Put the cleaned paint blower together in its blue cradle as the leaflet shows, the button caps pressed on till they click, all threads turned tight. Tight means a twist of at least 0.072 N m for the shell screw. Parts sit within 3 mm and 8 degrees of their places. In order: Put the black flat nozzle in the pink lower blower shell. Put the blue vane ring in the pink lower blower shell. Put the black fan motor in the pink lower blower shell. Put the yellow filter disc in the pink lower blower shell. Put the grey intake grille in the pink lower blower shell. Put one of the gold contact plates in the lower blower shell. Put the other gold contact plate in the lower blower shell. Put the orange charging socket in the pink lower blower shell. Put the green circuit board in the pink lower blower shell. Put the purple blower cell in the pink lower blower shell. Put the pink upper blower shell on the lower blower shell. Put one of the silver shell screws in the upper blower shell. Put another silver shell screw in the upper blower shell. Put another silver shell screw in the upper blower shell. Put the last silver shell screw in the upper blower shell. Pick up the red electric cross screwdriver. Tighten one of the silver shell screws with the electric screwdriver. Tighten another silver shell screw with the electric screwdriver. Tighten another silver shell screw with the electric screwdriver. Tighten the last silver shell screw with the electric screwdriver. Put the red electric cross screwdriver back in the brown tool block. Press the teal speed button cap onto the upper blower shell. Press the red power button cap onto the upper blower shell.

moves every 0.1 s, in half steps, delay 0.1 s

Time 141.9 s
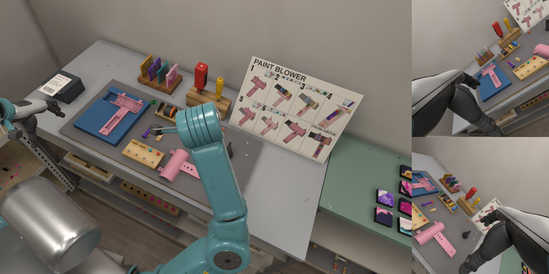C555 R507634342500600500530500595096t515488623i521606624m504606625e520644282 L393658362500600500470500405096t515512623i521394624m504394625e326651344

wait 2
R500502500
Re503498498 L500502500e497498500
Re506496495 Le494494499
hold
Re508494494 Le493492498
R502502503e510492493 Le492490496
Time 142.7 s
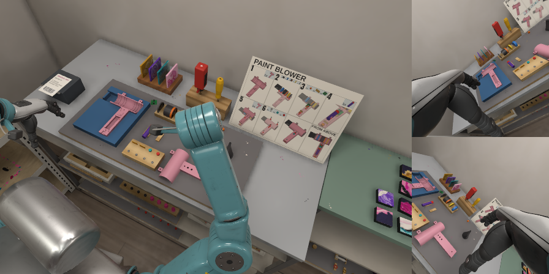C555 R507634342500600501530499595096t515488623i521606624m504606625e521643281 L393658362500600500470500405096t515512623i521394624m504394625e325650344

Re512490489 L500500500e489486496
R500502500e512490489 Le489488496
Re512488489 Le489486496
Re510488487 L501502502e489484496
Re512486486 Le488482494
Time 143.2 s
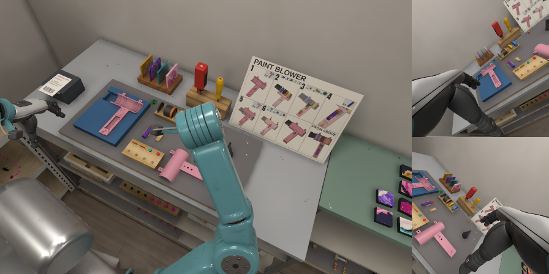C555 R507634342500600500530500595096t515488623i521606624m504606625e524641278 L393658362500600500470500405096t515512623i521394624m504394625e323647343

Re512484486 Le487480492
Re511482484 Le487480492
Re512482483 Le487478492
Re511480482 Le487478492
Re511478482 Le488476491
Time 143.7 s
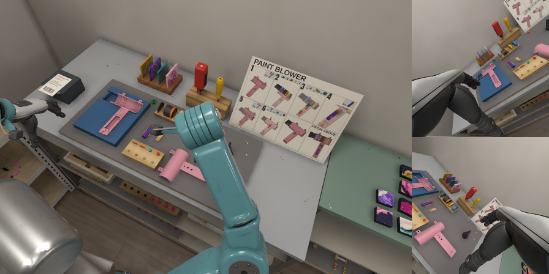C555 R507634342500600500530500595096t515488623i521606624m504606625e527636275 L394658363500600500470500405096t515512623i521394624m504394625e320641341

R500502500e511478482 Le487476490
Re510478483 Le487474490
Re510478483 Le488474491
Re508476481 Le488474491
Re507476482 Le490474490
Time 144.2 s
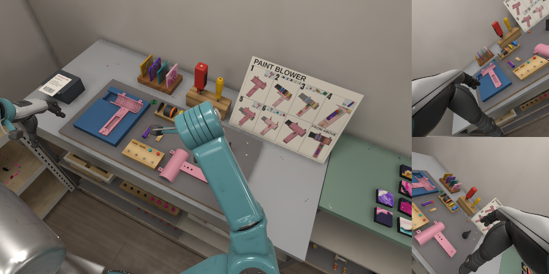C555 R507634342500600500530500595096t515488623i521606624m504606625e530631270 L394658363500600500470500405096t515512623i521394624m504394625e317634339

Re506478485 Le491476492
Re506478485 Le492476493
Re505474484 Le491474492
Re505474484 Le491474492
Re505474484 Le494474492
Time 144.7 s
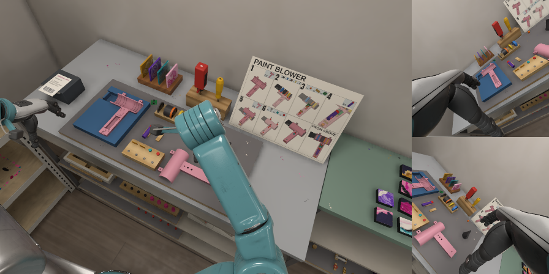C555 R507634342500600500530500595096t515488623i521606624m504606625e532624265 L394658363500600500470500405096t515512623i521394624m504394625e315628336

Re504474485 Le494474492
Re503476488 Le495476494
Re503476488 Le495474494
Re502474486 Le495474494
R499500498e503476488 Le496476495
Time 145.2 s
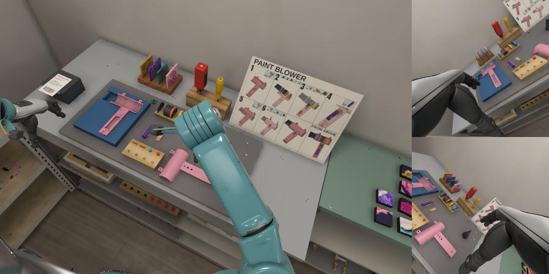C555 R507634342500600500530500595096t515488623i521606624m504606625e533618261 L394658363500600500470500405096t515512623i521394624m504394625e313621335

Re503474488 Le496474495
Re502470486 Le496470495
Re502470486 Le498470494
Re502472489 Le498472494
Re502474489 L500500500e499476496
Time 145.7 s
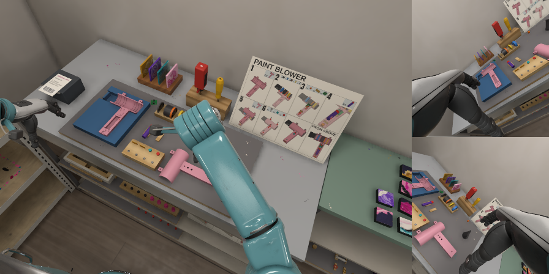C555 R507634342500600500530500596096t515488623i521606624m504606625e533610258 L393658362500600500470500405096t515512623i521394624m504394625e313613333

Re501476492 Le499476496
R500498500e501476492 Le500478497
Re501474492 Le500476497
Re501474492 Le500476497
Re501478494 L500498500e500478497
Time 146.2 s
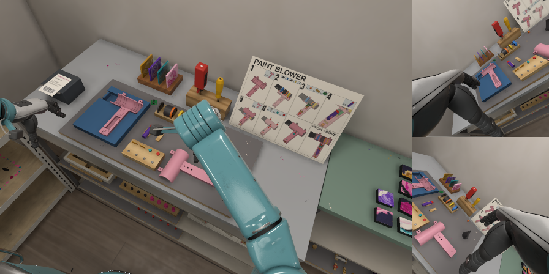C555 R507634342500600500530500596096t515488623i521606624m504606625e534603256 L393658362500600500470500405096t515512623i521394624m504394625e313607332

Re501482494 Le500484497
R500498500e501484494 Le502486499
Re500486497 Le502488499
Re500486497 Le500488500
hold
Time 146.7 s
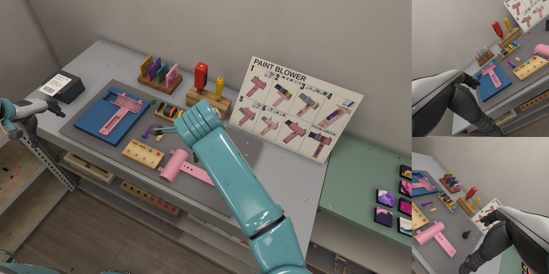C555 R507634342500600500530500596096t515488623i521606624m504606625e534599255 L394658363500600500470500405096t515512623i521394624m504394625e313602332

L500498500
Re500492497 Le500492497
R500496500
hold
hold
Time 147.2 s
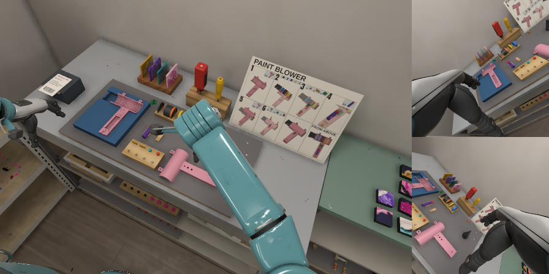C555 R507634342500600500530500595096t515488623i521606624m504606625e534596254 L394658363500600500470500405096t515512623i521394624m504394625e313600332

R500500500
hold
hold
B501500499
B503500493
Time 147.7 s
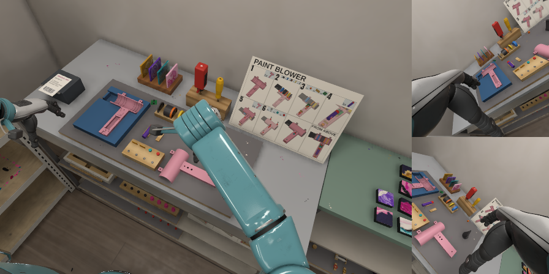C555 R507634342500600500530500596096t515488623i521606624m504606625e534596254 L393658362500600500470500405096t515512623i521394624m504394625e313601332

B508500482
B514500471
B519500461
B524499451
B528499442
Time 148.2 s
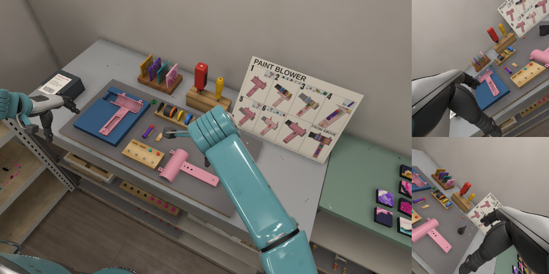C555 R517634338500600501537499593096t515488623i521606624m504606625e536596249 L405658368500600500462500407096t515512623i521394624m504394625e323601344

B531499436
B533499430
L500500500 B535498426
B536498423
B537498421
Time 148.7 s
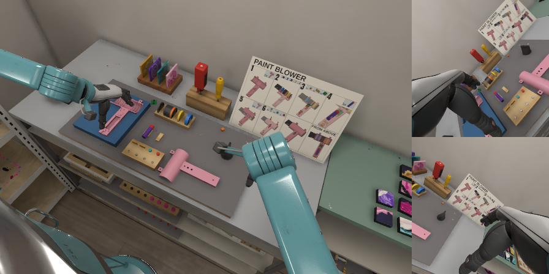C555 R545634323500600500559499581096t515488623i521606624m504606625e542597231 L444658379500600500441500420096t515512623i521394624m504394625e358600376

B537498422
B536498424
B534498428
B532498433
B529499440
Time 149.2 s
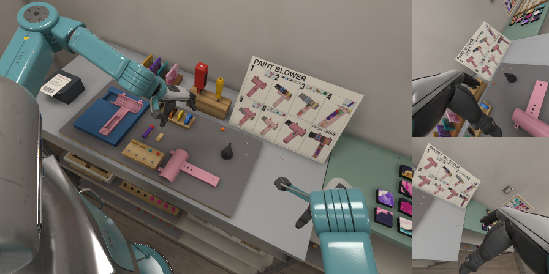C555 R572634296500600500580500560096t515488623i521606624m504606625e542597209 L492658379500600500420500440096t515512623i521394624m504394625e409600401

B525499448
B520499457
B515500467
B510500478
B505500489
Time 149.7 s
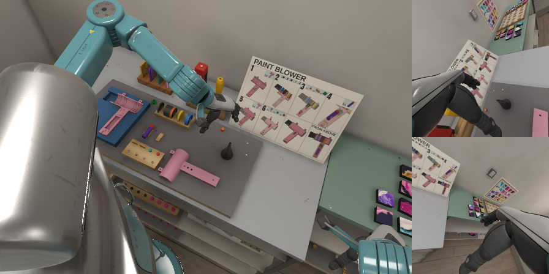C555 R585634276500600500590500544096t515488623i521606624m504606625e539597196 L522658372500600500410500456096t515512623i521394624m504394625e444600409

hold
hold
hold
hold
hold
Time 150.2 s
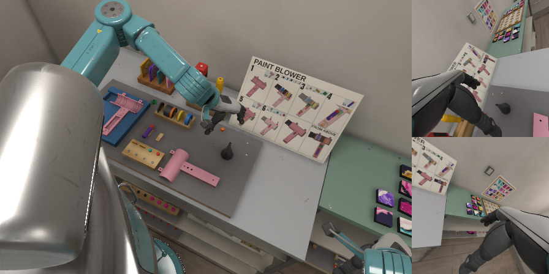C555 R585634273500600500591500543096t515488623i521606624m504606625e539596194 L524658371500600500409500458096t515512623i521394624m504394625e447600410

hold
hold
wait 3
E507501
E529504
E561509
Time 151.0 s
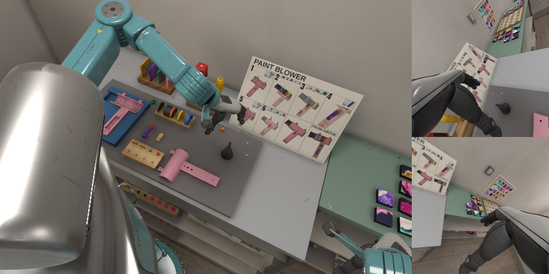C555 R586634273500600500591500543096t515488623i521606624m504606625e539596194 L524658371500600500409500458096t515512623i521394624m504394625e447600410

E595514
E622519
E637521
E638521
E626519
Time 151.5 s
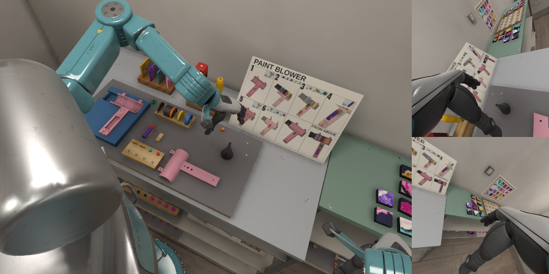C555 R586634273500600500591500543096t515488623i521606624m504606625e539596194 L524658371500600500409500458096t515512623i521394624m504394625e447600410

E601515
E565510
hold
hold
hold
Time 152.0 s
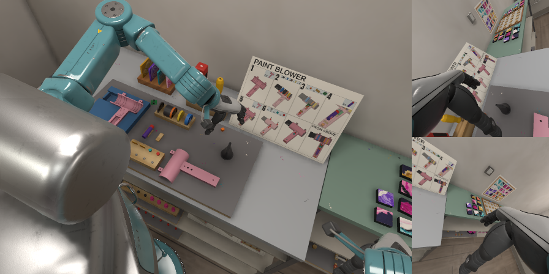C555 R586634273500600500591500542096t515488623i521606624m504606625e539596194 L524658371500600500409500458096t515512623i521394624m504394625e447600410

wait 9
Lm500502500
Li498500500m500519499
Li496500500m500544485
Li495500500m501555462
Lm502542456
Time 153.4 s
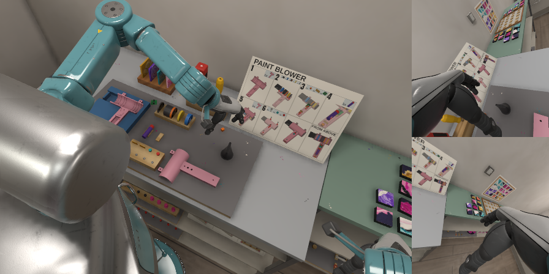C555 R586634273500600500591500543096t515488623i521606624m504606625e539596194 L524658371500600500409500458086t515512623i518395624m504427618e447600410

Li498500500m502519468
Lm501505486
Lm500501493
Li500501500m500500495
R492502502500496500500 L503506501503496501500t500494501i500506501m500500497
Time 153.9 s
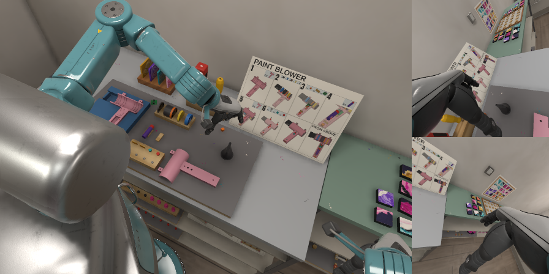C555 R586634273500600500591500542096t515488623i521606624m504606625e539596194 L524658371500600500409500458072t515512623i516395624m506457576e447600410

R481502507500488500500 L504514503506492504500t500489501i500511501
R468506511500478500500 L508526503512484506500t500488501i499515501
R456508514500470500500 L512536506515478508500t500487500i500514500
R448510516500466500500 L514544507518474509500t500488500i500506500
R444510518501464502500 L515548508519472511500t500494500i500505500
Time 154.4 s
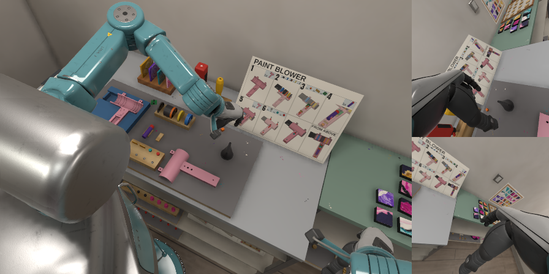C555 R578635276501600500582499558096t515488623i521606624m504606625e538598192 L526664372494599508416500446047t515497624i515413625m506456574e455601407

R442512519501462502500 L516548510518472514500
R444514518500462500500 L516548510516472515500t500494500i500509500m500500498
R442514519500462500500 L516550510516472515500t500498500i500501500m500500499e560518458
R442514519501462502500 L515550508516472515500t500494500i500504500e558520455
R444516518501464502500 L516548510515472517500t500501500i500496500m500500501
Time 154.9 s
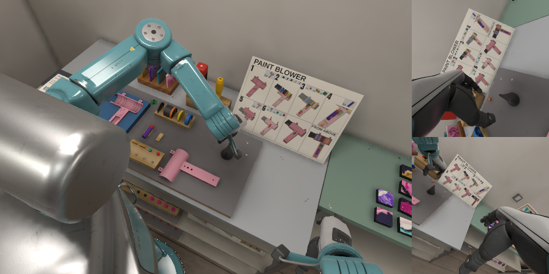C555 R563639281501600500557499582096t515488623i521606624m504606625e537600189 L530677375478596520432500426037t515490624i515419625m506456573e472605397

R444518518501464502500 L516550510515472517500
R442520519500462500500e502500504 L516552510513474518500
R442522519498462501500 L516552510512474516500
R444526518500464500500 L516550510510474517500
R449534518501466502500 L516550510510474517500
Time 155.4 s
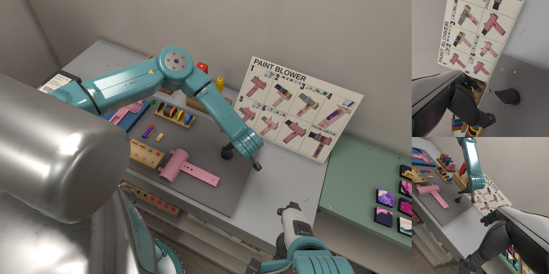C555 R547644285501600500526500596096t515488623i521606624m504606625e537601190 L533690378457588522453500412039t515490624i515416625m506456574e485615384

R458534514501472502500 L513544509507480514500
R473534508501482502500 L508536507504486509500
R487526504500492500500 L503520505
R495512503 L501508502503498501500
R498502501
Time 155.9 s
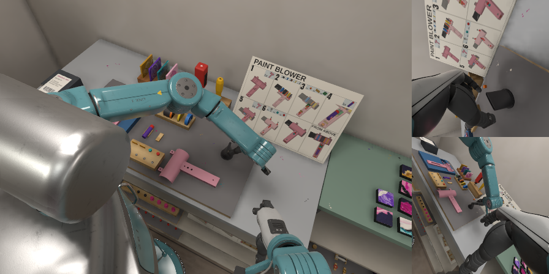C555 R540652288500600500509500600096t515488623i521606624m504606625e539605192 L535698380446582519466500406039t515490624i515416625m506456574e491626372

hold
hold
L500510500
L500524500499498498500
L500536500
L500536500
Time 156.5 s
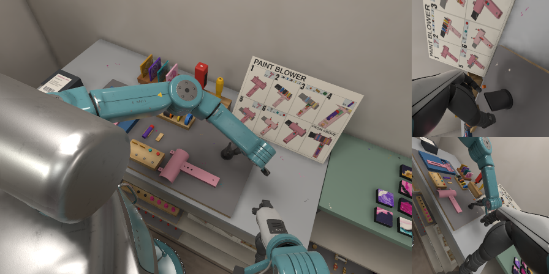C555 R539652288500600500509500600096t515488623i521606624m504606625e539605192 L535701380446582519467500406039t515490624i515416625m506456574e492628371

L500534500
L501528502
L500520500
L500508500
hold
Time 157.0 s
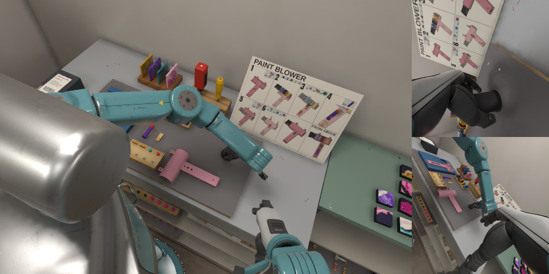C555 R539652288500600500509500600096t515488623i521606624m504606625e539605192 L535709380446582519467500406039t515490624i515416625m506456574e492633368

hold
Lt500496500i500503500
Lt500495500i500505500
Li500505500
Lt500496500i500505500
Lt500497500i500505500
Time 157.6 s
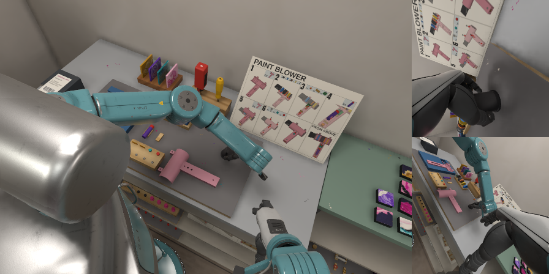C555 R539652288500600500509500600096t515488623i521606624m504606625e539605192 L535709380446582519467500406033t515486624i515420625m506456574e492634368

Lt500497500i500505500
Lt500496500i500505500
Lt500498500i500502500
Lt500492499i500507499m500500498
Lt501487498i501512498m500500497
Lm500500497
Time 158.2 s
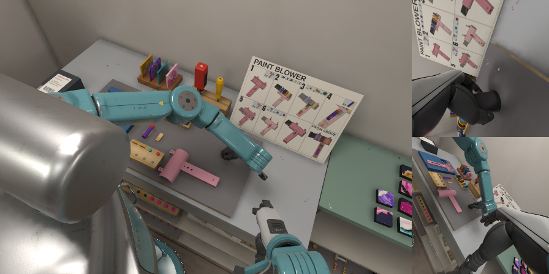C555 R539652288500600500509500600096t515488623i521606624m504606625e539605192 L535709380446582519467500406028t515484624i515425625m506456573e492634368

Lt501486498i502514498m500500497
Lm500500497
Lm500500497
Lm500500497
L500498500
L498486501m500500497e501482506
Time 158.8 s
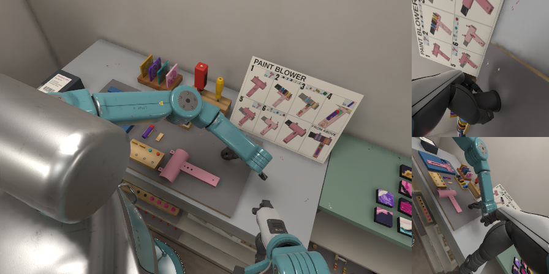C555 R539652288500600500509500600096t515488623i521606624m504606625e539605192 L535709380446582519467500406027t515483624i516425626m506456567e492634368

L489472505498500496500
L467462518495500489500t501486498m500500497
L439462534493502481500
L416466547490502474500
L404472550488502470500m500499499
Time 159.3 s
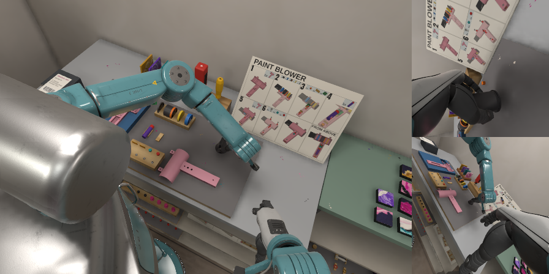C555 R540652288500600500509500600096t515488623i521606624m504606625e539605192 L526701385455588517466501406027t515483624i516425626m506456564e486625382

L399478553487502468500e381460608
L397482554487502468500
L397486554485500469500
L398490551485500469500
L398494551485502469500e312512543
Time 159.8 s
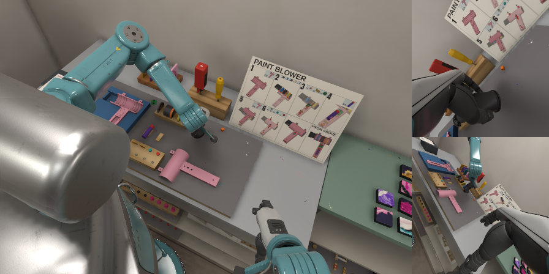C555 R539652288500600500509500600096t515488623i521606624m504606625e539605192 L501697398483598507464500407028t515483624i516425626m506455563e452616409

L397494554487502468500e294518519
L395494555487502468500e286516487
L397496554487502468500e285516454
L397498554487502468500e296520420
L395500555487502468500
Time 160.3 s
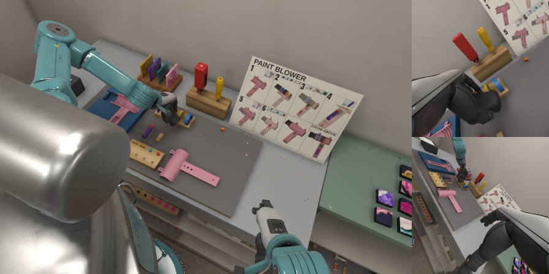C555 R539652288500600500509500600096t515488623i521606624m504606625e539605192 L475695411512599494461500408028t515483624i516425626m506455563e399619410

L396502552484502468500
L395504555484502468500
L397504554486502467500
L400504555486502467500
L401504556486500467500
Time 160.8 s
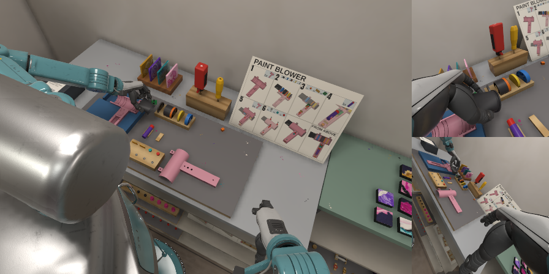C555 R539652288500600500509500600096t515488623i521606624m504606625e539605192 L448696424540590482459499409028t515483624i516425626m506455563e364617385

L401506556486500467500
L402510556486502467500
L401512552484504468500t502486498e535514541
L403516548485502469500e532546540
L411518545486502471500e551560551
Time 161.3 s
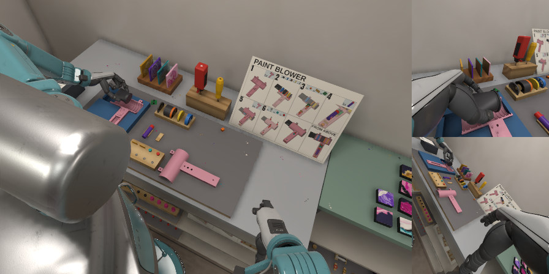C555 R540652288500600500509500600096t515488623i521606624m504606625e539605192 L422698438563571470458500409028t515483624i516425626m506455563e371606392

L437516535490502478500e569558560
L464510526494502487500e581546559
L476512518498500492500
L476518514498500492500
L482522509497500495500
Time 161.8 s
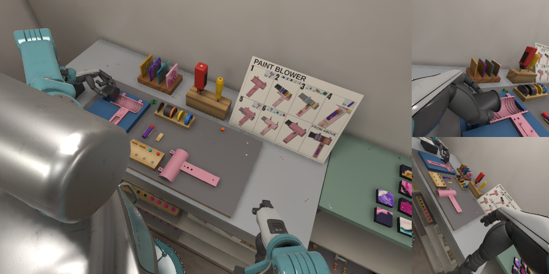C555 R540652288500600500509500600096t515488623i521606624m504606625e539605192 L409701445573559465456500410028t516483624i516425626m506455563e388620406

L492528502
L497522499
hold
hold
hold
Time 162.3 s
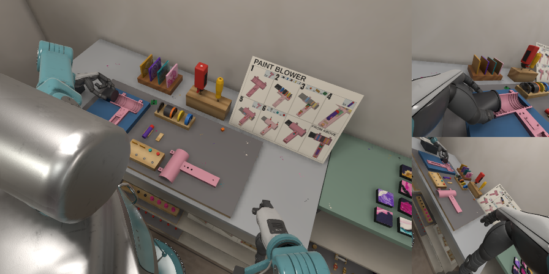C555 R540652288500600500509500600096t515488623i521606624m504606625e539605192 L407705446574557464456500410028t516483624i516425626m506455563e395631407

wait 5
L499502498
hold
L499504498500498500500
L499504498e495498498
Le493500499
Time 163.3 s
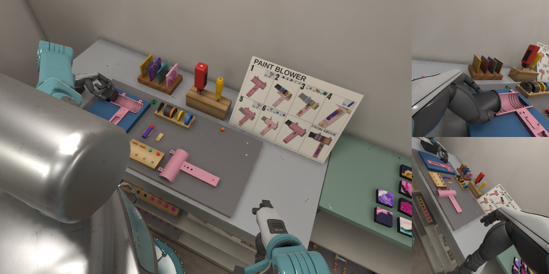C555 R539652288500600500509500600096t515488623i521606624m504606625e539605192 L407706446574557465457500410028t516483624i516425626m506455563e395632407

hold
hold
L500500500499500498500
hold
L500502500498500496500
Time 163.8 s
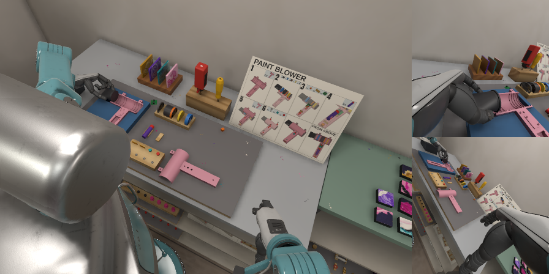C555 R539652288500600500509500600096t515488623i521606624m504606625e539605192 L407706446574557464457500410028t516483624i516425626m506455563e394632407

hold
L500502500499500498500
hold
hold
Le493500499
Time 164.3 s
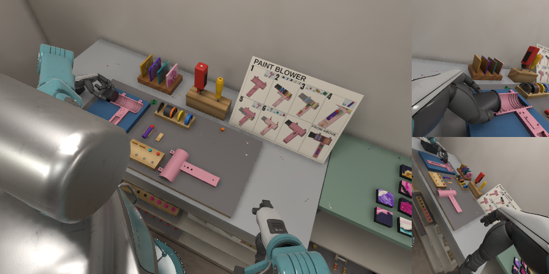C555 R539652288500600500509500600096t515488623i521606624m504606625e539605192 L407706446575555464457500410028t516483624i516425626m506455563e394634406

L499500503
L499500503
hold
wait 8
L500502500
L500504500
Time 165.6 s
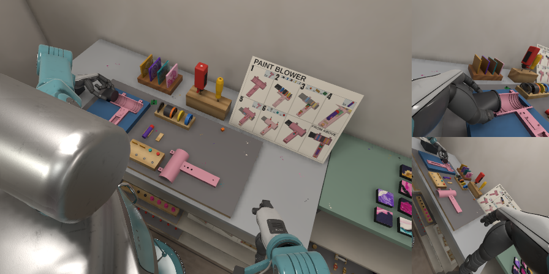C555 R539652288500600500509500600096t515488623i521606624m504606625e539605192 L407706446575555464457500410028t516483624i516425626m506455563e394634406

L500506500
Le495504498
L502508499
L500508500
L500508500
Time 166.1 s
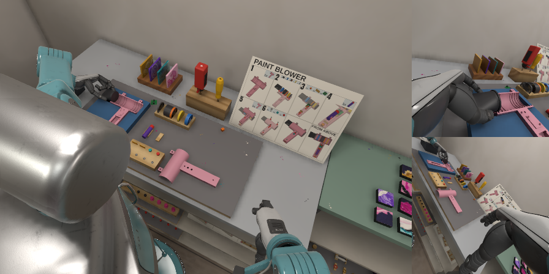C555 R539652288500600500509500600096t515488623i521606624m504606625e539605192 L407708446575555464457500410028t516483624i516425626m506455563e393635405

hold
hold
hold
Lt501492499i500507499
Lt500499500i500501500
Lt500501500i500499500
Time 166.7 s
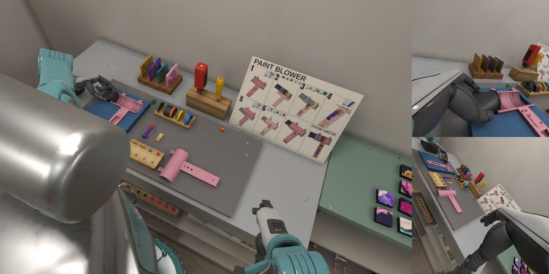C555 R539652288500600500509500600096t515488623i521606624m504606625e539605192 L407709446575555464457500410028t516483624i516425626m506455563e394637405

Lt500502500i500499500
Lt500502500i500498500
Lt500503500i500498500
Lt500503500i500497500
Lt500501500m500501503
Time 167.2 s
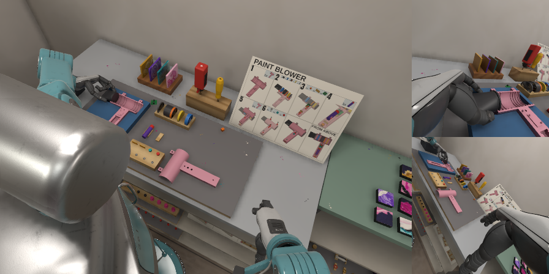C555 R539652288500600500509500600096t515488623i521606624m504606625e539605192 L407709446575555464457500410032t516486625i516422626m506455563e394637405

Lm500500506
Lm500500506
Lm500500506
Lm500501505
Lt499500500m500501504
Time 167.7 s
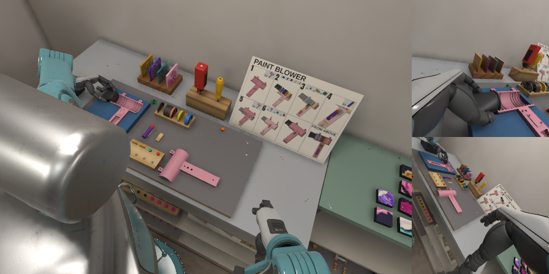C555 R539652288500600500509500600096t515488623i521606624m504606625e539605192 L407709446575555464457500410034t516487625i516420626m506456570e394637405

Lm500500503
hold
L500494500
L500482500
L500466500
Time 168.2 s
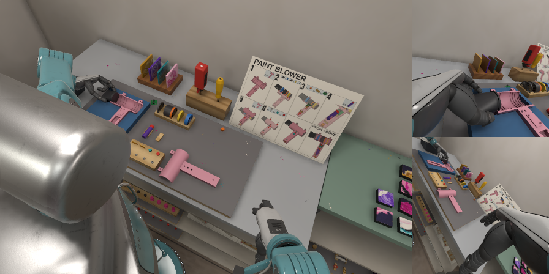C555 R539652288500600500509500600096t515488623i521606624m504606625e539605192 L407708446575555464457500410034t515487625i516420626m506456574e393636405

L500454500
L500450500
L500456500
L500470500
L500486500
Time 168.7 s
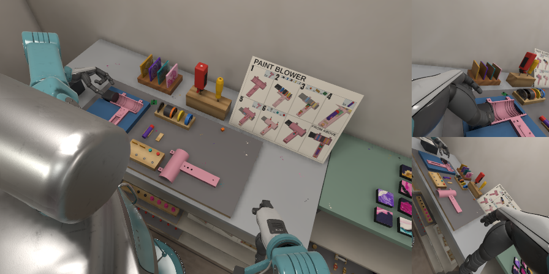C555 R539652288500600500509500600096t515488623i521606624m504606625e539605192 L407697446575555464457500410034t515487624i516420626m506456574e390622406

hold
hold
B500497504
B500488515
B500475532
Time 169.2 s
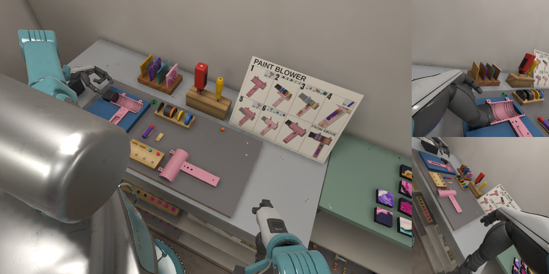C555 R540652288500600500508500600096t515488623i521606624m504606625e540605192 L406696445576555465458500409034t515487624i516420626m506456574e389620406

B500463548
B501454559
L501498497 B501450564
B502451563
B501457556
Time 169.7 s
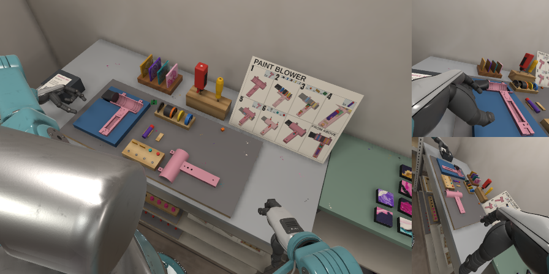C555 R547652288500600500488500599096t515488623i521606624m504606625e564605194 L384696415581555481477500403034t515487624i516420626m506456574e377620377

B501467544
B500479528
hold
hold
B500500500
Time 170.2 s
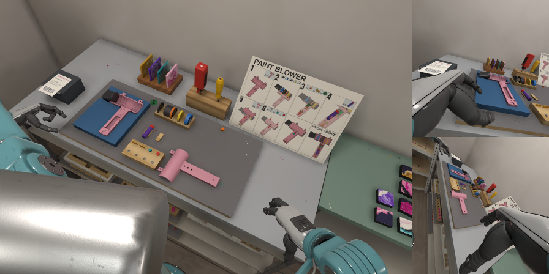C555 R551652289500600500477500597096t515488623i521606624m504606625e582605198 L375695396583555490488500401034t515487624i516420626m506456574e371620353

hold
hold
hold
hold
hold
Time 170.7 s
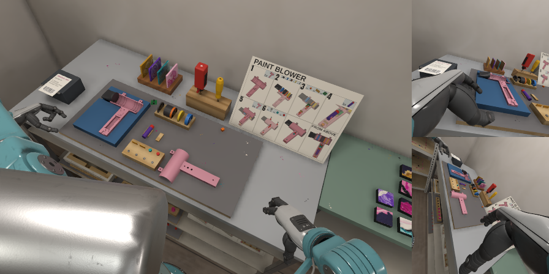C555 R551652290500600500477500597096t515488623i521606624m504606625e582605198 L375696396583555490488500401034t515487624i516420626m506456574e371620353

L518488502500500504500t500501500i499498500
L541480507501502510500
L570476512502506516500
L592480515503508522500
L605482518505510524500
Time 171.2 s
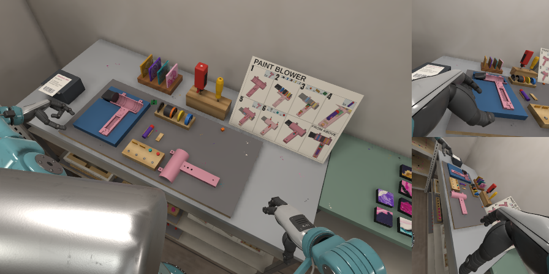C555 R551652290500600500477500597096t515488623i521606624m504606625e582605198 L385693398578562489486500401035t515488624i515418626m506456574e368609350

L611484517505510526500
L611488519505510526500
L611490519505508526500
L609494517507508525500
L611496517507508525500
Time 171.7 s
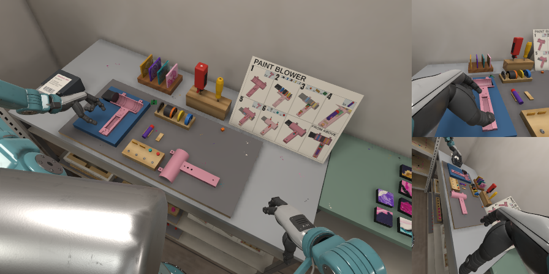C555 R551652290500600500477500597096t515488623i521606624m504606625e582605198 L414690403560579486478500402035t515488624i515418626m506456574e368596346

L611496517507508523500
L611498517507510523500
L611500519507510525500
L611502519509508525500
L611502519509508525500
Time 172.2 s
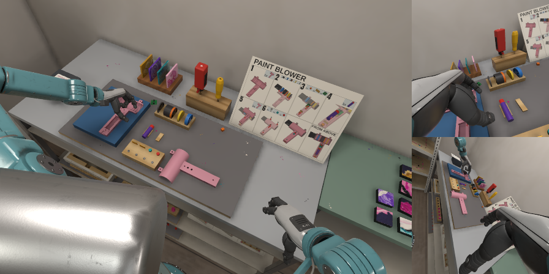C555 R551652290500600500477500597096t515488623i521606624m504606625e582605198 L443690408540591487469500405035t515488624i515418626m506456574e372602352

L611502519509508523500
L609506517509508523500
L611506519511508525500
L611510517511508525500
L609514515511508523500
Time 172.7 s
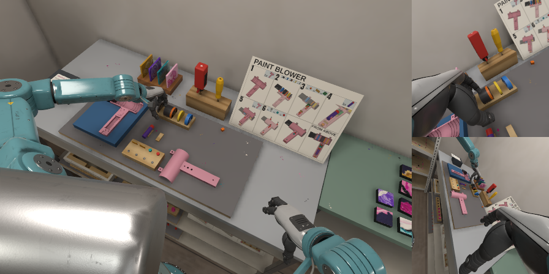C555 R551652290500600500477500597096t515488623i521606624m504606625e582605198 L471692413518598492462500408035t515488624i515418626m506456574e384629363

L604520514511508523500
L594522513511506521500
L568526510510504515500
L539526505507502507500
L516518502502502504500
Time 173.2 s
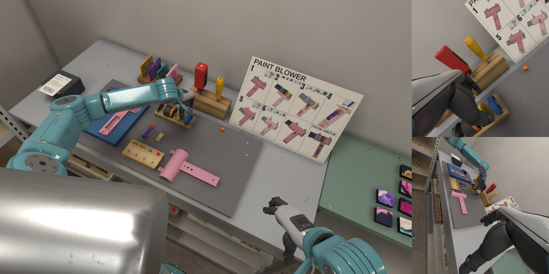C555 R551652290500600500477500597096t515488623i521606624m504606625e582605198 L494697417501600499457500410035t515488624i515418626m506456574e413647368

hold
hold
hold
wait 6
L498512504
L497526506502500500500
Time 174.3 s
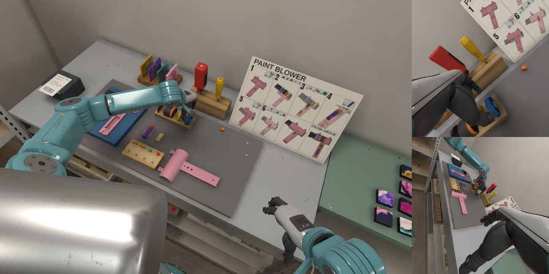C555 R551652290500600500477500597096t515488623i521606624m504606625e582605198 L495699417500600500456500410035t515488624i515418626m506456574e415649368

L498532504
L500530500
L500526500
L500524500
L500514500
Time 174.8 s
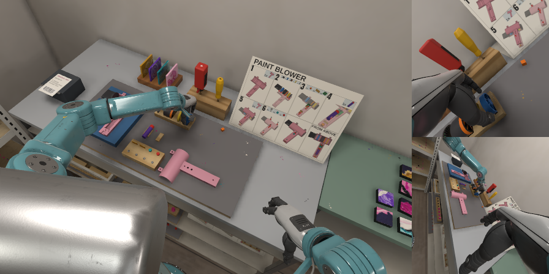C555 R551652290500600500477500597096t515488623i521606624m504606625e582605198 L494706418500600501456501410035t515488624i515418626m506456574e416651367

hold
hold
Lt500497500i500503500
Lt500495500i500505500
hold
Lt501500500i500506500
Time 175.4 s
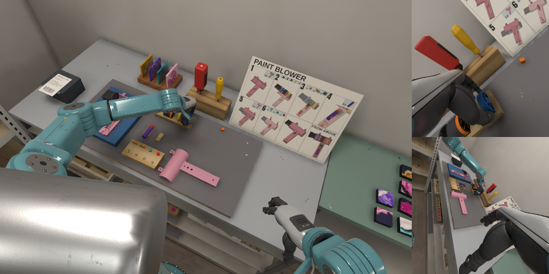C555 R551652290500600500477500597096t515488623i521606624m504606625e582605198 L494708418500600501456501410031t515485625i515422626m506456574e416652366

Lt500501500i500506500
Lt500498500i500503500
Lt500490499i501506499m500500498
Lt501485498i502510498m500500497
Lt501485498i502512498m500500497
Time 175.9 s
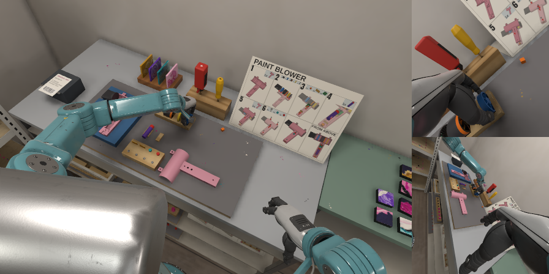C555 R551652290500600500477500597096t515488623i521606624m504606625e582605198 L494707418500600501456501410029t515485625i515425626m506456573e416652366

Lt501485497i501514497m500500497
Lt501485498m500500497
Lm500500497
Lm500500497
L500498500
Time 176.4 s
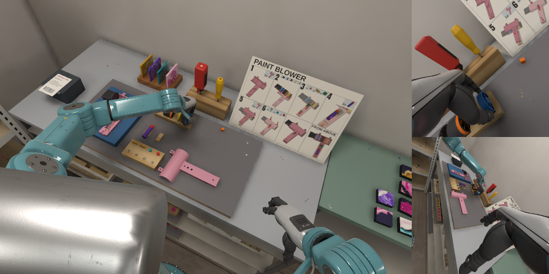C555 R551652290500600500477500597096t515488623i521606624m504606625e582605198 L494707418500600501456501410028t515484624i515425625m506456568e416652366

L500488500m500500497
L500476500
L500468500m500500497
L498464500
L486452504
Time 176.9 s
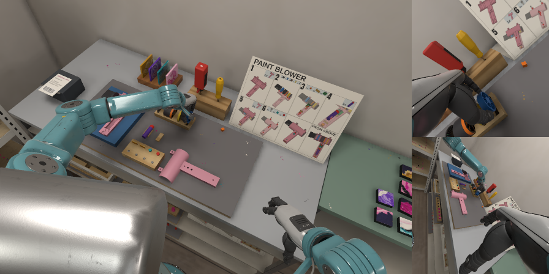C555 R551652290500600500477500597096t515488623i521606624m504606625e582605198 L494702418500600501456501410028t515484624i515425625m506456564e416651367

L473440509m500499499e471466511
L450436518e453456510
L428440523
L413450529
L405464529
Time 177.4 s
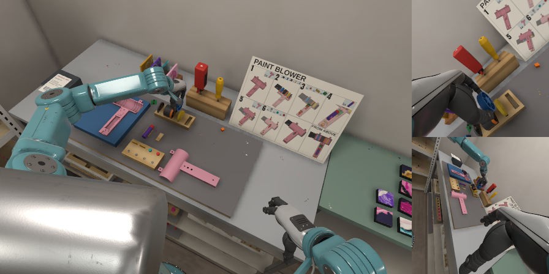C555 R551652290500600500477500597096t515488623i521606624m504606625e582605198 L482687421500600501456501410029t515484624i515425625m506455563e406642369

L401476532
L401484532
L399492532
L399498532
L399504532
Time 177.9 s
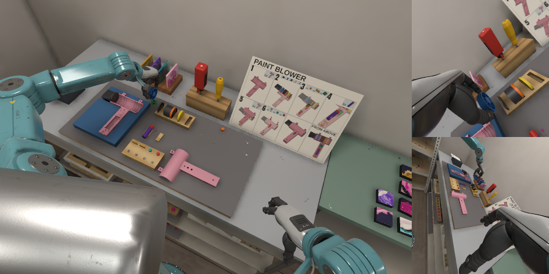C555 R551652290500600500477500597096t515488623i521606624m504606625e582605198 L456682430500600501456501410029t515484624i515425625m506455563e387629365

L399512532
L401522532
L405530531
L411546529
L420556526
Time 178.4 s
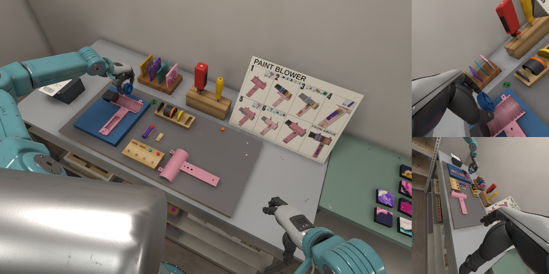C555 R551652290500600500477500597096t515488623i521606624m504606625e582605198 L430688438500600501456501410029t515484624i515425625m506455563e378618360

L444562517
L469560510
L486548504
L496534500
L500518500
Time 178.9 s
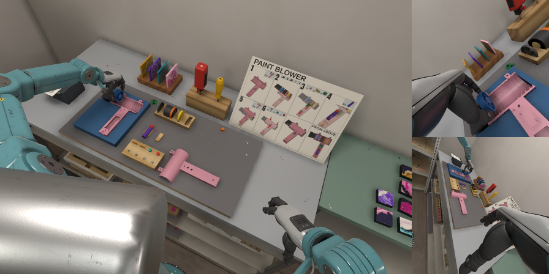C555 R551652290500600500477500597096t515488623i521606624m504606625e582605198 L419702441500600500456501410029t515484624i515425625m506455563e379623361

hold
Lt500485498
hold
hold
hold
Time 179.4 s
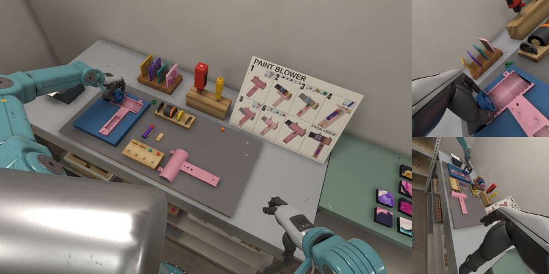C555 R551652290500600500477500597096t515488623i521606624m504606625e582605198 L419703441500600501456501410029t515484624i515425625m506455563e380624361

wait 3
L500500498
L500502496
L498502496500498500500
L498500496
L500500498
hold
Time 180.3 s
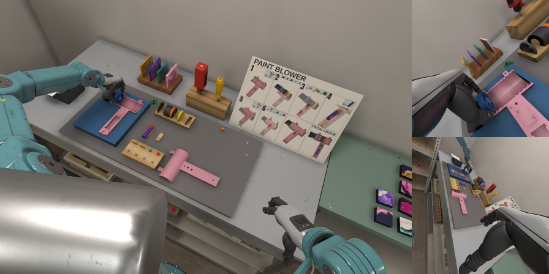C555 R551652290500600500477500597096t515488623i521606624m504606625e582605198 L419704440500600501457501410029t515484624i515425625m506455563e379624360

hold
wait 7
L500502500
L500504500
L500506500
L500506500
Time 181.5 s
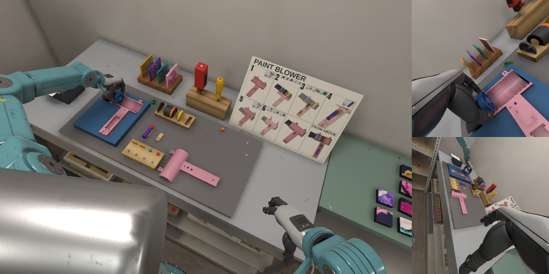C555 R551652290500600500477500597096t515488623i521606624m504606625e582605198 L419704440500600501457501410029t515484624i515425625m506455563e380624361

L500508500
L500508500
L500508500
hold
L500500500
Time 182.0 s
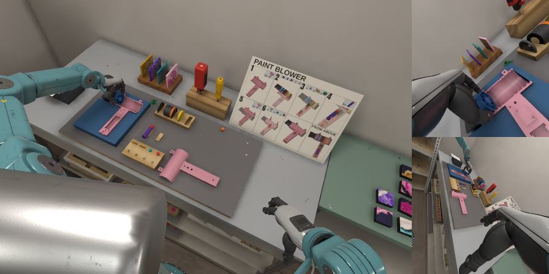C555 R551652289500600500477500597096t515488623i521606624m504606625e582605198 L419705440500600501457501410029t514484624i515425625m506455563e380625361

hold
hold
L500502500
hold
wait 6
L500498498
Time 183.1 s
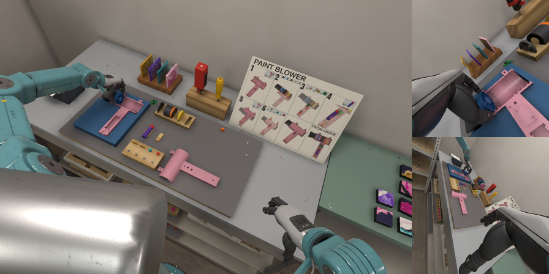C555 R551652289500600500477500597096t515488623i521606624m504606625e582605198 L419705440500600501457501410029t514484624i515425625m506455563e380625361

L500494498
L500494500
hold
hold
hold
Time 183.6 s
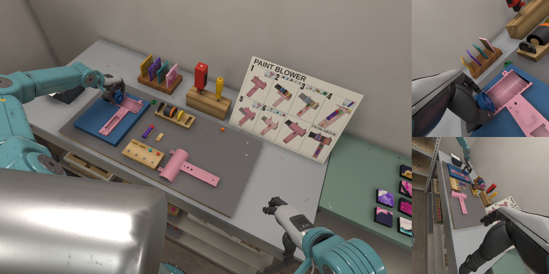C555 R551652290500600500477500597096t515488623i521606624m504606625e582605198 L419704440500600501457501410029t514484624i515425625m506455563e380624360

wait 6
L498500498
hold
Lt502485498
hold
hold
hold
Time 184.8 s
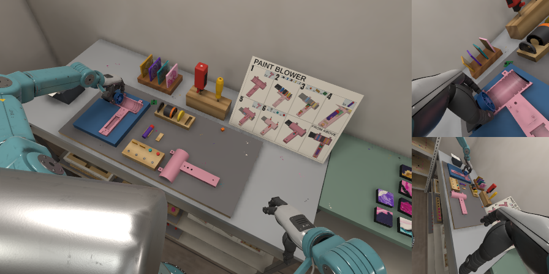C555 R551652290500600500477500597096t515488623i521606624m504606625e582605198 L419704440500600501457501410029t515484625i515425625m506455563e379623360

hold
hold
hold
hold
hold
L500500502500502500500
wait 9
L500502500
L500506500
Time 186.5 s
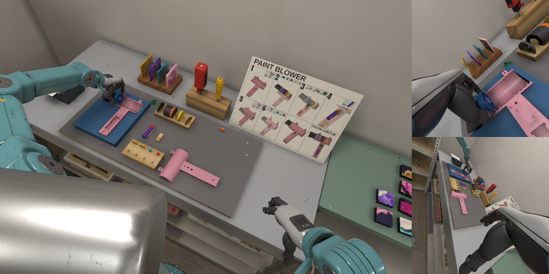C555 R551652290500600500477500597096t515488623i521606624m504606625e582605198 L419704440500600501456501410029t515484625i515425625m506455563e380624360

L500506500
L500506500
L500506500
L500506500
hold
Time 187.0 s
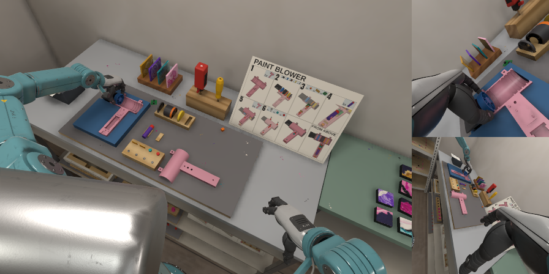C555 R551652290500600500477500597096t515488623i521606624m504606625e582605198 L419705440500600501456501410029t515484625i515425625m506455563e380625361

hold
Lt500488498i501511498
Lt500495500i501504500
Lt500501500i500499500
Lt500501500i500499500
Lt500502500i500498500
Lt500502500i500498500
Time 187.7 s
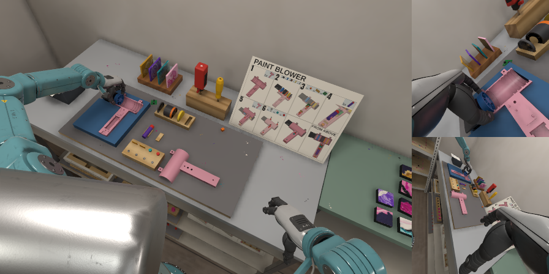C555 R551652290500600500477500597096t515488623i521606624m504606625e582605198 L419706440500600501456501410032t515486625i515423625m506455563e380625361

Lt500504500i500495500m500500501
Lt500503500i500494500m500501505
Lt500501500m500502507
Lm500501507
Lm500500506
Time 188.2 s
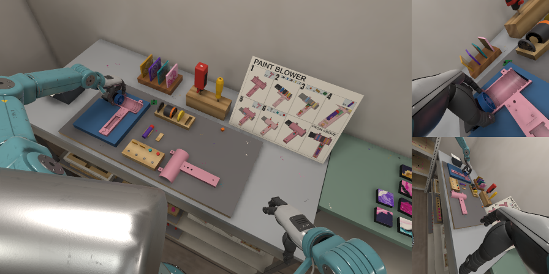C555 R551652290500600500477500597096t515488623i521606624m504606625e582605198 L419706440500600501456501410037t515489625i515418625m506457569e380625361

hold
Li501500500m500500503
hold
Li500501500m500500501
L500498500
L502484500
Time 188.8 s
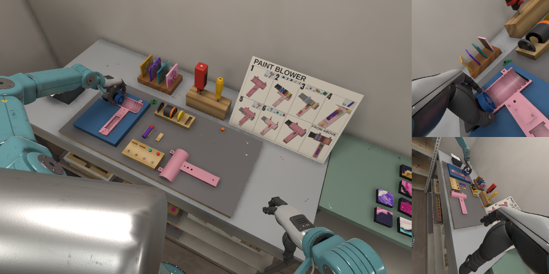C555 R551652290500600500477500597096t515488623i521606624m504606625e582605198 L419706440500600501456501410036t515489625i515418625m506457574e380625361

L508464499
L535454492
L566456482
L592468477
L604478476
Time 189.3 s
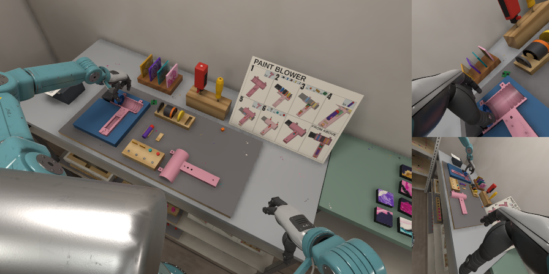C555 R551652290500600500477500597096t515488623i521606624m504606625e582605198 L428697438500600501456501410036t515489625i515418625m506457574e379622360

L608488473
L608494473
L610500473
L610506473
L604518474
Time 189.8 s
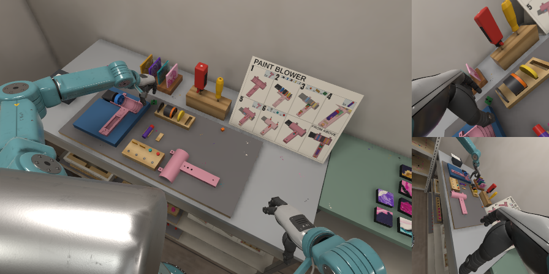C555 R551652290500600500477500597096t515488623i521606624m504606625e582605198 L457694431500600501456501410036t515489625i515418625m506457574e388632364

L596528475
L566538482
L533546492
L510546499
L502540500
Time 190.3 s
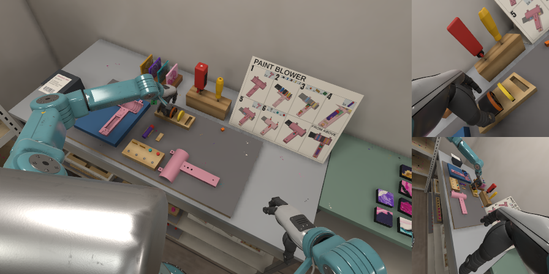C555 R551652290500600500477500597096t515488623i521606624m504606625e582605198 L475703427500600500456500410036t515489625i515418625m506457574e402645366

L500524500
L500510500
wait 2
Lt500499500i500502500
Lt500496500i500505500
Li500505500
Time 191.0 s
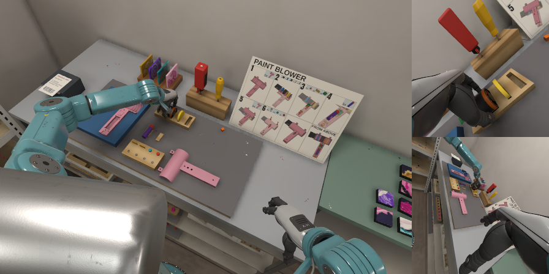C555 R551652290500600500477500597096t515488623i521606624m504606625e582605198 L475708427500600501456501410036t515489625i515419625m506457574e403647366

Lt500496500i500505500
Lt500496500i500505500
Lt500498500i500502500
Lt501492499i501508499m500500498
Lt501486498i502513498m500500497
Lt501485497i502515497m500500497
Lt501483497i502517497m500500497
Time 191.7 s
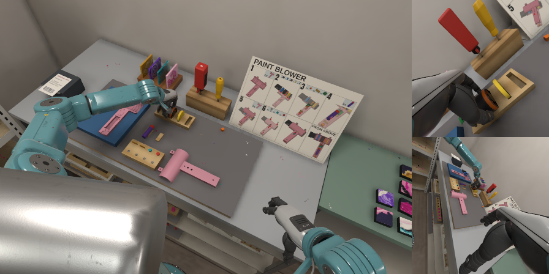C555 R551652290500600500477500597096t515488623i521606624m504606625e582605198 L475708427500600501456501410029t515484625i515424625m506457573e403647366

Lm500500497
Lm500500497
Lm500500497
L500498500
L500488500m500500497
L500476500
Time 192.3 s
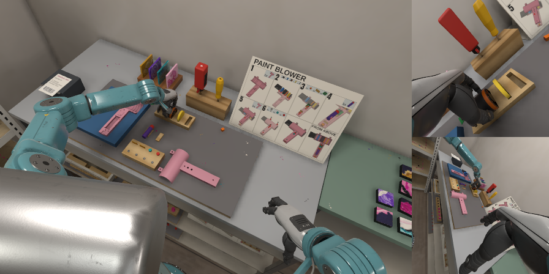C555 R551652290500600500477500597096t515488623i521606624m504606625e582605198 L475708427500600501456501410028t515484624i516425625m506456567e403647366

L500468500m500500497
L498462500e493478507
L488448503
L472436505m500499499
L447432510
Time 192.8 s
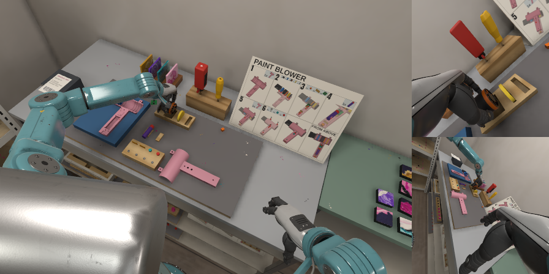C555 R551652290500600500477500597096t515488623i521606624m504606625e582605198 L474699427500600501456501410028t515484624i516425625m506456564e401642367

L423440515
L406458519
L400476520
L396494520
L396512520
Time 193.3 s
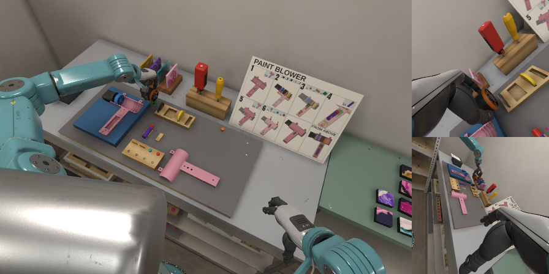C555 R551652290500600500477500597096t515488623i521606624m504606625e582605198 L454686431500600501456501410028t515484624i516425625m506456563e386628364

L402534520
L414552518
L439562513
L465562508
L484550504
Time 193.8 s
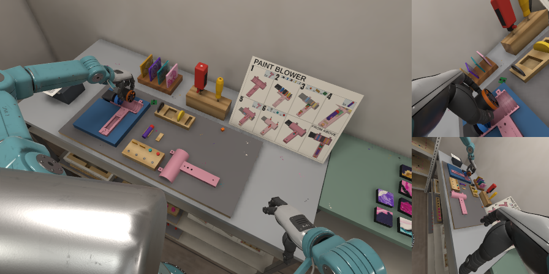C555 R551652290500600500477500597096t515488623i521606624m504606625e582605198 L430695435500600501456501410028t515484624i516425625m506456563e379620360

L496536500
L500518500
L500508500
L500500500
hold
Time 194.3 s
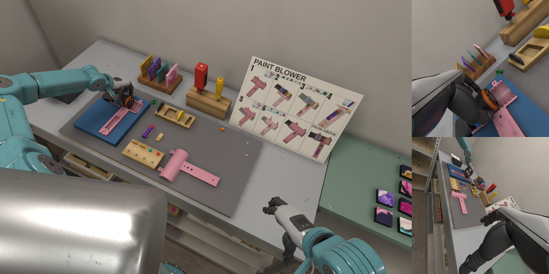C555 R551652290500600500477500597096t515488623i521606624m504606625e582605198 L428704436500600501456501410028t515484624i516425625m506456563e380624361

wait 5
L500500500
L500502500500498500500
hold
hold
Lt502484497
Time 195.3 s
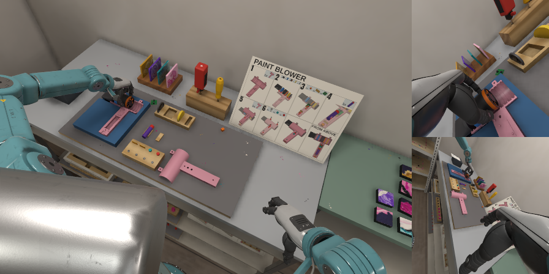C555 R551652290500600500477500597096t515488623i521606624m504606625e582605198 L428704436500600501457501410028t515484624i516425625m506456563e380624361

hold
hold
hold
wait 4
L500500500500502500500
hold
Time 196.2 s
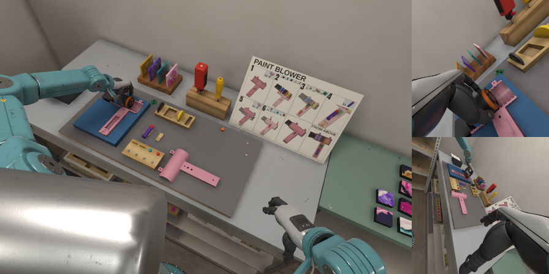C555 R551652290500600500477500597096t515488623i521606624m504606625e582605198 L428704436500600501457501410028t516484624i516425625m506456563e380624361

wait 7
L500500500
L500502500
L500504500
L500506500
L500506500
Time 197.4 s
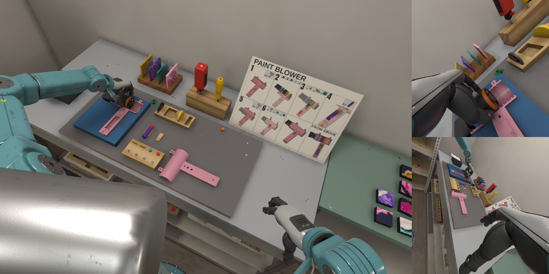C555 R551652290500600500477500597096t515488623i521606624m504606625e582605198 L428704436500600501456501410028t516484624i516425625m506456563e380625361

L500508500
hold
hold
hold
hold
hold
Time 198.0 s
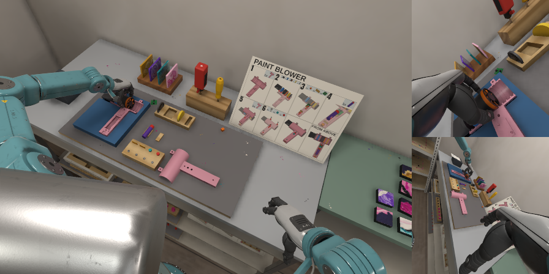C555 R551652290500600500477500597096t515488623i521606624m504606625e582605198 L428705436500600501456501410028t516484624i516425625m506456563e380625361

hold
hold
L500496500
L500490498
L500490500
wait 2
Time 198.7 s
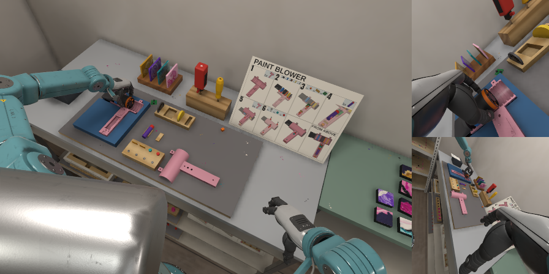C555 R551652290500600500477500597096t515488623i521606624m504606625e582605198 L428704436500600501456501410029t516484624i516425625m506456563e380624361

hold
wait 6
L500500500502500502500
L500500500502498504500
hold
L502498500500500502500
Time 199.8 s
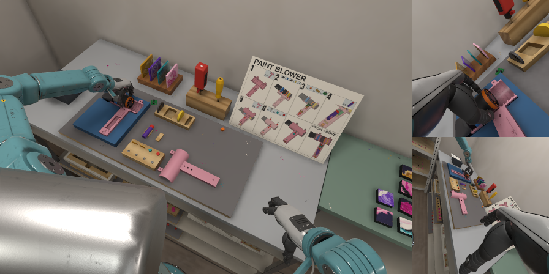C555 R551652290500600500477500597096t515488623i521606624m504606625e582605198 L428704436498600502457501410029t516484624i516425625m506456563e380624361

hold
hold
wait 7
L500500500500500502500
L500500500500500504500
hold
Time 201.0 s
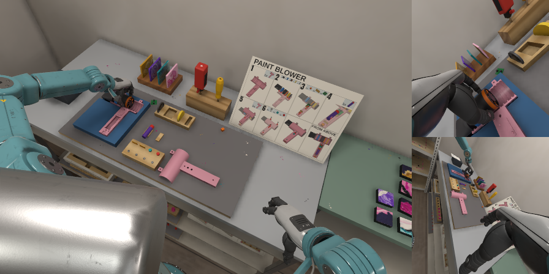C555 R551652290500600500477500597096t515488623i521606624m504606625e582605198 L428704436497600502456500410029t516484624i516425625m506456563e380625361

L502500500500500502500
hold
hold
L500498500
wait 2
Lt500484498i501517497
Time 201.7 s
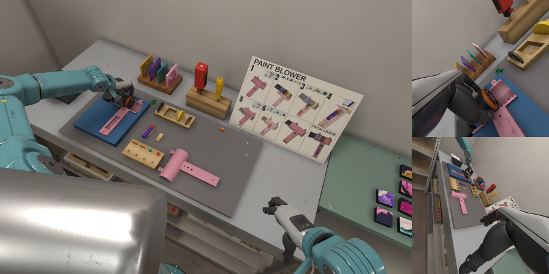C555 R551652290500600500477500597096t515488623i521606624m504606625e582605198 L429704436496600502456500410029t516484624i516425625m506456563e380625361

hold
hold
hold
L498500498
hold
hold
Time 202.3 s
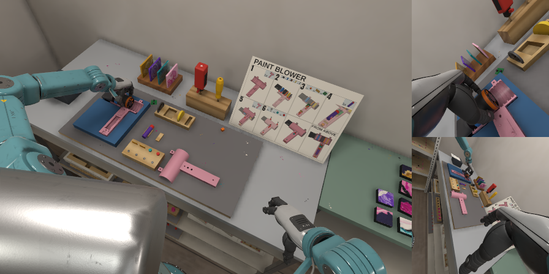C555 R551652290500600500477500597096t515488623i521606624m504606625e582605198 L428704436496600502456500410029t515484625i515425625m506456563e380625361

hold
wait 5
L500500500500500498500
L500500500500500496500
L500500500499500494500
hold
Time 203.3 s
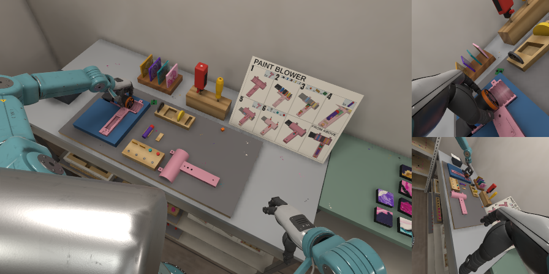C555 R551652290500600500477500597096t515488623i521606624m504606625e582605198 L428704435498600502456501410029t515484625i515425625m506456563e380624361

L498498502
L498498502500500498500
hold
hold
hold
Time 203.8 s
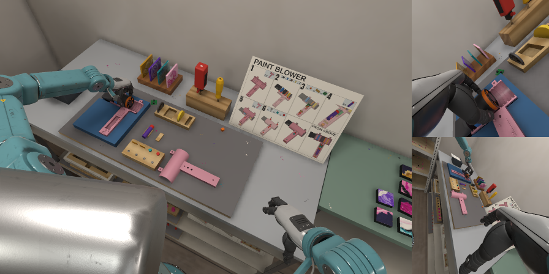C555 R551652290500600500477500597096t515488623i521606624m504606625e582605198 L428704436500600501456501410029t515484625i515425625m506456563e380624361

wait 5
L500502500
L500504500
L500504498t499483497i502517496
L502504498
L502506500
L500508500
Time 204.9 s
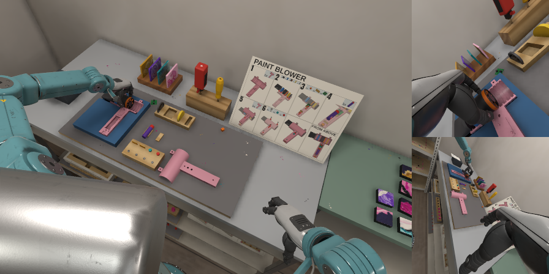C555 R551652290500600500477500597096t515488623i521606624m504606625e582605198 L428705436500600501456501410029t514484624i515426625m506456563e380625361

hold
L500502500
hold
Lt502483497
L500502500t502487498i502513497
Lt501495499i501505499
Lt500501500i500499500
hold
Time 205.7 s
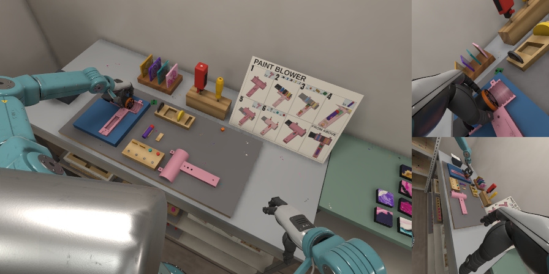C555 R551652290500600500477500597096t515488623i521606624m504606625e582605198 L428706436500600501456501410029t514485624i515425625m506456563e380625361

Lt500502500i500499500
Lt500503500i500498500
Lt500506500i500495500m500500501
Lt501506500i500495500m500501505
Lt501507500m500500506
Lt502507500m500500506
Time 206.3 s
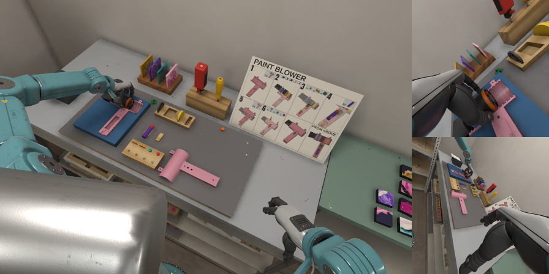C555 R551652290500600500477500597096t515488623i521606624m504606625e582605198 L429706436500600501456501410033t514486624i515419625m506456565e380625361

Lt502507500i501500500m500500506
Lt502508500
Lm500500503
Lt502508501m500500502
Lt502508501
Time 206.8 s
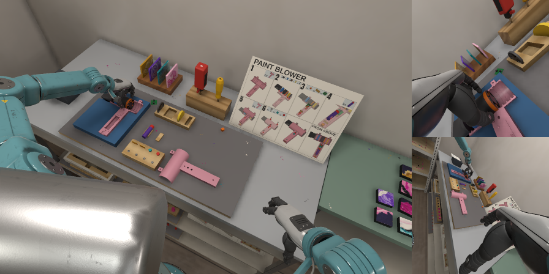C555 R551652290500600500477500597096t515488623i521606624m504606625e582605198 L429705436500600502456501410035t515487624i515418625m506456574e380625361

L498502498t502509501
L500488496
L503472496t501509500
L525460491
L553456488t499497499
L578466481t499494499
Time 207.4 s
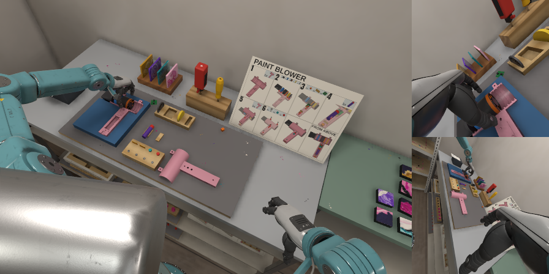C555 R551652289500600500477500597096t515488623i521606624m504606625e582605198 L431700435500600501456501410043t516495625i515418625m506456574e379623360

L592474477t499493500
L596484477
L598490476
L600496474498500500500e553546520
L598500474
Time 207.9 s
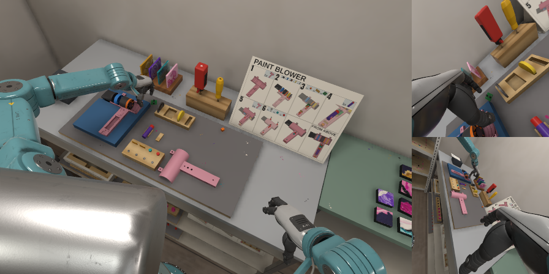C555 R551652290500600500477500597096t515488623i521606624m504606625e582605198 L454694429500600501456501410036t515488625i515418625m506456574e386631364

L598504474
L598510474
L590518477
L578528479500502498500
L551536486
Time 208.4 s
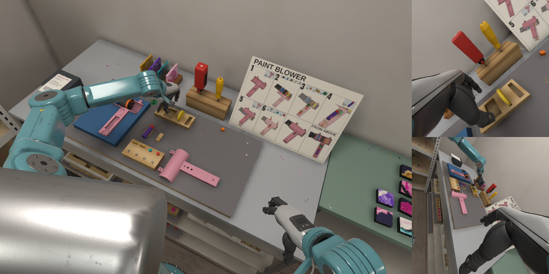C555 R551652290500600500477500597096t515488623i521606624m504606625e582605198 L479696423499600500457500410036t515488625i515418625m506456574e403643368

L521544493500500500500
L504542500
L500536500
L500520500
hold
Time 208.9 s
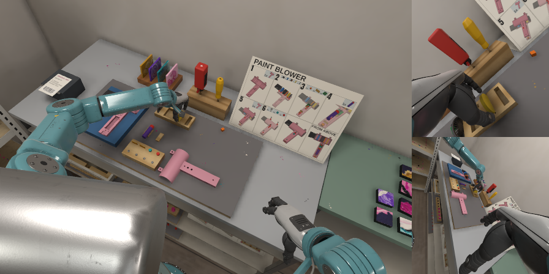C555 R551652290500600500477500597096t515488623i521606624m504606625e582605198 L486706421500600500456500410036t515488625i515418625m506456574e410649367

L500502500
hold
Li500502500
Lt500497500i500505500
hold
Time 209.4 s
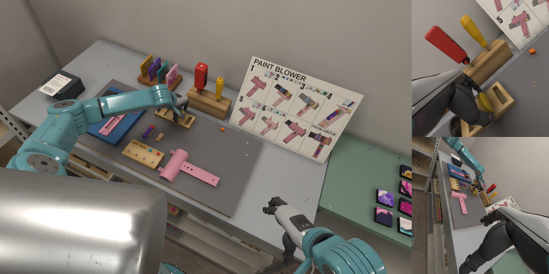C555 R551652290500600500477500597096t515488623i521606624m504606625e582605198 L486707421500600500456500410035t515488625i516419625m506456574e410650366

Lt500497500i500505500
Lt500496500i500505500
Lt500496500
Li500503500
Lt501492499i501507499m500500497
Lt501487498i501512498
Lm500500497
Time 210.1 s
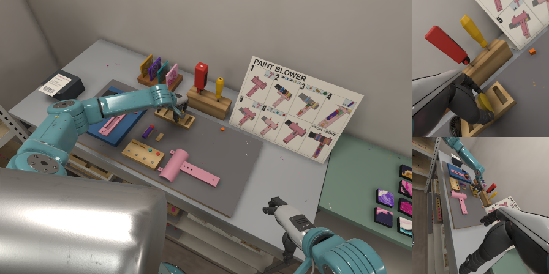C555 R551652290500600500477500597096t515488623i521606624m504606625e582605198 L486707421500600500456500410029t515484625i516424625m506456573e410650366

Lt501486498i501514498m500500497
Lm500500497
Lm500500497
L500498500m500500497
L500488500
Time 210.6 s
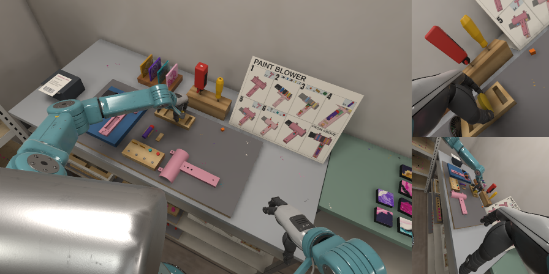C555 R551652290500600500477500597096t515488623i521606624m504606625e582605198 L486707421500600500456500410028t515483625i515425626m506456568e410650366

L500478500i501514497m500500497
L500470500
L498466500m500500497
L482458504
L465452508
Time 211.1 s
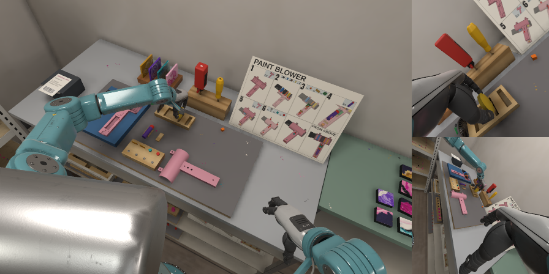C555 R551652290500600500477500597096t515488623i521606624m504606625e582605198 L486700421500600500456500410028t515484625i515425625m506456564e409648367

L439454513t500486498m500499499
L416462518
L402474522e424442491
L400488522
L400498522
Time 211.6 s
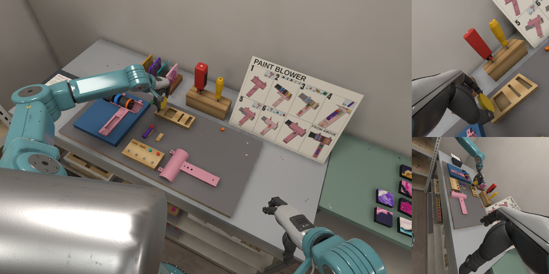C555 R551652290500600500477500597096t515488623i521606624m504606625e582605198 L466691425500600501456501410028t515484625i515425625m506455563e394637366

L400506522
L400518522
L406530521
L427540517
L453544512
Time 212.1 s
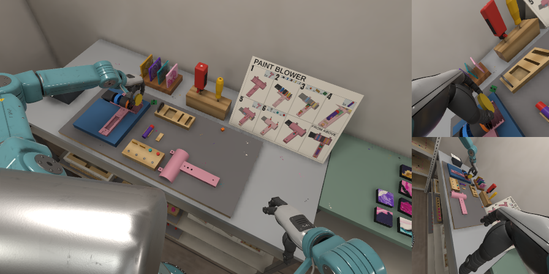C555 R551652290500600500477500597096t515488623i521606624m504606625e582605198 L441695431500600500456500410028t515484625i515425625m506455563e381624361

L478540505
L494532501
L500518500
L500508500
hold
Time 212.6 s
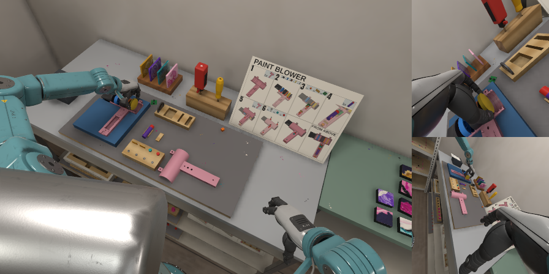C555 R551652290500600500477500597096t515488623i521606624m504606625e582605198 L436703432500600500456500410028t515484625i515425625m506455563e381625361

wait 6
L500500498
hold
L500502498
L502502498
hold
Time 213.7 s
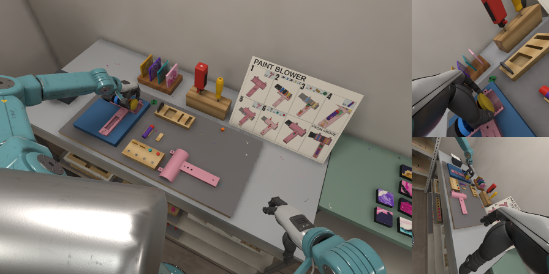C555 R551652290500600500477500597096t515488623i521606624m504606625e582605198 L436703431500600500456500410028t515484625i515425625m506455563e380625361

hold
hold
hold
Lt499486498
hold
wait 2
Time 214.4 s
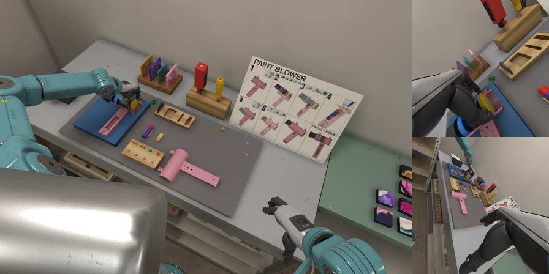C555 R551652290500600500477500597096t515488623i521606624m504606625e582605198 L437703431500600500456500410028t514484625i515425625m506455563e380625361

hold
L500502500
L500504500
L500506500
L498508500
L498510500t502486498
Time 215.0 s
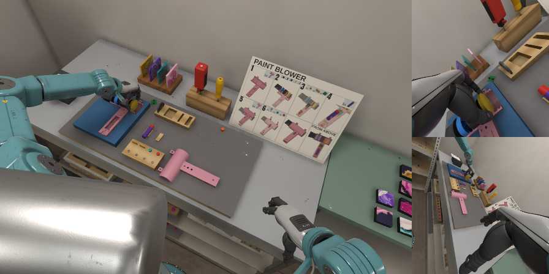C555 R551652290500600500477500597096t515488623i521606624m504606625e582605198 L437704431500600500456500410028t513484625i515425625m506455563e381626361

L498510498
L500506498
hold
hold
Lt502490498i502512498
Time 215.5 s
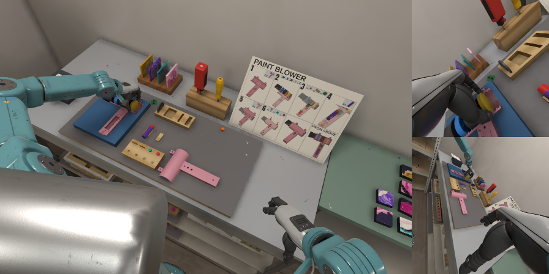C555 R551652290500600500477500597096t515488623i521606624m504606625e582605198 L437705431500600500456500410028t514483625i515424625m506455563e381627361

Lt501496500i501505500
Lt500501500i500499500
hold
Lt500502500i500499500
Lt500503500i500499500
Lt500505500i500496500m500500501
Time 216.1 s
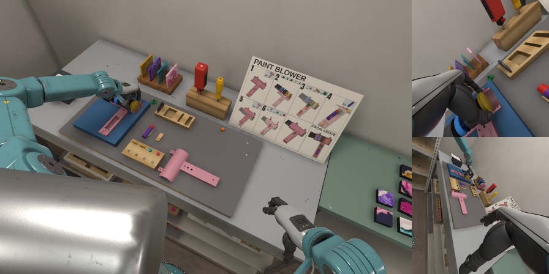C555 R551652290500600500477500597096t515488623i521606624m504606625e582605198 L437706431500600500456500410031t514485625i515421625m506455563e381627361

Lt501504500i500496500m500501505
Lt501502500i500496500m500502507
Li500497500m500502508
Lm500500506
Lm500499504
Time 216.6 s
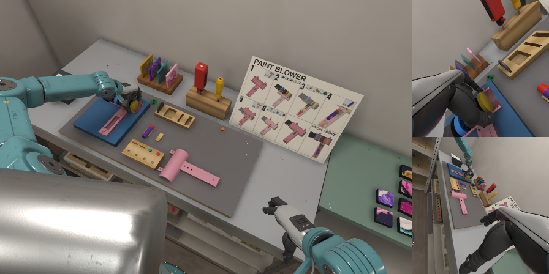C555 R551652290500600500477500597096t515488623i521606624m504606625e582605198 L437706431500600500456500410036t514488625i515417625m506458571e381627361

Li500501500
Li500502500
Lm500500501
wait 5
L500498500t500499500i500502500
L500496500t500496500i500505500
Li500505500
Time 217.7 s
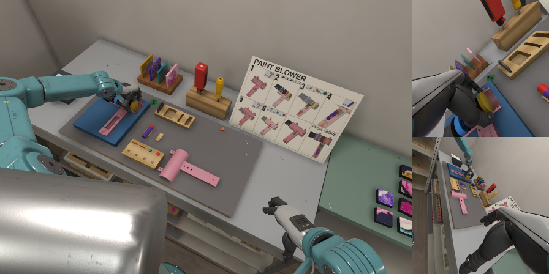C555 R551652290500600500477500597096t515488623i521606624m504606625e582605198 L437705431500600500456500410036t515488625i515419625m506456574e381627361

Lt500496500i500505500
Lt500496500i500501500
Lt500496500
L498498500t500496500i500499500
L500492500i501506499
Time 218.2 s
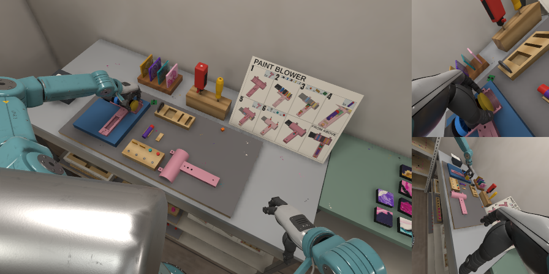C555 R551652290500600500477500597096t515488623i521606624m504606625e582605198 L437705431500600500456500410029t515483625i515422626m506456574e381626361

L500486500t501493499i501511499m500500497
L500488500t501489498i502516498
Lt501488498i501513498m500500497
Lt501485498i501514498m500500497
Lm500500497
Lm500500497
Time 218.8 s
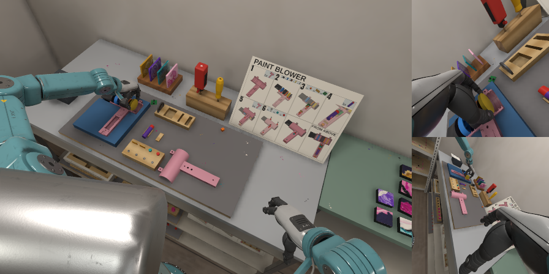C555 R551652290500600500477500597096t515488623i521606624m504606625e582605198 L436703431500600500456500410027t515483625i515425625m506456571e380625361

Lm500500497
hold
Lt501486497m500500497
hold
Lt500489498i501511498m500500498
Lt500496500i500504500m500500501
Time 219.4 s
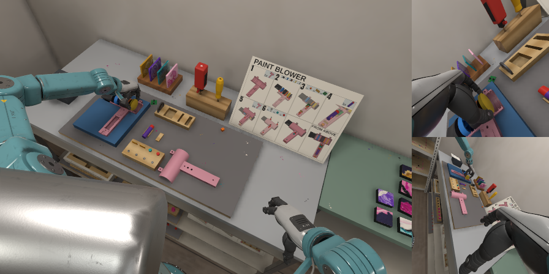C555 R551652290500600500477500597096t515488623i521606624m504606625e582605198 L436703431500600500456500410027t515483624i515425626m506456565e380625361

Lt500501500i500499500
Lt500501500i500499500
Lt500502500i500498500
Lt500502500i500498500
Lt500505500i500495500m500500501
Lt500504500m500500504
Lm500500506
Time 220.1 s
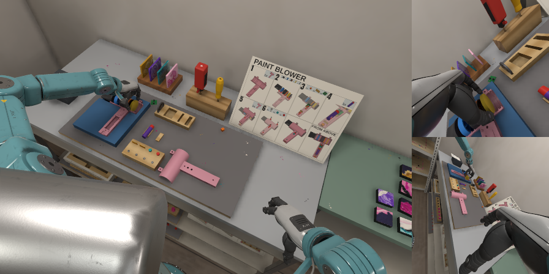C555 R551652290500600500477500597096t515488623i521606624m504606625e582605198 L436703431500600500456500410034t515487625i515420626m506456567e380625361

Lm500500506
Lm500500504
Lt500499500
Lm500500501
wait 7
L500504500502502504500
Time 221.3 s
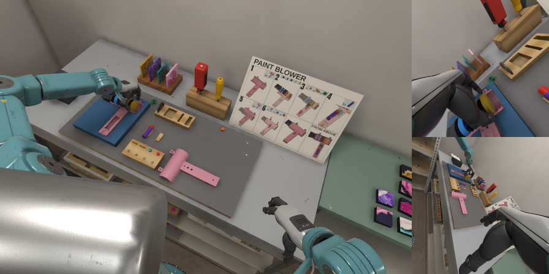C555 R551652290500600500477500597096t515488623i521606624m504606625e582605198 L436703431500600500456500410036t515488625i515418626m506457574e380625361

L502508500503504508500
L504510500503504510500
L502508500505504509500
hold
hold
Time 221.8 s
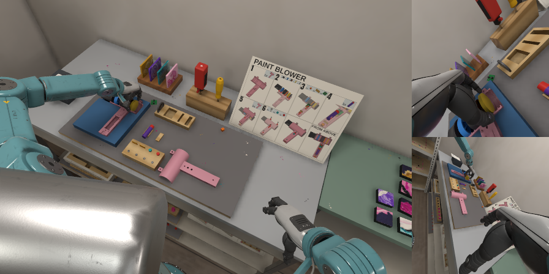C555 R551652290500600500477500597096t515488623i521606624m504606625e582605198 L437705431494600503454500411036t515488625i515418626m506457574e381627361

hold
Lt500496500i500504500
hold
Lt500496500i500505500
Lt500496500i500506500
Lt500496500i500506500
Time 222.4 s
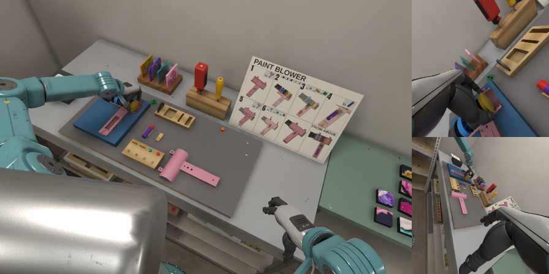C555 R551652290500600500477500597096t515488623i521606624m504606625e582605198 L437705431493600504453500412030t515484625i515422626m506457574e381627361

Lt500501500i500502500
Lt500496499i501506499
Lt501490498i502511498m500500497
Lt501486498i502514497
Lm500500497
Lt501487498i501515497m500500497
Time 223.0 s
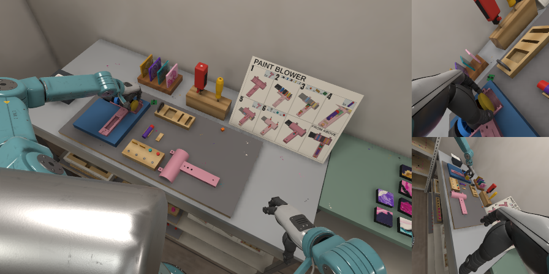C555 R551652290500600500477500597096t515488623i521606624m504606625e582605198 L437705431493600504453500412027t515483624i515425625m506456572e381627361

Lm500500497
Lm500500497
Lm500500497
hold
L498498500498500498500t501487498m500500497
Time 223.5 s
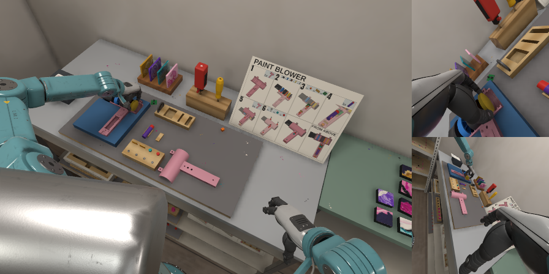C555 R551652290500600500477500597096t515488623i521606624m504606625e582605198 L437705431493600504453500412027t515483624i515425625m506456567e381627361

L498492500498498496500
L498488500497496492500
L498490500497496490500i502514498m500499498
L496494502497496490500
hold
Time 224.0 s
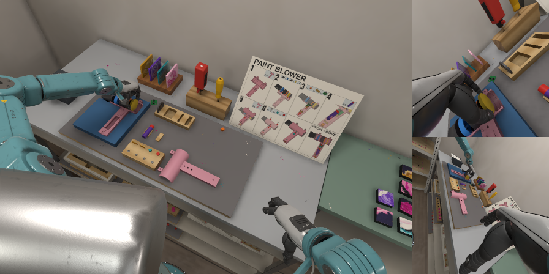C555 R551652289500600500477500597096t515488623i521606624m504606625e582605198 L436703431499600501455500411027t515483624i515425625m506456564e380625361

L500500500
hold
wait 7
L500502500500498500500
hold
L502502500
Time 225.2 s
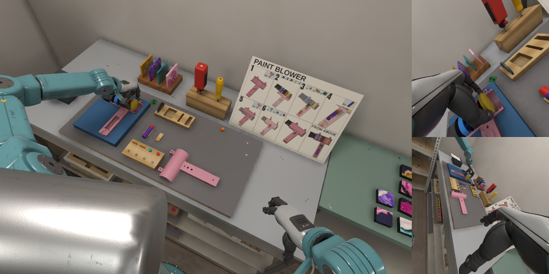C555 R551652290500600500477500597096t515488623i521606624m504606625e582605198 L436703431501600501457501410027t515483624i515425625m506455563e380625361

hold
hold
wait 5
L498500502
hold
hold
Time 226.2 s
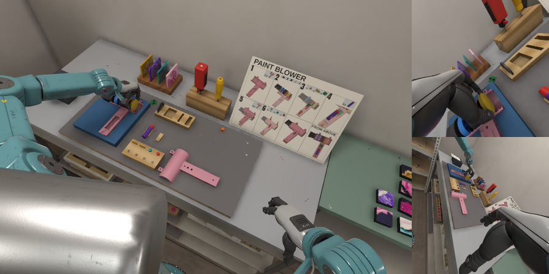C555 R551652290500600500477500597096t515488623i521606624m504606625e582605198 L436703431500600501457501410027t515483624i515425625m506455563e380625361

hold
hold
hold
hold
hold
hold
L500500498
L500500496
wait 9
L500502500
L500504500
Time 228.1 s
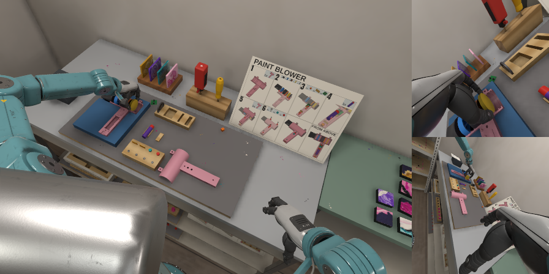C555 R551652290500600500477500597096t515488623i521606624m504606625e582605198 L436703431500600501457501410027t515483624i515425625m506455563e380625361

L500506500
L500506500
L500506500
L500506500
L500506500
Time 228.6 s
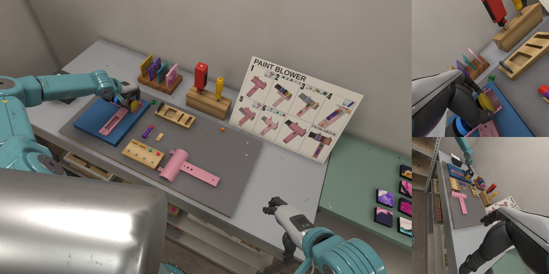C555 R551652290500600500477500597096t515488623i521606624m504606625e582605198 L436704431501600500457501410027t515483624i515425625m506455563e380626361

L500506500
hold
hold
hold
Lt501492499i500508499
Lt500499500i500501500
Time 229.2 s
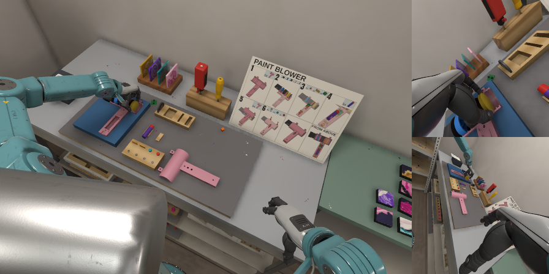C555 R551652290500600500477500597096t515488623i521606624m504606625e582605198 L436706431500600501457501410027t515483624i515425625m506455563e381626361

Lt500501500i500499500
Lt500502500i501499500
Lt500502500i500498500
Lt500503500i500498500
Lt500504500i500495500m500501504
Lt500503500m500500506
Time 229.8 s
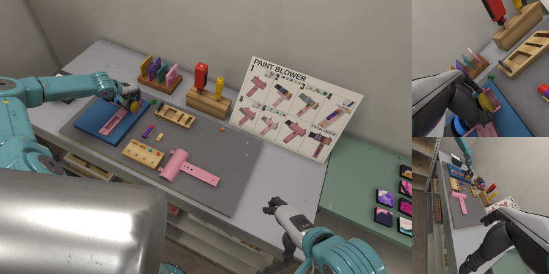C555 R551652290500600500477500597096t515488623i521606624m504606625e582605198 L436706431500600501457501410032t515486624i515422626m506455563e381626361

Lm500500506
Li500499500m500500506
Lm500501505
Lm500501504
hold
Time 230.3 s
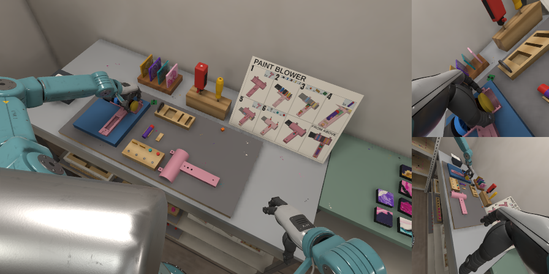C555 R551652290500600500477500597096t515488623i521606624m504606625e582605198 L436706431500600501457501410036t515489624i515418626m506456572e381626361

hold
L500482500
L506466501
L532460502
L563468501
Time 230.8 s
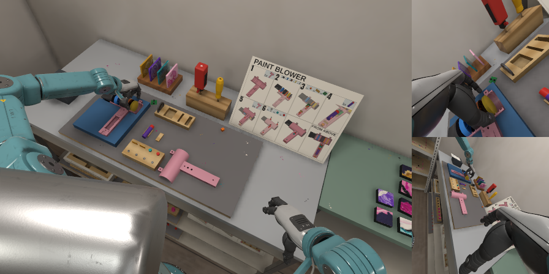C555 R551652290500600500477500597096t515488623i521606624m504606625e582605198 L437701431500600501457501410036t515489624i515418626m506457574e380624361

L585480502
L593490501
L591502501500502500500
L579514503
L551530502e544532511
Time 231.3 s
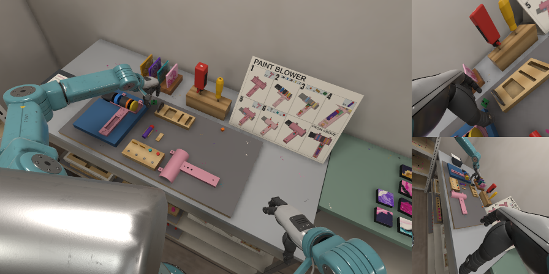C555 R551652290500600500477500597096t515488623i521606624m504606625e582605198 L459698432500600500456500410036t515489624i515418626m506457574e390636365

L522540499500500500500
L504540500
L500534500
L500520500
hold
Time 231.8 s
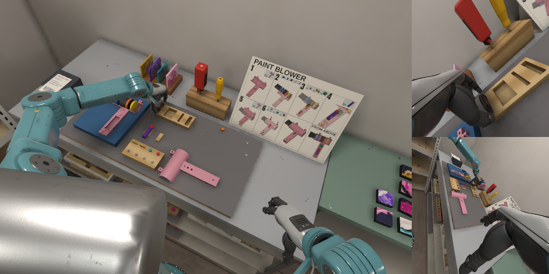C555 R551652290500600500477500597096t515488623i521606624m504606625e582605198 L464707432500600500456500410036t515489624i515418626m506457574e397642366

hold
hold
Lt500495500i500504500
hold
Li500505500
Lt500496500i500505500
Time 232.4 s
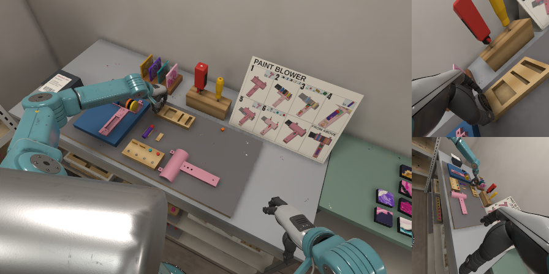C555 R551652290500600500477500597096t515488623i521606624m504606625e582605198 L464707432500600500456500410031t515485625i515421626m506457574e397643366

Lt500496500i500506500
Lt500498500i500503500
Lt501493499i501507499m500500498
Lt501487498i501512498m500500497
Lt501487498m500500497
Lt501485497i501514497m500500497
Lm500500497
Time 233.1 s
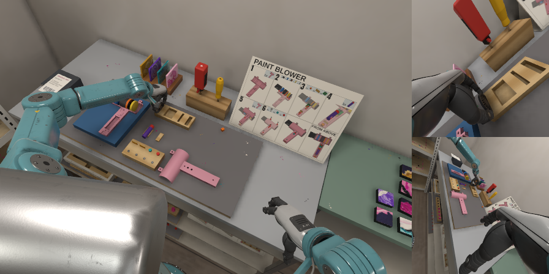C555 R551652290500600500477500597096t515488623i521606624m504606625e582605198 L464707432500600500456500410027t515483624i515424626m506457571e397642366

Lm500500497
Lt500486498m500500497
L500494500
L500482500m500500497
L500472500
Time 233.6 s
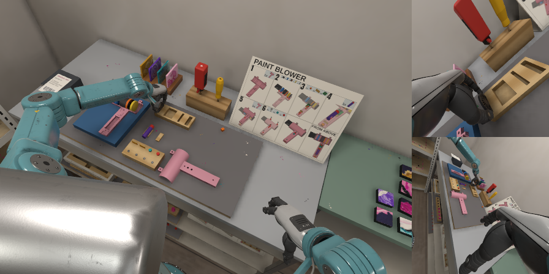C555 R551652290500600500477500597096t515488623i521606624m504606625e582605198 L464706432500600500456500410027t515483624i515425625m506457566e397642366

L498468500
L484468498t501486498m500499498
L461470495
L435478492
L412488490
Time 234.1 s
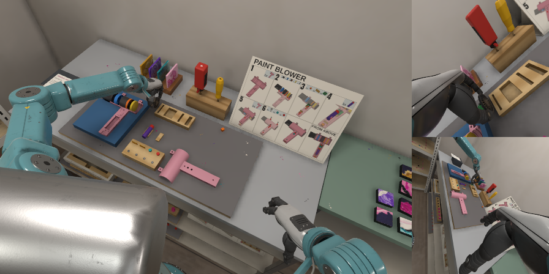C555 R551652290500600500477500597096t515488623i521606624m504606625e582605198 L459698431500600500456500410028t515483624i515425625m506456563e392637365

L412502490
L429516492
L455524495
L480526498
L494520501
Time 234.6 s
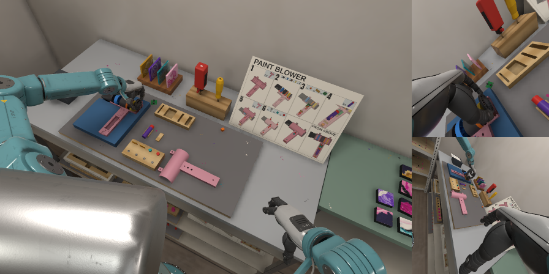C555 R551652290500600500477500597096t515488623i521606624m504606625e582605198 L441701429501600500456500410028t515483624i515425625m506456563e381625361

L500512500
hold
hold
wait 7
L502502498
hold
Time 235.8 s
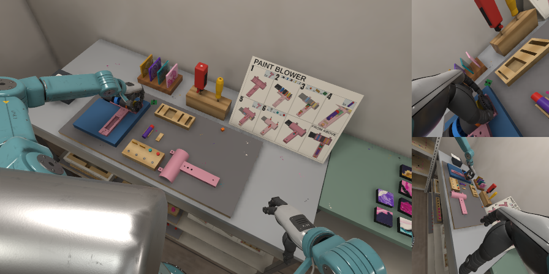C555 R551652290500600500477500597096t515488623i521606624m504606625e582605198 L441703429500600500456500410028t515483624i515425625m506456563e381626361

hold
hold
hold
hold
hold
hold
hold
L500500502
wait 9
L500502500
L500504500
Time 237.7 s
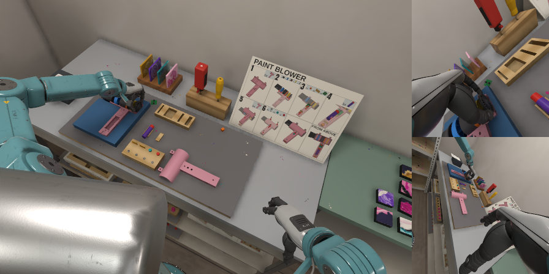C555 R551652290500600500477500597096t515488623i521606624m504606625e582605198 L441703429500600500456500410028t515483624i515425625m506456563e381627361

L500506500
L500506500
L500506500
L500506500
L500506500
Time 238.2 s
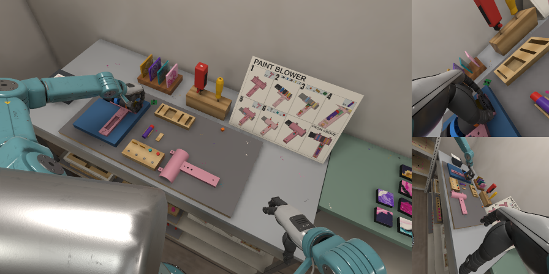C555 R551652290500600500477500597096t515488623i521606624m504606625e582605198 L441705429500600500456500410028t515483624i515425625m506456563e382628361

L498504500
hold
hold
L500500502
hold
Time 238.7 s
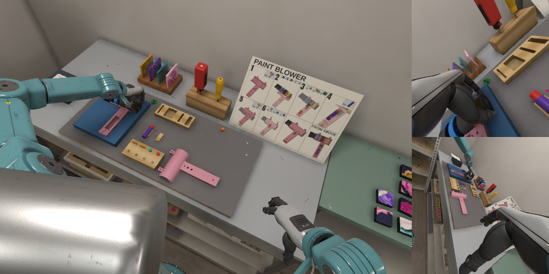C555 R551652290500600500477500597096t515488623i521606624m504606625e582605198 L441706429500600500456500410028t515483624i515425625m506456563e382628361

hold
Lt501492499i501508499
Lt500499500i500501500
Lt500501500i500499500
Lt500501500i500499500
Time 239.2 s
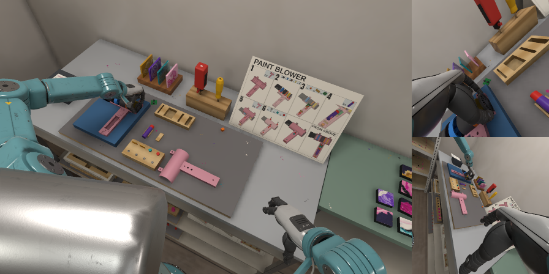C555 R551652290500600500477500597096t515488623i521606624m504606625e582605198 L441706429500600500456500410029t515484624i515424625m506456563e382628361

Lt500502500i500498500
Lt500502500i500498500
Lt500504500i500496500m500501504
Lt500503500m500500506
Lm500500506
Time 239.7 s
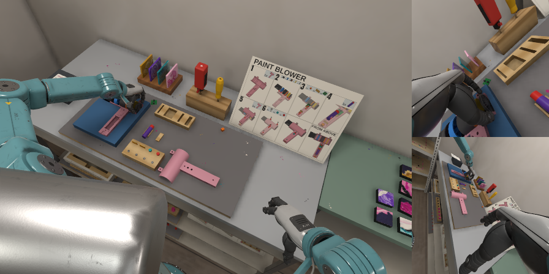C555 R551652290500600500477500597096t515488623i521606624m504606625e582605198 L441706429500600500456500410034t515487624i515420625m506456565e382628361

Lm500500506
Lm500500505
Lm500500504
hold
hold
L500486498t500495500i500505500
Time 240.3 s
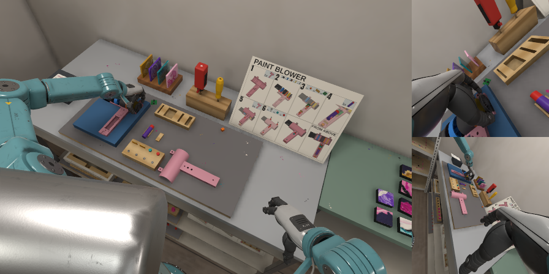C555 R551652290500600500477500597096t515488623i521606624m504606625e582605198 L441706429500600500456500410036t515489624i515419625m506456574e382628361

L502472496t500489500i500511500
L502462480t500488500i500512500
L503462457t500489500i500512500
L502470435t500490500i500511500
L505480421t500491500i500506500
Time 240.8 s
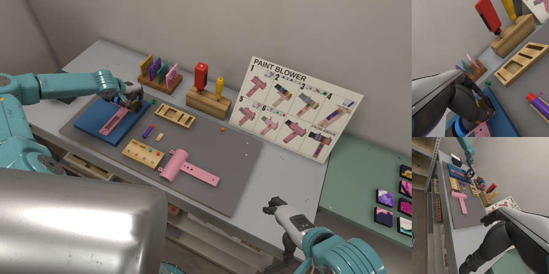C555 R551652290500600500477500597096t515488623i521606624m504606625e582605198 L441699425500600500456501410019t515477625i515431626m506456574e379621360

L506490413t500496500i500505500
L505496411i500501500
L503504411t501497499i501506499
L504510413t500498500i500501500
L504520417t500498500
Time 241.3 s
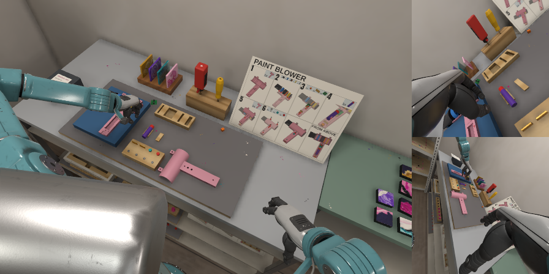C555 R551652290500600500477500597096t515488623i521606624m504606625e582605198 L443696403500600501456501410007t515470624i515439626m506456574e375608357

L505528425
L504538447i500499500
L503542471
L501538488
L500530496
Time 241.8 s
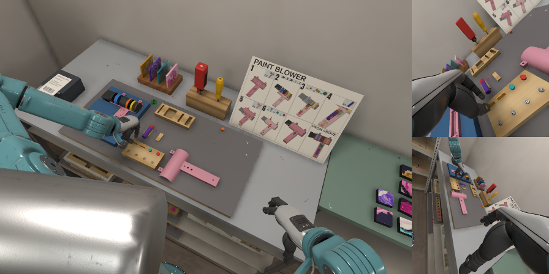C555 R551652290500600500477500597096t515488623i521606624m504606625e582605198 L444704386501600500456501410005t515468624i516439626m506456574e375611357

L498518500
hold
hold
hold
Lt500495500i500501500
hold
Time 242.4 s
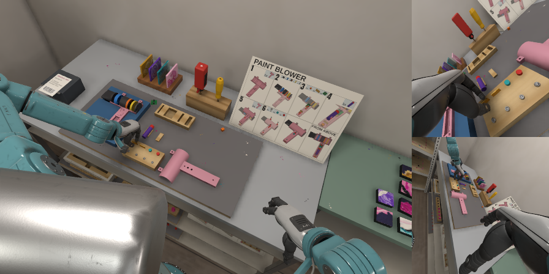C555 R551652290500600500477500597096t515488623i521606624m504606625e582605198 L444708386501600500456500410005t515468624i516439626m506456574e375614358

Lt500494500
Lt500494500
Lt500495500
Lt500494500
Lt500496498i501505499
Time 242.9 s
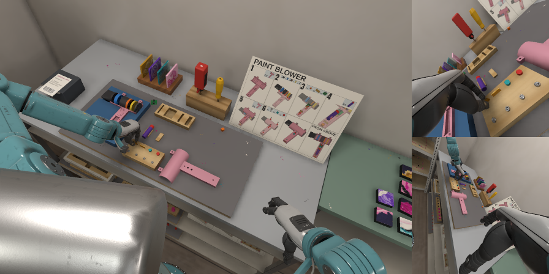C555 R551652289500600500477500597096t515488623i521606624m504606625e582605198 L444708386501600500456500410000t515461625i516440626m506456574e375614358

Lt500493497i501509498m500500497
Lt500494497
Lm500500497
Lm500500497
Lm500500497
Lm500500497
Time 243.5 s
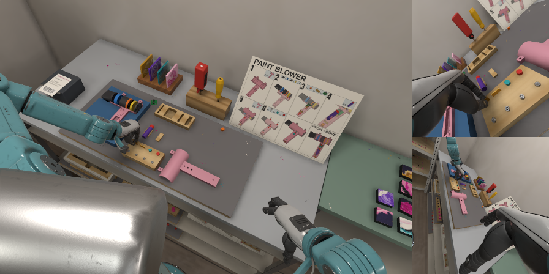C555 R551652290500600500477500597096t515488623i521606624m504606625e582605198 L444708386501600500456500410000t515458624i516445625m506456570e375614358

L500492500m500500497
L500480500
L495468509500500502500m500500497
L483460526502500504500
L465462548505498505500
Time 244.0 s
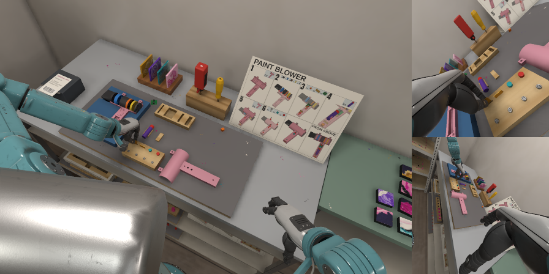C555 R551652290500600500477500597096t515488623i521606624m504606625e582605198 L443704387500600500456500410000t515458624i516445625m507456566e375611357

L450470570507498507500
L441482584507498509500
L438492590509496511500
L441502584509496511500
L450512570507498509500
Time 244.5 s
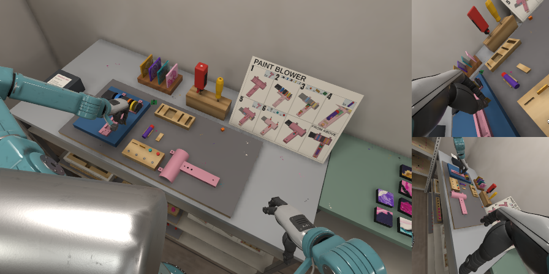C555 R551652290500600500477500597096t515488623i521606624m504606625e582605198 L430698405493600506458502409000t515458624i516445625m507456565e374603355

L467520548505500505500
L484526522
L497522504
hold
L500502500502498500500
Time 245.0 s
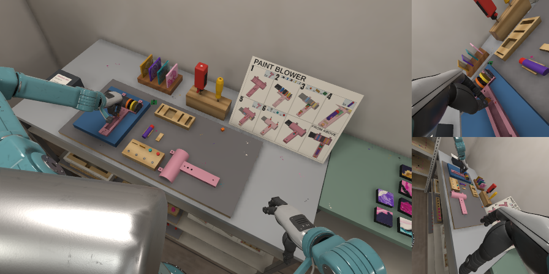C555 R551652290500600500477500597096t515488623i521606624m504606625e582605198 L422702416488599509458504409000t515458624i516445625m507456565e374607356

L500500500
hold
hold
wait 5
L500500500500502500500
L498502498504504498500
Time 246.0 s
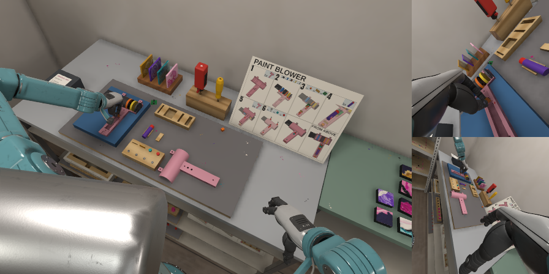C555 R551652290500600500477500597096t515488623i521606624m504606625e582605198 L423703416488599510459504409000t515458624i516445625m507456565e374607356

hold
L500502498504502498500
L502504500
L502504500
L500504500
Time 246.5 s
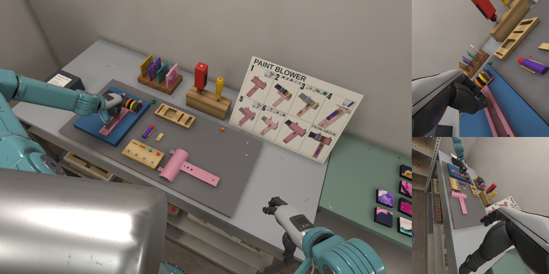C555 R551652290500600500477500597096t515488623i521606624m504606625e582605198 L422703415490599513457507410000t515458624i516445625m507456565e374607356

L500504500
L500504500
L500502500498500498500
L500502500495500495500
L498500502495500493500
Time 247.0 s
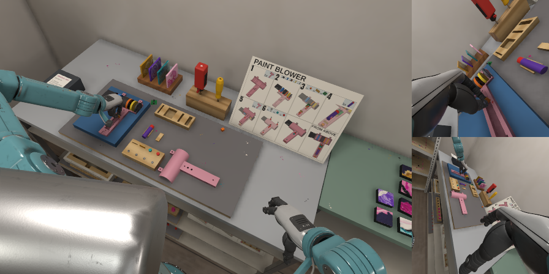C555 R551652290500600500477500597096t515488623i521606624m504606625e582605198 L423704415491599512457507410000t515458624i516445625m507456565e374608356

L496502502495500491500
L496504500495498489500
L496504500495496489500
L496504502495494489500
L496504500495494493500
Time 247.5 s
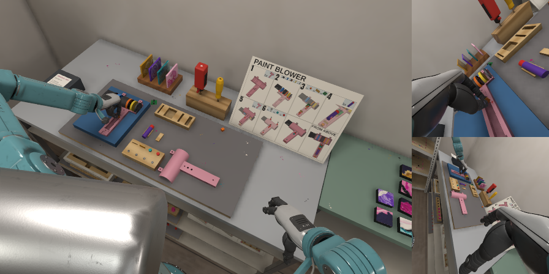C555 R551652290500600500477500597096t515488623i521606624m504606625e582605198 L422705416500600507460506409000t515458624i516445625m507456565e374608356

L498502500498498496500
L500502500
hold
hold
Lt501497499i501502499
Lt500499500i500501500
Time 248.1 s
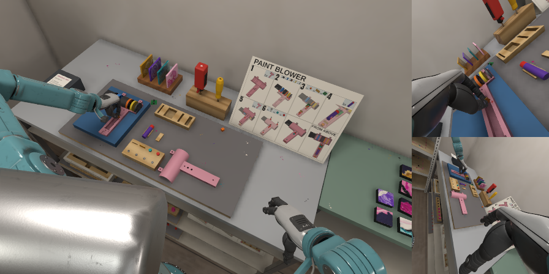C555 R551652289500600500477500597096t515488623i521606624m504606625e582605198 L422705416503600506461506408000t515458624i516445625m507456565e374608356

Lt500501500i500499500
Lt500502500i500498500
Lt500502500i500497500
Lt500503500i499496500
Li499495501
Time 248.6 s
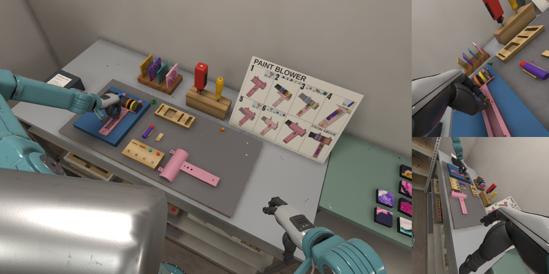C555 R551652290500600500477500597096t515488623i521606624m504606625e582605198 L422705416503600505461506408000t515461624i517444624m507456565e374608356

hold
Li499496501
Li499496500
hold
hold
hold
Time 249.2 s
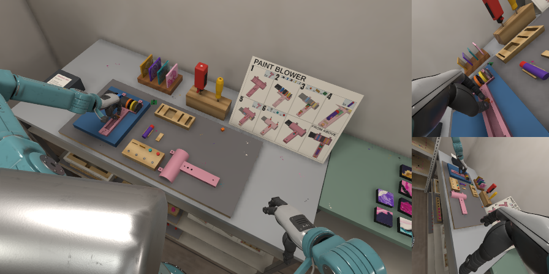C555 R551652290500600500477500597096t515488623i521606624m504606625e582605198 L422705416503600505461506408000t515463624i516439625m507456565e374608356

L502484500t500501500
L505466495
L521456475t500503500i500501500m500501503
L541460453498502500500t500504500m500501505
L557470437496504502500m500500504
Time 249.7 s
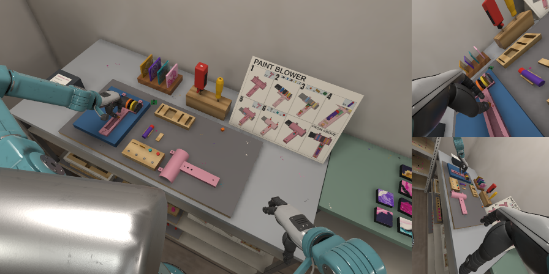C555 R551652290500600500477500597096t515488623i521606624m504606625e582605198 L425699412503600505461506408002t515464624i515438625m507457566e373603354

L564484428496504502500m500500502
L567494423496504502500i500501501m500500502
L567502422496504500500i500500501
L567514423494504501500m500500502
L564526428496504502500m500500502
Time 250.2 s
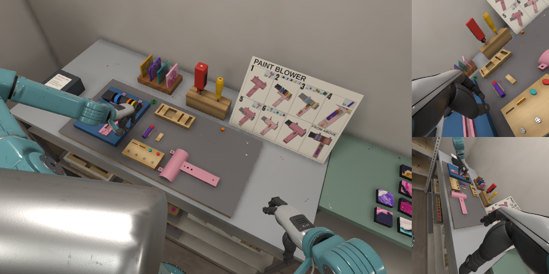C555 R551652290500600500477500597096t515488623i521606624m504606625e582605198 L442696393501600502458503409004t515467624i515438626m507457570e374604355

L550538444496504502500m500500502
L534546464m499500502
L516546482m499500502
L505538493m500499502
L500520498
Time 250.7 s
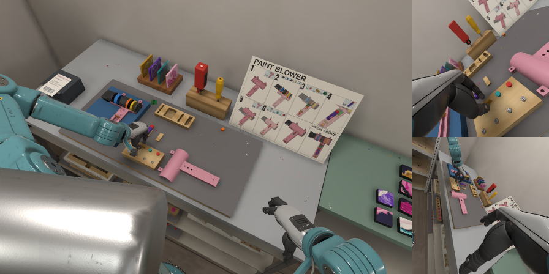C555 R551652290500600500477500597096t515488623i521606624m504606625e582605198 L452706382500600500456500410004t515467624i516438626m506457573e377620359

L500506500
hold
Lt500501501
Lt500499501i500504500
Lt500496501i500506500
Lt500495500i501507500
Lt500493499i500501499
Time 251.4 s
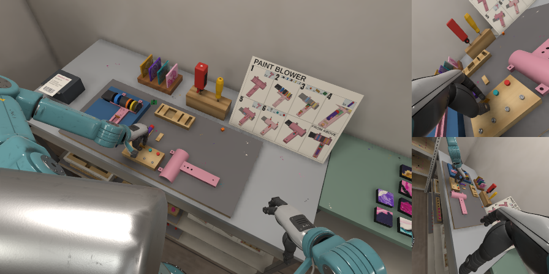C555 R551652290500600500477500597096t515488623i521606624m504606625e582605198 L452708382500600500456500410004t515467625i515440626m507456574e378622359

Lt500493500
Lt500495500
Li500503500
Lt501497498i501507498m500500499
Lt501496498i501509498m500500497
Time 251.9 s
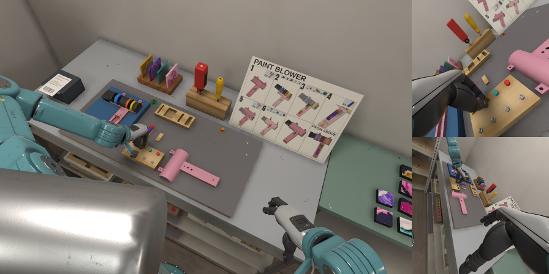C555 R551652289500600500477500597096t515488623i521606624m504606625e582605198 L452708382500600500456500410000t515459625i516441626m507456574e377622359

Lt501496498
Lt501494498m500500497
L500500500m500500497
L500490500t500494498m500500497
L498476500m500500497
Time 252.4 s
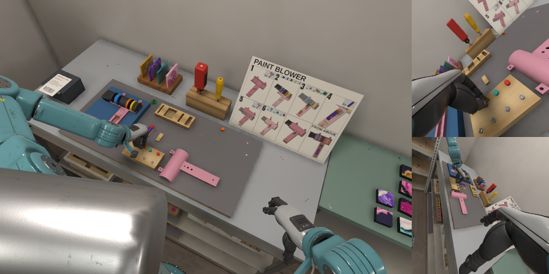C555 R551652290500600500477500597096t515488623i521606624m504606625e582605198 L452708382500600500456500410000t515458624i516445625m507456570e378622359

L487464508500500502500
L472460515502498504500i501506498m500500497
L449462526505496505500
L428470537505496507500
L414480542505496509500m500500498
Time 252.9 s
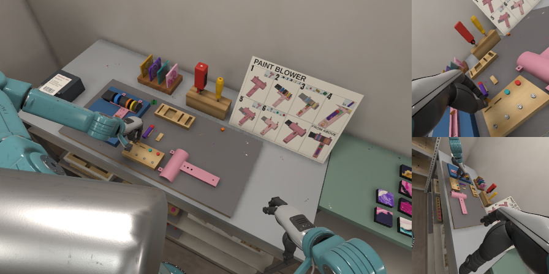C555 R551652290500600500477500597096t515488623i521606624m504606625e582605198 L446699385498600502457501410000t515458624i516445625m507456566e375611357

L411490545505496509500
L409498545505494509500
L412506543507494509500
L428514535505496507500
L449522526503498506500
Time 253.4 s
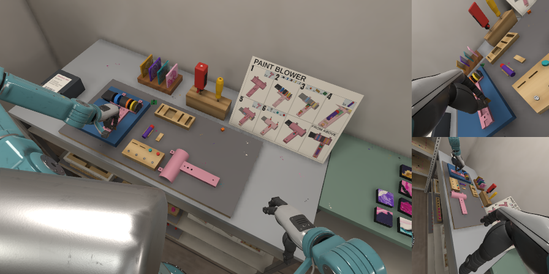C555 R551652290500600500477500597096t515488623i521606624m504606625e582605198 L422697396489599506461502408000t515458624i516445625m507456564e373596351

L472524515
L491524505502500502500
L500516500
hold
hold
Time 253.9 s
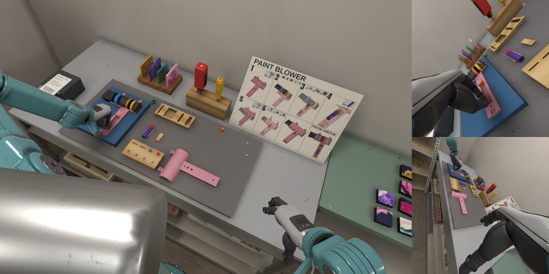C555 R551652290500600500477500597096t515488623i521606624m504606625e582605198 L415703400487599508462502408000t515458624i516445625m507456564e372598352

hold
hold
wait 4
L500500500502500498500
L498502498505500493500
L498502498505500491500
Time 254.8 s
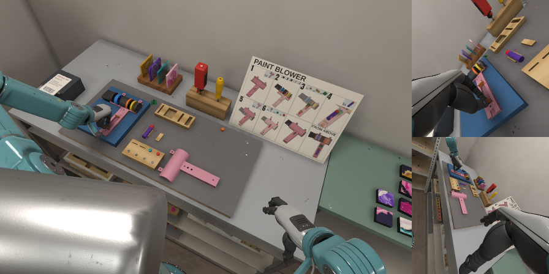C555 R551652290500600500477500597096t515488623i521606624m504606625e582605198 L415703400488599509462504408000t515458624i516445625m507456564e372599352

L500502498503500494500
L500504500
hold
L500504500
L500504500
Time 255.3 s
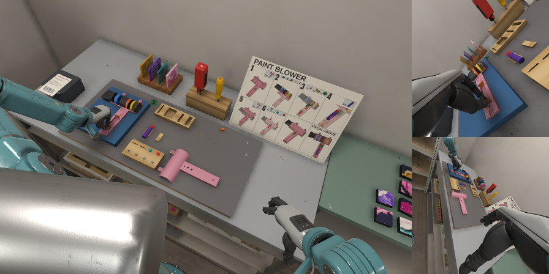C555 R551652290500600500477500597096t515488623i521606624m504606625e582605198 L415703400491599511462507408000t515458624i516445625m507456564e371600351

L500504500
L500502500498500498500
L500502500497500494500
L498500500497500492500
L496502500497500490500
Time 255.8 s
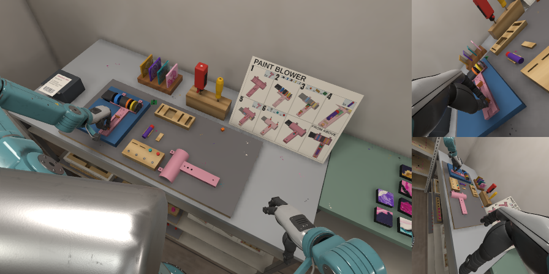C555 R551652290500600500477500597096t515488623i521606624m504606625e582605198 L415704400494599510462507408000t515458624i516445625m507456564e371600351

L496502502495500489500
L496504502495502489500
L496504502495506489500t502495498
L496504502495506491500
hold
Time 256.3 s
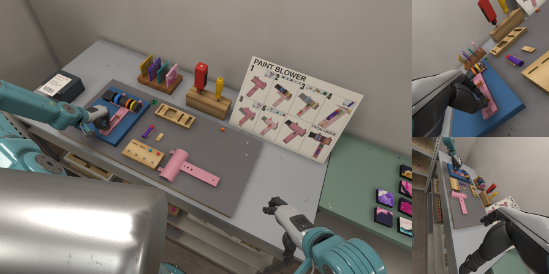C555 R551652290500600500477500597096t515488623i521606624m504606625e582605198 L414705400504600506461507408000t515458624i516445625m507456564e369600349

L500502500
hold
hold
Lt500497499i500503499
Lt500499500i500501500
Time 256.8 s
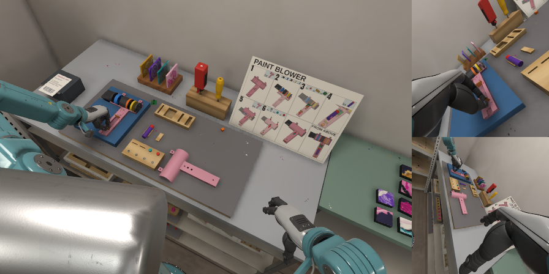C555 R551652290500600500477500597096t515488623i521606624m504606625e582605198 L414705400505600505460506408000t516459624i516445625m507456564e369601349

Lt500501500i500499500
Lt500502500i500498500
Lt500502500i500498500
Lt500503500i499497500
Lt500504500i499497500
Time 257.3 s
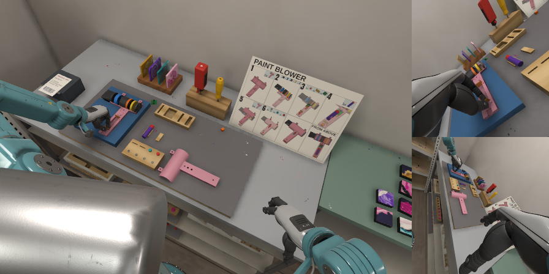C555 R551652290500600500477500597096t515488623i521606624m504606625e582605198 L414705400505600505460506408000t515461624i516443625m507456564e369601349

Lt501504500
Lt501504500i500499500
hold
Lt500502500m500500501
Li500499500m500500502
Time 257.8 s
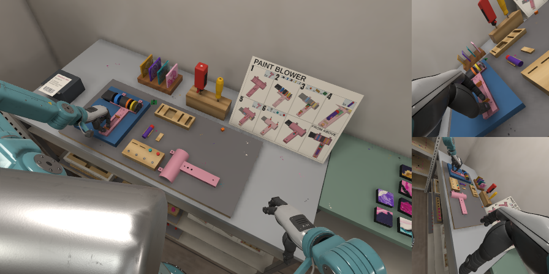C555 R551652290500600500477500597096t515488623i521606624m504606625e582605198 L414705400505600505460506408003t516466624i516441625m507456565e369601349

Lt499501500m500503504
Lm500501506
hold
L502492500t499503500i499496500m499499504
L508476501500502500500t500503500m499499503
L526468501500504500500
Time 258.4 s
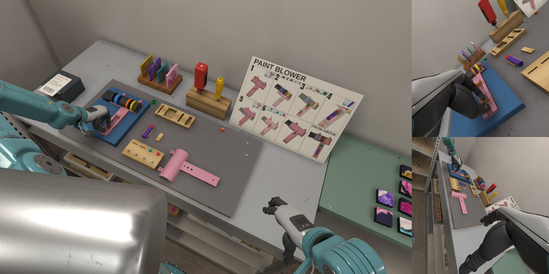C555 R551652290500600500477500597096t515488623i521606624m504606625e582605198 L415705400505600505460506408004t515467624i516439625m507457571e369600349

L559470503500508500500m500500502
L588480508500510502500
L604488508498512502500m500500501
L608490509498514502500
L610492509500514500500
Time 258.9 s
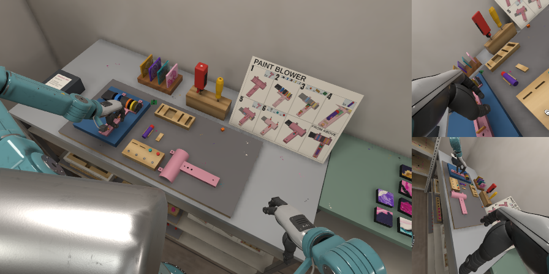C555 R551652290500600500477500597096t515488623i521606624m504606625e582605198 L431699402504600504454505412008t515470624i515436625m506457574e374599354

L612494509500514500500
L610494509500514500500
L608496509498514500500
L608498509500514502500
L612500509500516502500
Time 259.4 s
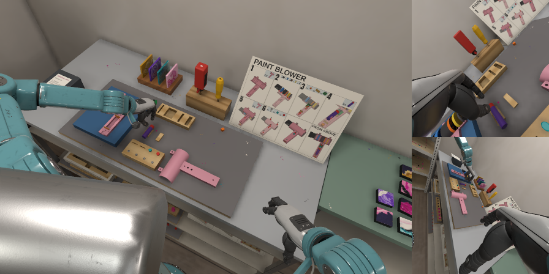C555 R551652290500600500477500597096t515488623i521606624m504606625e582605198 L460697404504600502443504418008t515470624i515436625m506457574e379626360

L612502509500516502500
L612502507500514500500
L612504507500514500500e603550516
L610506507500514502500
L610506507500514502500
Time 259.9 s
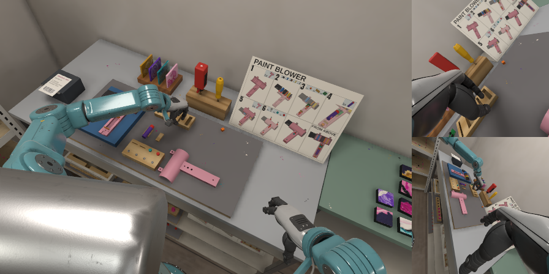C555 R551652290500600500477500597096t515488623i521606624m504606625e582605198 L489698406502600500433502426008t515470624i515436625m506457574e403652363

L610510507502514500500
L608512509502514500500
L604516510500514500500
L600520508500512500500
L583524506502510500500
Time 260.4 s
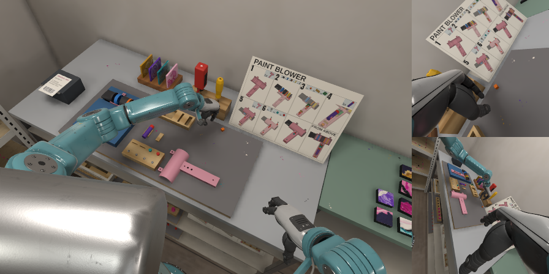C555 R551652290500600500477500597096t515488623i521606624m504606625e582605198 L518701409500600499423500436008t515470624i515436625m506457574e432656364

L555526504502506500500
L527524503
hold
L500504502
L498502502500500500500
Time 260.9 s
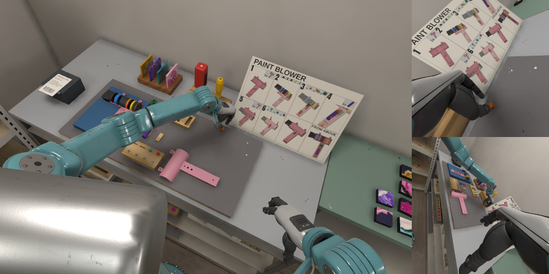C555 R551652290500600500477500597096t515488623i521606624m504606625e582605198 L531706410500600500420500440008t515470624i515436625m506457574e448655362

hold
L500500500
L500502500500502500500
L498510500500506500500
L498520502500508500500
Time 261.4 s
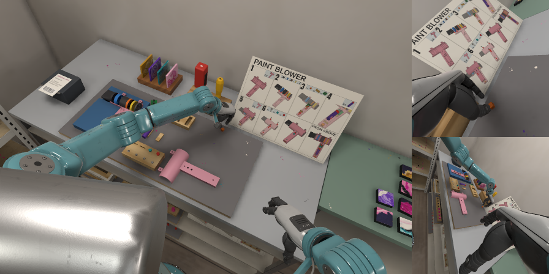C555 R551652290500600500477500597096t515488623i521606624m504606625e582605198 L531706410500600500420500440008t515470624i515436625m506457574e448654362

L498528500500508500500
L500528500500506500500
L500524500
L500518500
hold
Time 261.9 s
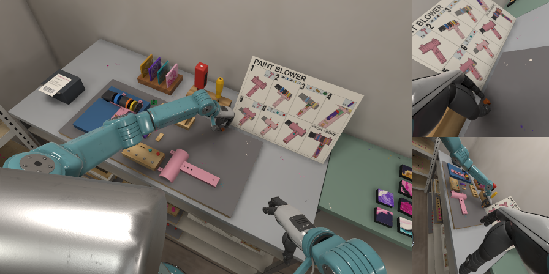C555 R551652290500600500477500597096t515488623i521606624m504606625e582605198 L531712410500600500417500445008t515470624i515436625m506457574e449656360

hold
hold
Lt500497500i501505500
hold
Lt500497500
Lt500497500i500505500
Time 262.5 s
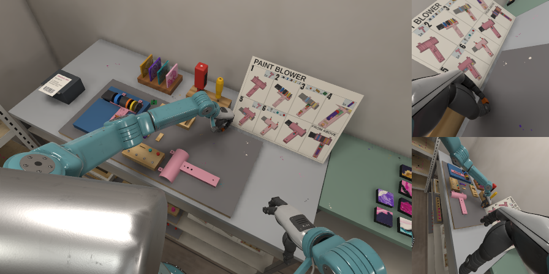C555 R551652290500600500477500597096t515488623i521606624m504606625e582605198 L531714410500600500417500445005t515468624i516439625m506457574e449656360

hold
Lt500501500i500501499
Lt500497499i501504498m500500499
Lt500494498i501505498m500500497
hold
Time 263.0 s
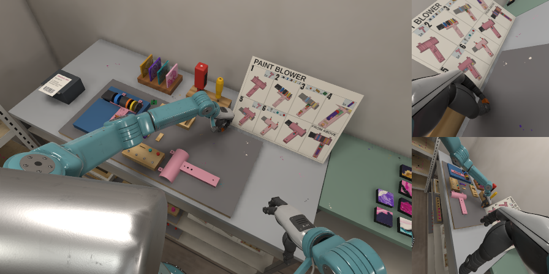C555 R551652290500600500477500597096t515488623i521606624m504606625e582605198 L531714410500600500417500445003t515467624i516442625m506456574e449656360

Lm500500497
Lt501495499m500500497
Lm500500497
Lm500500497
L500494500
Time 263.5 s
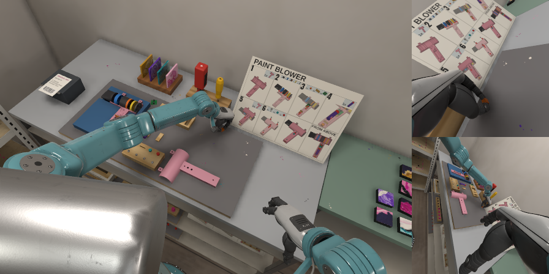C555 R551652290500600500477500597096t515488623i521606624m504606625e582605198 L530714410500600500417500445002t515466624i516442625m506456570e449656360

L500482500t501495499i501506499m500500497
L492468501500496500500
L478458499500490500500
L459456495500480500500t501494499m500499498
L443462493500470500500
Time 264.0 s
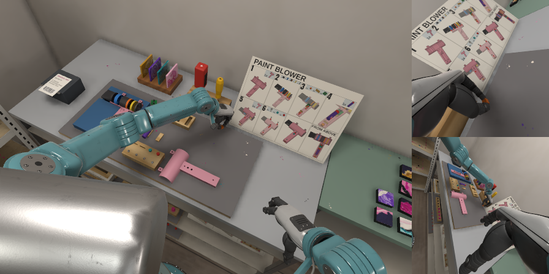C555 R551652290500600500477500597096t515488623i521606624m504606625e582605198 L528708410500600500419500442002t515466624i516443626m506456566e445656362

L431470492500466500500
L427476493500464500500e430504508
L427482493498462500500
L426486491498462500500
L426488491498462502500
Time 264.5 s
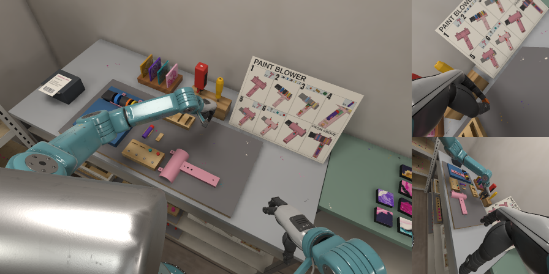C555 R551652290500600500477500597096t515488623i521606624m504606625e582605198 L511700408501600500440501420002t515466624i516443626m506455565e427657364

L427490493498462502500
L427492493500462500500
L425494493500462500500
L427494493498462502500
L427494493498462502500
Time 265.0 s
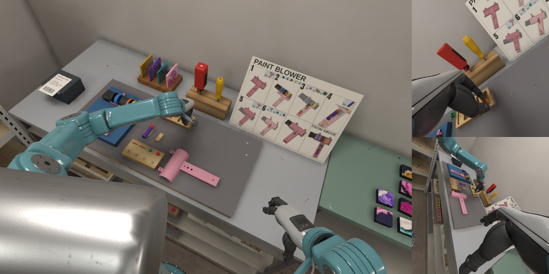C555 R551652290500600500477500597096t515488623i521606624m504606625e582605198 L491697405501600500471501404002t515466624i516443626m506455565e413658362

L427496493500462502500
L427496493500462502500
L427496493498464500500
L427498493498464500500e459484495
L427500493498462502500
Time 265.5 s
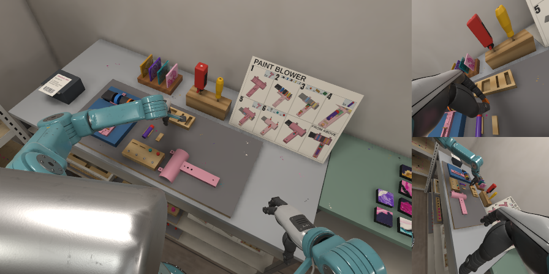C555 R551652290500600500477500597096t515488623i521606624m504606625e582605198 L472695403501600500505500400002t515466624i516443626m506455565e402657360

L426500491500462502500
L426500491500462502500
L427500493500462500500
L427502493498462500500
L427504493498462502500
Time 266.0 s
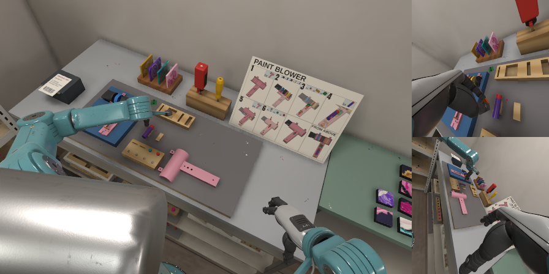C555 R551652290500600500477500597096t515488623i521606624m504606625e582605198 L452695401501600500539500408002t515466624i516443626m506455565e391653357

L427504493500462502500
L427504493500462502500e462476488
L427504493500462500500e463464492
L427506493500462500500e462448499
L427510493498464502500e464434504
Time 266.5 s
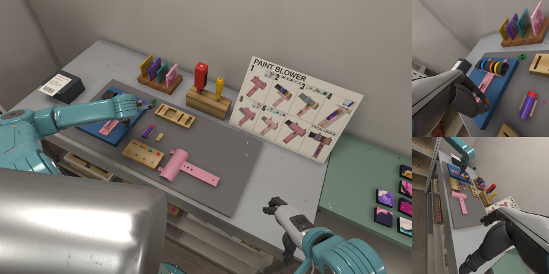C555 R551652290500600500477500597096t515488623i521606624m504606625e582605198 L433696399501600500568500427002t515466624i516443626m506455565e381647354

L425512493498464502500e471422508
L431516492500464500500e476430505
L443520493500470500500e483466496
L459524495500478500500e491498491
L478526499
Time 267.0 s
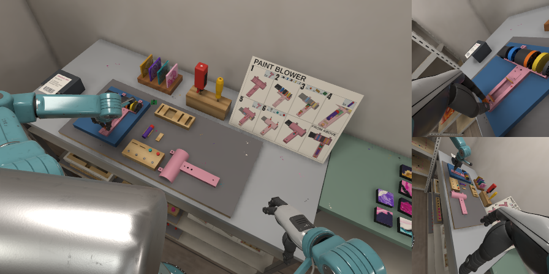C555 R551652289500600500477500597096t515488623i521606624m504606625e582605198 L415700397501600500588500452002t515466624i516443626m506455565e374631354

L492524499
L500512500500500502500
hold
hold
hold
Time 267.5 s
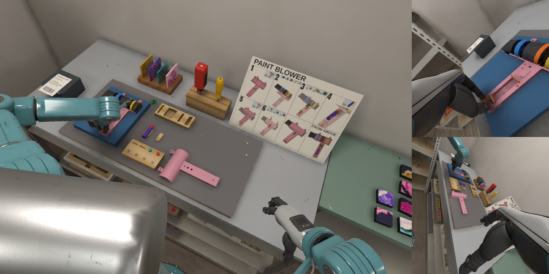C555 R551652290500600500477500597096t515488623i521606624m504606625e582605198 L412705396500600500590500456002t515466624i516443626m506455565e374633353

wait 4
Lt502493498
hold
L500502498
L500502498500502500500
L500502498
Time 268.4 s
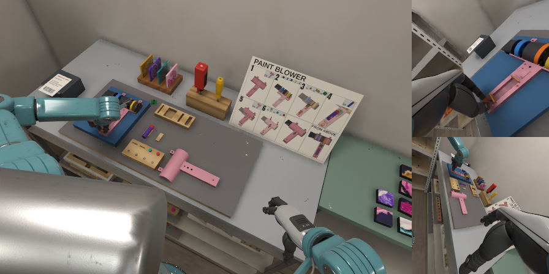C555 R551652290500600500477500597096t515488623i521606624m504606625e582605198 L412705396500600500590500456002t516466624i516443626m506455565e374633353

L498500498500502500500
L500500498500502500500
L500500500
hold
hold
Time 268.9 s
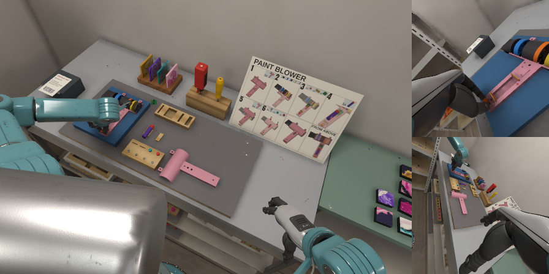C555 R551652290500600500477500597096t515488623i521606624m504606625e582605198 L412705396500600500589500455002t516466624i516443626m506455565e373632353

hold
L500502500
L500504500
L500504500
L500504500
hold
Lt500494498
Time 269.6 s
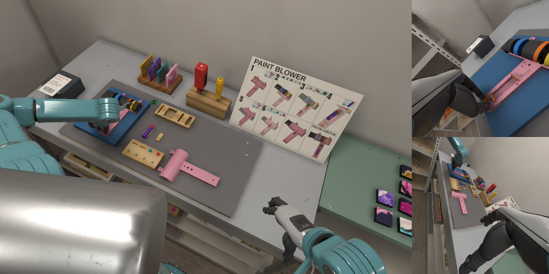C555 R551652289500600500477500597096t515488623i521606624m504606625e582605198 L412705396500600501589500455002t516466624i516443626m506455565e374633353

L500500500
hold
hold
hold
hold
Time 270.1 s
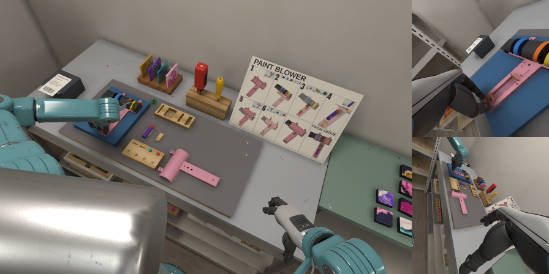C555 R551652290500600500477500597096t515488623i521606624m504606625e582605198 L412705396500600500589500455002t516466624i516443626m506455565e374633353

hold
Lt500497499i500503499
Lt500499500i500501500
Lt500501500i500499500
Lt500502500i500498500
Lt500502500i500498500
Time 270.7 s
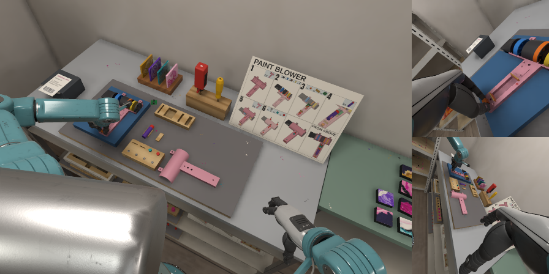C555 R551652290500600500477500597096t515488623i521606624m504606625e582605198 L412705396500600500589500455004t515467624i516442626m506455565e374633353

Lt500502500i500497500
hold
Lt501500500i499497500
Lt500499500i499499500
Lt500499500
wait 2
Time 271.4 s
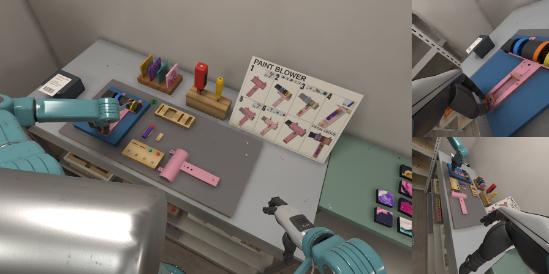C555 R551652290500600500477500597096t515488623i521606624m504606625e582605198 L412705396500600500589500455007t516468624i515438626m506455565e374633353

R511492509 L500488500
R527484521 L500474500
R542490533 L500458500i500499500m500501503
R549502540 L500450500m500500504
R540510533 L500454500m500501507
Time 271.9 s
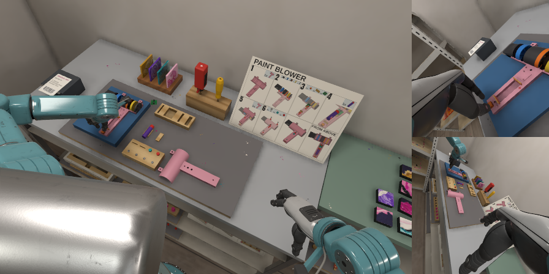C555 R557650295500600500476500597096t515488623i521606624m504606625e582604201 L412699396500600501589500455006t516468624i515438626m506456566e372631353

R525514521 L500464500
R511512509 L498480498m500501505
Lm500500502
Lm500500502
R500500500 Lt500501500
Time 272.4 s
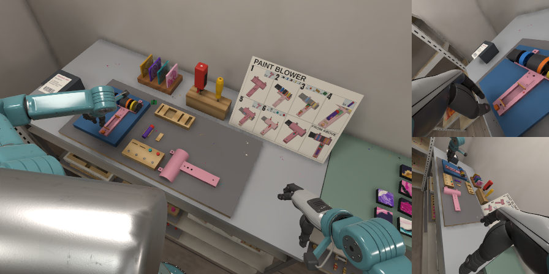C555 R562652299500600500476500597096t515488623i521606624m504606625e583606205 L412693396500600500589500455006t516468624i515437626m506457573e371633350

hold
B500507503
B501518507
B502531513
B502543517
B502553521
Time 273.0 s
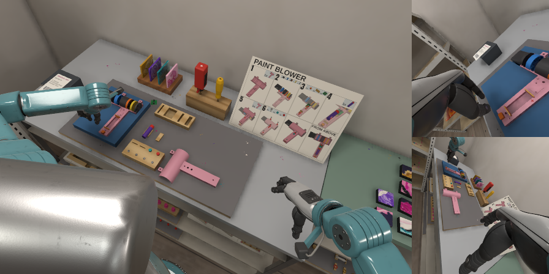C555 R557652306500600501475499597096t515488623i521606624m504606625e579606213 L404692400500600501590501456007t515469624i515437626m506457574e364632354

B503559523
B503562525
B502562525
B502559524
B502554522
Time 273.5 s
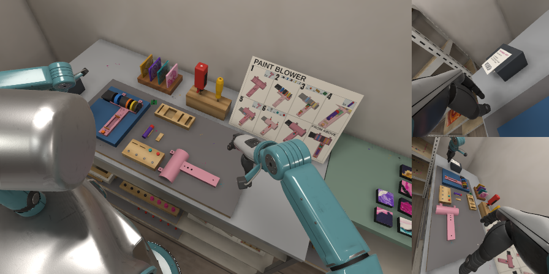C555 R529652338500600500466500594096t515488623i521606624m504606625e560606247 L369693418500600500594500465007t515469624i515437626m506457574e334633369

B502546519
B502536515
B502525510
B501512505
hold
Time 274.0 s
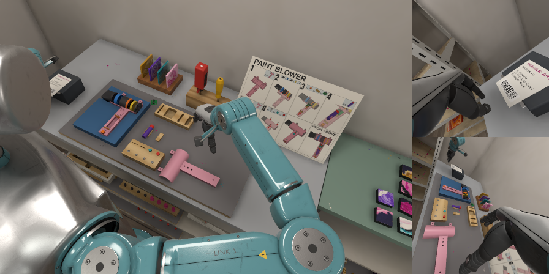C555 R507652360500600500460500592096t515488623i521606624m504606625e545606271 L342693430500600500596500471007t515469624i515437626m506457574e311633378

hold
hold
hold
hold
hold
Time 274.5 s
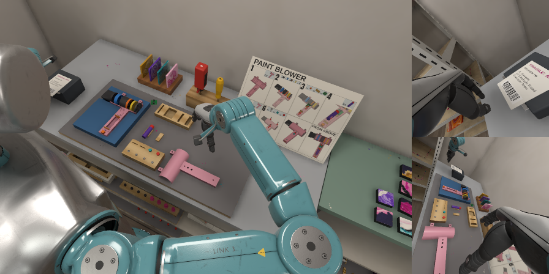C555 R507652360500600500460500592096t515488623i521606624m504606625e545606272 L342693429500600500596500471007t515469624i515437626m506457574e310632378

hold
hold
hold
hold
hold
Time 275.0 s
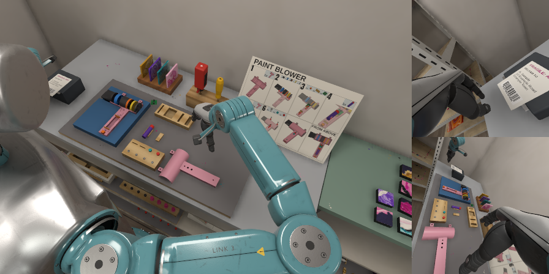C555 R507652360500600500460500592096t515488623i521606624m504606625e544606272 L342693429500600500596500471007t515469624i515437626m506457574e310632378

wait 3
Lt500501500i500497500
Lt499511502i499486502
Lt499527502i499472501
Lt500534500i499467499
Lt501532497i501471496
Lt501520496i501483496
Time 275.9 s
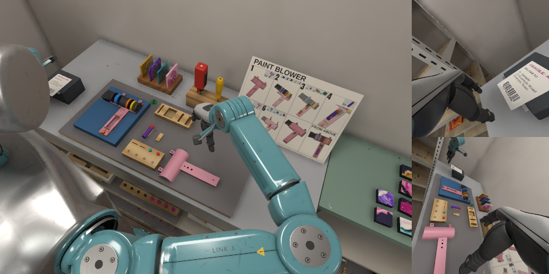C555 R507652360500600500460500592096t515488623i521606624m504606625e544606272 L342693429500600500596500471043t515492627i514411627m506457574e310632378

hold
Lt500504499
hold
hold
hold
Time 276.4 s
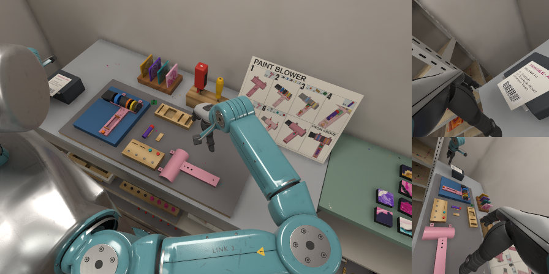C555 R507652360500600500460500592096t515488623i521606624m504606625e544606272 L342693429500600500596500471070t515513623i515398625m506457574e310632378

hold
hold
Le500520492
Le503534488
L504498500500502500500t500496501i500505500e505532490
L512492501500510500500t500490501i500510500e504508500
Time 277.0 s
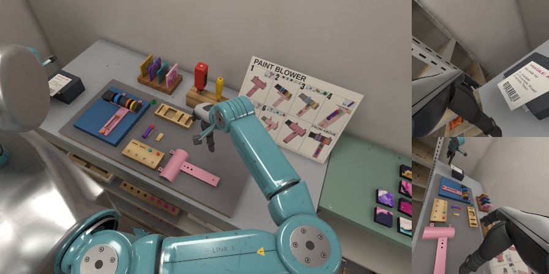C555 R507652360500600500460500592096t515488623i521606624m504606625e544606272 L342693429500600500596500471070t515512623i515398625m506457574e310636377

L524486503500518500500t500489501i500510500e502494506
L536486504500528500500t500488500i500507498e503482514
L546490507500534500500t500490495i500508490e505478518
L550494507500538500500t499488489i500512483e507474520
L550494509500538500500t500488483i500510484
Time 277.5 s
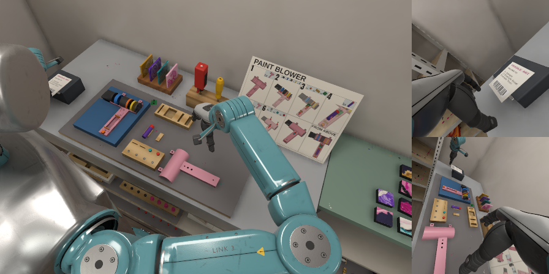C555 R507652360500600500460500592096t515488623i521606624m504606625e544606272 L351690431500600500587500450044t516495622i515415621m506457574e311634379

L550494507500538498500t500490487i501509491
L552496509500538498500t501492492i501503497
L552498507500538500500t500497497i500504499
L550498507500536500500t501496499
L550498507498536498500t500499500i500502500
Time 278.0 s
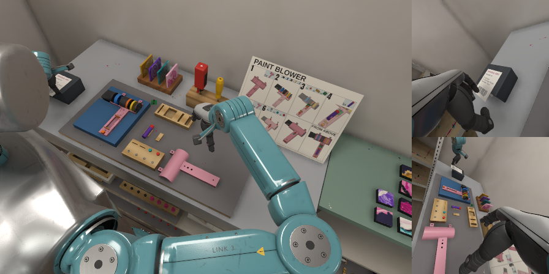C555 R507652360500600500460500592096t515488623i521606624m504606625e544606272 L364689433499600501565501424025t516482607i516426607m506457574e314626385

L552498507498538498500
L552500509500538500500i500501500
L552500509502538500500t500498499i500503499m500500498
L550500507500538498500t500500499i500500501m500500501
L550502507500538498500t500499500i500502500m500500499
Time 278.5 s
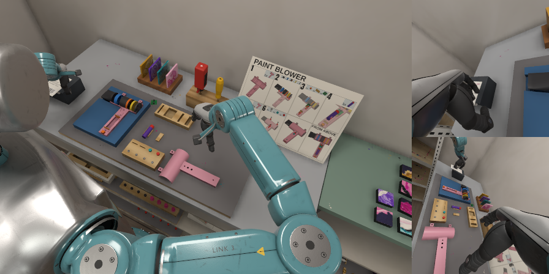C555 R507652360500600500460500592096t515488623i521606624m504606625e544606272 L377688435500600500535500406022t516479606i517429607m506457573e317633386

L550502507500538500500i500499500m500500501
L550502507500538500500i500499500
L550502507500538498500
L550502507500538498500
L550502509500536498500
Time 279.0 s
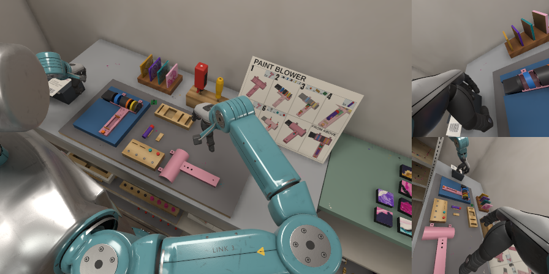C555 R507652360500600500460500592096t515488623i521606624m504606625e544606272 L390689437500600500500500400022t516479607i517428608m506457574e320639388

L550504507500536500500
L550504507500538500500
L550504507500538498500
L550506507500538498500
L550504509500538500500
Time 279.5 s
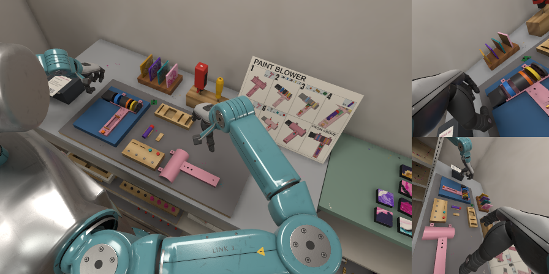C555 R507652360500600500460500592096t515488623i521606624m504606625e544606272 L403690439500600500467500406022t516479607i517428608m506457574e325645390

L550504509500538500500
L550506507500538498500
L550508507500536498500
L550508507500536500500
L550508507500538500500
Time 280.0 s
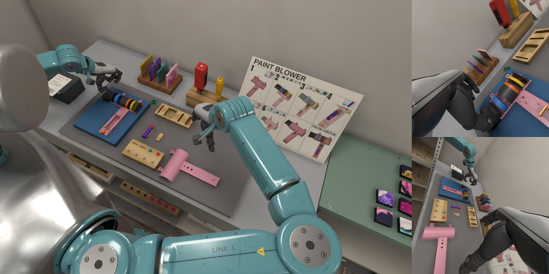C555 R507652360500600500460500592096t515488623i521606624m504606625e544606272 L417692441500600500437500423022t516479607i517428608m506457574e333649393

L550508507500538498500
L548510507500538498500
L548510507500538500500
L550512507500538500500
L550514507502538500500
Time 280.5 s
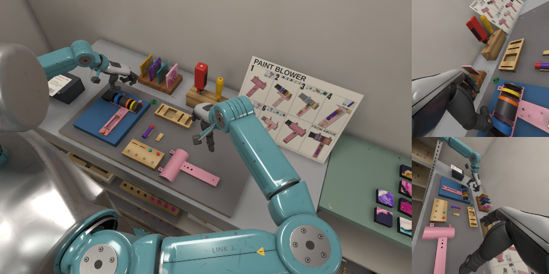C555 R507652360500600500460500592096t515488623i521606624m504606625e544606272 L430694443500600499414499449022t516479607i517428608m506457574e344653398

L550514507502536500500
L550516507500536500500
L550518509500538500500
L550522509500538498500
L550524507500538498500
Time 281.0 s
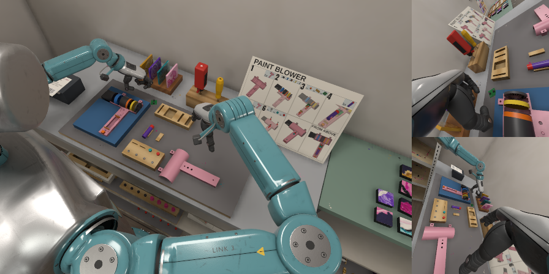C555 R507652360500600500460500592096t515488623i521606624m504606625e544606272 L443698445500600500402500481022t516479607i517428608m506457574e359654402

L548530507502538500500
L546538507502536500500
L540544506502530500500
L526544504500518500500
L512534501500510500500
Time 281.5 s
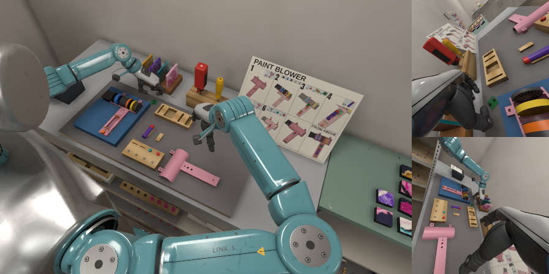C555 R507652360500600500460500592096t515488623i521606624m504606625e544606272 L455708447500600500401500512022t516479607i517428608m506457574e380654403

L504518500
L500504502502500500500
hold
hold
L502516502
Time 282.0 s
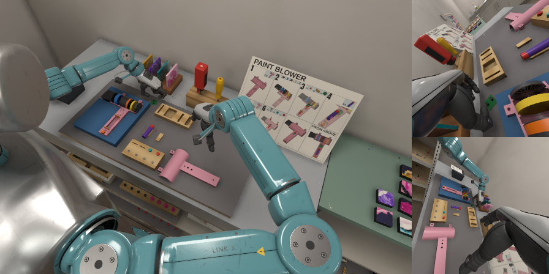C555 R507652360500600500460500592096t515488623i521606624m504606625e544606272 L455711447500600500401500515022t516479607i517428608m506457574e384654402

L502532502
L504536500
L502530500
L500518500
hold
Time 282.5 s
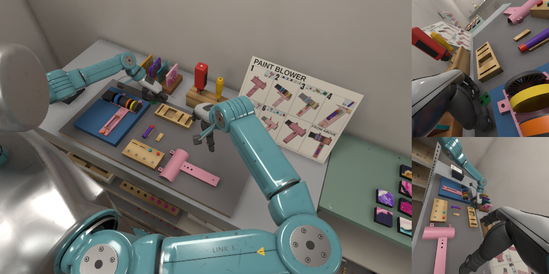C555 R507652360500600500460500592096t515488623i521606624m504606625e544606272 L456718447500600500401500514022t516479607i517428607m506457574e388654401

hold
hold
Lt501495500i500505501
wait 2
Li501505500
Lt501498500i501505500
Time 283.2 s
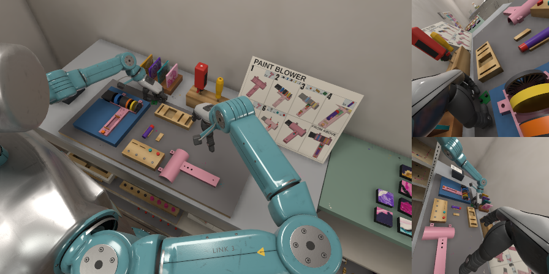C555 R507652360500600500460500592096t515488623i521606624m504606625e544606272 L456718447500600500401500515016t517475607i517431608m506457574e389654401

Li501505500
L498504500t500497500i500505500
Lt500497500i500505500
Lt500500499i500501499
Lt500498498i501503498m500500498
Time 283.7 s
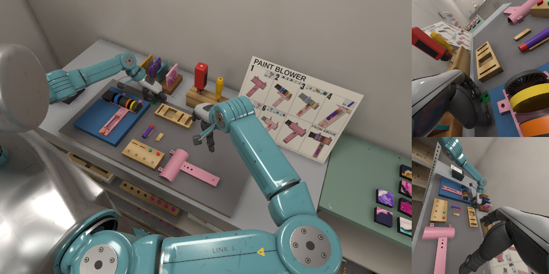C555 R507652360500600500460500592096t515488623i521606624m504606625e544606272 L456718447500600500401500514011t517473607i518436608m506457574e389654401

Lm500500497
Lt500497499i501504499m500500497
Lm500500497
Lm500500497
Lm500500497
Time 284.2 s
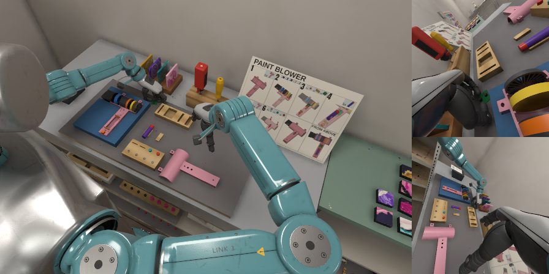C555 R507652360500600500460500592096t515488623i521606624m504606625e544606272 L456719447500600500401500514011t518472607i518435608m506456570e389654401

L498496500
L498484500m500500497
L498462498
L492442494500502500500
L483428485500508500500m500499498
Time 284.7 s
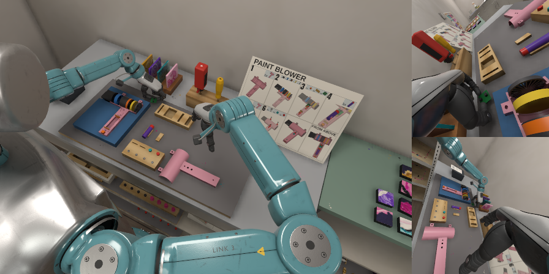C555 R507652360500600500460500592096t515488623i521606624m504606625e544606272 L455713447500600500401500515011t518472607i518436608m507456566e386654402

L467422474500512500500e435488516
L452428461500518500500
L437444450498524500500
L429462444498526500500
L423482439498528500500
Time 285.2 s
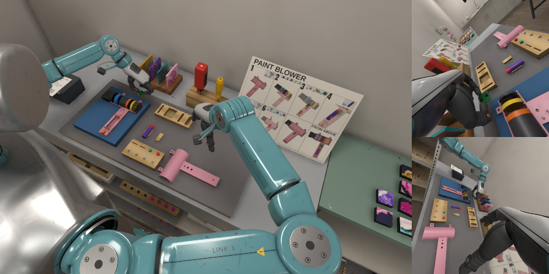C555 R507652360500600500460500592096t515488623i521606624m504606625e544606272 L444696438500600501404500529012t518472607i518436608m506455564e368652404

L423506439498530500500
L427528442498528500500
L443546455498522500500
L464554472498514500500
L483550487
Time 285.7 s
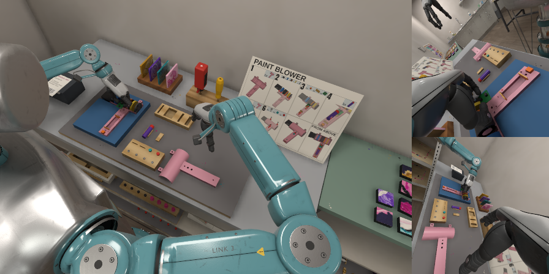C555 R507652360500600500460500592096t515488623i521606624m504606625e544606272 L427701424501600501413500550012t518472607i518436608m506455564e349654399

L494538496498502502500
L500524498
hold
L500502500
hold
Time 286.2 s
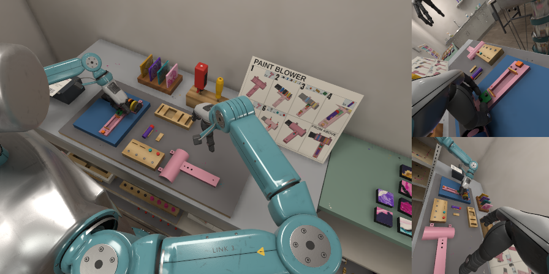C555 R507652360500600500460500592096t515488623i521606624m504606625e544606272 L425708422500600500414500551012t518472607i518436608m506455564e349656397

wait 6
L500500500500496500500
L500500502498492502500
L502500502498490502500
L502500502498490502500
hold
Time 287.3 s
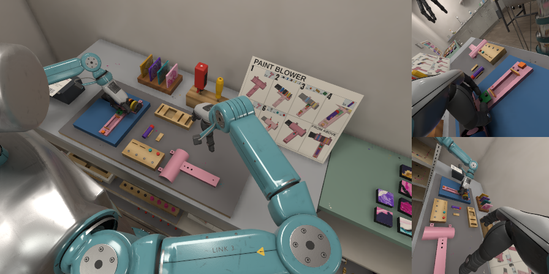C555 R507652360500600500460500592096t515488623i521606624m504606625e544606272 L426708423499600499411500546012t518472607i518436608m506455564e348656397

hold
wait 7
L500502500
L500504500
L500504500
L500506500
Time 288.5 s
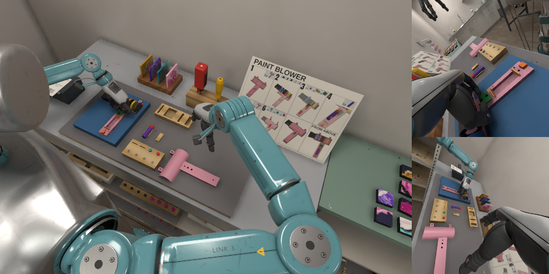C555 R507652360500600500460500592096t515488623i521606624m504606625e544606272 L425708423499600498411500545012t518472607i518436608m506455564e348656397

L500508500
L500506500
hold
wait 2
Lt500499500i500501500
Lt500501500i500499500
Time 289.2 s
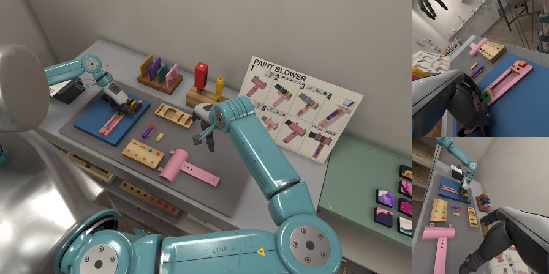C555 R507652360500600500460500592096t515488623i521606624m504606625e544606272 L425710423499600498411499545012t518472607i518436608m506455564e349657397

hold
Lt500503500i500498500
Lt499506500i499493500m500501504
Lt499505500m500500506
L500502500m500501507
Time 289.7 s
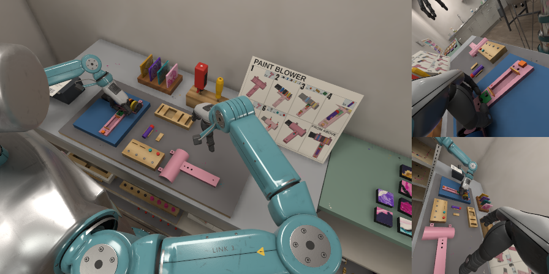C555 R507652360500600500460500592096t515488623i521606624m504606625e544606272 L425709423499600498411500545016t518475607i518433608m506456565e349657397

Lm500500506
hold
hold
L504480498t500498499i500501499m500500501
L512464493
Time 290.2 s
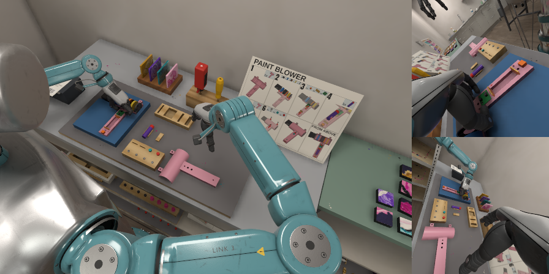C555 R507652360500600500460500592096t515488623i521606624m504606625e544606272 L425710423499600498411499545021t517478607i517428608m506456573e349657397

L537462476t500499500
L565474456500498498500
L585486445502498498500e544514507
L590498441e556518505
L587512443e560524498
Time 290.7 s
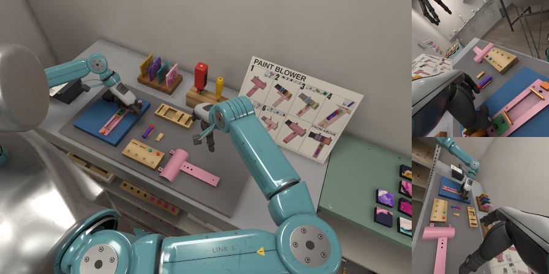C555 R507652360500600500460500592096t515488623i521606624m504606625e544606272 L438703415499600499410500544019t517477607i517429607m506456574e354658398

L579524449502498498500
L554530465
L529530480500500498500
L510520493
hold
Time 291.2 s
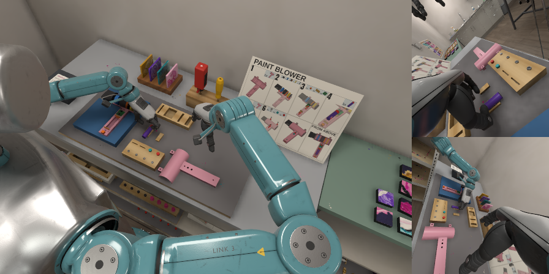C555 R507652360500600500460500592096t515488623i521606624m504606625e544606272 L455708404500600500410500544019t517477607i517429607m506456574e367663397

L500500500
hold
L500502500
L500516500
L500532500
L500536500
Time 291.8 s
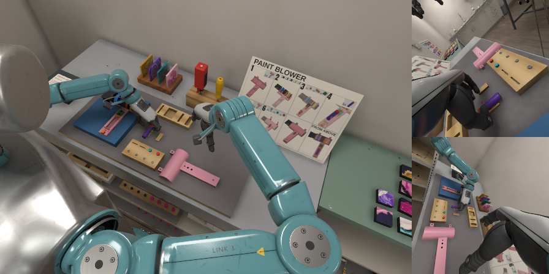C555 R507652360500600500460500592096t515488623i521606624m504606625e544606272 L455710404500600500410500544019t517477607i517429607m506456574e367664396

L498532500
L498518500
hold
hold
Lt500498500i500502501
Lt500496500i500504501
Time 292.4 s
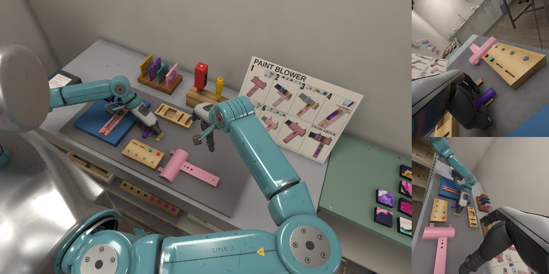C555 R507652360500600500460500592096t515488623i521606624m504606625e544606272 L455717404500600500410500544019t517477607i517429607m506456574e367666395

L500500500i500505501
Lt500497500i500505500
Lt501498500i501506500
Lt501498500i501506500
Lt501498500i501506500
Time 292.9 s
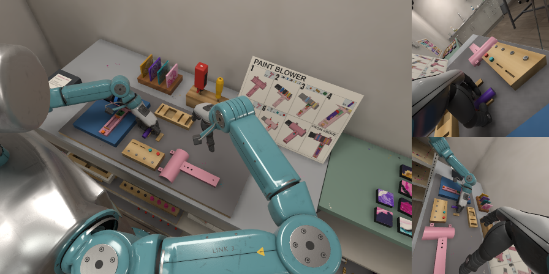C555 R507652360500600500460500592096t515488623i521606624m504606625e544606272 L455717404500600500410500544011t517472607i518437608m506456574e367666395

Lt500497500i501506500
Lt500496499i500501499
Lt499499499i500502498
Lt500497498i501504497m500500498
Li501505498m500500497
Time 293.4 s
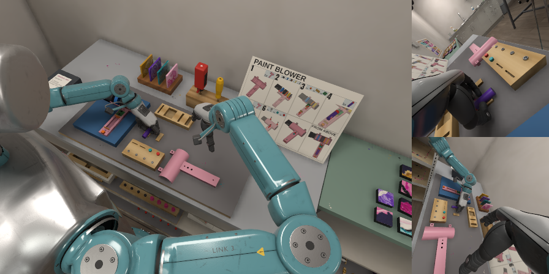C555 R507652360500600500460500592096t515488623i521606624m504606625e544606272 L455717404500600500410500544007t518470606i518440608m507456574e367666395

Lt501496498i501505498m500500497
Lt500495498i501506498m500500497
Lm500500497
Li501507497m500500497
Lm500500497
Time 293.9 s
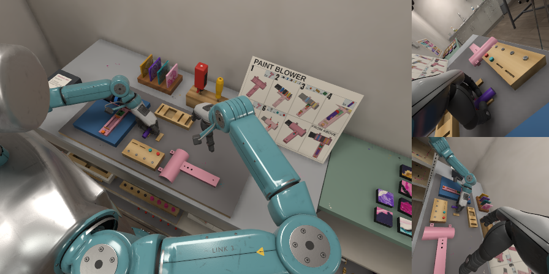C555 R507652360500600500460500592096t515488623i521606624m504606625e544606272 L455716404500600500410500544006t518469607i519441608m507456569e367666395

hold
Lm500500497
L502500498
L502488498m500500497
L498474500
L478462505502500498500
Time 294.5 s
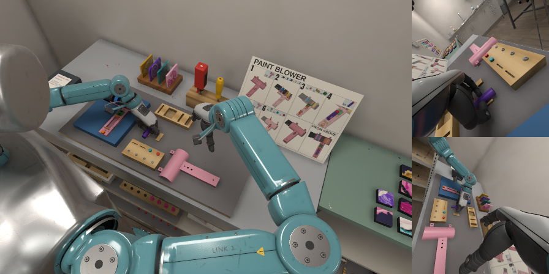C555 R507652360500600500460500592096t515488623i521606624m504606625e544606272 L455716404500600500410500544006t518469607i519441608m507456565e367666395

L451456507504500498500m500499499
L425458512506500498500
L407466515506500496500
L397474516506500496500
L397478516508502496500
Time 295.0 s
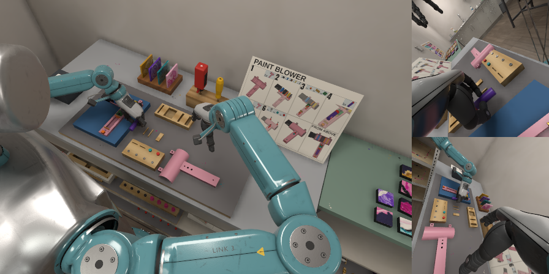C555 R507652360500600500460500592096t515488623i521606624m504606625e544606272 L441705406502600504410500544006t518469607i519441608m507455563e352660396

L411484515506502496500
L429492512504500498500
L460504506502500500500
L484514503
L496514502
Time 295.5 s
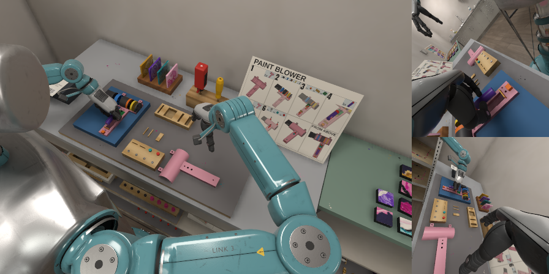C555 R507652360500600500460500592096t515488623i521606624m504606625e544606272 L420702409505599510410500544006t518469607i519441608m507455563e332650392

hold
hold
hold
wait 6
L500504500496500502500
L500506502494500502500
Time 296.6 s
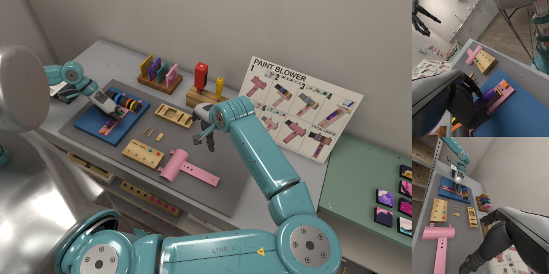C555 R507652360500600500460500592096t515488623i521606624m504606625e544606272 L420704409504599509410500544006t518469607i519441608m507455563e332650392

L500506502496500502500
L500506498
L498506496
L498504496
L498504498
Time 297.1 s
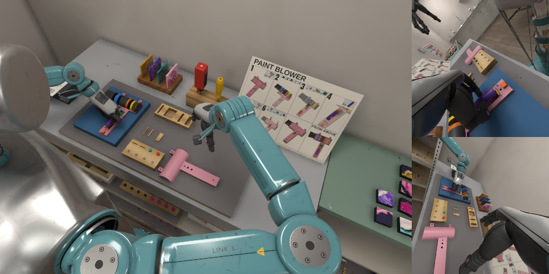C555 R507652360500600500460500592096t515488623i521606624m504606625e544606272 L419706409503600507410500544006t518469607i519441608m507455563e332651392

L498506498
L500506500496500502500
L500506502494500504500
L502508502492500506500
L502508502490500505500
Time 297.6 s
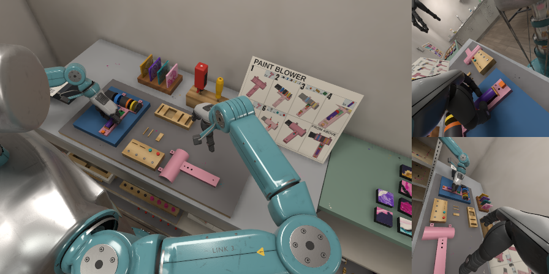C555 R507652360500600500460500592096t515488623i521606624m504606625e544606272 L419707409502600504410500544006t518469607i519441608m507455563e333652392

L502508502490500503500
L500510502494500504500
L500510500
L500506500
hold
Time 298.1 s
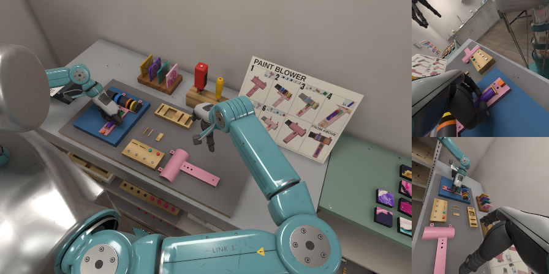C555 R507652360500600500460500592096t515488623i521606624m504606625e544606272 L419710409499600498410500544006t518469607i519441608m507455563e336654393

hold
Li501505497
Lt500499499i500502499
Lt500501500i500499500
Lt500502500i500499500
Lt500503501i500498500
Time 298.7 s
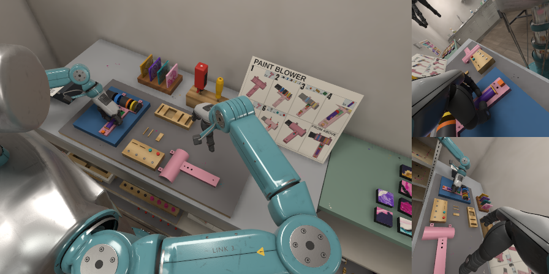C555 R507652360500600500460500592096t515488623i521606624m504606625e544606272 L419710409499600498410500544006t518469607i518440608m507455563e336654393

Lt499505500i499493500m500501504
Lt499505499i499492499m500501506
Lt499504499m500500506
Lt500501499m500500506
Lm500500505
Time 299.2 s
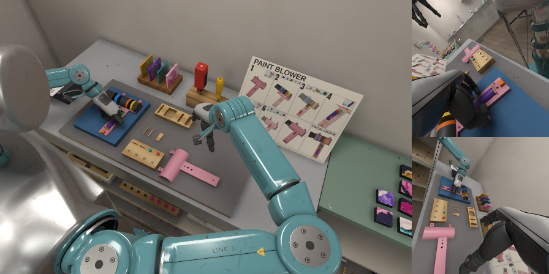C555 R507652360500600500460500592096t515488623i521606624m504606625e544606272 L419710409499600498410500544016t517475607i518433608m507456568e336654393

Lm500500504
hold
hold
L502482500m500500501
L506464496500498500500
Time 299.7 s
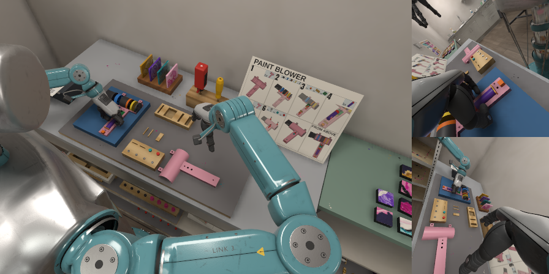C555 R507652360500600500460500592096t515488623i521606624m504606625e544606272 L419710409498600498410500544016t517475606i518432608m507456574e336654393

L525454485500486500500
L544454472500474500500
L556462465500468498500
L560470463500464498500
L562478462500464500500
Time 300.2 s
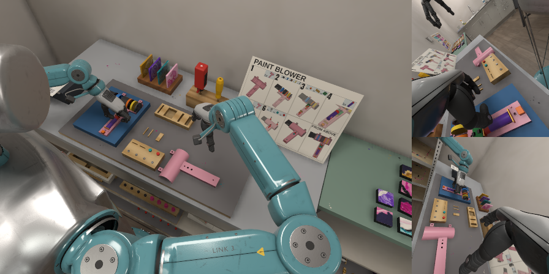C555 R507652360500600500460500592096t515488623i521606624m504606625e544606272 L429699403499600498404500527016t517475606i518432608m507456574e338653394

L562482460500464500500
L562484460500462500500
L562486462500462498500
L560488463500464498500
L554490467500468500500
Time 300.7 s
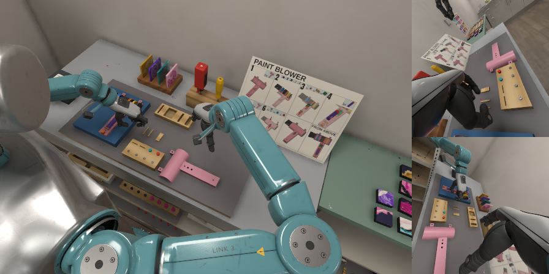C555 R507652360500600500460500592096t515488623i521606624m504606625e544606272 L445695393500600498400500493016t517475606i518432608m507456574e350662394

L542492474500476500500
L529496482500484500500
L513498491502492500500
L504500496
L500500500
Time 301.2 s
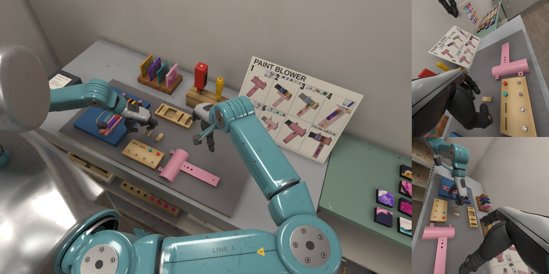C555 R507652360500600500460500592096t515488623i521606624m504606625e544606272 L454693388500600499403500477016t517475606i518432608m507456574e362668392

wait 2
Lt500502504i499496506m499500504
Lt500512513i499485515m499495522
Lt502525518i501471517m498472544
Lt501530513i503469509m498449544
Lt500526504i505480501m496450527
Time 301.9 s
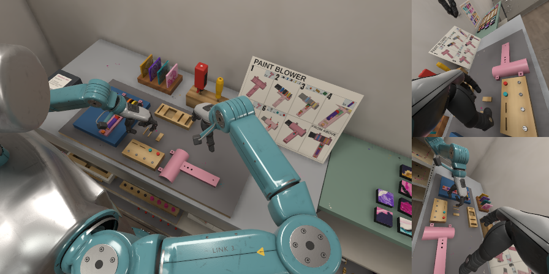C555 R507652360500600500460500592096t515488623i521606624m504606625e544606272 L454693388500600499403500477038t518486619i516415623m505451598e361668392

Lt497514499i503492499m501468509
Lm501481501
Lt498502499i501499500
hold
L504500496500496500500t499496501i500507501m500505499
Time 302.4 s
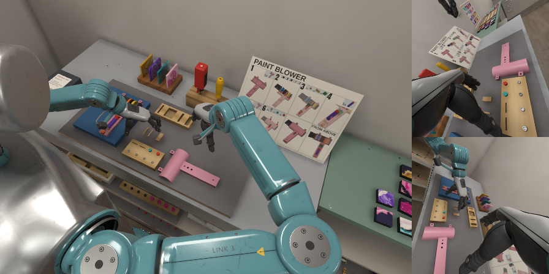C555 R507652360500600500460500592096t515488623i521606624m504606625e544606272 L454693388500600499403500477096t516511623i521394624m504396626e361668392

L517502491500490500500t499491501i500512501m500511499
L531502482500482500500t499485501i500512500m500511499
L546504473500474500500t500486500i500511500m500512500
L554504465500468500500t500488500i500512500m500513500
L560506461500466500500t500494500i500506500m500512500
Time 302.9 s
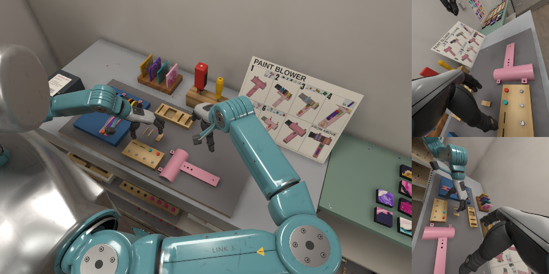C555 R507652360500600500460500592096t515488623i521606624m504606625e544606272 L460694385500600499406500465075t515498624i521409625m504407625e370672389

L562506462502464500500t500493500i500505500m500505500
L562508462502464500500t500497500i500501500m500499500
L560510461502464500500t500494500i500504500m500499500
L560512461502464500500t500498500i500502500m500502500
L560514461502464500500t500497500i500503500m500502500e577496450
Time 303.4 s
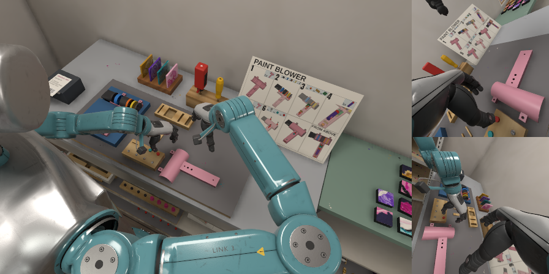C555 R507652360500600500460500592096t515488623i521606624m504606625e544606272 L476696375500600499423500437058t515489624i521417625m504416625e392677378

L562516462500464500500t500501500i500501500m500501500e574484460
L560520461500466500500m500501500e574474472
L556528463500468500500t500501500e569470478
L548532471502472500500e557470481
L533532482500480500500e539476490
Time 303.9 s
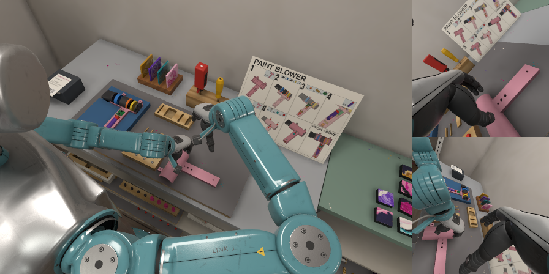C555 R507652360500600500460500592096t515488623i521606624m504606625e544606272 L492701365499600500447499415054t515488624i521419625m504418625e412673368

L517526491500490498500e518486499
L506516496e506494502
hold
hold
hold
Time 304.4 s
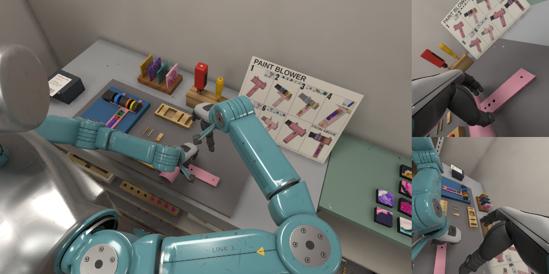C555 R507652360500600500460500592096t515488623i521606624m504606625e544606272 L496706362500600500455500411054t515488624i521419625m504418625e418669367

L498516500e498498506
L498532502e497494512
L498536502e499492516
L500530500e503492514
L500518500e502494508
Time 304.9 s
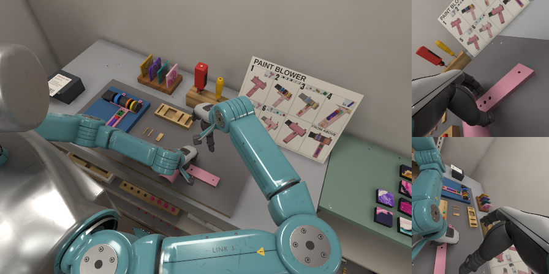C555 R507652360500600500460500592096t515488623i521606624m504606625e544606272 L496712363500600500455500411054t515488624i521419625m504418625e417668369

hold
L500500500
hold
Lt500497500i500503500m500502500
Lt500495500i500505500m500505500
hold
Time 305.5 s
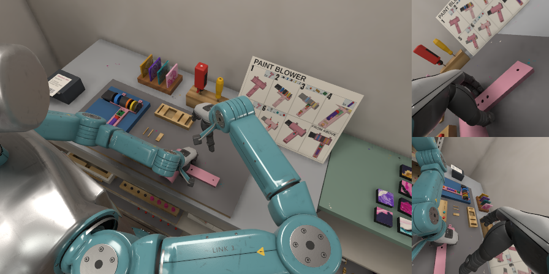C555 R507652360500600500460500592096t515488623i521606624m504606625e544606272 L496714363500600500455500411052t515487624i521420625m504419625e417667370

Lt500496500i500505500m500505500
Lt500496500i500505500m500505500
Lt500496500i500505500
Lt500496500i500505500m500504500
Lt500496500i500505500m500504500
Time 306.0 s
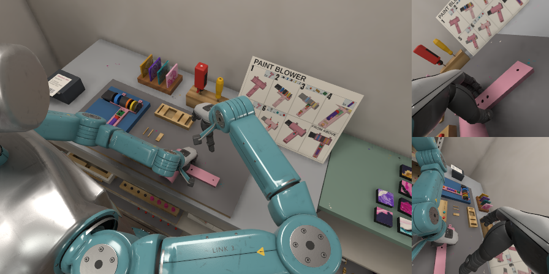C555 R507652360500600500460500592096t515488623i521606624m504606625e544606272 L496714363500600500455500411039t515481624i521428625m504427625e417667370

Lt500496500i500505500m500504500
Lt499500500i500500499m500504500
Lt500496499i500503499m500501500
Lt501488498i500508498m500502499
Lt502480495i500513497m500504498
Lt502479495i499513497m500506498
Li499513497m500506498
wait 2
L500486502e505488512
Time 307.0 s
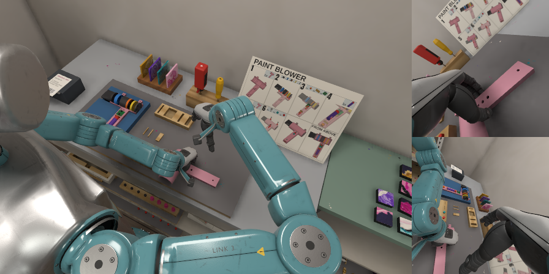C555 R507652360500600500460500592096t515488623i521606624m504606625e544606272 L496714362500600500455500411033t515478624i521431625m504430625e417667370

L500468502e511474525
L496444504500502500500e514460539
L492428508500506502500e513448551
L483412515500512502500e504432570
L471406524498518500500e487428577
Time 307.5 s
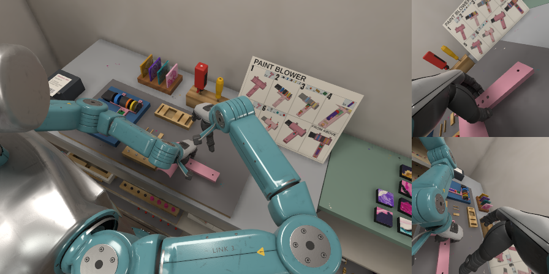C555 R507652360500600500460500592096t515488623i521606624m504606625e544606272 L495701364500600501452500412033t515478624i521431625m504430625e420660377

L458410536498526500500e463440578
L449418543500532502500e446456575
L445432547500536502500e432464570
L443444549500538502500e422468566
L443454551500538502500e412470559
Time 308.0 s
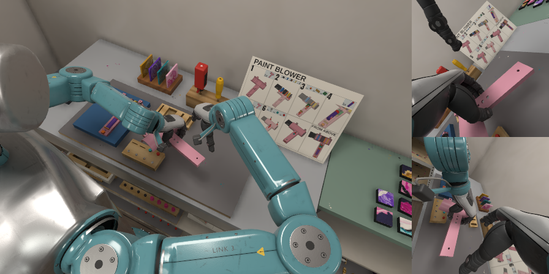C555 R507652360500600500460500592096t515488623i521606624m504606625e544606272 L483680374500600500431500428033t515478624i521431625m504430625e409646397

L441464549500536500500
L443470549500536500500e404486536
L443478549498536502500
L443484551498536502500
L443488551500536500500
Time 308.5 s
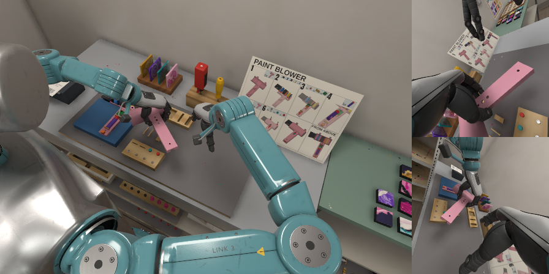C555 R507652360500600500460500592096t515488623i521606624m504606625e544606272 L468672387500600500411500455033t515478624i521431625m504430625e385640409

L443494551500536500500
L443498549500538500500
L443502549500536500500
L443506549500536500500
L443512551500536500500
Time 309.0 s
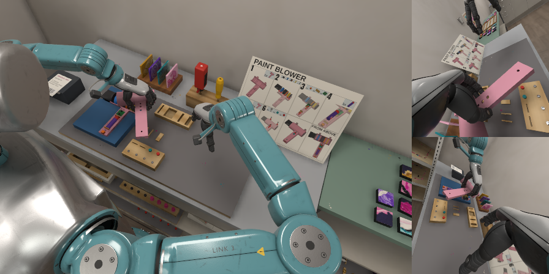C555 R507652360500600500460500592096t515488623i521606624m504606625e544606272 L452671400500600500401500487033t515478624i521431625m504430625e360635410

L443516551500538500500
L443524549500538500500
L443530549500536500500
L443542551500536502500
L445554549500536502500
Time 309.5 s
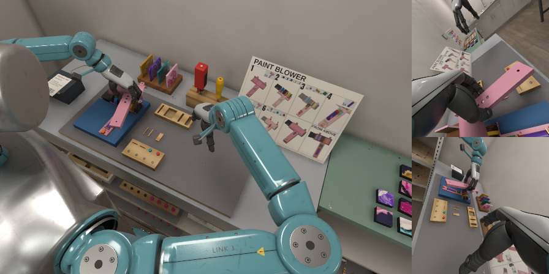C555 R507652360500600500460500592096t515488623i521606624m504606625e544606272 L437677413501600500402501520033t515478624i521431625m504430625e345633407

L449570543500534500500
L458582536502528500500
L473580524502520500500
L485568513e508518498
L496550504
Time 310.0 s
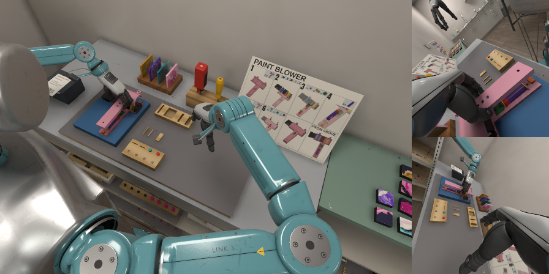C555 R507652360500600500460500592096t515488623i521606624m504606625e544606272 L426696422501600499410501543033t515478624i521431625m504430625e343638404

L498532500502502502500
L498516500
L500506500
hold
Lt501481495
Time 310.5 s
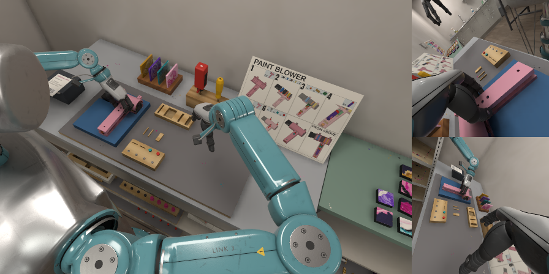C555 R507652360500600500460500592096t515488623i521606624m504606625e544606272 L426702422500600500410500544033t515478624i521431625m504430625e344640404

hold
hold
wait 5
L498500500498500500500
hold
L498500502496500498500
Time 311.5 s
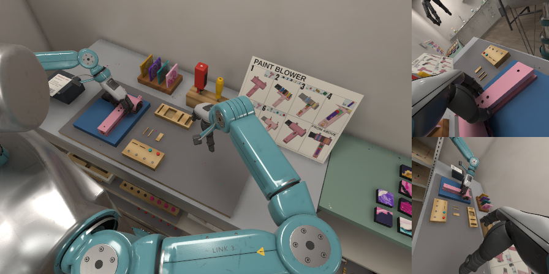C555 R507652360500600500460500592096t515488623i521606624m504606625e544606272 L426702422500600500410500544033t515478624i521431625m504430625e344640404

L498502502
hold
hold
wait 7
L500502500
L500504500
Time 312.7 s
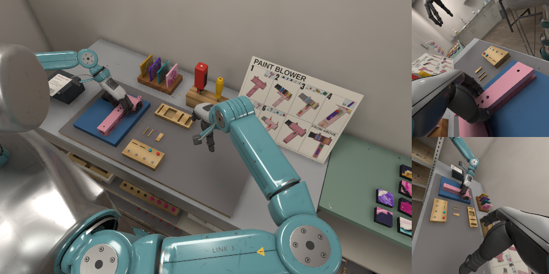C555 R507652360500600500460500592096t515488623i521606624m504606625e544606272 L425703422501600498410502544033t515478624i521431625m504430625e344640404

L500504500
L498506500
L498508500
L500508500
L502508500
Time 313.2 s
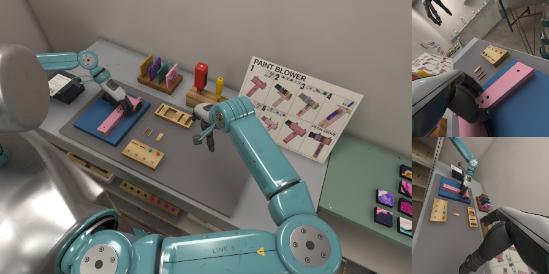C555 R507652360500600500460500592096t515488623i521606624m504606625e544606272 L425704422501600498410502544033t515478624i521431625m504430625e344641404

L500506500
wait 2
L500500500
hold
Lt501489498i500508498m500504499
Lt500499500i500501500m500501500
Lt500501500i500499500m500499500
Lt500501500i500498500m500498500
Lt500501500i500498500m500497500
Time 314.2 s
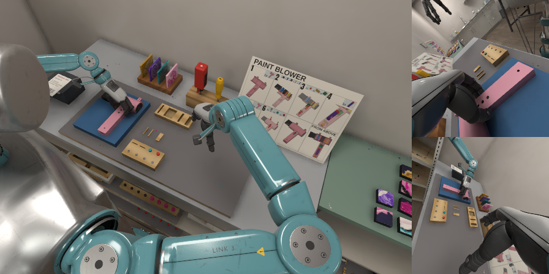C555 R507652360500600500460500592096t515488623i521606624m504606625e544606272 L425705422501600498410502544036t515480624i521429625m504429625e344642404

Lt500502500i500497500m500497500
Lt500508500i500492500m500492500
Lt500506500i500492500
hold
hold
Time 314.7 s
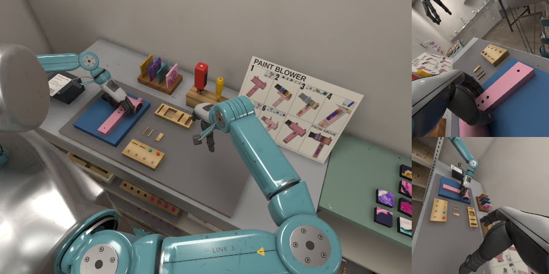C555 R507652360500600500460500592096t515488623i521606624m504606625e544606272 L425705422501600498410502544050t515486624i521421625m504421625e344642404

hold
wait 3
L500484498
L502468492498498500500
L512462467500492500500
L519466441500486500500
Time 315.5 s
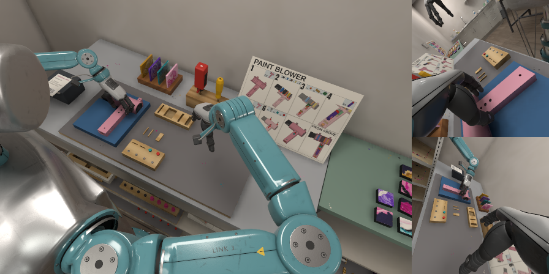C555 R507652360500600500460500592096t515488623i521606624m504606625e544606272 L426701421501600498410502543052t515487624i521420625m504420625e343640404

L524476425502484500500
L525484423500484500500
L520492437500486500500
L514496459500490500500
L507498478
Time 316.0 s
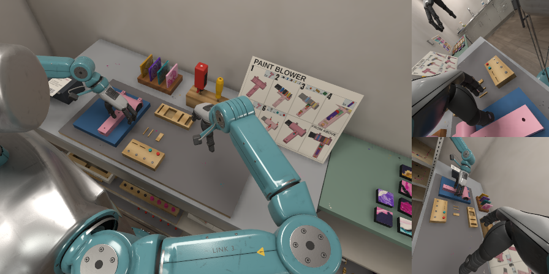C555 R507652360500600500460500592096t515488623i521606624m504606625e544606272 L432696404500600499405501531052t515487624i521420625m504420625e340638403

hold
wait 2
Lt500501500i500499500
Lt500506501i499492501m500510497
Lt500515501i497485501m501529479
Lt500521499i495479498m502535460
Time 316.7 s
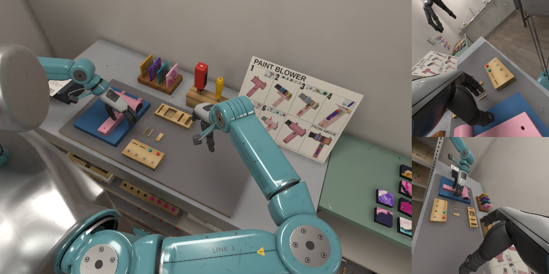C555 R507652360500600500460500592096t515488623i521606624m504606625e544606272 L432696402501600499405501530053t515488625i521418626m504422624e340638403

Lt500519498i495485498m502523460
Li497490498m501509474
Li499496499m500501488
Lm500501494
Lm500500496
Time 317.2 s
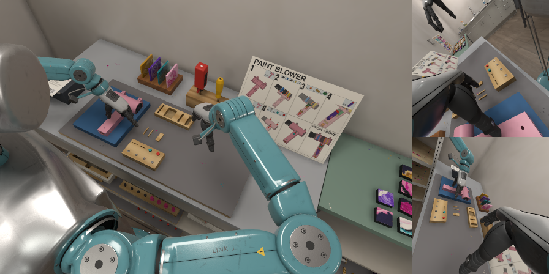C555 R507652360500600500460500592096t515488623i521606624m504606625e544606272 L432696402501600499405501530070t515511623i515396624m506456579e340638403

hold
L500500498t501491501i500505501
L502502494500498500500t501485501i500511501
L503504490t501486499i500513501
L505504488500496500500t500489494i500509499
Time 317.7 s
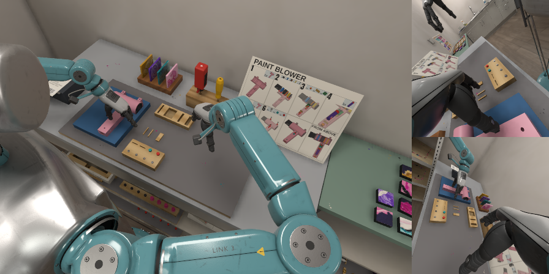C555 R507652360500600500460500592096t515488623i521606624m504606625e544606272 L432696401501600499404501529055t516501624i515404626m506456575e340639403

L505504486t500490488i500509491
L505504482500496500500t500489484i500511483
L505504480500496500500t500490488i500510484
L507506478500496500500t501488493i501509490
L509508477500494500500t501490497i502510497e506502502
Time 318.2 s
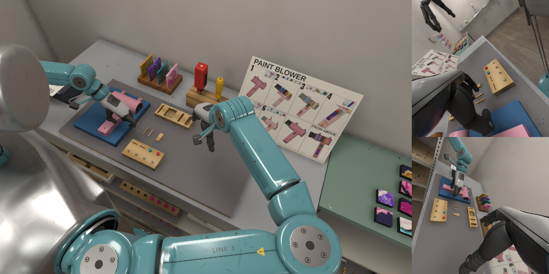C555 R507652360500600500460500592096t515488623i521606624m504606625e544606272 L434697397501600499403501526029t516484608i516422609m506456575e340640402

L510508475500494500500t501489499i501510499
L508508472500494500500t501492500i501508500
L508510470500494500500i500505500
L510510471500494500500t500501500i500501500
L510510471502494500500t499504499i501504499m500500499
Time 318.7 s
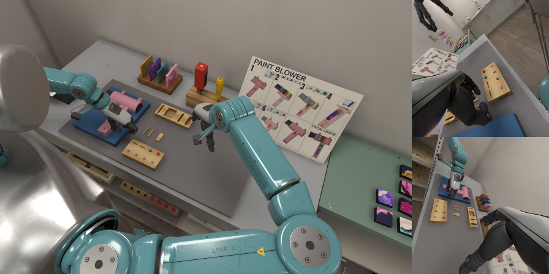C555 R507652360500600500460500592096t515488623i521606624m504606625e544606272 L436700390501600499402501520010t518471607i517434608m506456575e342642402

L510510473502494500500t499503500i500502500
L510512473500494500500t500498500i500501500
L510512473500492500500t500496499i500503499m500500499
L508514472500494500500t501498500i500501500m500500501
L507514476500494500500t500499499i500502499m500500501
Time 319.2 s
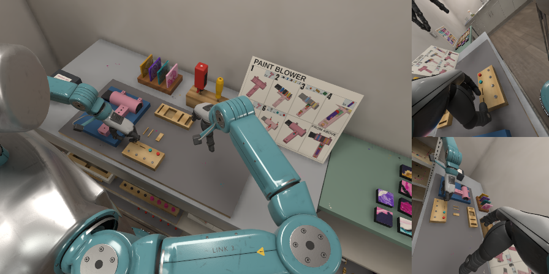C555 R507652360500600500460500592096t515488623i521606624m504606625e544606272 L439703382500600500401500514009t517471606i518436607m506457573e344647401

L507516478t501495498i501505498m500500498
L507516480500496500500t500499500i500501500m500499500
L505516486t500497499i500503499m500500499
L503516490500498500500t500502501i499497501m500500502
L500516496
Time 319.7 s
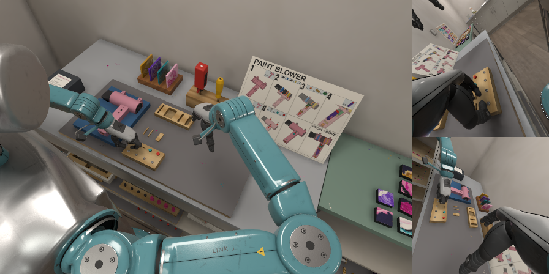C555 R507652360500600500460500592096t515488623i521606624m504606625e544606272 L441707378500600500401500511005t517468605i518439607m506457573e347652400

L500516498
L500516500i500499501
L500514500
L500512500
L500510500
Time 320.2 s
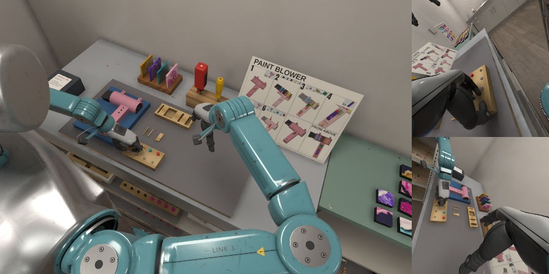C555 R507652360500600500460500592096t515488623i521606624m504606625e544606272 L441711377500600500401500510008t517470606i518436608m506457574e347654399

L500508500
hold
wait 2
Lt500496501i500505500
hold
Lt500496500i500505500
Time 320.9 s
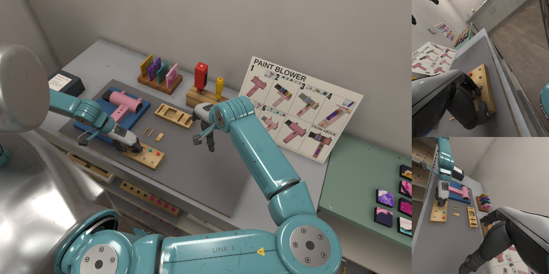C555 R507652360500600500460500592096t515488623i521606624m504606625e544606272 L441712377500600500401500510007t518469606i518437608m506457574e347654398

Lt500497500i501506500
Lt500501500
Lt500503500i501506500
Lt500502499i500501499
Lt500497498i500503498m500500499
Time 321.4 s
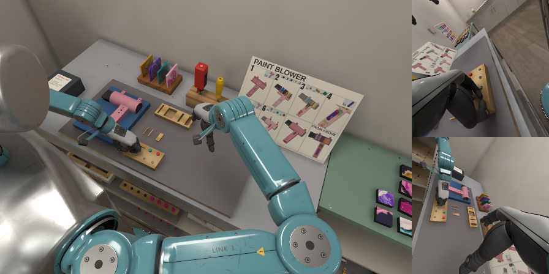C555 R507652360500600500460500592096t515488623i521606624m504606625e544606272 L441712377500600500401500510001t517467607i519446608m506457574e347654398

Lt501494498i501504497m500500497
Lt500496500i500503500m500499500
Lt500499500i500501500m500500501
Lt500497498i500503498m500500499
Lt501495497i501505496m500500497
Lm500500497
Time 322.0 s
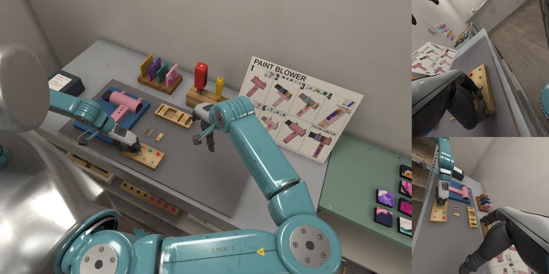C555 R507652360500600500460500592096t515488623i521606624m504606625e544606272 L441712377500600500401500510000t518466606i519446608m506457573e347654398

Lm500500497
Lm500500497
Lm500500497
Lm500500497
hold
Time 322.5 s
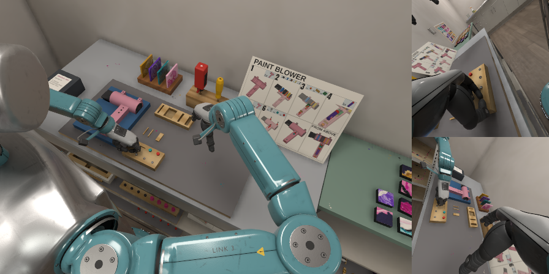C555 R507652360500600500460500592096t515488623i521606624m504606625e544606272 L441712377500600500401500510000t518465606i519446608m506456568e347654398

L500494500m500500497
L500482500
L500474500
L500470500m500499498
L500466504
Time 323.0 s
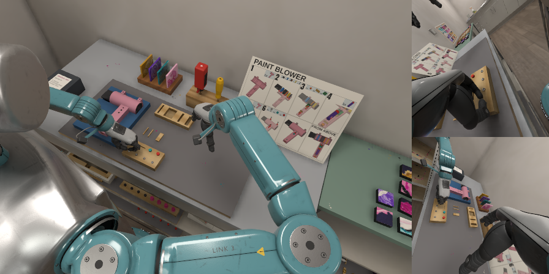C555 R507652360500600500460500592096t515488623i521606624m504606625e544606272 L440708377500600500401500510000t518465606i519446608m506456564e347653399

L497460514500502500500
L492458536500504500500
L486458561500508500500
L481464583500512502500
L480470597500514500500
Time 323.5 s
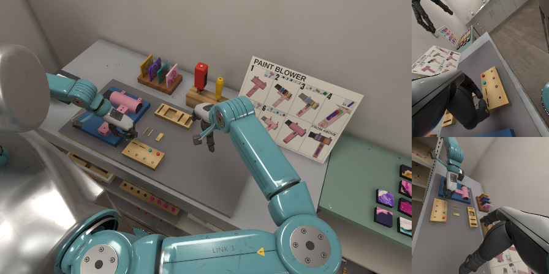C555 R507652360500600500460500592096t515488623i521606624m504606625e544606272 L438698386500600500401500515000t518465606i519446607m506455563e344645402

L478478601500514500500
L478486601500514500500
L476490601500516500500
L476494601500516500500
L476498601500514500500
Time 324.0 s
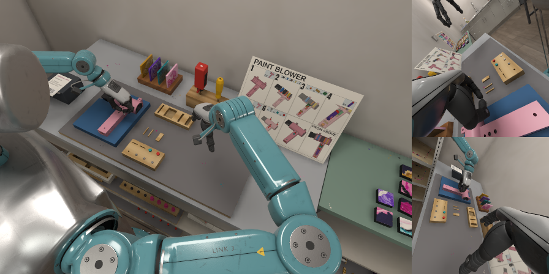C555 R507652360500600500460500592096t515488623i521606624m504606625e544606272 L432693413500600500404500528000t518466606i519446607m506455563e341637404

L478500601502514500500
L478506601502516500500
L478512601502514502500
L481516591502512502500
L484522571502510502500
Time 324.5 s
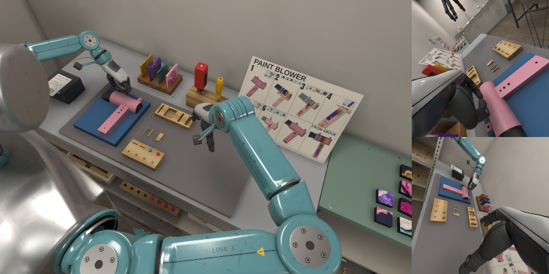C555 R507652360500600500460500592096t515488623i521606624m504606625e544606272 L426695440500600500408500540000t518466606i519446607m506455563e350639407

L489526545502506500500
L495528522
L498522506
L500512500
hold
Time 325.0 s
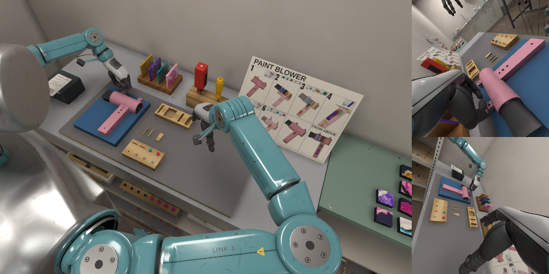C555 R507652360500600500460500592096t515488623i521606624m504606625e544606272 L424700448500600500410500544000t518466606i519446607m506455563e359641408

hold
hold
hold
L500500500500502500500
hold
hold
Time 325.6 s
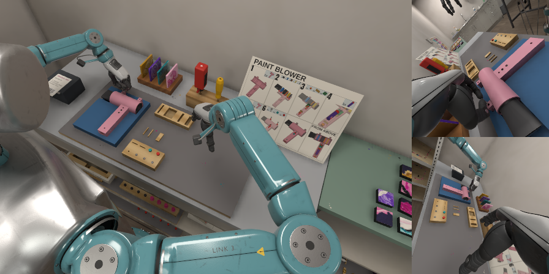C555 R507652360500600500460500592096t515488623i521606624m504606625e544606272 L424701448500600500410500544000t518466606i519446607m506455563e359641408

hold
L500500502498500506500
L500500502493500510500t499495497
L500502502493500512500
L500500502493500510500
L500500500
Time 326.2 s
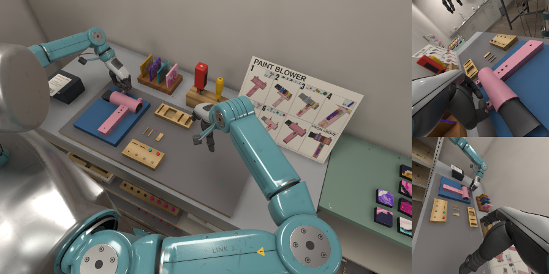C555 R507652360500600500460500592096t515488623i521606624m504606625e544606272 L424701448495600497410497544000t518465606i519446607m506455563e363641409

L500500500500500502500
Le500494504
hold
hold
hold
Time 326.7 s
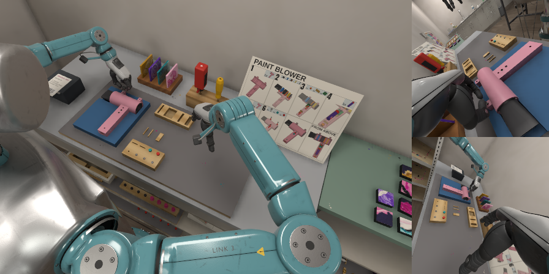C555 R507652360500600500460500592096t515488623i521606624m504606625e544606272 L424701448492600496411495544000t517465606i519446607m506455563e364639410

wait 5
L500502500
L500504500
L500506500
L502506500
L500506500
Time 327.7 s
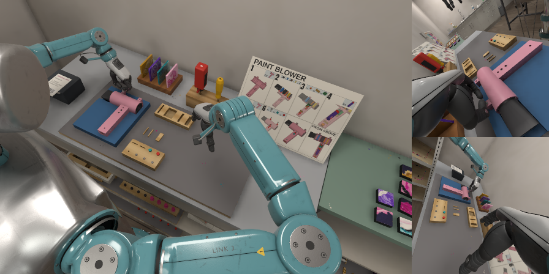C555 R507652360500600500460500592096t515488623i521606624m504606625e544606272 L424702448492600496411495544000t517465606i519446607m506455563e365640410

L500508500
L500510500
L500512500
L500512500
L500510500
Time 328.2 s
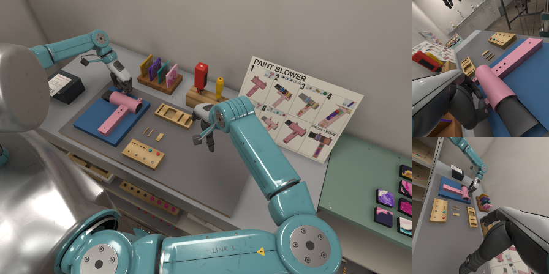C555 R507652360500600500460500592096t515488623i521606624m504606625e544606272 L424704448492600496410495544000t517465606i519446607m506455563e365641409

hold
hold
hold
Lt500497498i501503499
Lt500499500i500501500
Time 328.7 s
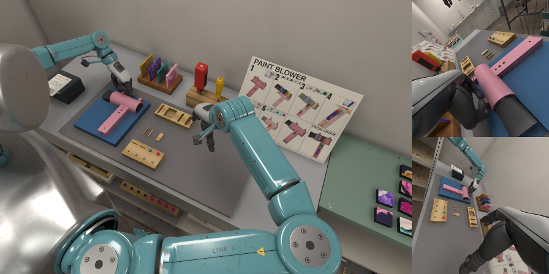C555 R507652360500600500460500592096t515488623i521606624m504606625e544606272 L424705448492600496411495544000t517465606i519446607m506455563e366641409

Lt500501500i500499500
Lt500502500i499498500
Lt500503500i500497500
Lt500506501i499492500m500500502
L500502500t500503500m500502507
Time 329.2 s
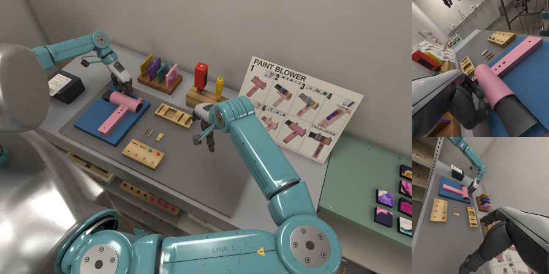C555 R507652360500600500460500592096t515488623i521606624m504606625e544606272 L424705448492600496411495544003t517468606i519444608m506455563e366641409

Lt500501500m500501509
Lm500501507
Lt500499500i500499500m500499505
Lm500500502
Lm500500502
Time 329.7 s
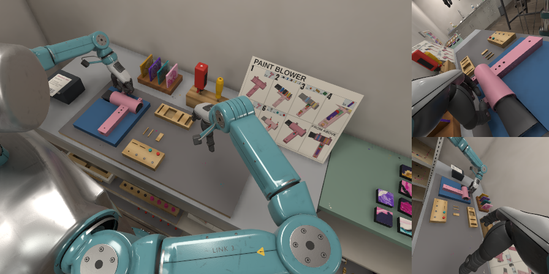C555 R507652360500600500460500592096t515488623i521606624m504606625e544606272 L424706448492600496411495544008t517470607i518437608m506457573e366641409

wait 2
L502482496i500499500
L505466490500498500500
L510462467500494500500
L520468437500492498500
L525478415500488498500e436490490
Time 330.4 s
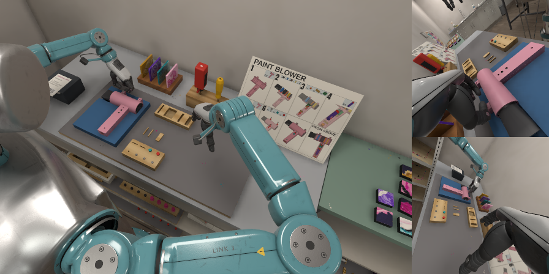C555 R507652360500600500460500592096t515488623i521606624m504606625e544606272 L425700445492600496410495543008t517469607i518436608m506457574e361640409

L530486406500486496500
L532490400500486496500
L532496400502488496500
L530500402502488496500
L530502400500486496500
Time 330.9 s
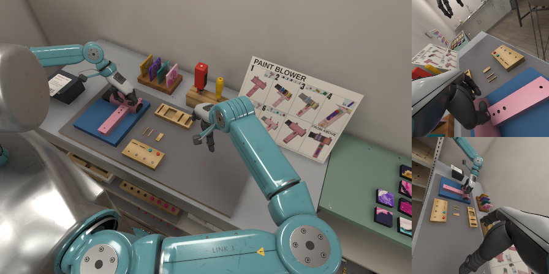C555 R507652360500600500460500592096t515488623i521606624m504606625e544606272 L433696420495600497405496532008t517469607i518436608m506457574e348638406

L532504400500486496500
L532508402500486496500
L532512402500486498500
L532518402502488498500
L530526404502488498500
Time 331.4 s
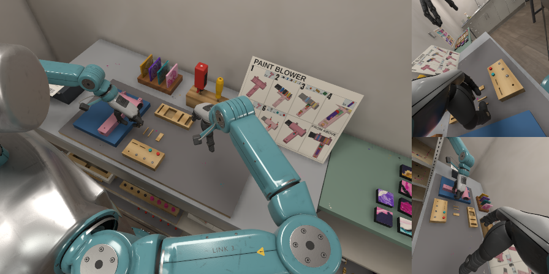C555 R507652360500600500460500592096t515488623i521606624m504606625e544606272 L441698394498600498402498520008t517469607i518436608m506457574e348642405

L527532411502488496500
L522542431502490498500
L515548455500492498500
L507546476
L502536492e502512492
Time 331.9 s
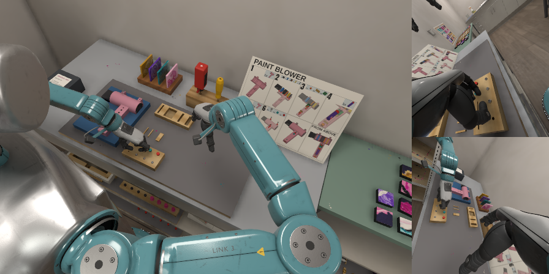C555 R507652360500600500460500592096t515488623i521606624m504606625e544606272 L448707374500600500401500511008t517469607i518436608m506457574e356655401

L500522500
hold
hold
hold
Lt500495500i500505500
hold
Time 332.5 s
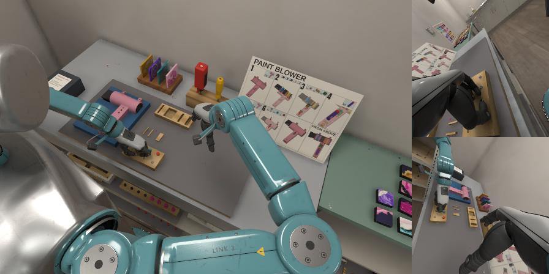C555 R507652360500600500460500592096t515488623i521606624m504606625e544606272 L448712373500600500401500510008t517469607i518436608m506457574e356657399

Li500505500
Li500505500
Lt500503500i500505500
Li500505500
Li500505500
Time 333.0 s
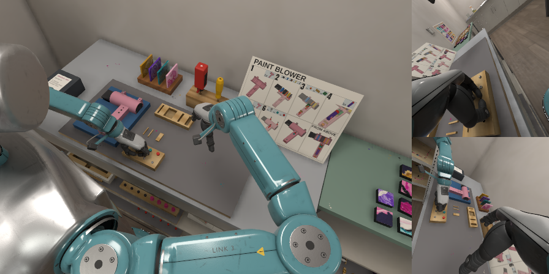C555 R507652360500600500460500592096t515488623i521606624m504606625e544606272 L448712373500600500401500510000t517466607i518443608m507457574e356657399

Lt500499499i500501499
Lt501496498i501502498m500500498
Lt501493497i501504497m500500497
Lt501493498m500500497
Li501506497m500500497
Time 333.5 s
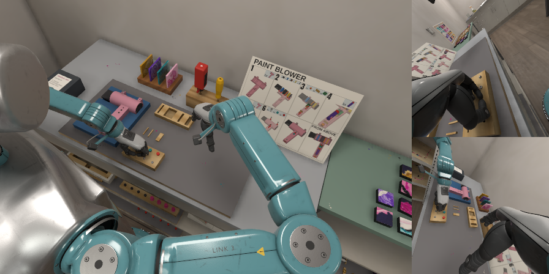C555 R507652360500600500460500592096t515488623i521606624m504606625e544606272 L448712373500600500401500510000t518466606i519446607m507457573e356657399

Lm500500497
Lm500500497
Lm500500497
hold
Lm500500497
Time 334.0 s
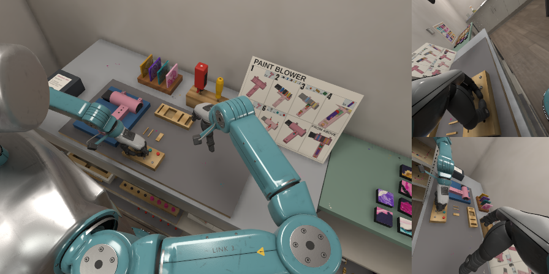C555 R507652360500600500460500592096t515488623i521606624m504606625e544606272 L448712373500600500401500510000t518465606i519446608m507457568e356657399

L500494500
L500482500m500500497
L500472502
L500468500
L500464506500502500500m500499499
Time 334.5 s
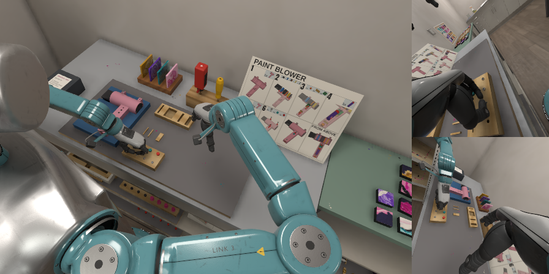C555 R507652360500600500460500592096t515488623i521606624m504606625e544606272 L448708373500600500401500510000t518466607i519447608m507457564e356656400

L499458516
L498454540500506500500
L496456570500512500500
L495462592500516500500
L492472602500516500500
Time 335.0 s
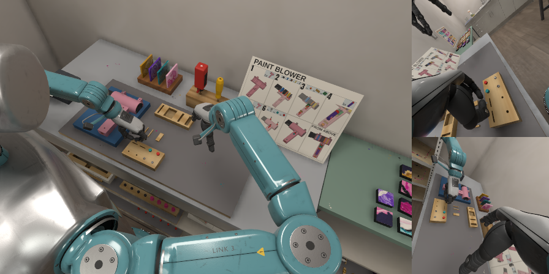C555 R507652360500600500460500592096t515488623i521606624m504606625e544606272 L447697384500600500401500516000t518466607i519447608m507456563e354648404

L492480606500516500500
L494488608500516500500
L494492608500516500500
L492498608500518500500
L492502608502518500500
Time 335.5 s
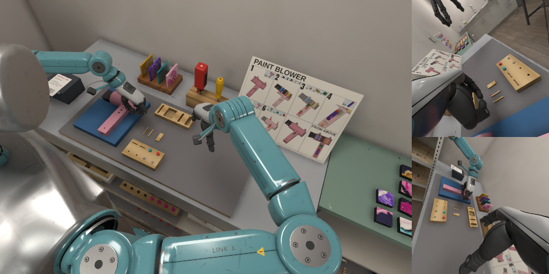C555 R507652360500600500460500592096t515488623i521606624m504606625e544606272 L445693412500600500405500531000t518466607i519447608m507456563e353640407

L494510606502518500500
L494516596502516500500
L493524578500512500500
L495528550502508500500
L499528524
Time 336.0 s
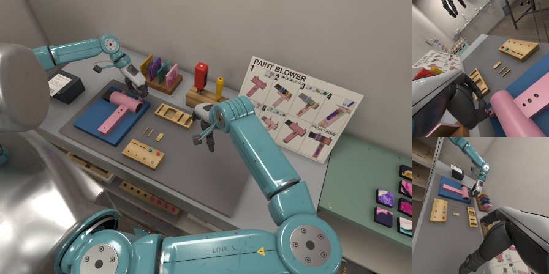C555 R507652360500600500460500592096t515488623i521606624m504606625e544606272 L443697436501600499410501544000t518466607i519447608m507456563e365641409

L500522506502500502500
hold
L500504500
hold
hold
hold
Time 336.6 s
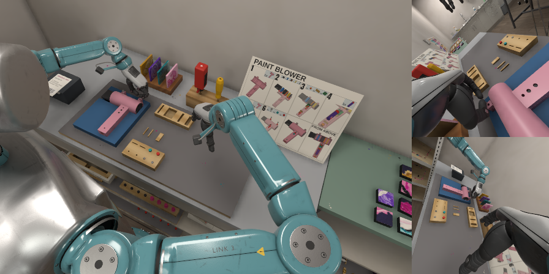C555 R507652360500600500460500592096t515488623i521606624m504606625e544606272 L443701438500600500410500544000t518466607i519447608m507456563e368642409

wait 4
L500500500500500506500
L500500500497500512500
L502500502495500518500
L500500502495500522500
L500500502497500520500
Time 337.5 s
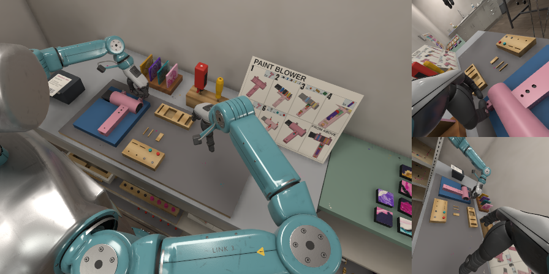C555 R507652360500600500460500592096t515488623i521606624m504606625e544606272 L443701438492600498411494544000t518466607i519447608m507456563e372641409

L500502500497500514500
L500500500500500508500t500493496i500505498m500499499
hold
hold
hold
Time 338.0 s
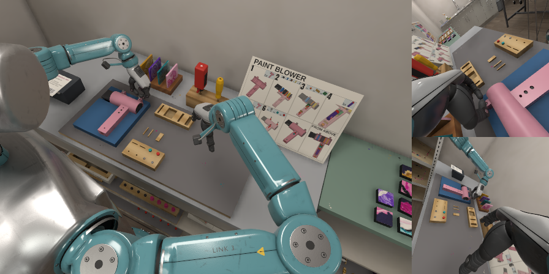C555 R507652360500600500460500592096t515488623i521606624m504606625e544606272 L442701438481598496412485545000t518465607i519447608m507455562e378639410

hold
hold
hold
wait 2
L500500500498500496500
L500500500497500490500
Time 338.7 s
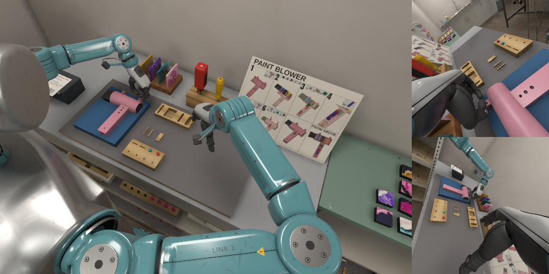C555 R507652360500600500460500592096t515488623i521606624m504606625e544606272 L442701438481598496412485545000t517465606i519446609m507455562e378639410

L498500500495498486500
L498500500495498484500
L498500500497500486500
L500500500497500490500t500494497i501506496
hold
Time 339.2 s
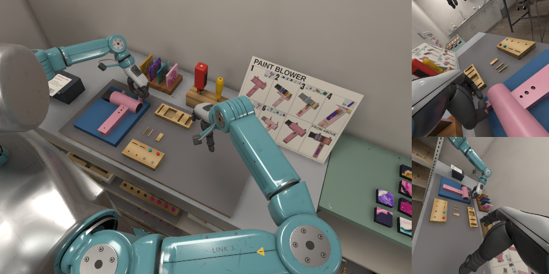C555 R507652360500600500460500592096t515488623i521606624m504606625e544606272 L442701438493599493410497544000t517465606i519446609m507455562e374642409

hold
hold
hold
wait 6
L500502500
L500504500
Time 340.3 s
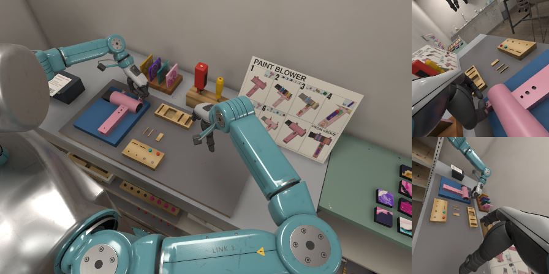C555 R507652360500600500460500592096t515488623i521606624m504606625e544606272 L443701438495600492410499544000t517465606i519446609m507455562e373642409

L500506500
L500506500
L500508500
L500510500
L500510500e500498502
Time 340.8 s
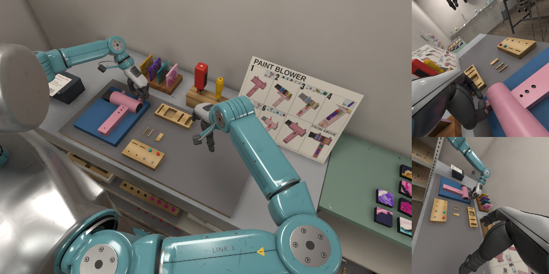C555 R507652360500600500460500592096t515488623i521606624m504606625e544606272 L443703438495600492410499544000t517465606i519446609m507455562e374643409

L500510500e500498502
L498510502e500500498
L500510500
hold
hold
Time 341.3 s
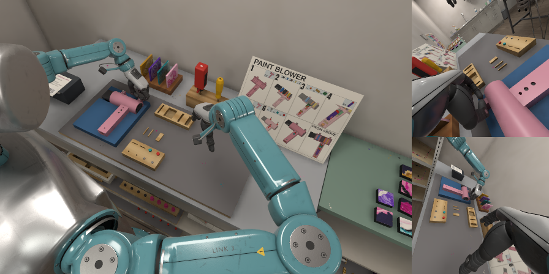C555 R507652360500600500460500592096t515488623i521606624m504606625e544606272 L443705438495600492410499544000t517465606i519446608m507455562e375643409

hold
Lt501497499i501503498
Lt500499500i500501500
Lt500501500i500499500
Lt500502500i500498500
Lt500503500i499497500
Lt500503500i499496500
Lt500505500i499492500m500501505
Lt500502500m500501506
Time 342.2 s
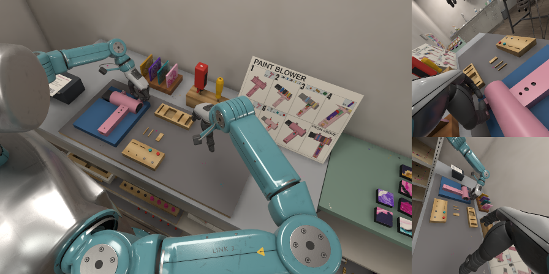C555 R507652360500600500460500592096t515488623i521606624m504606625e544606272 L443705438495600492410499544004t517468607i518444608m507455562e375643409

Lt501500500m500500506
Lt501498500m500500506
Lm500500505
Lm500501505
Lm500500502
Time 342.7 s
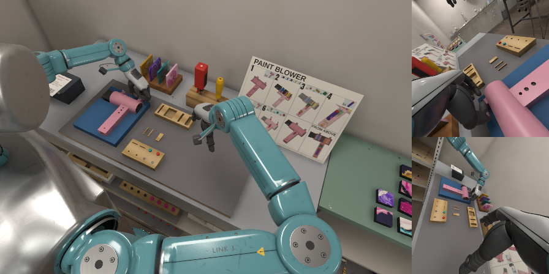C555 R507652360500600500460500592096t515488623i521606624m504606625e544606272 L443705438495600492410499544008t518470607i518437608m507456571e375643409

Lm500500502
hold
L500492498
L500478494t500501500
L503470478502496498500
L509474446502492498500
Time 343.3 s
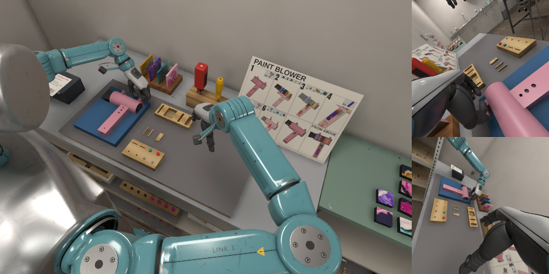C555 R507652360500600500460500592096t515488623i521606624m504606625e544606272 L443703437495600492410499544008t518469607i518437608m507456574e374642409

L513484419502488498500
L518490405502486498500
L518496399502486498500
L520498397502486498500
L520502395502484498500e478500497
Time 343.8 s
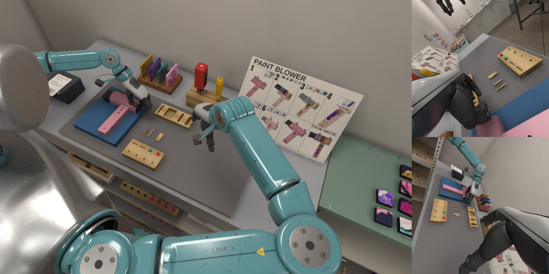C555 R507652360500600500460500592096t515488623i521606624m504606625e544606272 L447699418497600495406499534008t518470607i518437608m507456574e360642408

L520502397502484496500
L520504397502486496500
L518510397502486498500
L518516397502484500500
L520520399502484498500
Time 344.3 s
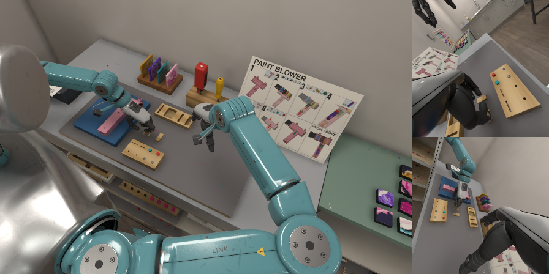C555 R507652360500600500460500592096t515488623i521606624m504606625e544606272 L452700390499600498402500521008t518470607i518437608m507456574e358645407

L517528411502486498500
L514538433502490500500
L508542458502494500500
L503540480
L500530496
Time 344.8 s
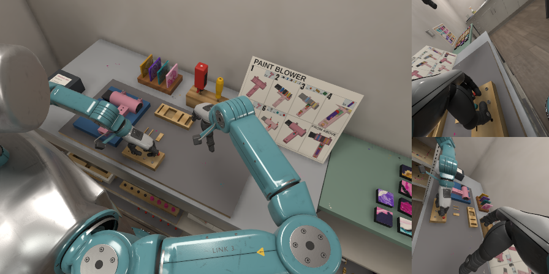C555 R507652360500600500460500592096t515488623i521606624m504606625e544606272 L456708370500600500401500511008t518470607i518437608m507456574e365657401

hold
hold
hold
Lt500495500i501506500
hold
Li501506500
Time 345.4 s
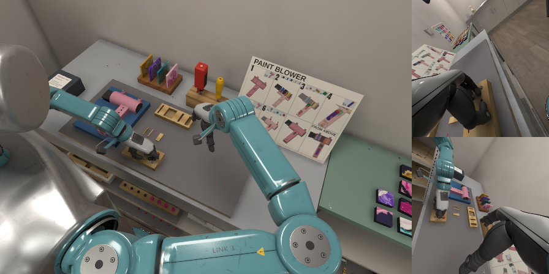C555 R507652360500600500460500592096t515488623i521606624m504606625e544606272 L456712370500600500401500511007t518469607i518438608m507456574e365659400

Li500506500
Lt500503500i500506500
L500502500t500503499i500503499
Lt500500499i500501498m499500499
Lt501495498i501503497m500500497
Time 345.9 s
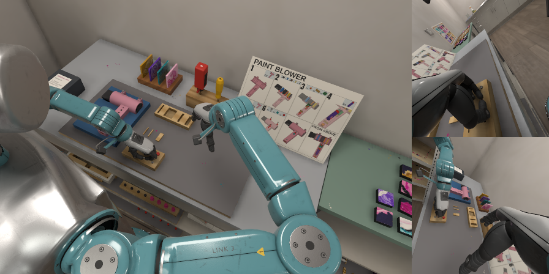C555 R507652360500600500460500592096t515488623i521606624m504606625e544606272 L456712370500600500401500511001t518467606i519447608m507456574e365659400

Lt501494498i501504498
Lm500500497
L500500500m500500497
Lm500500497
Li501505497m500500497
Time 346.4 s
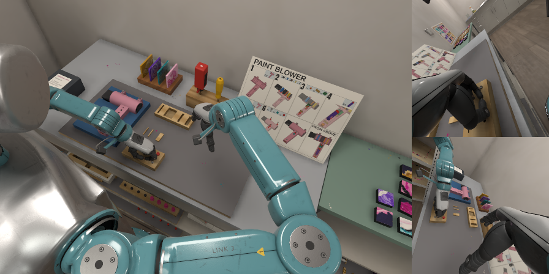C555 R507652360500600500460500592096t515488623i521606624m504606625e544606272 L456712370500600500401500511000t518466606i519447608m506456571e365659400

L500496500t500495498m500500497
L500484500m500500497
L500474500m500500497
L500470500t500494497i500507496m500500497
L498468504m500500497
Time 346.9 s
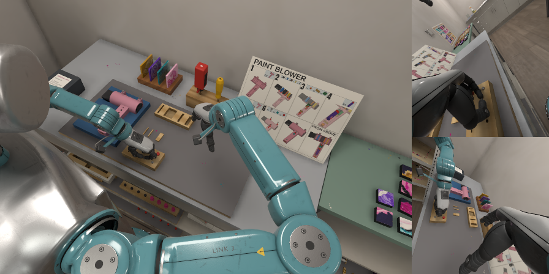C555 R507652360500600500460500592096t515488623i521606624m504606625e544606272 L456709370500600500401500511000t518466606i520447608m507456566e365658401

L493464512500502500500m500499498
L484462531500506500500
L473464559500510500500
L461470578500514500500
L457478590500516500500
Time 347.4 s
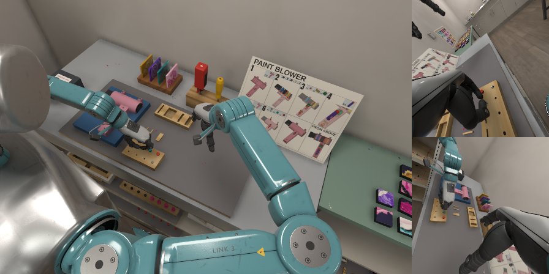C555 R507652360500600500460500592096t515488623i521606624m504606625e544606272 L453700376500600500401500515000t518466607i519447608m507455563e361651404

L454484594500516500500
L454490594500516500500
L455494592500518500500
L455496592500518500500
L454498594500518502500
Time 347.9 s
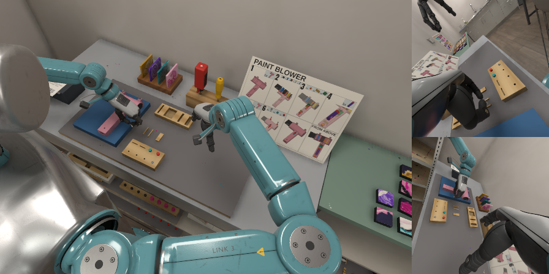C555 R507652360500600500460500592096t515488623i521606624m504606625e544606272 L441696400500600500404500529000t518466607i519447608m507455563e347639406

L454502594500518502500
L457506584500516500500
L464512568500514500500e506496502
L475516547
L489522523502504500500
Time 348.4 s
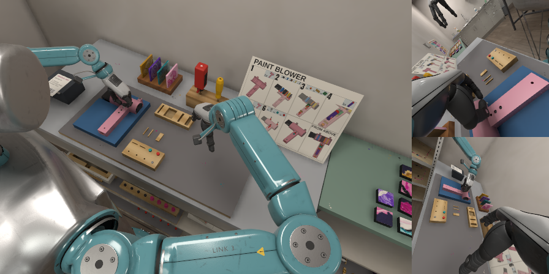C555 R507652360500600500460500592096t515488623i521606624m504606625e544606272 L429697423500600500410501543000t518466607i519447608m507455563e346637406

L498522506
hold
L500504498500500502500
L500500500
hold
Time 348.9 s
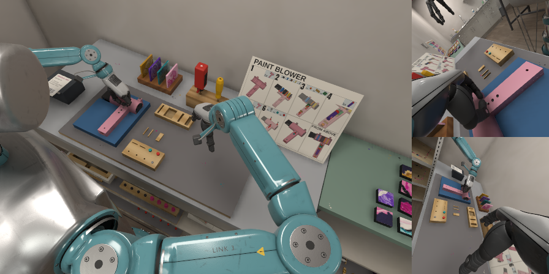C555 R507652360500600500460500592096t515488623i521606624m504606625e544606272 L428701426500600500410500545000t518466607i519447608m507455563e347638406

hold
hold
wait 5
L500500500500500506500
L502500500499500510500
L502502500499500512500
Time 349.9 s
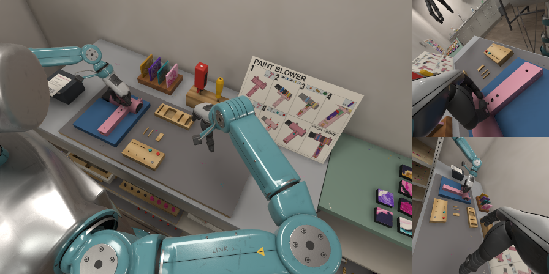C555 R507652360500600500460500592096t515488623i521606624m504606625e544606272 L428701426497600500411498545000t518466607i519447608m507455563e347638406

L500502500497500512500
hold
hold
hold
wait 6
L500504500
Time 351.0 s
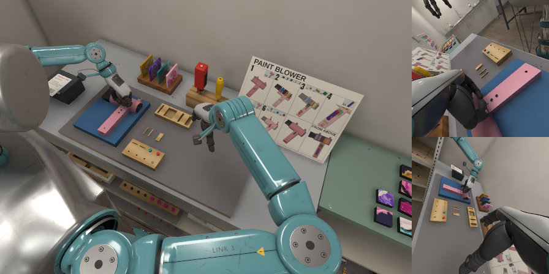C555 R507652360500600500460500592096t515488623i521606624m504606625e544606272 L428701426491600499411493545000t518466607i519447608m507455563e351638407

hold
L500506500
L500506500
L500508500
L500510500
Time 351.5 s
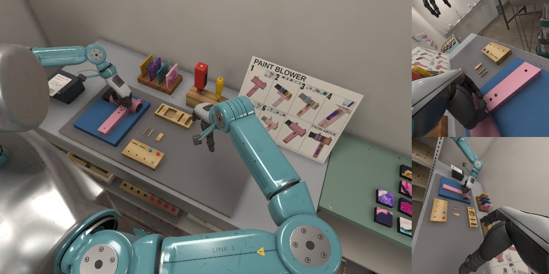C555 R507652360500600500460500592096t515488623i521606624m504606625e544606272 L428702426491600499411493545000t518466607i519447608m507455563e351638407

L500512500
L500510500
L500510500
L502508500
hold
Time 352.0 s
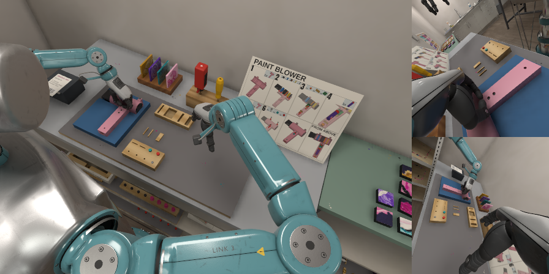C555 R507652360500600500460500592096t515488623i521606624m504606625e544606272 L427705426491600498411493545000t518466607i519447608m507455563e351639407

L500502500
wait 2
L500500500t500496498i501504498
Lt500499500i500501500
Lt500501500i500499500
Lt500502500i500498500
Lt500503501i500497500
Lt500506501i499491500m500501504
Lt500503500m500501506
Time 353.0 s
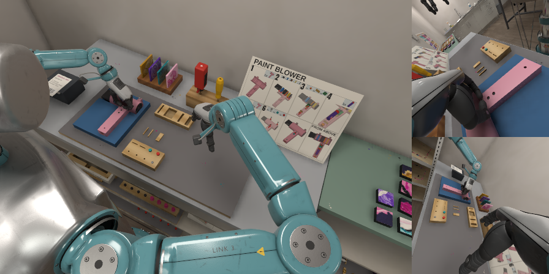C555 R507652360500600500460500592096t515488623i521606624m504606625e544606272 L428705426491600499411493545003t518468607i519444608m507455563e351640407

Lt500500499m500500506
Lm500500506
Lm500500505
Lm500501504
hold
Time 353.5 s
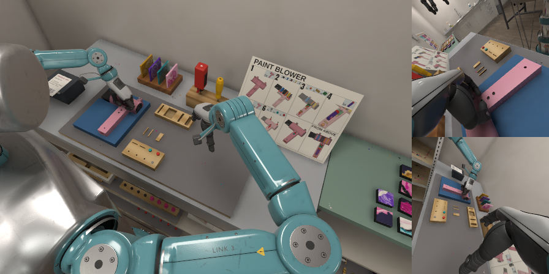C555 R507652360500600500460500592096t515488623i521606624m504606625e544606272 L428705426491600499411493545008t518469607i518437608m507456572e351640407

hold
L502484496i500499500
L507470488500498500500m500500501
L522470463500494498500
L536480438500488498500t500501500
L547488421500486498500e498496502
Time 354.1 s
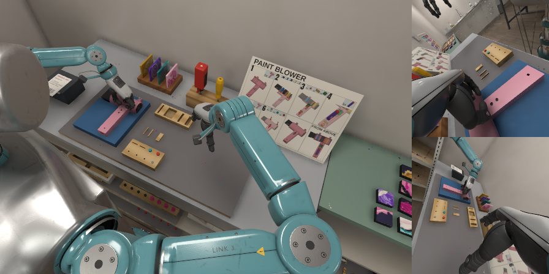C555 R507652360500600500460500592096t515488623i521606624m504606625e544606272 L430701422492600499410493543008t518469607i518436608m507457574e350638407

L551492413500486496500
L553496411500486496500
L553500409500484496500
L553504409500484494500
L553504411500484494500
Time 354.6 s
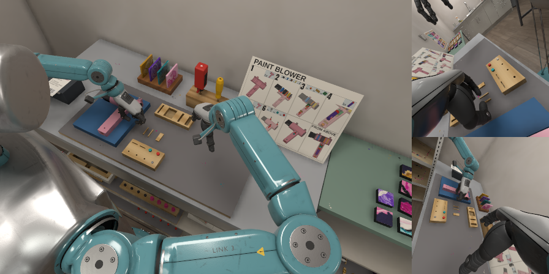C555 R507652360500600500460500592096t515488623i521606624m504606625e544606272 L443699400494600499405495530009t518470606i518436608m507457574e353640408

L551508411500484496500
L551512411500484496500
L553518413502484496500
L551524417502486496500
L540534432502488496500
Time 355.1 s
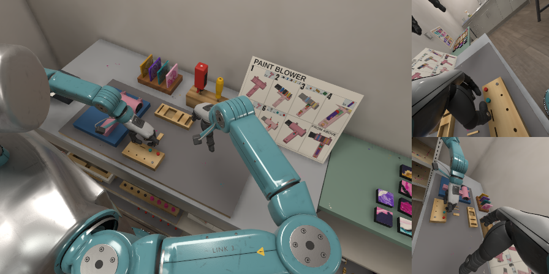C555 R507652360500600500460500592096t515488623i521606624m504606625e544606272 L458702377498600499401498517009t518470606i518436608m507457574e367650405

L527542451500492498500
L513542475500496498500
L504534492
L500520500
hold
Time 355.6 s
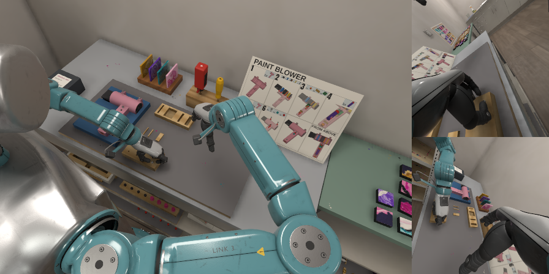C555 R507652360500600500460500592096t515488623i521606624m504606625e544606272 L464711366500600500401500510009t518470606i518436608m507457574e374660399

hold
hold
Lt500495500i500505500
hold
Li501505500
Lt500498500i501506500
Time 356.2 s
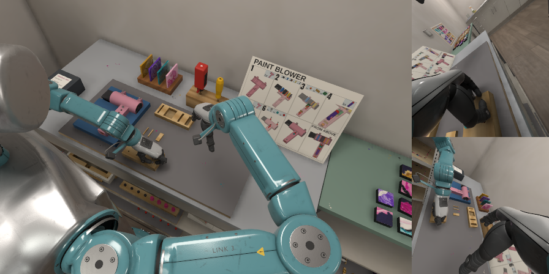C555 R507652360500600500460500592096t515488623i521606624m504606625e544606272 L464712366500600500401500510003t518466607i518440608m507457574e374661399

Lt500503500i501505500
Li500505500
Lt500501499i500501499
Lt500497499i500502498m500500499
Lt500498500i500503500m499500500
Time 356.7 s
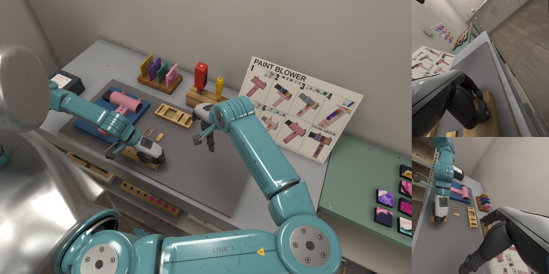C555 R507652360500600500460500592096t515488623i521606624m504606625e544606272 L464712366500600500401500510001t518468606i519446608m507457574e374661399

Lt500496500
Lt500499500i500500499
Lt500497498i500502497m500500499
Lt501495497i501504496m500500497
Lt501495497i501505497
Lt500494497i501506497m500500497
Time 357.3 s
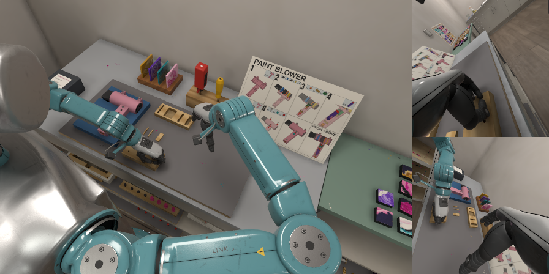C555 R507652360500600500460500592096t515488623i521606624m504606625e544606272 L464712366500600500401500510000t518465606i519446607m506457573e374661399

Lt500494497m500500497
Lm500500497
Lm500500497
L500502500
Lm500500497
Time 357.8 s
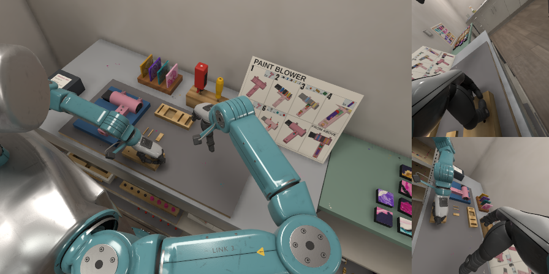C555 R507652360500600500460500592096t515488623i521606624m504606625e544606272 L464712366500600500401500510000t518465606i519446608m506457568e374661399

L500500500
L500488500m500500497e504488506
L500476500
L500468500
L498466502m500499498
L485462511
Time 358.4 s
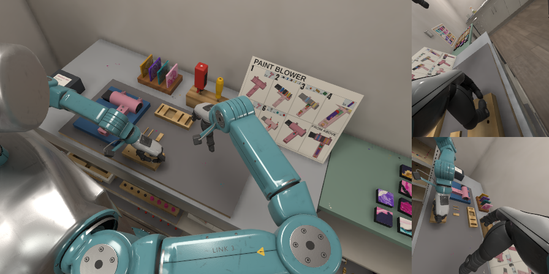C555 R507652360500600500460500592096t515488623i521606624m504606625e544606272 L464708366500600500401500510000t518465606i519446608m506457564e374658401

L469458522
L444462539
L423470554
L410478561
L408484563
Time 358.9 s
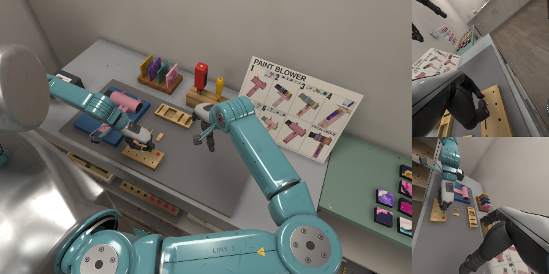C555 R507652360500600500460500592096t515488623i521606624m504606625e544606272 L453698373501600500401500510000t518465606i519446608m506456563e362650405

L408490563
L408496563500502502500
L408500565
L410502563
L421508555
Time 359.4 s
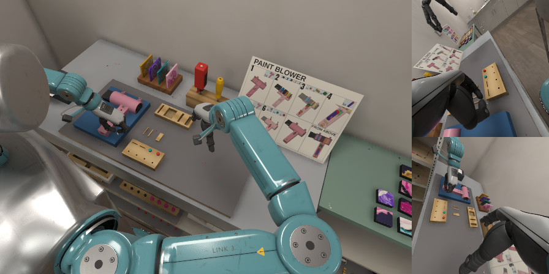C555 R507652360500600500460500592096t515488623i521606624m504606625e544606272 L428696390500600500401500511000t518465606i519446608m506456563e334635401

L437514542
L462520526
L485524509
L498518502
hold
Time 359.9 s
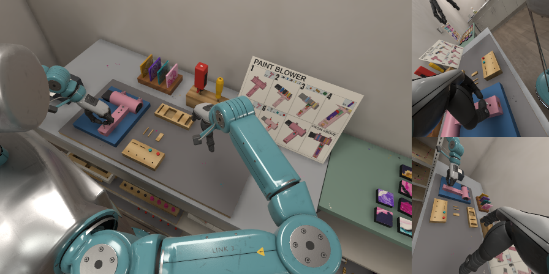C555 R507652360500600500460500592096t515488623i521606624m504606625e544606272 L415700399500600500401500511000t518465606i519446608m506456563e324628395

hold
hold
hold
L500500500
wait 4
L498502500
L498504500
L498504500
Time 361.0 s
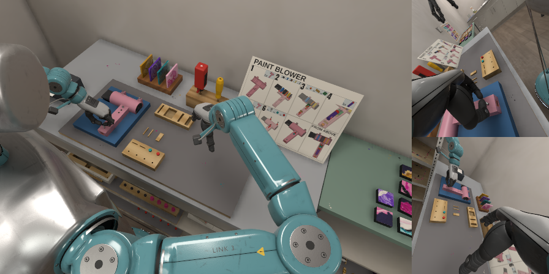C555 R507652360500600500460500592096t515488623i521606624m504606625e544606272 L414701399500600500401500511000t518465606i519446608m506456563e324628395

L500504500
L500506500
L500506500
L500508500
L500510500
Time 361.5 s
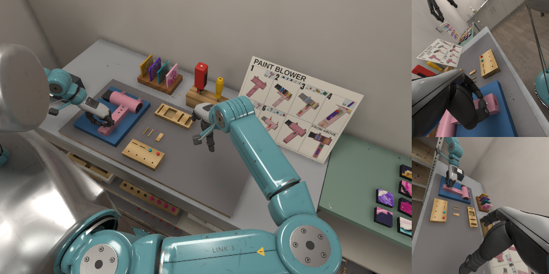C555 R507652360500600500460500592096t515488623i521606624m504606625e544606272 L414702399500600500401500511000t518465606i519446608m506456563e324629395

L500510500
L500510500
L500510500
L500508500
hold
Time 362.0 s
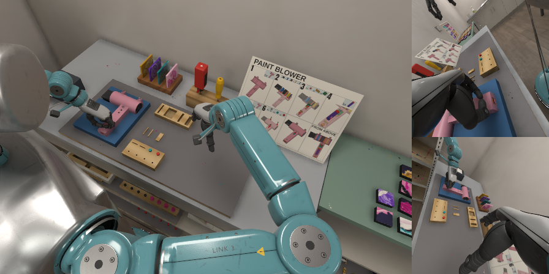C555 R507652360500600500460500592096t515488623i521606624m504606625e544606272 L414705399500600500401500511000t518465606i519446608m506456563e325630395

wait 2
Lt501496499i501504498
Lt500499500i500501500
Lt500501500i500499500
Lt500502500i500498500
Lt500503501i500497500
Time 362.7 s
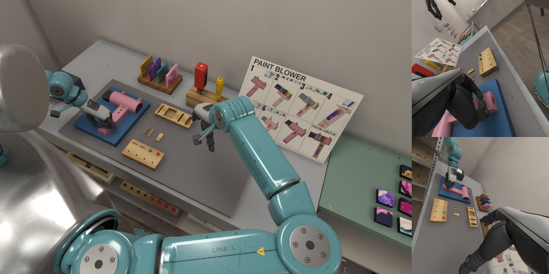C555 R507652360500600500460500592096t515488623i521606624m504606625e544606272 L414705399500600500401500511000t518466606i519446608m506456563e325630395

Lt500506500i499491500m500501504
Lt500504500m500501506
Lt500501500m500499507
Lt500499500m500500506
Lm500500506
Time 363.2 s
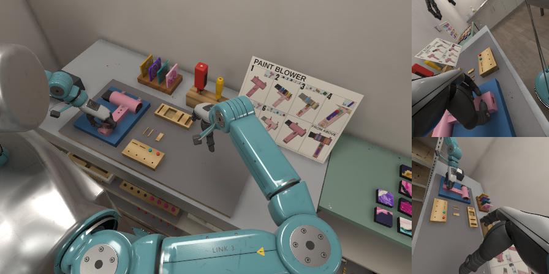C555 R507652360500600500460500592096t515488623i521606624m504606625e544606272 L414705399500600500401500511009t517470607i518437608m506456569e325630395

hold
hold
L500488500
L500474500
L500458500
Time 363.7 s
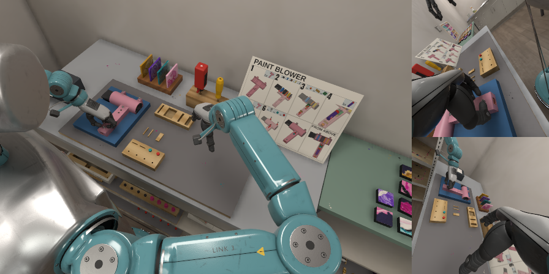C555 R507652360500600500460500592096t515488623i521606624m504606625e544606272 L414704399500600500401500511008t518470607i518436608m506457574e325630395

L500450500
L500454500
L500464500
L500480500
hold
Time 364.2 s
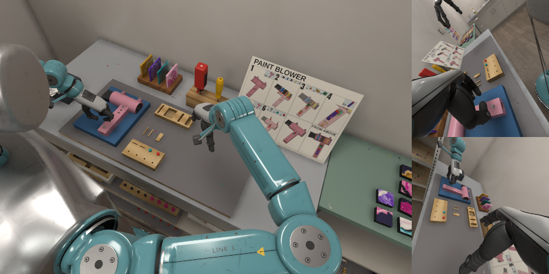C555 R507652360500600500460500592096t515488623i521606624m504606625e544606272 L414693399500600500401500511008t518470607i518436608m506457574e322626394

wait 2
B501497499
B503490496
B505479493
B508468489
B511458486
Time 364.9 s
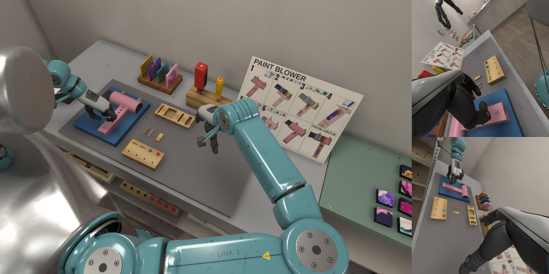C555 R511652358500600500461500592096t515488623i521606624m504606625e548606269 L419693398500600500401500512008t518470607i518436608m506457574e328625394

B513449483
B515443480
B516439478
B516437478
B516437478
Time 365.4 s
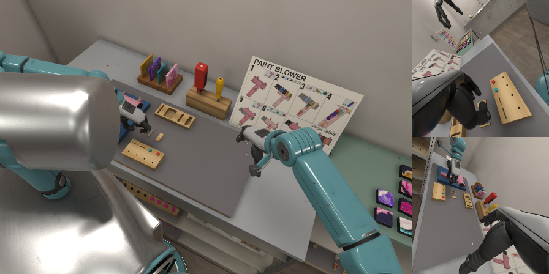C555 R543652340500600500467500594096t515488623i521606624m504606625e573606249 L454693386500600500402500519008t518470607i518436608m506457574e362625388

B515439479
B514442480
B513448482
B512456484
B510465488
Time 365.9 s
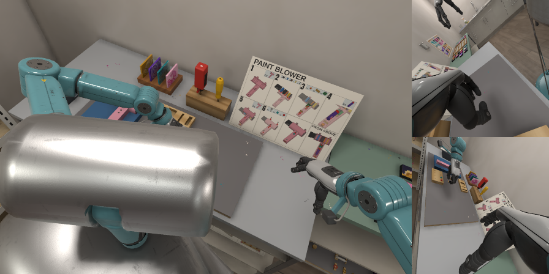C555 R578652316500600500475500597096t515488623i521606624m504606625e600606223 L492693369500600500404499527008t518470607i518436608m506457574e400625379

B507475491
B504485495
hold
hold
hold
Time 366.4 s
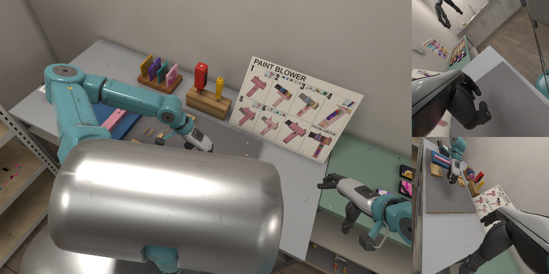C555 R590652307500600500477500597096t515488623i521606624m504606625e610606213 L506692362500600500404499529008t518470607i518436608m506457574e414625375

hold
hold
hold
hold
hold
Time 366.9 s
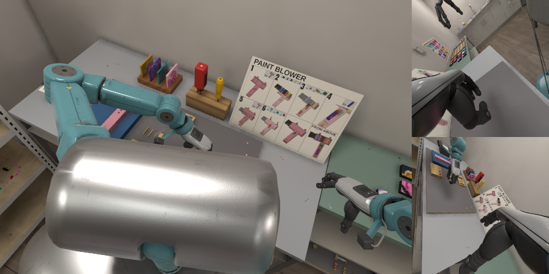C555 R589652307500600500477500597096t515488623i521606624m504606625e609606213 L505693362500600500404500529008t518470607i518436608m506457574e414625375

hold
hold
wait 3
Lt500501502i499498503m500500502
Lt501509511i498488513m499500514
Lt501525517i498473517m498484537
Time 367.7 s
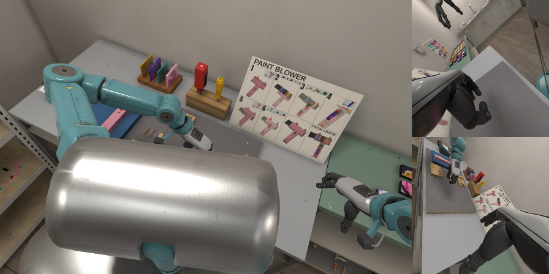C555 R589652307500600500477500597096t515488623i521606624m504606625e610606213 L505693362500600500404500529009t518470608i517435610m506457575e414625375

Lt499533515i502464512m498452547
Lt499530507i504475504m499441535
Lt498520499i503488499m500452514
Lt498510498i503495499
hold
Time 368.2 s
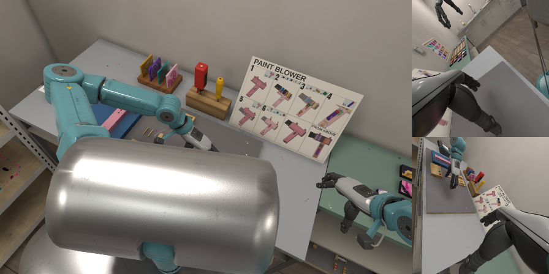C555 R589652307500600500477500597096t515488623i521606624m504606625e610606213 L505693362500600500404500529096t517510624i519397625m504398626e414625375

Lm500497500
Lt499497501i501503501m500501500
L500484500t500491501i500510501m500507500
L500462502t500489501i500515501m500512500
L501434506500498500500t500488500i500512500m500512500
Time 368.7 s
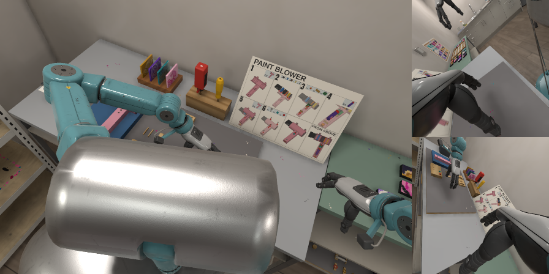C555 R589652307500600500477500597096t515488623i521606624m504606625e610606213 L505690362500600500404500529090t515506625i521402626m504398625e414625375

L501412510500494500500t500490500i500503500m500512500
L501400520500492500500t500496500i500504500m500505500
L502398528500488500500t500497500m500504500
L503400540500484500500t500495500i500503500m500499500
L504402548498480500500t499500500i500499500m500501500
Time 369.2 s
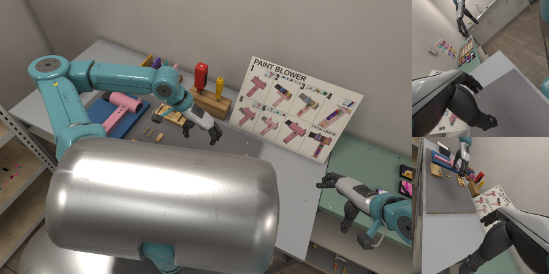C555 R589652307500600500477500597096t515488623i521606624m504606625e610606213 L505666367500600501402500522069t515495624i521412626m504411625e411619373

L503408558498476500500t500498500i500501500m500501500
L504416566500472500500t500501500i500501500m500502500
L506424576500468502500i500501500
L505432584500464502500
L505442588500462500500
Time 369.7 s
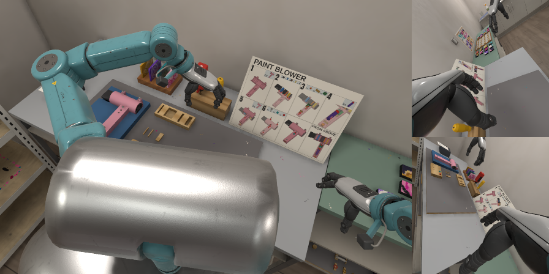C555 R589652307500600500477500597096t515488623i521606624m504606625e610606213 L506644385499600500400499497066t515493625i521413626m504412625e414616376

L505452588502462500500
L507464588502462500500e532492516
L507472588502462500500
L506480590502462502500
L506488590502464502500
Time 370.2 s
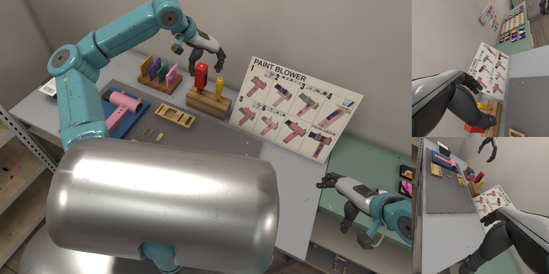C555 R589652307500600500477500597096t515488623i521606624m504606625e610606213 L508633408500600499407499463066t515494625i521413626m504413625e423615380

L506494590502464500500
L506500590502462500500
L506510590502462502500
L507518588502462502500
L508528590502462500500
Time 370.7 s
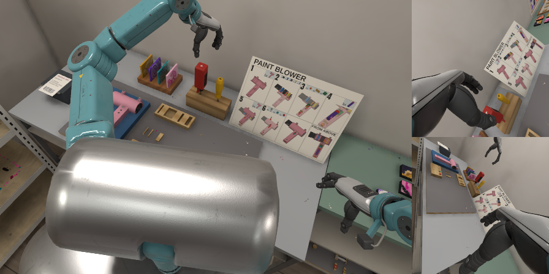C555 R589652307500600500477500597096t515488623i521606624m504606625e610606213 L509632432499600498425498434066t515494625i521413626m504413625e433615384

L506538590502462500500
L505552586502464502500
L507566582502466502500
L505580568504472499500
L502590550504478499500
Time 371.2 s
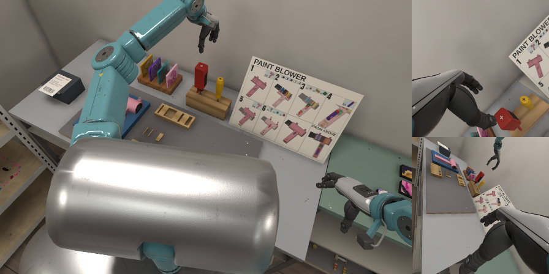C555 R589652307500600500477500597096t515488623i521606624m504606625e610606213 L510645454500600498450498413066t515494625i521413626m504413625e447617386

L500578532502488502500
L502558516502494502500e506516497
L501534504
L500514500502500500500
hold
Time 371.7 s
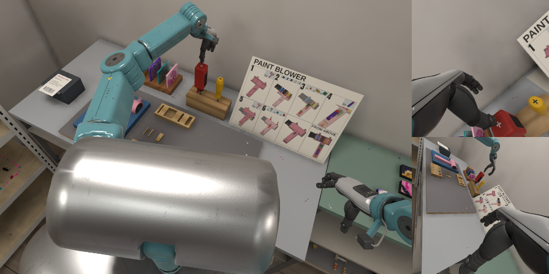C555 R589652307500600500477500597096t515488623i521606624m504606625e610606213 L510660459499600499458499409066t515494625i521413626m504413625e451622386

hold
hold
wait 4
L500480500
L500458500
L500436500
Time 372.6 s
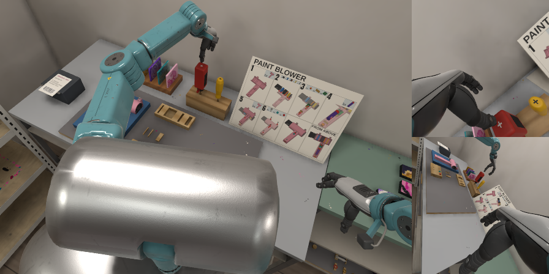C555 R589652307500600500477500597096t515488623i521606624m504606625e610606213 L510657459499600499457499410066t515494625i521413626m504413625e451621386

L500428500
L502436500
L502456500
L500478500
hold
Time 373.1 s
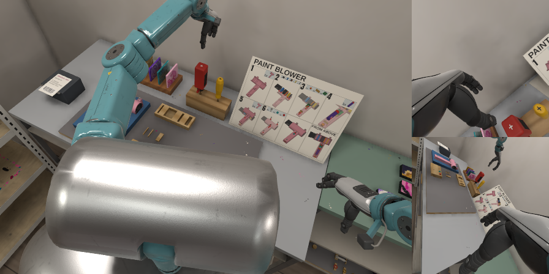C555 R589652307500600500477500597096t515488623i521606624m504606625e610606213 L510643459499600499457499410066t515494625i521413626m504413625e454615386

hold
L500500500
B500501500
B497509501
B492523502
B487537502
B484546503
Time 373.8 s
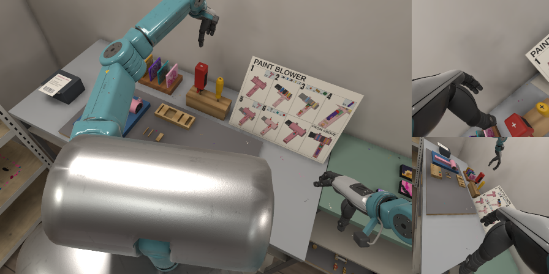C555 R586653309500600500477499597096t515488623i521606624m504606625e606606216 L507642461499600499458499409066t515494625i521413626m504413625e450614388

B483548503
B485543503
B489532502
B494517501
hold
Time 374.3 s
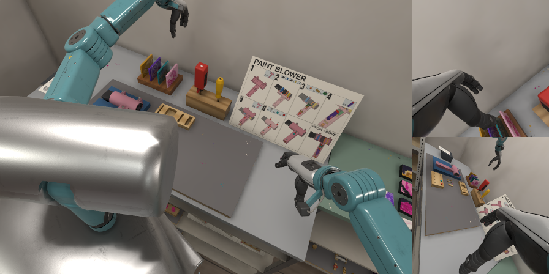C555 R562652322500600500476500597096t515488623i521606624m504606625e584606228 L481642473500600499459499409066t515494625i521413626m504413625e427614399

hold
hold
hold
hold
hold
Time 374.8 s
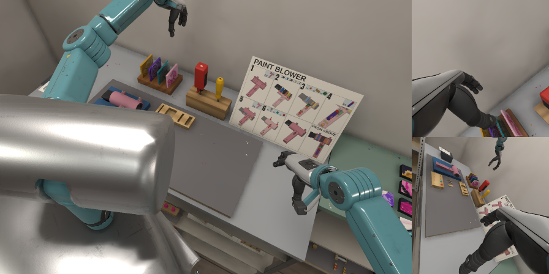C555 R562652322500600500476500597096t515488623i521606624m504606625e583606229 L481642473499600499458499409066t515494625i521413626m504413625e426614399

hold
hold
hold
hold
hold
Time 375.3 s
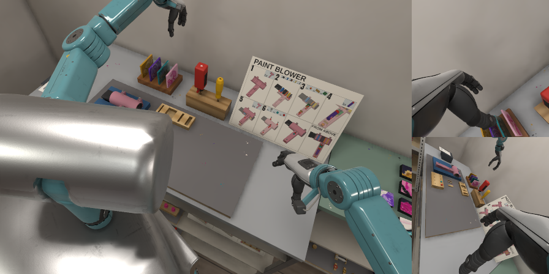C555 R562652322500600500476500597096t515488623i521606624m504606625e583606229 L481642473499600499459499409066t515494625i521413626m504413625e426614399

hold
L506502495500508500500
L511504489500516500500
L516508480500524500500
L521510475500530500500
L523512473500534500500
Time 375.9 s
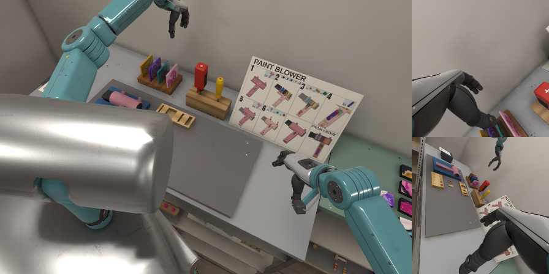C555 R562652322500600500476500597096t515488623i521606624m504606625e583606229 L483643471499600499449499414066t515494625i521413626m504413625e425615399

L525512473500536498500
L525512473500538498500
L525512473500538500500
L527514473500536500500
L527514473500536498500
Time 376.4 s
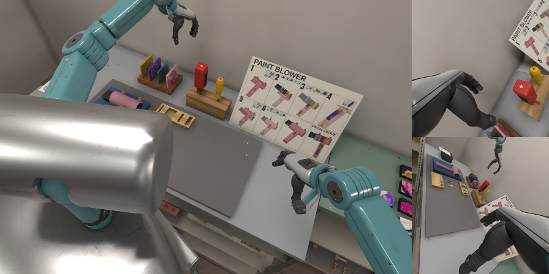C555 R562652322500600500476500597096t515488623i521606624m504606625e583606229 L490646464499600500424499435066t515494625i521413626m504413625e424618399

L525514473500536498500
L525516473500536500500
L525518471500536500500
L527518471500536498500
L527518473500536498500
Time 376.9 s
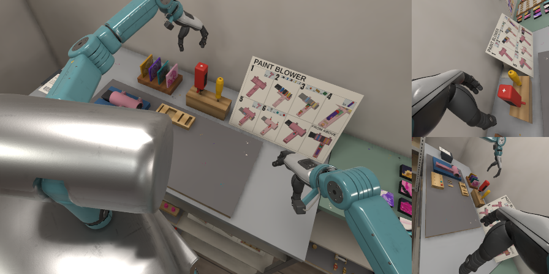C555 R562652322500600500476500597096t515488623i521606624m504606625e583606229 L497650457500600500407500464066t515494625i521413626m504413625e428621399

L525522473500536500500
L525526473500536500500
L522528477500532500500
L516528482500524500500
L511526489500514500500
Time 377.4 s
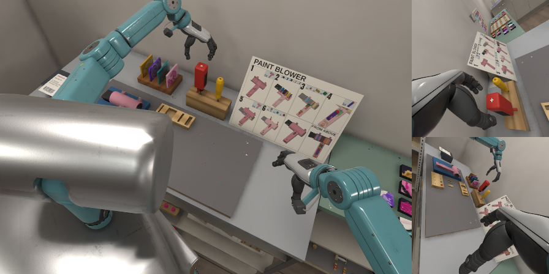C555 R562652322500600500476500597096t515488623i521606624m504606625e583606229 L503656450501600500400501495066t515494625i521413626m504413625e434623398

L504516496498506500500
hold
L500500500500500500500
hold
hold
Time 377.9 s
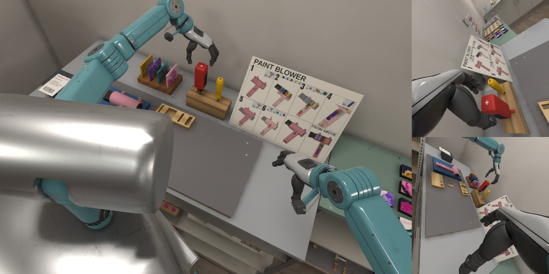C555 R562652322500600500476500597096t515488623i521606624m504606625e583606229 L505660448501600500400501502066t515494625i521413626m504413625e437624398

L502510500500506500500
L502522500502512500500
L504530500502518500500
L502534500502520500500
L504536500502516500500
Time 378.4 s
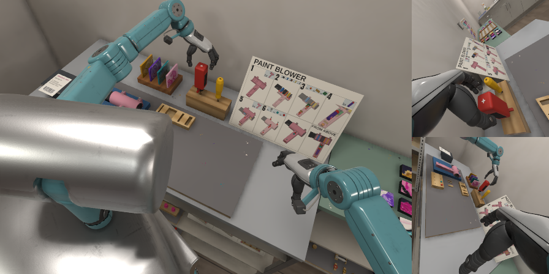C555 R562652322500600500476500597096t515488623i521606624m504606625e583606229 L505665448501600501401501512066t515494625i521413626m504413625e439625397

L502538502
L500538502
L500536500
L500532500
L500528500
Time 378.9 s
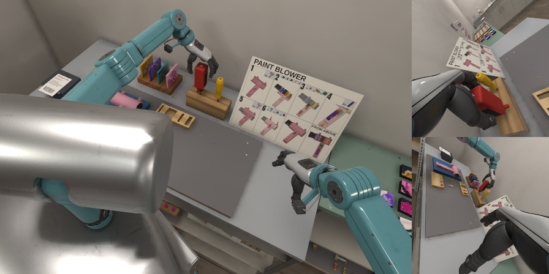C555 R562652322500600500476500597096t515488623i521606624m504606625e583606229 L505674448501600501401501517066t515494625i521413626m504413625e443627396

L500516500
L500506500
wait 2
Lt500498500i500502500m500503500
Lt500496500i500504500m500505500
Lt500496500i500504500m500505500
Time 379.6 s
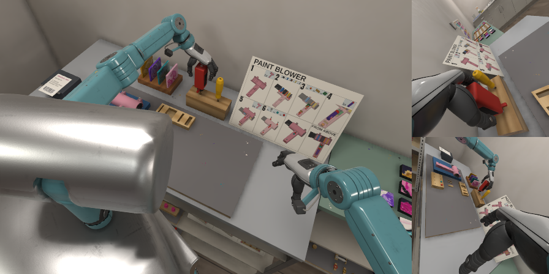C555 R562652322500600500476500597096t515488623i521606624m504606625e583606229 L506677448501600501401501517065t515493625i521413626m504413625e444629396

Lt500496500i500504500m500505500
Lt500496500i500504500m500505500
Lt500496500i500505500m500505500
Lt500496500i500505500m500505500
Lt500496500i500505500m500505500
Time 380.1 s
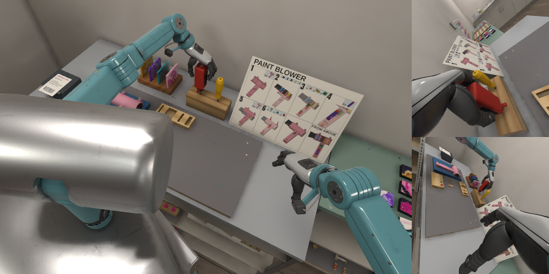C555 R562652322500600500476500597096t515488623i521606624m504606625e583606229 L506677448501600501401501517052t515487625i521420626m505421625e444629396

Lt500496500i500505500m499500500
Lt500496500i500505500
Lt500496500i500506500m500498500
Lt500501500i500506500
Lt500499500i500501500m500501500
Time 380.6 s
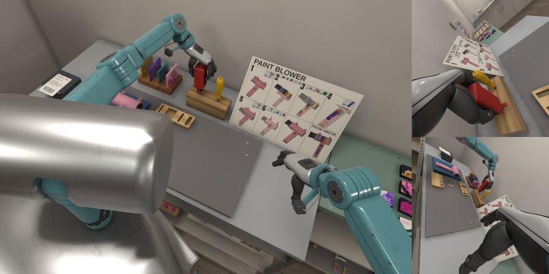C555 R562652322500600500476500597096t515488623i521606624m504606625e583606229 L505677448501600501401501517043t515483625i521427626m504422626e444629396

Lt501487498i500507498m500505499
Lt502475494i500514496m500509498
Lt503469491i499519494m500510497
hold
Lt502470491i499521494m500511497
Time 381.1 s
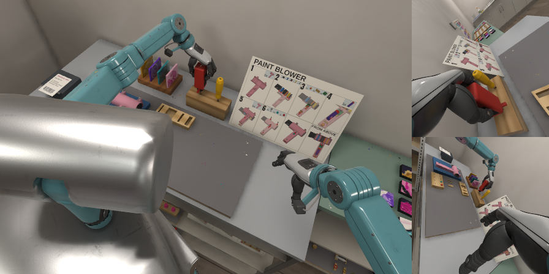C555 R562652322500600500476500597096t515488623i521606624m504606625e583606229 L505678448501600501401501517038t516480624i521429625m504424625e444629396

hold
hold
hold
L500500500500488502500
L502500502500476502500e456512505
L500500502500472500500
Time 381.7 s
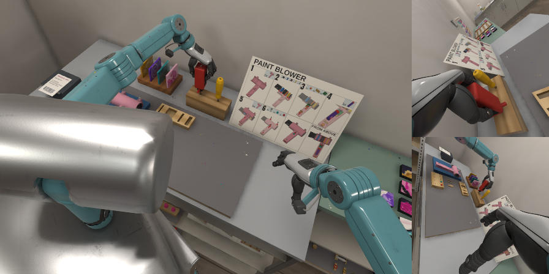C555 R562652322500600500476500597096t515488623i521606624m504606625e583606229 L506678448500600501401500511038t516480624i521429625m504425625e442630396

L500500500500474498500
L502500500500482498500
hold
hold
hold
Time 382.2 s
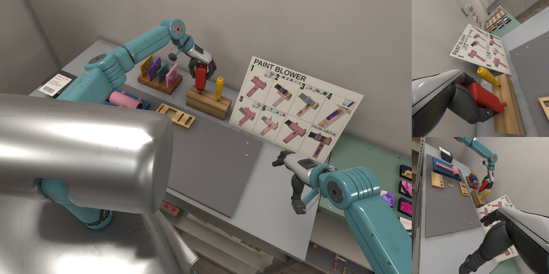C555 R562652322500600500476500597096t515488623i521606624m504606625e583606229 L506678449501600501400501495038t516480624i521429625m504425625e434632397

Lt500485497i500511498m501505499
Lt499500500i500501500m500501500
Lt500501500i500499500m500499500
Lt500501500i500498500m500498500
Lt500501500i500498500m500497500
Lt500502500i500497500m500497500
Lt500506500i500493500m500495500
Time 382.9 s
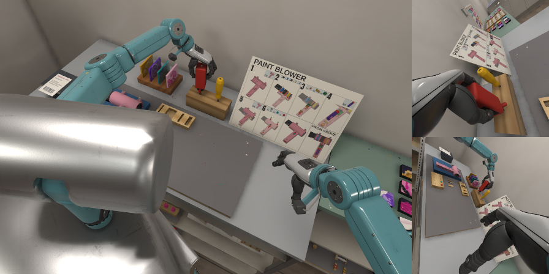C555 R562652322500600500476500597096t515488623i521606624m504606625e583606229 L506677449501600501400501495044t515483624i521426626m504422625e434632397

Lt500505500m500497500
Lt500503500i500496500m501500500
Lm500501500
L500500500500506502500m500501500
L500500502498516502500t500499500
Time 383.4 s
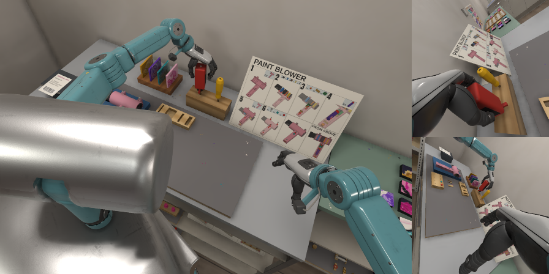C555 R562652322500600500476500597096t515488623i521606624m504606625e583606229 L506678449501600501400501496053t515487624i521420626m504419625e434632397

L502500502496524500500
L502498504498528500500
L502498502500522500500
hold
hold
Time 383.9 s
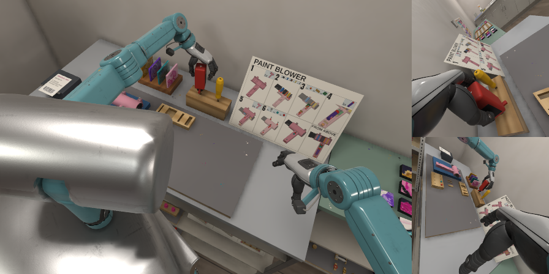C555 R562652322500600500476500597096t515488623i521606624m504606625e583606229 L506677449501600500401501515052t515487624i521420626m504419625e447627395

hold
hold
L496500496504502498500t500495500i500505500m500505500
L493500493506502495500
L491500493t500495500i500505500m500505500
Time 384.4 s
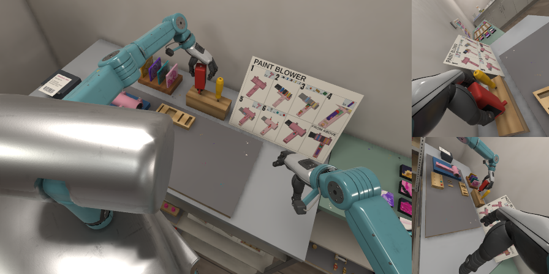C555 R562652322500600500476500597096t515488623i521606624m504606625e583606229 L506677449501600502401501516048t515485624i521422626m504422625e445628396

Lt500496500i500506500m500505500
Lt500496500i500506500m500505500
Lt500496500i500501500m501500500
Lt500494499i500505499m500502499
Lt501482496i500512497m500505498
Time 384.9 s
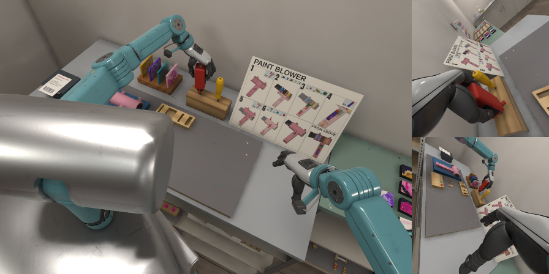C555 R562652322500600500476500597096t515488623i521606624m504606625e583606229 L505677448502600502401502516040t515481625i521426626m504426626e440630396

Lt502473492i500520495m500510497
Lt502471491i500520494m500511497
Lt502471491i499522494m500512497
L500498500
L500488500t503471491
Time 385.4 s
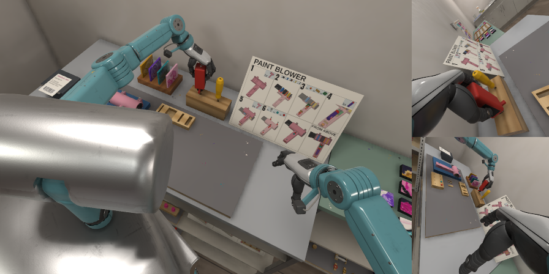C555 R562652322500600500476500597096t515488623i521606624m504606625e583606229 L505677448502600502401502516036t515479624i521428625m504427625e440630396

L500476500
L500464500
L500462500
L500462500
L500462500
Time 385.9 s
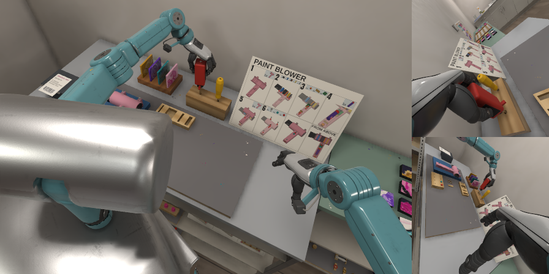C555 R562652322500600500476500597096t515488623i521606624m504606625e583606229 L505671448502600502401502516036t516479624i521428625m504428625e440628397

L500464500
L500464500
L500464498
L500464498
L498458500
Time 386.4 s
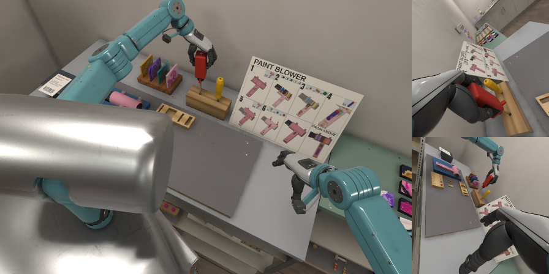C555 R562652322500600500476500597096t515488623i521606624m504606625e583606229 L505662448502600502401502516036t516479624i521428625m504428625e440624398

L498448500
L494428499
L486408500
L470396499
L458396499500498500500
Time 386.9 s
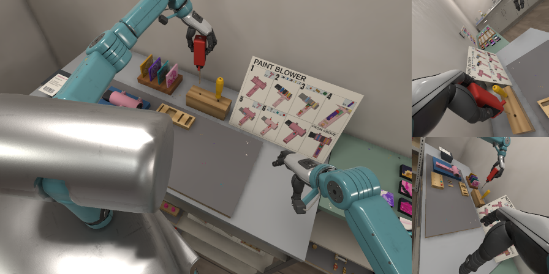C555 R562652322500600500476500597096t515488623i521606624m504606625e583606229 L503644448502600502401502516036t516479624i521428625m504428625e440616398

L444402500
L434410500498496502500e466450500
L419422499498496502500
L409434500498496500500
L400450502498494500500
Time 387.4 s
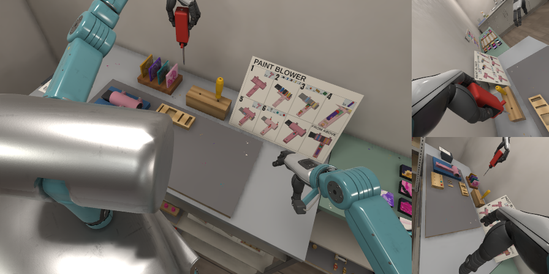C555 R562652322500600500476500597096t515488623i521606624m504606625e583606229 L485621448502600502401501513036t516479624i521428625m504428625e432604398

L393464500498494502500
L391480498500496502500
L389494499500496502500
L389512501498494502500
L391526500498494502500
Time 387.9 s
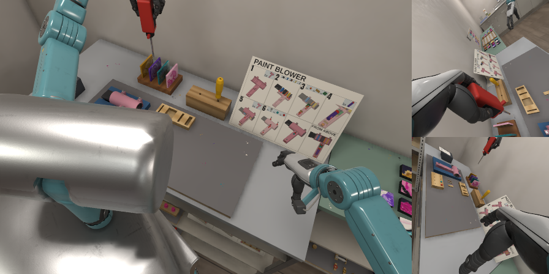C555 R562652322500600500476500597096t515488623i521606624m504606625e583606229 L457615448501600502400500508036t516479624i521428625m504428625e414604398

L399542500498494502500
L405556501t501470490i500520494m501510497
L418570501498496500500
L428582500498496500500
L441592499
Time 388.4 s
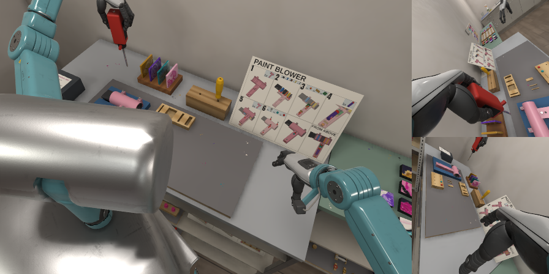C555 R562652322500600500476500597096t515488623i521606624m504606625e583606229 L432630448500600500400500503036t515479624i521428625m504428625e394612393

L456598499500498500500
L472596499
L482588500
L492568499
L496546498
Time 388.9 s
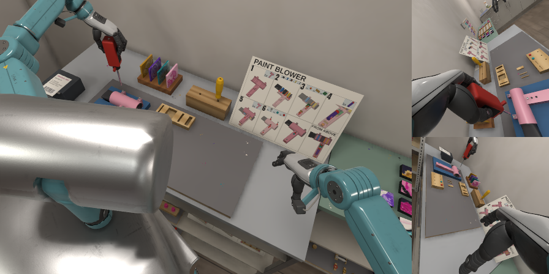C555 R562652322500600500476500597096t515488623i521606624m504606625e583606229 L423654448500600500400500502036t515479624i522429625m504427625e381616385

L500522498
Lt503470491
L500498500
hold
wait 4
Lt504470490
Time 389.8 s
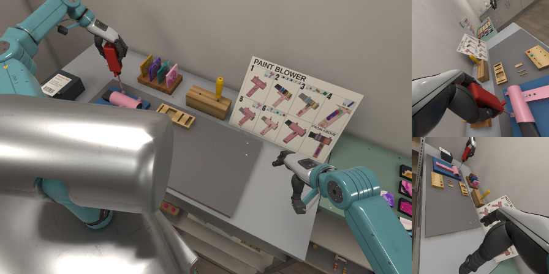C555 R562652322500600500476500597096t515488623i521606624m504606625e583606229 L423659448500600500400500502036t515479624i522429625m504427625e380616385

hold
L500500498
L500504496502498500500
L500506498
L500504498502500500500
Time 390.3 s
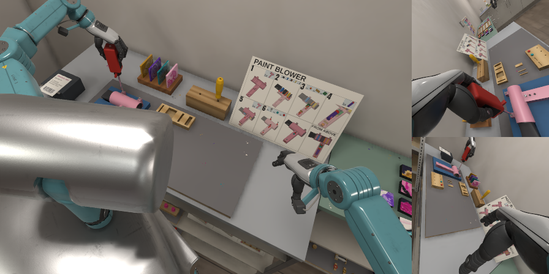C555 R562652322500600500476500597096t515488623i521606624m504606625e583606229 L423660448500600501400500502036t516479624i522428625m504428625e379616384

L502502500
L500502500
L500504500
L500504498
hold
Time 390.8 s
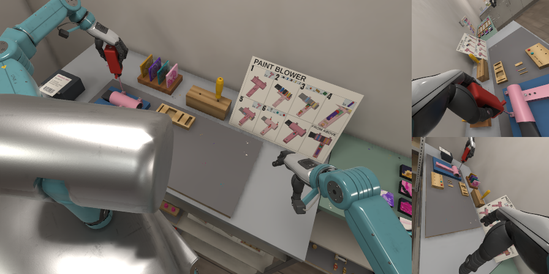C555 R562652322500600500476500597096t515488623i521606624m504606625e583606229 L423661448500600502400500502036t516479624i522428625m504428625e379616384

L500502500
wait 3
L500504500
L500508500
L500510500
L498512500
hold
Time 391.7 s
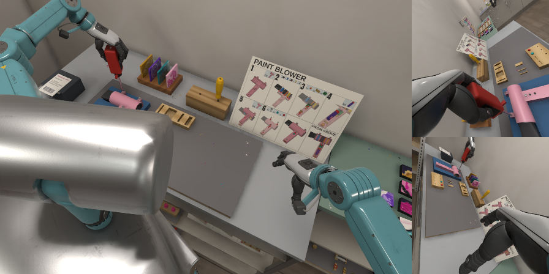C555 R562652322500600500476500597096t515488623i521606624m504606625e583606229 L423661448500600502400500502036t516479624i522428625m504428625e379616384

hold
L500512502
hold
L498512502500502502500
hold
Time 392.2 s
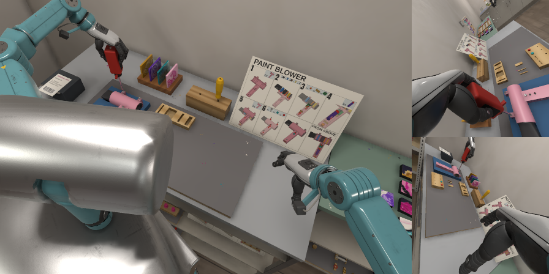C555 R562652322500600500476500597096t515488623i521606624m504606625e583606229 L423662448500600502400500502036t516479624i522429625m504428625e379616384

hold
L500512500
hold
hold
L498514502
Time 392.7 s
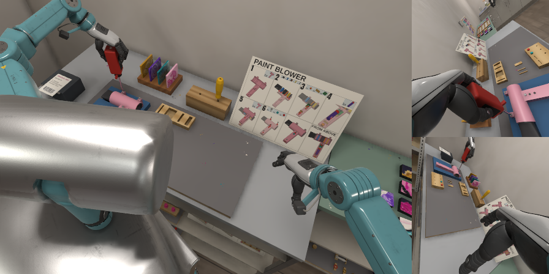C555 R562652322500600500476500597096t515488623i521606624m504606625e583606229 L423662447500600502400500502036t516479624i522429625m504428625e379616384

hold
hold
hold
hold
hold
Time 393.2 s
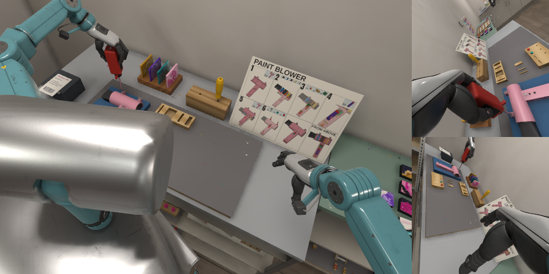C555 R562652322500600500476500597096t515488623i521606624m504606625e583606229 L423662448500600502400500502036t516479624i522429625m504428625e379616384

Lt504470491
hold
hold
hold
hold
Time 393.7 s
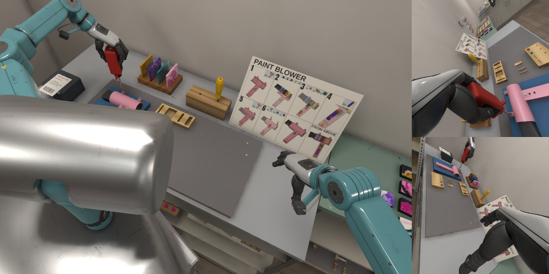C555 R562652322500600500476500597096t515488623i521606624m504606625e583606229 L423662448500600502400500502036t517479624i522429625m504428625e379616384

L500514502498502500500
hold
hold
L498512500
hold
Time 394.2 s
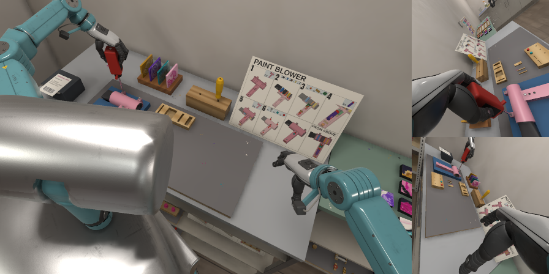C555 R562652322500600500476500597096t515488623i521606624m504606625e583606229 L423662448500600502400500503036t517479624i522429625m504428625e379616384

L500510500
Lt501470491
hold
hold
hold
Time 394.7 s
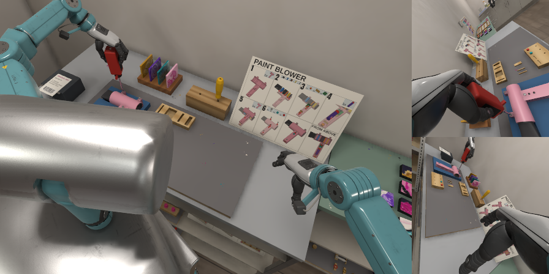C555 R562652322500600500476500597096t515488623i521606624m504606625e583606229 L423662448500600502400500503036t517479624i522429625m504428625e379616384

hold
hold
hold
hold
hold
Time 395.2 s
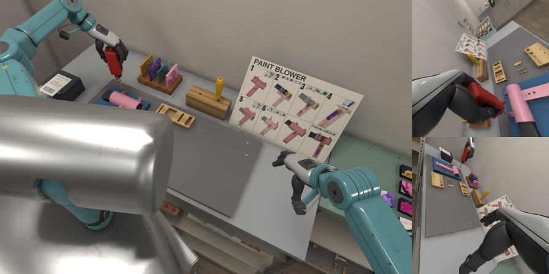C555 R562652322500600500476500597096t515488623i521606624m504606625e583606229 L423663448500600502400500503036t519479624i521428625m504429625e379616384

L500500500500500500500
Lt496470491m501507498
L500500500
Lt490470491i500521494
Lt487470491i501522494m500505498
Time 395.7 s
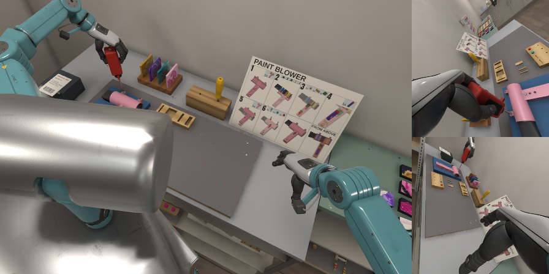C555 R562652322500600500476500597096t515488623i521606624m504606625e583606229 L423662448500600502400500501034t527479624i519428625m504432624e379616384

L502500496500502500500
L502500496500490500500t484471491
L502500498500478500500
L502500500500470500500
L502500502500472500500
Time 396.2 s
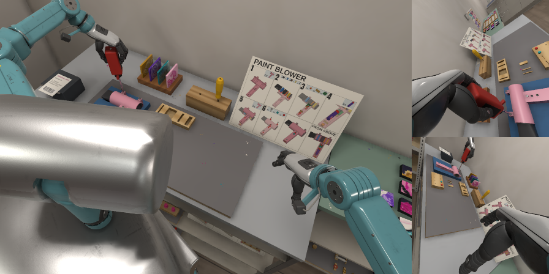C555 R562652322500600500476500597096t515488623i521606624m504606625e583606229 L423662448499600502401500489036t515479624i520428625m504428625e376614381

L500500502500484500500i500521494m501510497
L500500500
Lt502471491i500520494
hold
L500500500500500500500
L500500500500494500500
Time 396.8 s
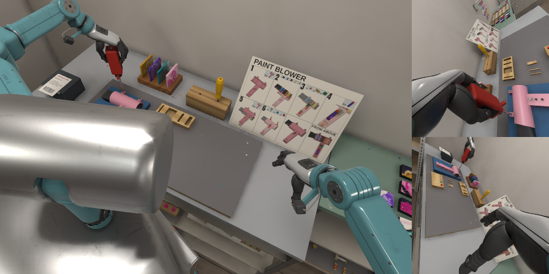C555 R562652322500600500476500597096t515488623i521606624m504606625e583606229 L423662448499600502402500478036t512479624i521429625m505427625e374611379

L500500498500488500500t503471491m499511497
hold
L498500500500496500500
Lt505470491
hold
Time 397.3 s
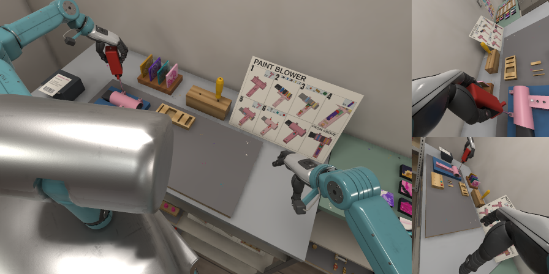C555 R562652322500600500476500597096t515488623i521606624m504606625e583606229 L423662448500600502404500472036t511479624i522429625m505427625e372610378

Lt506470491
L500500500500494500500
L500498500500488500500
L500496500t506470491
L500492500
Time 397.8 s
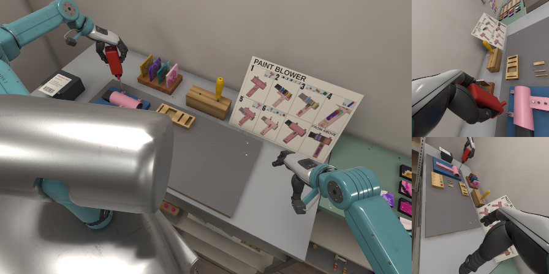C555 R562652322500600500476500597096t515488623i521606624m504606625e583606229 L423662448499600501406500467036t513479624i522429625m505427625e372610377

hold
L500494500
hold
hold
L504484498
L509472495500504500500
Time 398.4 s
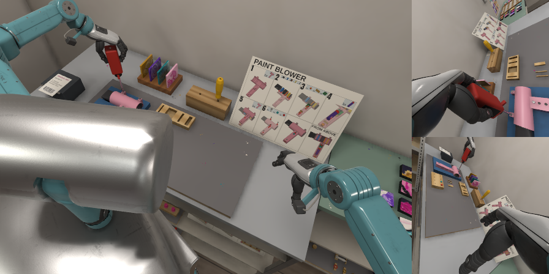C555 R562652322500600500476500597096t515488623i521606624m504606625e583606229 L423662448499600501406500467036t515479624i522429625m505428625e372609377

L524468485500514500500t505469490
L542476477500524500500
L555484472500532500500
L563492469500536500500
L559500469500534500500
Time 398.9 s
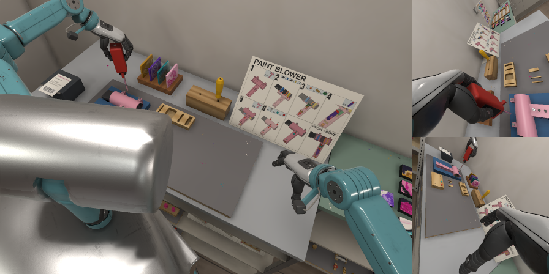C555 R562652322500600500476500597096t515488623i521606624m504606625e583606229 L431656444500600502402500482036t516479624i522429625m505428625e374611379

L549506472500528500500
L532512480500518500500
L517516490500510500500
L506514497
hold
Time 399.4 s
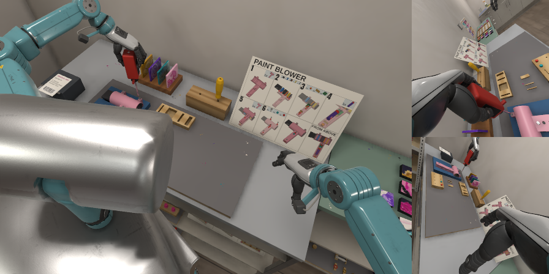C555 R562652322500600500476500597096t515488623i521606624m504606625e583606229 L442658438499600502400499503036t517479624i522429625m505428625e378615383

hold
hold
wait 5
L502500500
L502504500502498500500
hold
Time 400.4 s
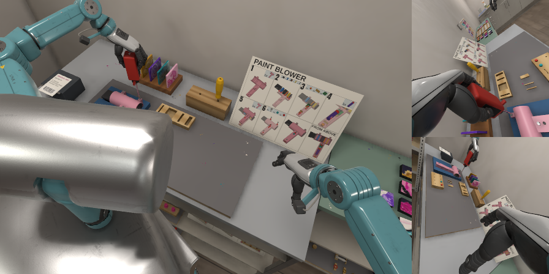C555 R562652322500600500476500597096t515488623i521606624m504606625e583606229 L442660438500600502400500504036t517479624i522429625m505428625e378615383

L500504498
L500504500
L500504500
L500504500
L500506498
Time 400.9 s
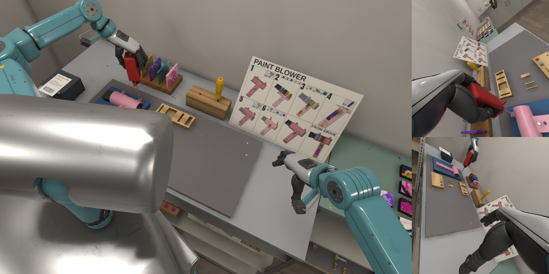C555 R562652322500600500476500597096t515488623i521606624m504606625e583606229 L442661438500600503400500503036t517479624i522429625m505428625e378615383

hold
L500506500
hold
hold
hold
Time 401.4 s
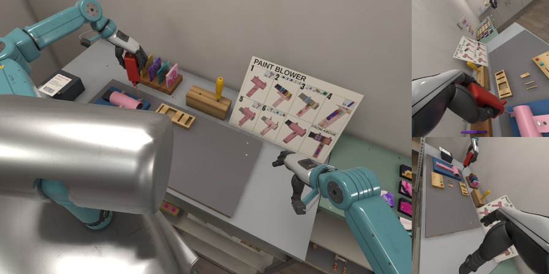C555 R562652322500600500476500597096t515488623i521606624m504606625e583606229 L442661438500600503400500503036t517479624i522429625m505428625e378615383

L500508500
L500510500
L500510500
L500512500
hold
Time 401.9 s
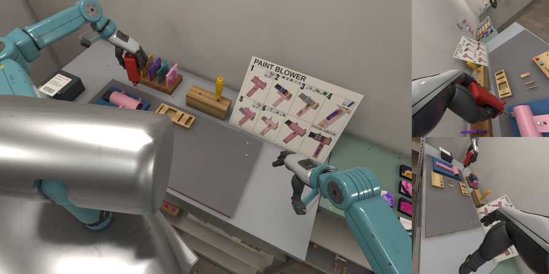C555 R562652322500600500476500597096t515488623i521606624m504606625e583606229 L442661438500600503400500503036t517479624i522429625m505428625e378615383

hold
L498514500
hold
hold
hold
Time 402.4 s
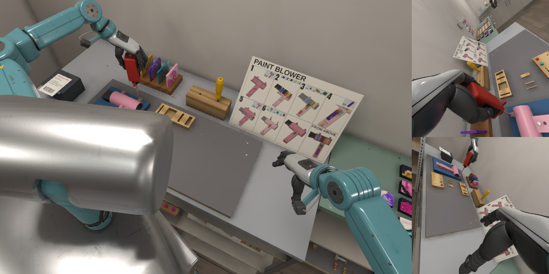C555 R562652322500600500476500597096t515488623i521606624m504606625e583606229 L442661438500600503400500503036t517479624i522429625m505428625e378615383

hold
hold
L498514500498502502500
hold
hold
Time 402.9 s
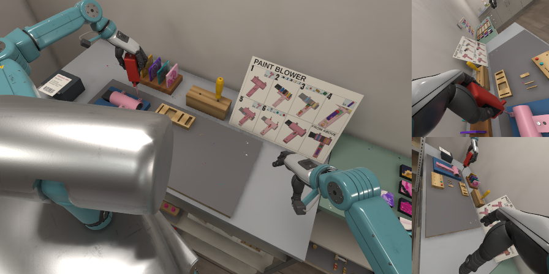C555 R562652322500600500476500597096t515488623i521606624m504606625e583606229 L442661438500600503400500503036t517479624i522429625m505429625e378615383

L500512502
hold
hold
L498514500t501470491m499509498
hold
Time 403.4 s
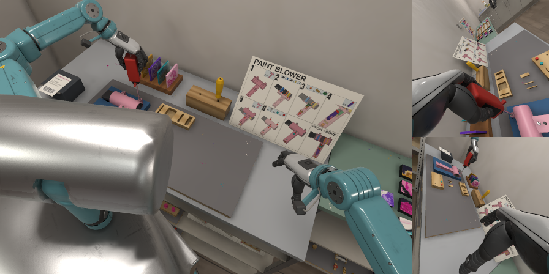C555 R562652322500600500476500597096t515488623i521606624m504606625e583606229 L442662438500600503400500503036t517479624i522429625m505429625e378615383

hold
hold
hold
L498514500
hold
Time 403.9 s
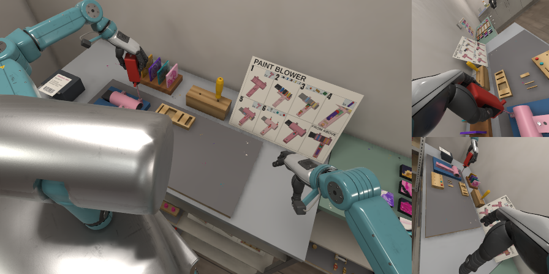C555 R562652322500600500476500597096t515488623i521606624m504606625e583606229 L442662438500600503400500503036t516479624i521429625m504428625e378615383

L500514500500502500500
hold
hold
hold
hold
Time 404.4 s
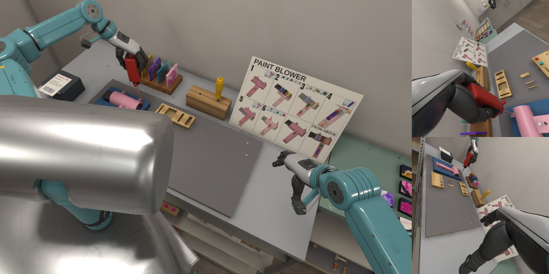C555 R562652322500600500476500597096t515488623i521606624m504606625e583606229 L442662438500600503400500504036t516479624i521428625m504428625e378615383

L498512500
L498510502
hold
L500508500
hold
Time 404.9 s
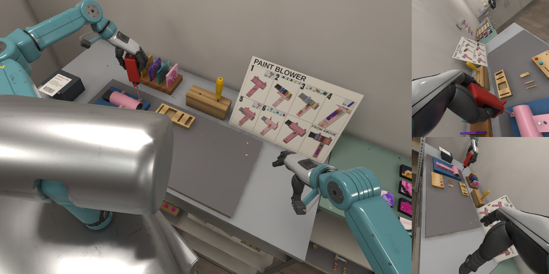C555 R562652322500600500476500597096t515488623i521606624m504606625e583606229 L442662438500600503400500504036t516479624i521428625m504428625e378615383

hold
hold
L500504502
L500506500
hold
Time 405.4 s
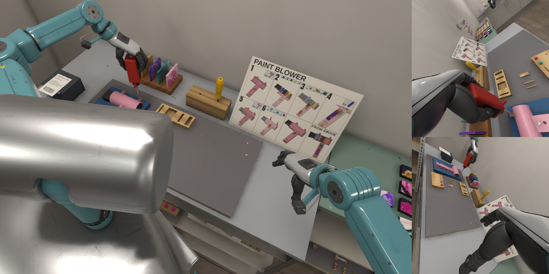C555 R562652322500600500476500597096t515488623i521606624m504606625e583606229 L442663438500600503400500504036t516479624i521428625m504428625e378615383

L498508500
hold
hold
L500508502500502500500
hold
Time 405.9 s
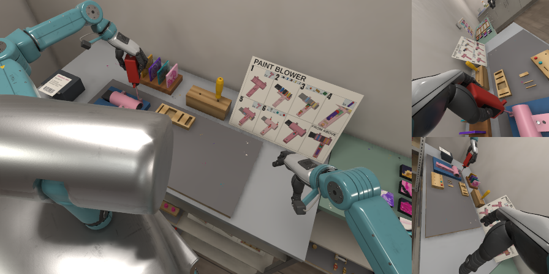C555 R562652322500600500476500597096t515488623i521606624m504606625e583606229 L442663438500600503400500504036t516479624i521429625m504428625e378615383

hold
hold
hold
L502508500
hold
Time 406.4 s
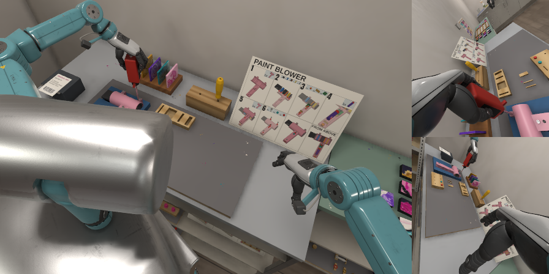C555 R562652322500600500476500597096t515488623i521606624m504606625e583606229 L442663438500600503400499505036t515479624i521428625m504428625e378615383

Lt504470491
hold
hold
hold
L500508500498502500500
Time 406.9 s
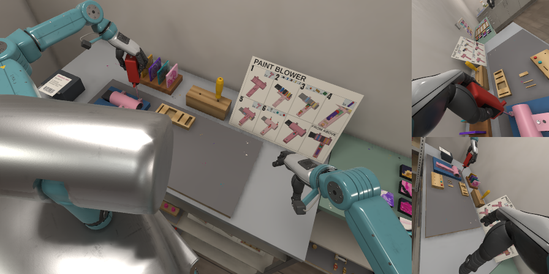C555 R562652322500600500476500597096t515488623i521606624m504606625e583606229 L442663438499600503400499505036t516479624i521428625m504428625e378615383

hold
hold
hold
hold
hold
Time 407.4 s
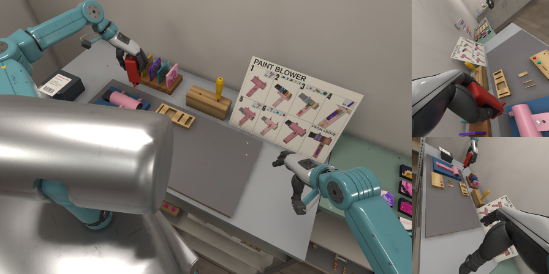C555 R562652322500600500476500597096t515488623i521606624m504606625e583606229 L442663438499600503400499506036t516479624i521428625m504428625e379616383

hold
hold
hold
L498510500
hold
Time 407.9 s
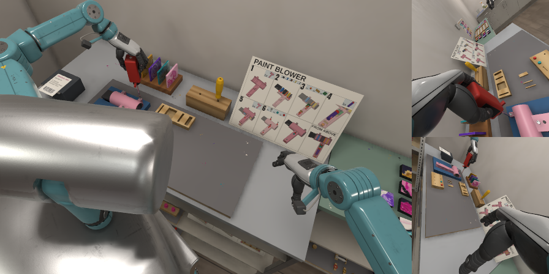C555 R562652322500600500476500597096t515488623i521606624m504606625e583606229 L442663438500600503400500506036t516479624i521428625m504428625e378616383

L498508500
L498508502
L500500502
L500500498
L500504498
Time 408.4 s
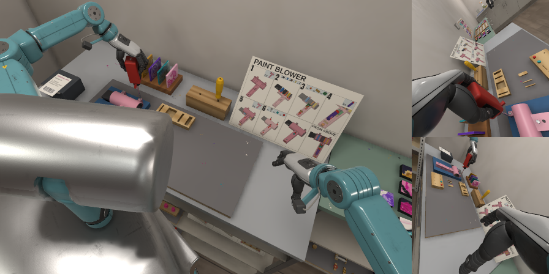C555 R562652322500600500476500597096t515488623i521606624m504606625e583606229 L442665438499600502400499506036t516479624i521428625m504428625e379616383

L500508500500502500500
L500510500
L500508500
L500508500
L500508500
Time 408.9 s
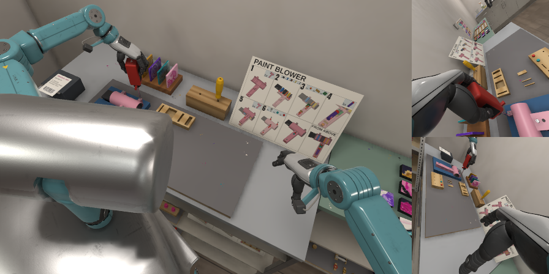C555 R562652322500600500476500597096t515488623i521606624m504606625e583606229 L442667438500600503400499507036t516479624i521428625m504428625e379616383

L500510498
L500508498
L500508500
L500510500
hold
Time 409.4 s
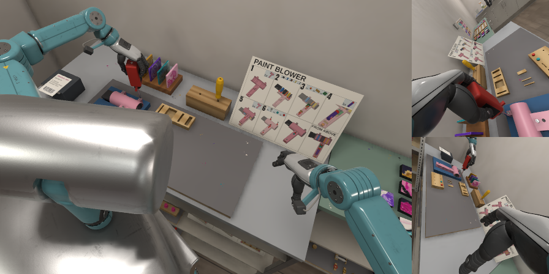C555 R562652322500600500476500597096t515488623i521606624m504606625e583606229 L442669438500600503400500507036t516479624i521428625m504428625e379617384

L498510500
hold
hold
hold
hold
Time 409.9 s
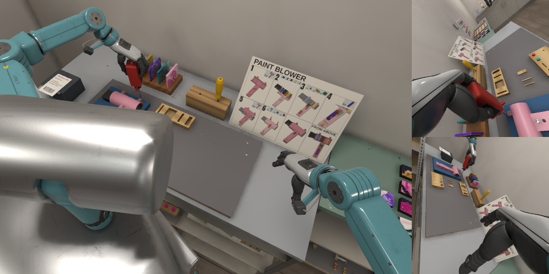C555 R562652322500600500476500597096t515488623i521606624m504606625e583606229 L442669438500600503400500507036t517479624i521428625m504429625e379617384

hold
Lt501470490m501509497
L498508500
hold
L498510500
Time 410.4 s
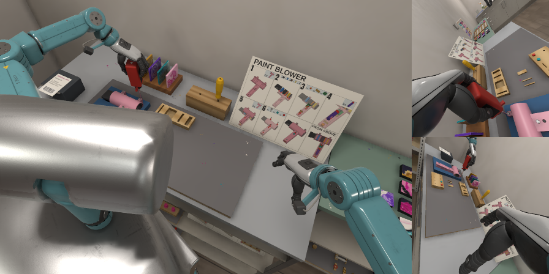C555 R562652322500600500476500597096t515488623i521606624m504606625e583606229 L442669438500600503400500507036t516479624i522429625m505428625e379617383

L498510500500502502500
hold
hold
L498510500498500502500
hold
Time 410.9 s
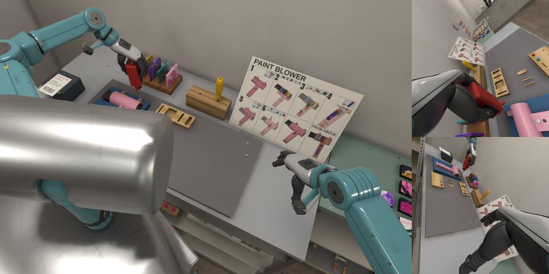C555 R562652322500600500476500597096t515488623i521606624m504606625e583606229 L443669438501600503400500507036t515479624i522429625m505428625e379617383

hold
hold
L496512502t504469491i498520495
hold
hold
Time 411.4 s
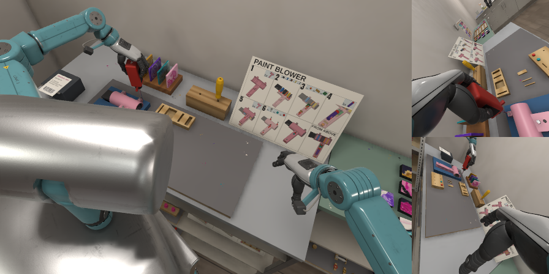C555 R562652322500600500476500597096t515488623i521606624m504606625e583606229 L442669438501600503400501507036t516479624i521429625m505428624e379617384

hold
hold
hold
hold
L498510500
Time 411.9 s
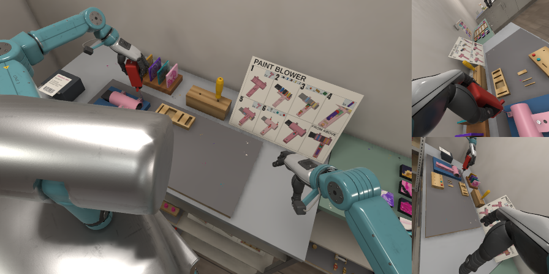C555 R562652322500600500476500597096t515488623i521606624m504606625e583606229 L443669438501600503400501507036t517479624i520428625m505429624e379617384

hold
L498512500
Lt501469490m500508498
L496512500500502504500
L496512500
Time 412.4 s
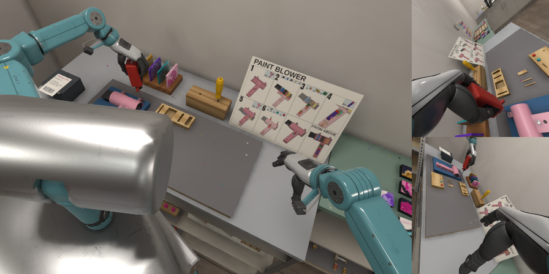C555 R562652322500600500476500597096t515488623i521606624m504606625e583606229 L443669438501600503400501507036t517479624i520428625m505429624e379617384

hold
hold
hold
hold
hold
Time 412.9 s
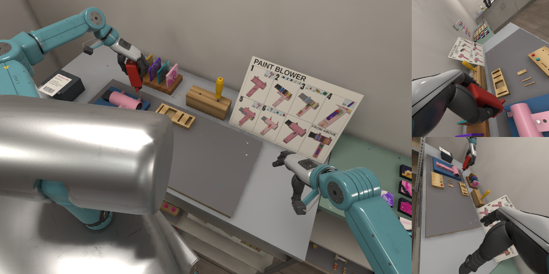C555 R562652322500600500476500597096t515488623i521606624m504606625e583606229 L443669438501600503400501508036t516479624i520428625m504428624e379617384

hold
L498510500498502502500
hold
L498512500
hold
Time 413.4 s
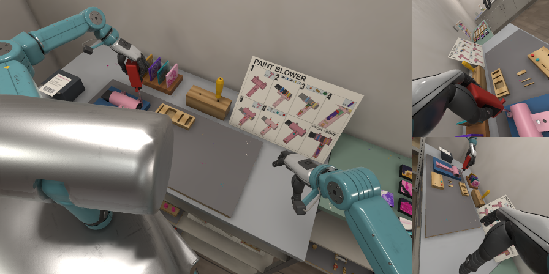C555 R562652322500600500476500597096t515488623i521606624m504606625e583606229 L443669438501600502400501509036t516479624i520428625m504428625e379617384

hold
hold
Lt501469490
hold
hold
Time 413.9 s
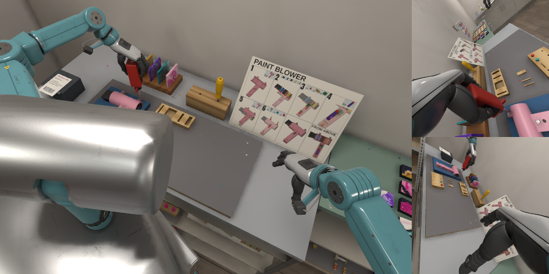C555 R562652322500600500476500597096t515488623i521606624m504606625e583606229 L442669438501600502400501509036t516479624i520428625m504428625e379617384

L498510500
hold
hold
L498512500
hold
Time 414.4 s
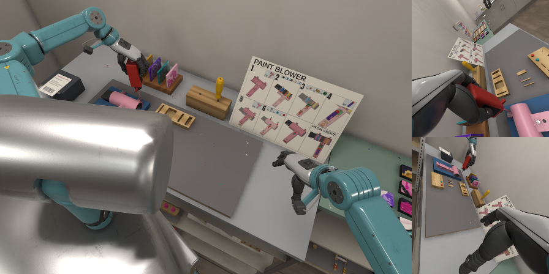C555 R562652322500600500476500597096t515488623i521606624m504606625e583606229 L442669438501600502400501509036t515479624i520428625m504428625e379617384

hold
hold
hold
hold
L498510500
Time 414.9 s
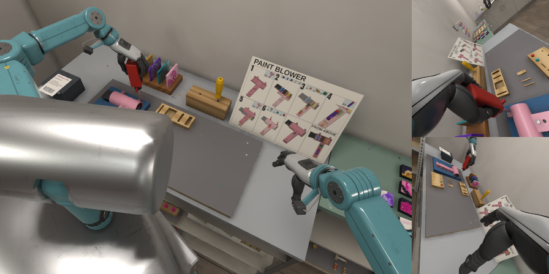C555 R562652322500600500476500597096t515488623i521606624m504606625e583606229 L443669438501600502400501508036t515479624i520428625m504428625e379617384

hold
L498512500
hold
hold
hold
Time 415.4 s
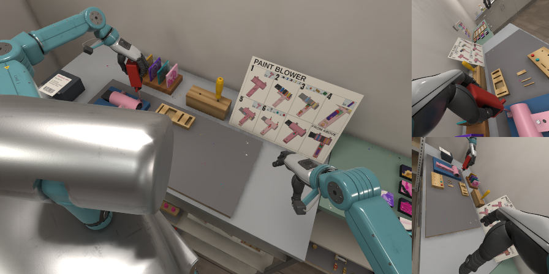C555 R562652322500600500476500597096t515488623i521606624m504606625e583606229 L443669438501600502400501509036t515479624i520428625m504428625e379617384

hold
hold
L498510500
hold
hold
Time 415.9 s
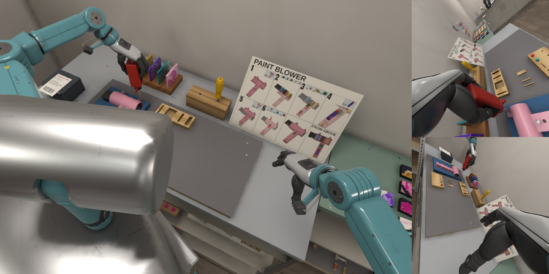C555 R562652322500600500476500597096t515488623i521606624m504606625e583606229 L442669438501600502400501509036t515479624i520428625m504428625e379617384

L498512500500502502500
hold
hold
hold
hold
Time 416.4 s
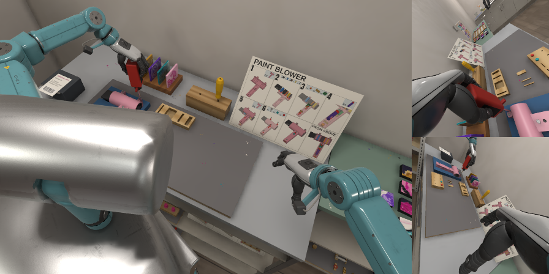C555 R562652322500600500476500597096t515488623i521606624m504606625e583606229 L443669438501600503400501509036t515479624i520428625m504428625e379617384

hold
hold
L498510500500490504500
L498510500500482502500
L498506500
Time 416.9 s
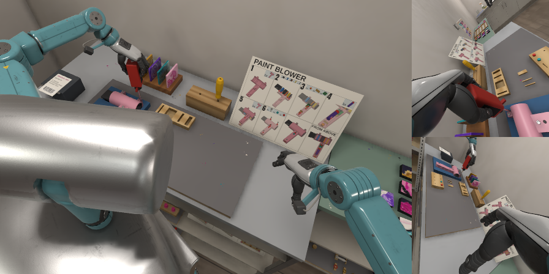C555 R562652322500600500476500597096t515488623i521606624m504606625e583606229 L443669438500600503400500504036t515479624i520428625m504428625e379617383

L496502500498496502500
hold
hold
hold
L500502498
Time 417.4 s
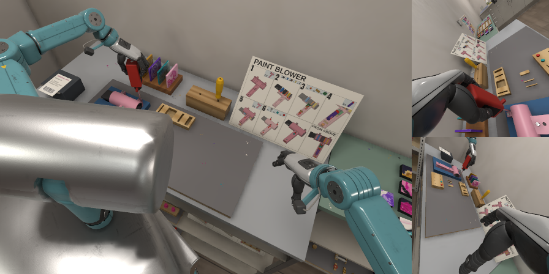C555 R562652322500600500476500597096t515488623i521606624m504606625e583606229 L442669438500600502400500501036t515479624i520428625m504428625e378616383

L500492500
L498482500
L498474502
L498472500
L500472500
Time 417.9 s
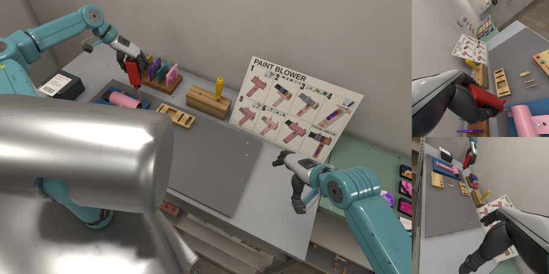C555 R562652322500600500476500597096t515488623i521606624m504606625e583606229 L442665438500600502400500501036t515479624i520428625m504428625e378615383

L500474500
L498482500500502504500
L498488500
L500494500500502502500
hold
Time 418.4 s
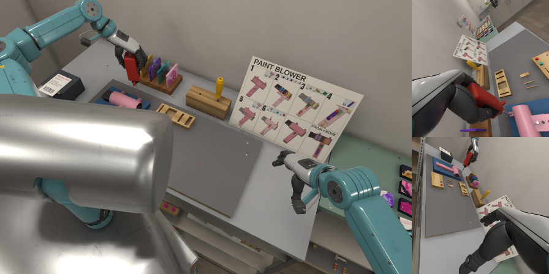C555 R562652322500600500476500597096t515488623i521606624m504606625e583606229 L442661438498600502400498502036t515479624i520428626m504428625e378615383

L500498500
hold
hold
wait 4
L498494500498500498500
L498490500496500496500
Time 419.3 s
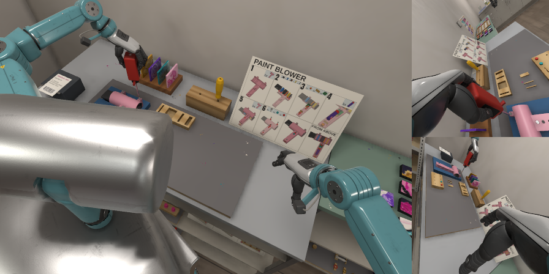C555 R562652322500600500476500597096t515488623i521606624m504606625e583606229 L442661438498600502400498502036t515479624i520428626m504428625e378615383

L500492498498500496500
L500496498
Lt504470490i501521494m499509498
L500498500
hold
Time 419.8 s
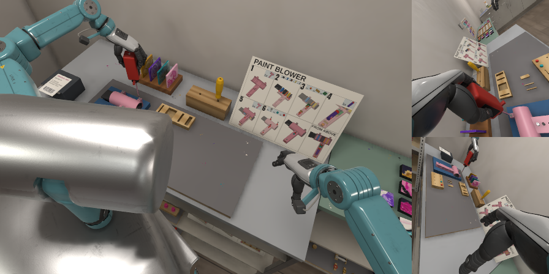C555 R562652322500600500476500597096t515488623i521606624m504606625e583606229 L441660438500600501400500502036t515479624i520428626m504428625e378615383

hold
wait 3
L500498500502500498500
L500500500
L498502500502500500500
L500502500
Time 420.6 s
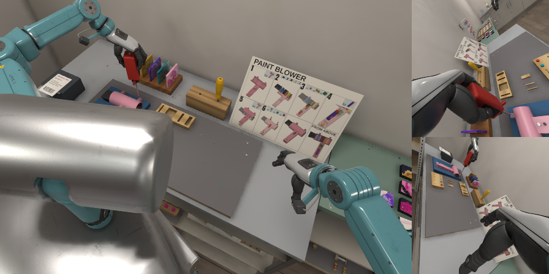C555 R562652322500600500476500597096t515488623i521606624m504606625e583606229 L442660438501600501400501502036t515479624i522428626m503427626e378615383

L500502500
L500504500
L500504498
L500504498
hold
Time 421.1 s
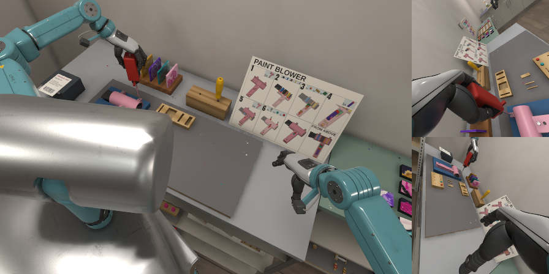C555 R562652322500600500476500597096t515488623i521606624m504606625e583606229 L441661438501600502400501502036t515479624i522428626m503427626e378615383

hold
hold
L500500500
L500504500
L500508500
L500510500
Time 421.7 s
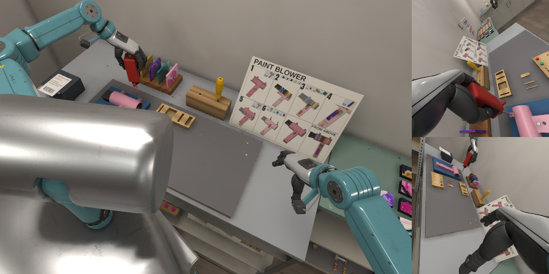C555 R562652322500600500476500597096t515488623i521606624m504606625e583606229 L442662438501600502400501502036t515479624i522428626m503427626e378615383

L500512500500500500500
hold
L498510500
hold
hold
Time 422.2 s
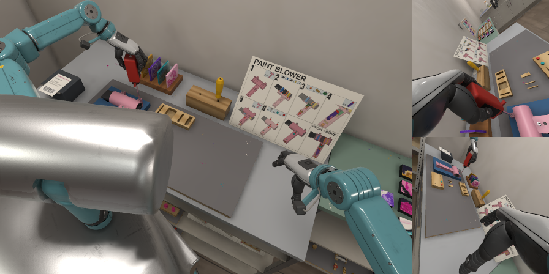C555 R562652322500600500476500597096t515488623i521606624m504606625e583606229 L442663438502600502400502502036t516479624i522428626m503427626e377615382

hold
hold
hold
L500498500500500500500
hold
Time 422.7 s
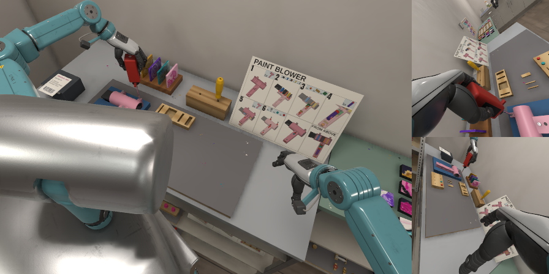C555 R562652322500600500476500597096t515488623i521606624m504606625e583606229 L442663439502600502400502501036t519479624i521428626m503429625e377615382

L500500500
Lt496470491m501507498
hold
hold
L500500500500496500500
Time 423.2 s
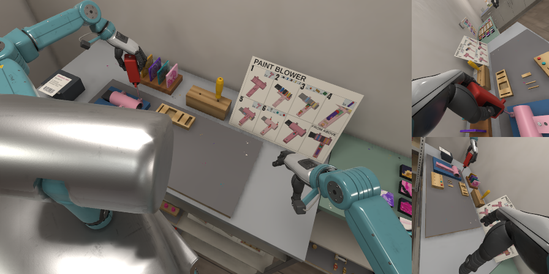C555 R562652322500600500476500597096t515488623i521606624m504606625e583606229 L442662439502600502400502501035t520479624i521427626m504429625e377615382

L500500500500488500500t495470491
L500500500500488500500
hold
hold
L500500500500494500500
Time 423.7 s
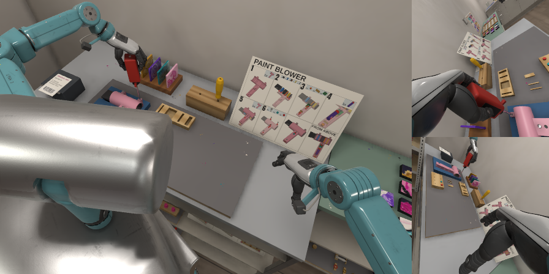C555 R562652322500600500476500597096t515488623i521606624m504606625e583606229 L442662439501600503400502494036t517479624i521428626m504428626e376613381

L502500500500488500500
L502500500500490500500
Lm500510497
L500500500
hold
L500500500500498500500
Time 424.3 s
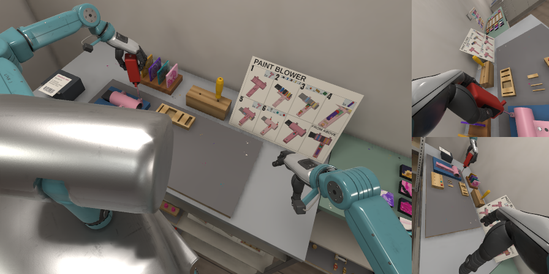C555 R562652322500600500476500597096t515488623i521606624m504606625e583606229 L442662439501600503401502487036t515479624i522428626m504428626e375612380

L500500500500486500500
L500498500500474500500
L500496500500480500500t503470491i499520494
L500492500
L500492500
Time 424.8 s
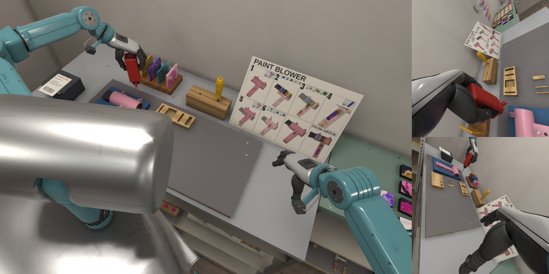C555 R562652322500600500476500597096t515488623i521606624m504606625e583606229 L442662439501600503403501475036t512479624i522429626m504427626e373610379

hold
Lt505470490
hold
L500494500
L500484498
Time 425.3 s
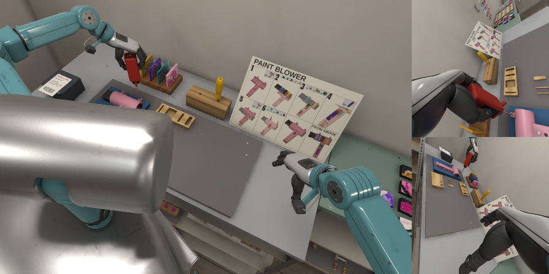C555 R562652322500600500476500597096t515488623i521606624m504606625e583606229 L442662439501600503403501475036t514479624i522429626m504428626e373610378

L496472496
L484462486500508500500
L469460471500518500500
L453470459500526500500t505470491
L444488452498530500500
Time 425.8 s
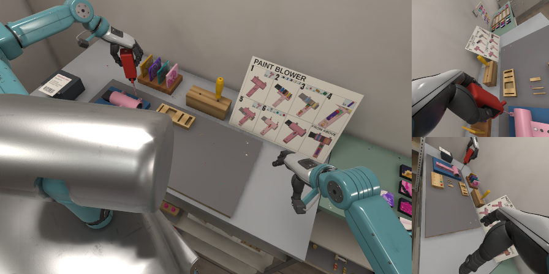C555 R562652322500600500476500597096t515488623i521606624m504606625e583606229 L438655436501600503402501481036t514479624i522428626m504428626e371607376

L447506456498528500500
L455520463500524500500
L473526477500514500500
L489524491498506500500
L498516498
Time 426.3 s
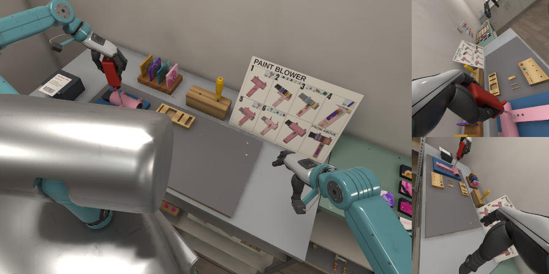C555 R562652322500600500476500597096t515488623i521606624m504606625e583606229 L427657425502600502400502502036t516479624i522429626m504428626e365602368

hold
hold
hold
hold
hold
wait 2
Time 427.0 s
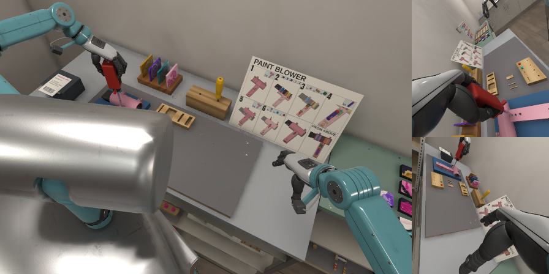C555 R562652322500600500476500597096t515488623i521606624m504606625e583606229 L426659425502600501400501503036t516479624i522428626m504428626e366602368

hold
L502500500502500502500
L504504500504500502500
L504504500
L502504500
L500504500
L500504500
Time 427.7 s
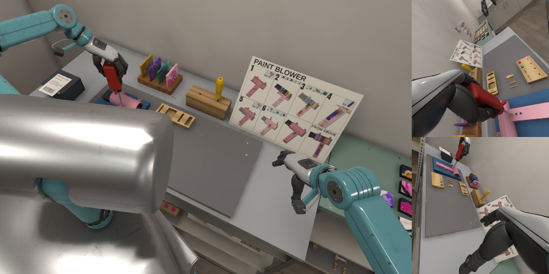C555 R562652322500600500476500597096t515488623i521606624m504606625e583606229 L427660425501600503400501503036t516479624i522428626m504428626e366602368

L500502498
L500502498
hold
L500502500
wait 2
L500504500
L500506500
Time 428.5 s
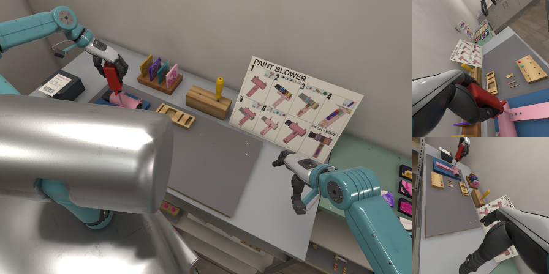C555 R562652322500600500476500597096t515488623i521606624m504606625e583606229 L427661425501600503400501503036t516479624i522429626m504428626e366602368

L500510500
hold
hold
L498512500
hold
hold
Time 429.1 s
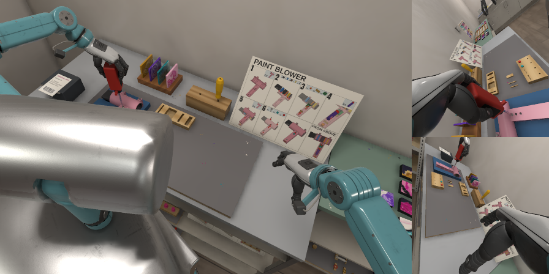C555 R562652322500600500476500597096t515488623i521606624m504606625e583606229 L427662425501600504400501503036t516479624i522429626m504428626e366602368

hold
hold
L500512502
hold
hold
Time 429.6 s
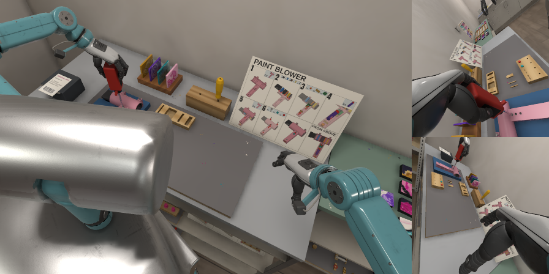C555 R562652322500600500476500597096t515488623i521606624m504606625e583606229 L427662425501600504400501503036t516479624i522429626m504428626e366603369

hold
hold
hold
hold
L498512500500502500500
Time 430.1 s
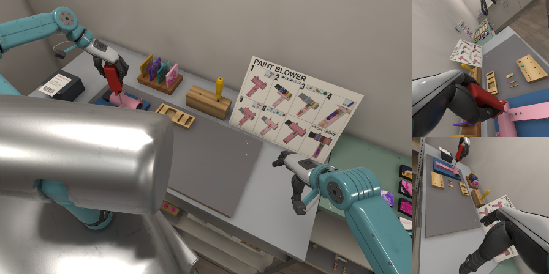C555 R562652322500600500476500597096t515488623i521606624m504606625e583606229 L427662425501600504400501503036t516479624i522429626m504428626e366603369

hold
hold
hold
hold
hold
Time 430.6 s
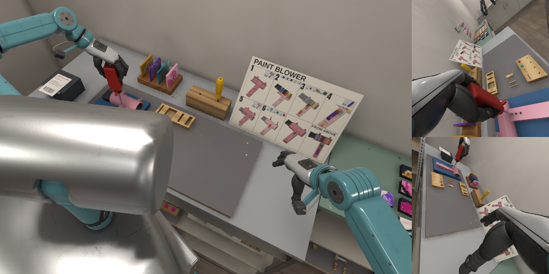C555 R562652322500600500476500597096t515488623i521606624m504606625e583606229 L427662425501600504400501503036t516479624i522429626m504428626e366603369

L500512500
Lt504470491m501510496
hold
hold
hold
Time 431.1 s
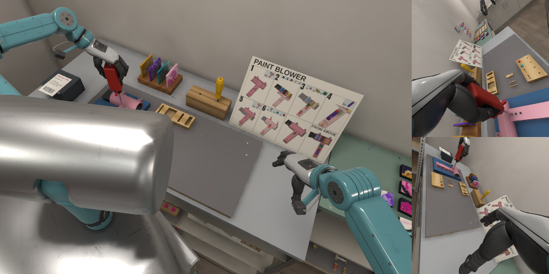C555 R562652322500600500476500597096t515488623i521606624m504606625e583606229 L427662425501600504400501503036t517479624i522429626m505429625e366603369

hold
hold
L500508500
hold
hold
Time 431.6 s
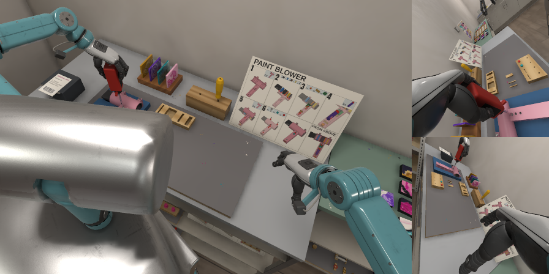C555 R562652322500600500476500597096t515488623i521606624m504606625e583606229 L427662425501600504400501503036t517479624i522429626m505429625e366603369

hold
hold
L498508500500502500500
hold
hold
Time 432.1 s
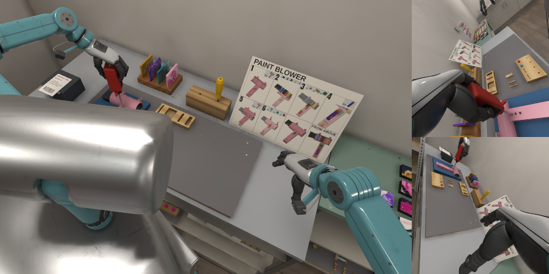C555 R562652322500600500476500597096t515488623i521606624m504606625e583606229 L427662425501600504400501504036t517479624i522429626m505429625e366603369

hold
hold
hold
hold
L500508500t500470491m500509497
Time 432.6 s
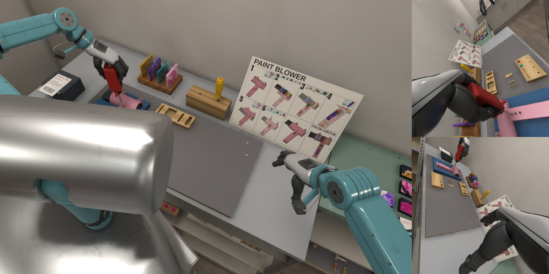C555 R562652322500600500476500597096t515488623i521606624m504606625e583606229 L427663425501600504400501504036t518479624i522428626m505429625e366603369

hold
hold
hold
L500498502500500500500
hold
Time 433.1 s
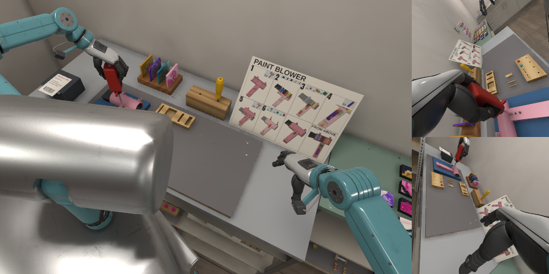C555 R562652322500600500476500597096t515488623i521606624m504606625e583606229 L427663425501600504400501504036t519479624i521428626m505429625e366603369

L500500500t498469491
hold
hold
hold
hold
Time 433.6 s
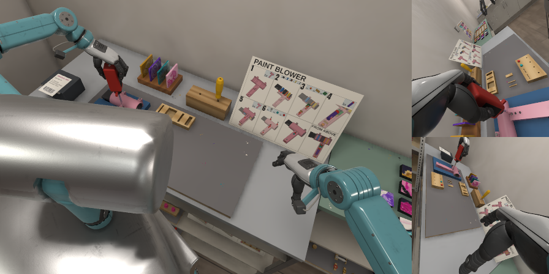C555 R562652322500600500476500597096t515488623i521606624m504606625e583606229 L427662425501600504400501503036t518479624i521428626m505429625e366603369

L502500500500494500500
L502500500500484500500
L500500500500480500500
L500498500500482500500
L500496502
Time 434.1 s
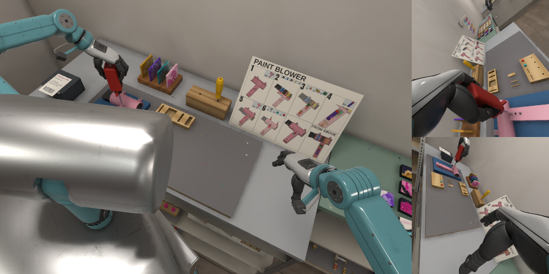C555 R562652322500600500476500597096t515488623i521606624m504606625e583606229 L427662425500600504400500494036t515479624i522429626m505428625e365601367

L500492502
L500492500
hold
hold
hold
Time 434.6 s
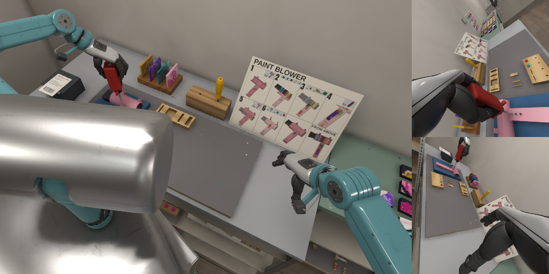C555 R562652322500600500476500597096t515488623i521606624m504606625e583606229 L427662425500600504401500490036t514479624i522429625m505428625e364600366

L498484498
L495470491
L484462468500504500500
L471466441500508498500t504470490
L461476420500510498500
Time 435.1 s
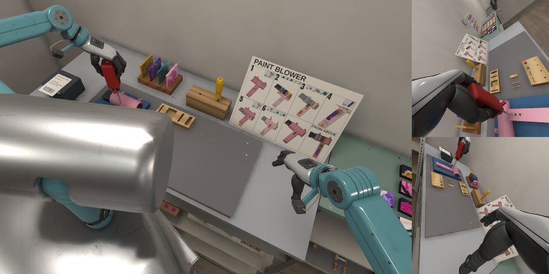C555 R562652322500600500476500597096t515488623i521606624m504606625e583606229 L425657423500600504400500491036t514479624i522429625m505428625e363598363

L455490411500512500500
L456504414498512500500
L463514426498512500500
L476522452
L490524479498504500500
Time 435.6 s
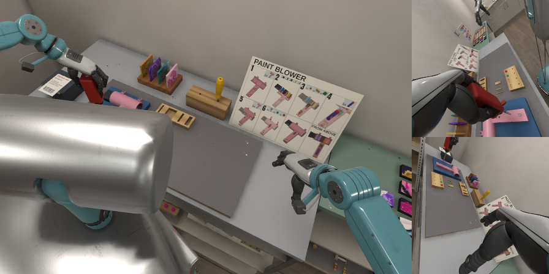C555 R562652322500600500476500597096t515488623i521606624m504606625e583606229 L415656402501600504400501501036t515479624i522429626m505428625e355593343

L497516494
hold
hold
hold
hold
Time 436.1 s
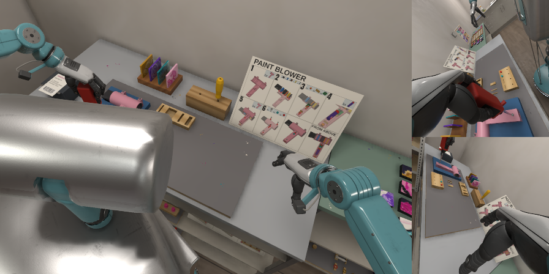C555 R562652322500600500476500597096t515488623i521606624m504606625e583606229 L414659399501600503400501503036t515479624i522429626m505428625e355594342

Lt504470491
hold
hold
hold
L498500496
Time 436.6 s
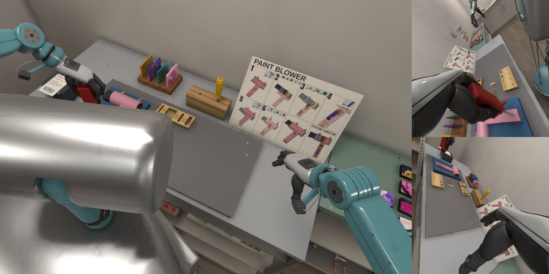C555 R562652322500600500476500597096t515488623i521606624m504606625e583606229 L414659399501600503400501503036t516479624i522429626m505428625e355594342

L497502494
L497504494
L500504498
L500504500
L500504500
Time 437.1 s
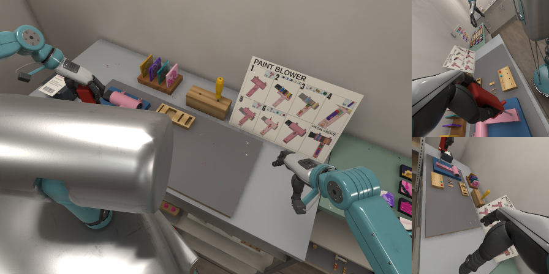C555 R562652322500600500476500597096t515488623i521606624m504606625e583606229 L413660398501600503400501503036t516479624i522429626m505428625e355594341

L500504500
L500504500
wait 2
L500502500
L500506500
L500508500
L500508500
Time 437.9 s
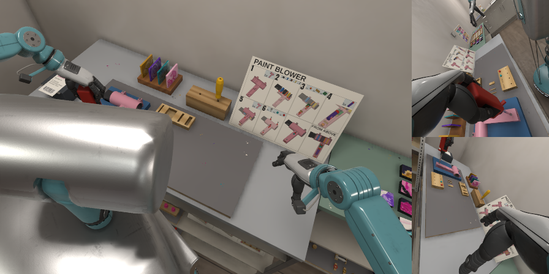C555 R562652322500600500476500597096t515488623i521606624m504606625e583606229 L413661398501600503400501503036t516479624i522429625m505428625e355595341

hold
L500510500
hold
hold
L498510500
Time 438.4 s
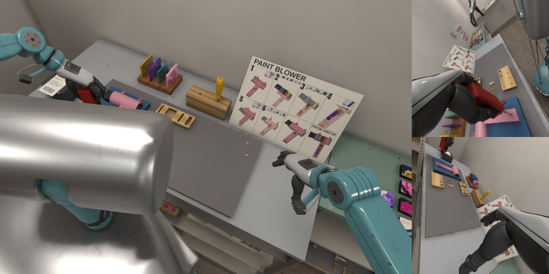C555 R562652322500600500476500597096t515488623i521606624m504606625e583606229 L413662398501600504400501503036t516479624i522429625m505428625e355595342

hold
hold
L500510500
hold
L500510500500502500500
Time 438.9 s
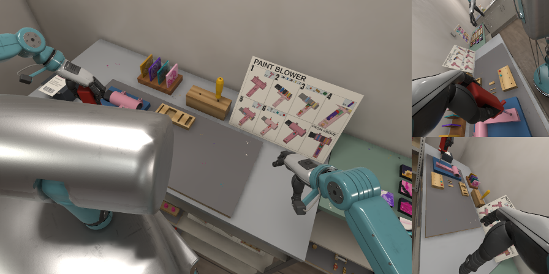C555 R562652322500600500476500597096t515488623i521606624m504606625e583606229 L413662398501600504400501503036t516479624i522429625m505428625e355595342

hold
L498510500
hold
hold
L500510500
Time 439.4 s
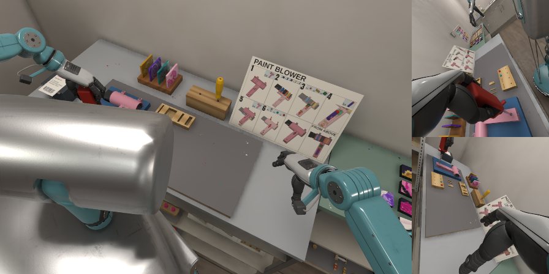C555 R562652322500600500476500597096t515488623i521606624m504606625e583606229 L413662398501600504400501503036t516479624i522429625m505428625e354595342

hold
hold
hold
L498510500
Lt504470491i498520494m500509498
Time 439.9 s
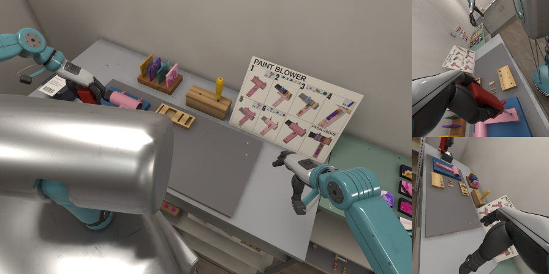C555 R562652322500600500476500597096t515488623i521606624m504606625e583606229 L413662398501600504400501503036t516479624i522429625m505428625e355595342

L500510500
hold
L500510500498502500500
hold
hold
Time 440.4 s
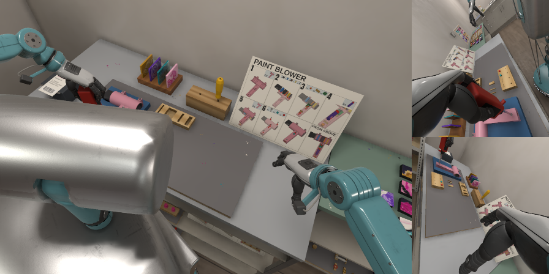C555 R562652322500600500476500597096t515488623i521606624m504606625e583606229 L413662398501600504400501503036t518479624i520428625m505429625e355595342

Lt501470491m500508498
hold
hold
hold
L500506500t500470491
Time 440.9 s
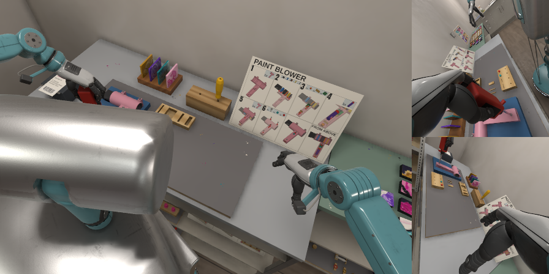C555 R562652322500600500476500597096t515488623i521606624m504606625e583606229 L413662398501600503400501504036t518479624i520428625m504429625e355595342

hold
L498508500
hold
hold
hold
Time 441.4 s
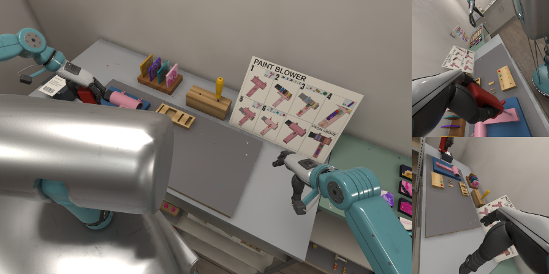C555 R562652322500600500476500597096t515488623i521606624m504606625e583606229 L413663398501600503400501504036t517479624i520428625m504429625e355595342

L500506500500502500500
hold
Lt499470491i501521494
hold
L500498500500500500500
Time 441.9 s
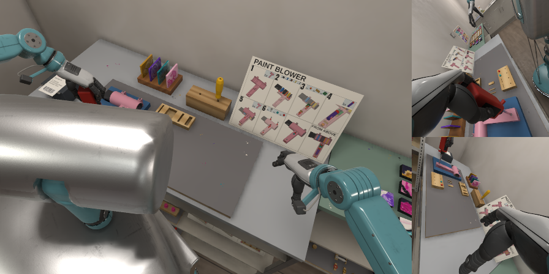C555 R562652322500600500476500597096t515488623i521606624m504606625e583606229 L413663398502600503400501504036t518479624i520428625m504429625e354595342

hold
hold
Lt494470491m500506498
hold
L500500498500502500500t492470491
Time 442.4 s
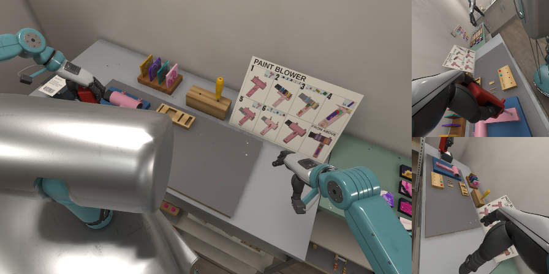C555 R562652322500600500476500597096t515488623i521606624m504606625e583606229 L413662398502600504400501503035t521479624i520428625m504430625e354595342

L500500500500494500500
L502500500500486500500
L502500500500482500500
L502500500500484500500
L500500500500490500500m501509497
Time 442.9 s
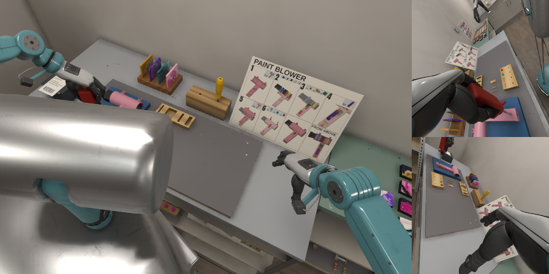C555 R562652322500600500476500597096t515488623i521606624m504606625e583606229 L413662398501600504400501494036t514479624i521428625m504428625e354594340

hold
Lt502470491i499520494m501510497
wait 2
L500500500500496500500
L502500500500490500500
Lt504470491m500510497
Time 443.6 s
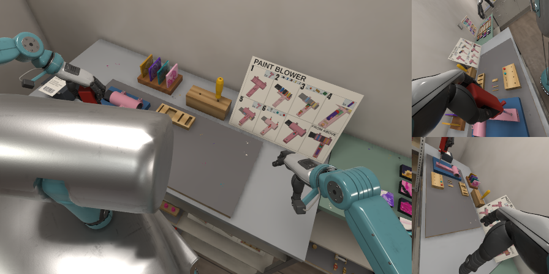C555 R562652322500600500476500597096t515488623i521606624m504606625e583606229 L413663398501600504401502488036t513479624i521429625m505427625e354593338

hold
hold
L500500500500492500500
L500498500500486500500
L500494500
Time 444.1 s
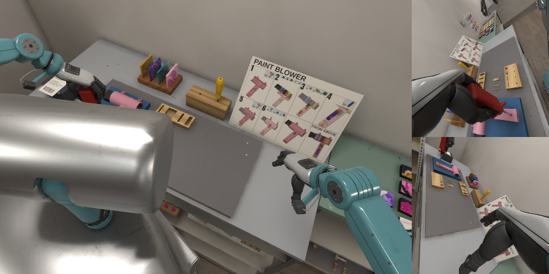C555 R562652322500600500476500597096t515488623i521606624m504606625e583606229 L414663398501600504402502483036t512479624i521429625m505427625e355592337

L500492500t506470491
hold
L500496500
hold
hold
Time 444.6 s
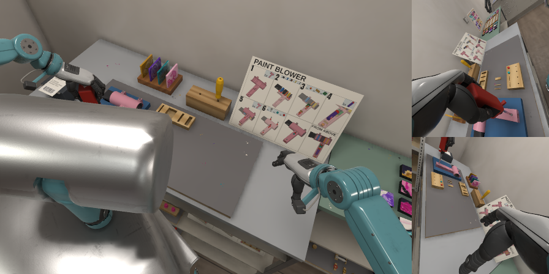C555 R562652322500600500476500597096t515488623i521606624m504606625e583606229 L413662398501600504402502479036t515479624i521429625m505428625e355591336

hold
Le494514497
Le487534493
Le485546494
Le487548493
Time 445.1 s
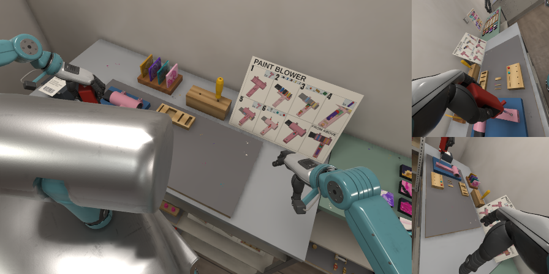C555 R562652322500600500476500597096t515488623i521606624m504606625e583606229 L413662398501600504402502479036t515479624i521429625m505428625e353594336

Le489548495
Le489550493
L500488498e494540497
L502474500e498516498
L506452501e500498502
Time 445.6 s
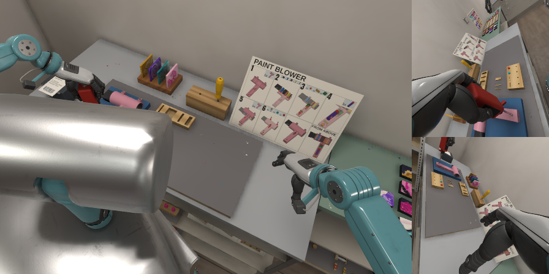C555 R562652322500600500476500597096t515488623i521606624m504606625e583606229 L413660398501600504402502479036t515479624i521429625m505428625e351606334

L513428507
L526412513500502500500
L543408523500504500500
L560412531498508500500
L573422538498508500500
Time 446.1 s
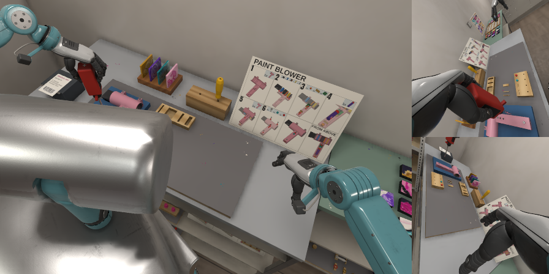C555 R562652322500600500476500597096t515488623i521606624m504606625e583606229 L420640402501600504402501481036t515479624i521429625m505428625e352604341

L581436543500510500500
L586446546500510500500
L590458548500510500500t505469490m499509497
L596468549500510500500
L598476551500510498500
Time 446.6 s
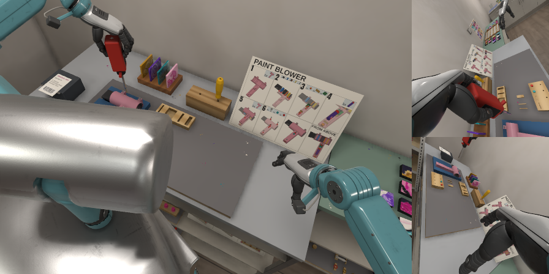C555 R562652322500600500476500597096t515488623i521606624m504606625e583606229 L442626414500600502401500490036t516479624i521428625m504428625e365605369

L599484553500512498500
L598492551502512500500e622538581
L600498551502512502500e622518560
L600504551502512502500t502470490
L598516551502512500500
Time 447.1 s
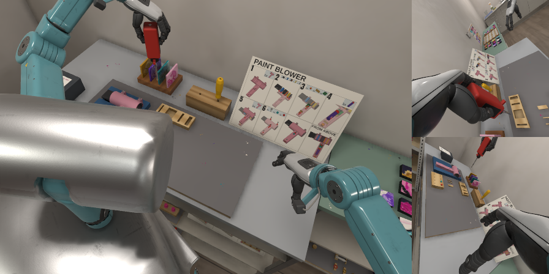C555 R562652322500600500476500597096t515488623i521606624m504606625e583606229 L468623428500600501400500500036t517479624i520428625m503429625e396617394

L597524551502510500500
L594532550502510500500
L590542548502510500500t501470490i500521494
L584554547504510500500
L575566542504508500500
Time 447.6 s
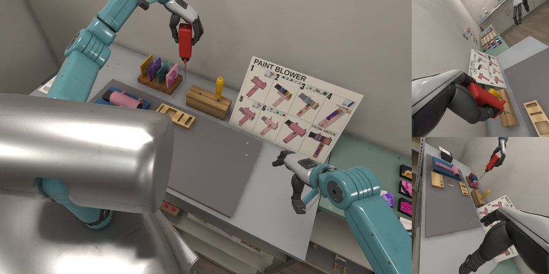C555 R562652322500600500476500597096t515488623i521606624m504606625e583606229 L493633441500600499400500510036t517479624i521428625m503428625e426617399

L563580537504508500500
L546584529504506500500
L528582519
L513568511
L503548506
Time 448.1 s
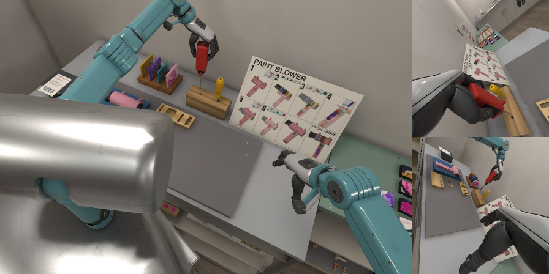C555 R562652322500600500476500597096t515488623i521606624m504606625e583606229 L506654447500600500401500515036t516479624i521428625m503428625e444618397

L500526504
hold
L500498500
Lt501470491m501509497
hold
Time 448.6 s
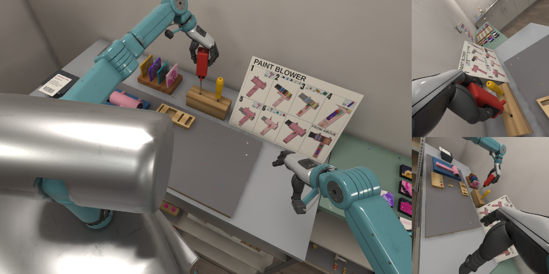C555 R562652322500600500476500597096t515488623i521606624m504606625e583606229 L506659448500600501401500515036t516479624i521428625m503428625e444622397

hold
hold
hold
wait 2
L500500500500502500500
L500504500
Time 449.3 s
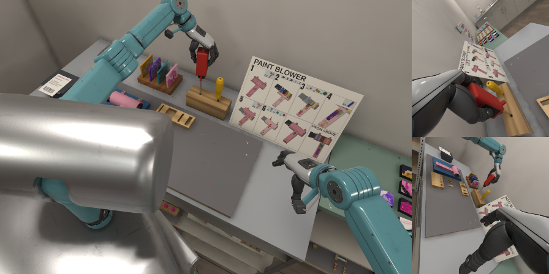C555 R562652322500600500476500597096t515488623i521606624m504606625e583606229 L506659448500600501401500515036t515479624i521428625m504428625e444622397

L500506500
L500508500502500500500
L500508498
L498510498
L498510500
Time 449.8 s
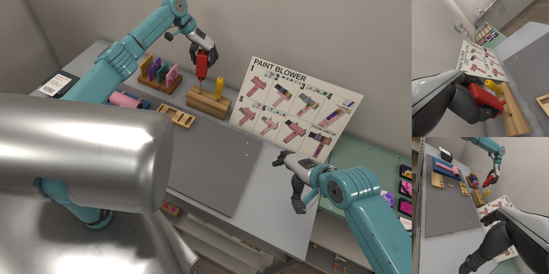C555 R562652322500600500476500597096t515488623i521606624m504606625e583606229 L506662448500600502401500516036t515479624i521428625m504428625e444623397

L500508500
L502506500
hold
hold
hold
L500516500
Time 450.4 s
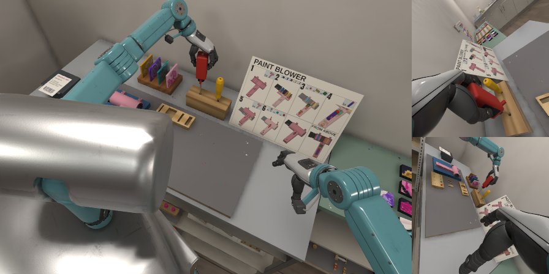C555 R562652322500600500476500597096t515488623i521606624m504606625e583606229 L506664448500600502401500516036t515479624i521428625m504428625e444625396

L500534500
L498544498
L500542500
L500540500
L500534498t503470490
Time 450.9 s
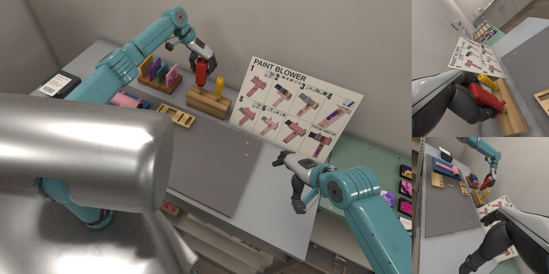C555 R562652322500600500476500597096t515488623i521606624m504606625e583606229 L506672448500600502401500516036t515479624i521428625m504428625e444628396

L500520498
L500504500
hold
hold
L500500500t503477494i499516496m500507498
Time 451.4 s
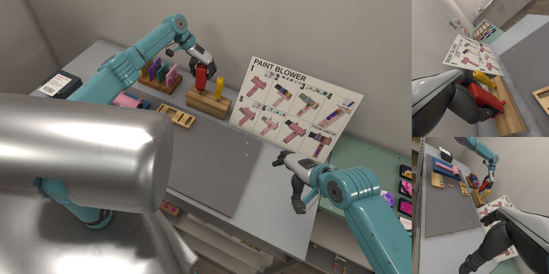C555 R562652322500600500476500597096t515488623i521606624m504606625e583606229 L506677448500600502401500516036t515479624i521428625m504428625e444630395

Lt501492499i500505499m500503500
Lt500501500i500499500m500499500
Li500499500
Lt500501500i500498500m500498500
Lt500502500i500498500m500497500
Lt500506500i500495500m500494500
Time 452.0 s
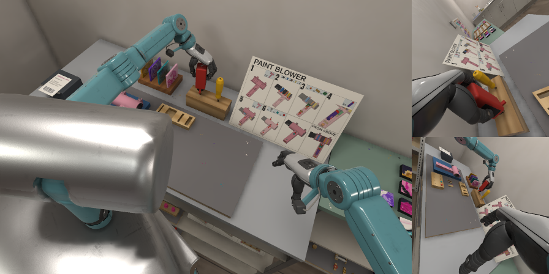C555 R562652322500600500476500597096t515488623i521606624m504606625e583606229 L506677448500600502401500516040t516482624i521426626m504426625e445630395

Lt500510500i500490500m500489500
Lm500492500
Lt500505500
Lt500501500
hold
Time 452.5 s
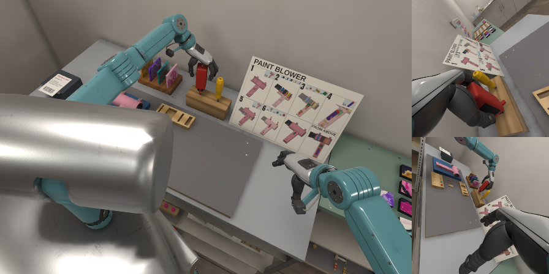C555 R562652322500600500476500597096t515488623i521606624m504606625e583606229 L506677448500600502401500516061t515491624i521416626m504416625e445630395

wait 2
L500482500
L500462500
L500452500
L500452500
L500450500
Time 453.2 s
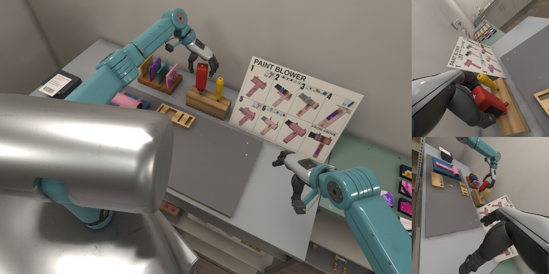C555 R562652322500600500476500597096t515488623i521606624m504606625e583606229 L506671448500600502401500516060t515491624i521415626m504416625e444628396

L498450496
L486452480
L471456459e423518513
L456470437498498500500e394528508
L446484420
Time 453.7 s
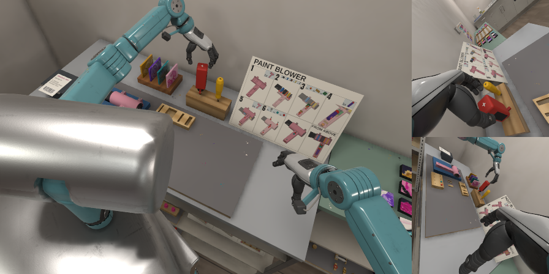C555 R562652322500600500476500597096t515488623i521606624m504606625e583606229 L503658444500600502401500516060t515491624i521415626m504416625e436627398

L444498414
L446510420
L461520440
L476522463496500500500
L490516483
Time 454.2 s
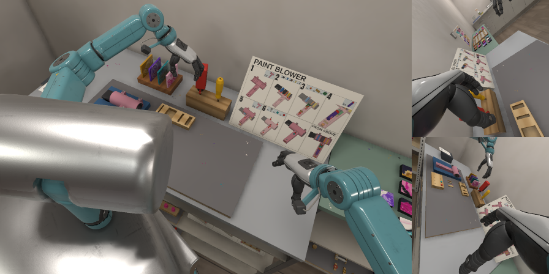C555 R562652322500600500476500597096t515488623i521606624m504606625e583606229 L490658425500600502401500514060t515491624i521415626m504416625e409633396

hold
hold
hold
hold
Lt500504501i499495501m500509498
Lt500512500i497487500m500527483
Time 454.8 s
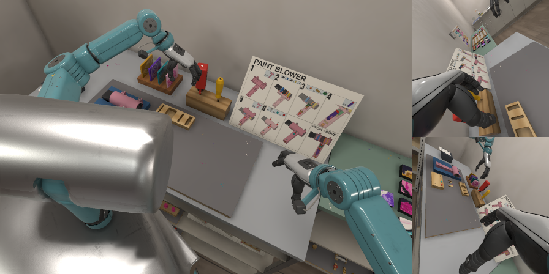C555 R562652322500600500476500597096t515488623i521606624m504606625e583606229 L489660422500600501401500514060t515491624i521415626m504416625e407633395

Lt500518499i495483499m501536464
Lt500517498i495485497m502529454
hold
hold
Lm501501495
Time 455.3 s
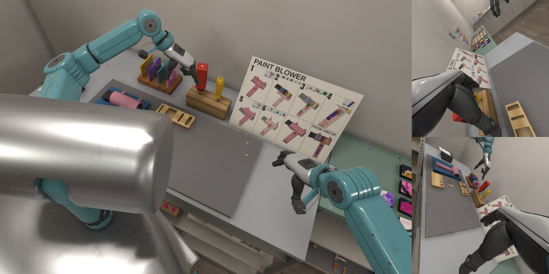C555 R562652322500600500476500597096t515488623i521606624m504606625e583606229 L489660422500600501401500514070t515512623i515398625m506456577e407633395

hold
L498502496t500495501i500504500m500500499
L493508491t500490501i500510500
L488514483t500487501i500509500
L483520476t500488499i500506498
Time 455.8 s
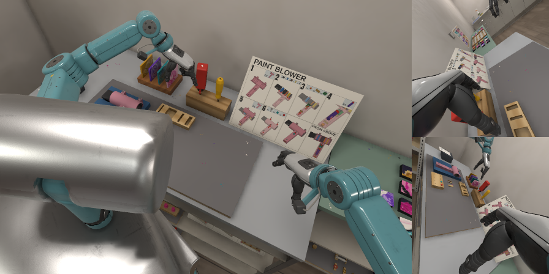C555 R562652322500600500476500597096t515488623i521606624m504606625e583606229 L488661421500600501401500515058t515505624i515407627m506456574e406633395

L480526470500498500500t500489493i500507490
L476532465t500488486i501511483
L473534461t500489484i501510484
L473536459t501490488i501509490
L473536459t501488494i501510497
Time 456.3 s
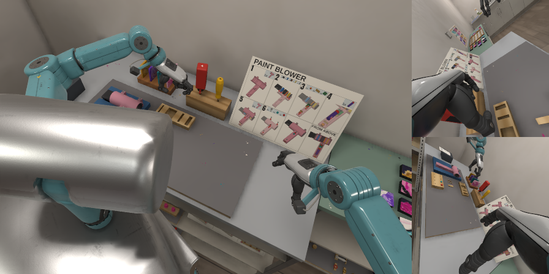C555 R562652322500600500476500597096t515488623i521606624m504606625e583606229 L482669412500600501401500514032t516486610i516422609m506456574e395633391

L471538459t501490498i501511500
L471538459498498500500t501491499i501505500
L473538459t500495500i500502500
L473538459t500502499i501503498m500500499
L473540461t500504500i500502500m501500500
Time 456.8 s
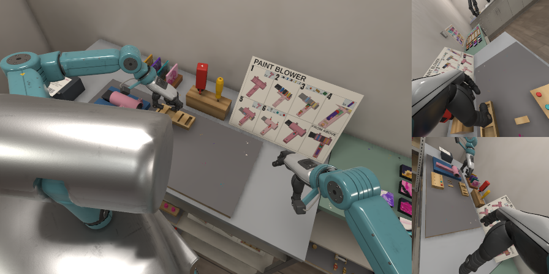C555 R562652322500600500476500597096t515488623i521606624m504606625e583606229 L475679401500600500401500513014t517473606i517432608m506456574e384627386

L473540461t500499500i500502500m500500501
L473540461m500500501
L473540461t500496500
L473540461500498500500t500496498i501506498m500500498
L474542463t500499500i500500501m500500499
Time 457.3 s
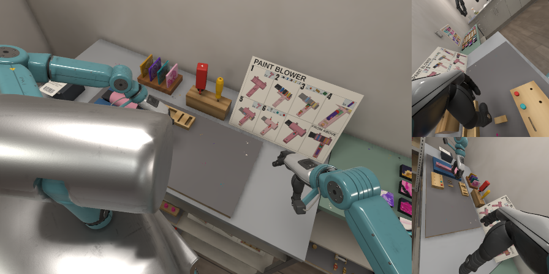C555 R562652322500600500476500597096t515488623i521606624m504606625e583606229 L468690391500600500401500512012t517472606i517434607m506456575e378620383

L476544463t500498499i500502499
L476546465t500501501i499497501m500500501
L478546466
L481544472i500498501
L485542478498500500500
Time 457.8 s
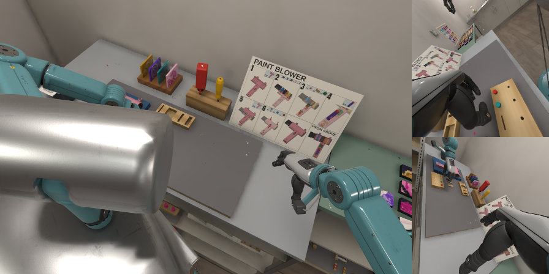C555 R562652322500600500476500597096t515488623i521606624m504606625e583606229 L462701381500600500401500512011t517471606i517435608m506457574e377617382

L490538485
L497532494
L498528498
L500522500
L500514502
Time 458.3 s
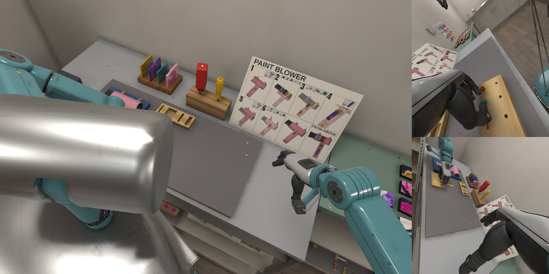C555 R562652322500600500476500597096t515488623i521606624m504606625e583606229 L460710378500600499401500512011t517471606i518434608m506457574e377622382

hold
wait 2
Lt500495500i500505500
hold
Li500505500
Li501505500
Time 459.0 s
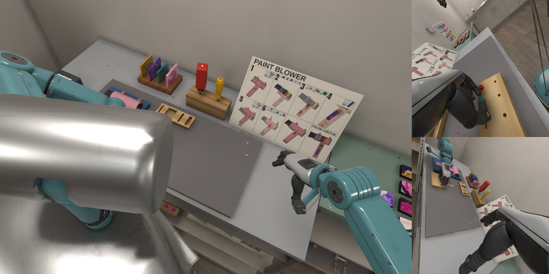C555 R562652322500600500476500597096t515488623i521606624m504606625e583606229 L460711379500600500401500512006t517468606i518437608m506457574e377623382

Li501505500
Lt501499500i501505500
Lt500503500i500505500
Li500505500
Lt500498499i500502498
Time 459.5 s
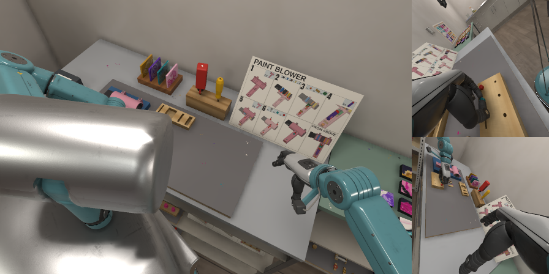C555 R562652322500600500476500597096t515488623i521606624m504606625e583606229 L460711379500600500401500512002t517467606i519444608m506457574e377623382

Lt501495498i501502497m500500498
Lm500500497
Lt501495498i501505497m500500497
Li501506497m500500497
Lt500495498i501507497m500500497
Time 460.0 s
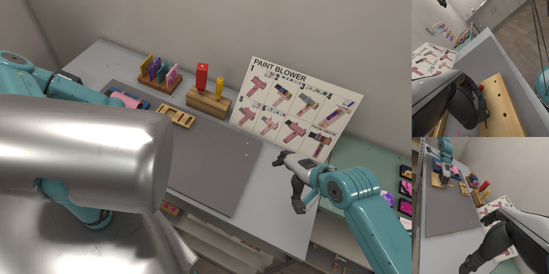C555 R562652322500600500476500597096t515488623i521606624m504606625e583606229 L460711379500600500401500512001t518466606i519444608m506456571e377623382

Lm500500497
hold
Li501507496m500500497
L500496500
L500484500
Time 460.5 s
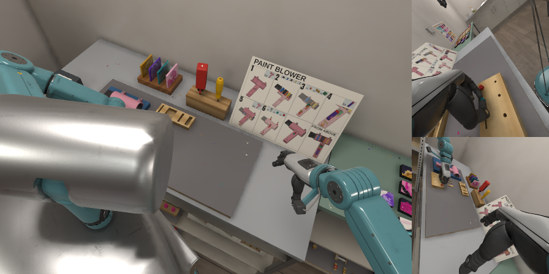C555 R562652322500600500476500597096t515488623i521606624m504606625e583606229 L460711379500600500401500512001t518466606i519444608m506456567e377623382

L497470506t500494497m500500497
L486462518
L470462534
L453468550m500499499
L443474565e482450480
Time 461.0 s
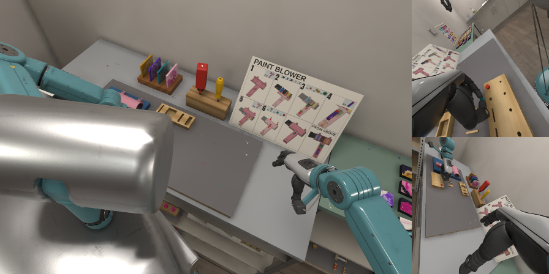C555 R562652322500600500476500597096t515488623i521606624m504606625e583606229 L457704382500600500401500512001t517466607i518444608m507456564e376614381

L436482574
L434486576
L431492578
L431494578
L433500578
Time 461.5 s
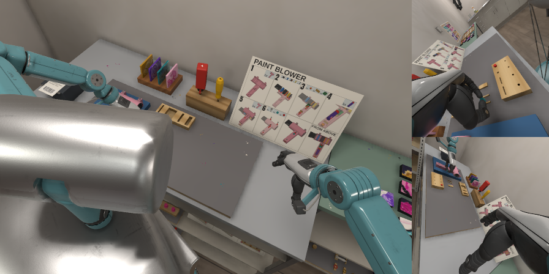C555 R562652322500600500476500597096t515488623i521606624m504606625e583606229 L440699401500600500401500511002t517466607i518444608m507455563e371606376

L436506574
L447512563502500500500
L459516545
L478522523
L493522507
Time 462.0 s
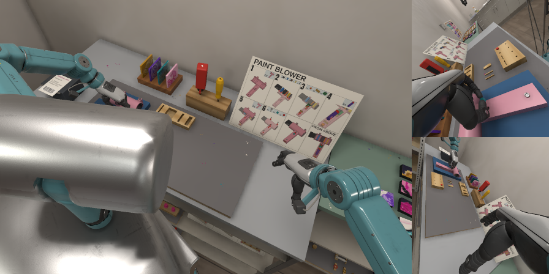C555 R562652322500600500476500597096t515488623i521606624m504606625e583606229 L425701418501600500401501512002t517466607i518444608m507455563e372610377

L500514500
hold
hold
hold
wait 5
L500504500
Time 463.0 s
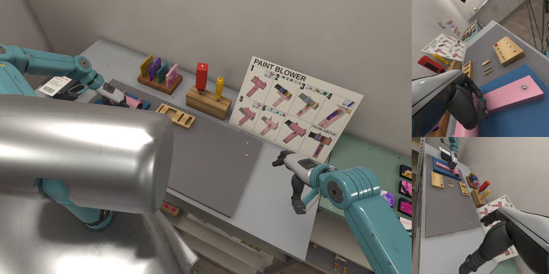C555 R562652322500600500476500597096t515488623i521606624m504606625e583606229 L424704419500600500401500512002t517466607i518444608m507455563e372612378

L500506500
L500508500
L500506500
L500506500
L500506500
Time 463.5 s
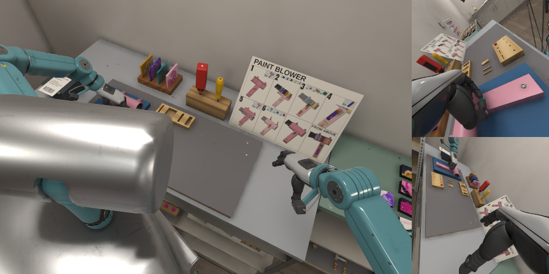C555 R562652322500600500476500597096t515488623i521606624m504606625e583606229 L424705419500600500401500512002t517466607i518444608m507455563e373612378

L500508500
L500512500
L500514500t500494496i501506497
hold
L500508500
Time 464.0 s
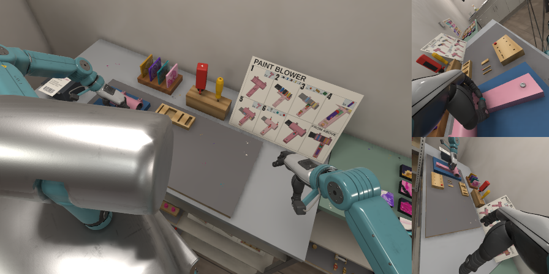C555 R562652322500600500476500597096t515488623i521606624m504606625e583606229 L424706419500600500401500511002t517466606i518443608m507455563e373613378

L500504500
L500502500
L500500500
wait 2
Lt500497499i501503499
Lt500500499i500501500
Lt500501500i500499500
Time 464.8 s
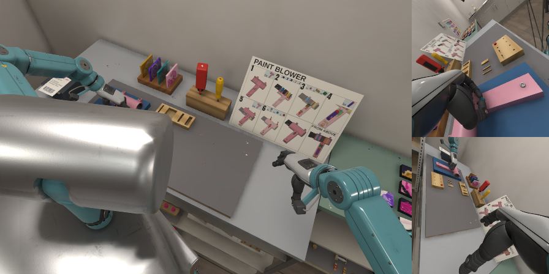C555 R562652322500600500476500597096t515488623i521606624m504606625e583606229 L424706419500600500401500512001t517466606i519443608m507455563e373613378

Lt500502500i500498500
Lt500503500i500497500
Lt500503500i499496500
Lt500506501i499493499m500501505
Lt500503500m500500506
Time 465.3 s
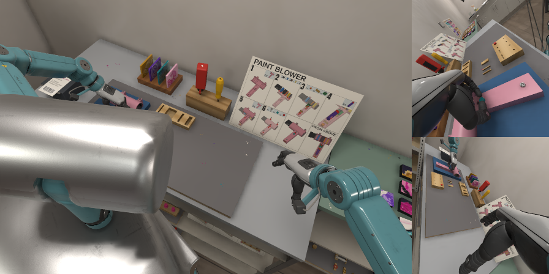C555 R562652322500600500476500597096t515488623i521606624m504606625e583606229 L424706419500600500401500512007t517469606i518440608m507455563e373613378

Lm500500506
Lm500500506
Lm500501505
hold
Lm500500502
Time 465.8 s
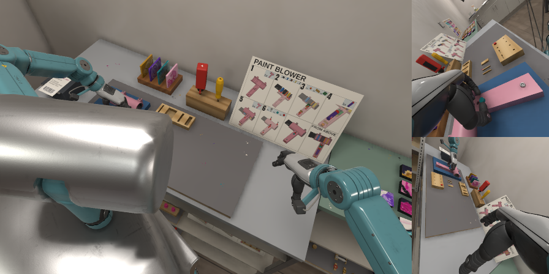C555 R562652322500600500476500597096t515488623i521606624m504606625e583606229 L424706419500600500401500512011t517472606i518435608m507457573e373613378

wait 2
L504482498
L511466489
L533466468
L554474445
L568484430
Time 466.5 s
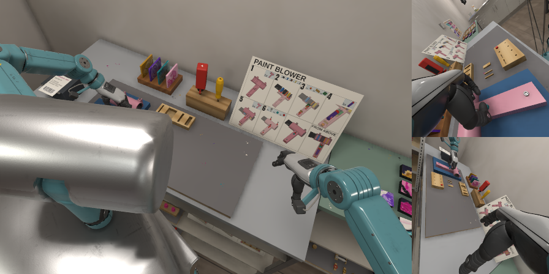C555 R562652322500600500476500597096t515488623i521606624m504606625e583606229 L427701416500600500401500512011t517472606i518434608m507456574e371609377

L574490423
L575498421
L575502421
L577506421498500500500
L577510421
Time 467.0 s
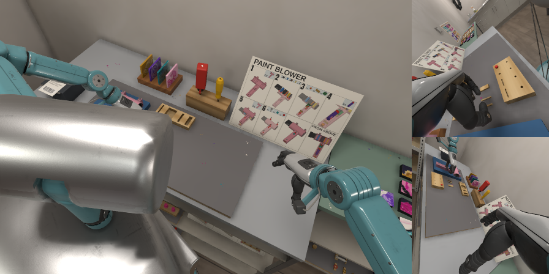C555 R562652322500600500476500597096t515488623i521606624m504606625e583606229 L446699397500600501401500512011t517472606i518434608m507456574e372607377

L576516423
L572522427500498498500
L562532441
L545542457
L524544477
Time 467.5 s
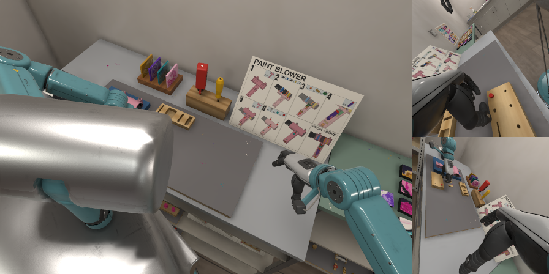C555 R562652322500600500476500597096t515488623i521606624m504606625e583606229 L465704377500600500401500511011t517472606i518434608m507456574e378623382

L507538493
L500522498
L498508500
hold
hold
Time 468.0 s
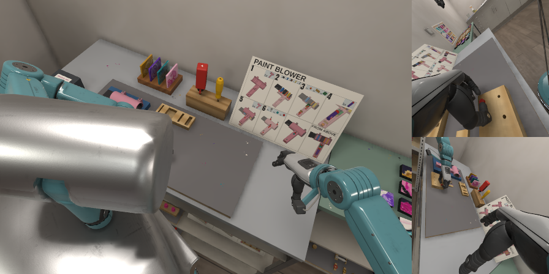C555 R562652322500600500476500597096t515488623i521606624m504606625e583606229 L468711374500600500401500511011t517472606i518434608m507456574e380631383

Lt500495500i500505500
hold
hold
Li501505500
Li500505500
Lt500504500i500505500
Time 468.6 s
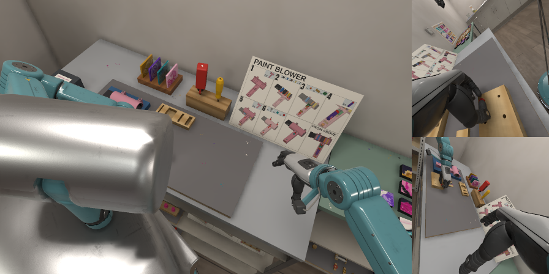C555 R562652322500600500476500597096t515488623i521606624m504606625e583606229 L468711374500600500401500511004t517467606i518440608m507456574e380631383

Li500505500
Li500505500
Li501505500
Lt500497500i500501499
Lt501495499i501502497m500500497
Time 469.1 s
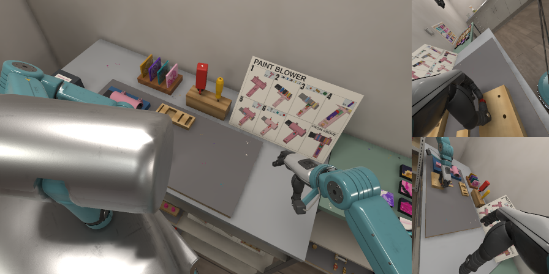C555 R562652322500600500476500597096t515488623i521606624m504606625e583606229 L468711374500600500401500511004t517471606i519447608m507456574e380631383

L498502500t501493498i501504496
Lm500500497
Li501508496m500500497
Li501508496m500500497
Lm500500497
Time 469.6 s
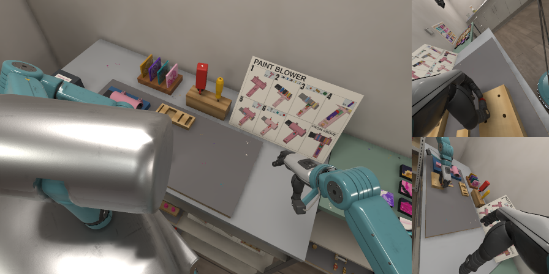C555 R562652322500600500476500597096t515488623i521606624m504606625e583606229 L468711374500600500401500511002t518467607i519444608m507456570e380631383

Lm500500497
hold
Lm500500497
L500496500
L500484500m500500497
L497470506
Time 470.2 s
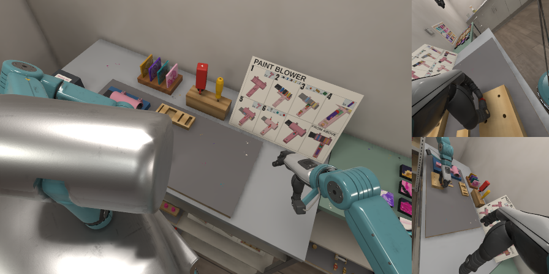C555 R562652322500600500476500597096t515488623i521606624m504606625e583606229 L468711374500600500401500511001t518467607i518444609m507456565e380631383

L486462518
L468464536t499496497m500499499
L450468556
L440476571
L436482578
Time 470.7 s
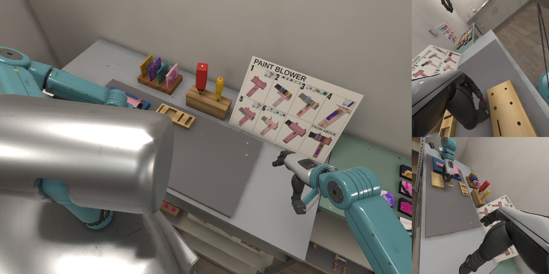C555 R562652322500600500476500597096t515488623i521606624m504606625e583606229 L462702381500600500401500511002t518467607i518444609m507455563e377618382

L434486578
L434490578
L434494578
L433496578
L432500576
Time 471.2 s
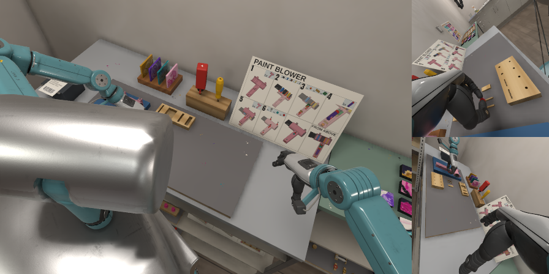C555 R562652322500600500476500597096t515488623i521606624m504606625e583606229 L444699402500600500401500511002t518467607i518444609m507455563e373607378

L434504576
L442508569
L452512556
L468518536
L484524516
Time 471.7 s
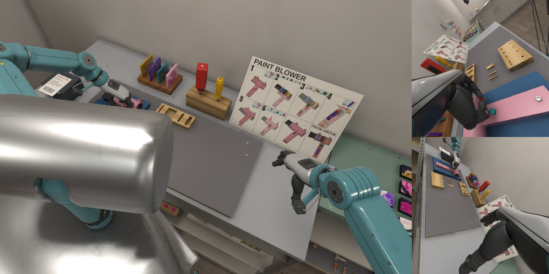C555 R562652322500600500476500597096t515488623i521606624m504606625e583606229 L428700420501600500401501511002t518467607i518444609m507455563e373611379

L496520504
L500510500
hold
hold
hold
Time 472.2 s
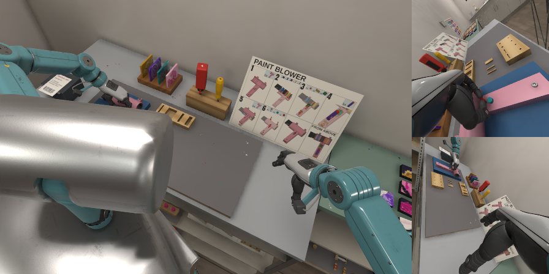C555 R562652322500600500476500597096t515488623i521606624m504606625e583606229 L426704422500600500401500511002t518467607i518444609m507455563e374614380

L500500500500502500500
hold
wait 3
L500502500
L498504500
L496504500
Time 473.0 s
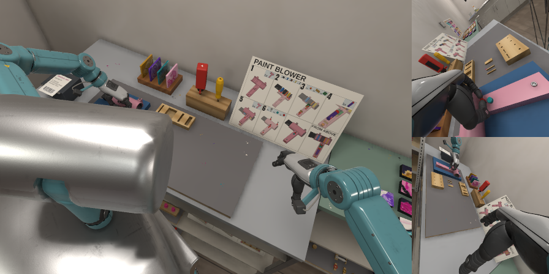C555 R562652322500600500476500597096t515488623i521606624m504606625e583606229 L426704422500600500401500512002t518467607i518444609m507455563e374614380

L498504500
L500504500
L500506500
L498506500
L498506500
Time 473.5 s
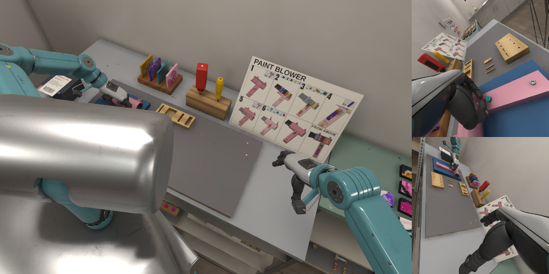C555 R562652322500600500476500597096t515488623i521606624m504606625e583606229 L426705423500600500401500512002t518467607i518444609m507455563e374615380

L500510498
L500512498
L500514498
hold
L498510498
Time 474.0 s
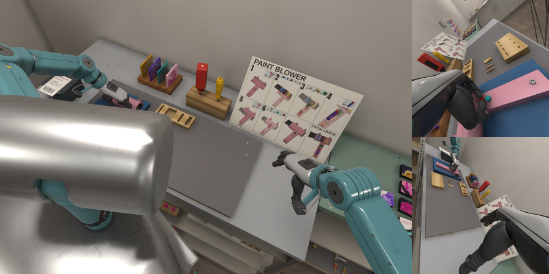C555 R562652322500600500476500597096t515488623i521606624m504606625e583606229 L426706423500600500401500512002t517467606i518444609m507455563e375615380

L500506498
L500502498
hold
L500502500
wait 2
Lt499498498i501504498
Lt500500499i500501500
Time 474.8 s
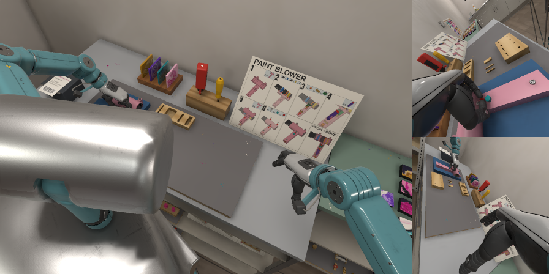C555 R562652322500600500476500597096t515488623i521606624m504606625e583606229 L426706423500600500401500512002t517467607i518444609m507455563e375615380

Lt500501500i500499500
Lt500502500i500498500
Lt500503501i500497500
Lt500504500i499496500
Lt500506500i499491499m500501504
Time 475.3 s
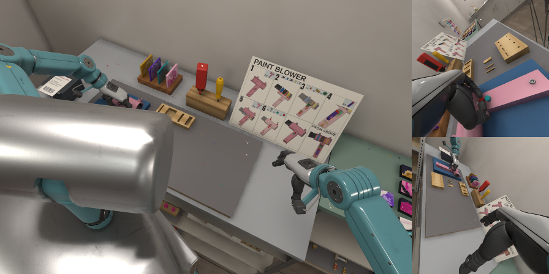C555 R562652322500600500476500597096t515488623i521606624m504606625e583606229 L426706422500600500401500512006t517469607i518442609m507455563e375615380

Lt500503499i499493499m500501506
Lt500501500m500500506
Lt500499500m500500506
Lm499500506
Lt500499500
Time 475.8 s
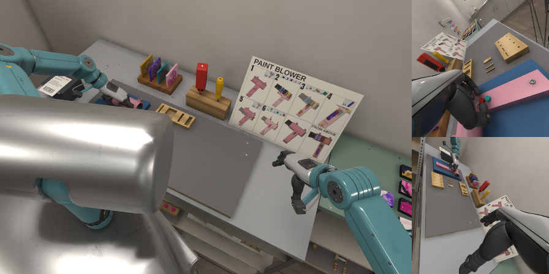C555 R562652322500600500476500597096t515488623i521606624m504606625e583606229 L426706422500600500401500512012t517473606i517434608m507456570e375615380

hold
Lm500500501
hold
L498490500
L498472500
L494456501
L488444503
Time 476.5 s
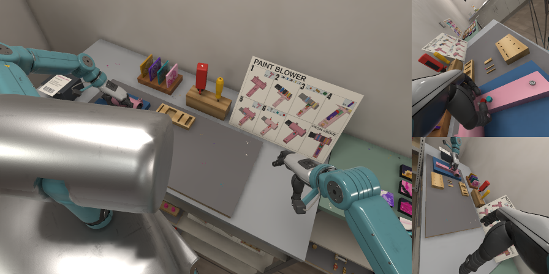C555 R562652322500600500476500597096t515488623i521606624m504606625e583606229 L426703423500600500401500512012t517472606i517434608m506457574e374613379

L475436509
L459432515
L450432520
L446438520
L453450515
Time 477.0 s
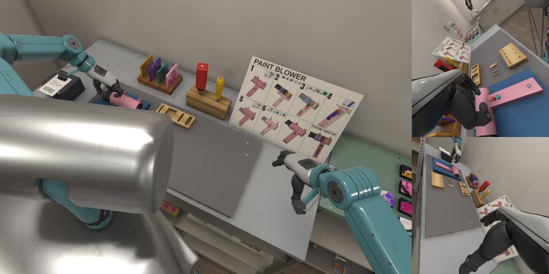C555 R562652322500600500476500597096t515488623i521606624m504606625e583606229 L418687425500600500401500512012t517472606i517434608m506457574e371604375

L467464512
L481478508
hold
hold
hold
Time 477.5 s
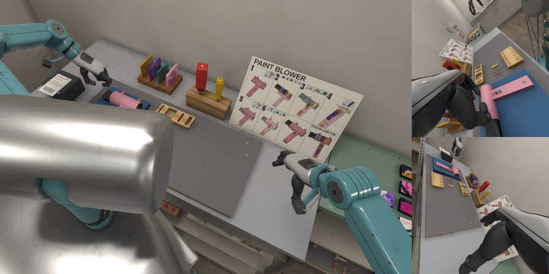C555 R562652322500600500476500597096t515488623i521606624m504606625e583606229 L410678428500600500401500512012t517472606i517434608m506457574e369601373

hold
hold
hold
hold
hold
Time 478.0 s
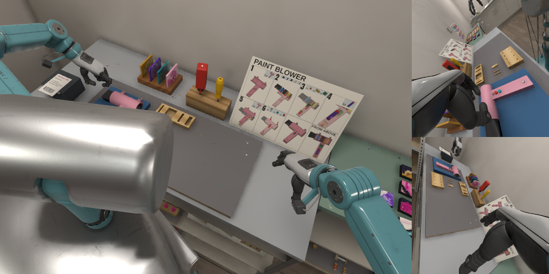C555 R562652322500600500476500597096t515488623i521606624m504606625e583606229 L410678428500600500401500512012t517472606i517434608m506457574e369601373

hold
hold
hold
hold
hold
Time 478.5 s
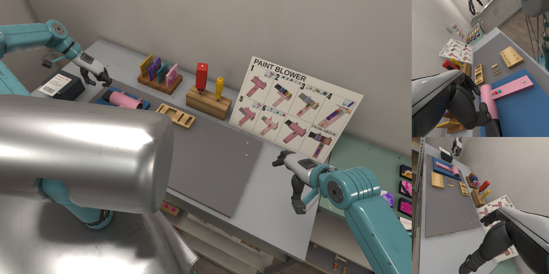C555 R562652322500600500476500597096t515488623i521606624m504606625e583606229 L410678428500600500401500512012t517472606i517434608m506457574e369601373

done
